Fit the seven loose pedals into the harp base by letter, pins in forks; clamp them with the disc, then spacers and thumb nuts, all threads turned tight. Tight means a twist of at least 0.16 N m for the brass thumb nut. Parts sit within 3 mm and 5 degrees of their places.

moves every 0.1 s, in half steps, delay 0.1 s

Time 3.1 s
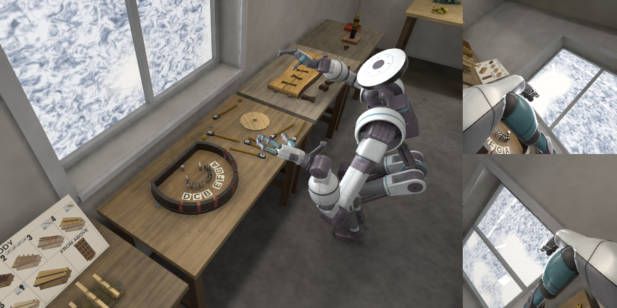C544 R591742717416501446449467579119t521486652i530630654m506630655e733813774 L550744533449502586582529548119t521513652i530370654m506370654e641859509

hold
R500496500e496506495 L500496500
R501488498e487520487 L501488498e511486486
R501478498e479526478 L501478498e519474476
R501468498e476520474 L503468499e520464475
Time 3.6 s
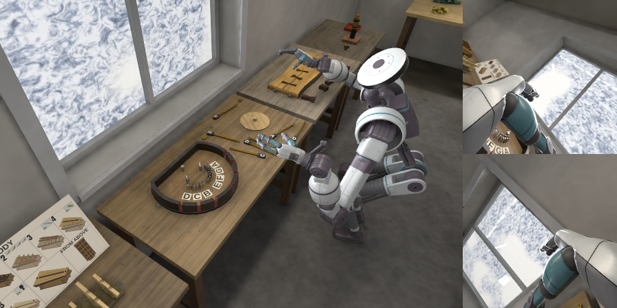C544 R591740717416501446449467579119t521486652i530630654m506630655e731816772 L550741533449502586583529548119t521513652i530370654m506370654e643856507

R503458499e477508472 L503458499e519456481
R502450501e476498474 L502450501e514448481
R500442500e472490476 L500444500e512442477
R498442499e471484478 L500442500e508442479
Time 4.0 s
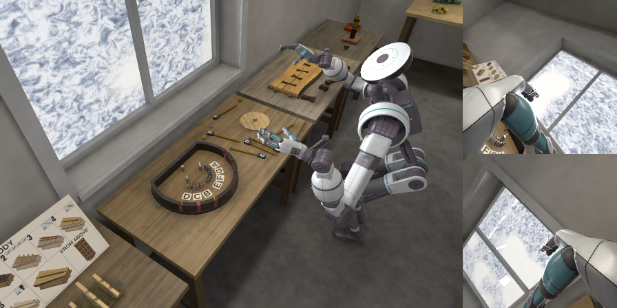C544 R591732717416501446449467579119t521486652i530630654m506630655e727816768 L551733533449502586582529548119t521513652i530370654m506370654e645849504

R500444500e477480479 L500446500e508446484
R500448500e481478481 L500448500502500501500e506448490
R500450500501500503500e484476483 L500450500e505452491
R500454500e486476484 L500454500e504454493
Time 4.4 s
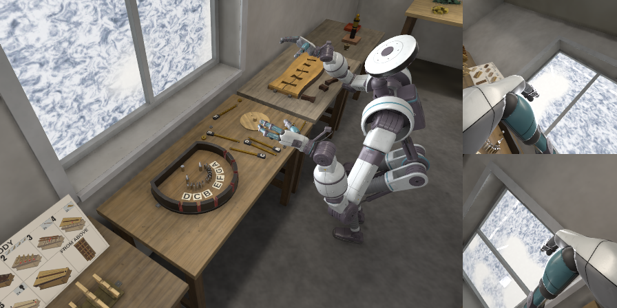C544 R591720717416501446449467579119t521486652i530630654m506630655e722812764 L551722533449501586582529548119t521513652i530370654m506370654e646837500

R500460500500500500500e490476485 L500460500e506458494
R500456500e486474484 L500456500e504454493
R501454498e488472486 L500456500e503454495
R500452500e488470486 L500454500e501452494
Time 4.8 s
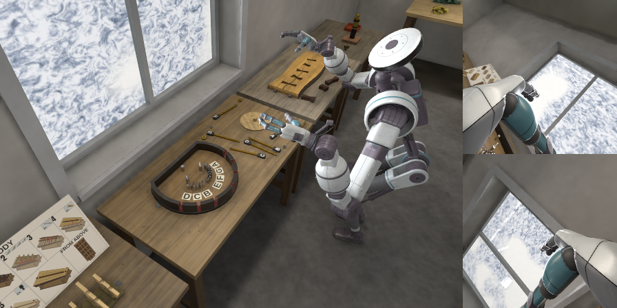C544 R591711717416501446449467579119t521486652i530630654m506630655e719807761 L551713533449501586582529548119t521513652i530370654m506370654e647828499

R500456500e490472485 L500456500e504454498
R500454500e489470484 L501452498e505452496
R500454500e490470482 L501452498e504452498
R500452500e490468482 L501452498e504452498
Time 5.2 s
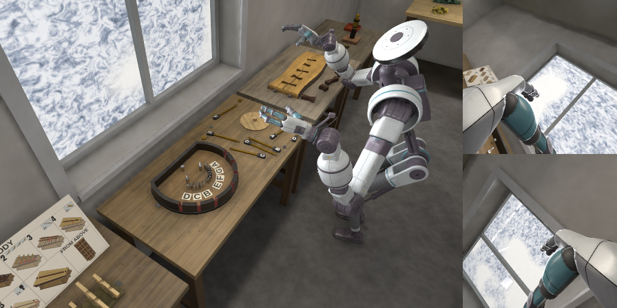C544 R591702717416501446449467579119t521486652i530630654m506630655e717801758 L551704533449501586582529548119t521513652i530370654m506370654e647818498

R500450500e490468482 L500452500e504450498
R501452498502500501500e493466481 L500454500499500502500e505452499
R501454498e494468480 L502452501e505452499
R500458500e495470478 L502458501e509454501
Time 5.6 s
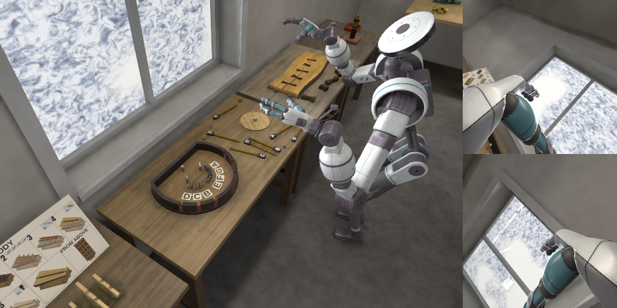C544 R591692716416501446449466579119t521486652i530630654m506630655e715794755 L551694532449501586582530548119t521513652i530370654m506370654e648808497

R500454500e491468476 L500456500e508450498
R500458500e493470473 L498458499e510452499
R500462500e497472470 L498462499e513454501
R497474501498500499500e505476465 L497472501499500497500e519460507
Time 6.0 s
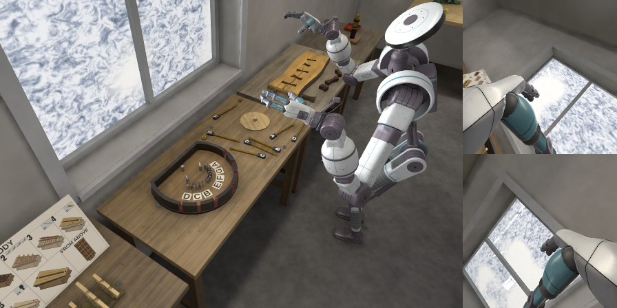C544 R591683716416501446449466579119t521486652i530630654m506630655e713788750 L551685533449501586582530548119t521513652i530370654m506370654e650799497

R497486501e502488466 L497484501e519470504
R495498501499500497500e496502472 L497496501e514484499
R495508501e492510483 L496506502e509498494
Re491504495 L497500501
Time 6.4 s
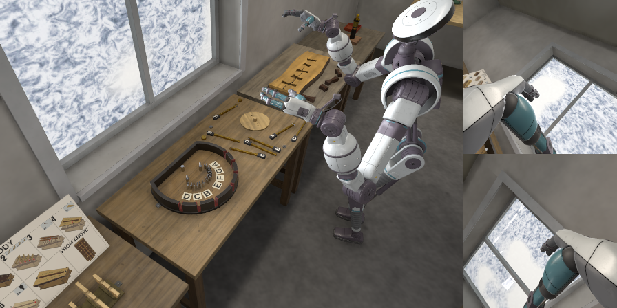C544 R591682717416502446448467579119t521486652i530630654m506630655e714785744 L550683533449502586583529548119t521513652i530370654m506370654e653793498

hold
hold
R503498499
hold
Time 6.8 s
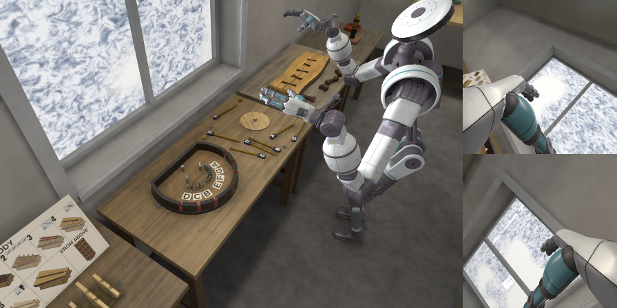C544 R590682717416502446448467579119t521486652i530630654m506630655e713786743 L550683533449502586583529548119t521513652i530370654m506370654e654793498

R500498500 B501501500
B502503501
B503506501
B504508502
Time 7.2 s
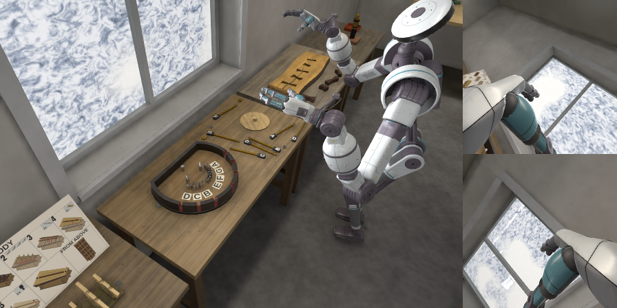C544 R590682716416502446448467579119t521486652i530630654m506630655e713786743 L550683532449502586582530548119t521513652i530370654m506370654e653793497

L499500497 B506510503
B507513504
B508515504
B509517504
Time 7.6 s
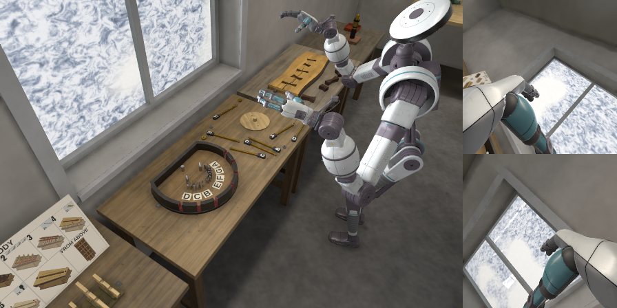C544 R585682712417502445448467579119t521486652i530630654m506630655e708786740 L546683527448502586582530549119t521513652i530370654m506370654e651793494

B511519504
B512521505
B513523505
B514525506
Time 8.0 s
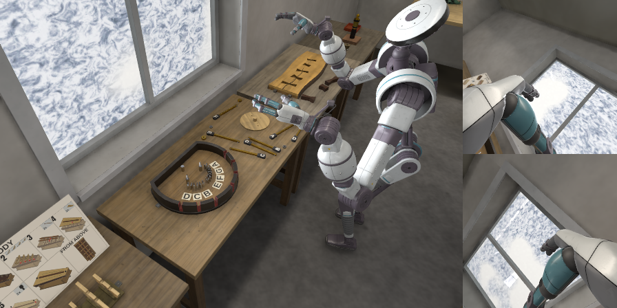C544 R577682704417502444447467578119t521486652i530630654m506630655e700786734 L541683519447502585581530550119t521513652i530370654m506370654e646793487

B515527507
B516529508
B517531508
B518533507
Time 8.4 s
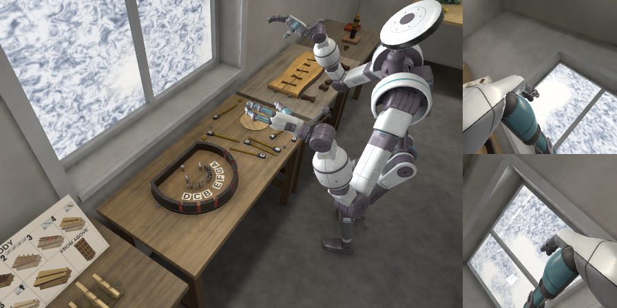C544 R566682693418502442445467577119t521486652i530630654m506630655e689786725 L533683507445502584580530552119t521513652i530370654m506370654e639793478

B518534508
B519535509
B520536509
B521538509
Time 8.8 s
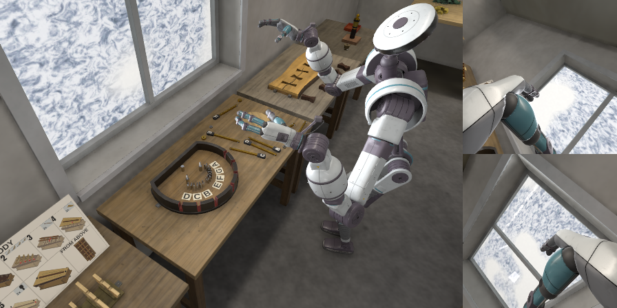C544 R552682678420502440443467576119t521486652i530630654m506630655e675786714 L524683492444502583579530553119t521513652i530370654m506370654e631793465

B522539509
B522541510
B523541510
B523542511
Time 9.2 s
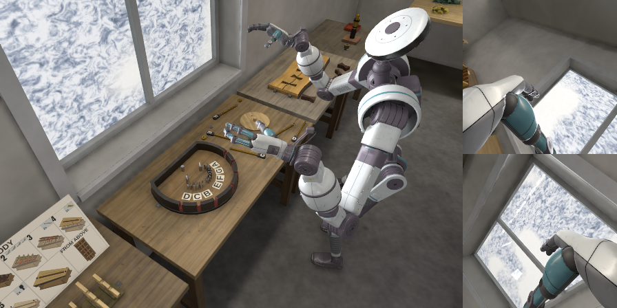C544 R537682662421502438441467574119t521486652i530630654m506630655e659786701 L513683475441502581578530556119t521513652i530370654m506370654e621793451

B523543511
B524544511
B524544510
B524544511
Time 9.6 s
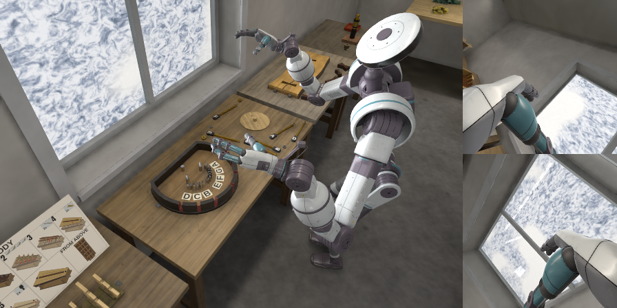C544 R521681643423501436439467572119t521486652i530630654m506630655e641786686 L503683455439502579576530558119t521513652i530370654m506370654e611793435

B524544511
B525544511
B525544511
B524545511
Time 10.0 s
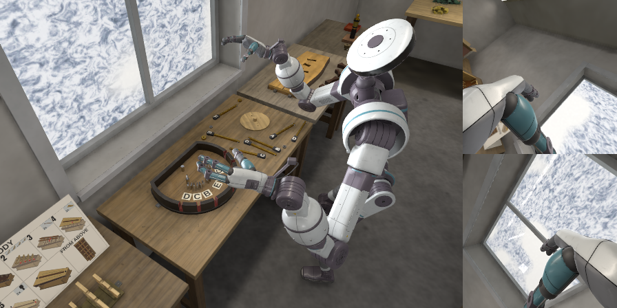C544 R502681621425502433437467570119t521486652i530630654m506630655e619786665 L491683433436502577574530560119t521513652i530370654m506370654e598793414

B524545511
B524544510
B524543510
B523542510
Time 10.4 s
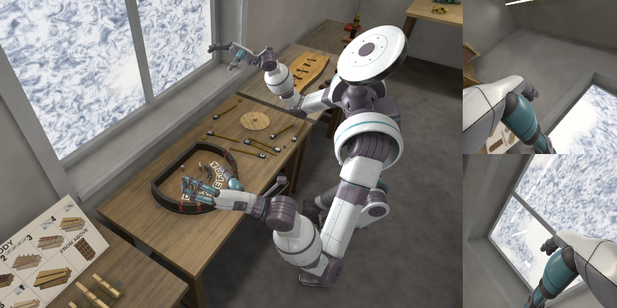C544 R489681602427502432435467568119t521486652i530630654m506630655e607786653 L482683414434502575572529562119t521513652i530370654m506370654e592793400

B523542511
B522541510
B522540510
B521539509
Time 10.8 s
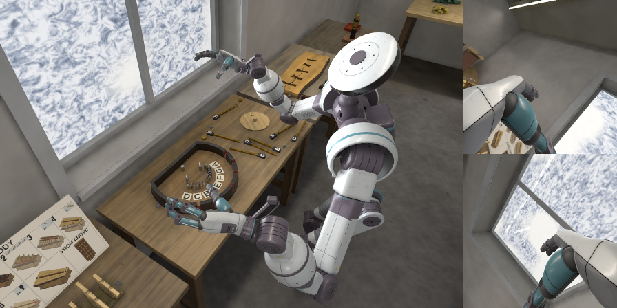C544 R475682583429502429433467567119t521486652i530630654m506630655e591786636 L473683395432502574571529564119t521513652i530370654m506370654e583793384

B521538510
B520536509
B519535509
B518533508
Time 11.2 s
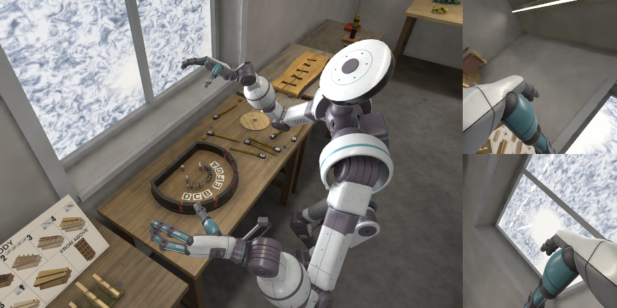C544 R461682563431502427431467565119t521486652i530630654m506630655e574786618 L465683375430502572569529566119t521513652i530370654m506370654e574793365

B518532508
B517530507
B516528507
B514526506
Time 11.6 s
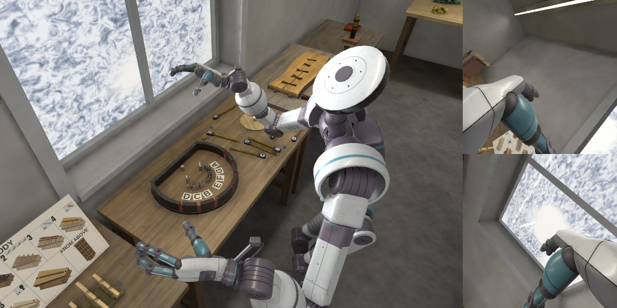C544 R453682550433502426430467563119t521486652i530630654m506630655e566786608 L460683362429502570568529568119t521513652i530370654m506370654e570793355

B513525506
B512523505
B512521505
B511518505
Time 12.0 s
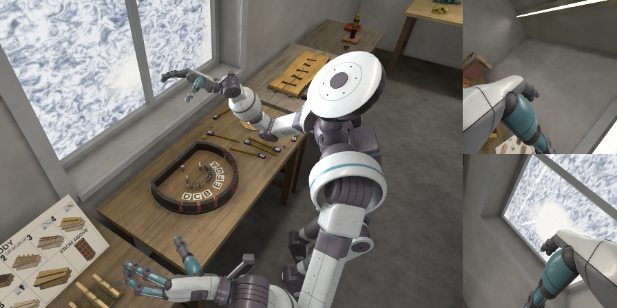C544 R446681538434502425429467562119t521486652i530630654m506630655e557786597 L456683350428502569566529569119t521513652i530370654m506370654e566793345

B509516504
B508514504
B506512503
B505510503
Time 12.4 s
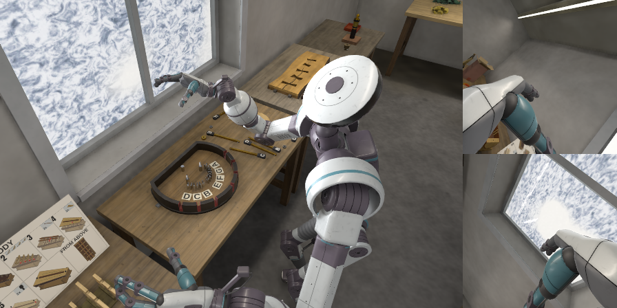C544 R440682530435502424428467561119t521486652i530630654m506630655e551786590 L453683342427502568566529569119t521513652i530370654m506370654e563793338

B504507501
B503505501
hold
hold
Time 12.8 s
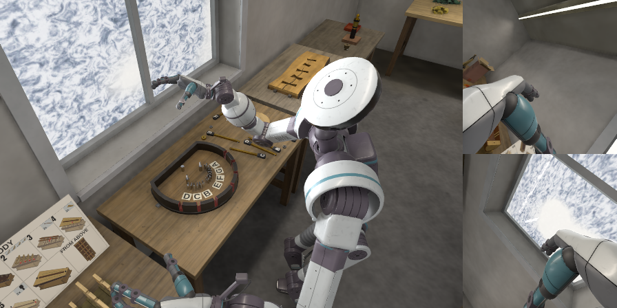C544 R438682527435502424428467561119t521486652i530630654m506630655e549786587 L452683339427502568565529570119t521513652i530370654m506370654e562793335

hold
hold
hold
hold
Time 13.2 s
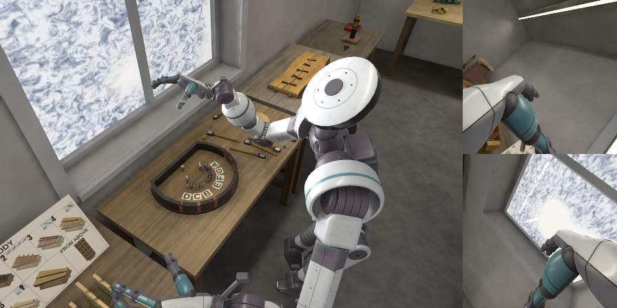C544 R439681527435501424428467561119t521486652i530630654m506630655e549786587 L452683339427502568565530570119t521513652i530370654m506370654e562793335

hold
Ri498500500m500490500
Ri496500500m500463493
Ri493500499m501436468
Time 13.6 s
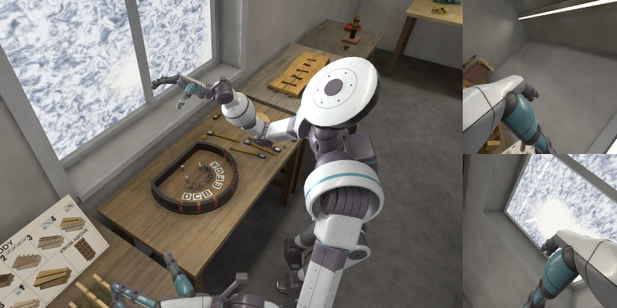C544 R439682527435502424428467561119t521486652i529630654m506623654e549786587 L452683339427502568565530570119t521513652i530370654m506370654e562793335

Ri494500499m502441450
Rm503467450
hold
hold
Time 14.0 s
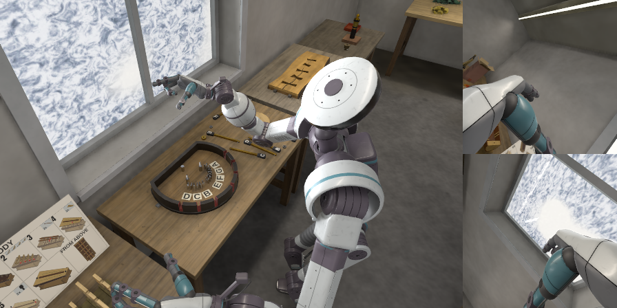C544 R439682527435502424428467561086t521486652i522629653m508555599e549786587 L452683339427502568565530570119t521513652i530370654m506370654e562793335

hold
R500490500t500501500i499493502m500500499
R499482502501500498500t500504501i500488502
R498482508506500494500t500507501i500487501
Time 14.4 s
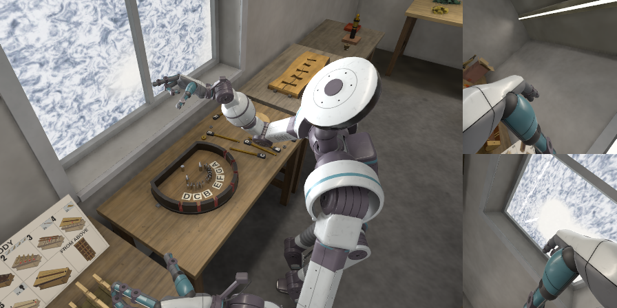C544 R439680527435502424428467561082t522487652i521625654m508554593e548786587 L452683339427502568565530570119t521513652i530370654m506370654e562793335

R493492515512500491500t500509501i500489500
R493508524521500485500t500510500i500490500
R490520532524500480500t500510500i500490500
R489532538529500475500t500510500i500489494
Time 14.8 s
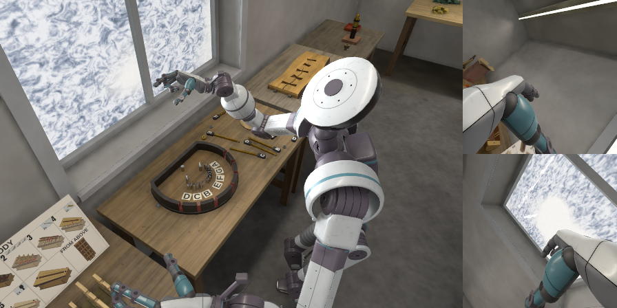C544 R437681530435514425425467558062t522499653i522609654m508554593e547778594 L452683339427502568565529570119t521513652i530370654m506370654e562793335

R488540539532500475500t499511500i501490488
R488546542533500473500t500510498i502491484
R488550542534500471500t501510491i503492487
R489552545533500473500t502511484i502491493
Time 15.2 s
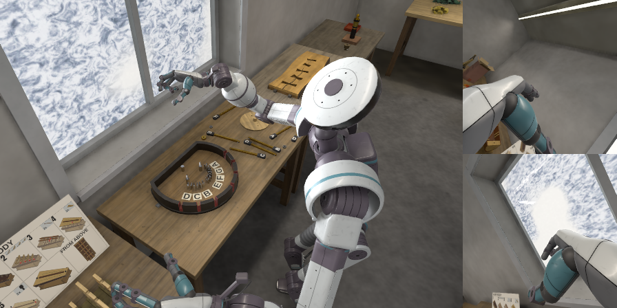C544 R435690538440540431420469551041t522513652i524594639m508554593e552763608 L452683339427502568565530570119t521513652i530370654m506370654e562793335

R491552546533502473500t502509483i501497498
R490556548533502473500t501509489i500497500
R492556549533502473500t500509495i500497500
R490562550534502471500t500500502i501497499m500500499
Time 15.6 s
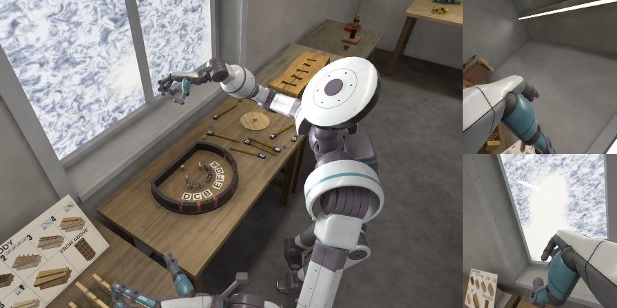C544 R433702548449565443415474546025t524526634i525588635m508554593e556751617 L452683339427502568565530570119t521513652i530370654m506370654e562793335

R494564552534502471500t501505500i502491497m500500497
R495564555534502474500t500497499i500499500m501500500
R495568558533504473500t500501498m500500501
R498572562533504473500t500500499i499502501
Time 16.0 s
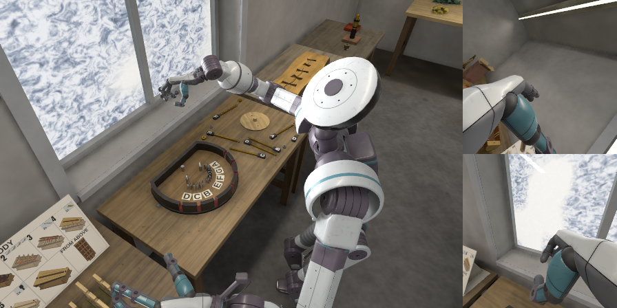C544 R433716559463584461411480542020t524528634i526583634m509554592e557742621 L452683339427502568565530570119t521513652i530370654m506370654e562793335

R499576567533504473500t501509498i501493498m500500498
R503580572533504473500t500501500i500501500m500500501
R505582576533506473500t500501500i500501500m500500501
R511582579530508474500i499505501
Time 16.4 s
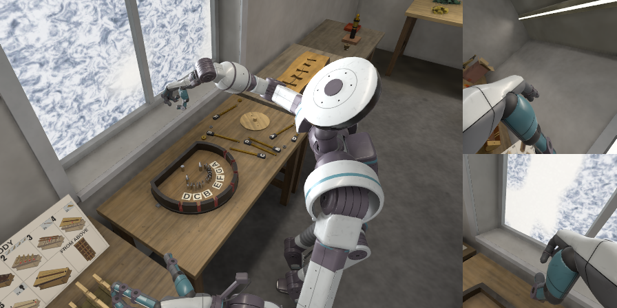C544 R434732574479596481410488541016t525532633i526582634m508554592e558738623 L452683339427502568565530570119t521513652i530370654m506370654e562793335

R512580580529508475500e517484510
R516578582525508478500
R519578584523508481500
R523580586520508482500
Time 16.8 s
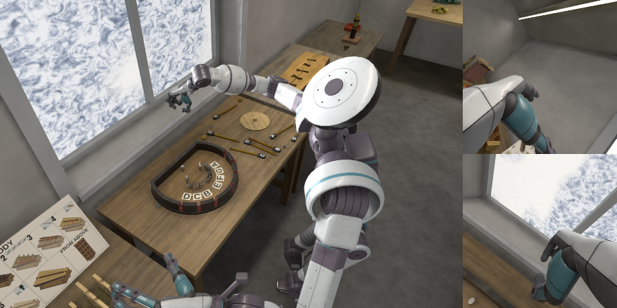C544 R437748591495600500410495544018t525532633i525585635m508554593e561735624 L452683339427502568565530570119t521513652i530370654m506370654e562792335

R526576588518508483500
R529572588516508486500
R532572590514510488500
R535570589513510489500
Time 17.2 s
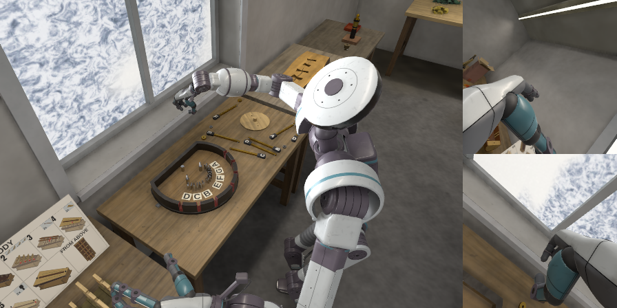C544 R443763609506599511413500549018t525532633i525585635m508554593e568734627 L452683339427502568565530570119t521513652i530370654m506370654e562793335

R536566592510510492500
R540564592507510492500
R543564594505512496500e548466517
R546560594504512498500
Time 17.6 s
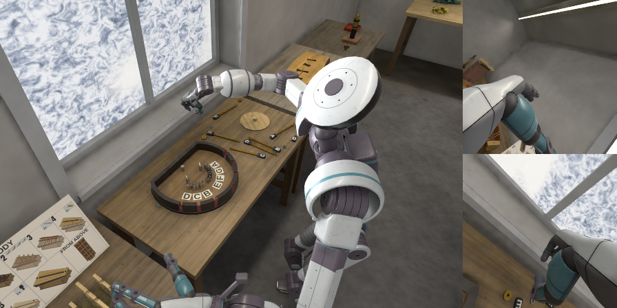C544 R451777627514598517417502555018t525532633i525585635m508554593e577731630 L452683339427502568565530570119t521513652i530370654m506370654e562793335

R548558595503512499500
R551554594501512503500
R554556596500512504500
R557554595499512506500
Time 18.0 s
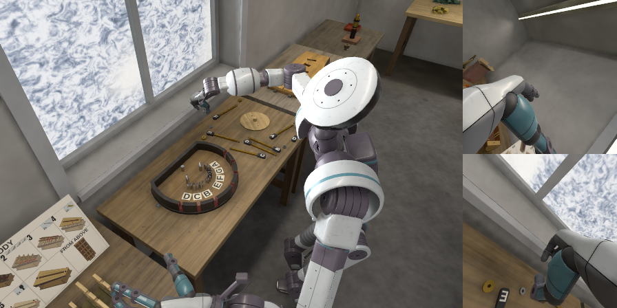C544 R460789646515597516422502562018t525532633i525585635m508554593e586723633 L452683339427502568565530570119t521513652i530370654m506370654e562793335

R558552594498512508500
R560548595497512512500
R562548594496512514500
R564548595494514513500
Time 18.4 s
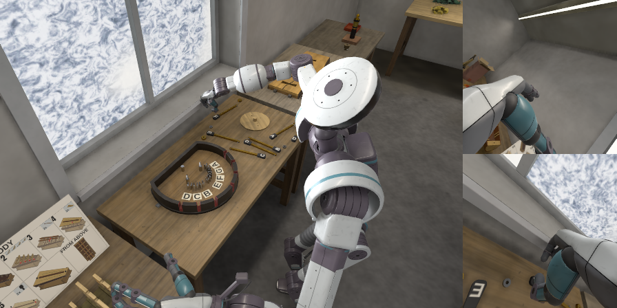C544 R472799665510599514427498568018t525532633i525585635m508554593e595711634 L452683339427502568565530570119t521513652i530370654m506370654e562793335

R565548593493514515500
R563550592494514517500
R564552588496512519500
R554554573495510516500
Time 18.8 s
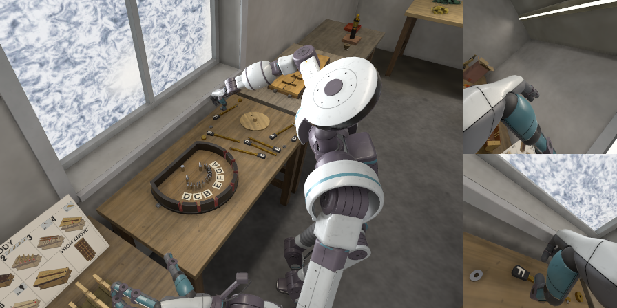C544 R484809683501600509434494575018t525532633i525585635m508554593e599701635 L452683339427502568565530570119t521513652i530370654m506370654e562793335

R541550555497508512500
R524542531
R511532513501502503500
R501518503
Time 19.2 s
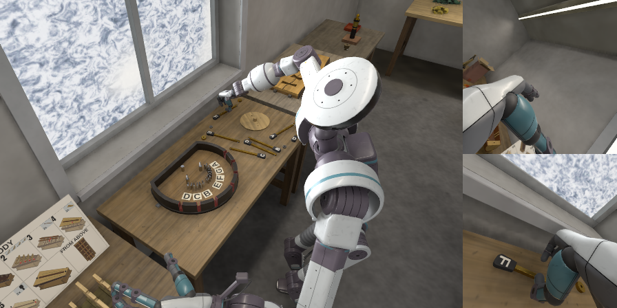C544 R491819693494600507438491578018t525532633i525585635m508554593e599701635 L452683339427502568565530570119t521513652i530370654m506370654e562793335

hold
hold
hold
R501506498t499503500i500497500
R501514498t500504500i501496500
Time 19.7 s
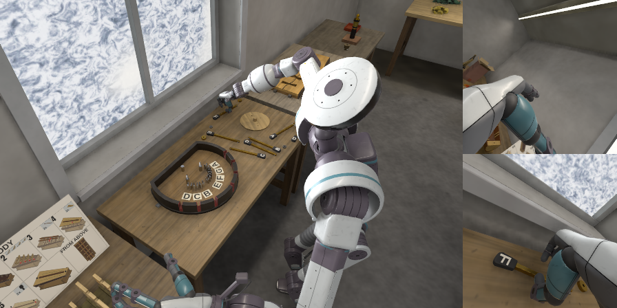C544 R491820693494600507438491578018t525532633i525585635m508554593e599703635 L452683339427502568565530570119t521513652i530370654m506370654e562793335

R501522498499500502500i501495500
R500522500t500503500i500496500
R500522500i500496500
R500520500i500496500
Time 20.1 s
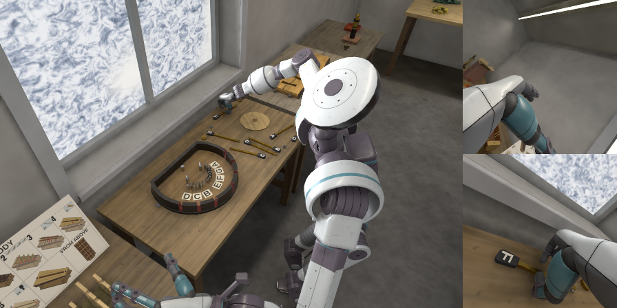C544 R491824693493600507438491578011t524536633i526580635m508554593e599705635 L452683339427502568565530570119t521513652i530370654m506370654e562793335

R501516498t500502500i501496500
R500508500t500503500i501496500
R500504500i500496501
Rt500503501i500496501
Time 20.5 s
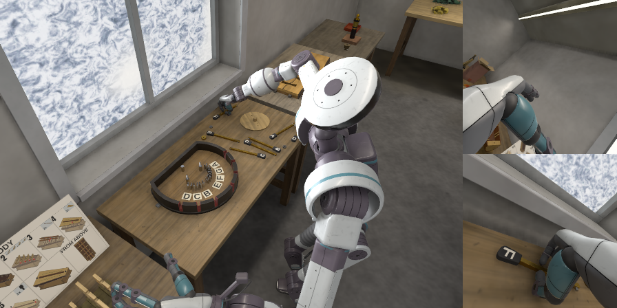C544 R491826693493600506439491578006t524538633i527575635m508554593e598708635 L452683339427502568565530570119t521513652i530370654m506370654e562793335

Rt500498501i500495500
Ri501494500
Ri501494499
R500506500t501504499i501497498
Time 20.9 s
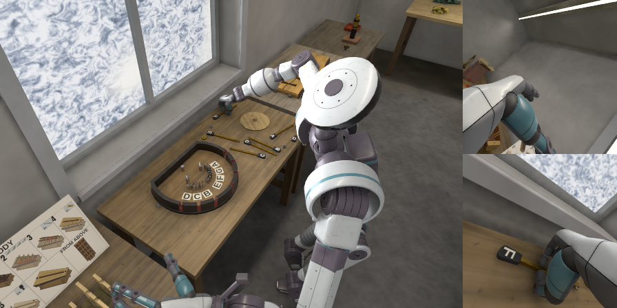C544 R491826693493600506439491578002t524539633i527568636m508554593e598708635 L452683339427502568565530570119t521513652i530370654m506370654e562793335

Rt501514496i502490494m500500497
Rt502521491i503484489m500499496
Rt503521490i504481488m500500496
Rt503521490i504480487m500500496
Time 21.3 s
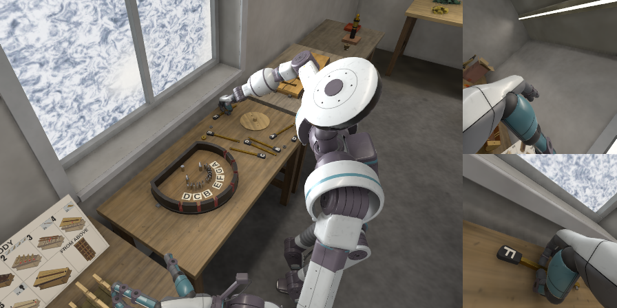C544 R491827693493600506439491578000t524542632i528567635m508554590e598708635 L452683339427502568565529570119t521513652i530370654m506370654e562793335

Rm500500496
R502500501m500500496
R500490500t503522489m500500496
R502474489500494500500
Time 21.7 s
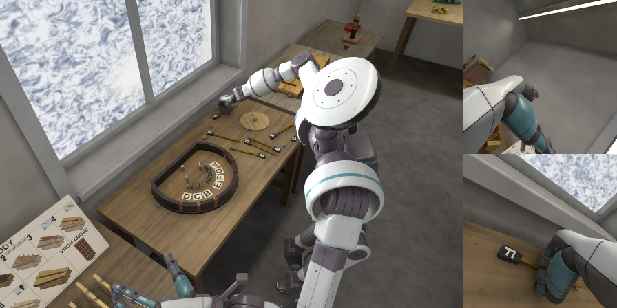C544 R491826693493600507438490578000t524542633i528567635m508554585e598708635 L452683339427502568565529570119t521513652i530370654m506370654e562793335

R502456471500486500500i505479485m500500496
R504446447500476500500
R507450423500468500500
R508458409499462502500m500501498
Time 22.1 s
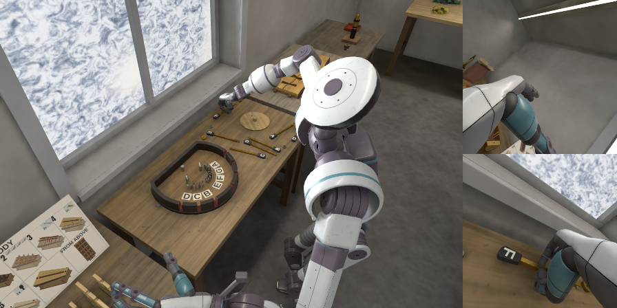C544 R491820687493600506432490573000t524543633i527567636m508554581e600698635 L452683339427502568565530570119t521513652i530370654m506370654e562793335

R507468404497460501500
R506474405497458501500
R506476405497458501500
R509478405497458501500
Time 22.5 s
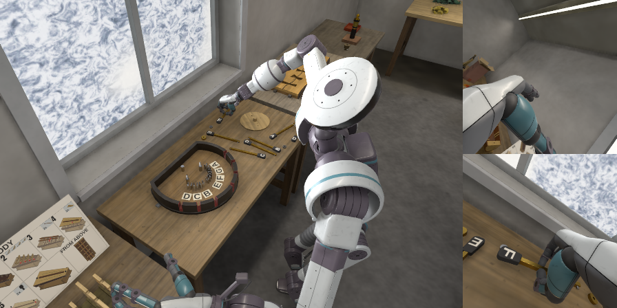C544 R493813669491599505415489552000t524543633i527567636m508555579e603686633 L452683339427502568565530570119t521513652i530370654m506370654e562793335

R509478405497458501500
R507480404497458501500
R507482404497458501500
R506482405496458500500
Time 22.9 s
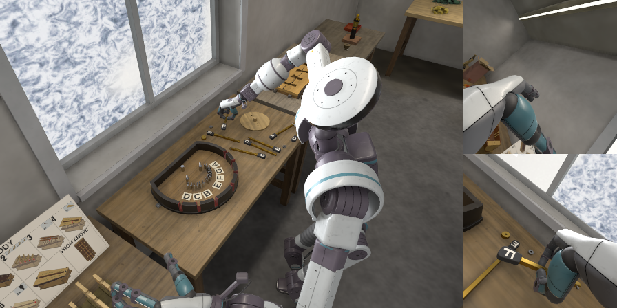C544 R494809650489599502404489526000t524543633i527567636m508555579e607679632 L452683339427502568565530570119t521513652i530370654m506370654e562793335

R506482405496458500500
R505484403497458501500
R505484403497458501500
R506484405498456499500
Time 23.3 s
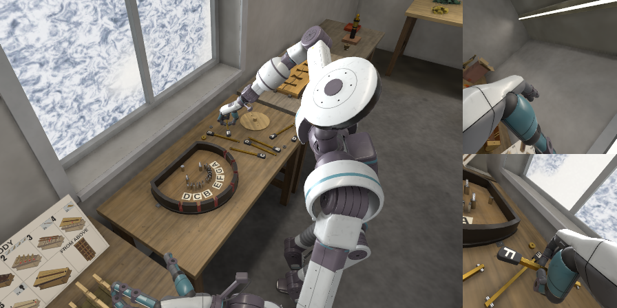C544 R495805629489599498401489494000t524543633i527567636m508555579e606673631 L452683339427502568565530570119t521513652i530370654m506370654e562793335

R504484404497456498500
R504486404497458498500
R503486403497458501500
R504488404497458501500
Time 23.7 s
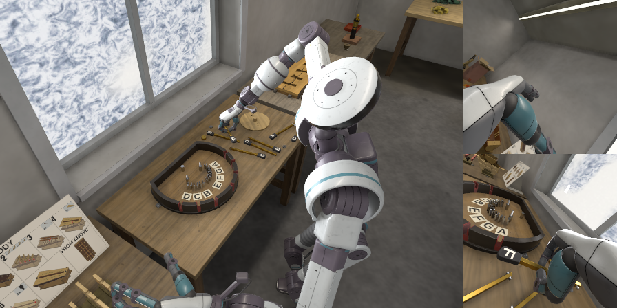C544 R496803612491599495405490469000t524543633i527567636m508555579e601668629 L452683339427502568565530570119t521513652i530370654m506370654e562793335

R504486404497458501500
R504488404497458498500
R503488403497458498500
R503490403498458499500
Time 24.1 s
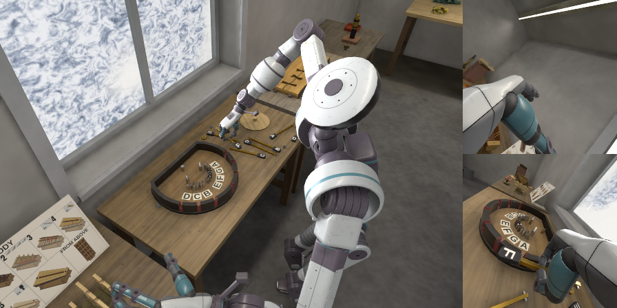C544 R497801590493599492420489441000t524543633i527567636m508555579e590664628 L452683339427502568565530570119t521513652i530370654m506370654e562793335

R504490404497458501500
R504492404497458498500
R504494404497458498500
R503494403498458499500
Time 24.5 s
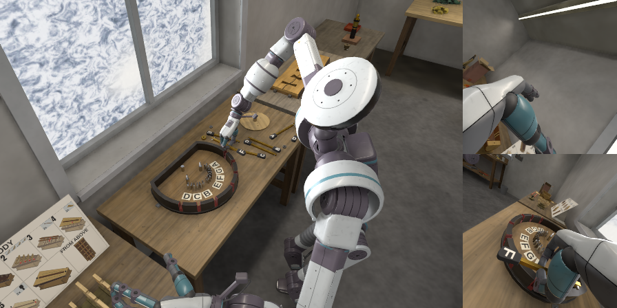C544 R499799571497599489440490421000t524543633i527567636m508555579e578662626 L452683339427502568565530570119t521513652i530370654m506370654e562793335

R504496402498460499500
R503500406498460499500
R505506407498460499500
R503514418498464499500
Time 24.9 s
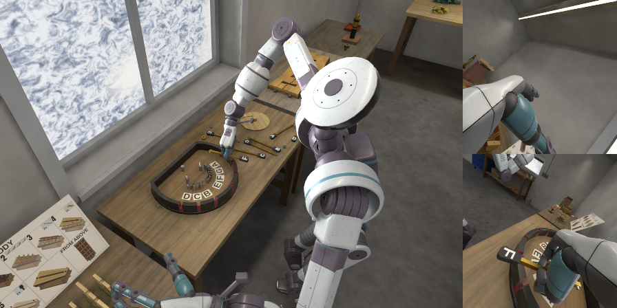C544 R499799554500599489461490408000t524543633i527567636m508555579e566661622 L452683339427502568565530570119t521513652i530370654m506370654e562793335

R502524436498472499500
R500532458497482501500
R500530481497492501500
R500520496
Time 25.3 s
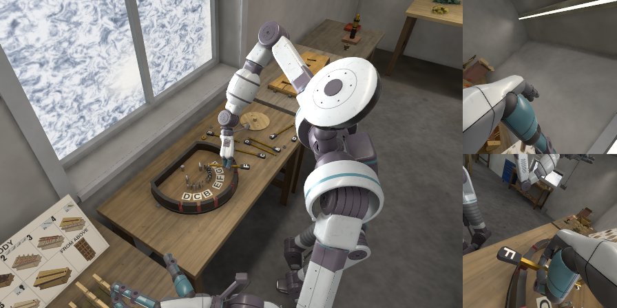C544 R500804540503599489481490402000t524543633i527567636m508555579e551664618 L452683339427502568565529570119t521513652i530370654m506370654e562793335

R502508501
hold
hold
hold
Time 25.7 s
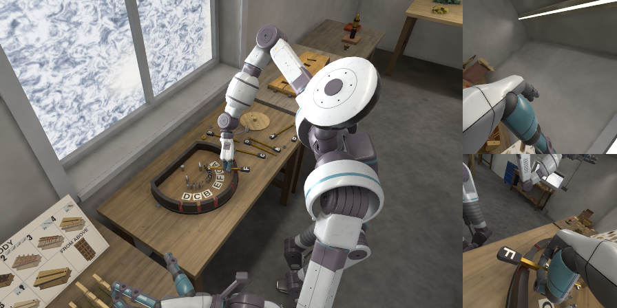C544 R500806540502599488482489402000t524543633i527567636m508555579e550667619 L452683339427502568565530570119t521513652i530370654m506370654e562793335

R500500500
R499504497
R500508496
R500514496
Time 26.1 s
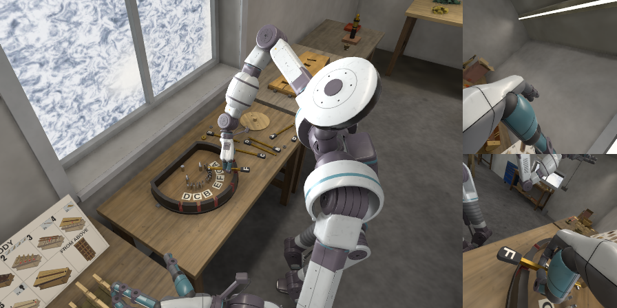C544 R500807539502599488482489402000t524543633i527567636m508555579e549668619 L452683339427502568565530570119t521513652i530370654m506370654e562793335

R501518498
R501522498
R500524500
R500526500
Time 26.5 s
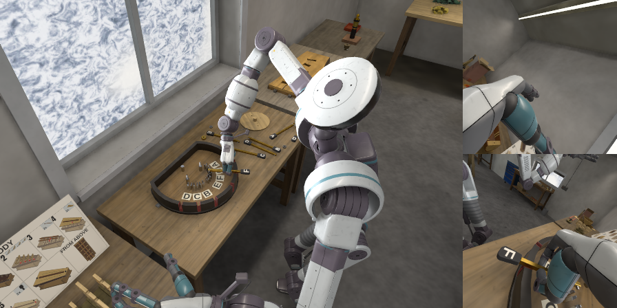C544 R500810539502599488482489402000t524543633i527567636m508555579e548670619 L452683339427502568565529570119t521513652i530370654m506370654e562793335

R500522500
R500518500
R500512500
R502510501
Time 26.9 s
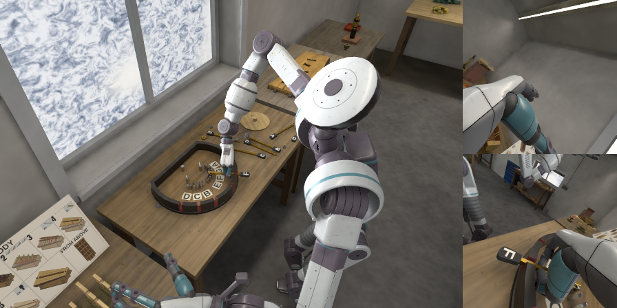C544 R500815539502599488482489402000t524543633i527567636m508555579e546674619 L452683339427502568565530570119t521513652i530370654m506370654e562793335

R500506500
R500504500
hold
hold
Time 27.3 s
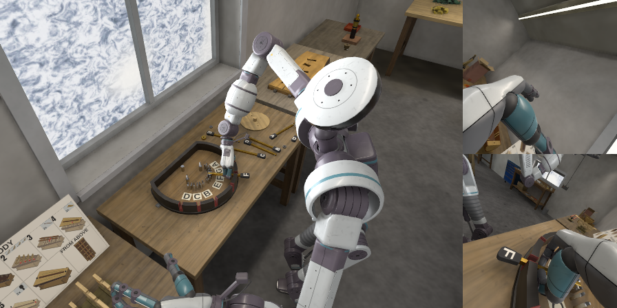C544 R500817539502599488482489402000t524543633i527567636m508555579e546676620 L452683339427502568565530570119t521513652i530370654m506370654e562793335

hold
Rt502511495i502489493
R501498503t500501500i500499500
R500498504t500499500i500501500
R501498505
Rt500499500i500500499
R501496503t500498500i500500499
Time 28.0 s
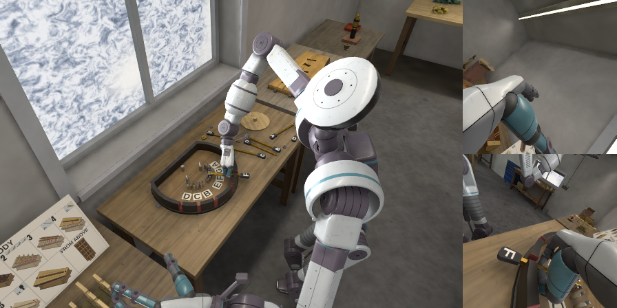C544 R500817539502599488482489402000t523542633i527570637m508555579e546676620 L452683339427502568565530570119t521513652i530370654m506370654e562793335

R499488502t500494500i500503499m500500501
R499476502t501489502i499510498m500499507
R500464504498504499500t501487500i498514497m500498509
R501456510498512499500t502485501i499512499m500499509
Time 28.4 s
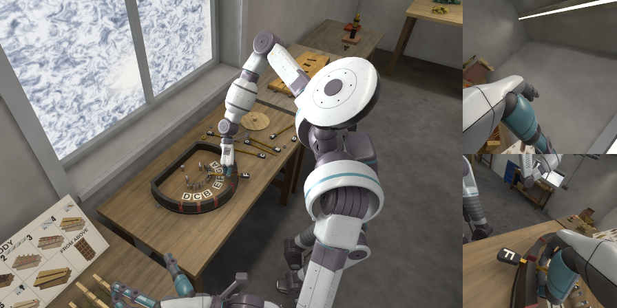C544 R500814540502599488482489402008t523536634i527575636m508555581e547674620 L452683339427502568565530570119t521513652i530370654m506370654e562793335

R500458519500522500500t502488499i499505500m500501507
R501466526500530500500t502493499
R499476532501536498500t500503499
R498482534501538498500t499508500m500500501
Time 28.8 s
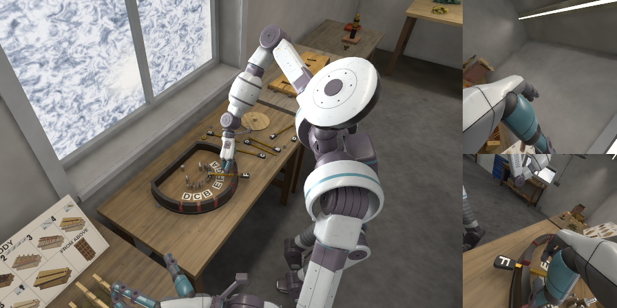C544 R500806544501599487466488407029t525521633i525585635m508554592e559668623 L452683339427502568565530570119t521513652i530370654m506370654e562793335

R494486536502540501500t499508500m500500501
R495488535502540501500t500506500
R497490536502540501500
R497492536502540501500
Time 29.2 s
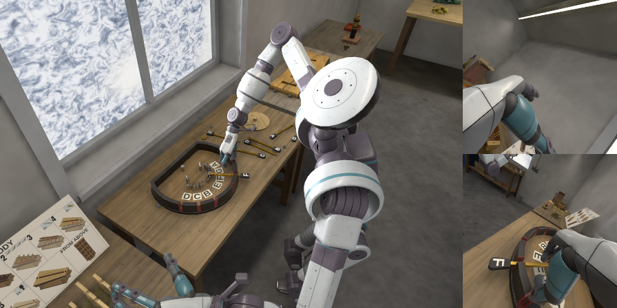C544 R499803550498599488445489417020t524530633i525585635m508554593e569667625 L452683339427502568565529570119t521513652i530370654m506370654e562793335

R497496536502540501500
R495496535502542501500
R496496533500542500500
R497496536501540498500
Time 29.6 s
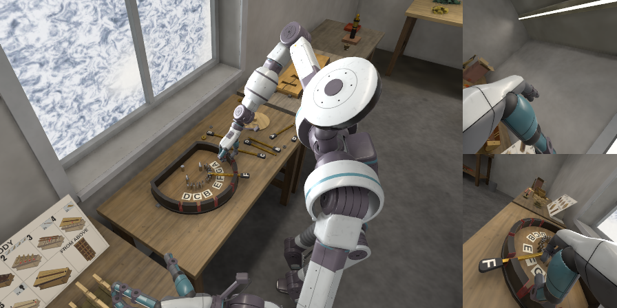C544 R498802557494599489424489436019t524531633i525585635m508555593e581669628 L452683339427502568565530570119t521513652i530370654m506370654e562793335

R497498536503540499500
R495498535503540499500
R495500535502540501500e540520508
R497500536502540501500e532516505
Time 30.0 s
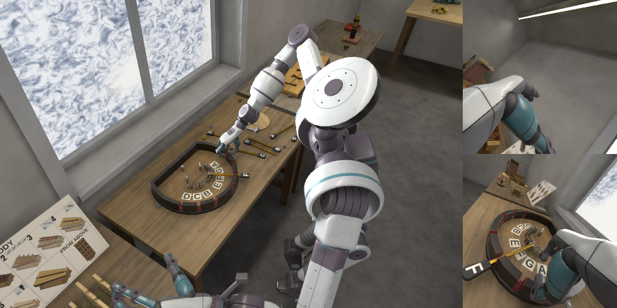C544 R497802564493599491409490460019t524531633i525585635m508555593e591672630 L452683339427502568565530570119t521513652i530370654m506370654e562793335

R498500534502540501500
R495500535503540499500
R495500535503542499500
R495502535503542499500
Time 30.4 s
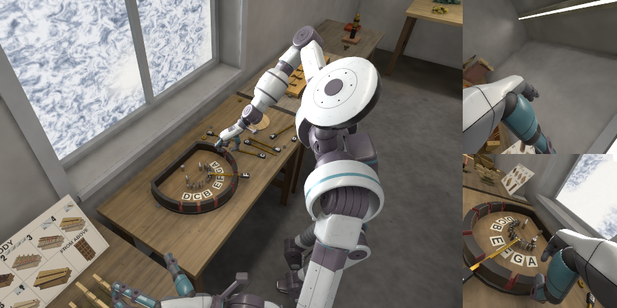C544 R497801572490599494401490487019t524531633i525585635m508555593e596675631 L452683339427502568565530570119t521513652i530370654m506370654e562793335

R495502535502540501500
R497502536503540499500
R495502535503540499500
R495502535503540499500
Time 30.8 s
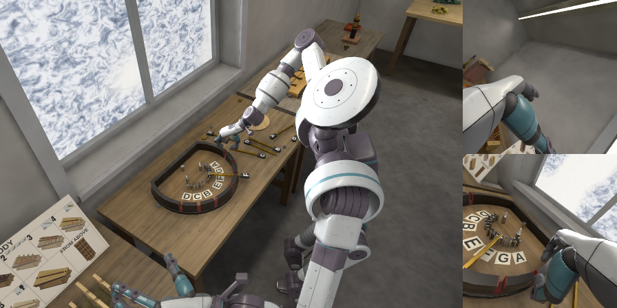C544 R496802579490599497402490515019t524531633i525585635m508555593e598679632 L452683339427502568565530570119t521513652i530370654m506370654e562793335

R495504535503540499500
R495502535503540499500
R495502535501540498500
R494502534500540500500
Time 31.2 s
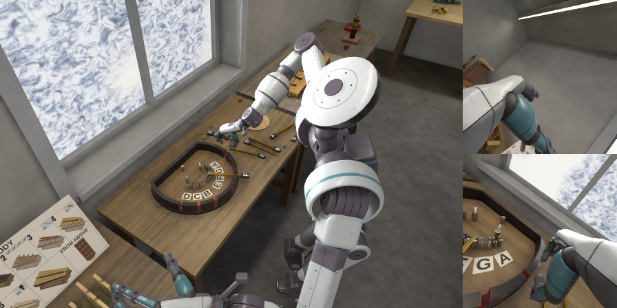C544 R495802586490599501410491542019t524531633i525585635m508555593e599684633 L452683339427502568565530570119t521513652i530370654m506370654e562793335

R495504535503542499500
R495506535503542499500
R494506536503540499500
R494504536501540498500
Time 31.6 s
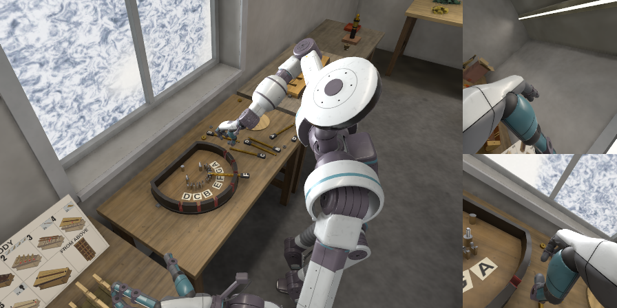C544 R494803593491600503425491566019t524531633i525585635m508555593e599693634 L452683339427502568565530570119t521513652i530370654m506370654e562793335

R495506535501540498500
R494506534503540499500
R494508534503540499500
R495508535501542498500
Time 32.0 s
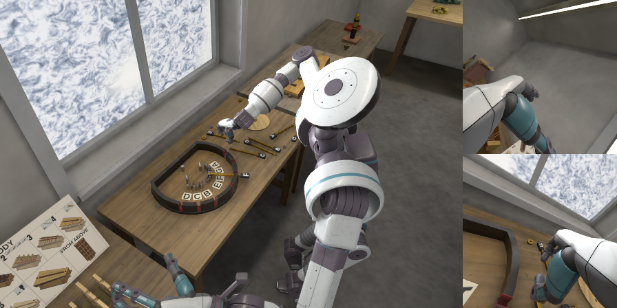C544 R493804601492600506446491584019t524531633i525585635m508555593e598703635 L452683339427502568565530570119t521513652i530370654m506370654e562793335

R494506536501542498500
R494506536501540498500
R494508534501540498500
R494510536503540499500
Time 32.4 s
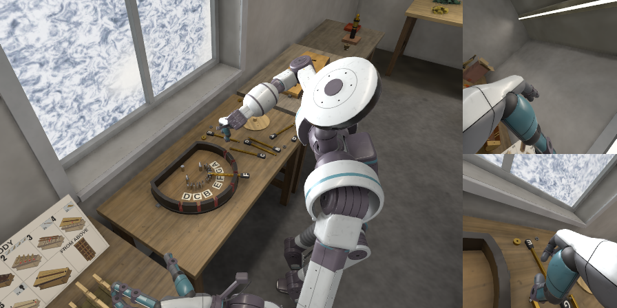C544 R492805609495600507475492597019t524531633i525585635m508555593e596718634 L452683339427502568565530570119t521513652i530370654m506370654e562793335

R495512535501540498500
R494510536501540498500
R493510535501542498500
R494514536501540498500
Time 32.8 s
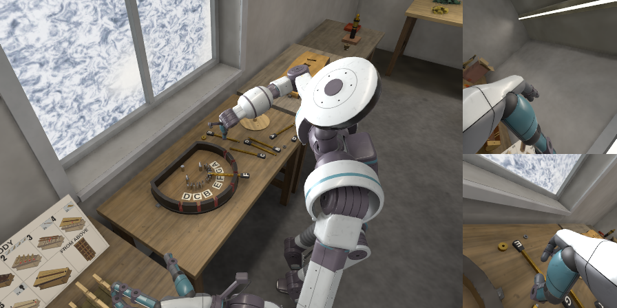C544 R492807615498600508500492600019t524531633i525585635m508555593e593727632 L452683339427502568565530570119t521513652i530370654m506370654e562793335

R495516535501540498500
R495516535501540498500
R495522532501540498500
R495526532501536498500
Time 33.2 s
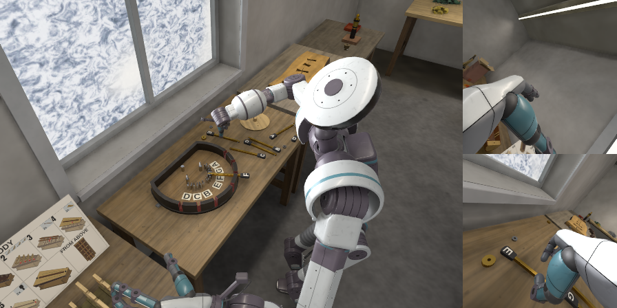C544 R491810622501600507528493596019t524531633i525585635m508555593e589738629 L452683339427502568565530570119t521513652i530370654m506370654e562793335

R496532526503530499500
R498536520503522499500
R498536511
R499526506500504500500
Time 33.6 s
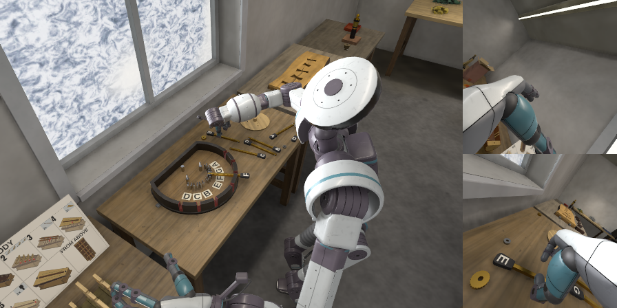C544 R490817628503600507549492587018t524531633i525585635m508555593e585749625 L452683339427502568565530570119t521513652i530370654m506370654e562793335

R500516500
R500506500
hold
hold
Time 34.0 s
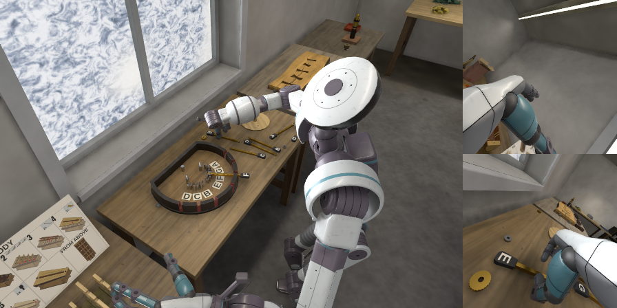C544 R490820628503600507549492587019t524531633i525585635m508555593e585750625 L452683339427502568565530570119t521513652i530370654m506370654e562793335

hold
R500506500t500499500i500499500
R500512500503502499500t500502500i501495500
R500520500t500503500
R500522500t500504500i501496500
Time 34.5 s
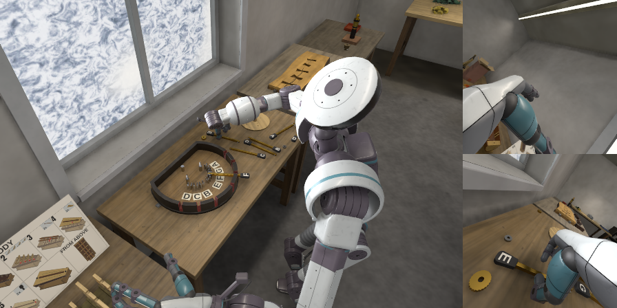C544 R490821628504600508549492587017t524532633i526584635m508555593e584751624 L452683339427502568565530570119t521513652i530370654m506370654e562793335

R500524500t500503500i500496500
R500520500t500503500i500496500
R500514500i500496500
R500508500t500503500i501496500
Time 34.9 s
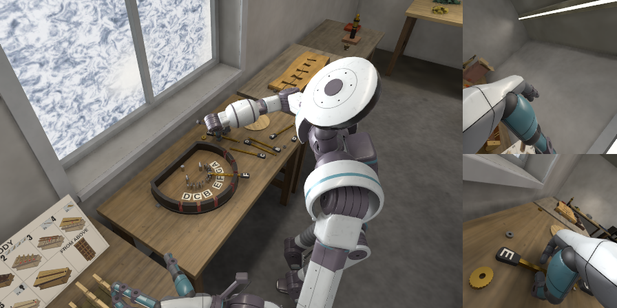C544 R490825628504600508550491586010t524536633i526578635m508555593e584753623 L452683339427502568565530570119t521513652i530370654m506370654e562793335

Rt500503500i501496500
Rt500503500i501496500
R502502501t500503500i500496500
Rt500504500i500496500
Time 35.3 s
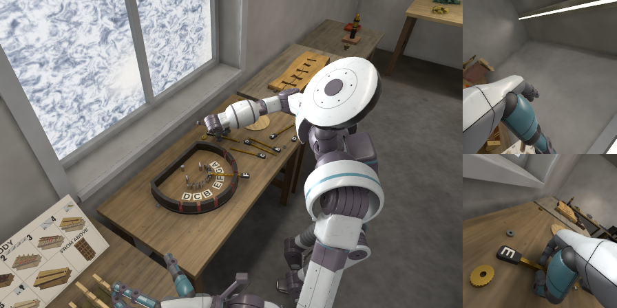C544 R490826628504600508550491586004t525540633i527572635m508555593e584754623 L452683339427502568565530570119t521513652i530370654m506370654e562793335

Rt500499500i500496500
Ri500496500
Rt500503499i500498499
R500502500t501513495i502491494m500500497
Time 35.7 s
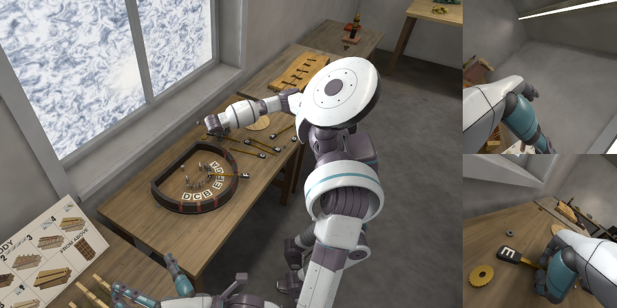C544 R490826628504600508550491586001t525540633i527569635m508555593e584754623 L452683339427502568565530570119t521513652i530370654m506370654e562793335

Rt502521491i503485490m500499496
Rt503521489i504482488m500500496
Rt503522489i504480488m500500496
R499496502m500500496
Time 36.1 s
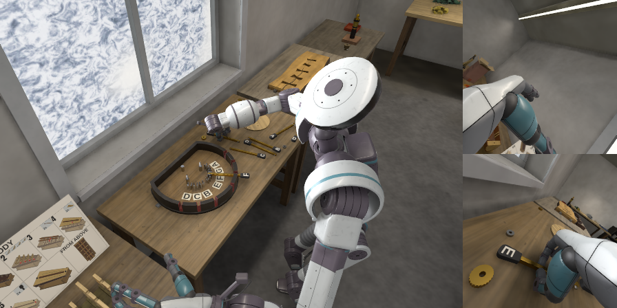C544 R490826628504600508550491586000t525543633i528568635m509554589e584754623 L452683339427502568565529570119t521513652i530370654m506370654e562793335

R500486500i504480487m500500496
R501466498500498500500m500500496
R500440496500496500500
R499426486500488500500m500500496e506454520
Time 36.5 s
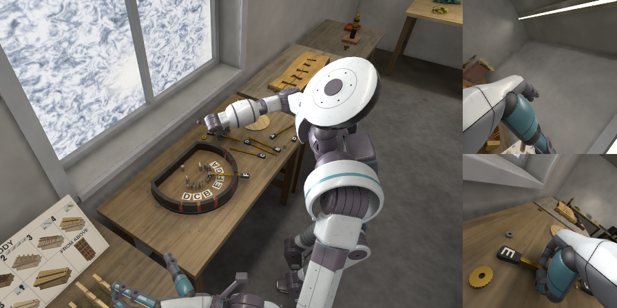C544 R490822628504600508549491587000t524544633i528568636m509554583e585751624 L452683339427502568565530570119t521513652i530370654m506370654e562793335

R500426472500478500500
R504436463500470500500
R504450455500464500500m500501498
R504462451499460502500
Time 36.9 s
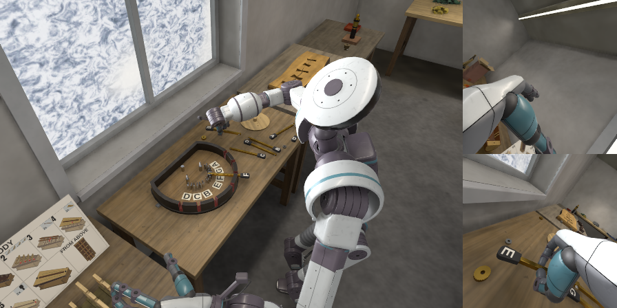C544 R490810624503600509537491592000t524544633i528568636m509554580e586743627 L452683339427502568565530570119t521513652i530370654m506370654e562793335

R504470451499458502500
R504474451499458502500
R504478451500458500500
R502480450499458502500
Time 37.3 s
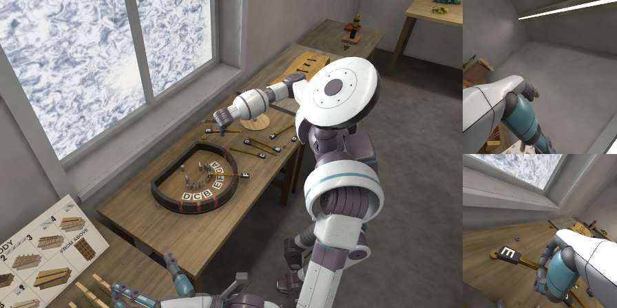C544 R491804614499599510510490599000t524544633i528568636m509555578e591734631 L452683339427502568565530570119t521513652i530370654m506370654e562793335

R504484451497460501500
R504484451497460501500
R504484451499458502500
R504486451499458502500
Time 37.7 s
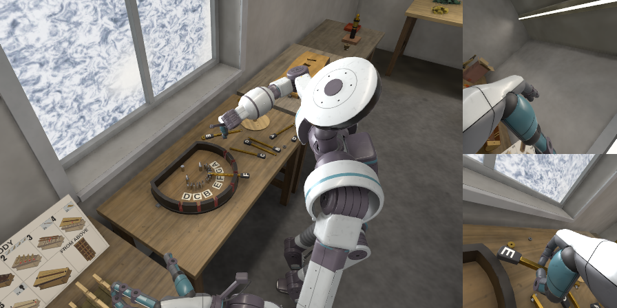C544 R492800603496599509478490597000t524544633i528568636m509555578e594723633 L452683339427502568565530570119t521513652i530370654m506370654e562793335

R504486451499458502500
R504488451497458501500
R504488451497458501500
R503490453497460501500
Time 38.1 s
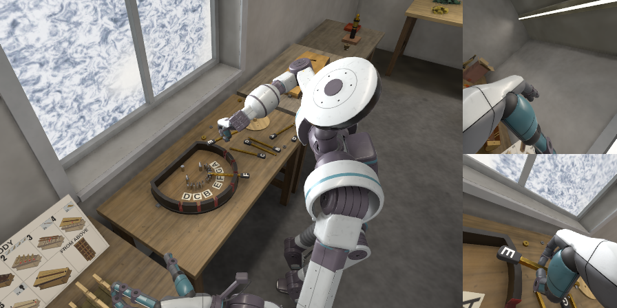C544 R492798594493599508454489588000t524544633i528568636m509555578e596716634 L452683339427502568565530570119t521513652i530370654m506370654e562793335

R503492453499460502500
R501490452498458503500
R503490453496458502500
R503492453497458501500
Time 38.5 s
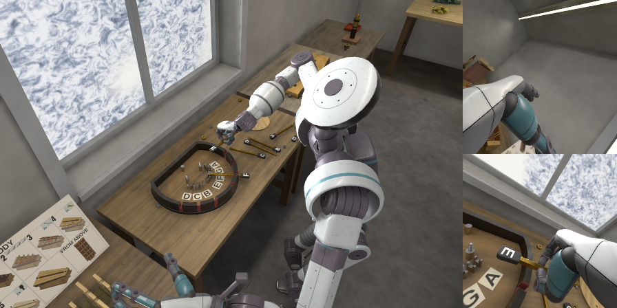C544 R493796584491599506431489572000t524544633i528568636m509555578e597707635 L452683339427502568565530570119t521513652i530370654m506370654e562793335

R504494451497458501500
R501494452497458501500
R500492453497460501500
R500494453497460501500
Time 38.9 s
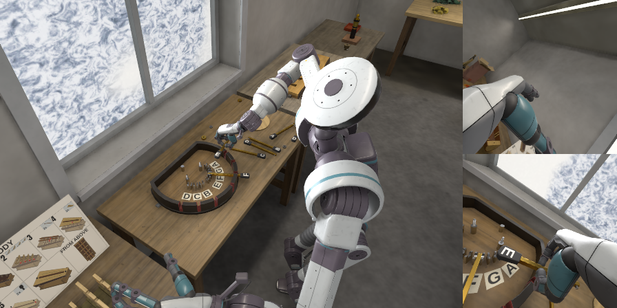C544 R493795574490599503413489549000t524544633i528568636m509555578e598698635 L452683339427502568565530570119t521513652i530370654m506370654e562793335

R501494452496458502500
R503494453498458503500
R503496453499458502500
R501498452497460501500
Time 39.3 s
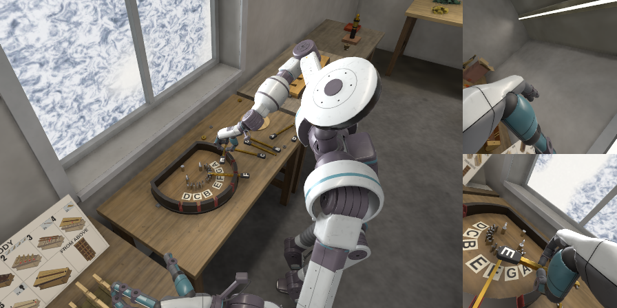C544 R494794563488599499402488519000t524544633i528568636m509555578e598692634 L452683339427502568565530570119t521513652i530370654m506370654e562793335

R500498453497458501500
R500496453497458501500
R500498453497458501500
R499500452496460500500
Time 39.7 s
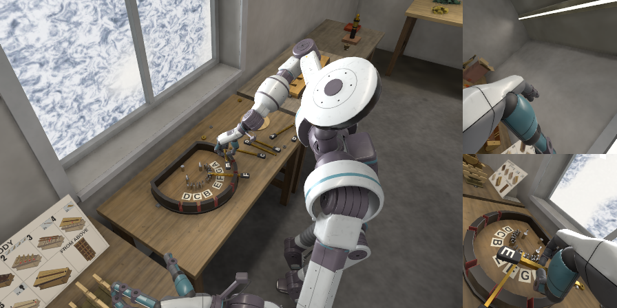C544 R494794554489599496401488494000t524544633i528568636m509555578e598692634 L452683339427502568565530570119t521513652i530370654m506370654e562793335

R499500452498460499500
R500500451498458499500
R501502452497458501500
R500504453496458500500
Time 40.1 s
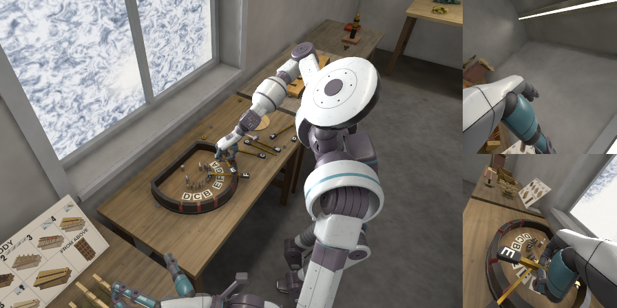C544 R494794544491599493407489466000t524544633i528568636m509555578e596698635 L452683339427502568565530570119t521513652i530370654m506370654e562793335

R500506453498460499500e509608496
R500508451498458499500e505622491
R501510449498458499500
R500512451497458501500
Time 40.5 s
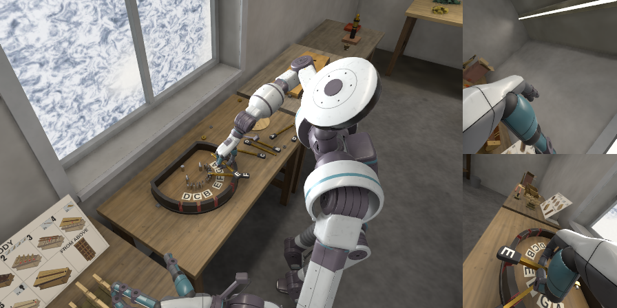C544 R495795535494599490420489441000t524544633i528568636m509555578e598717634 L452683339427502568565529570119t521513652i530370654m506370654e562793335

R501520452498460499500
R502528459498466499500
R502534466498472499500
R502538478500482500500
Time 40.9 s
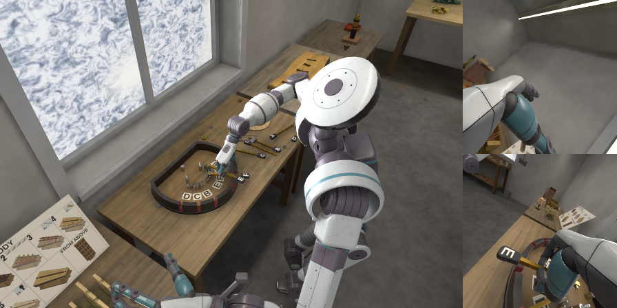C544 R495800524497599488440488421000t524544633i528568636m509555578e593740629 L452683339427502568565529570119t521513652i530370654m506370654e562793335

R500532488500490500500
R499522497
hold
R502502501
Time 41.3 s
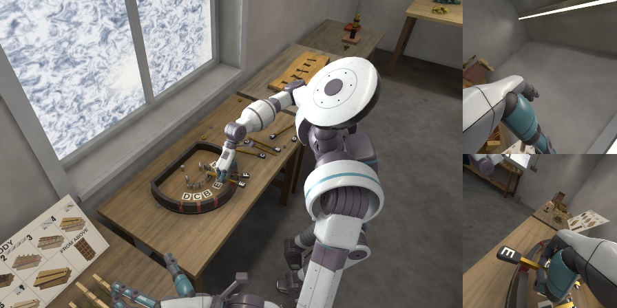C544 R495806522497599487446488417000t524544633i528568636m509555578e592745627 L452683339427502568565530570119t521513652i530370654m506370654e562793335

hold
hold
R500504500
R500510500500498500500
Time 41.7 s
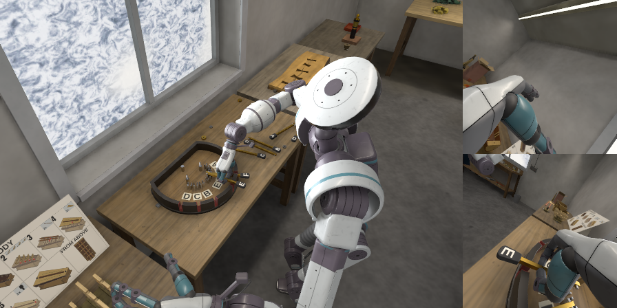C544 R495806522497599487446488417000t524544633i528568636m509555578e592745627 L452683339427502568565530570119t521513652i530370654m506370654e562793335

R499518502
R499522502502498501500
R502526501
R503526499
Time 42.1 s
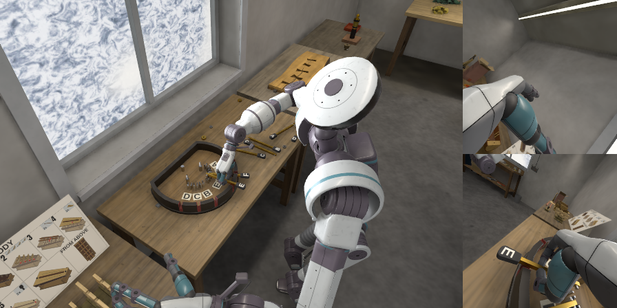C544 R495809522497599488447488416000t524544633i528568636m509555578e592746627 L452683339427502568565530570119t521513652i530370654m506370654e562793335

R500526500
R500522500
R500518500
R500512500t505521488i505479485
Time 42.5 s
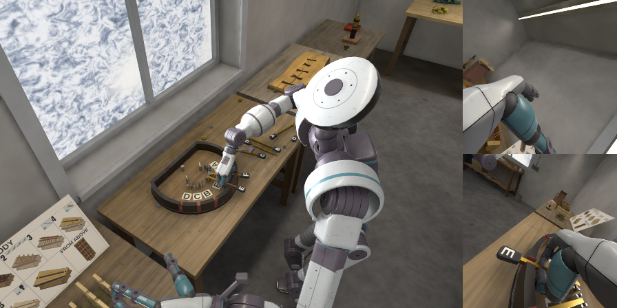C544 R495815522497599488447488416000t524544633i528568636m509555578e593749626 L452683339427502568565530570119t521513652i530370654m506370654e562793335

R500508500
R500504500
hold
hold
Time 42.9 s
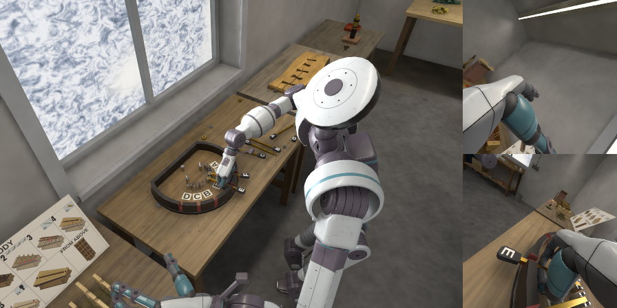C544 R495817522497599488447488416000t524544633i527568636m509555578e593750625 L452683339427502568565530570119t521513652i530370654m506370654e562793335

Rt502511495i502489493
R501500503t500500501i500499500
Rt500499500i500501500
R502500504
R501500503t500499499i500501499
R501496503t500498500
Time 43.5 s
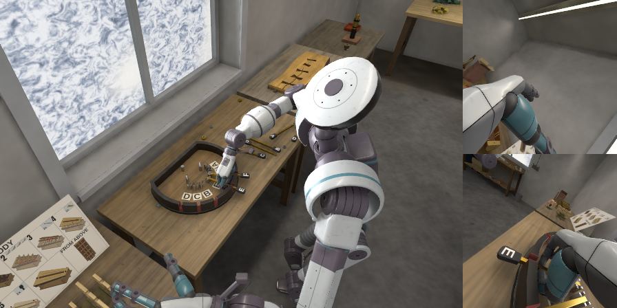C544 R495817523497599488447488416000t524542634i527570636m509555578e593750625 L452683339427502568565529570119t521513652i530370654m506370654e562793335

R499488502t500495500i499504499m500500501
R501476503t500492500i499510499m500499507
R501456503t500491500i498514499m500498509
R503438507502502501500t501490502m500499509
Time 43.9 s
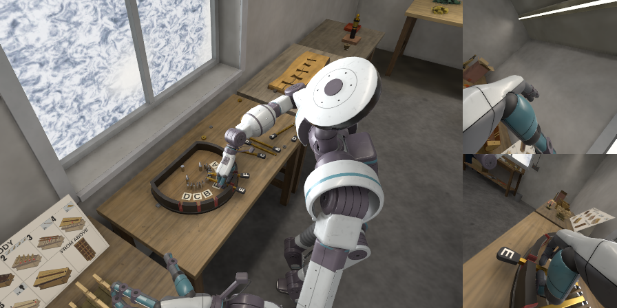C544 R495815523497599488447488416007t524538633i526576635m509555581e593748626 L452683339427502568565530570119t521513652i530370654m506370654e562793335

R507430523506506501500t501491502i500504500m500500507
R515434542509512501500t500497499m500501505
R518452563512518503500t500502498
R522470576516520505500t500504499
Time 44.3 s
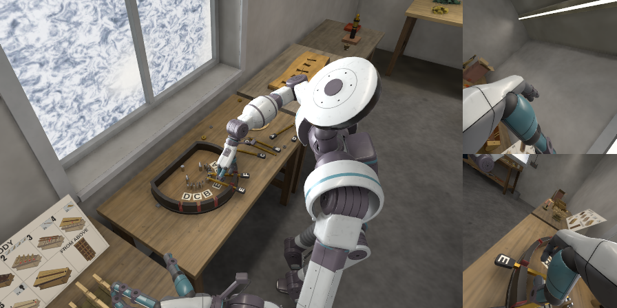C544 R497802527496600492444491418022t524528634i526585635m509554591e594735630 L452683339427502568565530570119t521513652i530370654m506370654e562793335

R525486586519520504500
R526496588520520502500e503316507
R527504594520522502500e504340493
R529510599521524501500e512368488
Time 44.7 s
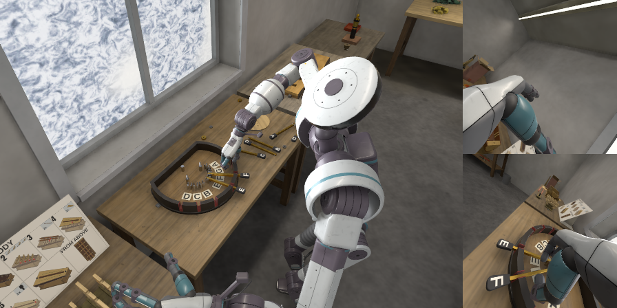C544 R502798544493600504433498426018t524531633i526585635m509555592e597700635 L452683339427502568565530570119t521513652i530370654m506370654e562793335

R532514606521524501500e523400486
R533516607519522500500
R534520605519520500500
R534520605517516499500
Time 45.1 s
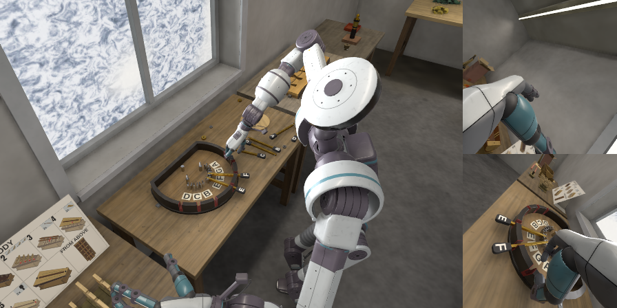C544 R508801565494598518422507438018t524531633i526585635m509555592e601678632 L452683339427502568565529570119t521513652i530370654m506370654e562793335

R535520603515512498500
R535516603513508498500
R538512596
R537508581503494499500
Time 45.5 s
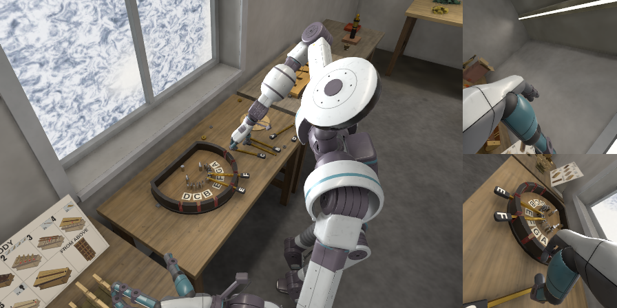C544 R515804586497596528417513447018t524531633i526585635m509555592e606668629 L452683339427502568565530570119t521513652i530370654m506370654e562793335

R534502563496486500500
R529498541490480501500
R523492523486476501500
R519492507482470499500
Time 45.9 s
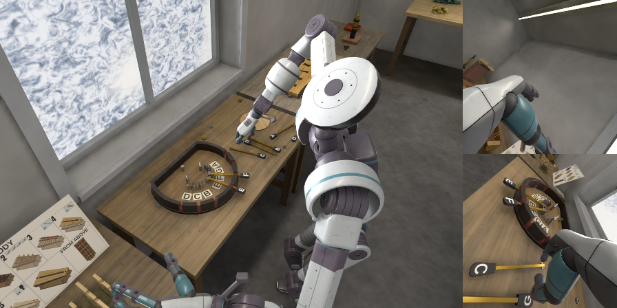C544 R522805599494596526421511440018t524531633i526585635m509555592e607657625 L452683339427502568565530570119t521513652i530370654m506370654e562793335

R514490497478468498500
R510496487476468497500
R507500481477468495500
R506510478478468494500
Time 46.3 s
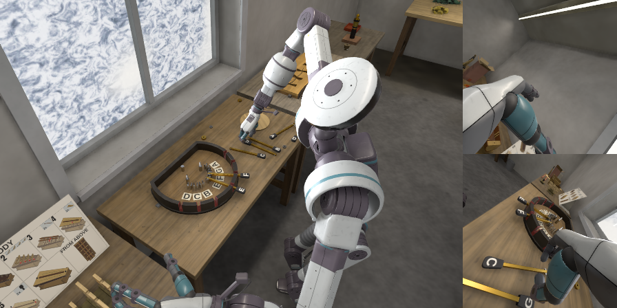C544 R525803599491599511436502424018t524531633i526585635m509555592e594648621 L452683339427502568565529570119t521513652i530370654m506370654e562793335

R505520477481470493500
R504536479483476494500
R500550484487482494500
R500562488492490498500
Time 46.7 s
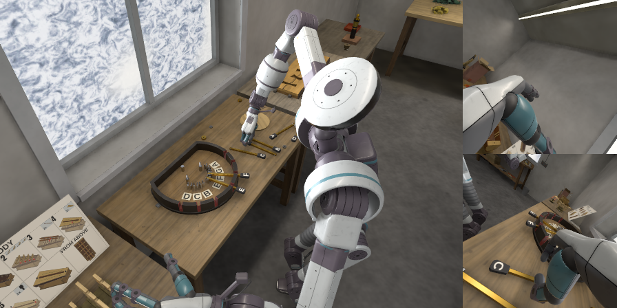C544 R526808593494600495454492412018t524531633i526585635m509555592e579654623 L452683339427502568565529570119t521513652i530370654m506370654e562793335

R499562495497496498500
R501548498
R500528500
hold
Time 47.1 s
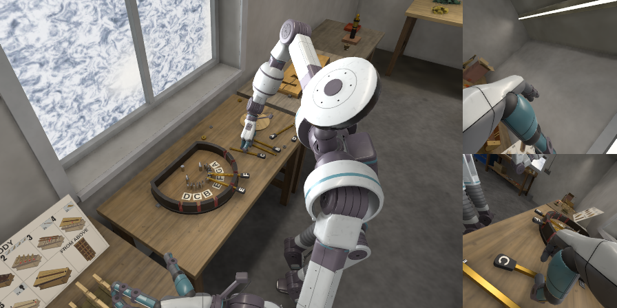C544 R526819592496600492457491410018t524531633i526585635m509555592e578663626 L452683339427502568565530570119t521513652i530370654m506370654e562793335

hold
hold
hold
R500508500t500499500i500499500
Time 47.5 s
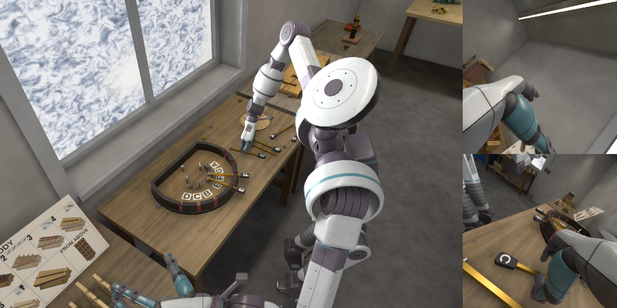C544 R526820592496600492456491410018t524531633i526585635m509555592e578665627 L452683339427502568565530570119t521513652i530370654m506370654e562793335

R500514500t500503500i500496500
R500520500i500495500
R500522500499500502500t500504500i500495500
R498522499t500503500i501495500
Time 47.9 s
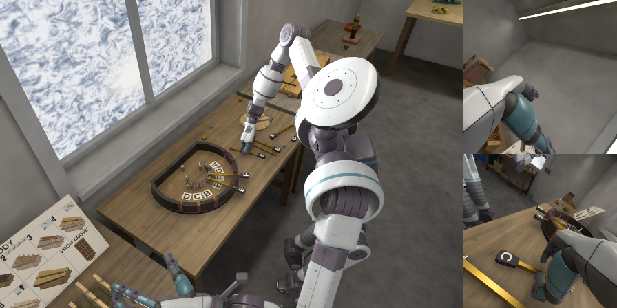C544 R526823592496600492456491410013t524534633i526580635m509555592e578668628 L452683339427502568565529570119t521513652i530370654m506370654e562793335

R498520499t500503500i501495500
R500514500i501495500
R500510500t500503500i500495500
Rt500503500i500495500
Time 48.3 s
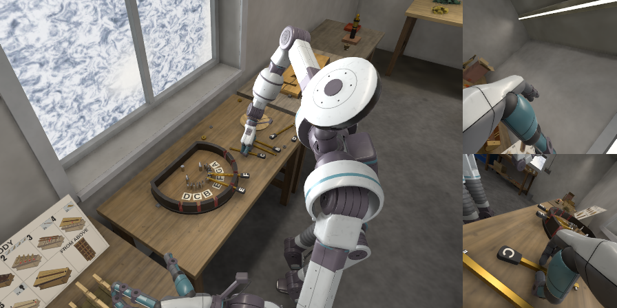C544 R526826592495600492456490410006t525538633i527574635m509555592e579672629 L452683339427502568565530570119t521513652i530370654m506370654e562793335

Rt499504500i500495500
Rt500504500i501495500
Rt500504500i501495500
Rt500503499i500497499
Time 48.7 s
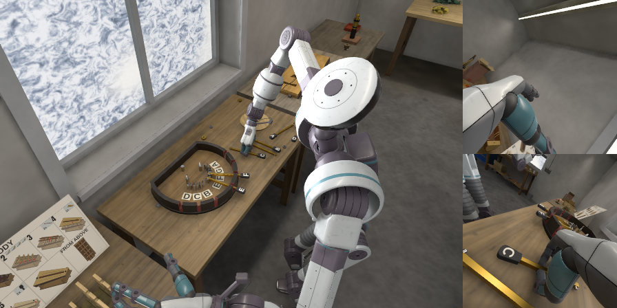C544 R526827592495600492456490410000t524541633i528568636m509555592e579672629 L452683339427502568565530570119t521513652i530370654m506370654e562793335

R500502500t501511495i502490494m500500497
Rt503518490i504484489m500499496
Rt503521488i504482487m500500496
Rt503522489i504480487m500500496
Rm500500496
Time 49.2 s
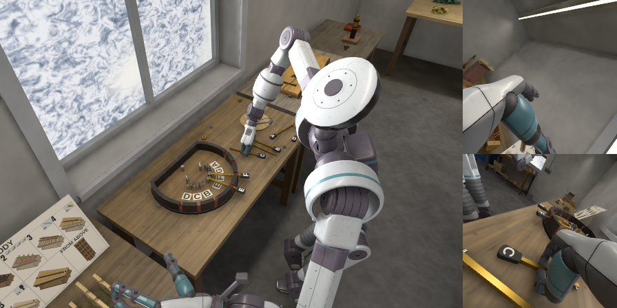C544 R526827592495600492457490410000t524543633i527568635m509554589e579672629 L452683339427502568565530570119t521513652i530370654m506370654e562793335

Rm500500496
R501496498i504479486m500500496
R500486500
R498468496t503521488m500500496
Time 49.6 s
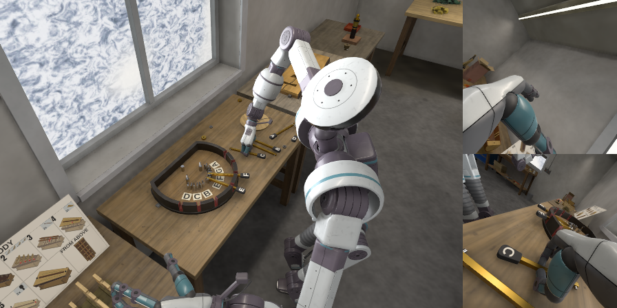C544 R526826592495600492456490410000t524543633i528568636m509554583e579671629 L452683339427502568565530570119t521513652i530370654m506370654e562793335

R495446492500502500500
R486428477500506500500
R472422457501514498500m500501499
R458430435499520497500
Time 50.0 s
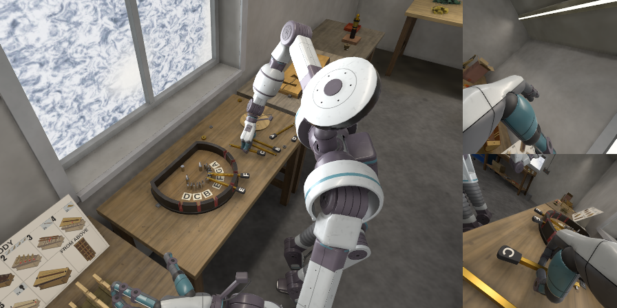C544 R525817590495600492455490411000t524543633i528568636m509554580e579663626 L452683339427502568565530570119t521513652i530370654m506370654e562793335

R448442419498524499500
R441454413498526499500
R437460408497530501500
R438468406497530501500
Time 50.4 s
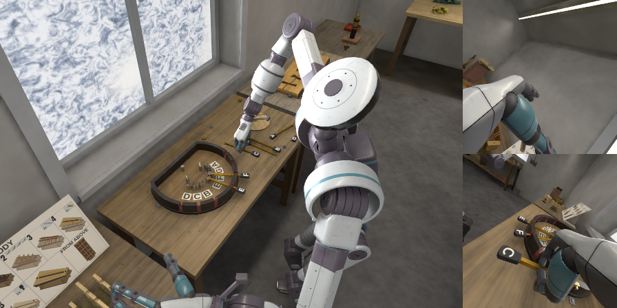C544 R515805575495600493442491419000t524543633i528568636m509555579e580655623 L452683339427502568565529570119t521513652i530370654m506370654e562793335

R437472403497530501500
R434476404497530501500
R434478401497530501500
R443482416497526501500e516618535
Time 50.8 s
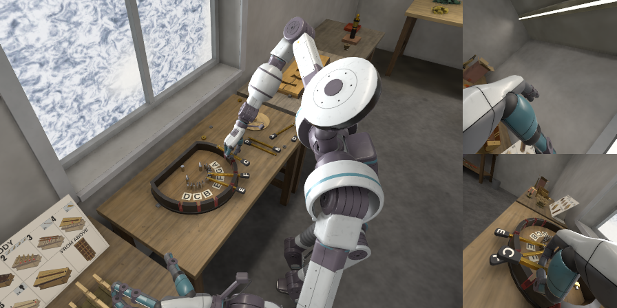C544 R502799556494600493426491433000t524543633i528568636m509555579e582664627 L452683339427502568565530570119t521513652i530370654m506370654e562793335

R459488440498520503500e520612529
R471492459498514503500e516596519
R478496468499512502500e502568513
R476492467497510501500e489544507
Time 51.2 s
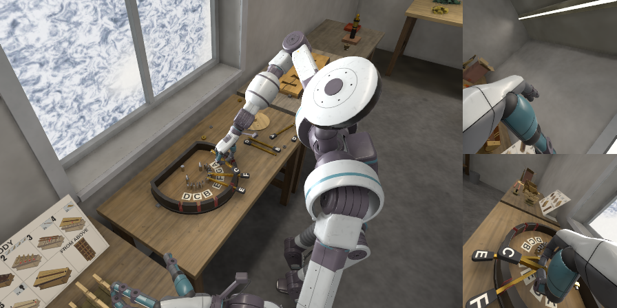C544 R493797542493599493417490446000t524543633i528568636m509555579e583686633 L452683339427502568565529570119t521513652i530370654m506370654e562793335

R473492467499512502500e471524501
R473500463499512502500e451510496
R470494456499514502500e433494487
R468494453499514502500e416484480
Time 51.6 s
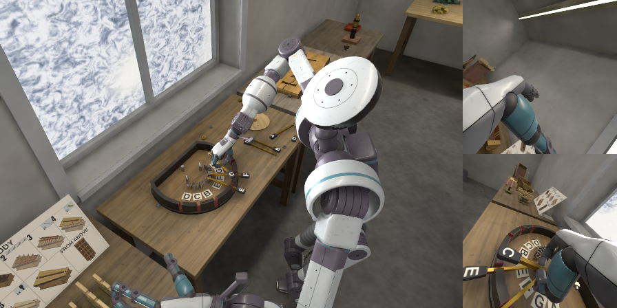C544 R488796537492599493413490452000t524543633i528568636m509555579e578689632 L452683339427502568565529570119t521513652i530370654m506370654e562793335

R467494450497516501500e409478473
R457492436499520502500e385474458 Le502500501
R446494420499526502500e360484441
R436500405499530502500
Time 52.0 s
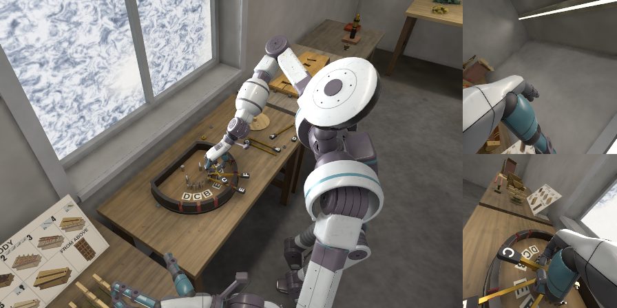C544 R480794524491599493407489464000t524543633i528568636m509555579e551683623 L452683339427502568565530570119t521513652i530370654m506370654e562793335

R434504401497530501500
R439514404497530501500
R444522412499528502500
R457536432499522502500
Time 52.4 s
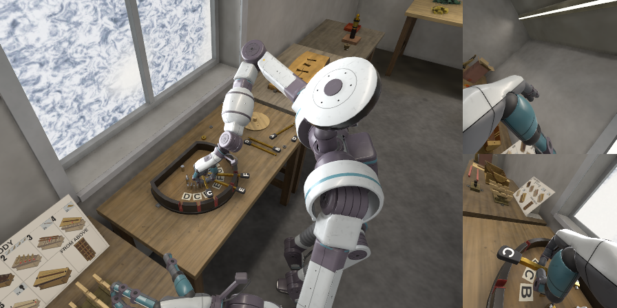C544 R468795507490599494402489482000t524543633i528568636m509555579e528685611 L452683339427502568565529570119t521513652i530370654m506370654e562793335

R470546456499514502500
R485546482499508502500
R496534495
R499518502
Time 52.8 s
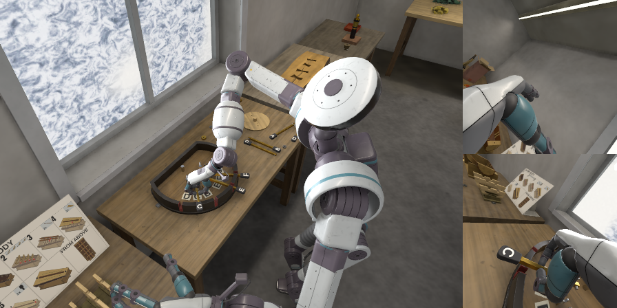C544 R461804497489599494401489494000t524543633i528568636m509555579e513692598 L452683339427502568565529570119t521513652i530370654m506370654e562793335

R502506501
hold
hold
hold
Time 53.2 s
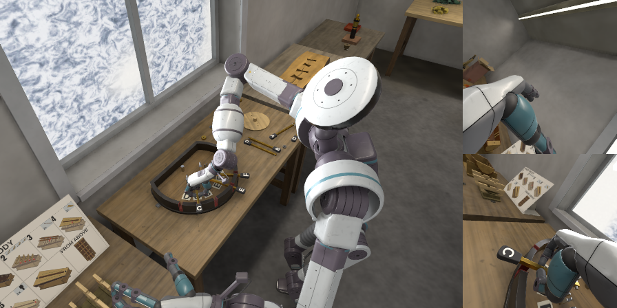C544 R461806497488599494401488494000t524543633i528568636m509555579e512694598 L452683339427502568565530570119t521513652i530370654m506370654e562793335

R500504500
R501510498500498500500
R502518497
R501524498503498499500
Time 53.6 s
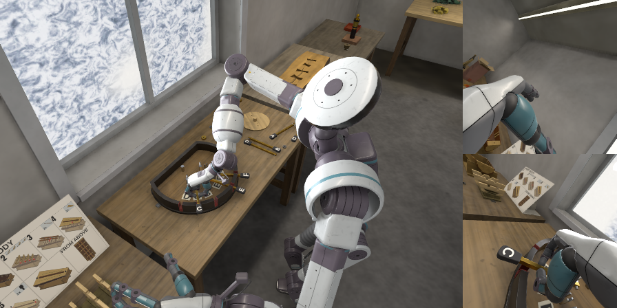C544 R461807497488599494401488493000t524543633i528568636m509555579e512694598 L452683339427502568565530570119t521513652i530370654m506370654e562793335

R501526498
R500526500500500500500
R502524501
R502522501
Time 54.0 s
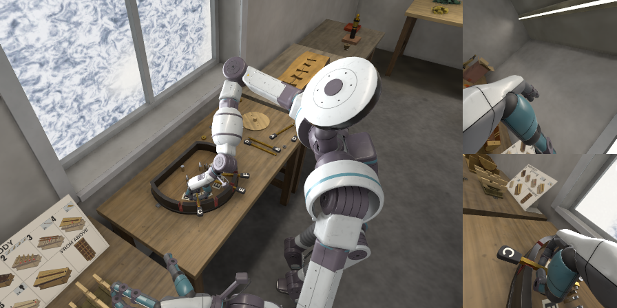C544 R461813496489599495401488493000t524543633i528568636m509555579e510699596 L452683339427502568565529570119t521513652i530370654m506370654e562793335

R500516500
R501512498
R500508500
R500506500
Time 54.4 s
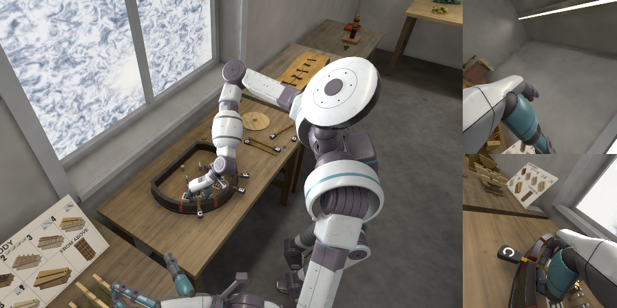C544 R461816496489599495401488493000t524543633i528568636m509555579e509701596 L452683339427502568565530570119t521513652i530370654m506370654e562793335

hold
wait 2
Rt503516492i503483489
R503498499t501506498i501494497
R504498500t500499500i499500500
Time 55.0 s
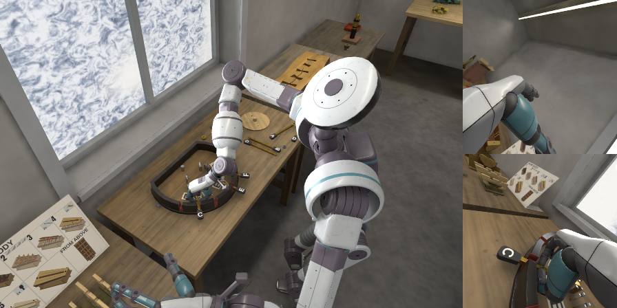C544 R461817497489599495401488493000t524543633i528568636m509555579e509701596 L452683339427502568565530570119t521513652i530370654m506370654e562793335

R504498500i500501500
R504498500t500499500i500501500
R502496501t500499499i500500499
R502486501t500497500i500502499
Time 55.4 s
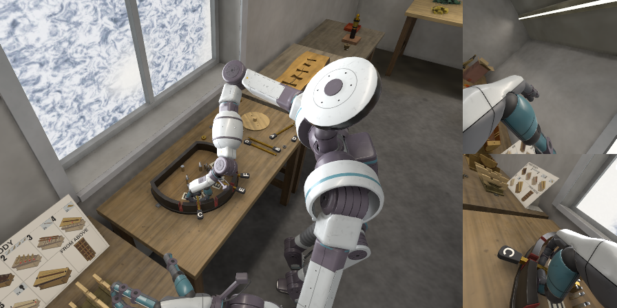C544 R462816496489599495401488493001t524542633i527571637m509555579e510701596 L452683339427502568565530570119t521513652i530370654m506370654e562793335

R502474501502500501500t500494500i499507498m500499504
R508454507505496503500i499509498m500499508
R514440516510492503500t500498500i499506499m500498509
R525434532516484505500t500501500i500501500m500500508
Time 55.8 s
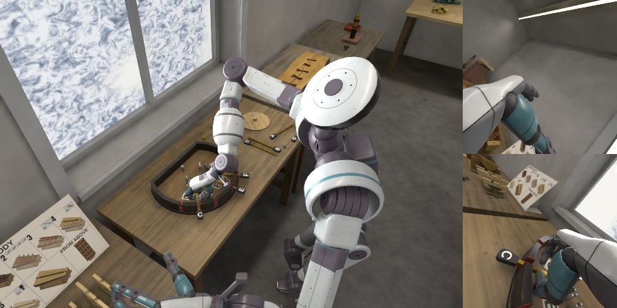C544 R463808498487599497401487490010t524537633i526579635m509554587e512695598 L452683339427502568565530570119t521513652i530370654m506370654e562793335

R534440544522478506500m500501506
R542452554524472510500
R544460555526470511500
R546470556523468512500m500500501
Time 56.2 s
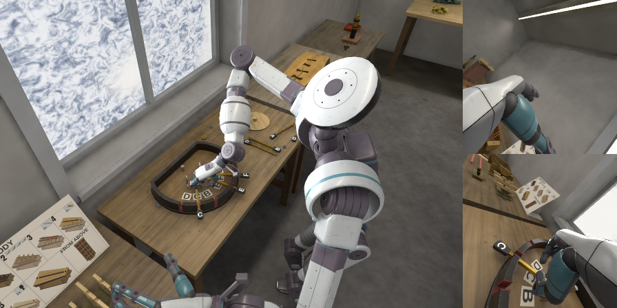C544 R470799507481598508405484473008t524538633i526578635m509555592e519686603 L452683339427502568565530570119t521513652i530370654m506370654e562793335

R544474555521466512500e577468554
R543480556516464512500
R543480556514464511500
R543484556513464510500
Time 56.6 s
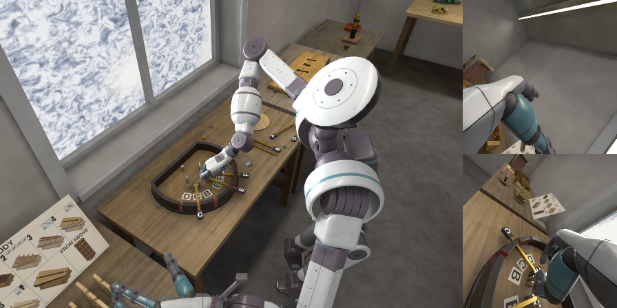C544 R479793520468593516418481446008t524538633i527578635m509554593e540680617 L452683339427502568565529570119t521513652i530370654m506370654e562793335

R542486554510462511500
R537492546506466509500
R532494540503470507500e620520545 Le498500499
R526494534504474505500e609520533
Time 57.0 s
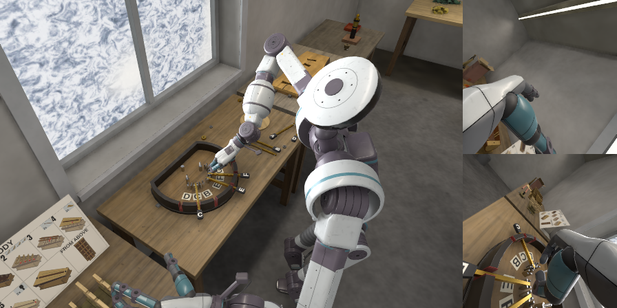C544 R486791528459590513433479429008t524538633i527578635m509554593e560682627 L452683339427502568565530570119t521513652i530370654m506370654e562793335

R519496530502476504500e590516522
R517498526502480504500e571506515
R516498524501482503500e559498510
R517498522501482503500e549496504
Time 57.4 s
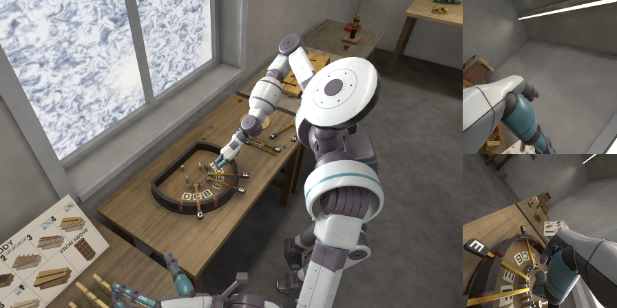C544 R490790534453588507447478418008t524538633i527578635m509554593e582686632 L452683339427502568565530570119t521513652i530370654m506370654e562793335

R516496524501480503500
R518498528501480503500
R518498528501480503500
R519498526501478503500
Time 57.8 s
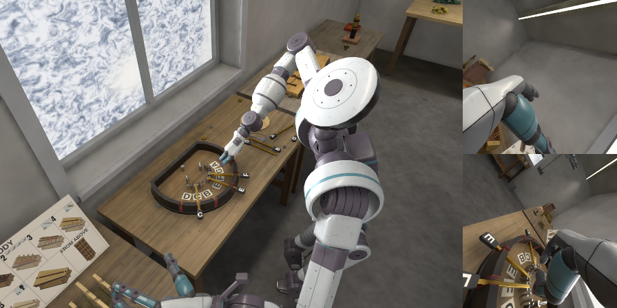C544 R493789538450587501458477412008t524538633i527578635m509554593e590684633 L452683339427502568565530570119t521513652i530370654m506370654e562793335

R518500528502478501500
R520500529500478500500
R520500529500476500500
R521500531499472502500
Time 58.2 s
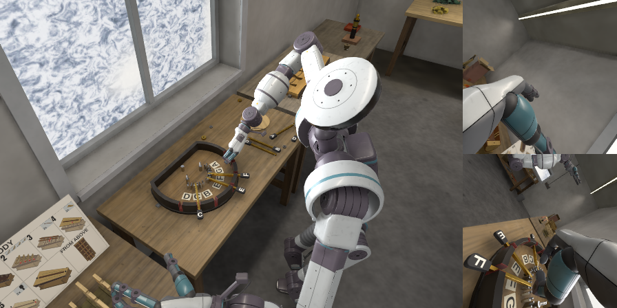C544 R497789543449586494473477406008t524538633i527578635m509554593e598682633 L452683339427502568565530570119t521513652i530370654m506370654e562793335

R525502536499468502500
R526502542497464501500
R529502545498460499500
R529504545499460497500e509500501
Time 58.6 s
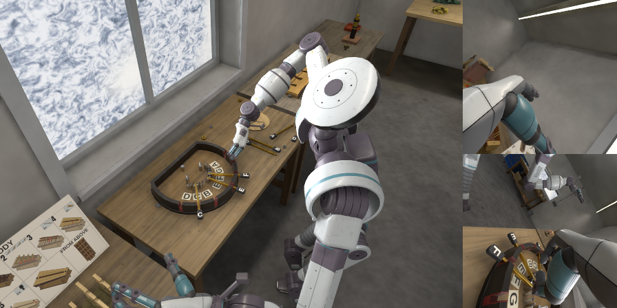C544 R502789550451585481496476403008t524538633i527578635m509554593e605683633 L452683339427502568565530570119t521513652i530370654m506370654e562793335

R527504544501458498500
R526506542501458498500
R524506541499458497500
R524506538500458496500
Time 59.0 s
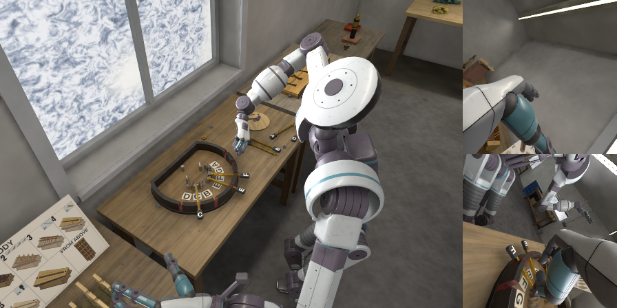C544 R508790557458585468523476406008t524538633i527578635m509554593e606684633 L452683339427502568565530570119t521513652i530370654m506370654e562793335

R523506540501458494500
R522508537501458494500
R520508536501458494500
R521508534503458495500
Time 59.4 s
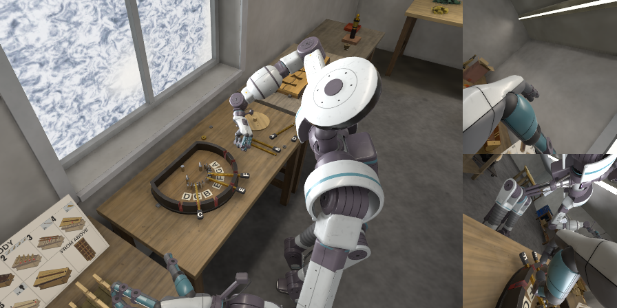C544 R514791565473586457552475418008t524538633i527578635m509554593e602692634 L452683339427502568565530570119t521513652i530370654m506370654e562793335

R521510534503458495500
R520510533506458494500
R518510532506460494500
R519510530506460494500
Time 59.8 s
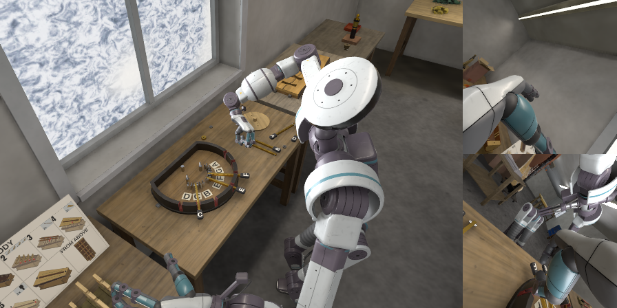C544 R519793572487588454570475433008t524538633i527578635m509554593e600699635 L452683339427502568565530570119t521513652i530370654m506370654e562793335

R519510530506458494500
R518512528508458495500
R517512526508458495500
R519512526508458495500
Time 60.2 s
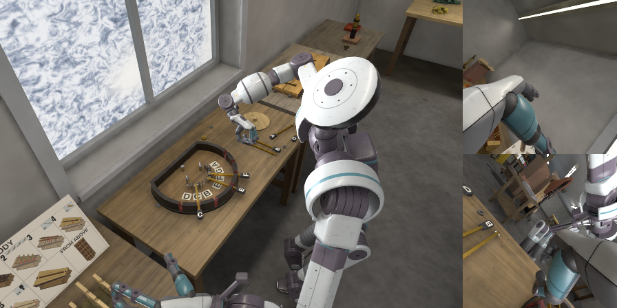C544 R524795578502590455585475454008t524538633i527578635m509554593e596709635 L452683339427502568565530570119t521513652i530370654m506370654e562793335

R519512526509458496500
R518512525511458497500
R519512523511458497500
R518512520509462496500
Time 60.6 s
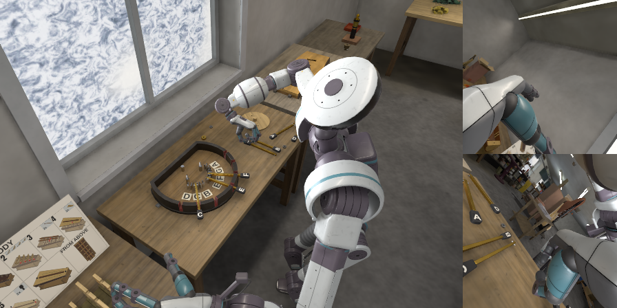C544 R528797584516592463594475478008t524538633i527578635m509554593e593718634 L452683339427502568565530570119t521513652i530370654m506370654e562793335

R513510517508472498500
R509508512507478500500e491504499
R508508510504482500500e490490501
R509506508504482500500e487482502
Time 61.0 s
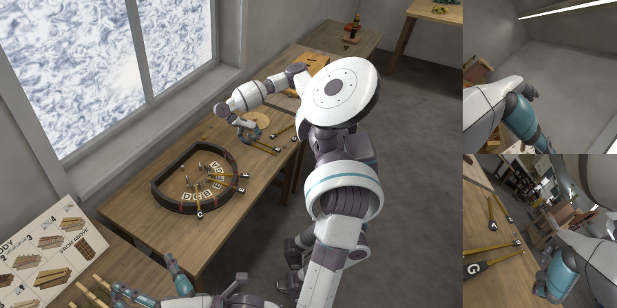C544 R531799587523593471597474496008t524538633i527578635m509554593e591722633 L452683339427502568565530570119t521513652i530370654m506370654e562793335

R511506509504482500500e487480502
R510506511507480500500e485478502
R510508511505480499500e483480501
R507506511504480500500e486480501
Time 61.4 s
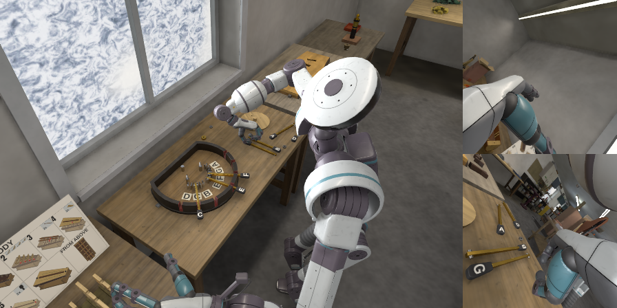C544 R533801590527594479596474509008t524538633i527578635m509554593e587717634 L452683339427502568565529570119t521513652i530370654m506370654e562793335

R511508513506480501500e490480501
R513508513506478501500e488482500
R513510513506476501500e488484500
R512510514506472501500e488484500
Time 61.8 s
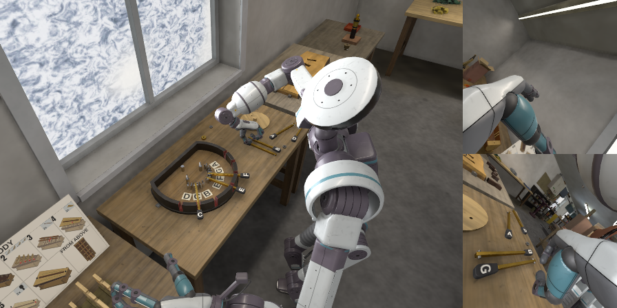C544 R535802592529595485594474520008t524538633i527578635m509554593e585714634 L452683339427502568565529570119t521513652i530370654m506370654e562793335

R517514518508468502500e491484499
R521516520510462503500e497486501
R523518521511460505500e503488502
R523520521511460505500
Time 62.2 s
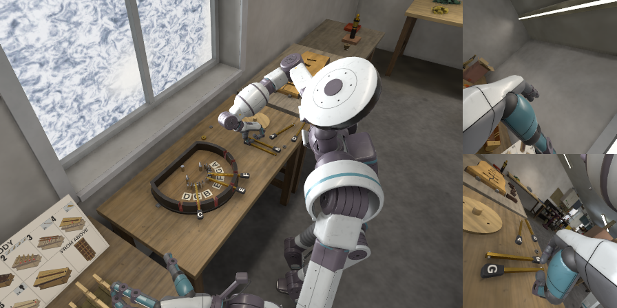C544 R539806597529596499587474543008t524538633i527578635m509554593e584711634 L452683339427502568565529570119t521513652i530370654m506370654e562793335

R521522520510460506500
R523524521510460506500
R524528519509462508500
R520530517509464508500
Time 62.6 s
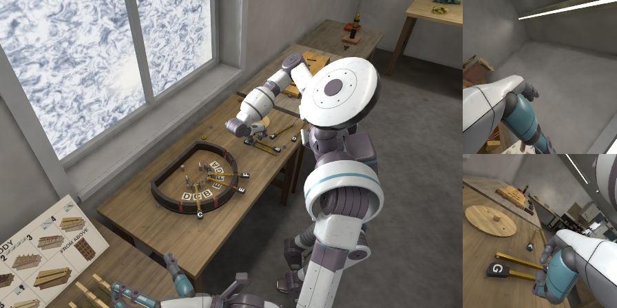C544 R543810601524596511575474561008t524538633i527578635m509554593e587711634 L452683339427502568565530570119t521513652i530370654m506370654e562793335

R517534515506470509500
R513534510506478506500
R506532506502488504500
R502524501
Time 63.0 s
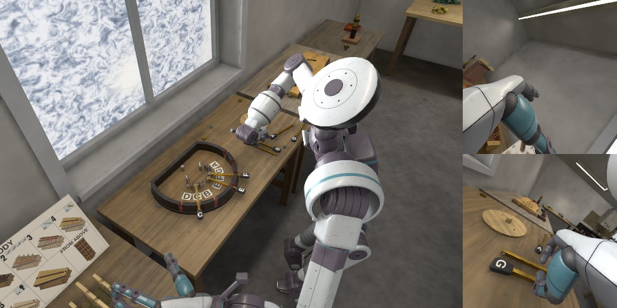C544 R546817604517597520563474573008t524538633i527578635m509554593e590712634 L452683339427502568565530570119t521513652i530370654m506370654e562793335

hold
hold
R502500501
hold
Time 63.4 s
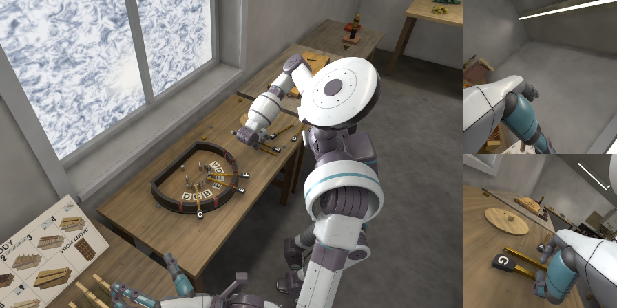C544 R546819604516597520563475574008t524538633i527578635m509554593e589713634 L452683339427502568565530570119t521513652i530370654m506370654e562793335

hold
hold
R498506499
R498514499
R500518500502500501500
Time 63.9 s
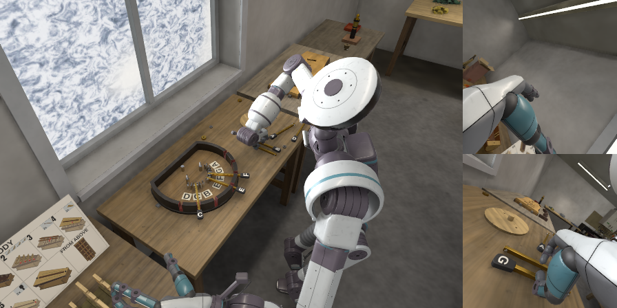C544 R546820604516597520563475574008t524538633i527578635m509554593e588713634 L452683339427502568565530570119t521513652i530370654m506370654e562793335

R500518500
R498514499
R498512499
R500512500
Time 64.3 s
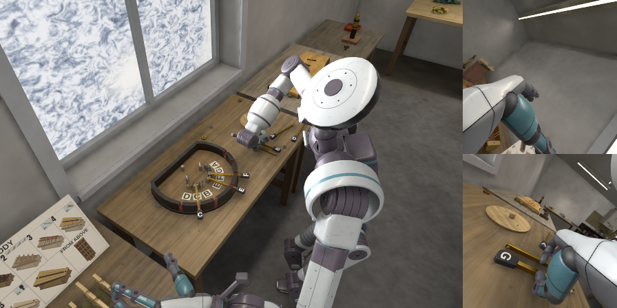C544 R545823604516597520563474573008t524538633i527578635m509554593e586714634 L452683339427502568565530570119t521513652i530370654m506370654e562793335

R500516500
R499514497497500501500
R495512492495500504500
R490508485489500510500
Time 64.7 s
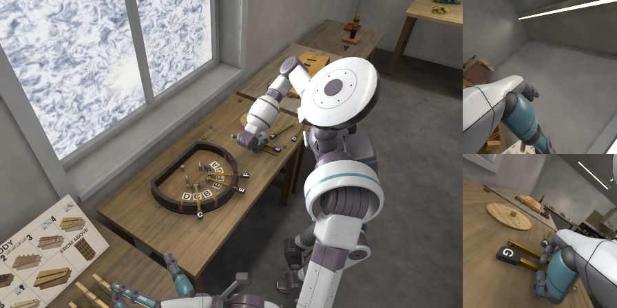C544 R545826604515597519563475574007t524539633i527578635m509554593e585715634 L452683339427502568565530570119t521513652i530370654m506370654e562793335

R485508479483500516500
R483506478482500515500t500497501
R485504482487500511500
R491504488492500505500
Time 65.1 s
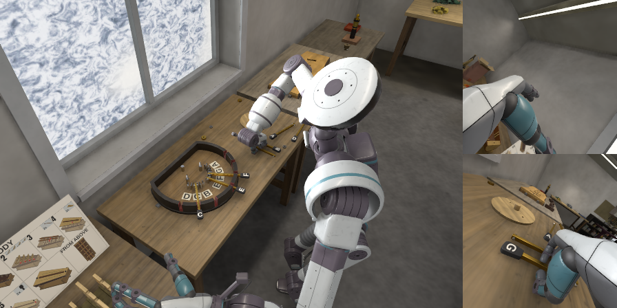C544 R542827600506599509565489575007t524540632i526579635m509554593e589713634 L452683339427502568565530570119t521513652i530370654m506370654e562793335

R496504495496500502500t500497501i500498500
Rt500497502
R500502500t500496502
hold
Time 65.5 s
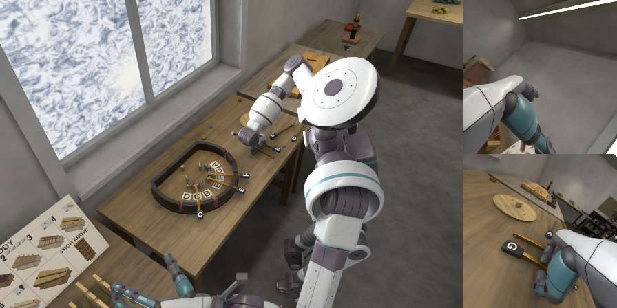C544 R541827599505600507565492576007t524540632i526578635m509554593e590713634 L452683339427502568565530570119t521513652i530370654m506370654e562793335

R503502502t500501501
R509502508t500503501i500501500
R512502512t500504501
R510504511
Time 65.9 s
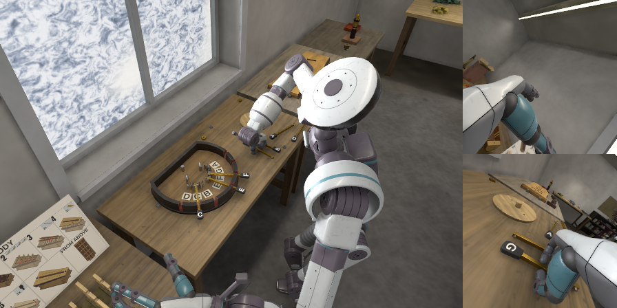C544 R542827600505600507565492576005t524541633i526578635m509555593e591712634 L452683339427502568565529570119t521513652i530370654m506370654e562793335

Rt500503500
R502504504501500498500t500500499i500498499
Rt500506497i501491497m500500497
Rt502513494i503485493m500499496
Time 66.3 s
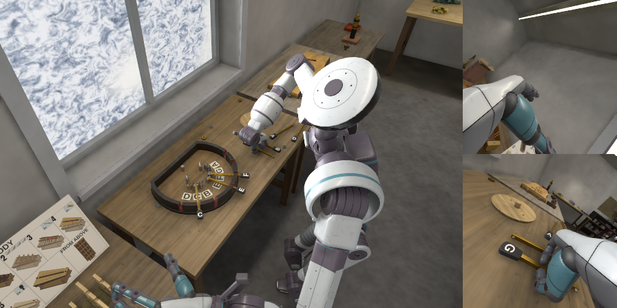C544 R543827600505600507565491576001t524544632i527575634m509555592e592712634 L452683339427502568565529570119t521513652i530370654m506370654e562793335

Rt503518490i504482490m500499496
Rt503516492i503486492m500500496
Rt502518491i501483491m500500496
Rm500500496
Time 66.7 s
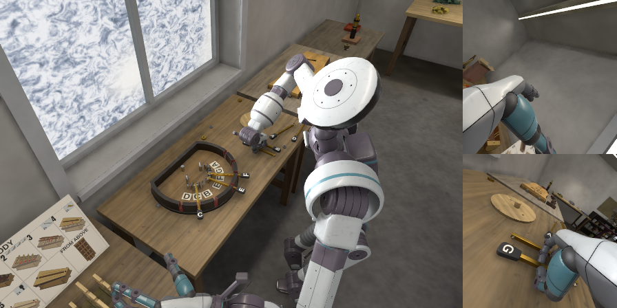C544 R543827601505600507565491576000t525547631i531572633m509554587e592712634 L452683339427502568565530570119t521513652i530370654m506370654e562793335

Rt503519490i501482490m500500496
R500500500m500500496
R500492500
R500482500m500501497
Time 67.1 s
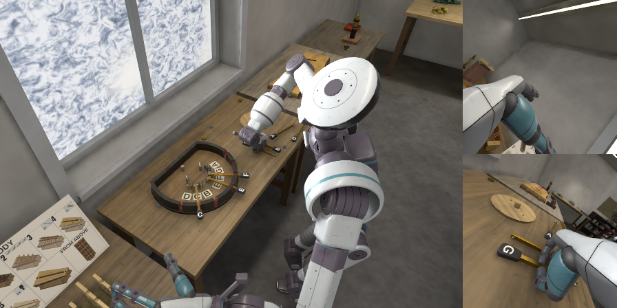C544 R543827601505600507565491576000t525548632i530572634m509554582e592712634 L452683339427502568565530570119t521513652i530370654m506370654e562793335

R496466495500506500500
R490454489500514500500
R481452481500524500500m500501499
R474456477500532500500
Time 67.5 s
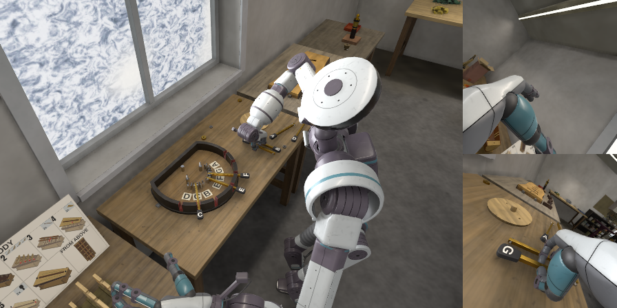C544 R542820599505600507569491572000t525548632i531572634m509555580e594711635 L452683339427502568565530570119t521513652i530370654m506370654e562793335

R471466475500538500500
R469470474503540499500
R469474474503542499500
R470476472501542498500
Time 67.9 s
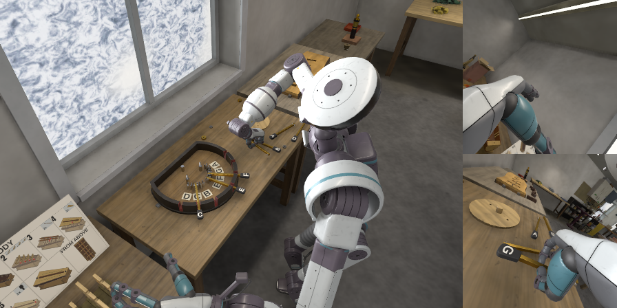C544 R536813594507600506587491548000t525548632i531572634m509556579e587711634 L452683339427502568565530570119t521513652i530370654m506370654e562793335

R470480472500542500500
R470480472500540500500
R470480472500540500500e470494496
R470482472500540500500e474496496
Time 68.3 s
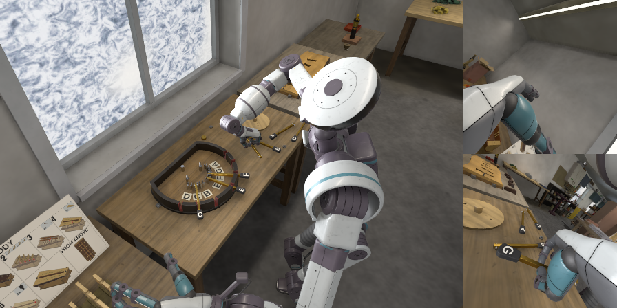C544 R531809589508600504596491525000t525548632i531572634m509556579e582712633 L452683339427502568565530570119t521513652i530370654m506370654e562793335

R469482474500542500500e477498495
R472486473501542498500t504518489i500481488e479500496
R469484474500540500500
R470486472500540500500
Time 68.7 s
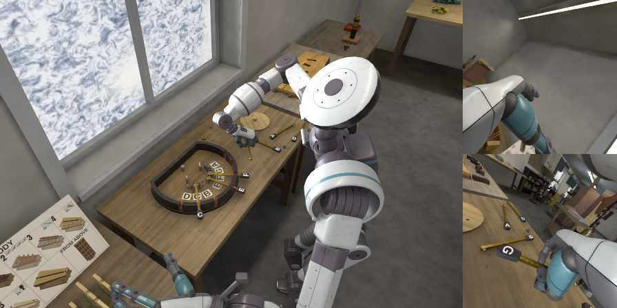C544 R525806583510599502599490497000t525548632i530572634m509556579e577711633 L452683339427502568565530570119t521513652i530370654m506370654e562793335

R469484474500542500500
R472486473500542500500
R472486473500540500500
R472488473500540500500
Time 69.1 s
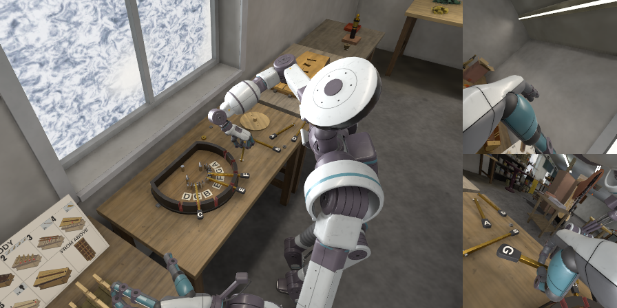C544 R519803578510599500594490469000t525548632i530572635m509556579e575711632 L452683339427502568565530570119t521513652i530370654m506370654e562793335

R469488474500540500500
R469488474500542500500
R471488475500542500500
R473490474500540500500
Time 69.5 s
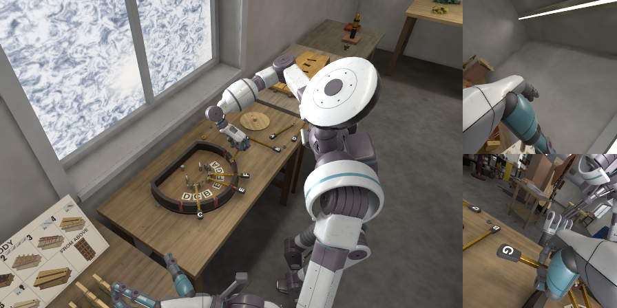C544 R513801572510599497582490443000t525548632i530572635m509556579e574711632 L452683339427502568565530570119t521513652i530370654m506370654e562793335

R472492473500540500500
R472492473500540500500
R472494473500542500500
R473496474500542500500
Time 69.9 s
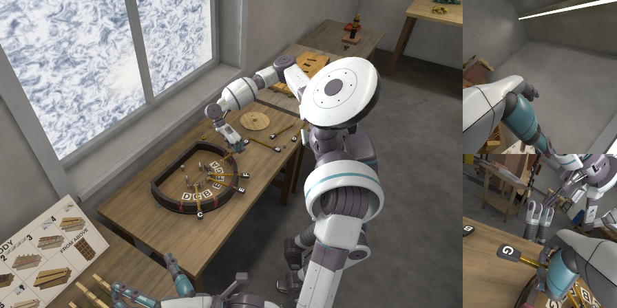C544 R506799566510599494560490421000t525548632i530572635m509556579e575711632 L452683339427502568565530570119t521513652i530370654m506370654e562793335

R473498474500540500500t505518489
R472500473500540500500
R472504476500538500500
R476510478500536500500e506494501
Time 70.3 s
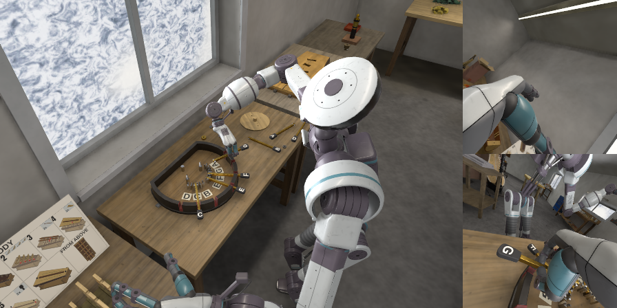C544 R501799561509599492539489408000t525548632i530572635m509556579e576712632 L452683339427502568565530570119t521513652i530370654m506370654e562793335

R483520482499530502500
R488528486499522502500
R495532492499512502500
R497528498
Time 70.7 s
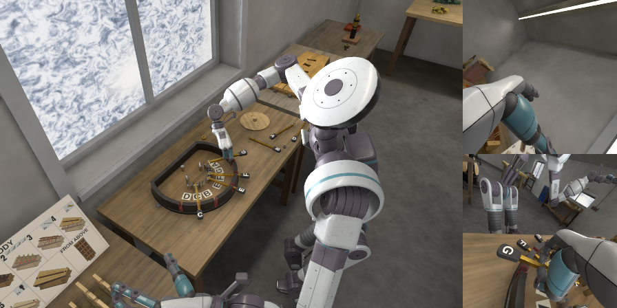C544 R497803558508599490521489403000t525548632i530572635m509556579e576711633 L452683339427502568565530570119t521513652i530370654m506370654e562793335

R500518500
hold
hold
Rt506519489
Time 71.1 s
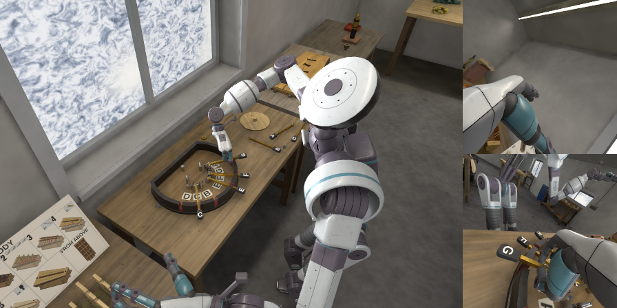C544 R497807558507599490520489403000t525548632i530572635m509556579e576712632 L452683339427502568565530570119t521513652i530370654m506370654e562793335

R500498500
R500500500
R498506499502500501500
R498512499501500503500
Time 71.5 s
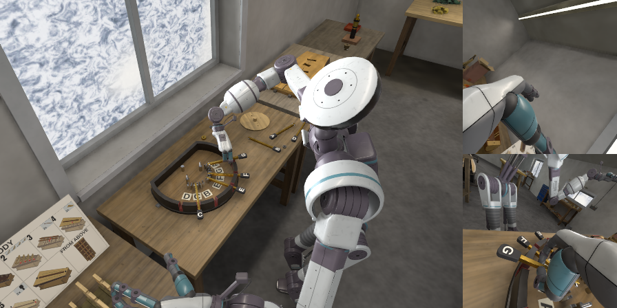C544 R497807558506599490520489403000t525548632i530572635m509556579e575712632 L452683339427502568565530570119t521513652i530370654m506370654e562793335

R498520499
R500524500
R500526500
R500524500
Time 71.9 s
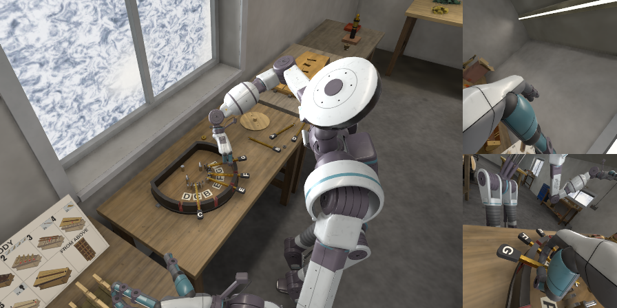C544 R497811558505599490520489403000t525548632i530572635m509556579e575713632 L452683339427502568565530570119t521513652i530370654m506370654e562793335

R500522500
R500518500
R500514500
R500510500
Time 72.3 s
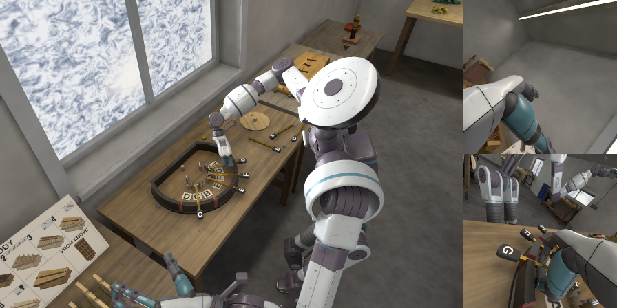C544 R497816558505599490520489403000t525548632i530572635m509556579e573715632 L452683339427502568565530570119t521513652i530370654m506370654e562793335

R500508500
hold
hold
hold
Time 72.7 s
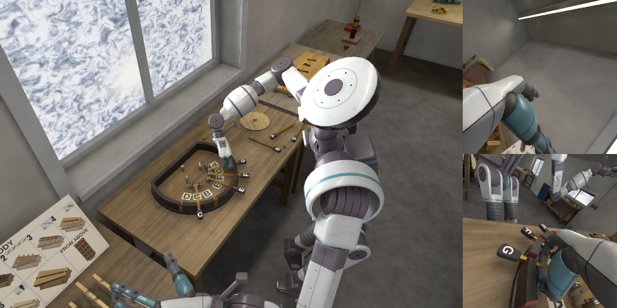C544 R497817558505599490520489403000t525548632i530572635m509556579e573716631 L452683339427502568565530570119t521513652i530370654m506370654e562793335

Rt504511495i500489494
R501498498t500501500i500499500
Rt500499500i500501500
R501498498
R500496500t500499499i500501499
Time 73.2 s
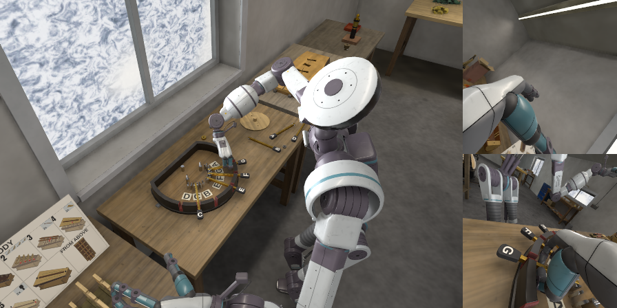C544 R497817557505599490520489403000t525546633i530573635m509556579e573715631 L452683339427502568565530570119t521513652i530370654m506370654e562793335

R500494500t500499499
R500488500t500496500i500504500
R502478501499502502500t500490500i498509500m500499506
R506460506499506502500t500487503i497511501m500500507
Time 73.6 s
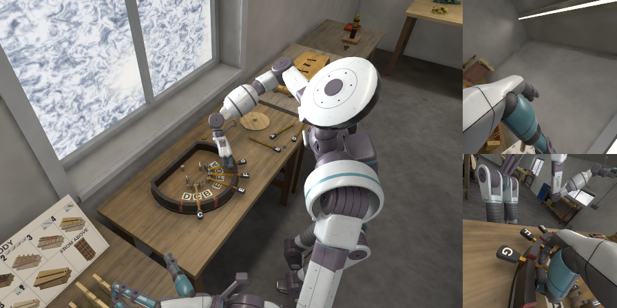C544 R497815557505599490520489403003t525543632i530576635m509556579e573715632 L452683339427502568565530570119t521513652i530370654m506370654e562793335

R513446510500510500500t500490501i497507500m500500507
R523446521500518500500t500494501i498503500m500500507
R531456530500528500500t500498499m500499506
R539468540500536500500i499500500m500499504
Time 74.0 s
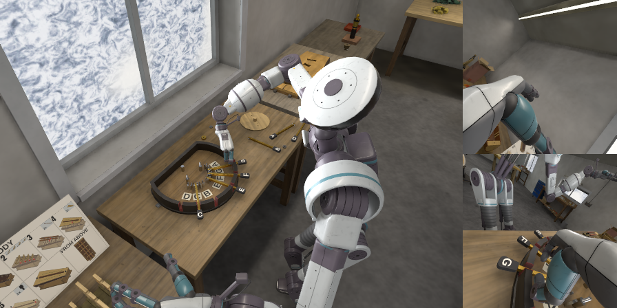C544 R500806560504599490511490401019t525531634i526585635m509555589e581712633 L452683339427502568565529570119t521513652i530370654m506370654e562793335

R544476543500540500500m500500502
R547484545499540502500
R546488544499540502500
R544492543500540500500e605478493
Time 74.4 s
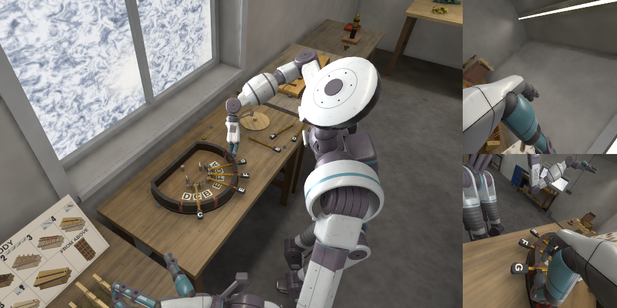C544 R508801569500599489484489402019t524531633i526585635m509555592e602706635 L452683339427502568565530570119t521513652i530370654m506370654e562793335

R544494543500542500500
R543494545500542500500
R546496547500540500500
R546498544502540501500
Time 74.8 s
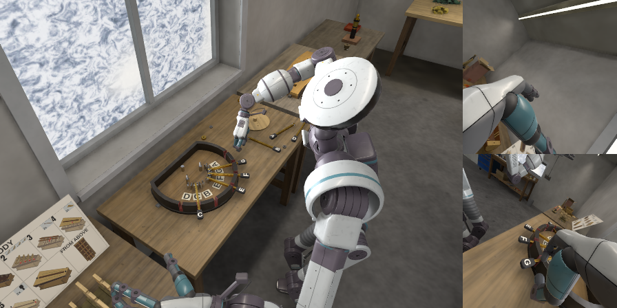C544 R517800578497599490457490410019t524531633i526585635m509555592e622701632 L452683339427502568565530570119t521513652i530370654m506370654e562793335

R546500544501540503500
R544500543501540503500e586474470
R543500545500540500500e580476469
R544500543500540500500e574474467
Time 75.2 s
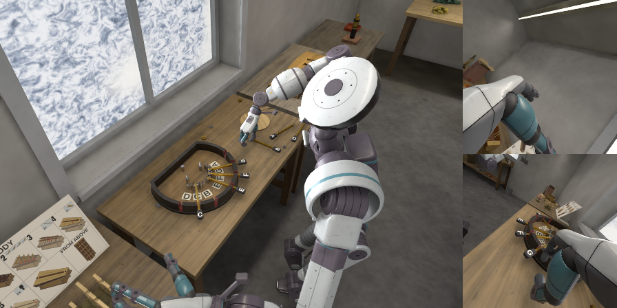C544 R526800586494599491434489426019t524531633i526585635m509555592e639695627 L452683339427502568565530570119t521513652i530370654m506370654e562793335

R544502543500540500500e569468467
R544502543502542501500e563466466
R544504543502540501500
R544504543502540501500
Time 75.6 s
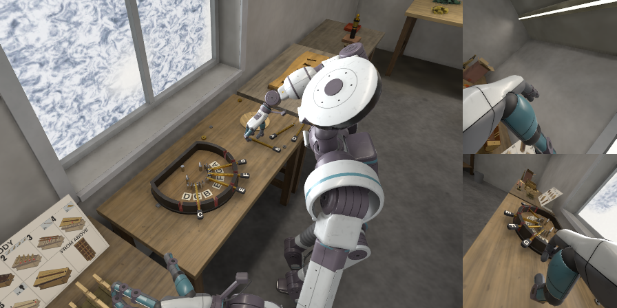C544 R535800595491599493416489447019t524531633i526585635m509555592e653690620 L452683339427502568565530570119t521513652i530370654m506370654e562793335

R545504546500540500500
R543504545501542498500
R543504545501542498500
R542506542502540501500
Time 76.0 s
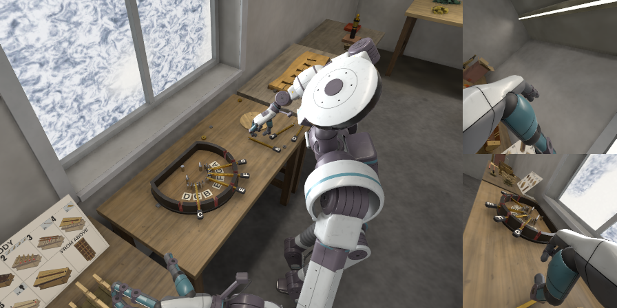C544 R543801604490599496404489473019t524531633i526585635m509555592e661681614 L452683339427502568565530570119t521513652i530370654m506370654e562793335

R544506543502540501500
R546506544500540500500
R545506546501540498500
R543510545503540499500e462438498
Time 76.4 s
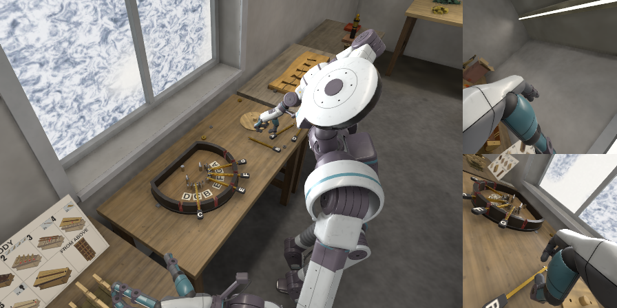C544 R552802613489599498401489501019t524531633i526585635m509555592e661670611 L452683339427502568565530570119t521513652i530370654m506370654e562793335

R541510544503540499500e457442502
R541510544501540498500
R543508545501542498500
R546512544501542498500
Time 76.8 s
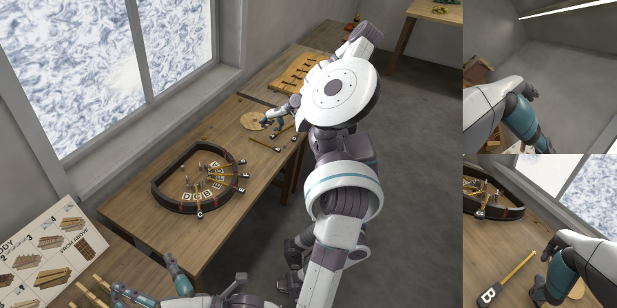C544 R561804622490599502405490529019t524531633i526585635m509555592e655659610 L452683339427502568565530570119t521513652i530370654m506370654e562793335

R544514543503540499500
R543514545503540499500
R543516545501540498500
R543518545501542498500
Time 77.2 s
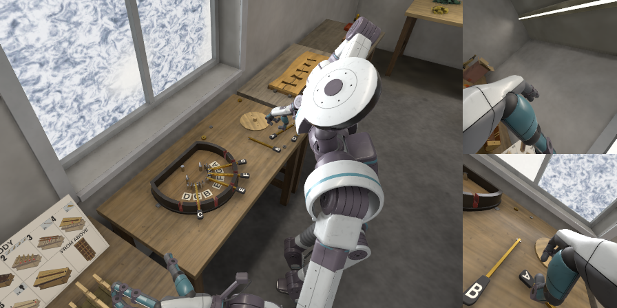C544 R571807632491600505419490557019t524531633i526585635m509555592e650655611 L452683339427502568565530570119t521513652i530370654m506370654e562793335

R541522544501540498500e475502515
R541526541501540498500e474508517
R539532540501536498500e476516520
R531538533501530498500e477526523
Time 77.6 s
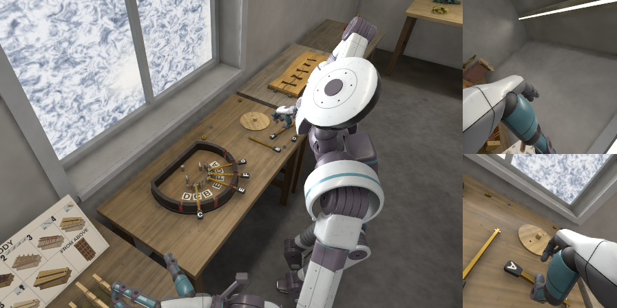C544 R578811640493600506435491575019t524531633i526585635m509555592e647656613 L452683339427502568565530570119t521513652i530370654m506370654e562793335

R522544525501522498500
R512542514501514498500
R504532505
R500516500
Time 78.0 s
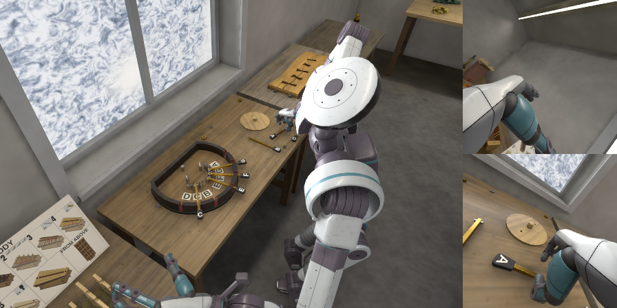C544 R582819644494600507446491584019t524531633i526585635m509555592e644662618 L452683339427502568565530570119t521513652i530370654m506370654e562793335

R500506500500500500500
hold
hold
hold
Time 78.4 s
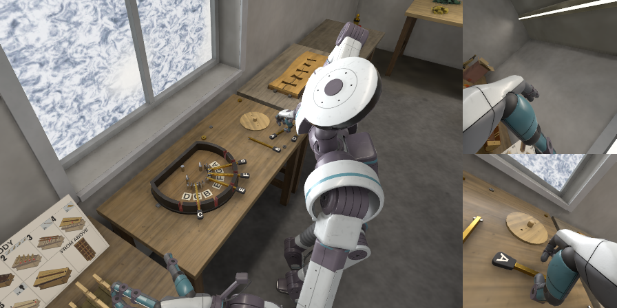C544 R582820644494600507446491584019t524531633i526585635m509555592e643664619 L452683339427502568565530570119t521513652i530370654m506370654e562793335

R498506499t500503500i500497500
R499512497t499505500i500495500
R499520497t500504500
R499522497500498500500t500503500i501495500
R499522497i500495500
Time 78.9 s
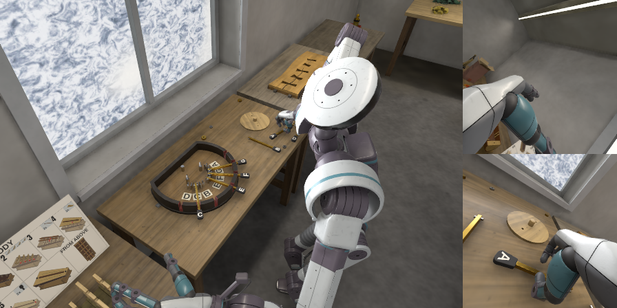C544 R582822644494600507446491584013t524535633i526581635m509555592e642665620 L452683339427502568565530570119t521513652i530370654m506370654e562793335

R500520500t500502500i501495500
R500514500t500502500i501495500
R498510499t500503500i501495500
Rt500503500i500495500
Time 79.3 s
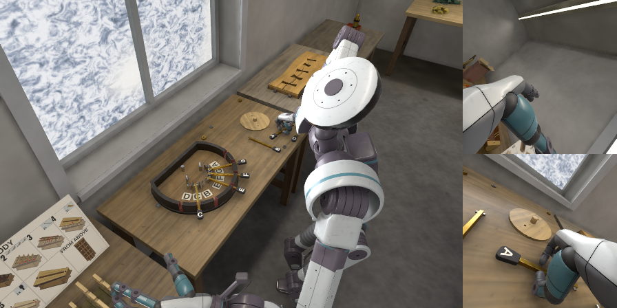C544 R582827644494600507445491583006t524538633i527574635m509555592e641669621 L452683339427502568565530570119t521513652i530370654m506370654e562793335

R500502500t500504500i500495500
Rt500504500i500495500
Rt500499500i501495500
Rt501503498i501497498
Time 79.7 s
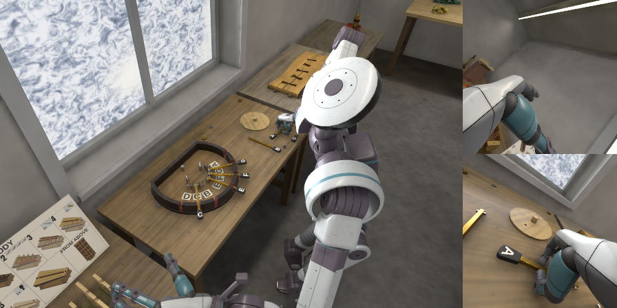C544 R582827644494600507445491583000t524541633i527568636m509555592e641669622 L452683339427502568565530570119t521513652i530370654m506370654e562793335

Rt501512494i502490493m500500497
Rt502520490i503484489m500499496
Rt503521489i504482488m500500496
Rt503523489i504481488m500500496
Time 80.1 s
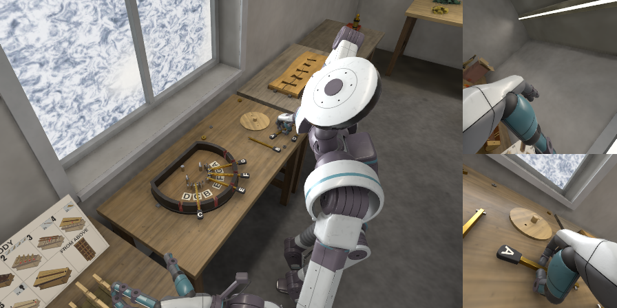C544 R582827644494600507445491583000t525542633i528567635m509554589e641670622 L452683339427502568565530570119t521513652i530370654m506370654e562793335

Ri504480487m500500496
Rm500500496
R500496500m500500496
R498486499
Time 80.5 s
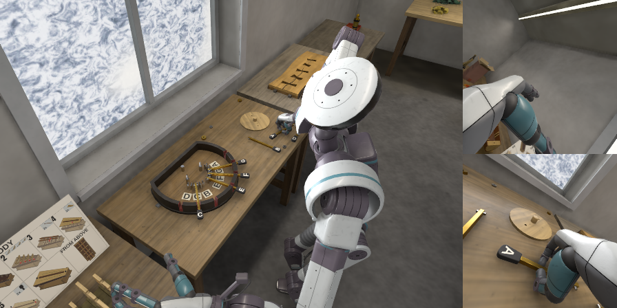C544 R582827644494600507445491583000t524543633i528568636m509555584e641669622 L452683339427502568565530570119t521513652i530370654m506370654e562793335

R495474497500496500500m500500496
R487462490500488500500
R478458482500478500500
R469460474500468500500m500501498
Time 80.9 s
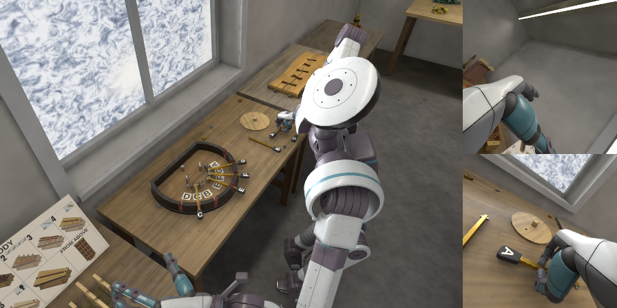C544 R580821643494600507441491580000t524543633i528568636m509555580e643666620 L452683339427502568565530570119t521513652i530370654m506370654e562793335

R462468470499462502500
R460474469499460502500
R459476468499458502500
R459478468497458501500e519498488
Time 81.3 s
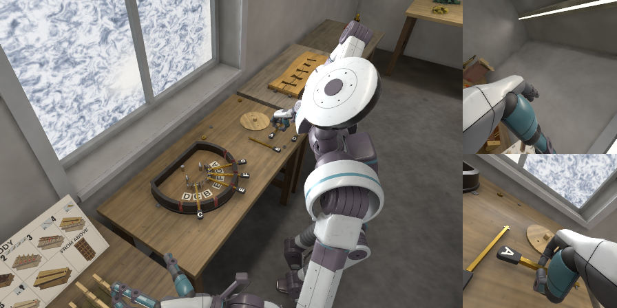C544 R572815636492600506420490560000t524543633i528568636m509556578e647661616 L452683339427502568565530570119t521513652i530370654m506370654e562793335

R459480468497458501500e522504490
R457482467497458501500
R456482469499458502500
R457486467497458501500
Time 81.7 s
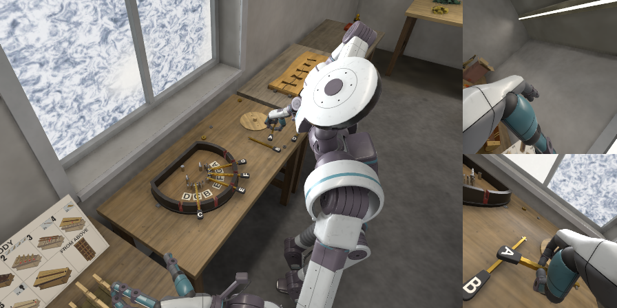C544 R564811630491600503408491538000t524543633i528568636m509556578e650661614 L452683339427502568565530570119t521513652i530370654m506370654e562793335

R457486467496458502500
R459486468497460501500
R460486469499460502500
R459486468499460502500e560594485
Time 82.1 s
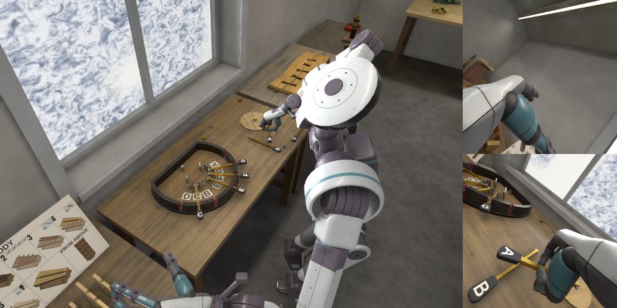C544 R555809623491600500401491507000t524543633i528568636m509556578e662674612 L452683339427502568565530570119t521514652i530370654m506370654e562793335

R456486469497458501500
R454486468497458501500
R454488468497458501500
R455488466497460501500
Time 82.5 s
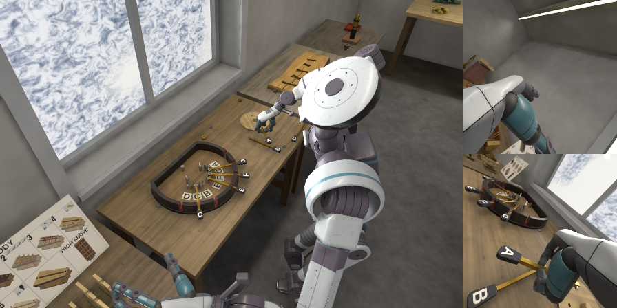C544 R547806616491600497403490478000t524543633i528568636m509556578e668690612 L452683339427502568565530570119t521513652i530370654m506370654e562793335

R457488467498460499500e476552520
R456488469498458499500e466544526
R456488469498458499500
R457488467497458501500
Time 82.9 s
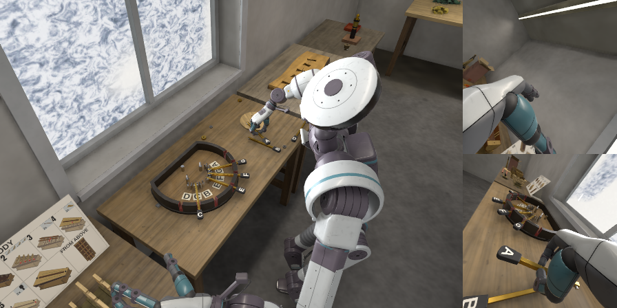C544 R539804611492600494411490455000t524543633i527568636m509556578e664697615 L452683339427502568565529570119t521513652i530370654m506370654e562793335

R457490467498460499500
R457490467498460499500e438526533
R457490467498458499500
R458492470498458499500
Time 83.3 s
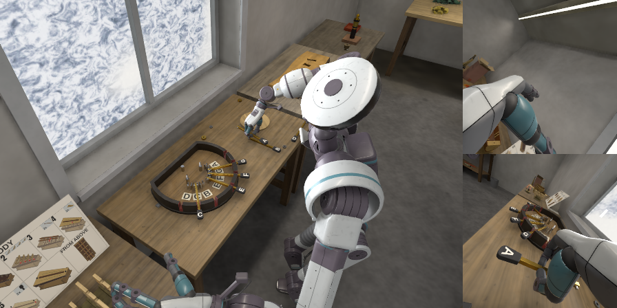C544 R530802603495599491430490429000t524543633i527568636m509556578e649703623 L452683339427502568565529570119t521513652i530370654m506370654e562793335

R456492469498458499500
R457492467498460499500
R457492467498460499500
R457490467498460499500
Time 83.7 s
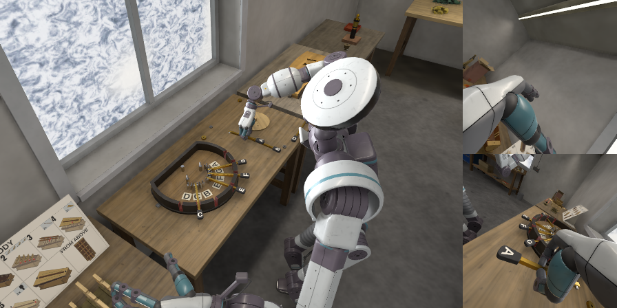C544 R522801597497599490450490414000t524543633i527568636m509556578e637704628 L452683339427502568565530570119t521513652i530370654m506370654e562793335

R457492467501458498500
R457494467501458498500
R457494467501458498500
R457492467498460499500
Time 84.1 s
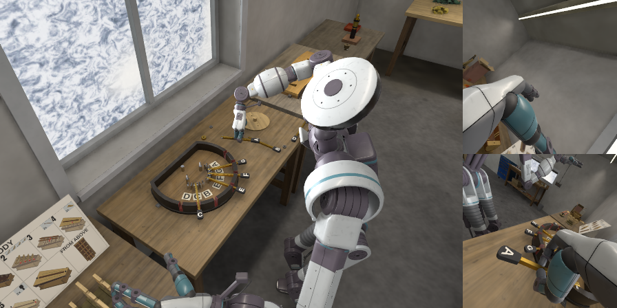C544 R514800591501599490477490403000t524543633i527568636m509556578e620705633 L452683339427502568565530570119t521513652i530370654m506370654e562793335

R457494467498460499500
R457496467499460497500
R457496467501458498500
R455498466501458498500
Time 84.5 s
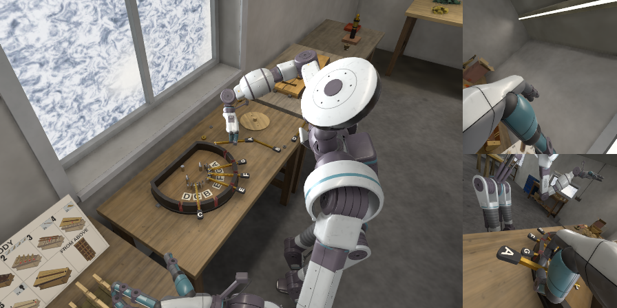C544 R506799584504599490505489401000t524543633i527568636m509556578e601707635 L452683339427502568565530570119t521513652i530370654m506370654e562793335

R457500467501458498500e395500492
R457502467501460498500
R457502467500460500500
R461508467501462498500
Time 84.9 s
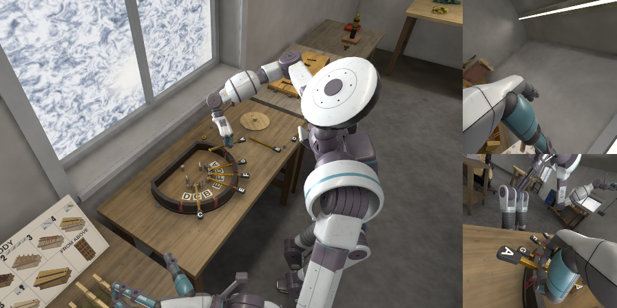C544 R497799578507599492533490406000t524543633i527568636m509556578e581707634 L452683339427502568565530570119t521513652i530370654m506370654e562793335

R465514472501466498500
R471522478501472498500
R481528486500480500500
R491528492
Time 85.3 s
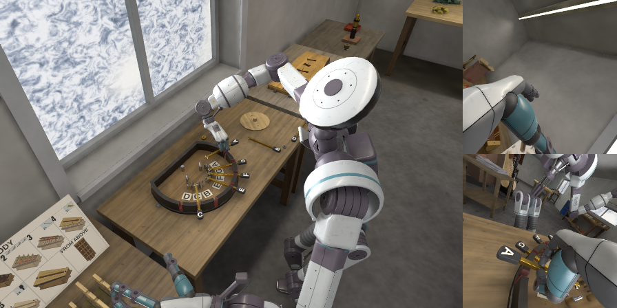C544 R490802573510599494553489416000t524543633i527568636m509556578e564708630 L452683339427502568565529570119t521513652i530370654m506370654e562793335

R498522499
hold
hold
hold
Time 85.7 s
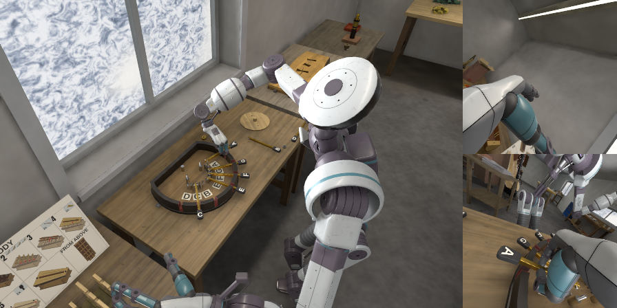C544 R490806572510599494555489417000t524543633i527568636m509556578e560710629 L452683339427502568565530570119t521513652i530370654m506370654e562793335

hold
R498504499
R498510499500498500500
R498518499
R500524500501498503500
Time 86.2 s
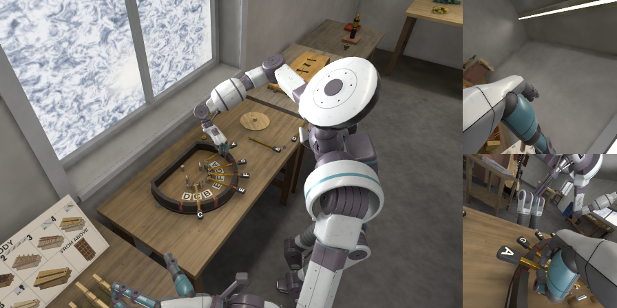C544 R489808572510599494556489418000t524543633i527568636m509556578e559711628 L452683339427502568565530570119t521513652i530370654m506370654e562793335

R500526500
R500526500
R500524500e489502495
R500522500
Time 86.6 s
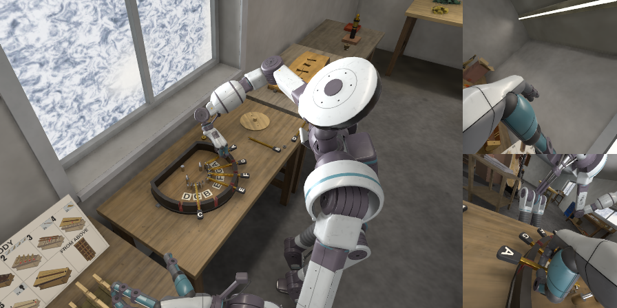C544 R489813572508599494556490418000t524543633i527568636m509556578e558712628 L452683339427502568565530570119t521513652i530370654m506370654e562793335

R499514502
R500512500i505479485
R500508500
R500506500
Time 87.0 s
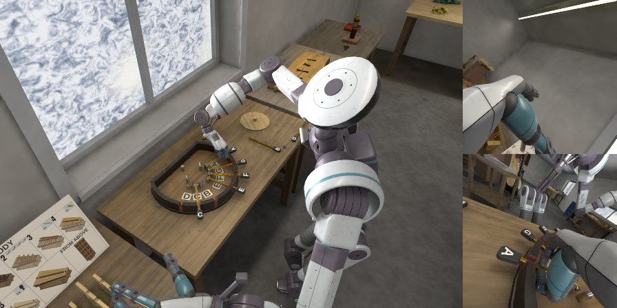C544 R489816572508599494556490418000t524543633i527568636m509556578e557713627 L452683339427502568565530570119t521513652i530370654m506370654e562793335

R500502500
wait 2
Rt502511495i502488493
R499500502t499500500i500499500
R498498503t500499500i500501500
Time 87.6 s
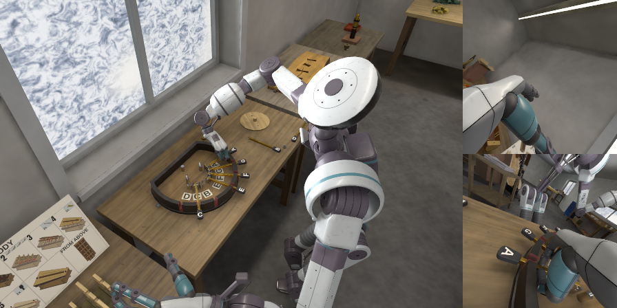C544 R489817572508599494556490418000t524543633i527568636m509556578e557713627 L452683339427502568565530570119t521513652i530370654m506370654e562793335

hold
Rt500499499i500501499
R499496502
R499486502t500495500i499504499m500500501
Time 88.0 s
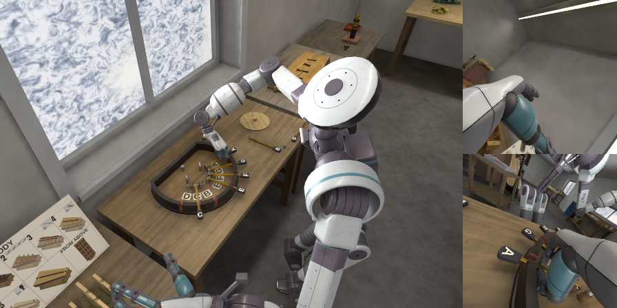C544 R489816573508599494556490418002t524542633i527571636m509556578e557713627 L452683339427502568565530570119t521513652i530370654m506370654e562793335

R502476501t501493500i499511499m500499507
R509458505t500491501i498514499
R523446512497498501500t500491500m500500507
R548444529496496502500t500493502m500500507
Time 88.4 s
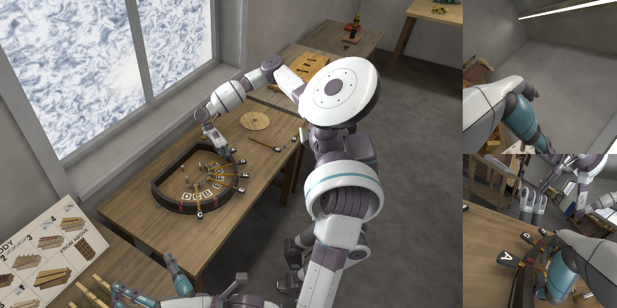C544 R490811573508599494556490418015t524533633i526583635m509555585e559711628 L452683339427502568565529570119t521513652i530370654m506370654e562793335

R576454541495494504500t501498500i500501500m500500507
R596468554494492506500t500501499
R603476558493492508500t500502499
R605486562491492506500
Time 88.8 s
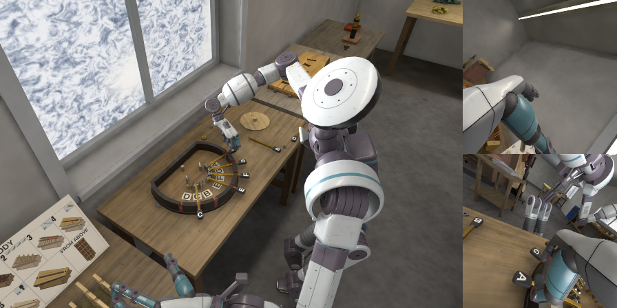C544 R505802582504599491560490421020t524530633i525585635m509555592e577708633 L452683339427502568565530570119t521513652i530370654m506370654e562793335

R606490560492492505500
R606496560492492505500
R606498560494492506500e616494498
R606500560494490506500e616498491
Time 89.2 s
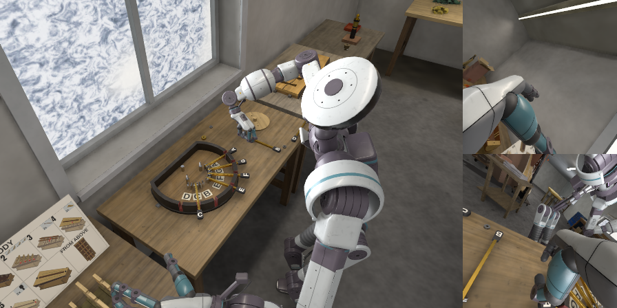C544 R526800593500599486565489425019t524531633i525585635m509555592e602706635 L452683339427502568565530570119t521513652i530370654m506370654e562793335

R606502560494490506500e610502485
R604502561491490506500e603498481
R604506561492492505500e601494477
R605510562492492505500e593492474
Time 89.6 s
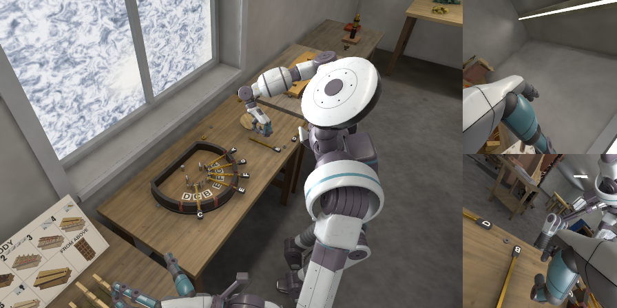C544 R547801605496598480570489430019t524531633i525585635m509555592e625706632 L452683339427502568565530570119t521513652i530370654m506370654e562793335

R606510560492492505500e588492471
R605510562494492506500e581492470
R606512560495492504500e575494468
R604514561494490506500e564492471
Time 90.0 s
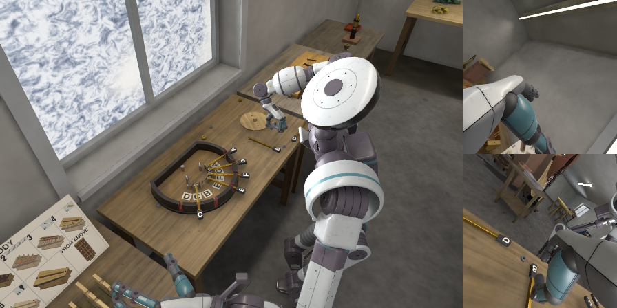C544 R568803617492597475574489434019t524531633i525585635m509555592e644704626 L452683339427502568565529570119t521513652i530370654m506370654e562793335

R604518561492490505500e550474476
R603520562492492505500e535462481
R604524561493492503500e525468485
R600530558493492503500e525486485
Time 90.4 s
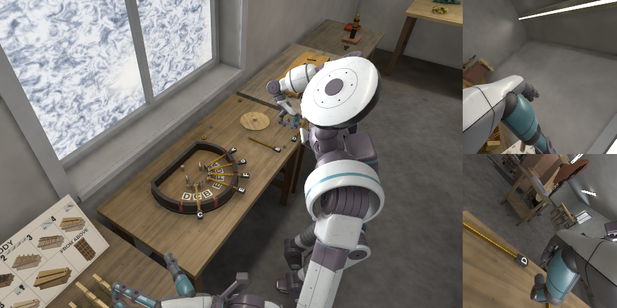C544 R589806629490595469579488439019t524531633i525585635m509555592e655700620 L452683339427502568565529570119t521513652i530370654m506370654e562793335

R595534555495492504500e511482493
R577546547496492502500e487480506
R555550533497494501500e477486512
R525544517
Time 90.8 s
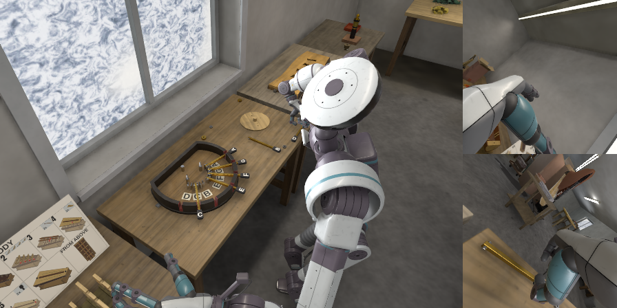C544 R607814638489593464582488444019t524531633i525585635m509555592e657696619 L453683339427502568565530570119t521514652i530370654m506370654e562793335

R509532508
R500516500
hold
hold
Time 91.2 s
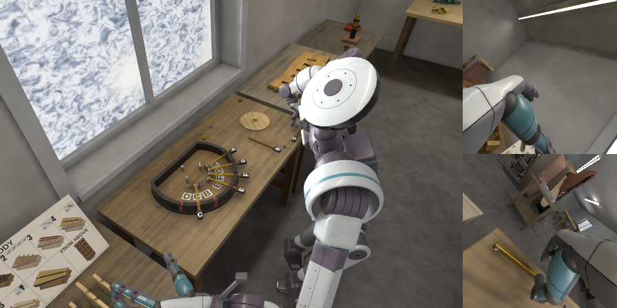C544 R609820640490593464582488445019t524531633i525585635m509555592e654697621 L452683339427502568565530570119t521513652i530370654m506370654e562793335

R500500500
hold
R499504502t500503500i500497500
R497510501499500502500t500504500i500495500
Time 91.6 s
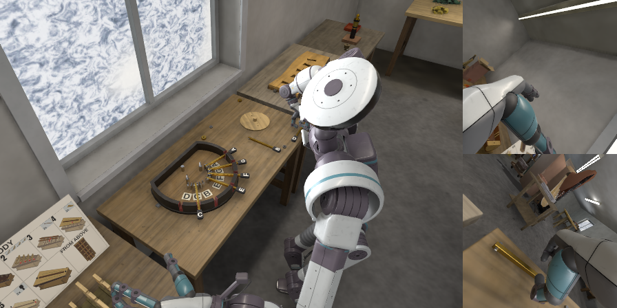C544 R609820640490593464582488445019t524531633i525585635m509555592e654697621 L452683339427502568565530570119t521513652i530370654m506370654e562793335

R498518499t500504500
R498522499t500503500i500495500
R499524502502500501500i500495500
R497522501t500502500i501495500e492512505
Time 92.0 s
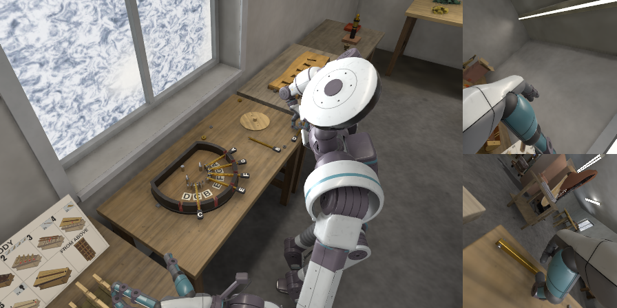C544 R609824640489592464582488445010t524536633i526578635m509555592e651698622 L452683339427502568565530570119t521513652i530370654m506370654e562793335

R500518500t500502500i501495500e496512502
R500512500t500503500i501495500
Rt500503500i500495500
R501504498t500503500i500495500
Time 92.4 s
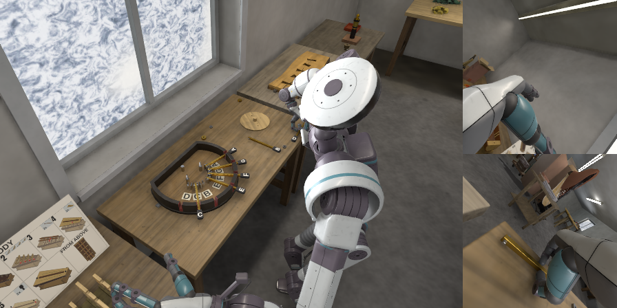C544 R608826640489593464583489445005t524539633i527573635m509555592e651699622 L452683339427502568565529570119t521514652i530370654m506370654e562793335

Rt500504500i500495500
Rt501504500i501495500
Rt501500500i500500501
Rt501507497i501493496m500500499
Rt502515492i503486491m500499496
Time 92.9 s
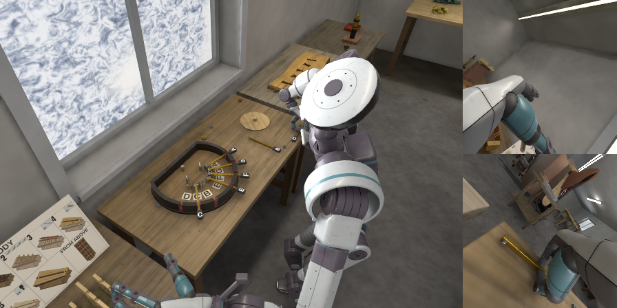C544 R609826640489593464583489445000t524541633i528568636m509555592e651699622 L452683339427502568565529570119t521513652i530370654m506370654e562793335

Rt503521489i504481487
Rm500500496
Rt503521489i504480487m500500496
Rt503521489m500500496
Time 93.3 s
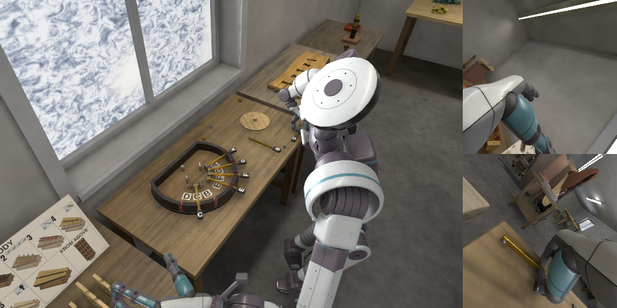C544 R608826640489593464583489445000t524543632i528568635m509554587e651699622 L452683339427502568565529570119t521513652i530370654m506370654e562793335

Rm500500496
R500494500
R497482498m500500496
R487466487t503520490i504481488
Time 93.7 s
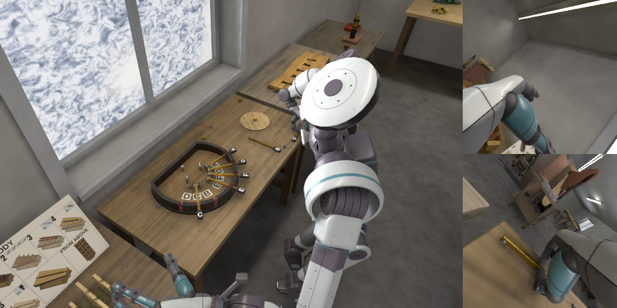C544 R608826640489593464583489445000t524543633i528568635m509554583e651699622 L452683339427502568565529570119t521513652i530370654m506370654e562793335

R470452472500498500500t502516492i503484490m500500496e517486492
R447450452498496499500t502512494i502488493m500501497e510490495
R429456436497496501500t502513494i503487492e500496500
R418464427497496501500t502515493i503485491m500502499e487500506
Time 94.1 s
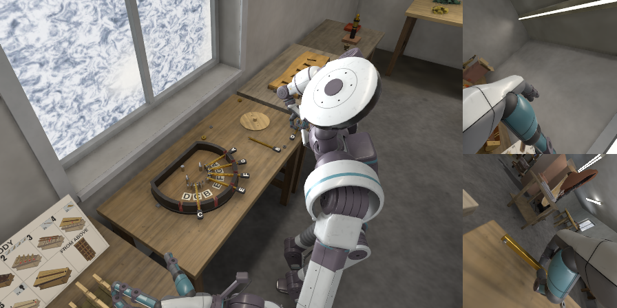C544 R601817633489593464583489446000t524543633i527568636m509555578e653697621 L453683339427502568565530570119t521513652i530370654m506370654e562793335

R415470425497496501500t503517491i504483489m500501500e479504511
R413474424497494501500t503519490i504481488e466508517
R413476424497494501500t503521488i504480486e464512518
R413478424e455514520
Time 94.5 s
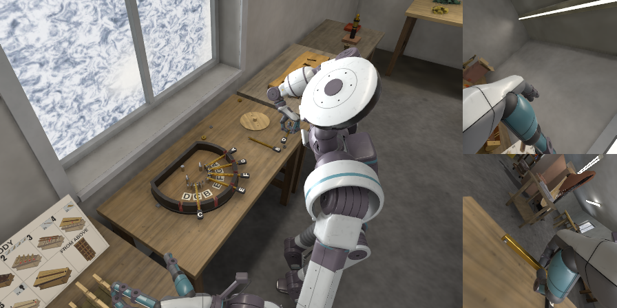C544 R586812620491593463585488449000t524543633i527567636m509556578e650697623 L452683339427502568565530570119t521513652i530370654m506370654e562793335

R414480422497496501500e450516521
R414482422497496501500e442516523
R414484422497494501500e434520523
R413484424497496501500
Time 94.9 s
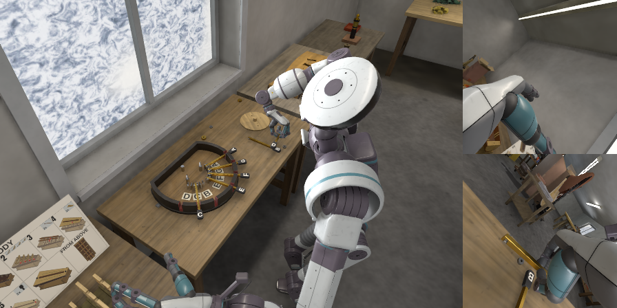C544 R569808605492592463587488452000t524543633i528567636m509556578e640700627 L452683339427502568565530570119t521513652i530370654m506370654e562793335

R411484423497496501500
R411484423497496501500
R412484421497494501500
R414486422
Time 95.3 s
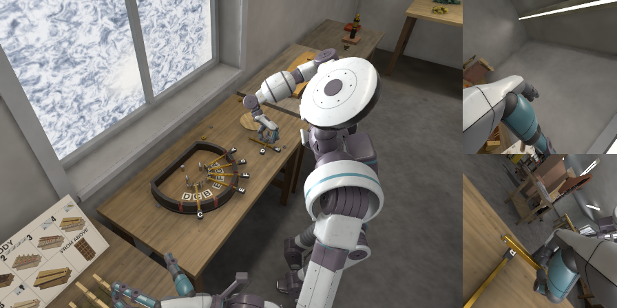C544 R550804587494592461588487455000t524543633i528567636m509556578e619704633 L452683339427502568565530570119t521513652i530370654m506370654e562793335

R414486422499496502500
R413488424499496502500
R411486423497494501500
R411488423497496501500
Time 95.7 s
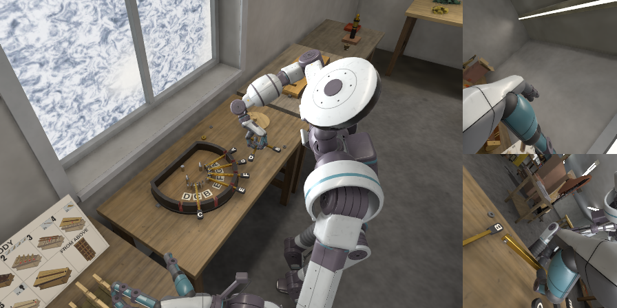C544 R534802573495592461590487458000t524543633i528567636m509556578e604706635 L452683339427502568565530570119t521513652i530370654m506370654e562793335

R412488421497496501500e389512494
R414490422499496502500e386506487
R411488423499496502500
R413490424499494502500
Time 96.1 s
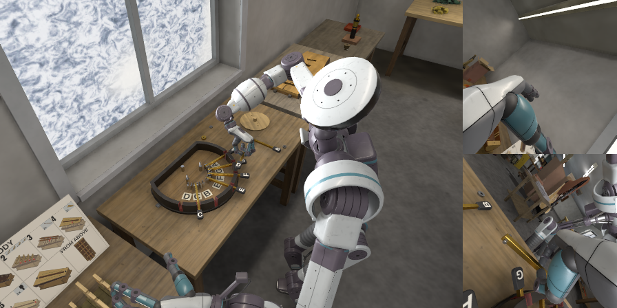C544 R517800558497592460591487461000t524543633i528567636m509556578e581709634 L452683339427502568565530570119t521514652i530370654m506370654e562793335

R414492422
R412492421497496501500
R412492421497496501500
R414492422499494502500e393504453
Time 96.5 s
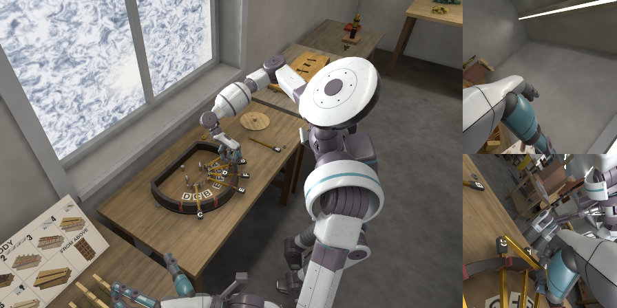C544 R499798542498591460592486465000t524543633i528567636m509556578e558711628 L452683339427502568565530570119t521513652i530370654m506370654e562793335

R414492422499494502500e396502448
R411492423499496502500e399504443
R412496421499496502500e402508438
R414496422499496502500e407508434
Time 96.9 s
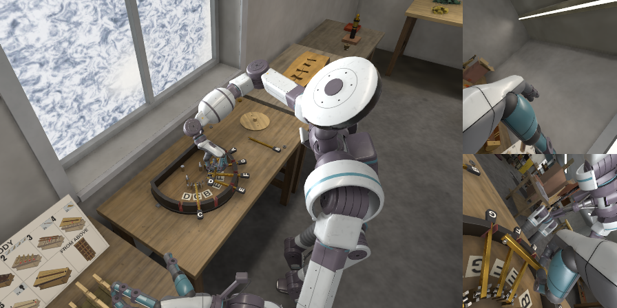C544 R479796524500591459594486469000t524543633i528567636m509556578e531713614 L452683339427502568565529570119t521513652i530370654m506370654e562793335

R414498422499496502500e410510429
R413500424499496502500e413512424
R414504422499496502500e416514419
R416508423499496502500e420514416
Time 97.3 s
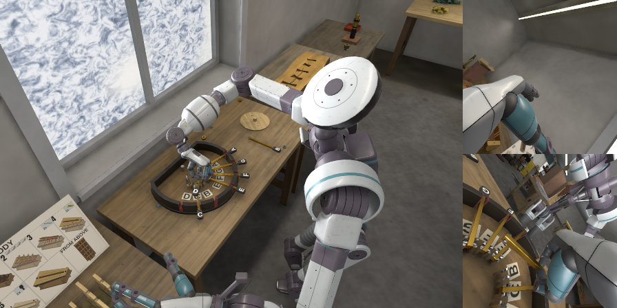C544 R464796511501591458595486472000t524543633i528567636m509556578e517715603 L452683339427502568565530570119t521513652i530370654m506370654e562793335

R421516429499496502500e428518414
R435528444e446522427
R454534460499498502500e463522445
R478536482
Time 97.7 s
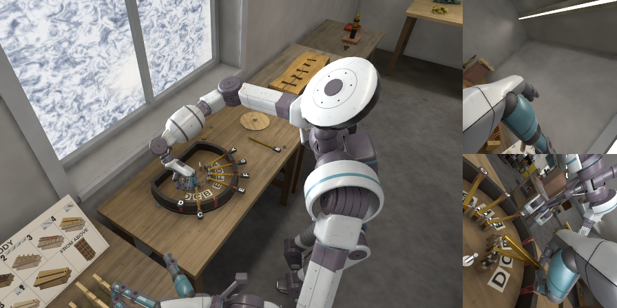C544 R448799496503591458596485475000t524543633i528567636m509556578e502718586 L452683339427502568565530570119t521513652i530370654m506370654e562793335

R493530496
R498512503
hold
R502500501
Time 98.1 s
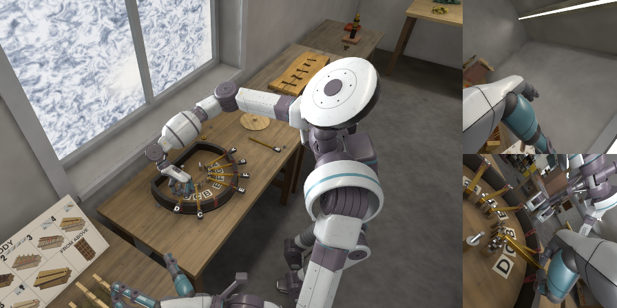C544 R445805494503590457596485475000t524543633i528567636m509556578e500722581 L452683339427502568565530570119t521514652i530370654m506370654e562793335

hold
hold
R499504502502500501500
R497510501503502502500
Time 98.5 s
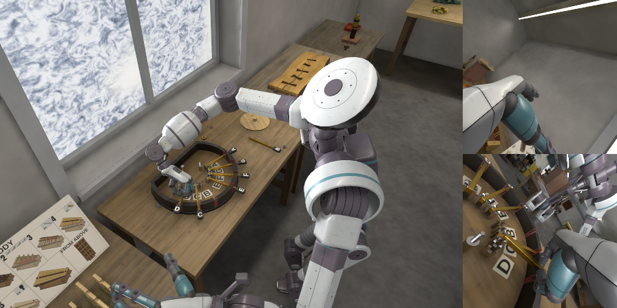C544 R445805494503590458596485475000t524543633i528567636m509556578e500722582 L452683339427502568565529570119t521513652i530370654m506370654e562793335

R497518501506502501500
R497524501
R499526502
R499528502502500501500
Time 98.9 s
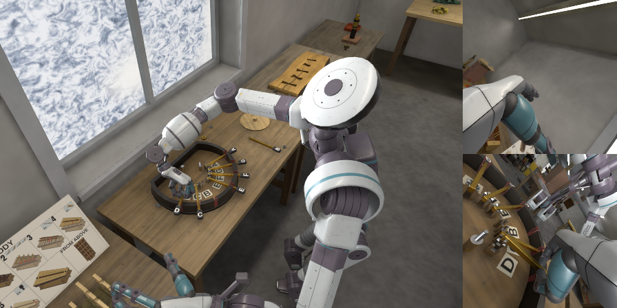C544 R445809494502592460596487474000t524543633i528567636m509556578e499723580 L452683339427502568565530570119t521513652i530370654m506370654e562793335

R500524500
R501522498
R500516500
R499512502
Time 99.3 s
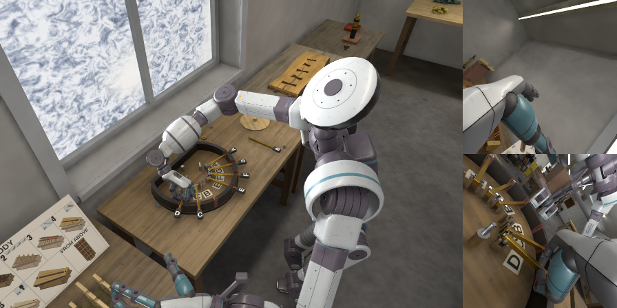C544 R445815494502592461596487474000t524543633i528567636m509556578e499726579 L452683339427502568565530570119t521513652i530370654m506370654e562793335

R499508502
R500506500
hold
hold
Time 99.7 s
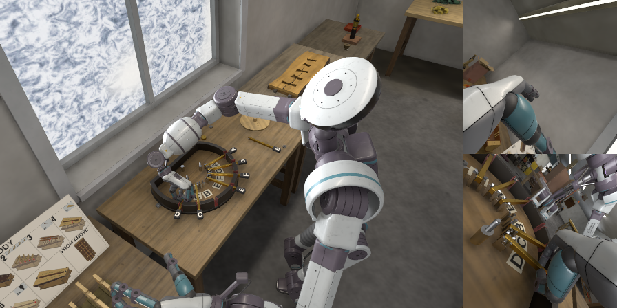C544 R445816494501592461596488474000t524543633i528567636m509556578e499726579 L452683339427502568565530570119t521513652i530370654m506370654e562793335

Rt502511495i502489493
R499502502t500501500i500499500
R497502501t500499500i500501500
R495502501
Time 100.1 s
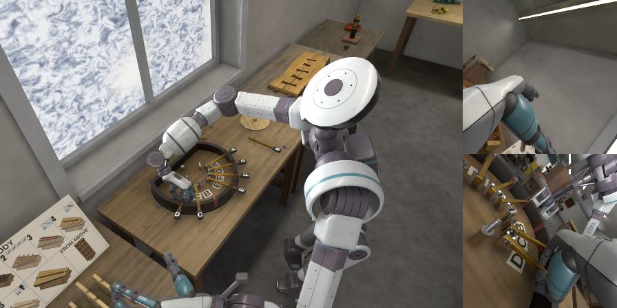C544 R444816494501592461596487474000t523543633i528568636m509556578e499727579 L452683339427502568565529570119t521513652i530370654m506370654e562793335

R497500501t500499500i500501500
R497496501t500498500
R498488499t500495500i500504499m500500501
R498476499t501492500i499511498m500499506
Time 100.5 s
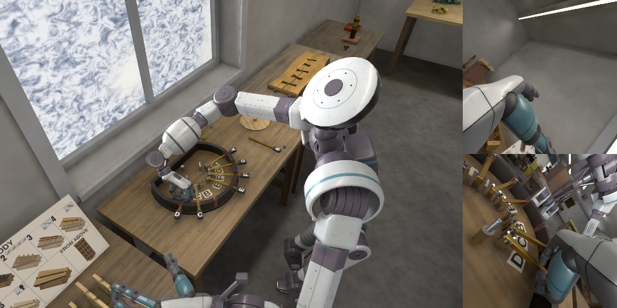C544 R444816495501592461596488474003t523541633i527571637m509556578e499727578 L452683339427502568565530570119t521513652i530370654m506370654e562793335

R499454502t501491500i498515498m500497509
R501436505500498500500t500491502i498511500m500498509e504460516
R507422516502496504500t500495500m500500508
R511422528506492509500t500499500i500500501
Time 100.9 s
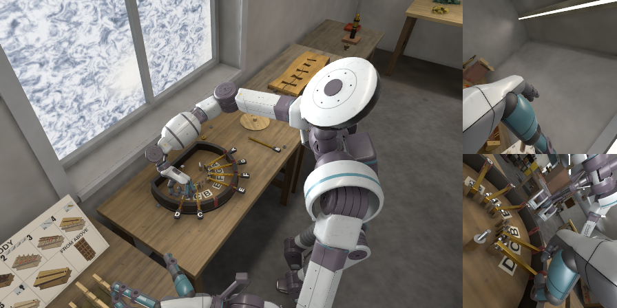C544 R444804496501592462596489475020t524529634i525586635m509554589e499719582 L452683339427502568565530570119t521513652i530370654m506370654e562793335

R518438544508486514500t500502499m500501503
R525460559510482518500m500500502
R533486576511476521500
R539498589512474523500
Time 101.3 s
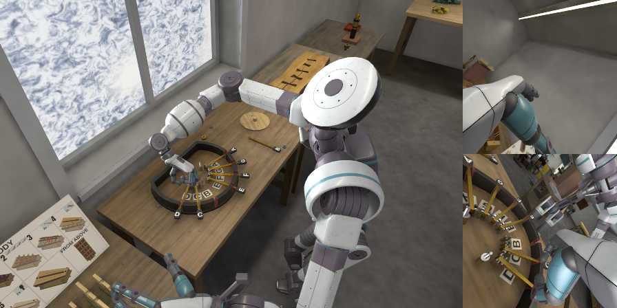C544 R448795505494594467599500484018t524531633i526585636m509554592e504712589 L452683339427502568565529570119t521513652i530370654m506370654e562793335

R550512596509472524500e562472571
R556516600509472524500
R561518600506470520500
R563518597506470518500
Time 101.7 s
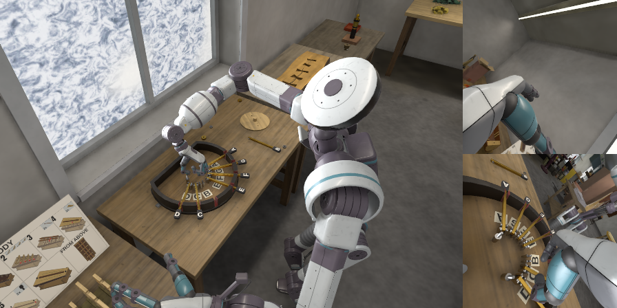C544 R458797524484594470598518503018t524531633i526585636m509554593e516707603 L452683339427502568565530570119t521513652i530370654m506370654e562793335

R566516596503472514500
R569516594503474511500e588492560
R572512593501474505500
R575508588502474504500
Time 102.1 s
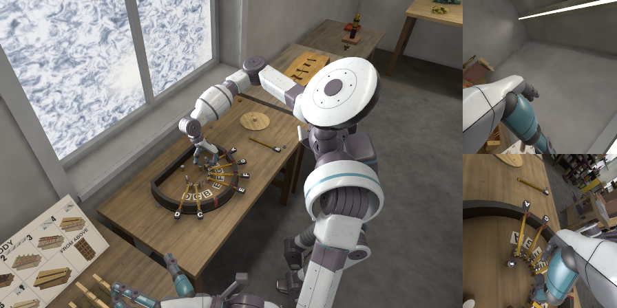C544 R471801543480593468594527523018t524531633i526585636m509554593e534706616 L452683339427502568565530570119t521513652i530370654m506370654e562793335

R578506587502476501500
R577502584500476500500
R578498583502476497500
R582498580503476495500
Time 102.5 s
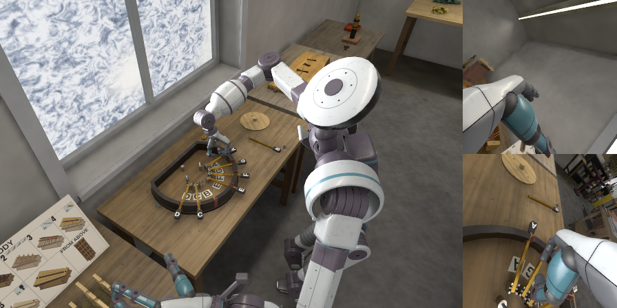C544 R486801561485593465588529538018t524531633i526585636m509554593e553705626 L452683339427502568565530570119t521513652i530370654m506370654e562793335

R582496578502478492500
R583494576503480490500
R585492572505480489500
R587490572506478487500
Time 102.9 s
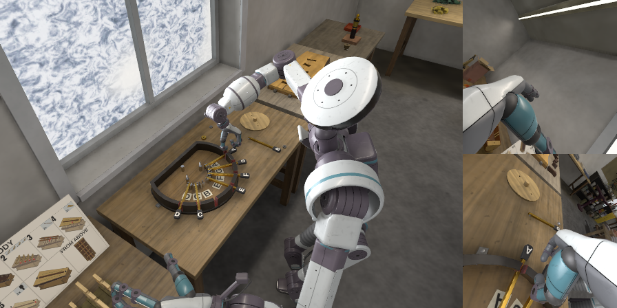C544 R506800578496594466581523553018t524531633i526585636m509554593e577706633 L452683339427502568565530570119t521513652i530370654m506370654e562793335

R588490570507480485500
R588488567508480484500
R590490564510480483500
R590492564510480483500
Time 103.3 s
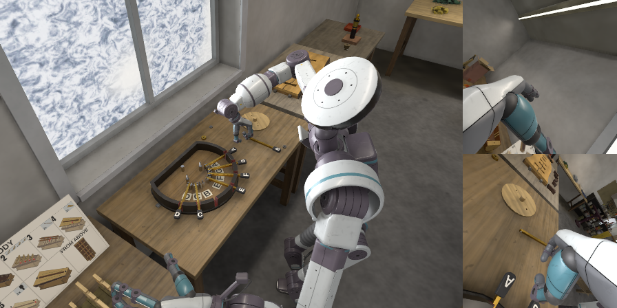C544 R522798590508595469576514564018t524531633i526585636m509554593e590706635 L452683339427502568565530570119t521513652i530370654m506370654e562793335

R591496562511482481500
R590502559512482479500e568506497
R588516556512482479500e557508495
R583532553512484479500e545506495
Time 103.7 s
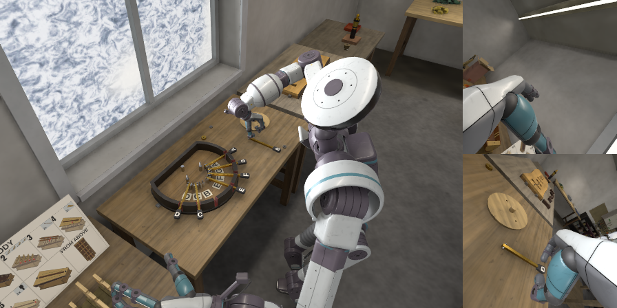C544 R541798603523595478568500574018t524531633i526585636m509554593e605707635 L452683339427502568565530570119t521514652i530370654m506370654e562793335

R565552539512488484500e518502497
R549572527509492489500
R526580516506496494500
R511574509504498498500
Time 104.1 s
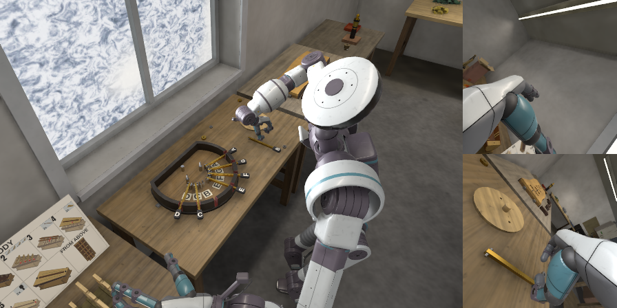C544 R554809610534593486561489578018t524531633i526585636m509554593e611708634 L453683339427502568565530570119t521513652i530370654m506370654e562793335

R502554501
R501534498
R498514499500500500500
R500506500
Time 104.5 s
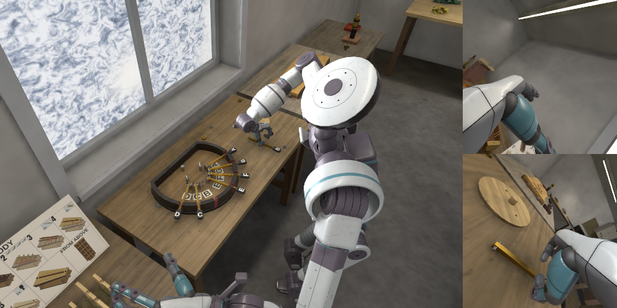C544 R555819611535593487561488578018t524531633i526585636m509554593e603709635 L452683339427502568565530570119t521513652i530370654m506370654e562793335

hold
hold
hold
R500506500t500502500i500496500
R500512500t500504500i500495500
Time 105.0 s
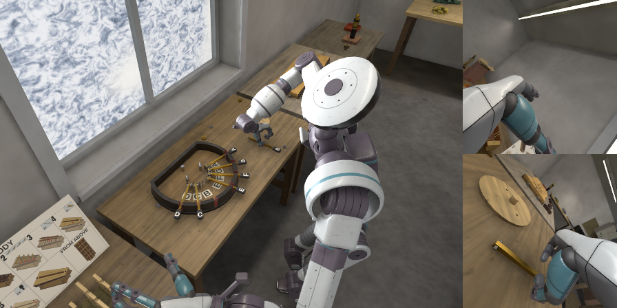C544 R555820611535593487561488578018t524531633i526585636m509554593e603709635 L452683339427502568565530570119t521513652i530370654m506370654e562793335

R500518500i500494500
R498520499t500503500i501495500
R498522499t500502500i501494500
R500520500500498500500t500502500i501494500
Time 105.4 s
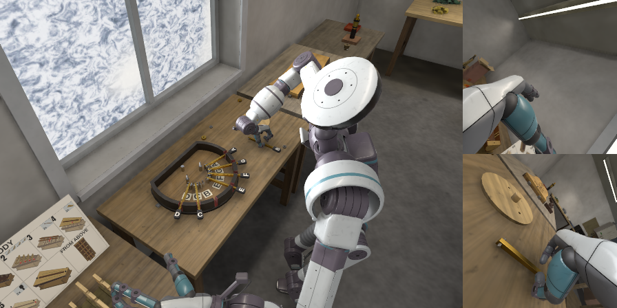C544 R554824611535593487561488578009t524536633i527576636m509554593e600709635 L452683339427502568565530570119t521513652i530370654m506370654e562793335

R500514500t500503500i500495500
R500508500t500503500i500495500
Rt500504500i501495500
Rt500504500i501494500
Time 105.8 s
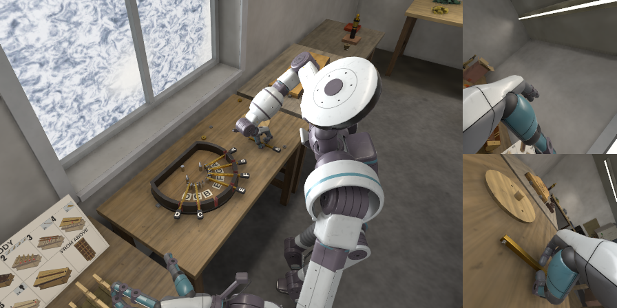C544 R554826611535593488560488579003t524539633i527571636m509554593e599709635 L452683339427502568565530570119t521513652i530370654m506370654e562793335

R500502500t500505500
Rt501503499i501496498
Rt502511494i502489493m500500497
Rt503519490i504482488m500499496
R500502500t503519490i504482488m500499496
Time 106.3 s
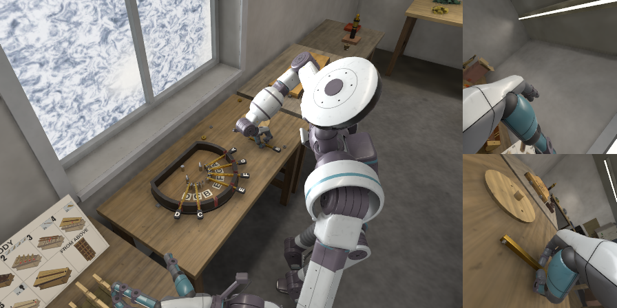C544 R555826611535593488560488579000t524542633i528567635m509554592e599709635 L452683339427502568565530570119t521513652i530370654m506370654e562793335

Rt502515493i503485491m500500496
Rt503517491i504483489m500500496
Rt503519490i504482488m500500496
Rt503520489i504481487m500500496
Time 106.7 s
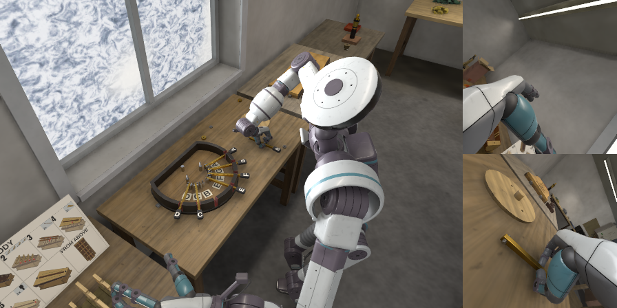C544 R555826611535593488560488579000t524542633i528567635m509554586e599709635 L452683339427502568565530570119t521513652i530370654m506370654e562793335

R500496500t503519490m500500496
R500488500t503520489m500500496
R495472492t503518490i504482488m500501497
R488452481500502500500t502515492i503485490m500501497
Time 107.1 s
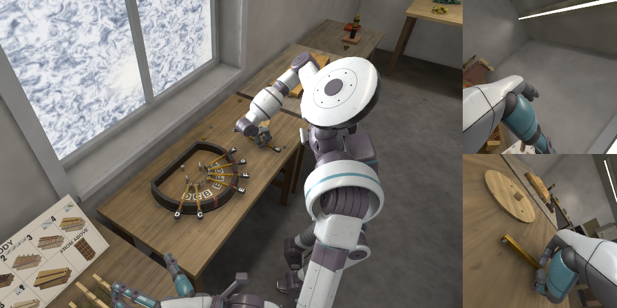C544 R555825611535593488560488579000t524542633i528567635m509554581e599709635 L452683339427502568565530570119t521513652i530370654m506370654e562793335

R473442460500506500500t501511495i502489493m500501497
R457442436500508500500t501508496i502491495m500501498
R444452419499508497500t501510495i502489493m500501499
R439460412499510497500t502513494i503487492m500501500
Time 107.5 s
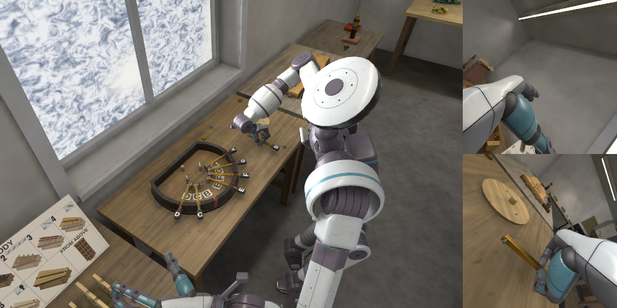C544 R550815604534593487563488577000t524542633i528567635m509555578e598709635 L453683339427502568565530570119t521514652i530370654m506370654e562793335

R437466408499510497500t502515492i503485490
R436468405499510497500t503517491i504483489m500500501
R436472405498510496500t503519489i504482487
R435474407497512498500t503520489i504481487e392502474
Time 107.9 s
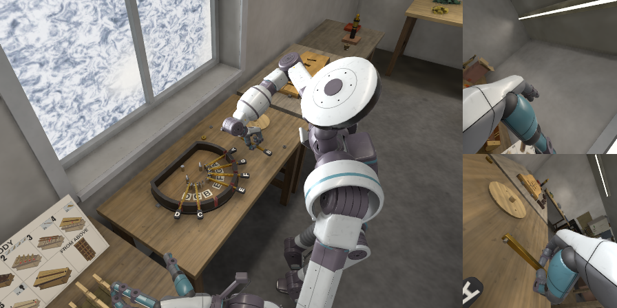C544 R536807583534593485568487572000t524542633i528567635m509556578e574710632 L452683339427502568565530570119t521513652i530370654m506370654e562793335

R434476404498512499500e392502470
R434478404498512499500e392500465
R434480404498510496500e395504462
R434482404497510498500e398504457
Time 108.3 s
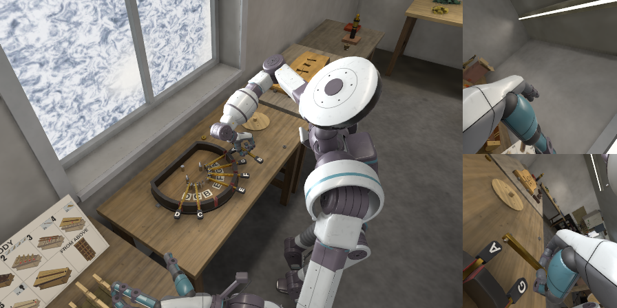C544 R525803567534592482572487568000t524542633i528567636m509556578e558710628 L452683339427502568565530570119t521513652i530370654m506370654e562793335

R434482404498512499500e402504453
R435484402498512499500e399490446
R434484404498512499500e399478439
R433486403498512499500e402482434
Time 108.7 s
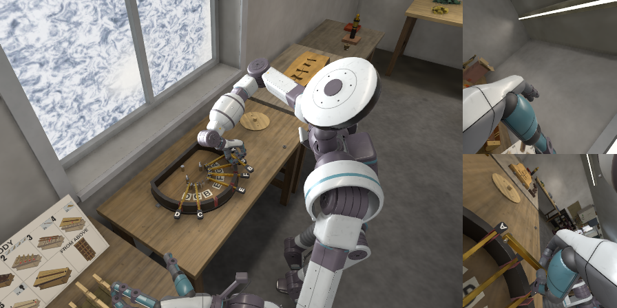C544 R512799548534592479577486562000t524542633i528567636m509556578e538711618 L452683339427502568565530570119t521513652i530370654m506370654e561793335

R433488403498512499500e413494435
R434492404498510499500e420506435
R434492404498510499500e426508434
R434496404498512499500e429508429
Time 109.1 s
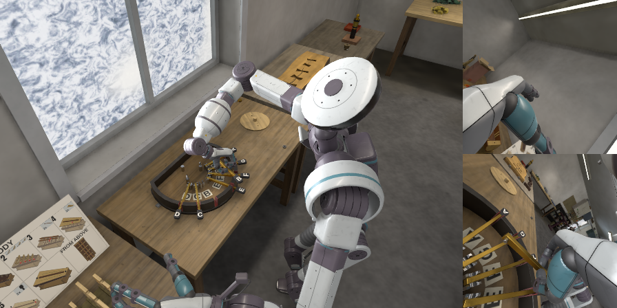C544 R499797528533591477581485557000t524542633i528567636m509556578e519709605 L452683339427502568565529570119t521513652i530370654m506370654e562793335

R436504405497512501500e432512426
R438512409497510501500e440516429
R450524425497508501500e451522438
R463536445498508499500
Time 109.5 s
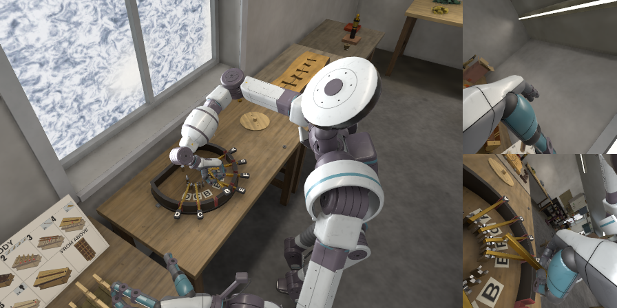C544 R486797509532591474585485551000t524542633i528567636m509556578e505711591 L452683339427502568565529570119t521513652i530370654m506370654e562793335

R478540470
R491534488
R498522499
hold
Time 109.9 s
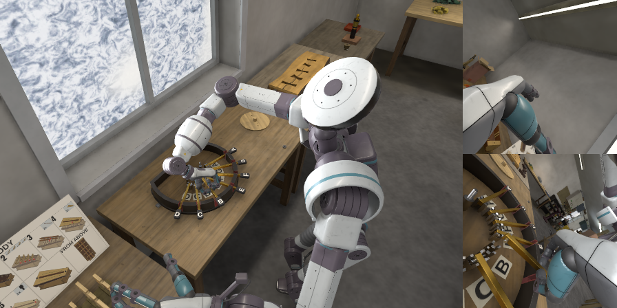C544 R481805501532590472586484548000t524542633i528567636m509556578e500717583 L452683339427502568565530570119t521513652i530370654m506370654e562793335

R499500502499500502500
R500498500
hold
R500500500
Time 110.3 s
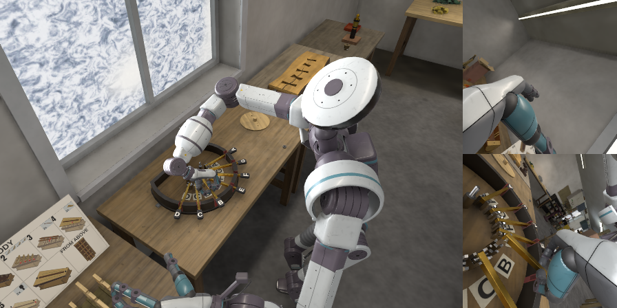C544 R481805502532591472586485548000t524542633i528567636m509556578e500717583 L452683339427502568565530570119t521513652i530370654m506370654e562793335

R500504500499500502500
R500510500
R500518500
R498524499
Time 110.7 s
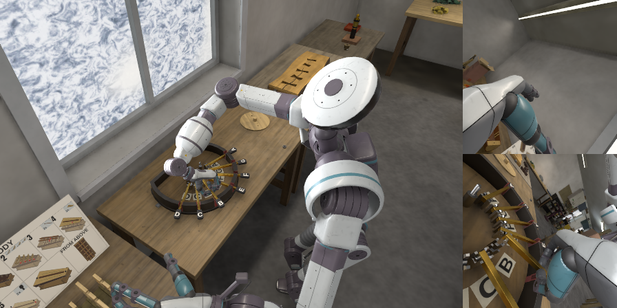C544 R481807502531591471586486548000t524542633i528567636m509556578e500717583 L452683339427502568565530570119t521513652i530370654m506370654e562793335

R498526499
R500526500
R500524500499500502500
R500522500
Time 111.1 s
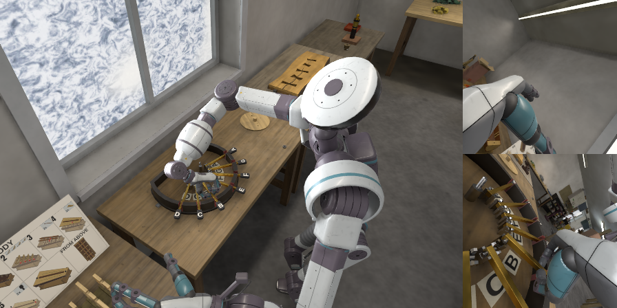C544 R481813502531591471586486548000t524542633i527567636m509556578e500721582 L452683339427502568565530570119t521513652i530370654m506370654e562793335

R500518500
R498514499
R498508499
R500504500
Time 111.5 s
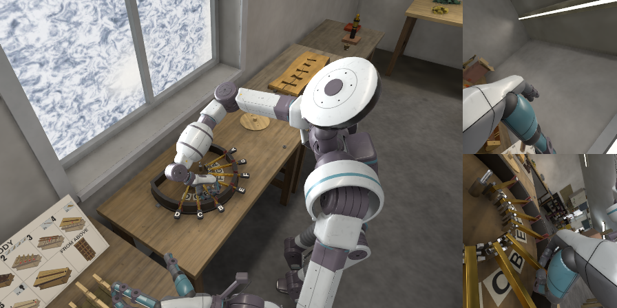C544 R481816502531591471586486548000t524543633i527567636m509556578e500722581 L452683339427502568565530570119t521514652i530370654m506370654e562793335

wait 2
R498500499t502515492i503485490
R497500498t501505498i501494497
R495500497t500499500i499500500
R495500497i500501500
R495498497t500498500i500501500
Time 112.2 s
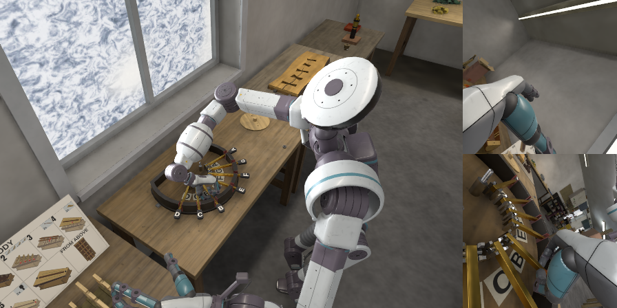C544 R480816501530591471587486548000t524542633i527568636m509556578e500723581 L452683339427502568565530570119t521513652i530370654m506370654e562793335

R497496498
R498488499t500497500i500502499
R500476500t500494500i499507498m500499504e500482504
R504456509500502500500t500491502i498513498m500499507e507468516
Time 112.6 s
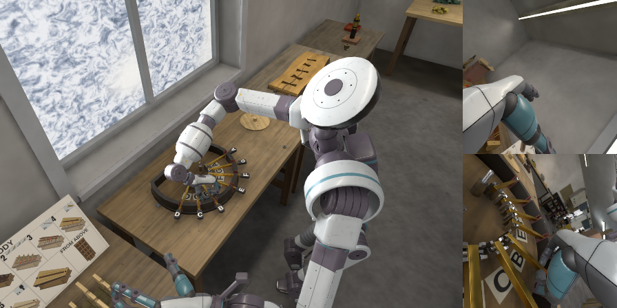C544 R480815501530591471587486548004t524539633i527572636m509556578e499721581 L452683339427502568565530570119t521513652i530370654m506370654e562793335

R509442524502506501500t500489502i498513499m500500507
R520440556503510502500t500489501i498511500m500500508
R532450582505516503500t500490503i499509500m499500507
R540462604505520503500m499500505
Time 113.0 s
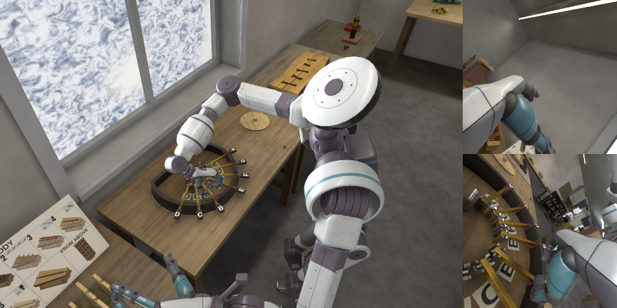C544 R482805506528591471588487545022t524528634i525586635m509555587e503715588 L452683339427502568565529570119t521514652i530370654m506370654e562793335

R540472611505520503500t500498501m500500503
R543482615506520501500t500501498e591474588
R542486612508522502500t501502496
R542490612508522502500t500501497
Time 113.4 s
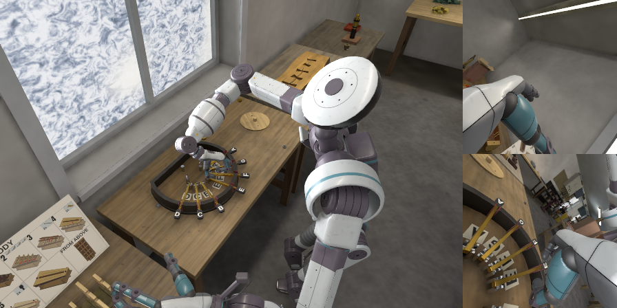C544 R489799528521593471594488532030t524523636i525592635m509555592e521710607 L452683339427502568565530570119t521514652i530370654m506370654e562793335

R542492612508522502500
R543494615508520502500e604490561
R543496615509520501500e602484555
R543496615509522501500
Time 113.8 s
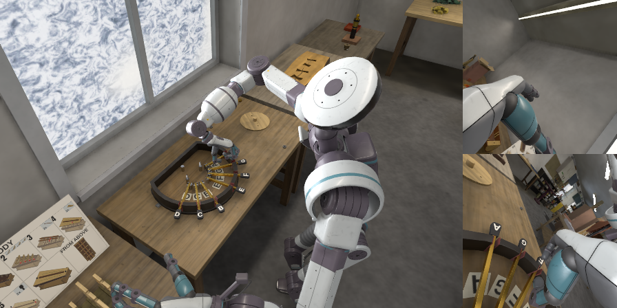C544 R498798550515595473598489516029t524524633i525592635m509555593e542707621 L452683339427502568565530570119t521514652i530370654m506370654e562793335

R542500612511522502500
R542498612511522502500
R542500612509522501500
R543502615509522501500
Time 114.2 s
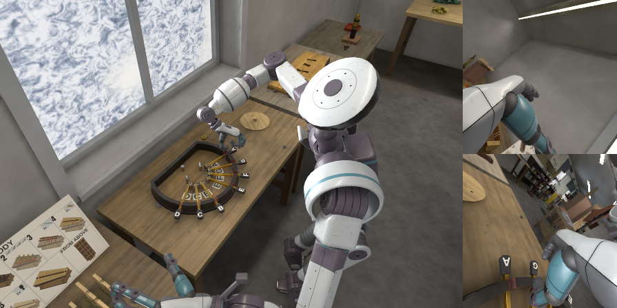C544 R506797573509597476600490500029t524524633i525592635m509555593e563706630 L452683339427502568565530570119t521513652i530370654m506370654e561793335

R541504614509520501500
R542504612511520502500
R542506612510522499500
R542506612510522499500
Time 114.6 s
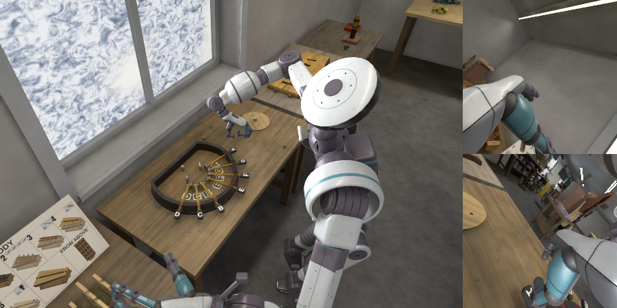C544 R515798596505598480598492485029t524524633i525592635m509555593e582707634 L452683339427502568565530570119t521513652i530370654m506370654e562793335

R541508614510520499500
R539508613512520500500
R540510611510522499500
R540512611510522499500
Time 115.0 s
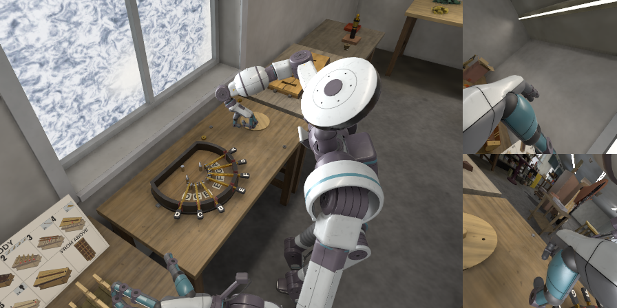C544 R524799622503599486594493468029t524524633i525592635m509555593e598707635 L452683339427502568565530570119t521513652i530370654m506370654e562793335

R539512613510522499500
R539516613511520497500
R540520611511520497500
R540526608511520497500
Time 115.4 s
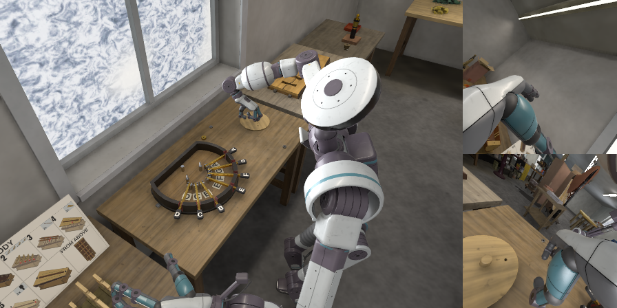C544 R531802642502600490589493455029t524524633i525592635m509555593e602707635 L452683339427502568565530570119t521513652i530370654m506370654e562793335

R537532604510520499500
R530540586508516498500
R520546564505512499500
R508544533505506499500
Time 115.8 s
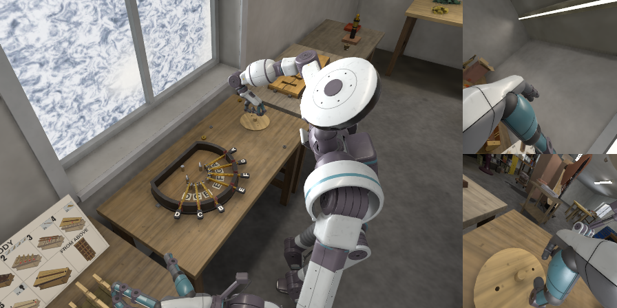C544 R539808662503600495582495443029t524524633i525592635m509555593e602707635 L452683339427502568565530570119t521513652i530370654m506370654e561793335

R502532513
R500516500
hold
hold
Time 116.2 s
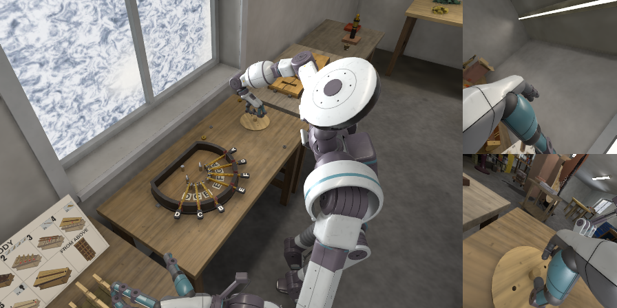C544 R541814667504600497580495441029t524524633i525592635m509555593e598708635 L452683339427502568565529570119t521513652i530370654m506370654e561793335

hold
hold
R497510501t500503500i500497500
R497516501t500505500i500496500
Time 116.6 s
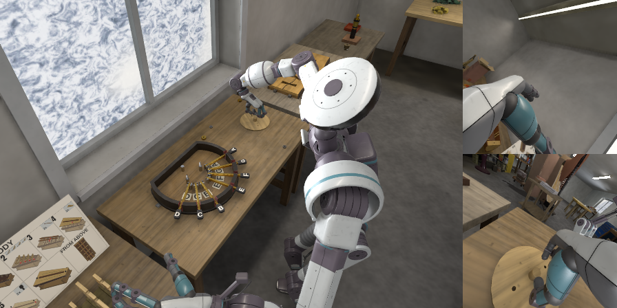C544 R541815667504600497580496441029t524524633i525592635m509555593e598708635 L452683339427502568565530570119t521513652i530370654m506370654e562793335

R500524500i500496500
R500526500t500504500i500496500
R500526500i500496500
R500522500t500502500i500496500
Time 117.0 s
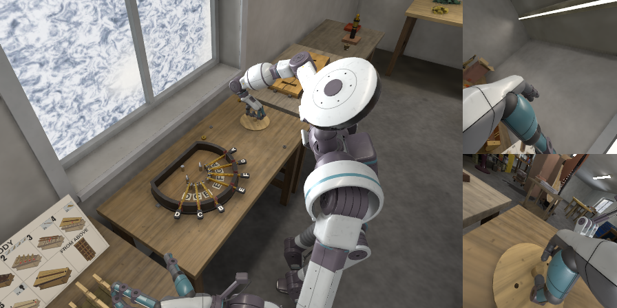C544 R540819667504600497580495441021t524530633i525586635m509555593e596709635 L452683339427502568565530570119t521514652i530370654m506370654e562793335

R500516500t500502500i500496501
R500512500t500503500i500496501
Rt500503500i500495500
Rt500503500i501495500
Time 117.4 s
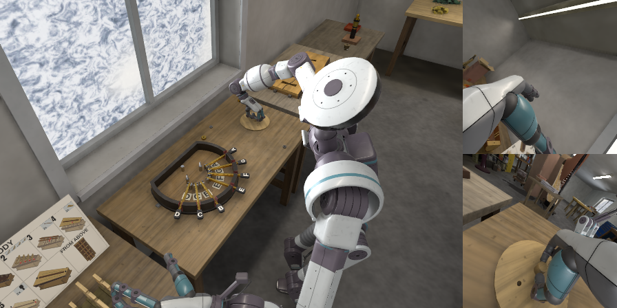C544 R540823667504600497580495441015t524533633i526581636m509555593e594710635 L452683339427502568565530570119t521513652i530370654m506370654e562793335

Rt500503500i501495500
Rt500503500i500499500
Rt500499500i500499500
Rt500502499i500495498m500500499
R498502499t501507497i502491496m500499496
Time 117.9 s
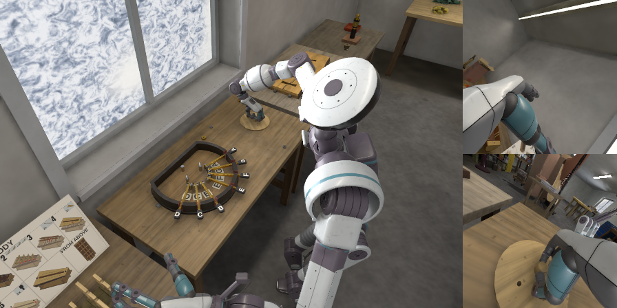C544 R540823667504600497580496441011t524535633i526578636m509555593e594710635 L452683339427502568565530570119t521513652i530370654m506370654e562793335

Rt501510496i502489495
Rm500500496
Rt501511496i502489495m500500496
Rm500500496
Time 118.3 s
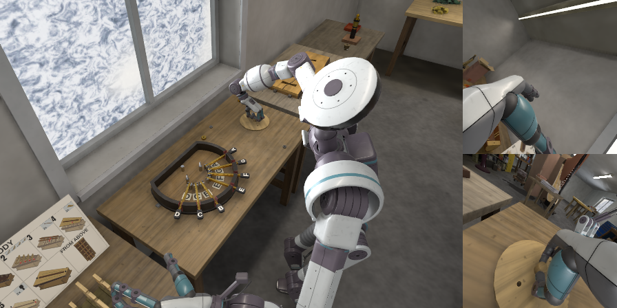C544 R540823667504600497580496441008t524536633i527576635m509554588e593710635 L452683339427502568565530570119t521513652i530370654m506370654e562793335

R500494500m500500496
R500484500m500500496
R495468492500502500500
R484452476500506500500m500500497
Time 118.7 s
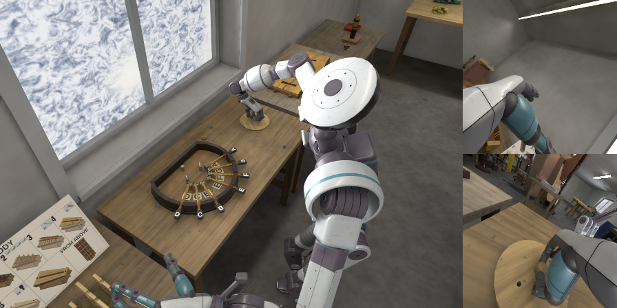C544 R540822667504600497580495441008t524536633i527576635m509554583e594710635 L452683339427502568565530570119t521513652i530370654m506370654e562793335

R470444454498510499500
R453446432498514499500m500501498
R440454414498518499500
R433462406500520500500
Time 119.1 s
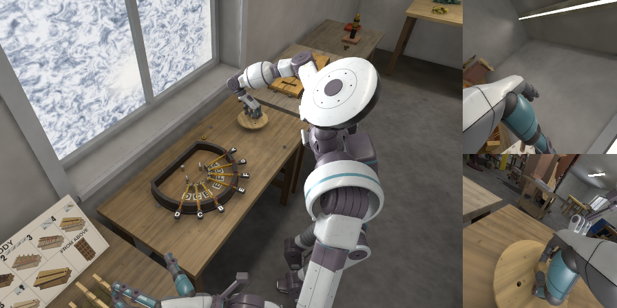C544 R533811656503600497576495435009t524536633i527576635m509555580e597708635 L452683339427502568565530570119t521513652i530370654m506370654e562793335

R433468403499520502500
R433472403497520501500
R433474403497520501500
R433476403498520499500
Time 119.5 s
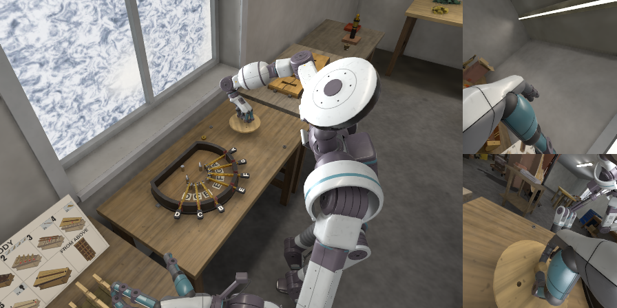C544 R521805640503600497567496426009t524536633i527576635m509555579e595708635 L452683339427502568565530570119t521513652i530370654m506370654e561793335

R431476402497520501500
R431478402497522501500
R431480402499522502500e462498498
R432482400499522502500
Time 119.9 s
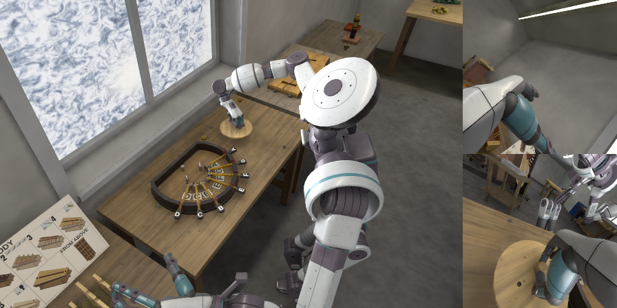C544 R506800618503600496555495416009t524536633i527576635m509555579e587708634 L452683339427502568565530570119t521513652i530370654m506370654e561793335

R430480399499520502500
R432484400497520501500
R429484401497520501500
R429486401499522502500
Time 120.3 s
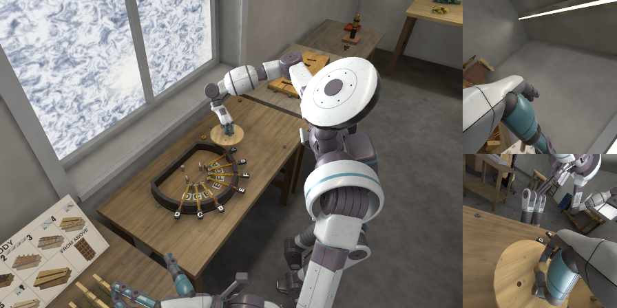C544 R494797601502600496544496410009t524536633i527576635m509555579e581708633 L452683339427502568565529570119t521513652i530370654m506370654e562793335

R429486401499522502500e443498489
R430486399499522502500
R430488399499520502500
R430490399499520502500
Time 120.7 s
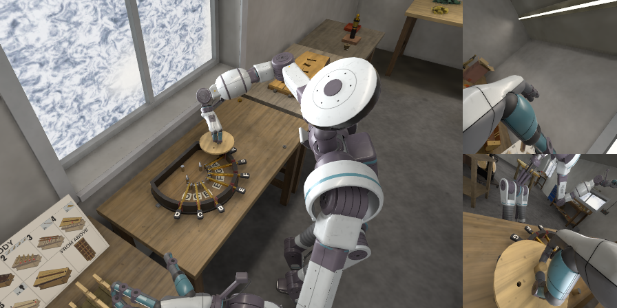C544 R480794582501600496531496405009t524536633i527576635m509555579e569709631 L452683339427502568565529570119t521514652i530370654m506370654e561793334

R429494401499520502500
R427496400499522502500e435500477
R430500399499522502500e434500474
R433504403499520502500e433502471
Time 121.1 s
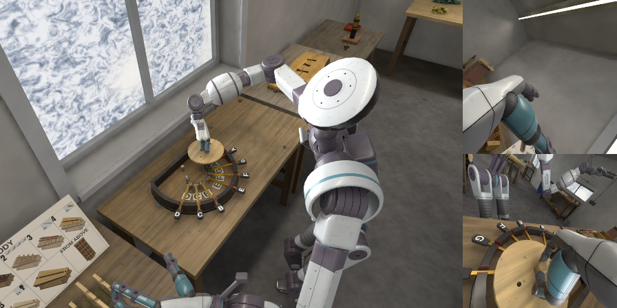C544 R466793562501600496517496402009t524536633i527576635m509555579e556710627 L452683339427502568565530570119t521513652i530370654m506370654e561793334

R441518415499518502500e438510472
R453530434499514502500e452514475
R471536459499510502500e466514482
R485532482
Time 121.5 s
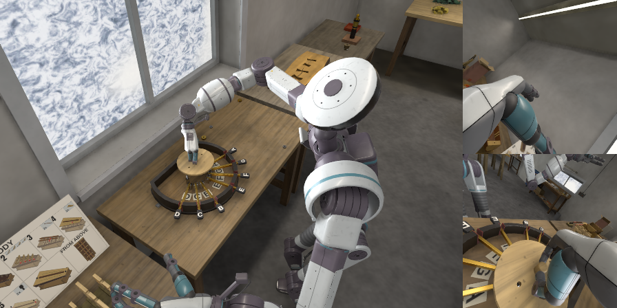C544 R454795545501600496505496400009t524536633i527576635m509555579e543711622 L452683339427502568565529570119t521513652i530370654m506370654e562793335

R496524495
R500510500
hold
hold
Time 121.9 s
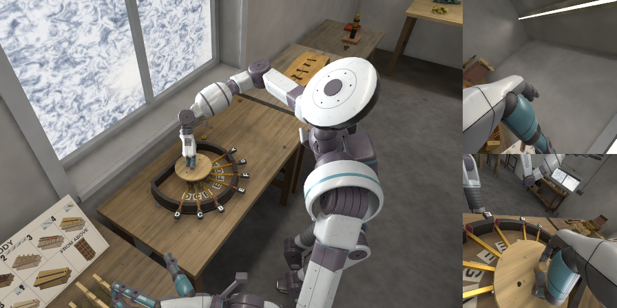C544 R453800542500600495503495400009t524536633i527576635m509555579e541713620 L452683339427502568565530570119t521513652i530370654m506370654e561793335

hold
R500500500499500502500
R501500498501500503500
R502502497501500503500
R502504497
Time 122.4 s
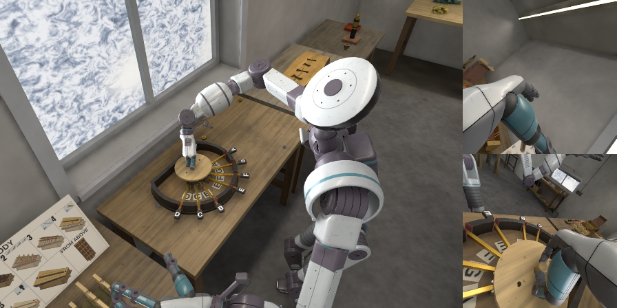C544 R452801542499600495503495400009t524536633i527576635m509555579e541713620 L452683339427502568565530570119t521513652i530370654m506370654e562793335

R501508498
R500508500
R500510500
R500510500
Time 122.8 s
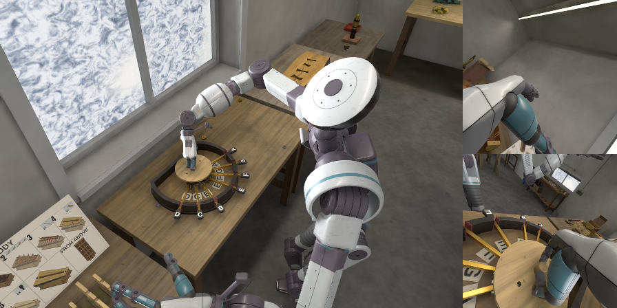C544 R453802542498600495503495400009t524536633i527576635m509555579e541713620 L452683339427502568565530570119t521513652i530370654m506370654e562793335

R500510500
R500508500
R500508500
R500510500
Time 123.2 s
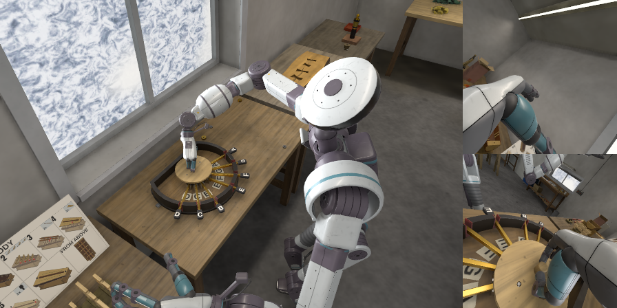C544 R453804542498600495503495400009t524536633i527576635m509555579e541714620 L452683339427502568565530570119t521513652i530370654m506370654e562793335

R500510500
R500510500
R500508500
R500510500
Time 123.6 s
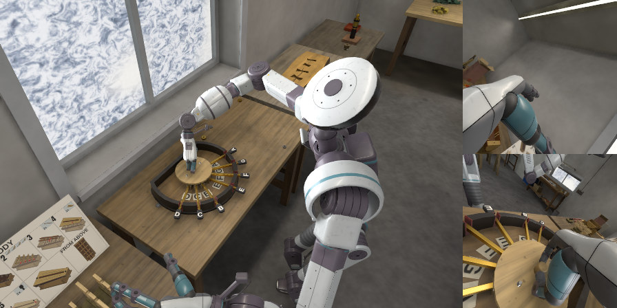C544 R452807542498600495503495400009t524536633i527576635m509555579e541715620 L452683339427502568565530570119t521514652i530370654m506370654e562793335

R500510500
R500510500
R500506500
hold
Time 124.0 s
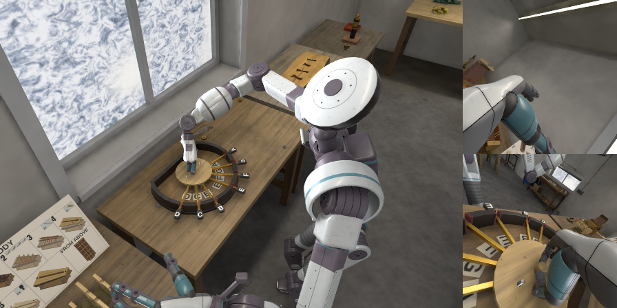C544 R452809542498600495503495400009t524537633i527576635m509555579e540716619 L452683339427502568565530570119t521513652i530370654m506370654e562793335

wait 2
Rt501505498i501495498
Rt500500501i500499500
R501502503t500499500i500501500
hold
R501500503t500499500i500501500
R499496502t500498500
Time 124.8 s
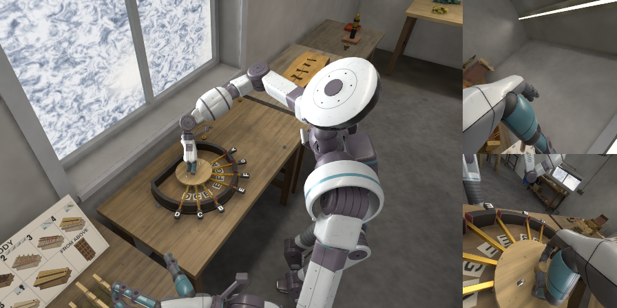C544 R453809542498600495503495400011t524535633i527578635m509555579e540716619 L452683339427502568565529570119t521513652i530370654m506370654e562793335

R499486502t500494501i499505500m500500501
R503476502t500492500i498511499m500499506
R520466510500496500500t500491501i498512499m500500507
R541462520500490500500t500495500i499507500m500500508
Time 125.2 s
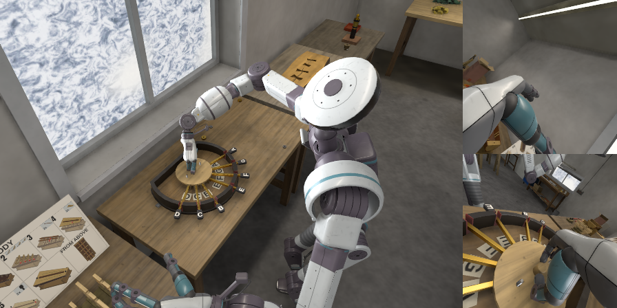C544 R453806543498600495503495400022t524528633i525586635m509554583e542715621 L452683339427502568565530570119t521513652i530370654m506370654e562793335

R570466535500482500500t500499500m500500507
R591476546500476500500m500500505
R604488552501472498500m500500503e574482533
R609494552501470498500t500501500
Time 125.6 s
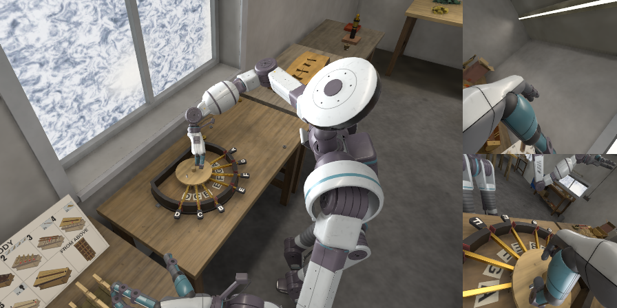C544 R468800550498600495516496401027t524525634i525590635m509554591e556712627 L452683339427502568565530570119t521513652i530370654m506370654e561793335

R611498553501470498500
R609500555501470498500
R609502555502470497500
R609504555502470497500m500500501
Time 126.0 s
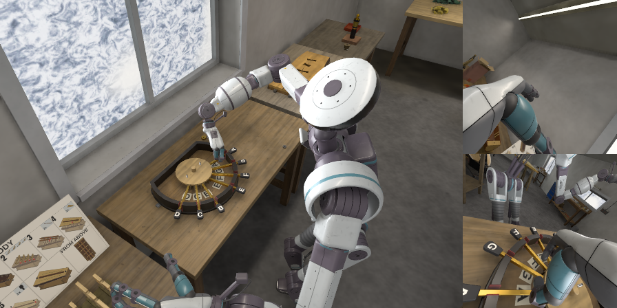C544 R487800559498600496534497406026t524526634i525590635m509554592e568710631 L452683339427502568565530570119t521513652i530370654m506370654e561793334

R609508555504470498500
R611510553503470499500
R611510553501470498500
R612510554502470497500
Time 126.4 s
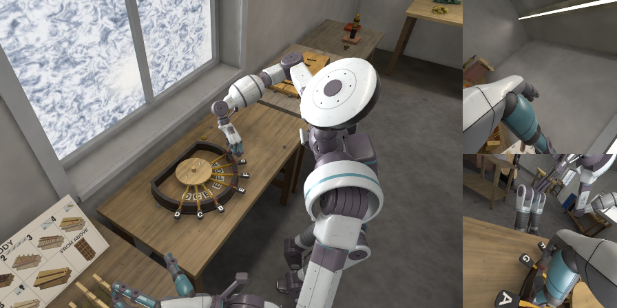C544 R509801570499600498552499415026t524526634i525590635m509554593e586709634 L452683339427502568565530570119t521514652i530370654m506370654e561793334

R611510553502470497500
R609512555501470498500
R609514555501470498500
R609516555503470499500e589490493
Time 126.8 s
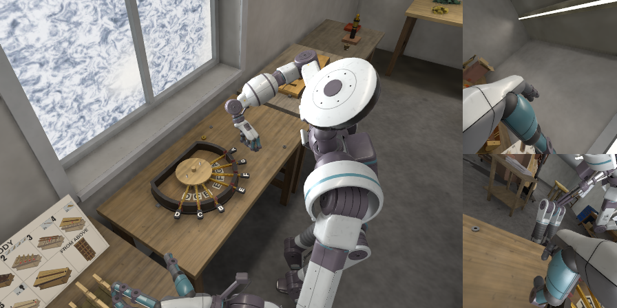C544 R530803580499600498568499427026t524526634i525590635m509554593e604706635 L452683339427502568565530570119t521513652i530370654m506370654e561793334

R611516553503472499500e592488488
R608518554503472499500e591486485
R611520553502470497500e588482483
R611524553502470497500
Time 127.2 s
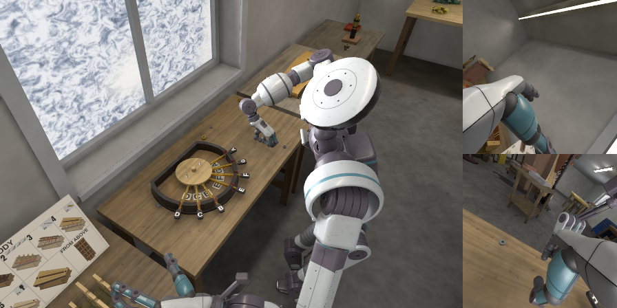C544 R555807592499600499583500444026t524526634i525590635m509554593e627703631 L452683339427502568565530570119t521513652i530370654m506370654e562793335

R606528553503472499500
R601534550503474499500e567474478
R583544541503478499500e544482485
R561548530503484499500e519490493
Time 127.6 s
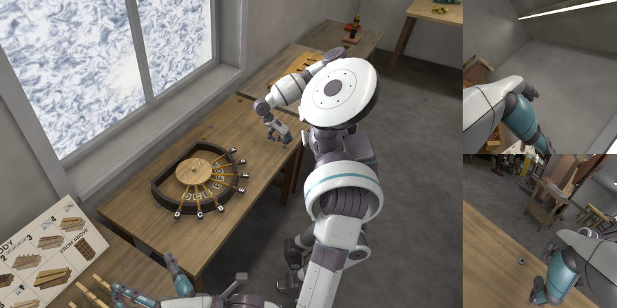C544 R573812601499600499591501459026t524526634i525590635m509554593e638699628 L452683339427502568565530570119t521513652i530370654m506370654e561793334

R534544518501490498500e499496502
R514532508
R501518503
hold
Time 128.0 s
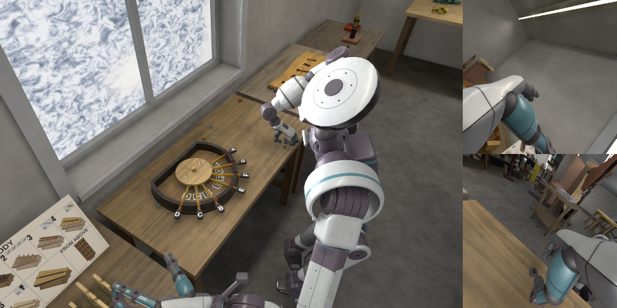C544 R581820605499600500594500466026t524526634i525590635m509554593e640698627 L452683339427502568565530570119t521513652i530370654m506370654e562793335

R501500498502500501500
hold
hold
R501506505t500504500i500496500
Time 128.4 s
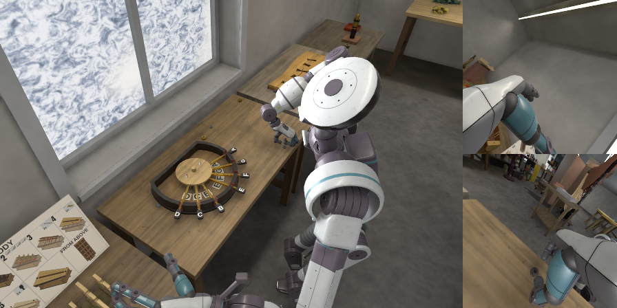C544 R582821605499600501594501466026t524526634i525590635m509554593e639698627 L452683339427502568565530570119t521513652i530370654m506370654e562793335

R502512508t500505500i500495500
R504516509t500505500i501495500
R502516508i501495500
R503516507i501495500
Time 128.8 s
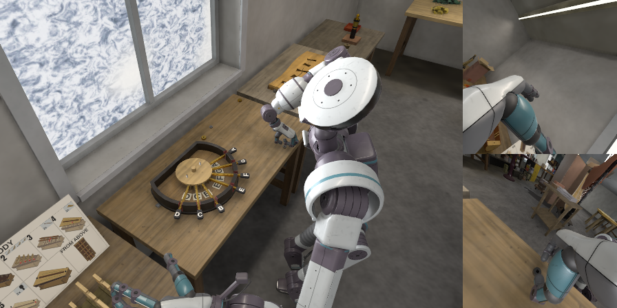C544 R582823606499600501594501466019t524531634i525586635m509554593e638698628 L452683339427502568565530570119t521513652i530370654m506370654e562793335

R502514504t500502500i500495500
R502512501t500502500i500495500
R500508500t500503500i501495500
Rt500504500i501495500
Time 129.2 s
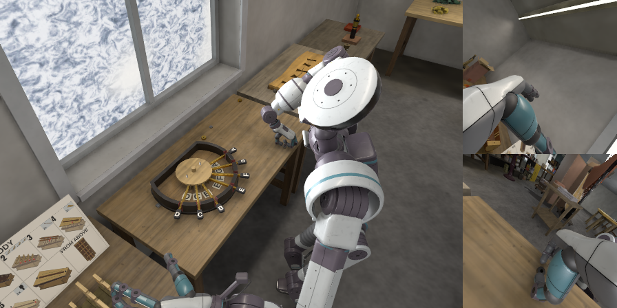C544 R582826607499600501594501466013t524533634i526579635m509554593e637698628 L452683339427502568565530570119t521513652i530370654m506370654e562793335

Ri501495500
Rt500504499i500495500
R500500500i500495500
Rt500504500i501495500
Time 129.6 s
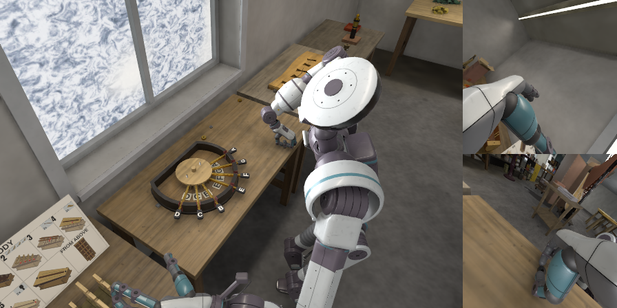C544 R582826607499600501594501466006t524537634i527573635m509554593e636698628 L452683339427502568565530570119t521513652i530370654m506370654e562793335

Rt500504500i501495500
Rt500500499i500499499m500500499
Rt500504498i500497498m500500497
Rt500501500i500499500m499500500
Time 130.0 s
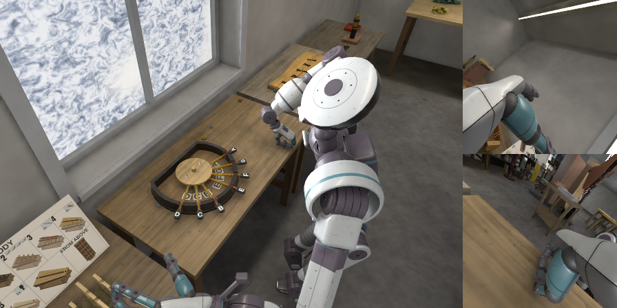C544 R582826607499600501594501466000t524541633i528568635m509554593e636698628 L452683339427502568565530570119t521513652i530370654m506370654e562793335

Rt500505501i500497501m500500501
Rt500504501
Rt500505500
Rt500505500
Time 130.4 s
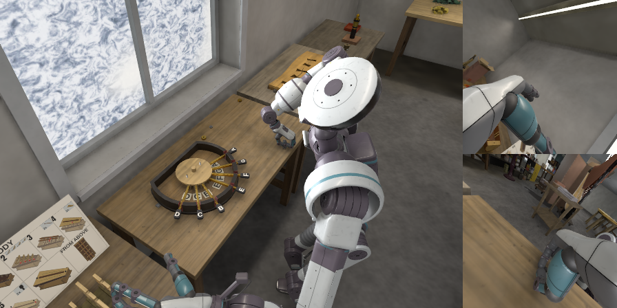C544 R582826607499600501594501466000t524545633i528565636m509554593e636698628 L452683339427502568565530570119t521513652i530370654m506370654e562793335

Rt500505500
Rt500500499
Rt500501498i501497498m500500498
Rm500500496
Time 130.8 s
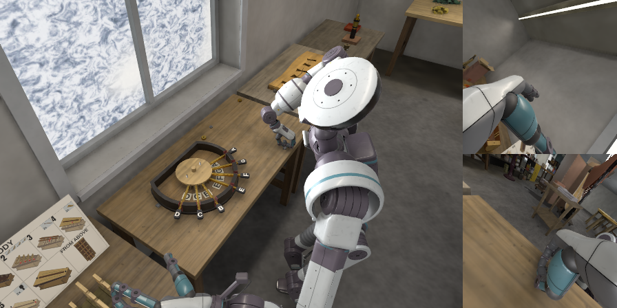C544 R582826607499600501594501466000t524548633i528566636m509554593e636698628 L452683339427502568565530570119t521513652i530370654m506370654e562793335

hold
Rt500502500i500499499m500500497
R500498500t500497500i499504500m500500499
R500494500499498502500t500489502i498514501m500500503
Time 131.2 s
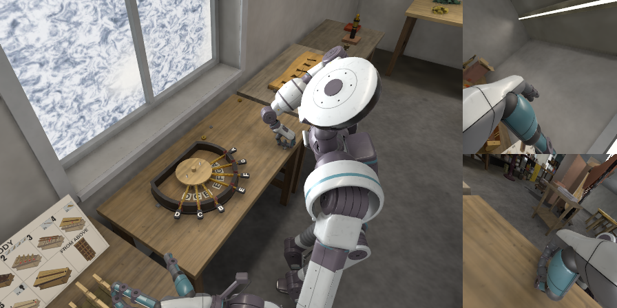C544 R582826607499600501594501466000t524548633i528566635m509554588e636698628 L452683339427502568565530570119t521513652i530370654m506370654e562793335

R501492498499488502500t500484501i497520500m500499504
R501494498500476500500t500485502i498516500m500500503e500502500
R501496498500468500500m500500502
R499496497500464500500t500497499
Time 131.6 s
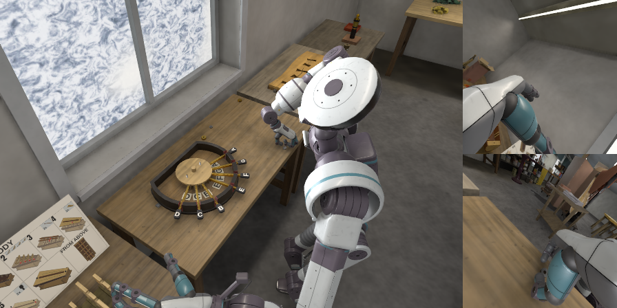C544 R583825607499600500597501476018t524532635i525585635m509554592e637698628 L452683339427502568565530570119t521513652i530370654m506370654e562793335

R502494497500464500500i500501500
R502496497501462498500
R501496498501462498500
R499498497500460500500e495502501
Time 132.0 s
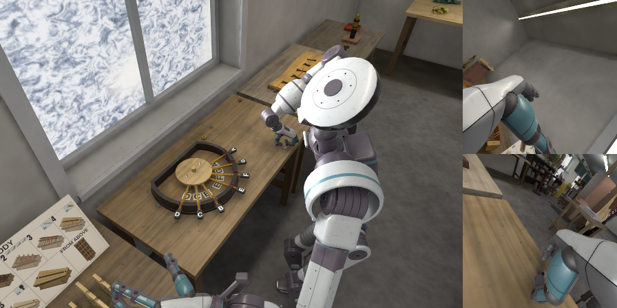C544 R583824606499600500600501505020t524530633i525586635m509554593e634697629 L452683339427502568565530570119t521513652i530370654m506370654e561793335

R501498498502460501500
R502498497502460501500
R502498497500462500500
R500498496500462500500
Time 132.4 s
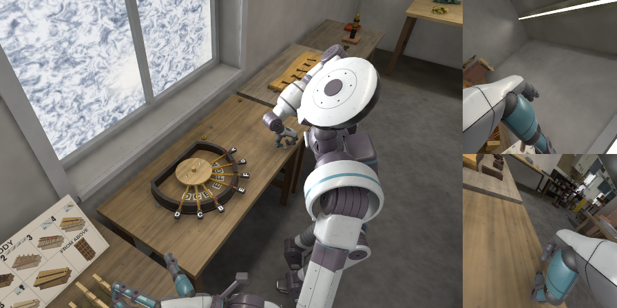C544 R583823606499600500596501530020t524530633i525587635m509554593e634696629 L452683339427502568565530570119t521513652i530370654m506370654e561793335

R501498498500462500500
R502498497502460501500e501494498
R502498497502460501500
R502498497500460500500
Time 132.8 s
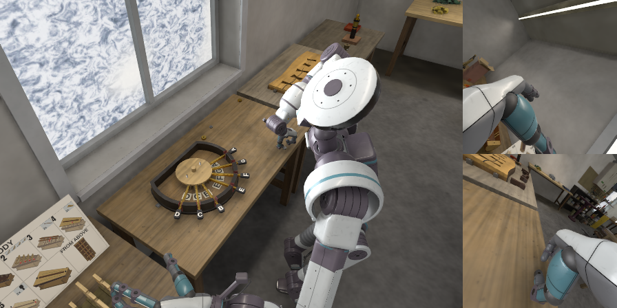C544 R583823605499600500582501557020t524530633i525587635m509554593e634694629 L452683339427502568565530570119t521514652i530370654m506370654e561793335

R502498497500462500500
R501498498500462500500
R502498497500462500500e509488496
R501500498502462501500
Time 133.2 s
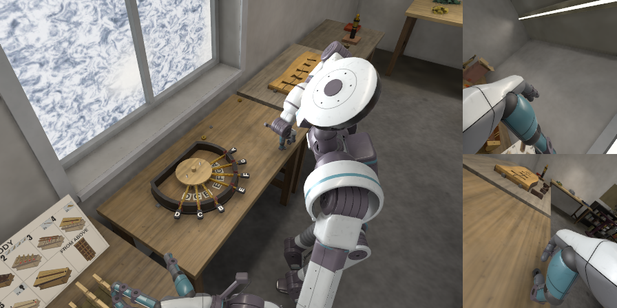C544 R583823605499600499566501575020t524530633i525587635m509554593e634692629 L452683339427502568565530570119t521513652i530370654m506370654e562793335

R504500498502462501500
R502500497500464500500
R501500498499466502500
R499500497499470502500e513486494
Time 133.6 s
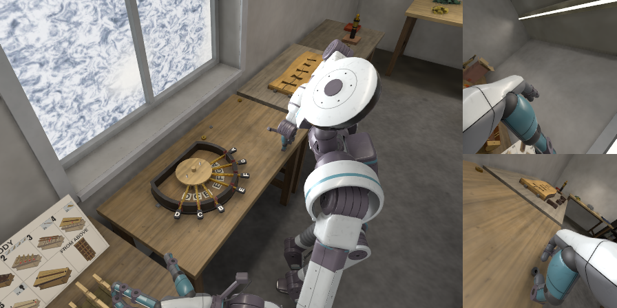C544 R584823604499600500542501591020t524530633i525587635m509554593e635689628 L452683339427502568565530570119t521513652i530370654m506370654e562793335

R501500498500480500500
hold
R502500501
hold
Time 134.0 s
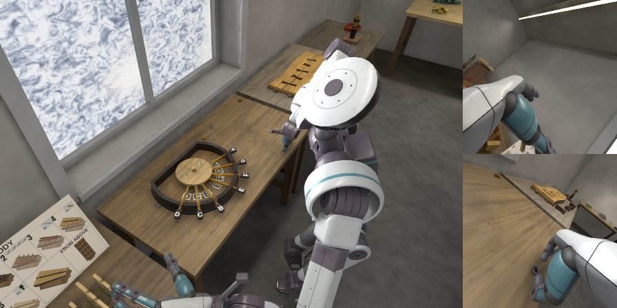C544 R584823604500600500534500594020t524530633i525587635m509554593e636688627 L452683339427502568565530570119t521513652i530370654m506370654e562793335

hold
R496502502502500501500t500503500i500496500
R493506503t500502499i500498499m500500499
R491510504t500501500i500499500m500501500
R492512502t500499500i500499500
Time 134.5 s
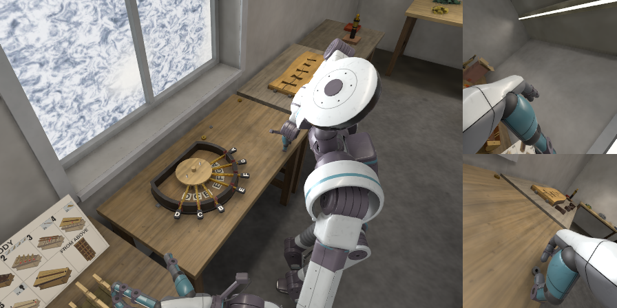C544 R583823604499600500534500594017t524532633i525584635m509554593e635688628 L452683339427502568565530570119t521513652i530370654m506370654e562793335

R495512501t500501500i500497500m500500499
R497510501t500501500i500499500m499500500
R499506502i500499500
R500504500t500501500m500500501
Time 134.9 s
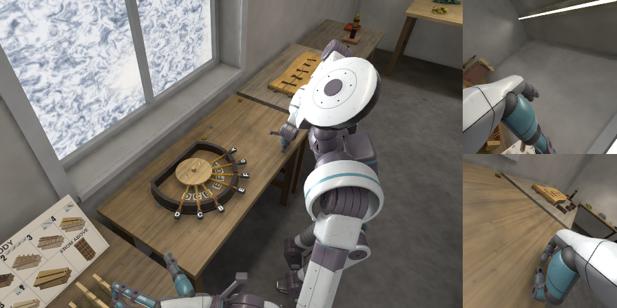C544 R582825605499600500534500594016t524533633i526582635m509554592e633690629 L452683339427502568565530570119t521513652i530370654m506370654e562793335

R500502500
hold
hold
Rt500503500i501497500
Rt500504500i501495500
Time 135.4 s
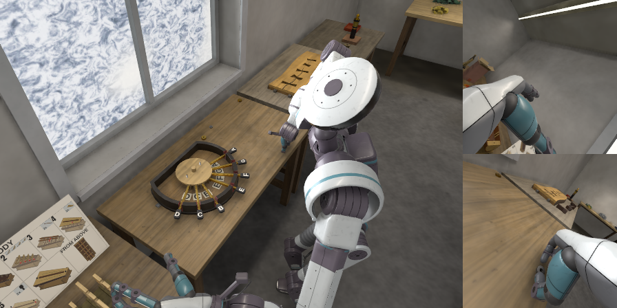C544 R582826605499600500534500594015t524534633i526582635m509554593e632690629 L452683339427502568565530570119t521513652i530370654m506370654e562793335

Rt500504500
Rt500503500i500495500
Ri500495500
Rt500502500i501495500
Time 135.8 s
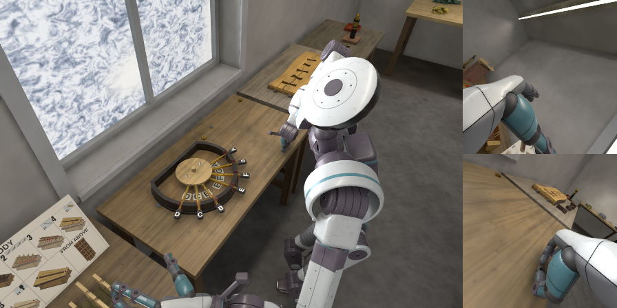C544 R582826605499600500534500594008t524538633i527577635m509554593e632690629 L452683339427502568565530570119t521513652i530370654m506370654e562793335

Rt500499500i500498500
Rt500500499i500499499m500500499
Rt500503498i500497498m500499496
hold
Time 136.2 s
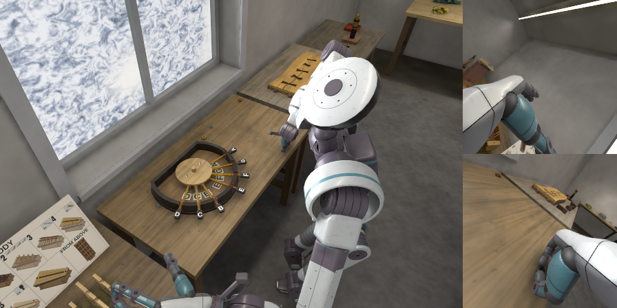C544 R582826605499600500534500594006t524538633i527574635m509554593e632690629 L452683339427502568565530570119t521513652i530370654m506370654e562793335

Rt501505499i501496499m500500496
Rm500500496
Rm500500496
Rt500505498m500500496
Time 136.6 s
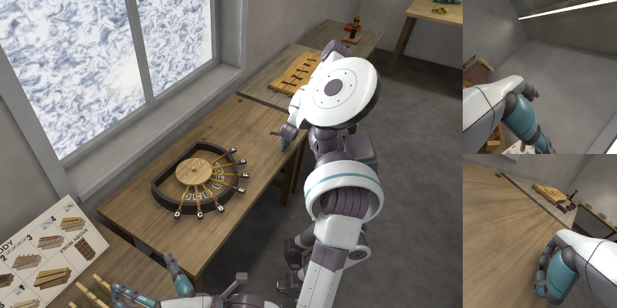C544 R582826605499600500534500594006t524538633i527574636m509554587e632690629 L452683339427502568565530570119t521513652i530370654m506370654e562793335

Ri500495498m500500496
hold
R498492503m500500496
R494480506500502500500
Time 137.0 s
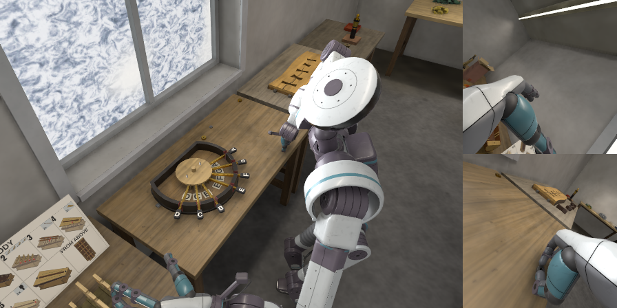C544 R582826605499600500534500594006t524538633i527574636m509554582e632690629 L452683339427502568565530570119t521513652i530370654m506370654e562793335

R483464501500508500500
R469456493500516500500t501505498m500502499e516502496
R452456483500526500500
R440462475500534500500
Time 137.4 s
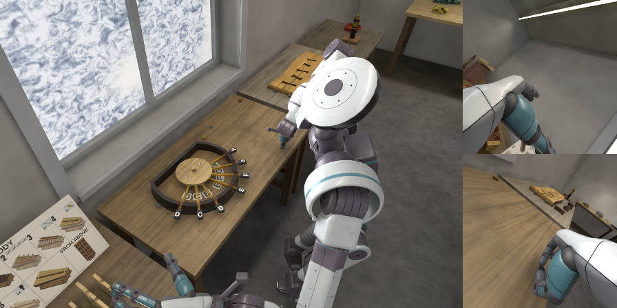C544 R579820605499600500539500592006t524538633i527574636m509555579e635689628 L452683339427502568565530570119t521513652i530370654m506370654e562793335

R430468469500540500500
R426472467500542500500
R426476467500542500500
R429478466501540498500
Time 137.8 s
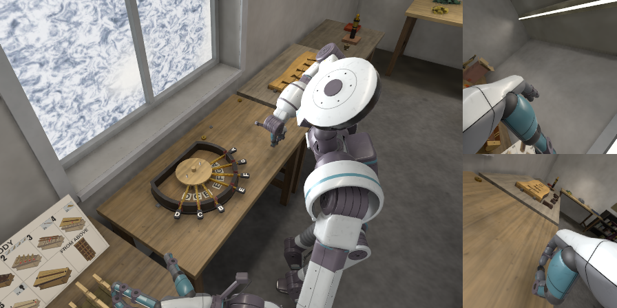C544 R566813600498600501561501579007t524538633i527574636m509556579e626697631 L452683339427502568565530570119t521513652i530370654m506370654e561793335

R429480466498540499500
R426482467498542499500
R426484467498542499500
R426484467500540500500
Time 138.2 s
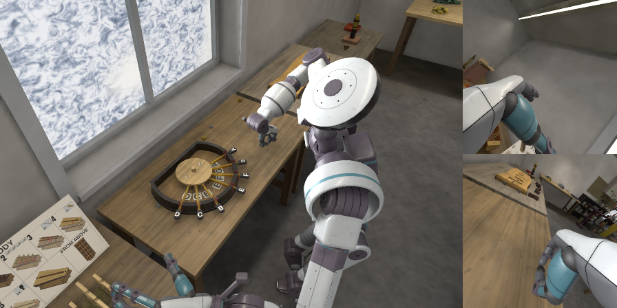C544 R552808593498600501581501558007t524538633i527574636m509556579e610704634 L452683339427502568565530570119t521513652i530370654m506370654e561793335

R428486468500540500500
R428484468500540500500
R431486467498542499500
R430486469498542499500
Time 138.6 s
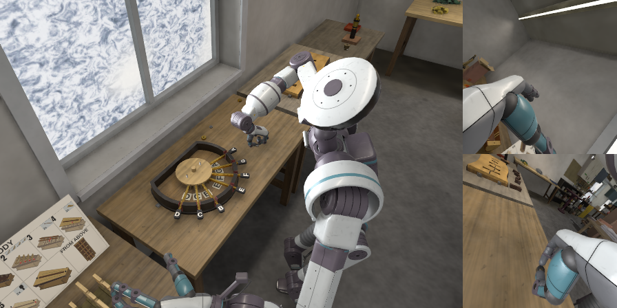C544 R538805587499600501594501533007t524538633i527574636m509556579e594709635 L452683339427502568565530570119t521513652i530370654m506370654e561793335

R430486469497540501500e437508492
R428486468499540502500e437500492
R428486468499540502500e442502491
R430488469500542500500e445506490
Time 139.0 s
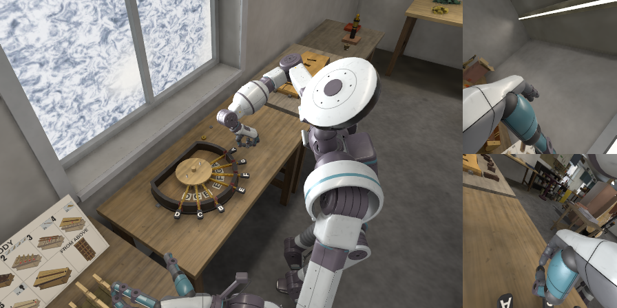C544 R523802580499600501600501505007t524538633i527574636m509556579e581711633 L452683339427502568565530570119t521513652i530370654m506370654e561793334

R430490469500542500500
R429492471499540502500
R427490470499540502500
R430488469499540502500
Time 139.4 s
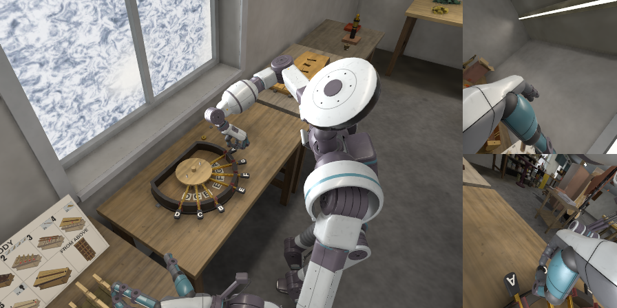C544 R509800574500600501597501477007t524538633i527574636m509556579e570712631 L452683339427502568565529570119t521513652i530370654m506370654e561793334

R430490469499542502500
R430490469499540502500
R430492469499540502500
R430494469499540502500
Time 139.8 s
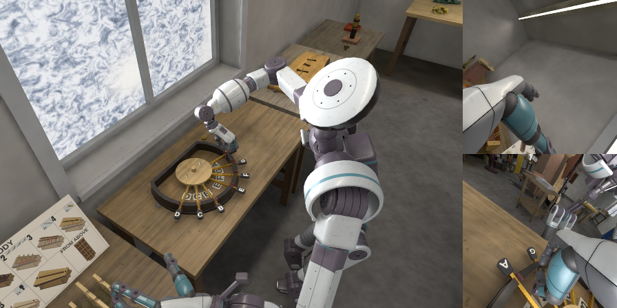C544 R495797568500600501587501450007t524538633i527574636m509556579e561714629 L452683339427502568565530570119t521513652i530370654m506370654e561793334

R429496471499542502500e468502487
R429496471499542502500e466500486
R429498471499542502500e466498486
R430502469498540503500e471504487
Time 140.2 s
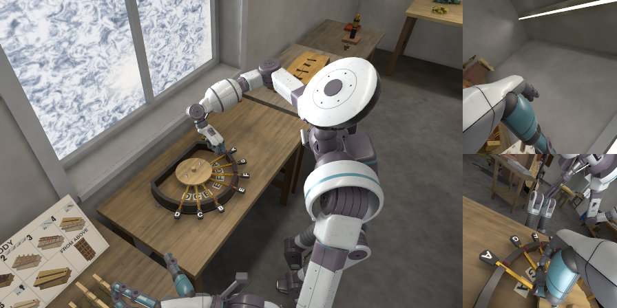C544 R481796562500600501569500427007t524538633i527574636m509556579e553714626 L452683339427502568565530570119t521513652i530370654m506370654e561793335

R432506470498538503500
R437512473499536502500
R449524481501530503500
R462532486501522503500
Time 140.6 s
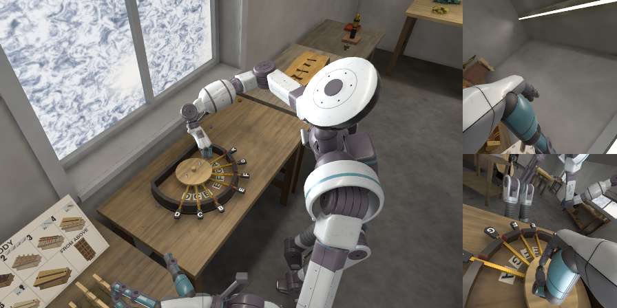C544 R465797555501600500544500410007t524538633i527574636m509556579e545716622 L452683339427502568565529570119t521514652i530370654m506370654e562793335

R479532492501512503500
R492528498499506502500
R500516500
hold
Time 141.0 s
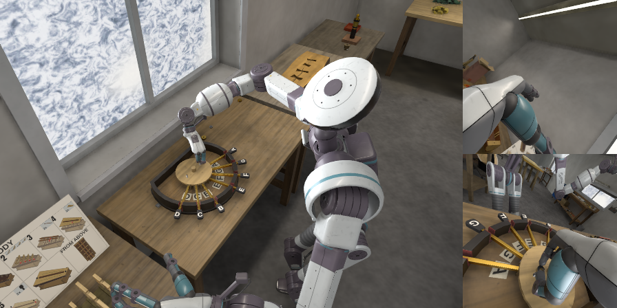C544 R461803553500600500537500407007t524538633i527574636m509556579e544718621 L452683339427502568565529570119t521513652i530370654m506370654e562793335

hold
hold
hold
R500502500
hold
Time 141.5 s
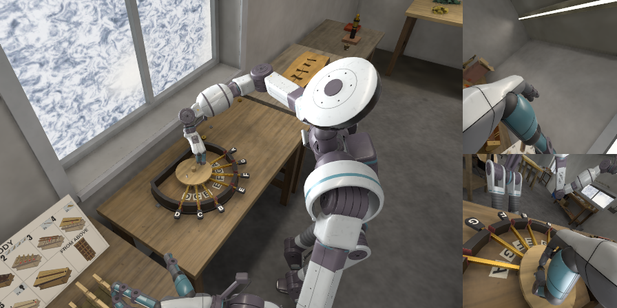C544 R461803554499600500537500407007t524538633i527574636m509556579e544719621 L452683339427502568565530570119t521513652i530370654m506370654e562793335

R500506500
R501508498502500501500
R501512498
R500510500
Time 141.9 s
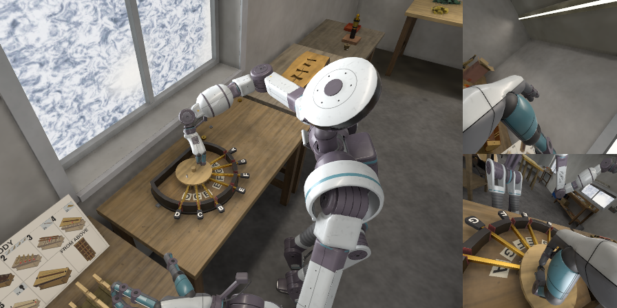C544 R461805553499600500537501407007t524538633i527574636m509556579e544719621 L452683339427502568565530570119t521513652i530370654m506370654e562793335

R500512500
R500512500
R500512500
R500512500
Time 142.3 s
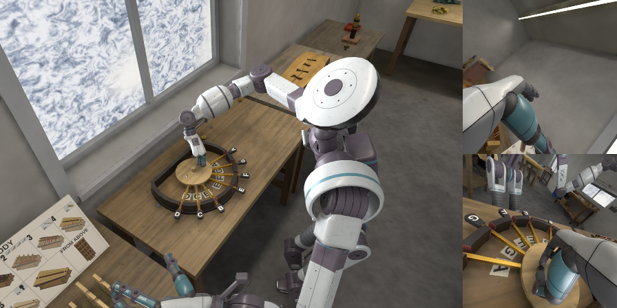C544 R461807553499600501537501407007t524538633i527574636m509556579e543720620 L452683339427502568565530570119t521513652i530370654m506370654e562793335

R500512500
R500510500
R500506500
hold
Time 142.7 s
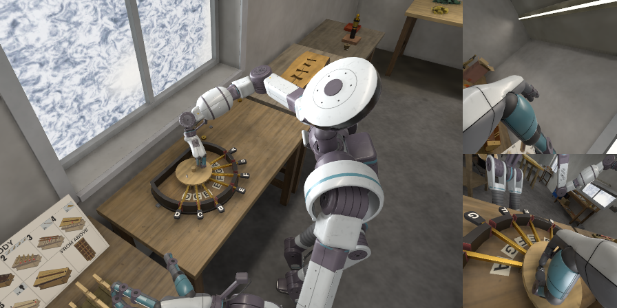C544 R461809553499600501537501407007t524538633i527574636m509556579e543721620 L452683339427502568565530570119t521513652i530370654m506370654e562793335

hold
hold
R499500502t501502499i501497498
Rt501500500i500499500
R499498502t500499500i500501500
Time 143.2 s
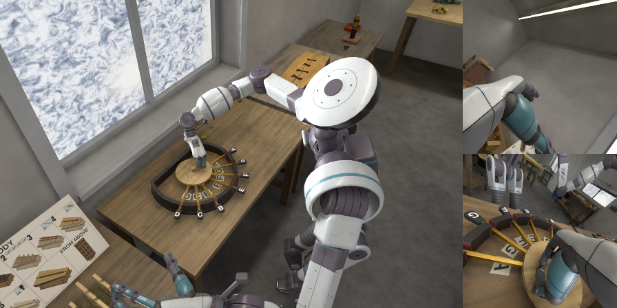C544 R461809553499600501537501407007t525538633i527574636m509556579e543721620 L452683339427502568565530570119t521513652i530370654m506370654e562793335

R499498502
R499496502t500498500i500502500
R499496502t499497500i499505500m500499503
R501488503t500494500i499508499m500499506
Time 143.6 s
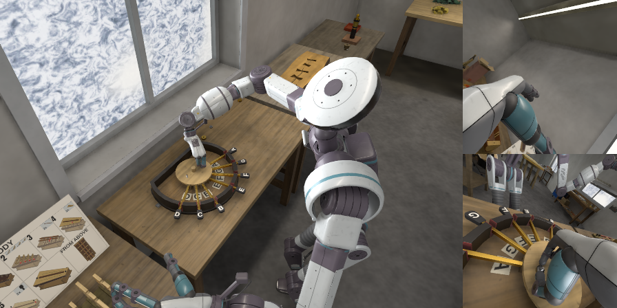C544 R461809554499600501537501407009t525537633i527575636m509556579e543721620 L452683339427502568565530570119t521513652i530370654m506370654e562793335

R501478503500498500500t500492500i499510499m500500507
R501468510500492500500t500490500i499510500m500500507
R502464520500484500500i499508500m500500507
R504470535498476499500t500497500m500499505
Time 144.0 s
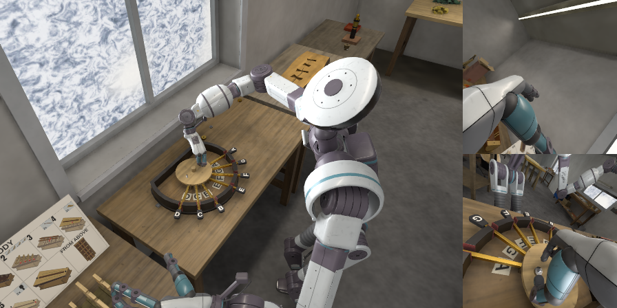C544 R461804555499600501540501408025t524527633i525587635m509555588e544720621 L452683339427502568565530570119t521513652i530370654m506370654e562793335

R504478547498468499500t500501500m500500503
R505486554500462500500t500501500e489488495
R505490557503458499500m500500501
R505494557503458499500
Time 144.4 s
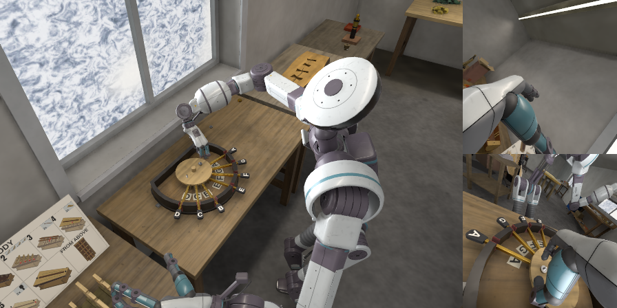C544 R462800566498600499563501422026t524526633i525591635m509555592e543717621 L452683339427502568565530570119t521514652i530370654m506370654e562793335

R507500558501458498500
R506500560501458498500
R508500561501458498500
R506502560503458499500
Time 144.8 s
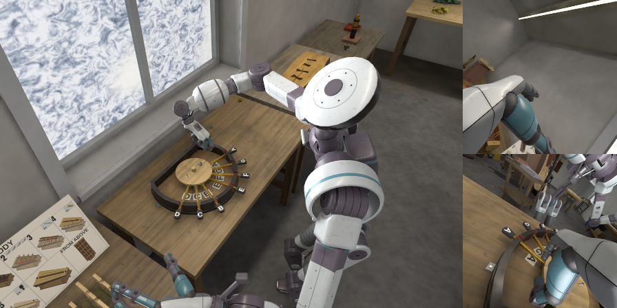C544 R464799576499600499580500440026t524526633i525591635m509554593e541717620 L452683339427502568565530570119t521513652i530370654m506370654e562793335

R507502558503458499500
R507502558503458499500
R506504560503458499500
R506506560503458499500e499490502
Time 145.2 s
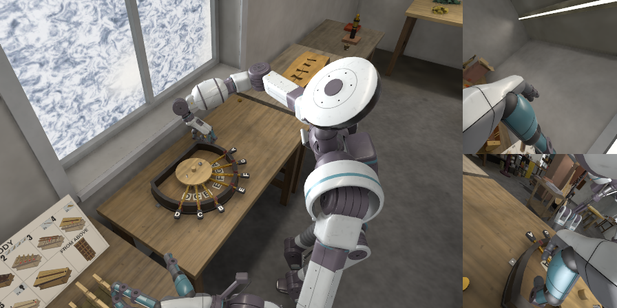C544 R465800588499600499594500465026t524526633i525591635m509554593e541716620 L452683339427502568565530570119t521513652i530370654m506370654e562793335

R507506558502458501500e502488504
R507506558502458501500
R506504560502458501500
R508508561503458499500
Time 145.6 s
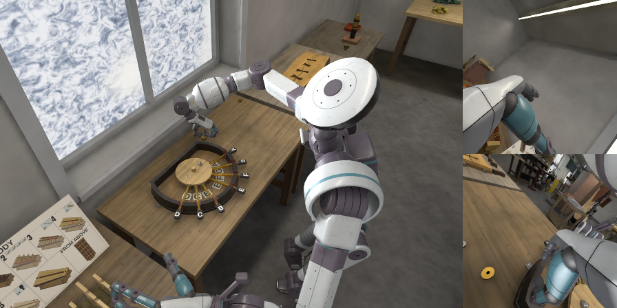C544 R466801601499600498600501497026t524526633i525591635m509554593e542714621 L452683339427502568565530570119t521514652i530370654m506370654e561793335

R509508559503458499500
R507510558503458499500
R507510558502458501500
R508510561502458501500
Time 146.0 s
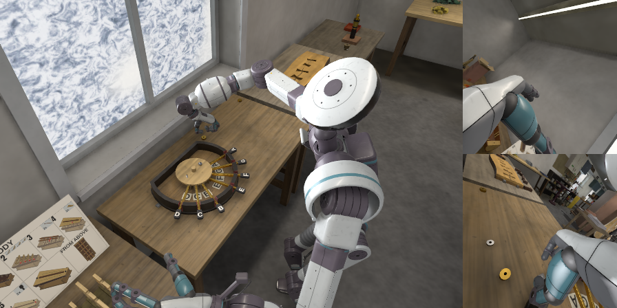C544 R468802611500600499597501522026t524526633i525591635m509554593e544714622 L452683339427502568565530570119t521513652i530370654m506370654e561793335

R508508561502458501500
R507510558502458501500
R507512558502458501500
R507512558502458501500e531488514
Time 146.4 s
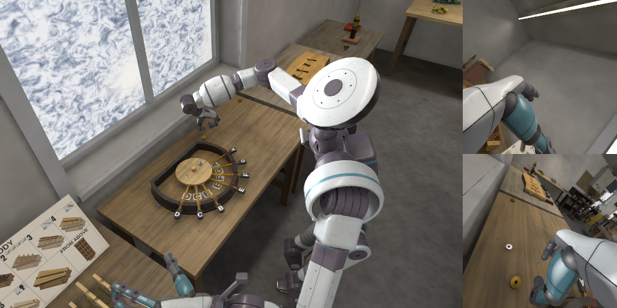C544 R469804623500600499587501549026t524526633i525591635m509554593e549713624 L452683339427502568565530570119t521513652i530370654m506370654e562793335

R506512560503458502500
R508514561503458502500
R509518559502458501500
R509518559502460501500
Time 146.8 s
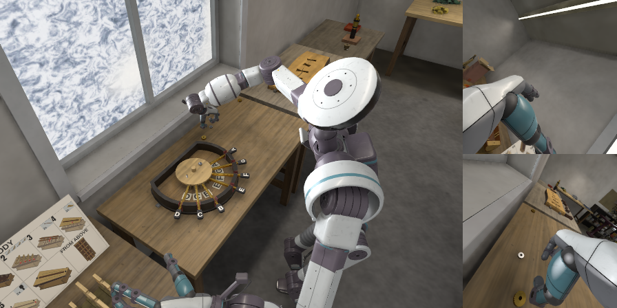C544 R471807636500600500567500574026t524526633i525591635m509554593e557711628 L452683339427502568565530570119t521513652i530370654m506370654e562793335

R506520560501460503500
R507526558501460503500
R507530554502462501500
R506536544502468501500
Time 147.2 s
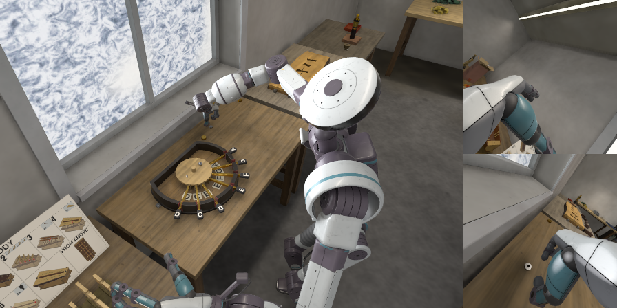C544 R472812648500600500545500589026t524526633i525591635m509554593e565711630 L452683339427502568565530570119t521513652i530370654m506370654e561793335

R504542533501476503500
R502540520501486503500
R502532508
R500518500
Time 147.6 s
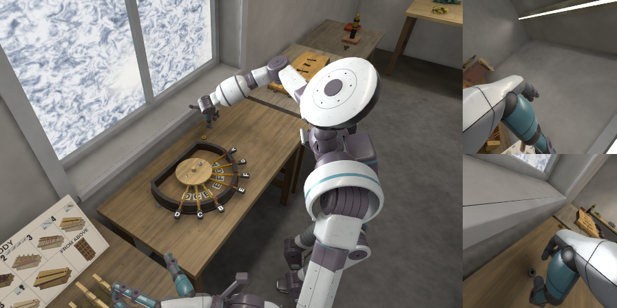C544 R473819652500600500534500594026t524526633i525591635m509554593e566713630 L452683339427502568565530570119t521513652i530370654m506370654e562793335

hold
hold
hold
R496504502t500504500i501496500
R492510502t500505500i501495500
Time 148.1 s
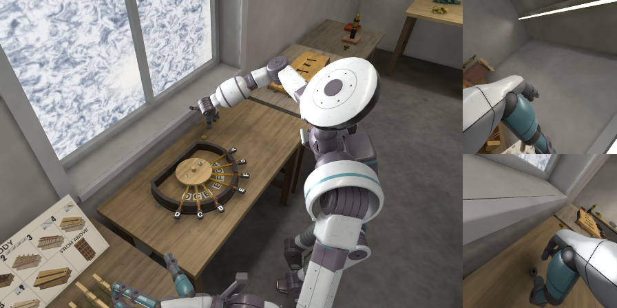C544 R473820652499600500534500594026t524526633i525590635m509554593e566713630 L452683339427502568565530570119t521513652i530370654m506370654e561793335

R489516503i501495500
R490518501t500503500i500495500
R492518502i500495500e484500495
R496516500t500502500i501495500
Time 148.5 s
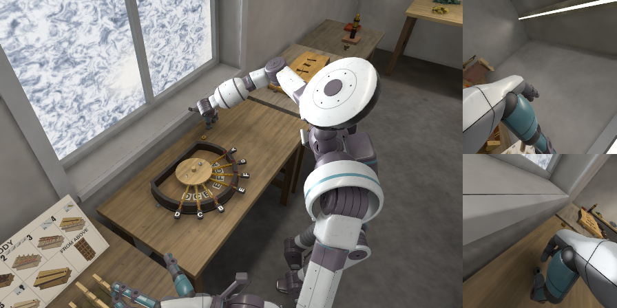C544 R471824653499600500534500594017t524532633i526583635m509554593e563714629 L452683339427502568565530570119t521513652i530370654m506370654e561793335

R497510501t500502500i501495500
R500506500t500503500i501495500
Rt500504500i500495500
R500502500i500495500
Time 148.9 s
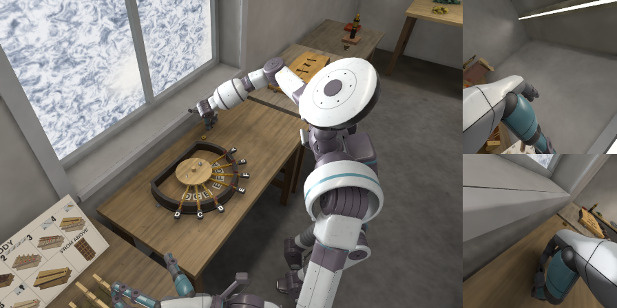C544 R470825653499600500534500594010t524535634i527576635m509554593e562715629 L452683339427502568565530570119t521513652i530370654m506370654e561793334

Rt499504500i500495500
Rt500503500i501495500
Rt500501500i500498500
Rt500501499i500498499m500500499
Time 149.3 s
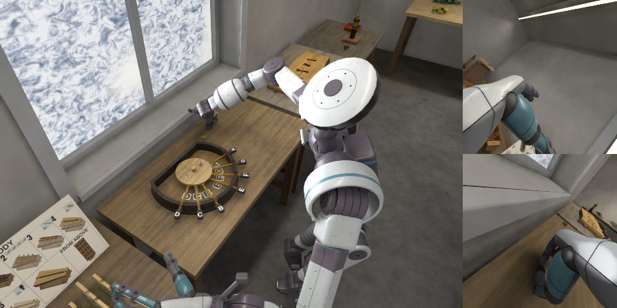C544 R470825653499600500534500594006t524538634i527573636m509554593e562715629 L452683339427502568565530570119t521513652i530370654m506370654e561793334

Rt501503498i501496498m500500496
hold
Rt500506498i501495498m500500496
Rm500500496
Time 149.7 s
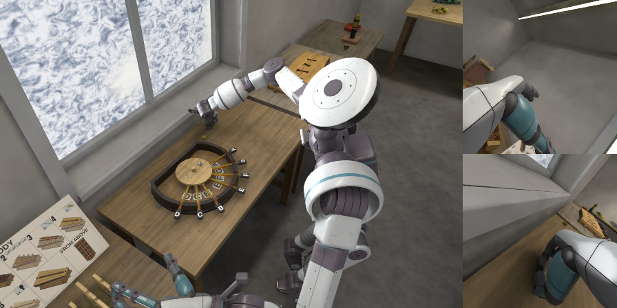C544 R470825653499600500534500594006t525537634i527572636m509554588e562715629 L452683339427502568565530570119t521513652i530370654m506370654e561793334

Rm500500496
R500496500i501494497m500500496
R500486500
R500468493500496500500m500500496
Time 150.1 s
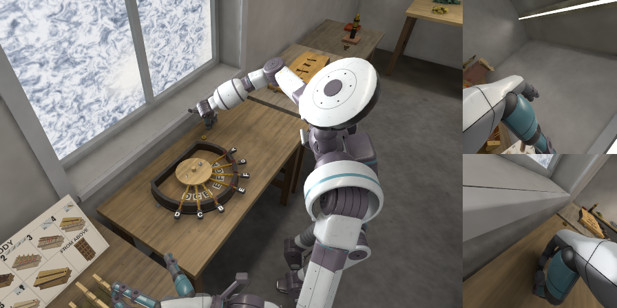C544 R470825653499600500534500594006t524538634i527572636m509555584e562715629 L452683339427502568565530570119t521513652i530370654m506370654e561793334

R496448479500492500500
R490438454500486500500m500500497
R485438425500478500500m500501498
R481446404498470499500
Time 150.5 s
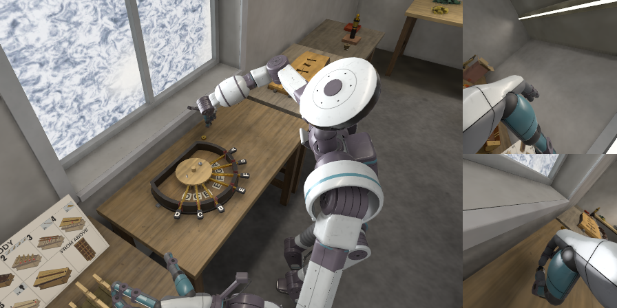C544 R469815647499600501528500596006t524538634i527572636m509555580e566712630 L452683339427502568565530570119t521513652i530370654m506370654e561793335

R478456393498466499500
R477464388498464499500e494486499
R476468385500464500500
R476470385500464500500
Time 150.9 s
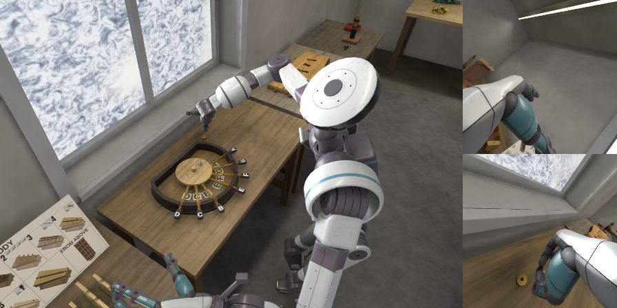C544 R465806626499600500504500600006t524538634i527572636m509556579e567710631 L452683339427502568565530570119t521513652i530370654m506370654e561793335

R478476386498464499500
R478476386498464499500
R476476385498464499500e467494489
R475478384498464499500e459490487
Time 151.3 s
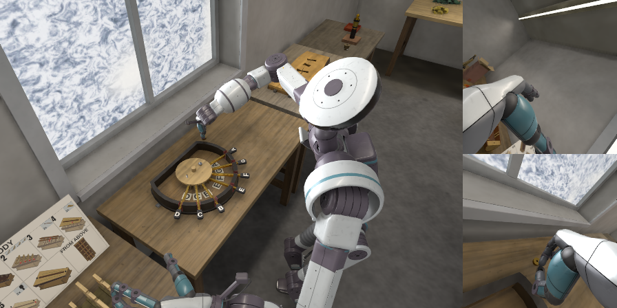C544 R460800603499600501479499598006t524538634i527572636m509556579e562709629 L452683339427502568565530570119t521513652i530370654m506370654e562793335

R475480384499464502500e457490486
R477486383498462499500
R477482383498462499500
R477484383498462499500
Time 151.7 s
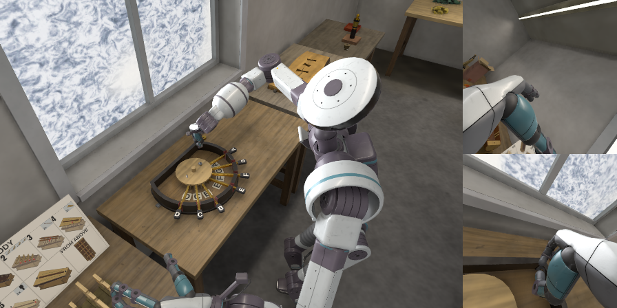C544 R455796576499600501452499588006t524538634i527572636m509556579e551707625 L452683339427502568565530570119t521513652i530370654m506370654e561793335

R478488382499464502500e442498472
R476492382499464502500e439494470
R476494382499462502500e436496463
R476502385498464499500e437502464
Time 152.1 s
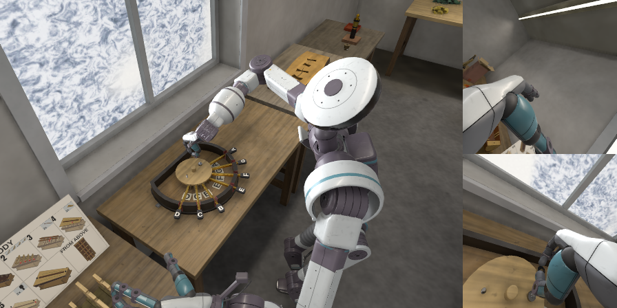C544 R450794553499600501431499573006t524538634i527572636m509556579e539707619 L452683339427502568565529570119t521513652i530370654m506370654e562793335

R479508389498464499500e439506461
R482524407498470499500e446512465
R485534432499478502500e459516471
R493544461499488502500e475520480
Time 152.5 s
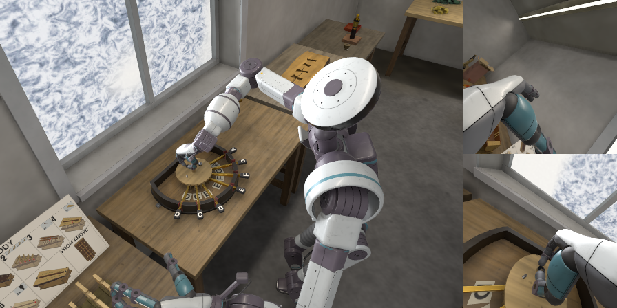C544 R446798534499600501418499557006t524538634i527572636m509556579e527709612 L452683339427502568565529570119t521514652i530370654m506370654e562793334

R498536485
R499524497
R502514501498500499500
R500502500
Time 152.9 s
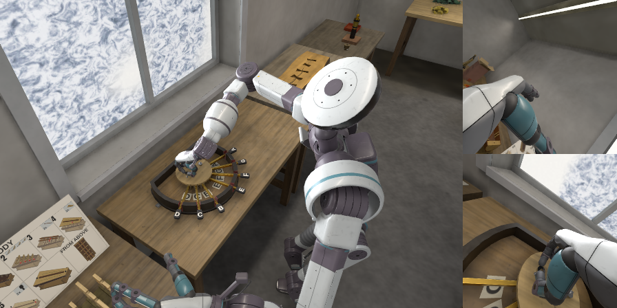C544 R446803531499600500417499555006t524538634i527572636m509556579e525711610 L452683339427502568565529570119t521514652i530370654m506370654e562793335

hold
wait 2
R499500502
R497502501
R497504501
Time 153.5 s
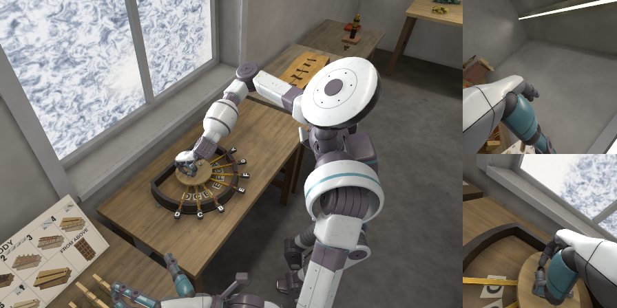C544 R446803531499600500416499555006t524538634i527572636m509556579e526711610 L452683339427502568565530570119t521513652i530370654m506370654e562793335

R498508499
R500510500
R500512500
R499512502
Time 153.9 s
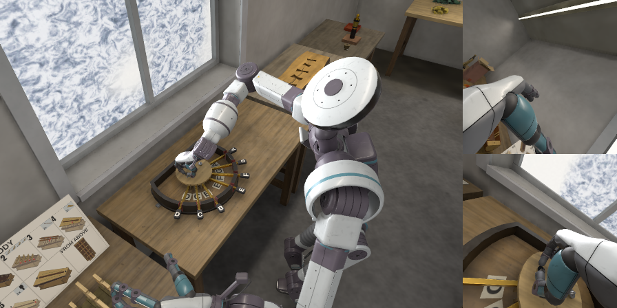C544 R445805531499600500416499555006t524538634i527572636m509556579e525712610 L452683339427502568565530570119t521513652i530370654m506370654e562793335

R499512502
R500512500
R500512500
R500512500
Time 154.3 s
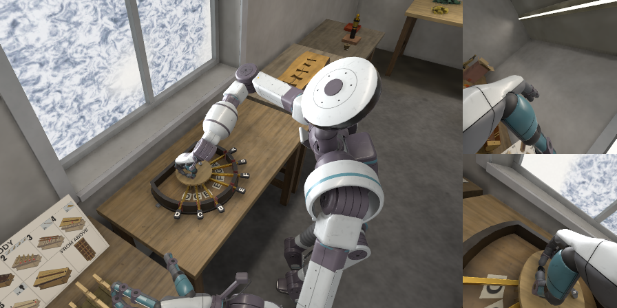C544 R445807532499600500416499555006t524538634i527572636m509556579e525713610 L452683339427502568565530570119t521513652i530370654m506370654e562793335

R500510500
R501506498
hold
R500500500
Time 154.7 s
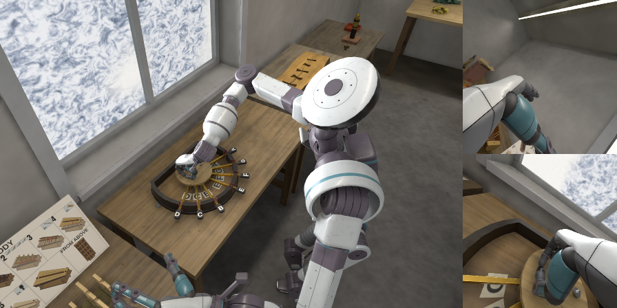C544 R445809532499600500416499555006t524538634i527572636m509556579e525714609 L452683339427502568565530570119t521513652i530370654m506370654e562793335

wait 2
R501498498t500502499i500497498
Rt500499500i500499500
R504498498i500501500
R504498498t500499500
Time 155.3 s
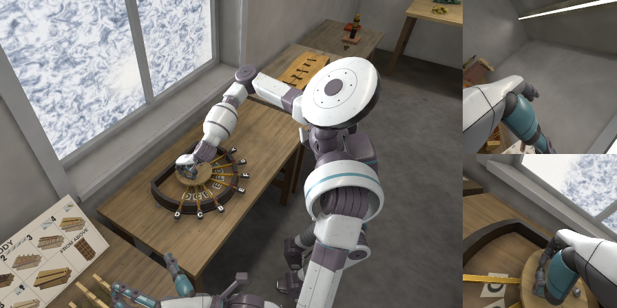C544 R445809531499600500416499555006t524537634i527572636m509556579e525714609 L452683339427502568565530570119t521513652i530370654m506370654e562793335

R503494499t500498500i500502500
R500488500t500498500
R500478500t500495500i499505499m500500501
R500470500t500493500i499510499m500499506
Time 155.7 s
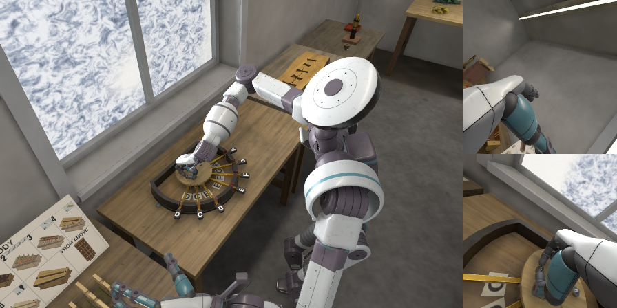C544 R446807531499600500416499555010t524535634i527575636m509556579e525713610 L452683339427502568565530570119t521513652i530370654m506370654e562793335

R500464500t500491500i499512499m500500507
R500466500t500491501i499511500m500500507
R500474500t498491507i498510502m500500507
R500484500t496490512i497510507m500499506
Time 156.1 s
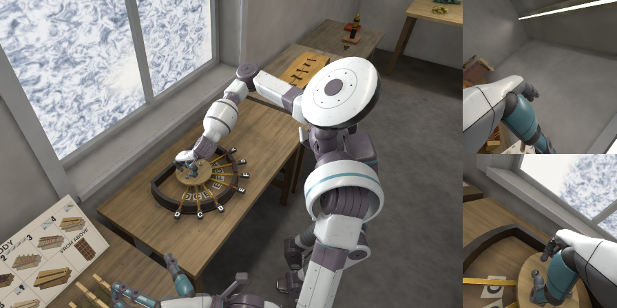C544 R446801531499600500416499555025t524526634i525587635m509555586e526711611 L452683339427502568565530570119t521513652i530370654m506370654e562793335

R500492500t496493511i498506508
Rt498498504i499504506m500500502
hold
Rt500501497
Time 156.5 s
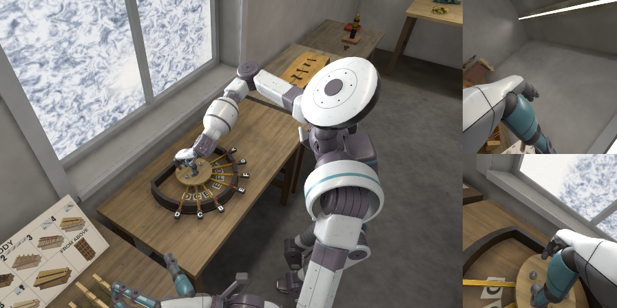C544 R446799531499600500416499555039t520516646i523597644m509554592e526710611 L452683339427502568565530570119t521513652i530370654m506370654e562793335

Rt502500498
Rt502499499i500502501m500500501
Rt502493505i501509507m499501514
Rt503483509i504520510m498513538
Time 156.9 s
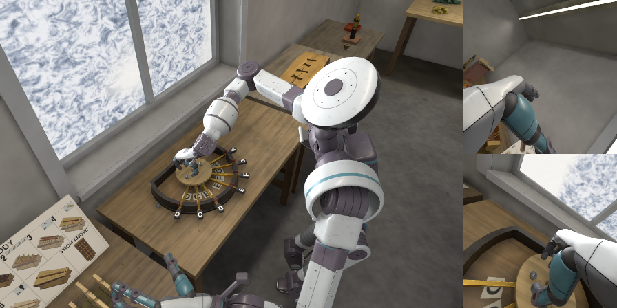C544 R446799531499600500416499555040t522517644i523600646m509554594e526710611 L452683339427502568565530570119t521513652i530370654m506370654e562793335

Rt498476508i509525507m499548555
Rt498478503i509518502m501571543
Rt501488500i507508499m502551519
Rt500494498i503503499m502528501
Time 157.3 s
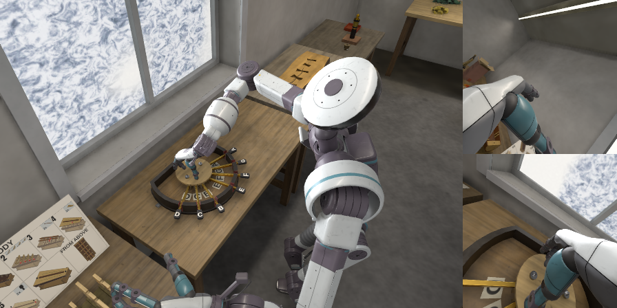C544 R446799531499600500416499555101t521492653i531627654m507600652e526710611 L452683339427502568565530570119t521513652i530370654m506370654e562793335

Rt499498499m501512499
hold
R500496500t499507501i500499500m500494500
R500488500t500511501i500495500m500487500
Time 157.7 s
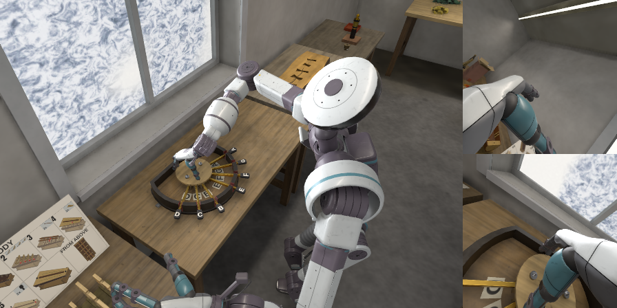C544 R446799531499600500416499555119t521487652i533627655m509630654e526710611 L452683339427502568565530570119t521513652i530370654m506370654e562793335

R501474505t500512501i500493499m500488500e504482505
R504462516500502500500t500511500i501495498m500490500
R506456536500504500500t500511500i501496498m500491500
R510460565500506500500t500511500i500495499m500490500
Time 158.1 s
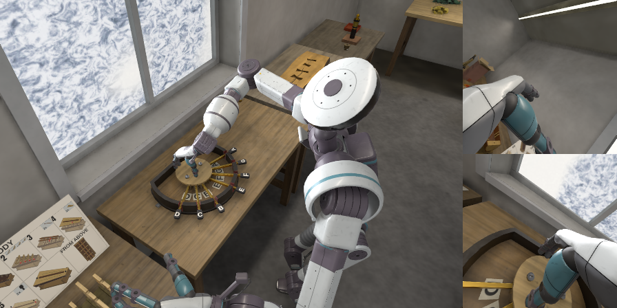C544 R446795532499600500417499555095t521501653i533617655m509615654e528708612 L452683339427502568565529570119t521513652i530370654m506370654e561793335

R513474590500508500500t500511500i500493500m500489500
R518492609500510500500t500511500i500491500m500489500
R518500614500510500500t500511500i500490500m500489500e583496544
R518506616500510500500t500503500i500489500m500495500e584496539
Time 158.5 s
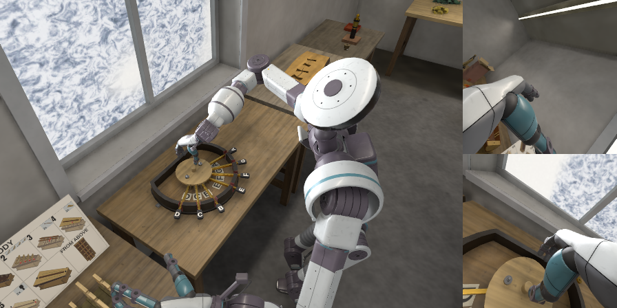C544 R449789551499600500420499560067t521516653i534607655m509600654e545705623 L452683339427502568565530570119t521513652i530370654m506370654e561793335

R518508614500510500500t500502500i500489500m500496500e583496536
R518514614500510500500t500502500i500495500
R518518614500510500500i500496500
R518520614500510500500t500501500i500499500m500499500
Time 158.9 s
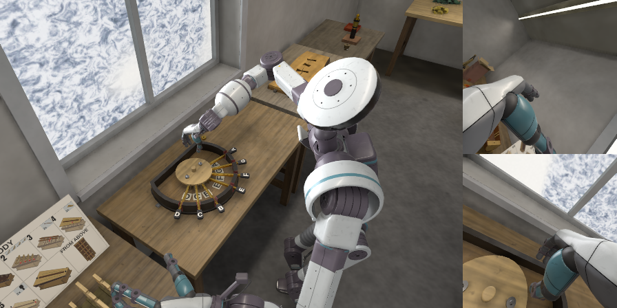C544 R452791571499600500424499565056t521520653i534596655m509595654e558705628 L452683339427502568565529570119t521513652i530370654m506370654e562793335

R518522614500510500500t500499500
R516522613502510501500t500500501
R517526611502510501500t500504500i500498500m500499500
R517532611502510501500t500502500i500499500m500501500e546500509
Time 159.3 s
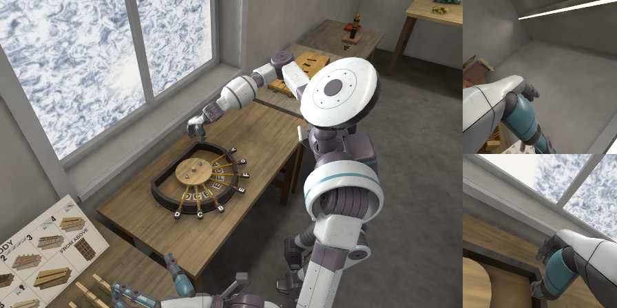C544 R456796597499600500429500571054t521520653i534595655m509594654e574707632 L452683339427502568565530570119t521513652i530370654m506370654e561793335

R516536608500510500500m500501500
R515544603500510500500
R513554590500508500500
R510560565502506501500
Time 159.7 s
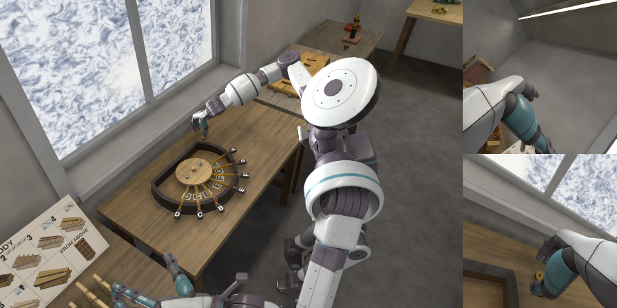C544 R460804618500600499434500575052t521522653i534594655m509594654e581708634 L452683339427502568565530570119t521513652i530370654m506370654e561793335

R507556539
R502542515
R500526504
R498510499
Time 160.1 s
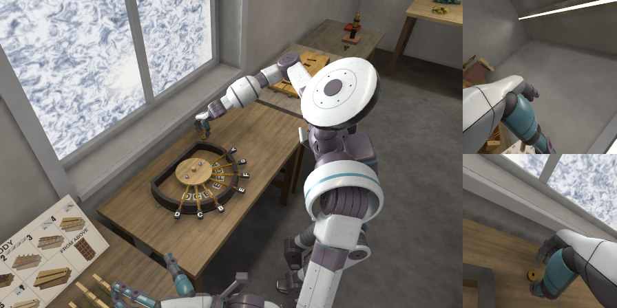C544 R461814625499600500435500576052t521522653i534594655m509594654e579709633 L452683339427502568565530570119t521513652i530370654m506370654e561793335

R501504498
hold
hold
R500506500t500501500i500499500
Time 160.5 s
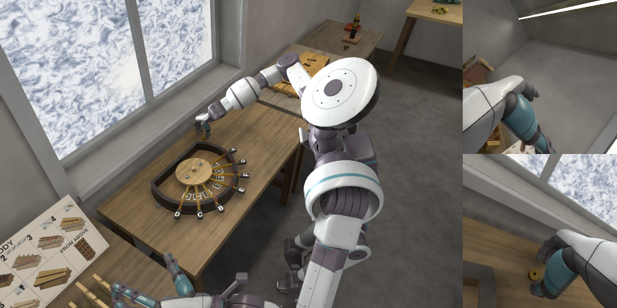C544 R461815625499600500435499576052t521522653i534594655m509594654e579710633 L452683339427502568565530570119t521513652i530370654m506370654e561793335

R500514500t500504500i500495500m500496500
R500520500t500505500
R501520498i500495500m500496500
R501520498501500498500t500504500i500495500m500496500
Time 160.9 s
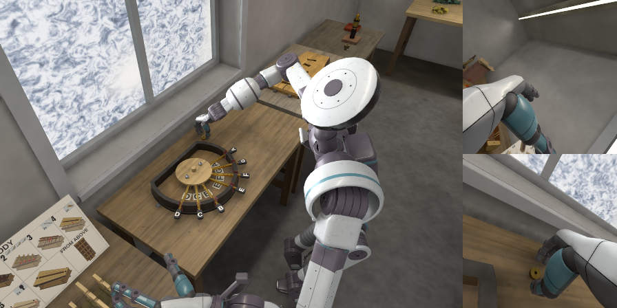C544 R461817625499600500436499576044t522526653i534590655m509591654e578710633 L452683339427502568565530570119t521513652i530370654m506370654e561793335

R501518498t500504500i500495500m500496500
R500514500t500504500i500495500m500496500
R500510500t500504500i500495500m500496500
Rt500504500i500495500m500496500
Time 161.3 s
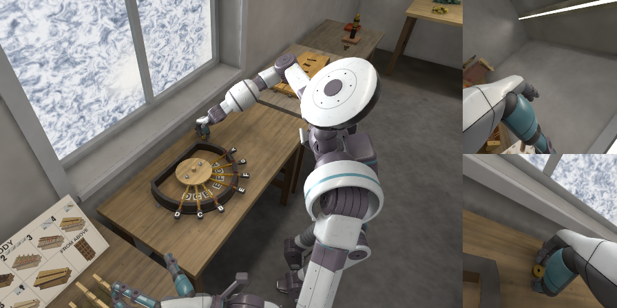C544 R461820625500600501435499576035t522530653i534584655m509587654e576711633 L452683339427502568565530570119t521513652i530370654m506370654e561793335

R500502500t500504500i500495500m500496500
Rt500505500i500495500m500496500
Rt500505500i500495500m500496500
Rt500501500i500499500m500496501
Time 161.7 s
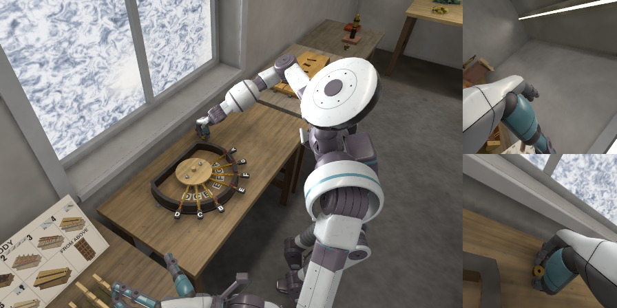C544 R461821625500600500435500576026t522534654i534578655m509581654e576711633 L452683339427502568565530570119t521513652i530370654m506370654e561793335

Rm500496500
Rm500495500
Rt500505499i499497499m500499499
Rt500509498i499495499m500499499
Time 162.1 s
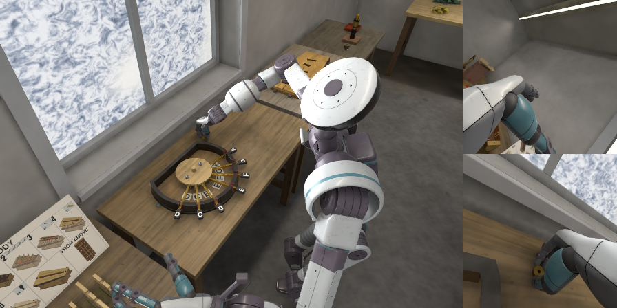C544 R461821625500600500436500576024t522533654i534577655m509577655e576711633 L452683339427502568565530570119t521513652i530370654m506370654e561793335

Rt501513497i499494498m500497498
hold
R499496502
R499486502
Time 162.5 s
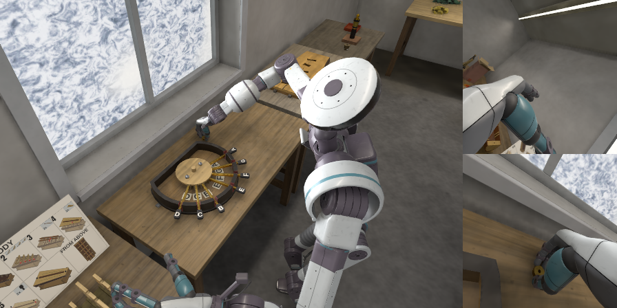C544 R461821625500600500436500576022t521535653i534576654m509578654e576711633 L452683339427502568565530570119t521513652i530370654m506370654e561793335

R499466497
R499442490500498500500
R496424472500490500500e523480505
R491418445500482500500
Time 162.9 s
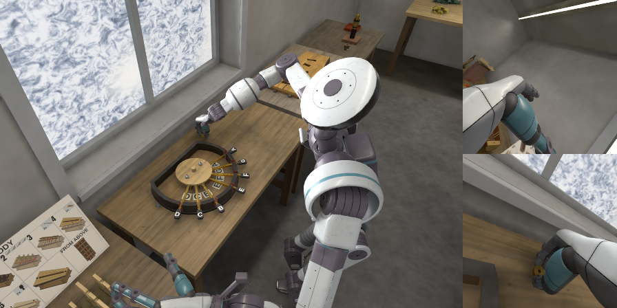C544 R461815624500600501435499576022t521535653i534576654m509578654e579710633 L452683339427502568565530570119t521513652i530370654m506370654e561793335

R486424419500472500500
R486440400498466499500
R482450391498462499500
R481458385500462500500
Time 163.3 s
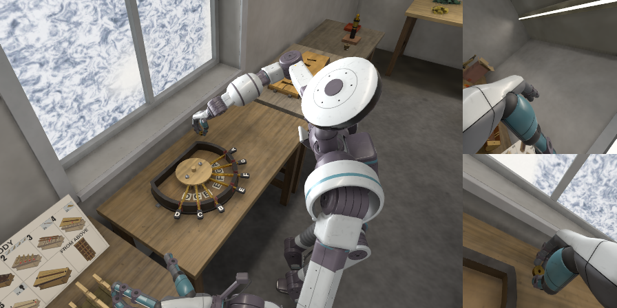C544 R458799607500600501421499562022t521535653i534577654m509578654e581707634 L452683339427502568565529570119t521513652i530370654m506370654e562793335

R480466383500460500500e470492496
R483472382498460499500e462490493
R481474381498458499500e456488492
R483478382498458499500
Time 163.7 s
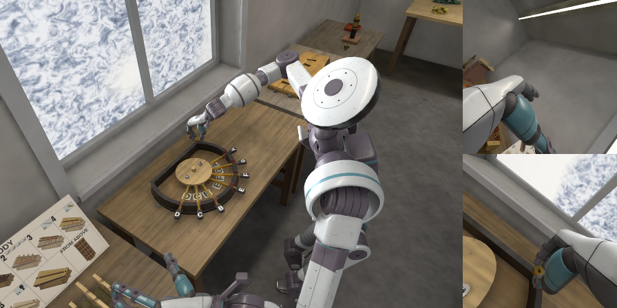C544 R455792587499600501409499541022t521535653i534577654m509578654e576706633 L452683339427502568565530570119t521513652i530370654m506370654e562793335

R481480381498458499500
R481484381498460499500
R479490380497460501500e434494478
R481496381499458502500e430490476
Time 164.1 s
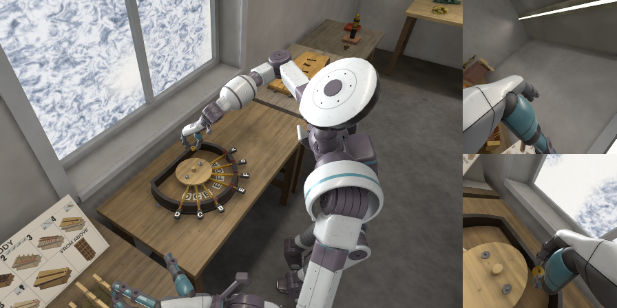C544 R451788563500600501401500513022t521535653i534577654m509578654e565705630 L452683339427502568565530570119t521513652i530370654m506370654e561793334

R482504384499460502500
R483520389498462499500
R484528406498468499500
R488544434498476499500
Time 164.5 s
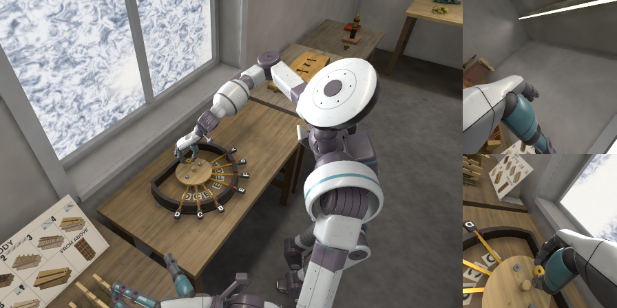C544 R447789540499600501401499486022t521535653i534577654m509578654e550704625 L452683339427502568565529570119t521513652i530370654m506370654e561793334

R495550466497488501500
R498542487499496502500e483514490
R501526498
R500510500
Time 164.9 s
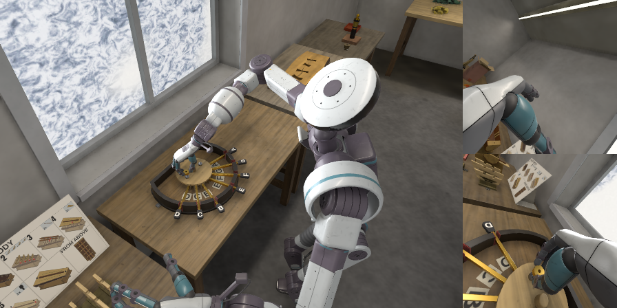C544 R446798531499600501403500475022t521535653i534577654m509578654e542707621 L452683339427502568565529570119t521513652i530370654m506370654e561793334

R502504501498500499500
hold
hold
hold
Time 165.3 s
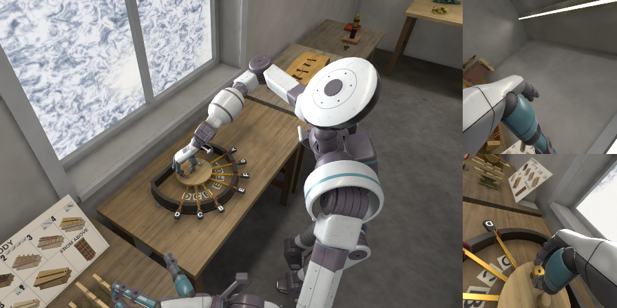C544 R446799531499600500403499475022t521535653i534577654m509578654e542707621 L452683339427502568565529570119t521513652i530370654m506370654e562793335

hold
R502502501
R502504501500498500500
R502508501
R500508500
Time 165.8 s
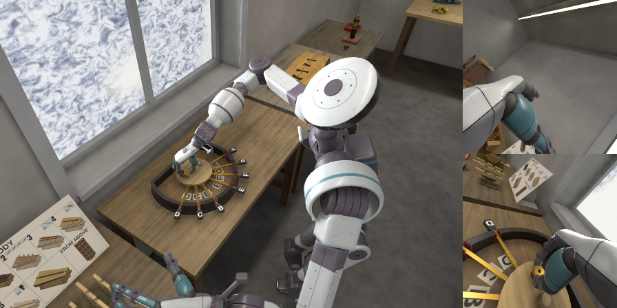C544 R446800531499600500403499474022t521535653i534577654m509578654e542707621 L452683339427502568565530570119t521513652i530370654m506370654e562793335

R500510500
R498508499
R500510500
hold
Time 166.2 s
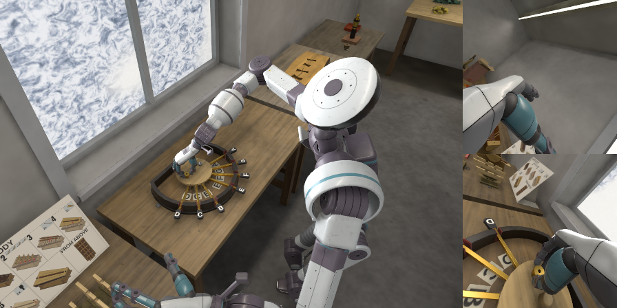C544 R446802531499600500404500474022t521535653i534576654m509578654e542708621 L452683339427502568565530570119t521514652i530370654m506370654e562793335

hold
hold
R500502500500532500500
R500502500500564500500
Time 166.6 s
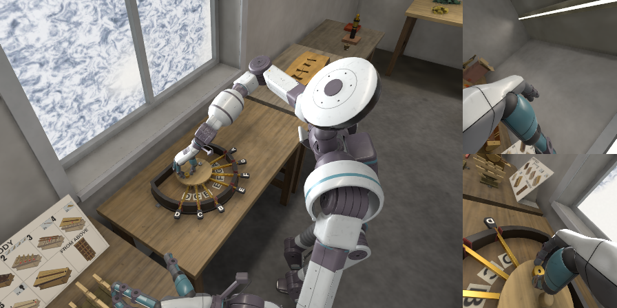C544 R446802531499600500403499475022t521535653i534576654m509578654e542708621 L452683339427502568565530570119t521513652i530370654m506370654e562793335

R500502500499594502500e452526471
R497502501502606501500
R497502501502602501500
R497500501503586499500
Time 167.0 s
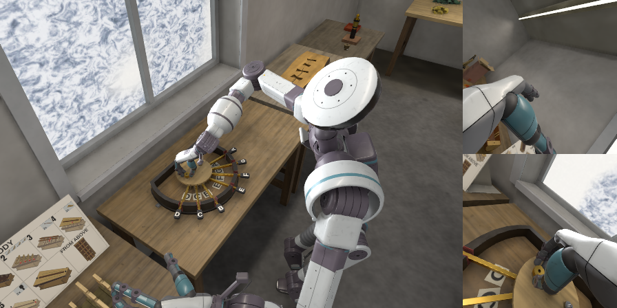C544 R446802531499600499410500545022t520536653i534577654m509578654e530715613 L452683339427502568565530570119t521513652i530370654m506370654e562793335

R499500502503552499500
R499500502503522499500
hold
hold
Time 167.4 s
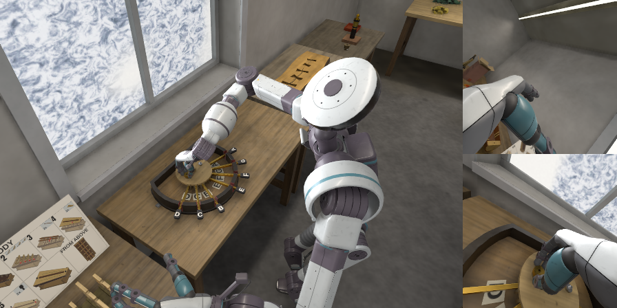C544 R446802531499600500423500564022t521536653i534577654m509578654e525717609 L452683339427502568565530570119t521513652i530370654m506370654e561793335

R499500502502500501500
hold
hold
R497506505t501505499i500497499m500498499
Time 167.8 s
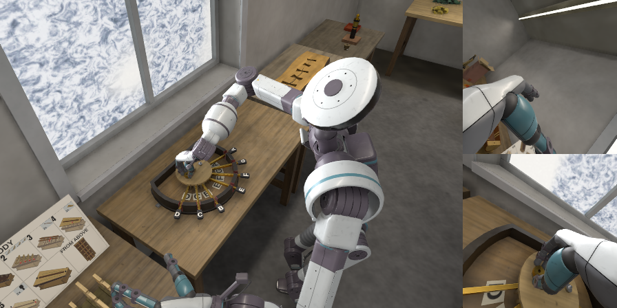C544 R446802531499600500423499564022t521535653i534577654m509578654e525717609 L452683339427502568565530570119t521513652i530370654m506370654e562793335

R493510508t501500500i500499500m500499500
R493510508t500500499i500501500m500501500
R490508505t500501499i500502500m500502500
R478504501501496498500t500502500i500503500m500503500
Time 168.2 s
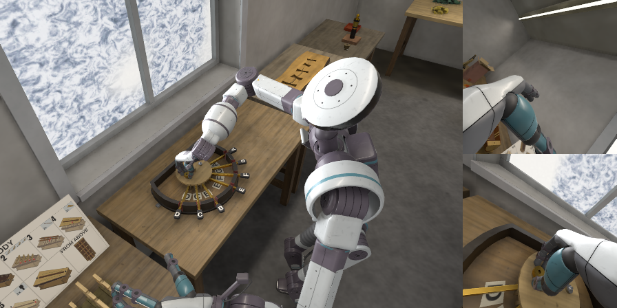C544 R445803532499600500423499564026t521531653i534576654m509578654e525717609 L453683339427502568565530570119t521513652i530370654m506370654e562793335

R465502495500494500500t500502500
R459502498500492500500t501502499i500506500m500505500
R459504510500490500500t502503498i500508500m500507500e493492496
R467502524500490500500t501505498e506488506
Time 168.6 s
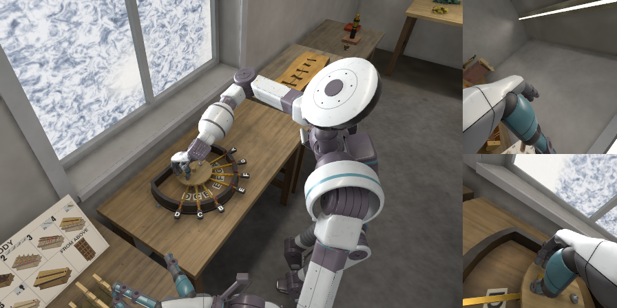C544 R439803531500600500421500561038t522523654i534582654m509582654e523717607 L453683339427502568565529570119t521513652i530370654m506370654e562793335

R478502533499490502500t498506499
R494500536499490502500t496506499
R510502537500490500500t493504500
R525502529500490500500t491500500
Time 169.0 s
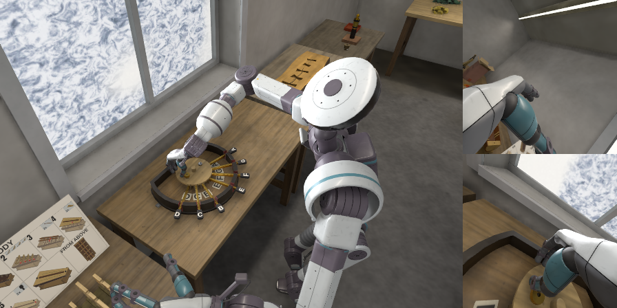C544 R435803537499600500417499555031t526535652i534586654m509587654e526715610 L452683339427502568565529570119t521513652i530370654m506370654e562793335

R534504518500490500500t491495501
R538504502500488500500t494491501
R536504487500488500500t497489502
R526502473500490500500t500490502
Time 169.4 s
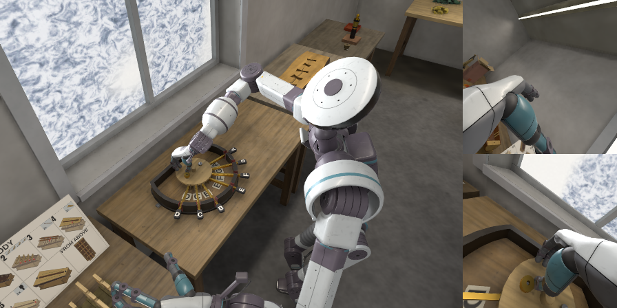C544 R442804539499600500413499549035t516531652i534586654m509587654e532715614 L452683339427502568565530570119t521514652i530370654m506370654e561793335

R516502465500490500500t502493501
R501500463500490500500t504496501
R489500465500490500500t505498500
R474500473500492500500t505501500
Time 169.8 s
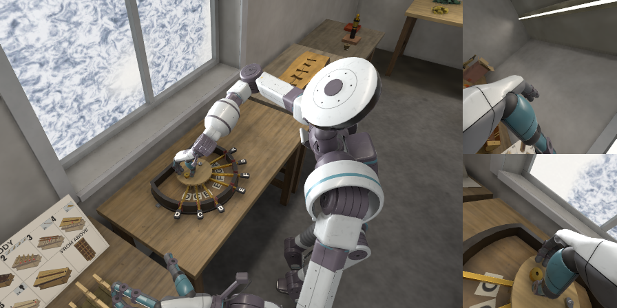C544 R443804533499600500410499544043t518523654i534586654m509587654e531715614 L452683339427502568565530570119t521514652i530370654m506370654e562793335

R466500482500492500500t505503500
R463500499500492500500t504505500e485492491
R465500511500490500500t502507500e497488501
R474502524500490500500t499509499
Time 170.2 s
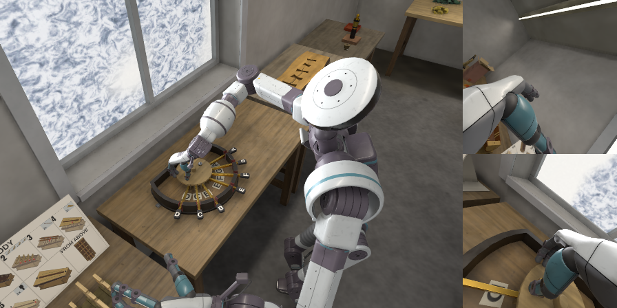C544 R437804530499600501408499539045t525521654i534586654m509587654e526715610 L452683339427502568565529570119t521513652i530370654m506370654e562793335

R484500535500492500500t496509499
R500502538500492500500t494506499
R515502537500490500500t491501499
R530504528500488500500t491496500
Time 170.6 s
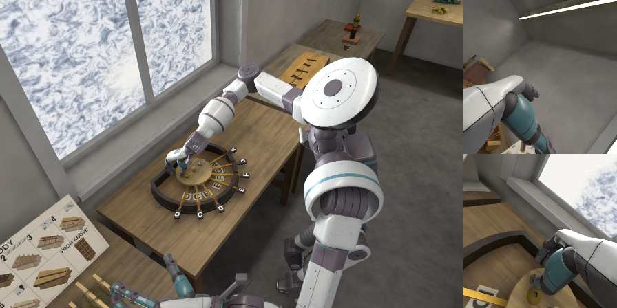C544 R434803535499600501406499533030t527536652i534586654m509587654e528714612 L452683339427502568565529570119t521513652i530370654m506370654e562793335

R538506514498488499500t492492501
R540504496500490500500t496489502
R535504481500490500500t499489502
R523502470500490500500t502491501
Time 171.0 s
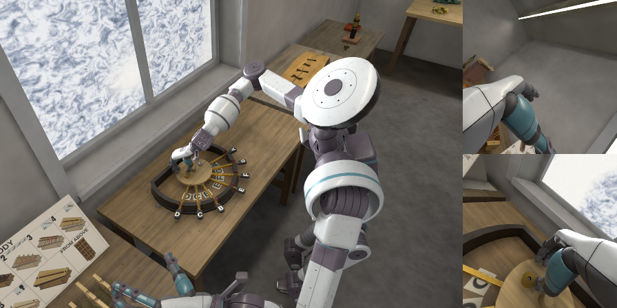C544 R441804537499600501404499526035t516531653i534586654m509587654e535713617 L452683339427502568565530570119t521514652i530370654m506370654e561793335

R510502464498490499500t504494501
R497500463500492500500t505497500
R485500467500492500500t506500500e474494484
R472500476500492500500t505503500
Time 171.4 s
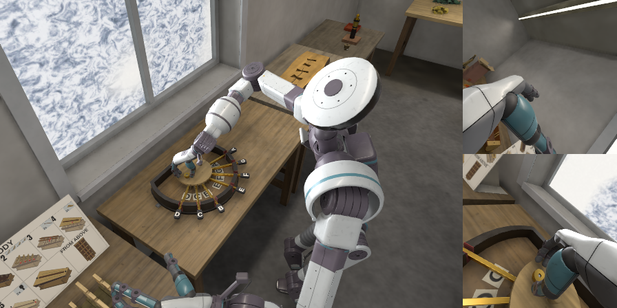C544 R442804530499600501402499520045t518522653i534586654m509587654e534714616 L452683339427502568565530570119t521513652i530370654m506370654e561793335

R465500488500490500500t504505500
R465502504500490500500t502507500
R468500518500492500500t499509499
R480500530499492502500t497509499
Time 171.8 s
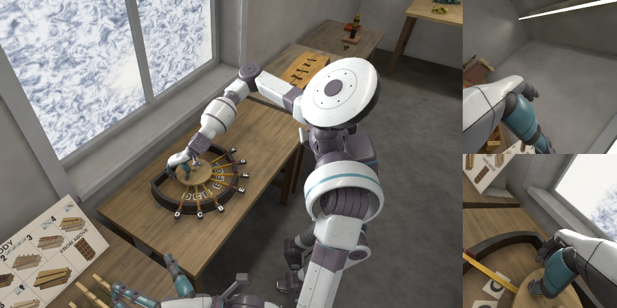C544 R435804528500600501401499513041t528525654i534586654m509587654e529713613 L452683339427502568565529570119t521513652i530370654m506370654e562793335

R492502537500490500500t494507499
R507504539500490500500t491502499
R521504534500490500500t490497500
R533506522500490500500t492492501
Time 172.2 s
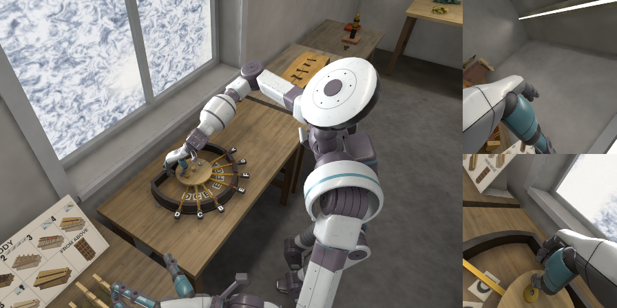C544 R435804535499600501400499507028t522538651i534586654m509587654e534712616 L452683339427502568565529570119t521513652i530370654m506370654e561793335

R540504508500490500500t495489502
R538504491498490499500t499489502
R532502478498490499500t502491501
R520502468500490500500t504494501
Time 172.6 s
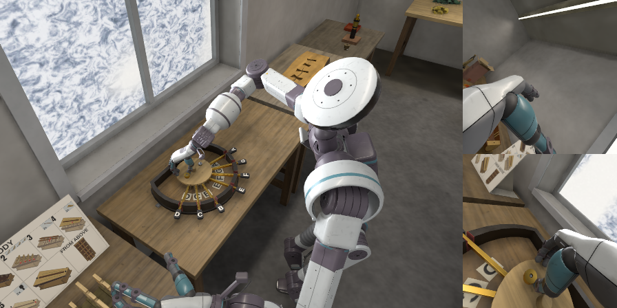C544 R441804535499600500400499501038t515528653i534586654m509587654e538712619 L452683339427502568565530570119t521513652i530370654m506370654e561793335

R507502462500492500500t505497501e481496489
R491502464500492500500t505500500
R478500470500492500500t504503500
R469500481500490500500t503505500
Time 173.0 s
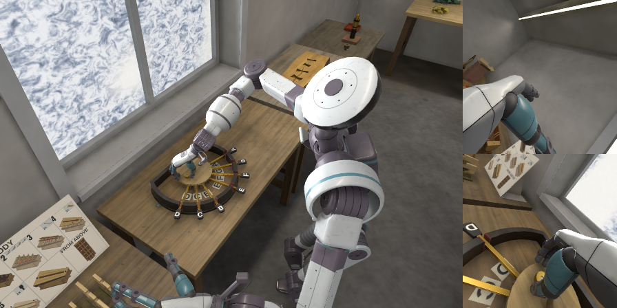C544 R442805528499600500400499495046t520521654i534586654m509587654e536712617 L452683339427502568565530570119t521513652i530370654m506370654e562793335

R464498494500490500500t502507499
R464498509500490500500t500509499
R469500524500492500500t497509499
R481500535500492500500t494507499
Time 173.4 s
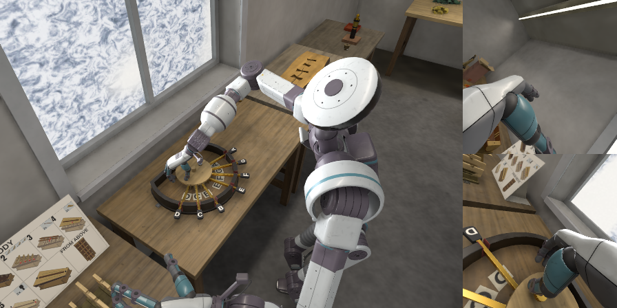C544 R435804526499600500401500487038t529529653i534586654m509587654e531711614 L452683338427502568565529570119t521513652i530370654m506370654e562793335

R496500542500490500500t491503499
R513502541500490500500t489498500
R527506533500490500500t489493501
R535506519500490500500t492489502
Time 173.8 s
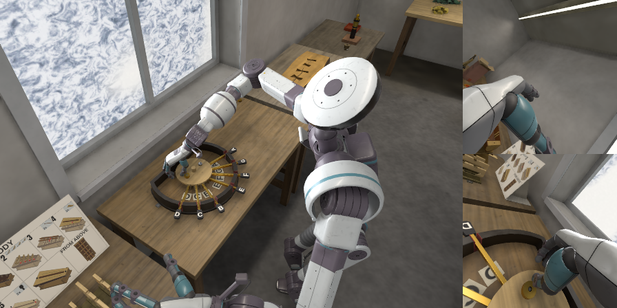C544 R435804532499600500402499482027t522540651i534586654m509587654e534710616 L452683339427502568565529570119t521513652i530370654m506370654e562793335

R540506503500490500500t496486502
R542502488500490500500t500487502
R539500479500490500500t503492501
R525498482t505498501
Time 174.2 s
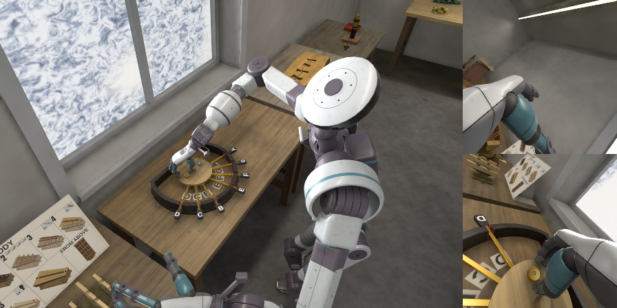C544 R443805532499600500403499476041t516525653i534586654m509587654e540710620 L452683339427502568565530570119t521513652i530370654m506370654e562793335

R509500494t505503500e498496499
Rt503505500e497496498
hold
Rt501502500
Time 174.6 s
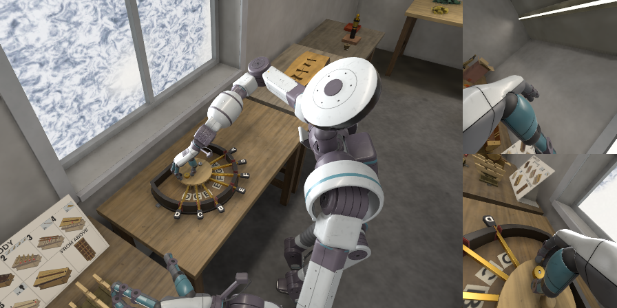C544 R445805531499600501404499474039t521527654i534586654m509587654e541710620 L452683339427502568565529570119t521513652i530370654m506370654e562793335

R502500501t501504499i500498500m500497500
R504498500498504499500t501506499i500496500m500496500
R506498501t500501500m500496501
R506498501499504502500i500496500m500496500
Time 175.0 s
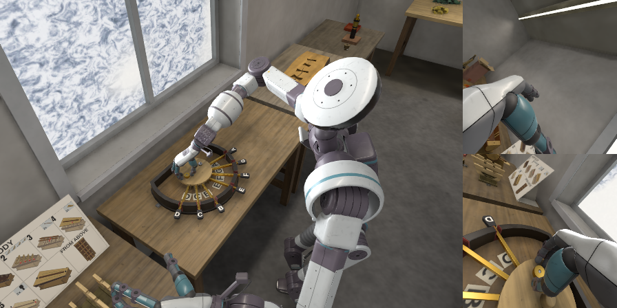C544 R445804531500600500403500475032t521531653i534584654m509584654e541710620 L452683339427502568565530570119t521513652i530370654m506370654e562793335

R505498503499504502500i500496500m500495500
R504500500500506500500i500496500m500495500
R502500501500506500500i500496500m500495500
R501500498500506500500t500505499i499499500m500499499
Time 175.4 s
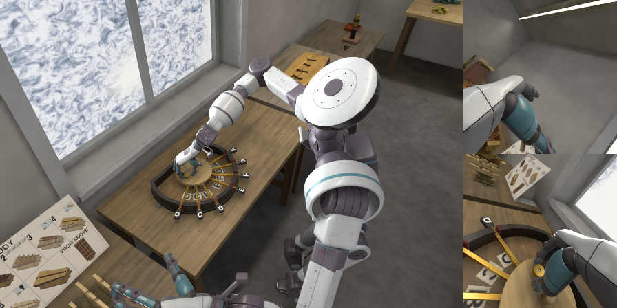C544 R446804531499600500402499479029t521530653i534579655m509578655e542710621 L452683339427502568565530570119t521514652i530370654m506370654e562793335

R503500499500510500500t501516496i499494498m500494497
R503500499500514500500t503528492i498488496m499488495
R502500501500520500500t504534487i498483494m499483492
R500500500500528500500
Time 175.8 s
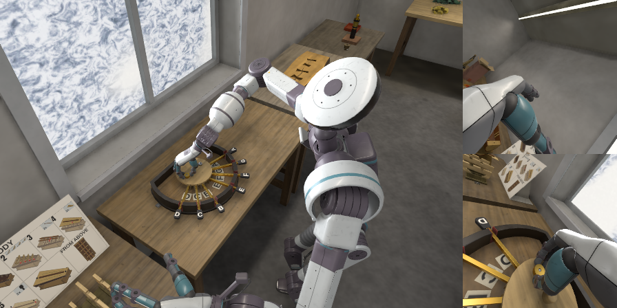C544 R446804531499600499401499486021t521537652i534578654m509578654e542711621 L452683339427502568565529570119t521513652i530370654m506370654e562793335

R500500500501536498500t504533488i497482494m499481492e480506490
R500500500501542498500t504527491i497485495m499484494
R500500500501544498500t505522493i497488496m499487495
R500500500500544500500
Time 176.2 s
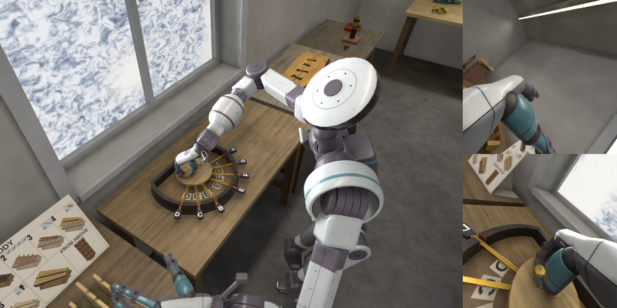C544 R446804531499600499401499511020t519537652i535577654m509578654e538713619 L452683339427502568565529570119t521513652i530370654m506370654e562793335

R500500500502544501500t507526491i497487495m499485493
R502500501503546499500t507530489i497485495m499483492
R500500500501546498500t508534487i497483494m499481491e459508471
R500500500501546498500
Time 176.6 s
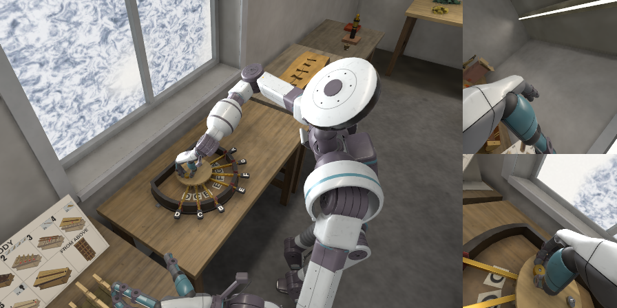C544 R446804531499600499410500544019t518538652i534576654m509577654e531716614 L452683339427502568565529570119t521513652i530370654m506370654e561793334

R502498501501546498500t509533487
R502500501503546499500t510534487
R502500501503540499500
R502498501500530500500
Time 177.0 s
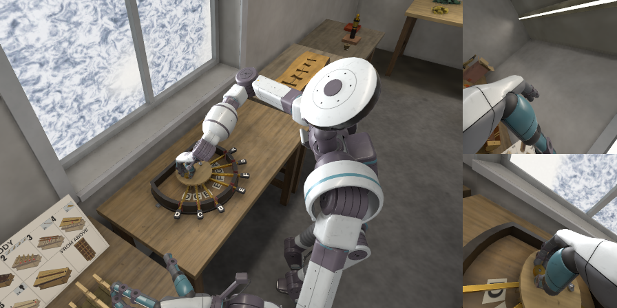C544 R446804531499600500427499569019t516538652i535575654m510578654e524719608 L452683339427502568565529570119t521513652i530370654m506370654e561793335

R502498501500520500500t513534487
R502500501501516498500
R502500501500498500500
hold
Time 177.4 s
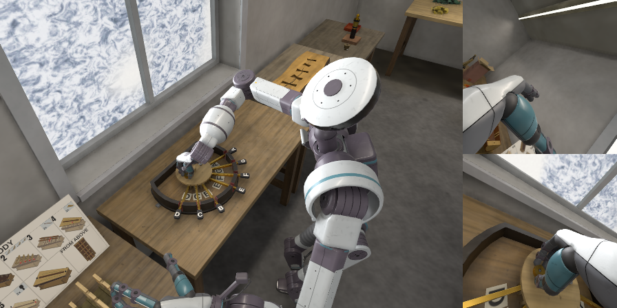C544 R446804531499600500435500576019t516537652i535575654m510578654e522720606 L452683339427502568565530570119t521514652i530370654m506370654e561793335

Rt514534486
hold
hold
R500498500t511526492i497488496m498485494
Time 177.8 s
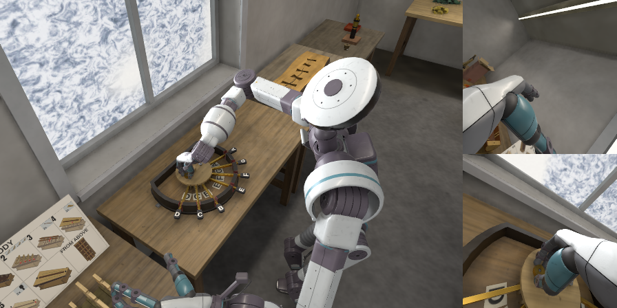C544 R446804531498600499432499573019t518537652i535576654m510577654e523720607 L452683339427502568565530570119t521513652i530370654m506370654e562793335

Rt504509498i499496499m499495498
R503496499t500499500i500501500m501500500
Rm501501500
R503496499
R501494498t500499500i500500499m500500499
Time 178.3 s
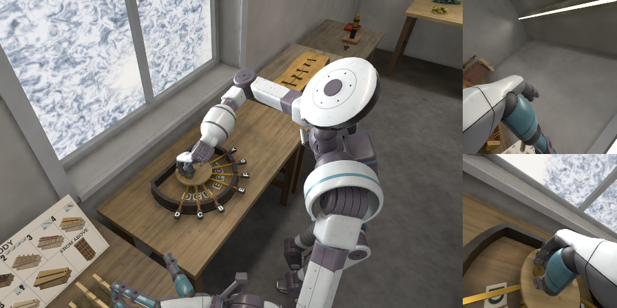C544 R446804531498600499432500573024t517535652i535578654m510580655e523719607 L452683339427502568565530570119t521514652i530370654m506370654e561793335

R500486500t500497499i500502499m500502499
R501476503t501493500i499507500m500506499
R507464516500502500500t503491501i499512501m499510500
R513458533500506500500t503490502i499512501m499511501
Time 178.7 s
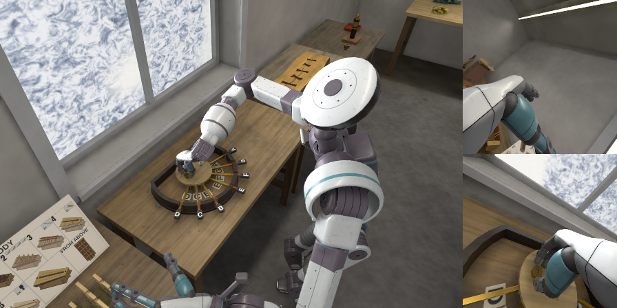C544 R446801531498600499432500573033t518531652i535583654m510584654e523718608 L452683339427502568565530570119t521514652i530370654m506370654e561793335

R523460563500510500500t502493501i499508500
R531470587500514500500m500504500
R537480604500518500500
R540488608500518500500t501499500
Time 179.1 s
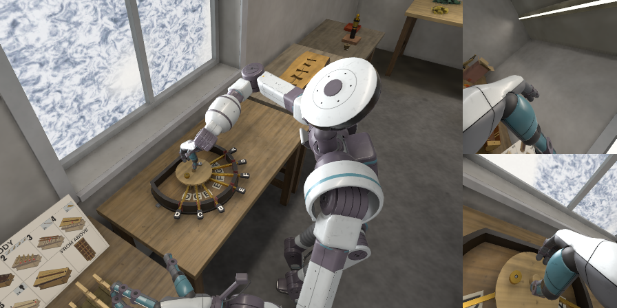C544 R451793545498600499438499578051t521523653i534593654m509594654e532715615 L452683339427502568565529570119t521513652i530370654m506370654e561793335

R540492611501518498500e586484547
R540496611501518498500e588482544
R539496610500518500500e588484540
R540502611500518500500e589488535
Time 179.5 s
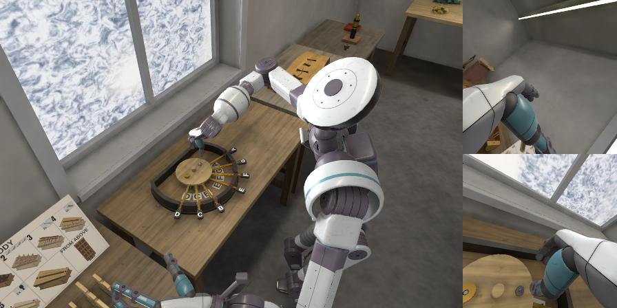C544 R459792567498600499448500585052t521522653i533593654m509594654e550712624 L452683339427502568565530570119t521513652i530370654m506370654e562793335

R540502611501518498500
R540500611501518498500
R539502610501518498500
R540506611500518500500
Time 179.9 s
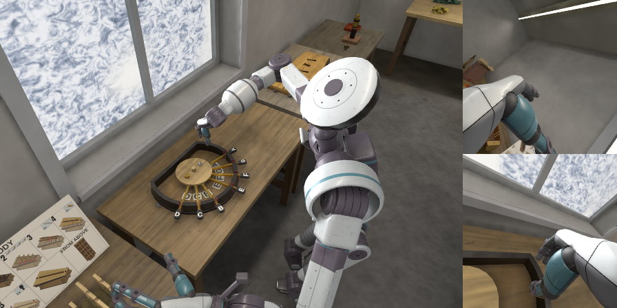C544 R469792592499600499460500592052t521522653i533593654m509594654e572709632 L452683339427502568565530570119t521513652i530370654m506370654e562793335

R539506610500518500500
R540504611500518500500
R539504610502518501500
R540506611502518501500
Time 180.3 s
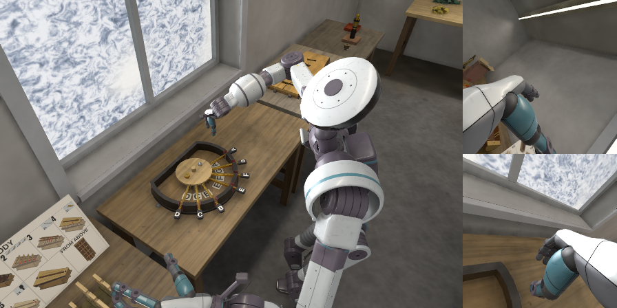C544 R477793614499600499472501596052t521522653i533593654m509594654e587708634 L452683339427502568565530570119t521513652i530370654m506370654e562793335

R539508610503518499500
R539506610501518498500
R539508610500518500500
R540508611500518500500
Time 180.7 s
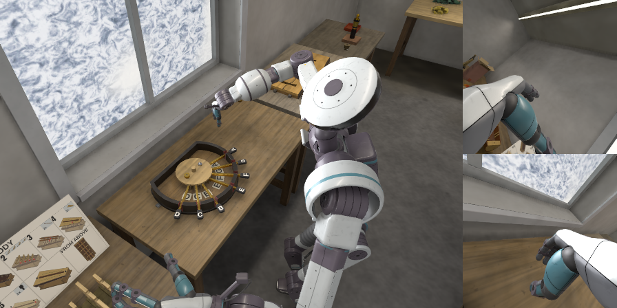C544 R484795633499600499483501599052t521522653i533593654m509594654e595707635 L452683339427502568565530570119t521513652i530370654m506370654e562793335

R540510611502518501500
R540510611502518501500
R539510610502518501500e527500498
R540510611501518498500e523504500 Le499502495
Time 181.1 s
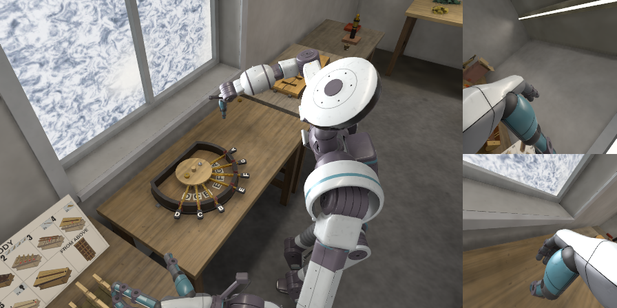C544 R492797655499600499495501600052t521522653i533593654m509594654e603705635 L452683339427502568565530570119t521513652i530370654m506370654e562793335

R540512608501518498500
R539506610502518501500
R541514609502518501500
R541516609502518501500
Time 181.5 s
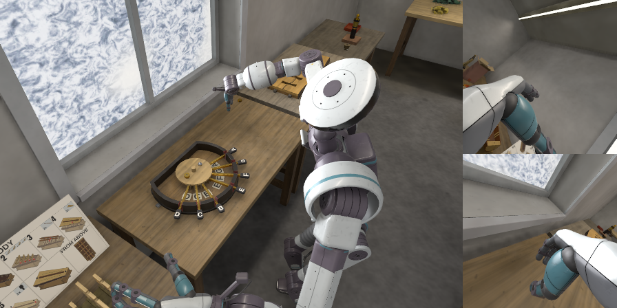C544 R501799680499600499509501600052t521522653i533593654m509594654e607705634 L452683339427502568565530570119t521514652i530370654m506370654e561793334

R539516610503518499500
R537518609503518499500
R537518609503518499500
R538522607502516501500
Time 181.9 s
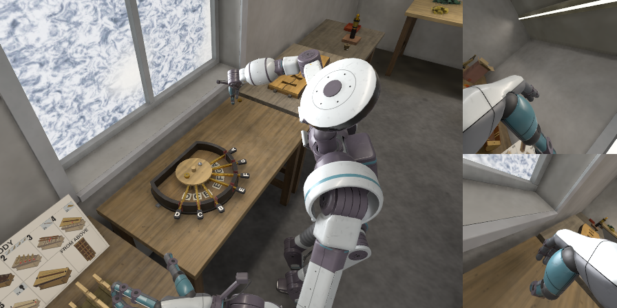C544 R508802699499600499520501598052t521522653i533593654m509594654e605706635 L452683339427502568565530570119t521514652i530370654m506370654e561793334

R539526605502516501500
R538532600503516499500
R529538583503514499500
R519544561503510499500e449516499
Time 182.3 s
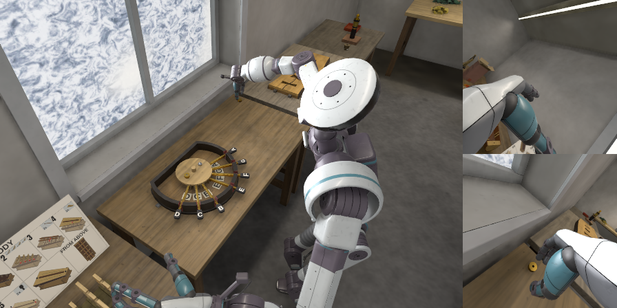C544 R516808720499600499531501595052t521522653i533594654m509594654e598708635 L452683339427502568565530570119t521514652i530370654m506370654e561793334

R509538531e461508499
R503528511
R502518501
hold
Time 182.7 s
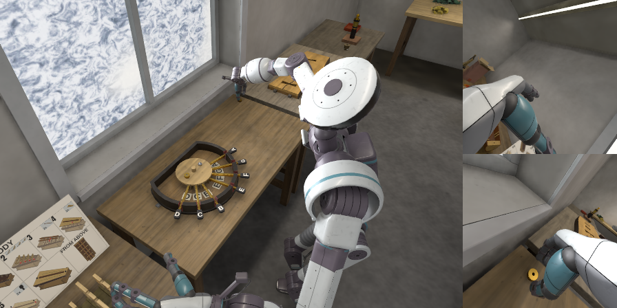C544 R518815726500600500534500594052t521522653i533594654m509594654e590710634 L452683339427502568565529570119t521513652i530370654m506370654e562793335

hold
hold
R498506499t500502500i500499500m500499500
R497512498t500505500i500496500m500495500
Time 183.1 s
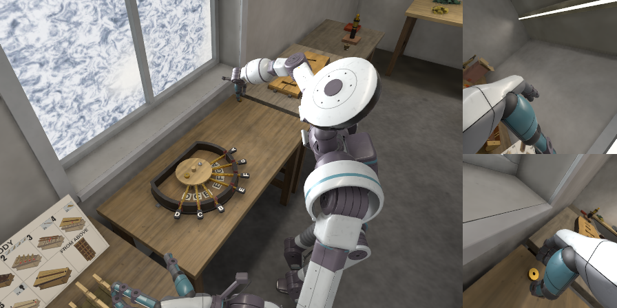C544 R518815726500600500534500594052t521522653i533594654m509594654e590710634 L452683339427502568565530570119t521513652i530370654m506370654e562793335

R497518498t500505500
R497522501t500504500i500496500m500495500
R499520502t500504500i500496500m500495500
R497518501t500504500m500495500
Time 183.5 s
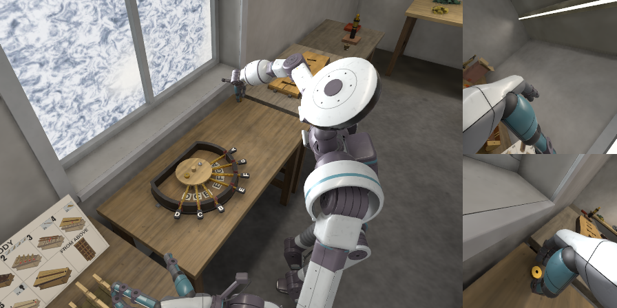C544 R517819726500600500534500594040t522528653i533588654m509587654e587712634 L452683339427502568565530570119t521513652i530370654m506370654e562793335

R498514499t500504500i500497500m500495500
R500510500t500504500i500497500m500495500
Rt500504500i500497500m500495500
Rt500504500i500497500m500495500
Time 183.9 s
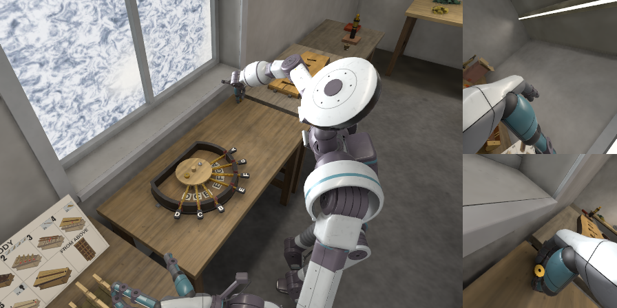C544 R517821726500600500534500594031t522532653i533585654m509582654e586713634 L452683339427502568565530570119t521513652i530370654m506370654e562793335

R500502500t500504500i500497500m500495500
Rt500501500i500497501m500499500
Rt499500500i500497501m500501500
Ri500495500
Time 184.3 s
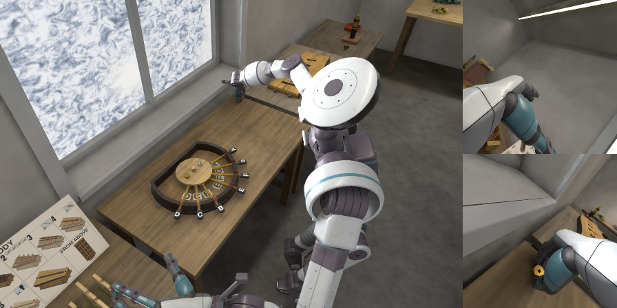C544 R517821726500600500534500594026t522534654i533581655m509579655e586713634 L452683339427502568565530570119t521513652i530370654m506370654e562793335

Ri500493500
Rt500501500i500498500m500499500
Rt500506499i500498499m500497499
Rt501510498i499497499m500496499
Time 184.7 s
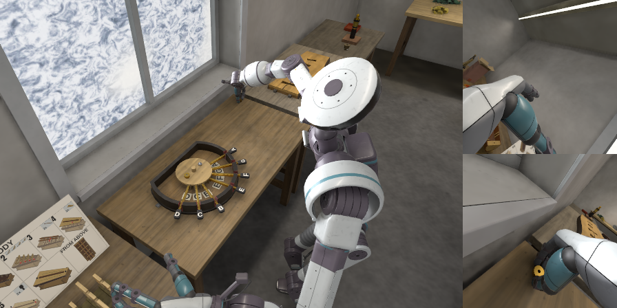C544 R517821726499600500534500594025t521533654i534577655m509579655e586713634 L452683339427502568565530570119t521513652i530370654m506370654e562793335

Rt501512497i499496498m500496498
R500496500
R500486500i499495498m500495498
R496470488500498500500
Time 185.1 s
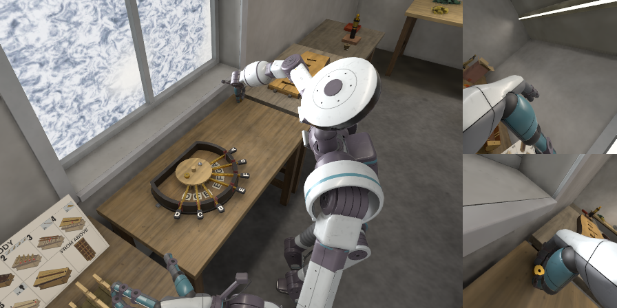C544 R517821726500600500534500594023t522536653i534578654m509579654e586712634 L452683339427502568565530570119t521513652i530370654m506370654e562793335

R489458465500490500500
R480452436500482500500
R474454412500476500500
R466462395498470499500
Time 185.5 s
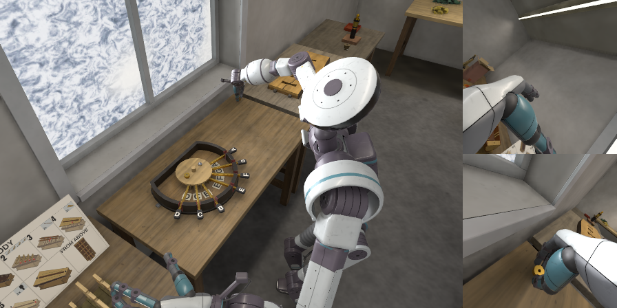C544 R514813718500600501526499596023t522536653i533578654m509579654e594709635 L452683339427502568565530570119t521514652i530370654m506370654e562793335

R462470388498468499500
R462474386497466501500
R463476384497466501500
R463478384497466501500e535496500
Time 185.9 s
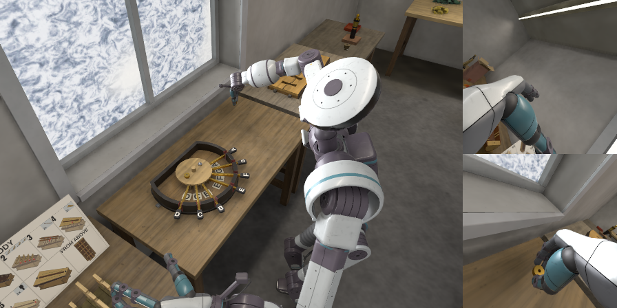C544 R507806696500600501504499600023t522536653i533578654m509579654e606706635 L452683339427502568565530570119t521513652i530370654m506370654e562793335

R463480384498468499500e529500499
R463482384498468499500e520502498
R461482383497466501500e513498498
R461484383496466500500e507498500
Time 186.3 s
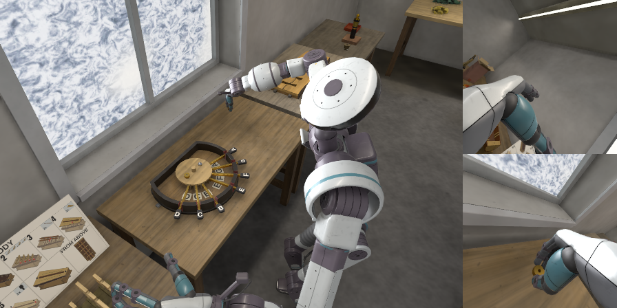C544 R499802673500600501482498598023t522536653i533578654m509579654e612705634 L452683339427502568565530570119t521513652i530370654m506370654e562793334

R463484384498466499500e503500499
R463484384498466499500
R463486384498466499500
R461484383497466501500
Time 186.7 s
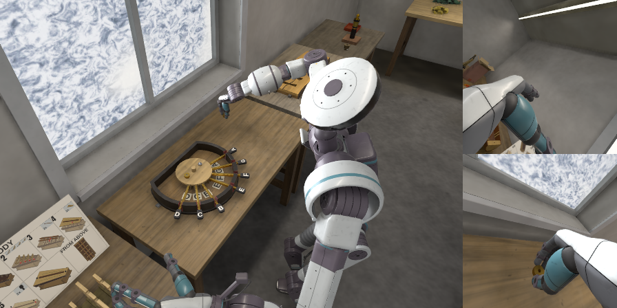C544 R492798650500600501460499592023t522536653i533578654m509579654e612705634 L452683339427502568565529570119t521513652i530370654m506370654e562793335

R461488383497466501500
R462488386497466501500
R463488384498468499500
R463488384498468499500
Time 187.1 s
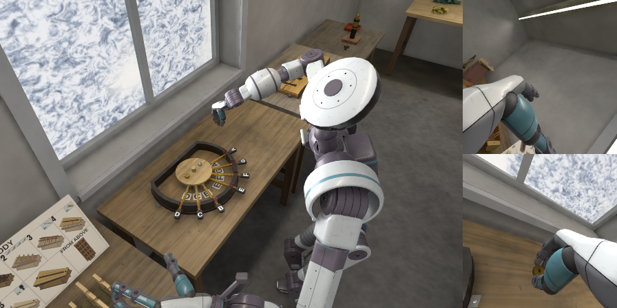C544 R484796626499600501440499580023t522536653i533578654m509579654e608705634 L452683339427502568565530570119t521513652i530370654m506370654e562793334

R461488383498466499500
R462488386497466501500
R463490384499466502500
R463492384499466502500
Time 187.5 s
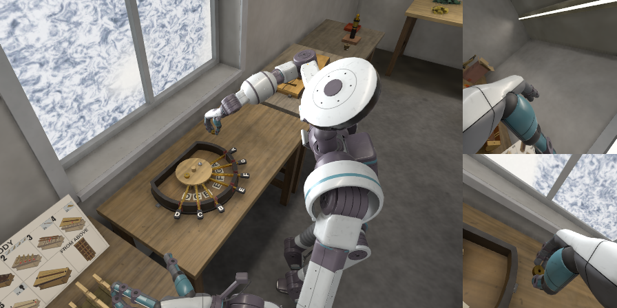C544 R477793603500600500423499564023t522536653i533578654m509579654e599706635 L452683339427502568565530570119t521513652i530370654m506370654e562793334

R463492384500466500500
R463494384498466499500e429506494
R463498384498468499500e423502493
R462500386497468501500
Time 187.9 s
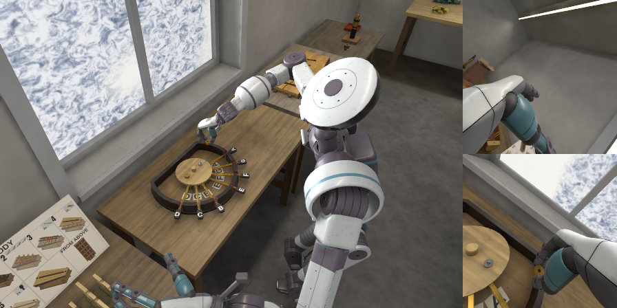C544 R469792580500600501410499544023t522536653i533578654m509579654e587709634 L452683339427502568565530570119t521513652i530370654m506370654e562793334

R465508388498468499500
R468512403499472502500
R476526424499476502500
R485532451499484502500
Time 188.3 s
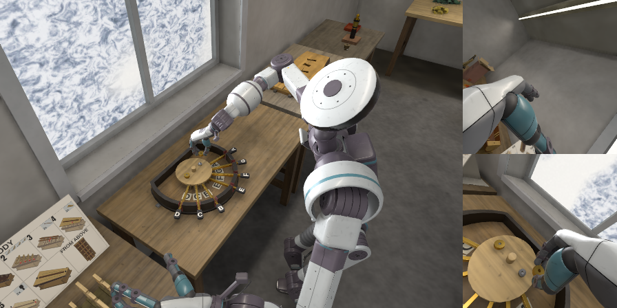C544 R462794559499600501403499525023t522536653i533578654m509579654e570710631 L452683339427502568565530570119t521513652i530370654m506370654e561793334

R493532477
R498522492
hold
R502502501
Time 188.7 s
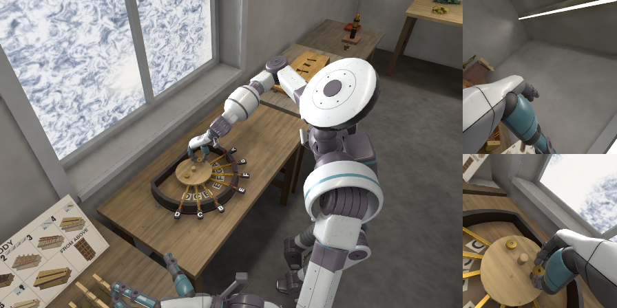C544 R460799554499600500402499520023t522536653i533578654m509579654e564713630 L452683339427502568565530570119t521513652i530370654m506370654e561793334

hold
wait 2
R502500501
hold
R504504500499500497500
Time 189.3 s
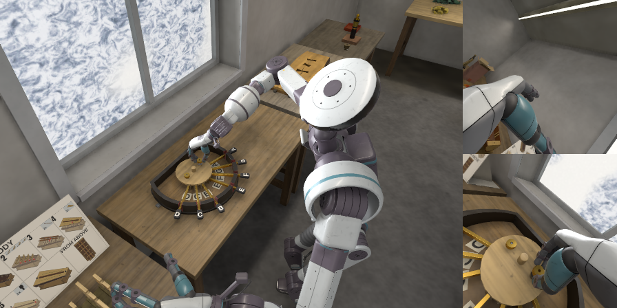C544 R461799554499600500402499520023t522536653i533578654m509579654e565713630 L452683339427502568565530570119t521513652i530370654m506370654e561793334

R503508499
R502510501
R500510500
R500510500
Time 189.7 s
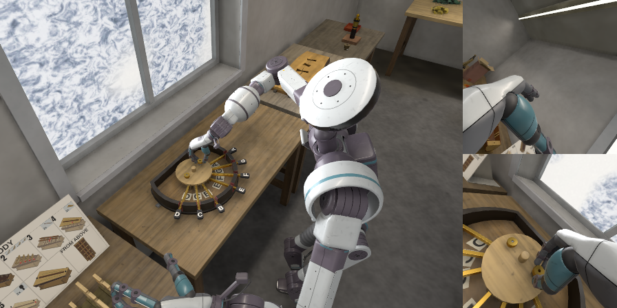C544 R461801554500600500402500520023t522536653i533578654m509579654e564713630 L452683339427502568565530570119t521513652i530370654m506370654e561793334

R500510500
R500508500
hold
hold
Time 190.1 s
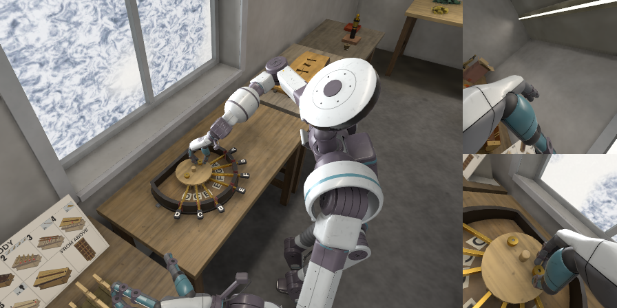C544 R461802554500600500402500520022t522536653i533578654m509579654e564714630 L452683339427502568565530570119t521513652i530370654m506370654e561793334

R500502500502530501500
R500502500502564501500
R500502500502594501500e415520467
R498502499502606501500
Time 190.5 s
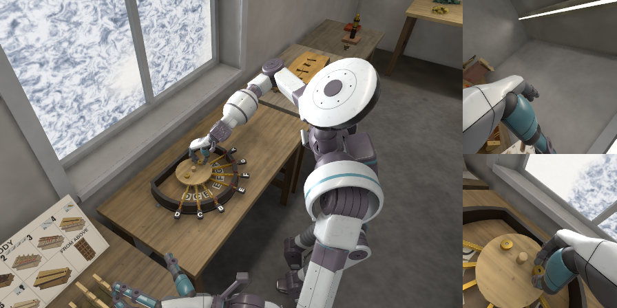C544 R461802554499600500411499545022t522536653i533578654m509579654e560715628 L452683339427502568565530570119t521513652i530370654m506370654e562793334

R498502499503602499500
R500502500503586499500
R500502500503552499500
R500502500503522499500
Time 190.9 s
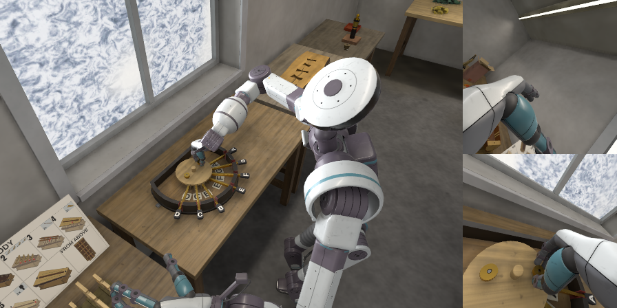C544 R461802554498600500456500590022t522535653i533578654m509578654e542721620 L452683339427502568565529570119t521513652i530370654m506370654e562793334

hold
hold
hold
R499506506499500497500t501505499i500497499m500497499
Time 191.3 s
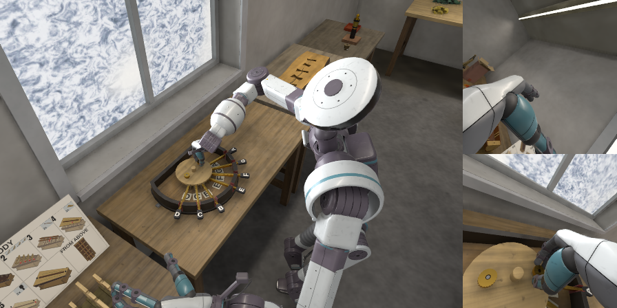C544 R461803554499600501460499592022t522535653i533578654m509578654e539722618 L452683339427502568565530570119t521513652i530370654m506370654e562793334

R495508511t501500500i500500501m500499500
R495508511t500499500i500501500m500501500
R491508511i500502500m500502500
R479504511500496500500m500503500
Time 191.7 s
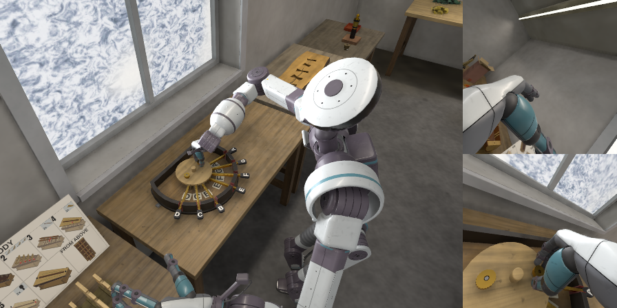C544 R461803555500600500460500592027t522531653i533578654m509578654e540722618 L453683339427502568565529570119t521514652i530370654m506370654e562793334

R467502513500492500500t500503499i500502500
R463502519500492500500t501501499i500506500m500505500
R467502527500492500500t500502499i500507500m500506500
R480502537502490501500t499504499i500506500
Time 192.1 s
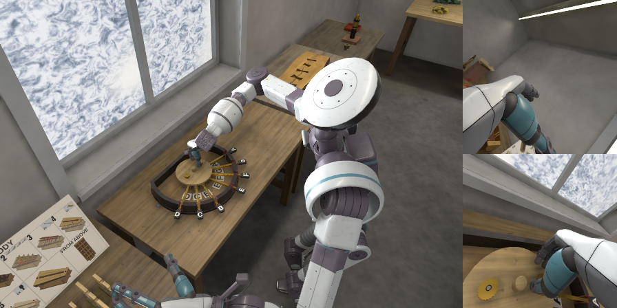C544 R454804557501600500455500589040t524524654i534584654m510584654e539721618 L452683339427502568565529570119t521513652i530370654m506370654e562793334

R494500541501490503500t497506499
R510500537500490500500t495506499
R525500529500490500500t492504499e538484523
R535502516500488500500t490499499
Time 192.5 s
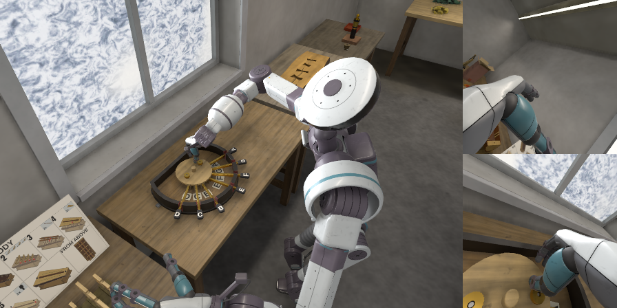C544 R453804563500600500451500587033t528534652i534587654m510586654e543720620 L452683339427502568565529570119t521513652i530370654m506370654e562793334

R539502501500488500500t490494500
R534502486500488500500t493490501
R524500472500490500500t497489502
R510500464500490500500t500491502
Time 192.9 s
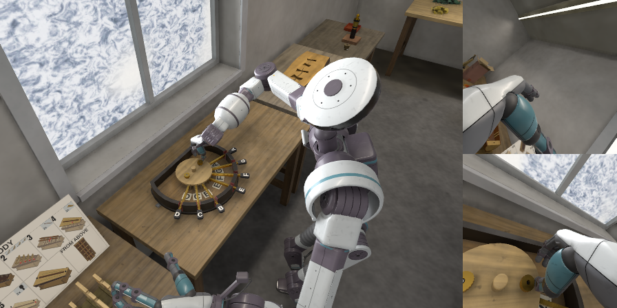C544 R461804563500600500444500583037t516530652i534587654m510586654e549719624 L453683339427502568565530570119t521514652i530370654m506370654e562793334

R497500463500490500500t502494502
R485502467500490500500t504497501
R475502476500492500500t505499501
R466502486500492500500t505502500
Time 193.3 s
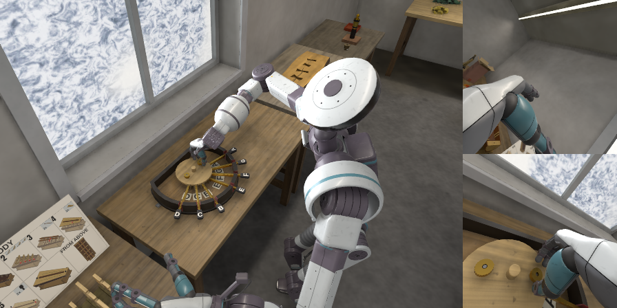C544 R459804557500600500439500579044t517523654i534587654m510586654e546719622 L452683339427502568565530570119t521513652i530370654m506370654e561793334

R462500500500490500500t505503500
R466500514500490500500t504506500
R473500526499492502500t502508499
R488500535499492502500t500509499
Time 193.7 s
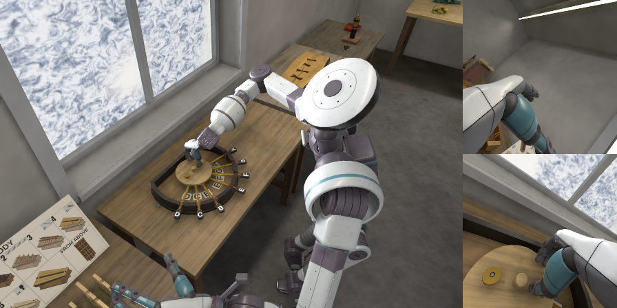C544 R453804556500600500434500575045t525521654i534587654m510586654e543720621 L452683339427502568565529570119t521513652i530370654m506370654e562793334

R500500538500490500500t497509499
R516500535500490500500t494507499
R529502529500490500500t490502499
R539504512500490500500t489497500
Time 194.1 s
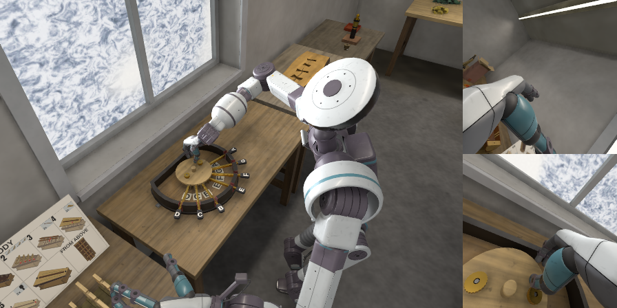C544 R452804563500600500430500572030t528537652i534587654m510586654e548718623 L452683339427502568565529570119t521513652i530370654m506370654e562793334

R540504496500488500500t491492501
R531502479500490500500t495489501e515494507
R521502469500490500500t499489501e502494501
R507502462500490500500t501491501
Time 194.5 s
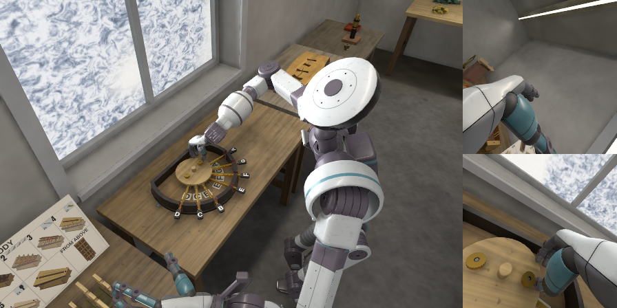C544 R459804562500600500425500567035t516532652i534587654m510586654e554717626 L453683339427502568565530570119t521514652i530370654m506370654e561793334

R495502462500490500500t504494501
R481500470500492500500t505497501
R470500480500492500500t506500501
R463500492500492500500t505502501
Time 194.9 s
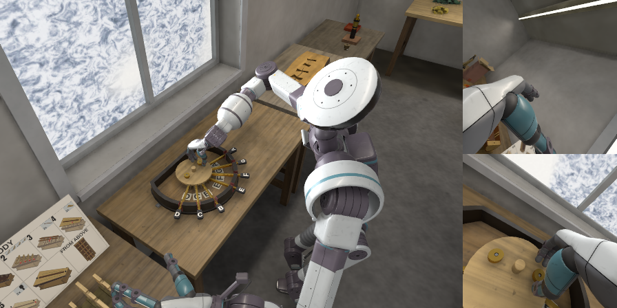C544 R458804555500600500421500562045t518522653i534587654m510586654e551718624 L452683339427502568565530570119t521513652i530370654m506370654e562793335

R463500503500490500500t504505500
R470500519500490500500t502507500
R480502530499490502500t500509499
R493502538499492502500t497510499
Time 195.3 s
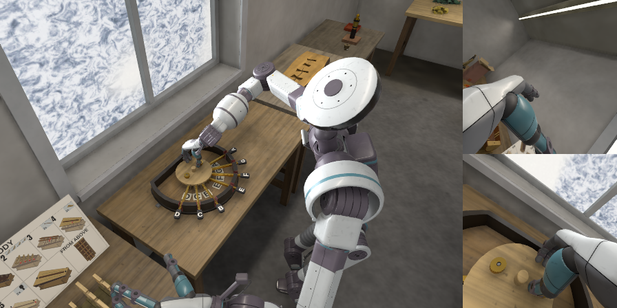C544 R451804555500600501417500556044t526523654i534587654m510586654e548718623 L452683339427502568565529570119t521513652i530370654m506370654e562793335

R509502538500492500500t494507499
R524502533500490500500t491503499
R534504521500488500500t490497500
R540504503500488500500t492492501
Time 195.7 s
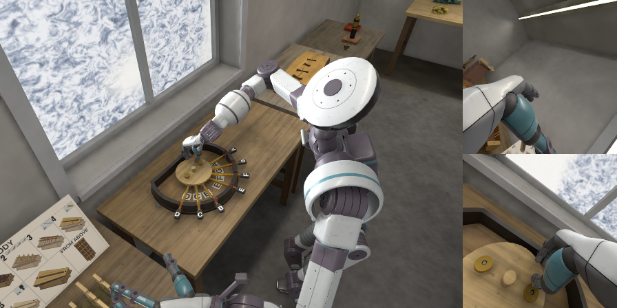C544 R452804562500600500414499551028t523538652i534587654m510586654e553716626 L452683339427502568565529570119t521513652i530370654m506370654e562793335

R538502488500490500500t495489501
R530502474498490499500t499488501
R518502466498492499500t502491501
R503502464500492500500t504494501
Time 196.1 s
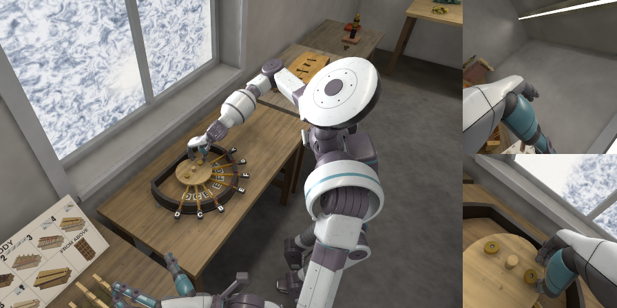C544 R458805559500600500411500545039t515528652i534587654m510586654e559716628 L452683339427502568565530570119t521513652i530370654m506370654e562793335

R489500465500492500500t505497501e473498491
R475500471500490500500t506500501
R468500480500490500500t505502500
R464502497500490500500t504505500
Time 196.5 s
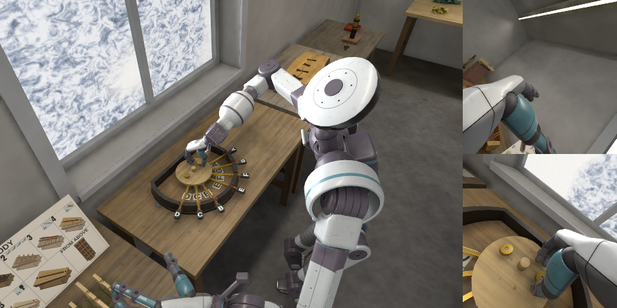C544 R456805553500600500408500539046t520520654i534587654m510586654e555716626 L452683339427502568565530570119t521513652i530370654m506370654e562793335

R466502510500492500500t502507499
R474502527500492500500t500508499
R486502534500490500500t497509499
R499502539500490500500t494507499
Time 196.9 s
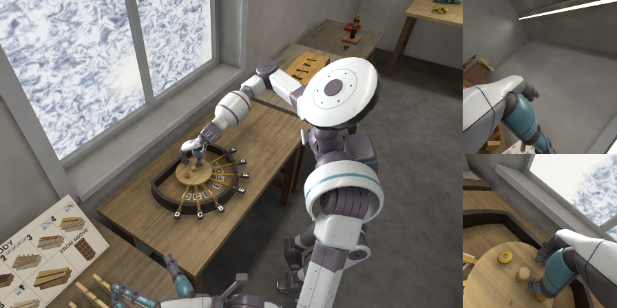C544 R449805555500600500406500533037t530529653i534587654m510586654e553716625 L452683339427502568565529570119t521513652i530370654m506370654e562793335

R515502537500490500500t490502500
R529504529499490502500t489497500
R539504517500490500500t490492501
R542506500500490500500t492488502
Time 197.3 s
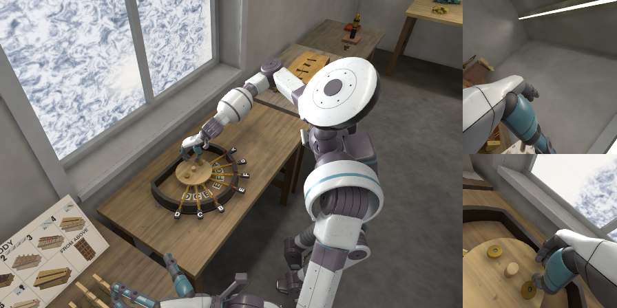C544 R453804561500600500404500527028t519539651i534587654m510586654e560715628 L452683339427502568565529570119t521513652i530370654m506370654e562793335

R538504483500490500500t497486502
R532502470500490500500t501489502
R525500463498490499500t503493501
R514500473t504497501
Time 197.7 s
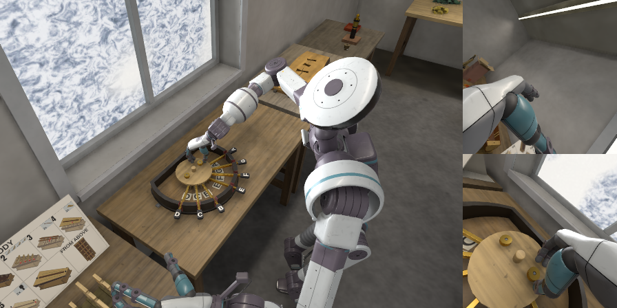C544 R459805556500600500402500520042t517524654i534587654m510586654e563715629 L452683339427502568565530570119t521514652i530370654m506370654e562793335

R505502491500498500500t504503500
Rt503505499
Rt502505499
R500498500
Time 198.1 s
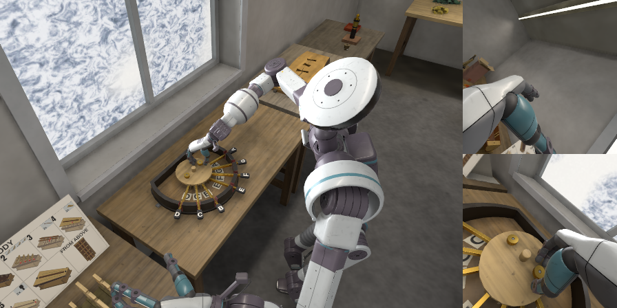C544 R460805555500600500402500519039t521527653i534587654m510586654e563715629 L452683339427502568565530570119t521513652i530370654m506370654e562793335

hold
hold
R498500499
hold
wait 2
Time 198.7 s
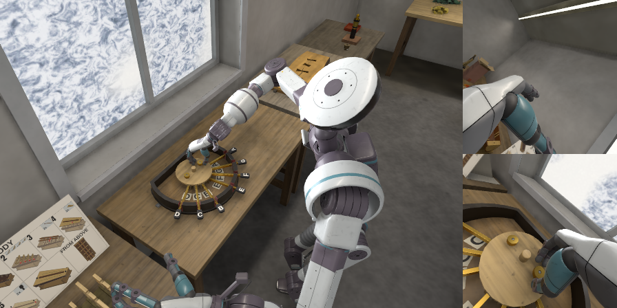C544 R460805554500600500402500519038t521528653i534587654m510586654e563715629 L452683339427502568565530570119t521514652i530370654m506370654e562793335

R503498499500502500500t500499500i500497500m500497500
R507498500500504500500i500496500m500496500
R508498498500504500500i500496500m500496500
R508498498500504500500i500496500m500496500
R505498499500506500500i500496500m500496500
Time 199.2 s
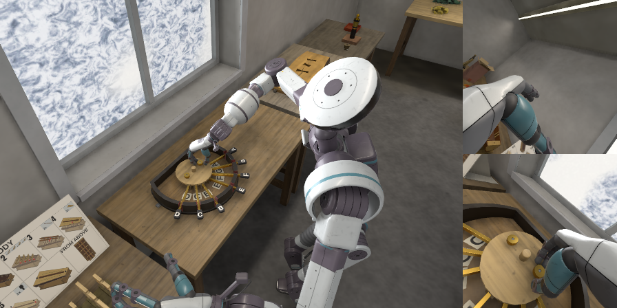C544 R461804554500600500402500522035t521528653i534583654m509582654e563715629 L452683339427502568565530570119t521514652i530370654m506370654e562793335

R502500501500506500500i500496500m500496500
R500502500500506500500i500496500m500496500
R500502500500508500500t501505500i500499500m499499500
R501502498500512500500t502516497i499494498m499495498e488498497
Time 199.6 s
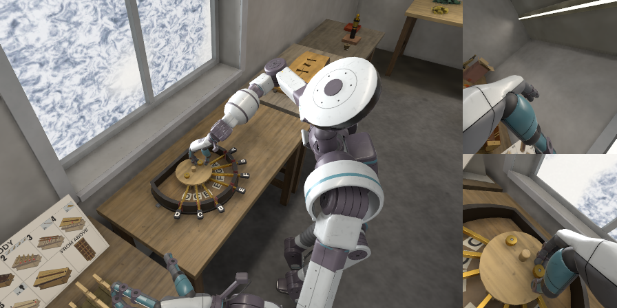C544 R461804554499600500404499527030t521528653i534579655m509579654e563715629 L452683339427502568565530570119t521513652i530370654m506370654e562793335

R503500499500516500500t503529492i498488496m499489495
R501500498500524500500t503533488i498484494m499484492
R500500500500532500500t503529489
R500498500500538500500t504531489i497481494m499481493
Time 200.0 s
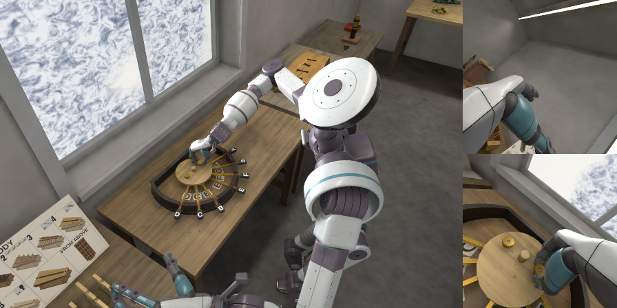C544 R461805554499600500408499538020t521537652i534577654m509578653e560716628 L452683339427502568565530570119t521513652i530370654m506370654e562793334

R500498500501542498500
R500500500501546498500
R501500498501546498500t505532488m499482492
R501500498503546499500e451510477
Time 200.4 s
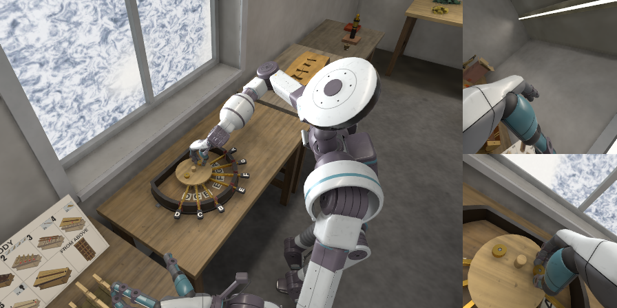C544 R461804554499600499423500563020t520537652i534576654m509577654e553718625 L452683339427502568565530570119t521513652i530370654m506370654e562793334

R503500499503546499500
R502500501501546498500
R502500501501544498500t508533488
R502500501501536498500
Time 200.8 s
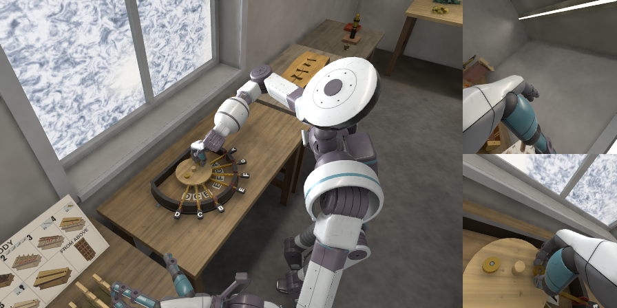C544 R461804554499600500449500586019t517537652i534575654m509577654e543721620 L452683339427502568565529570119t521514652i530370654m506370654e562793335

R503500499500524500500t510533488i496484494m499481491
R503500499500518500500
R502500501500516500500t512533488
R502500501501516498500
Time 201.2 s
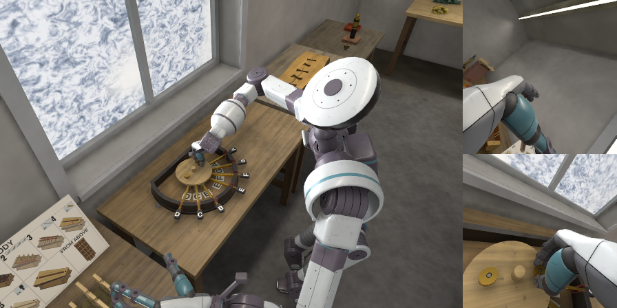C544 R461804554499600500460499592019t517537652i534575654m510578654e540723618 L452683339427502568565530570119t521514652i530370654m506370654e562793335

R500500500500496500500
hold
Rt513533488
R500500500
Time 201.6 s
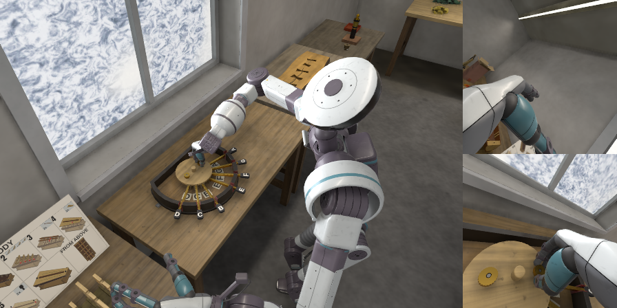C544 R461804554498600500459499591020t519536652i534575654m510577654e540723618 L452683339427502568565530570119t521514652i530370654m506370654e562793335

hold
Rt507519495i498491497m499489496
R501498498t500502500i500499500m500499500
Rt500499500i500501500m500501500
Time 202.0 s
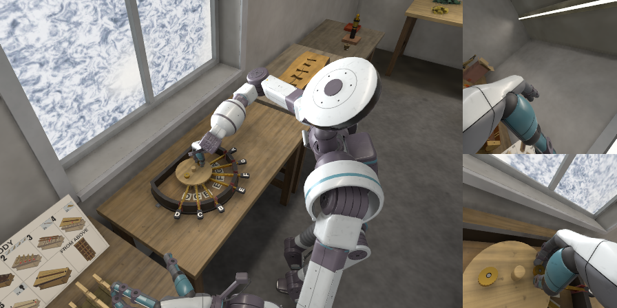C544 R461804554498600500459499591021t519536652i535576654m509578655e540723618 L452683339427502568565530570119t521513652i530370654m506370654e562793335

R502498497
R502498497t501499499i499501499m500500499
R502496497t501499500
R501492498t500496500i499503500m500503499
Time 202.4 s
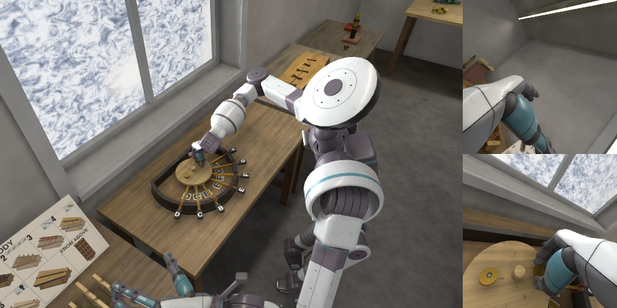C544 R461804554499600500459499591025t519534652i535579654m510581655e540723618 L452683339427502568565530570119t521513652i530370654m506370654e562793335

R501482498t501493501i499509500m500507499
R507466497t502491501i499513500m500511499
R516448496t502490501i500513500m500512500
R530430493t501489500i500510500m500510500
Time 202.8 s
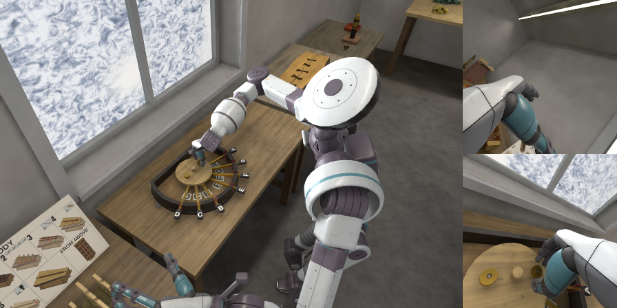C544 R462799553498600500460499591044t520526653i534590655m510590654e540722618 L452683339427502568565530570119t521514652i530370654m506370654e562793335

R542412488t501489500i500509500m499509500
R556404485t501491500i500508500m499508500
R564402483
R565410481t500498500e518464513
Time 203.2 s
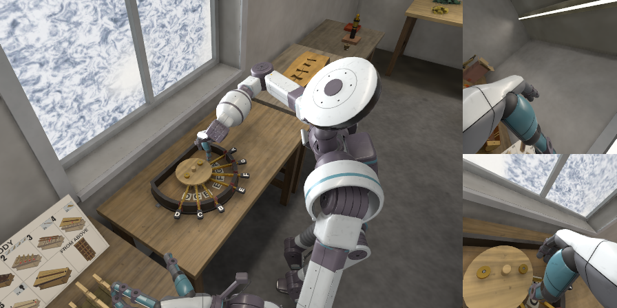C544 R471782551498600500459499591068t521514653i534602655m509602654e544716621 L452683339427502568565530570119t521513652i530370654m506370654e562793335

R560422482e513466510
R549442485e509474508
R538468491e505480503
R525490494e504484505
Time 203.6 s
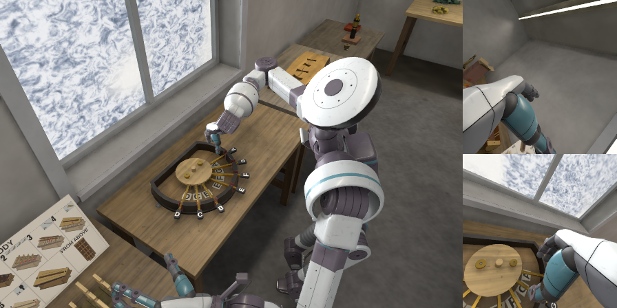C544 R483767547497600500459499591070t521513653i534603655m509603654e548709624 L452683339427502568565530570119t521513652i530370654m506370654e562793335

R514510497e501488503
R504516498e497494501
hold
R500504500
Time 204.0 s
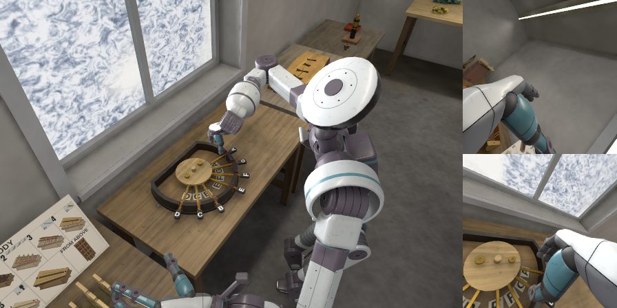C544 R485769547498600500459499591070t521513653i534603655m509603654e547708624 L452683339427502568565530570119t521513652i530370654m506370654e562793335

hold
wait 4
R499502502
hold
hold
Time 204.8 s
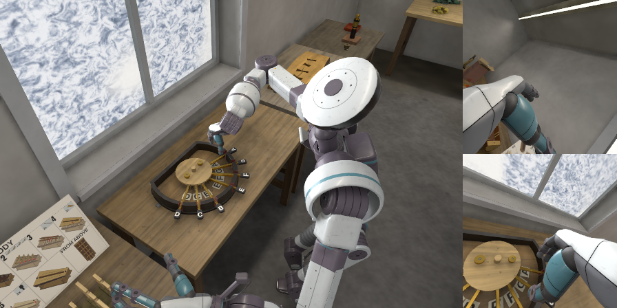C544 R485770547498600500459499591070t521513653i534603655m509603654e547708624 L452683339427502568565530570119t521513652i530370654m506370654e562793335

hold
hold
hold
hold
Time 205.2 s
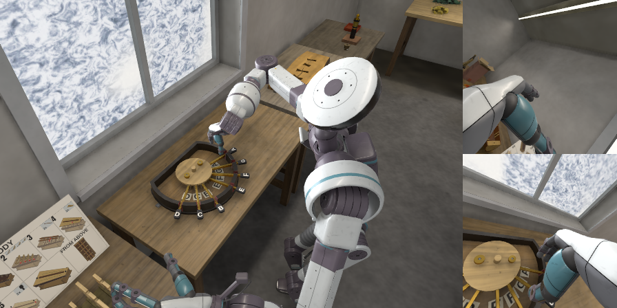C544 R485770547498600500459499591070t521513653i534603655m509603654e548708624 L452683339427502568565530570119t521513652i530370654m506370654e562793335

hold
hold
hold
hold
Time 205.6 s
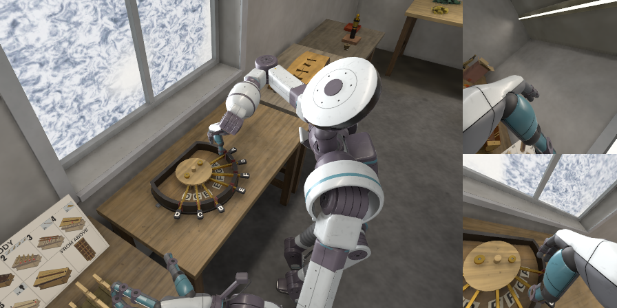C544 R485770547498600500459499591070t521513653i534603655m509603654e548708624 L452683339427502568565530570119t521513652i530370654m506370654e562793335

done
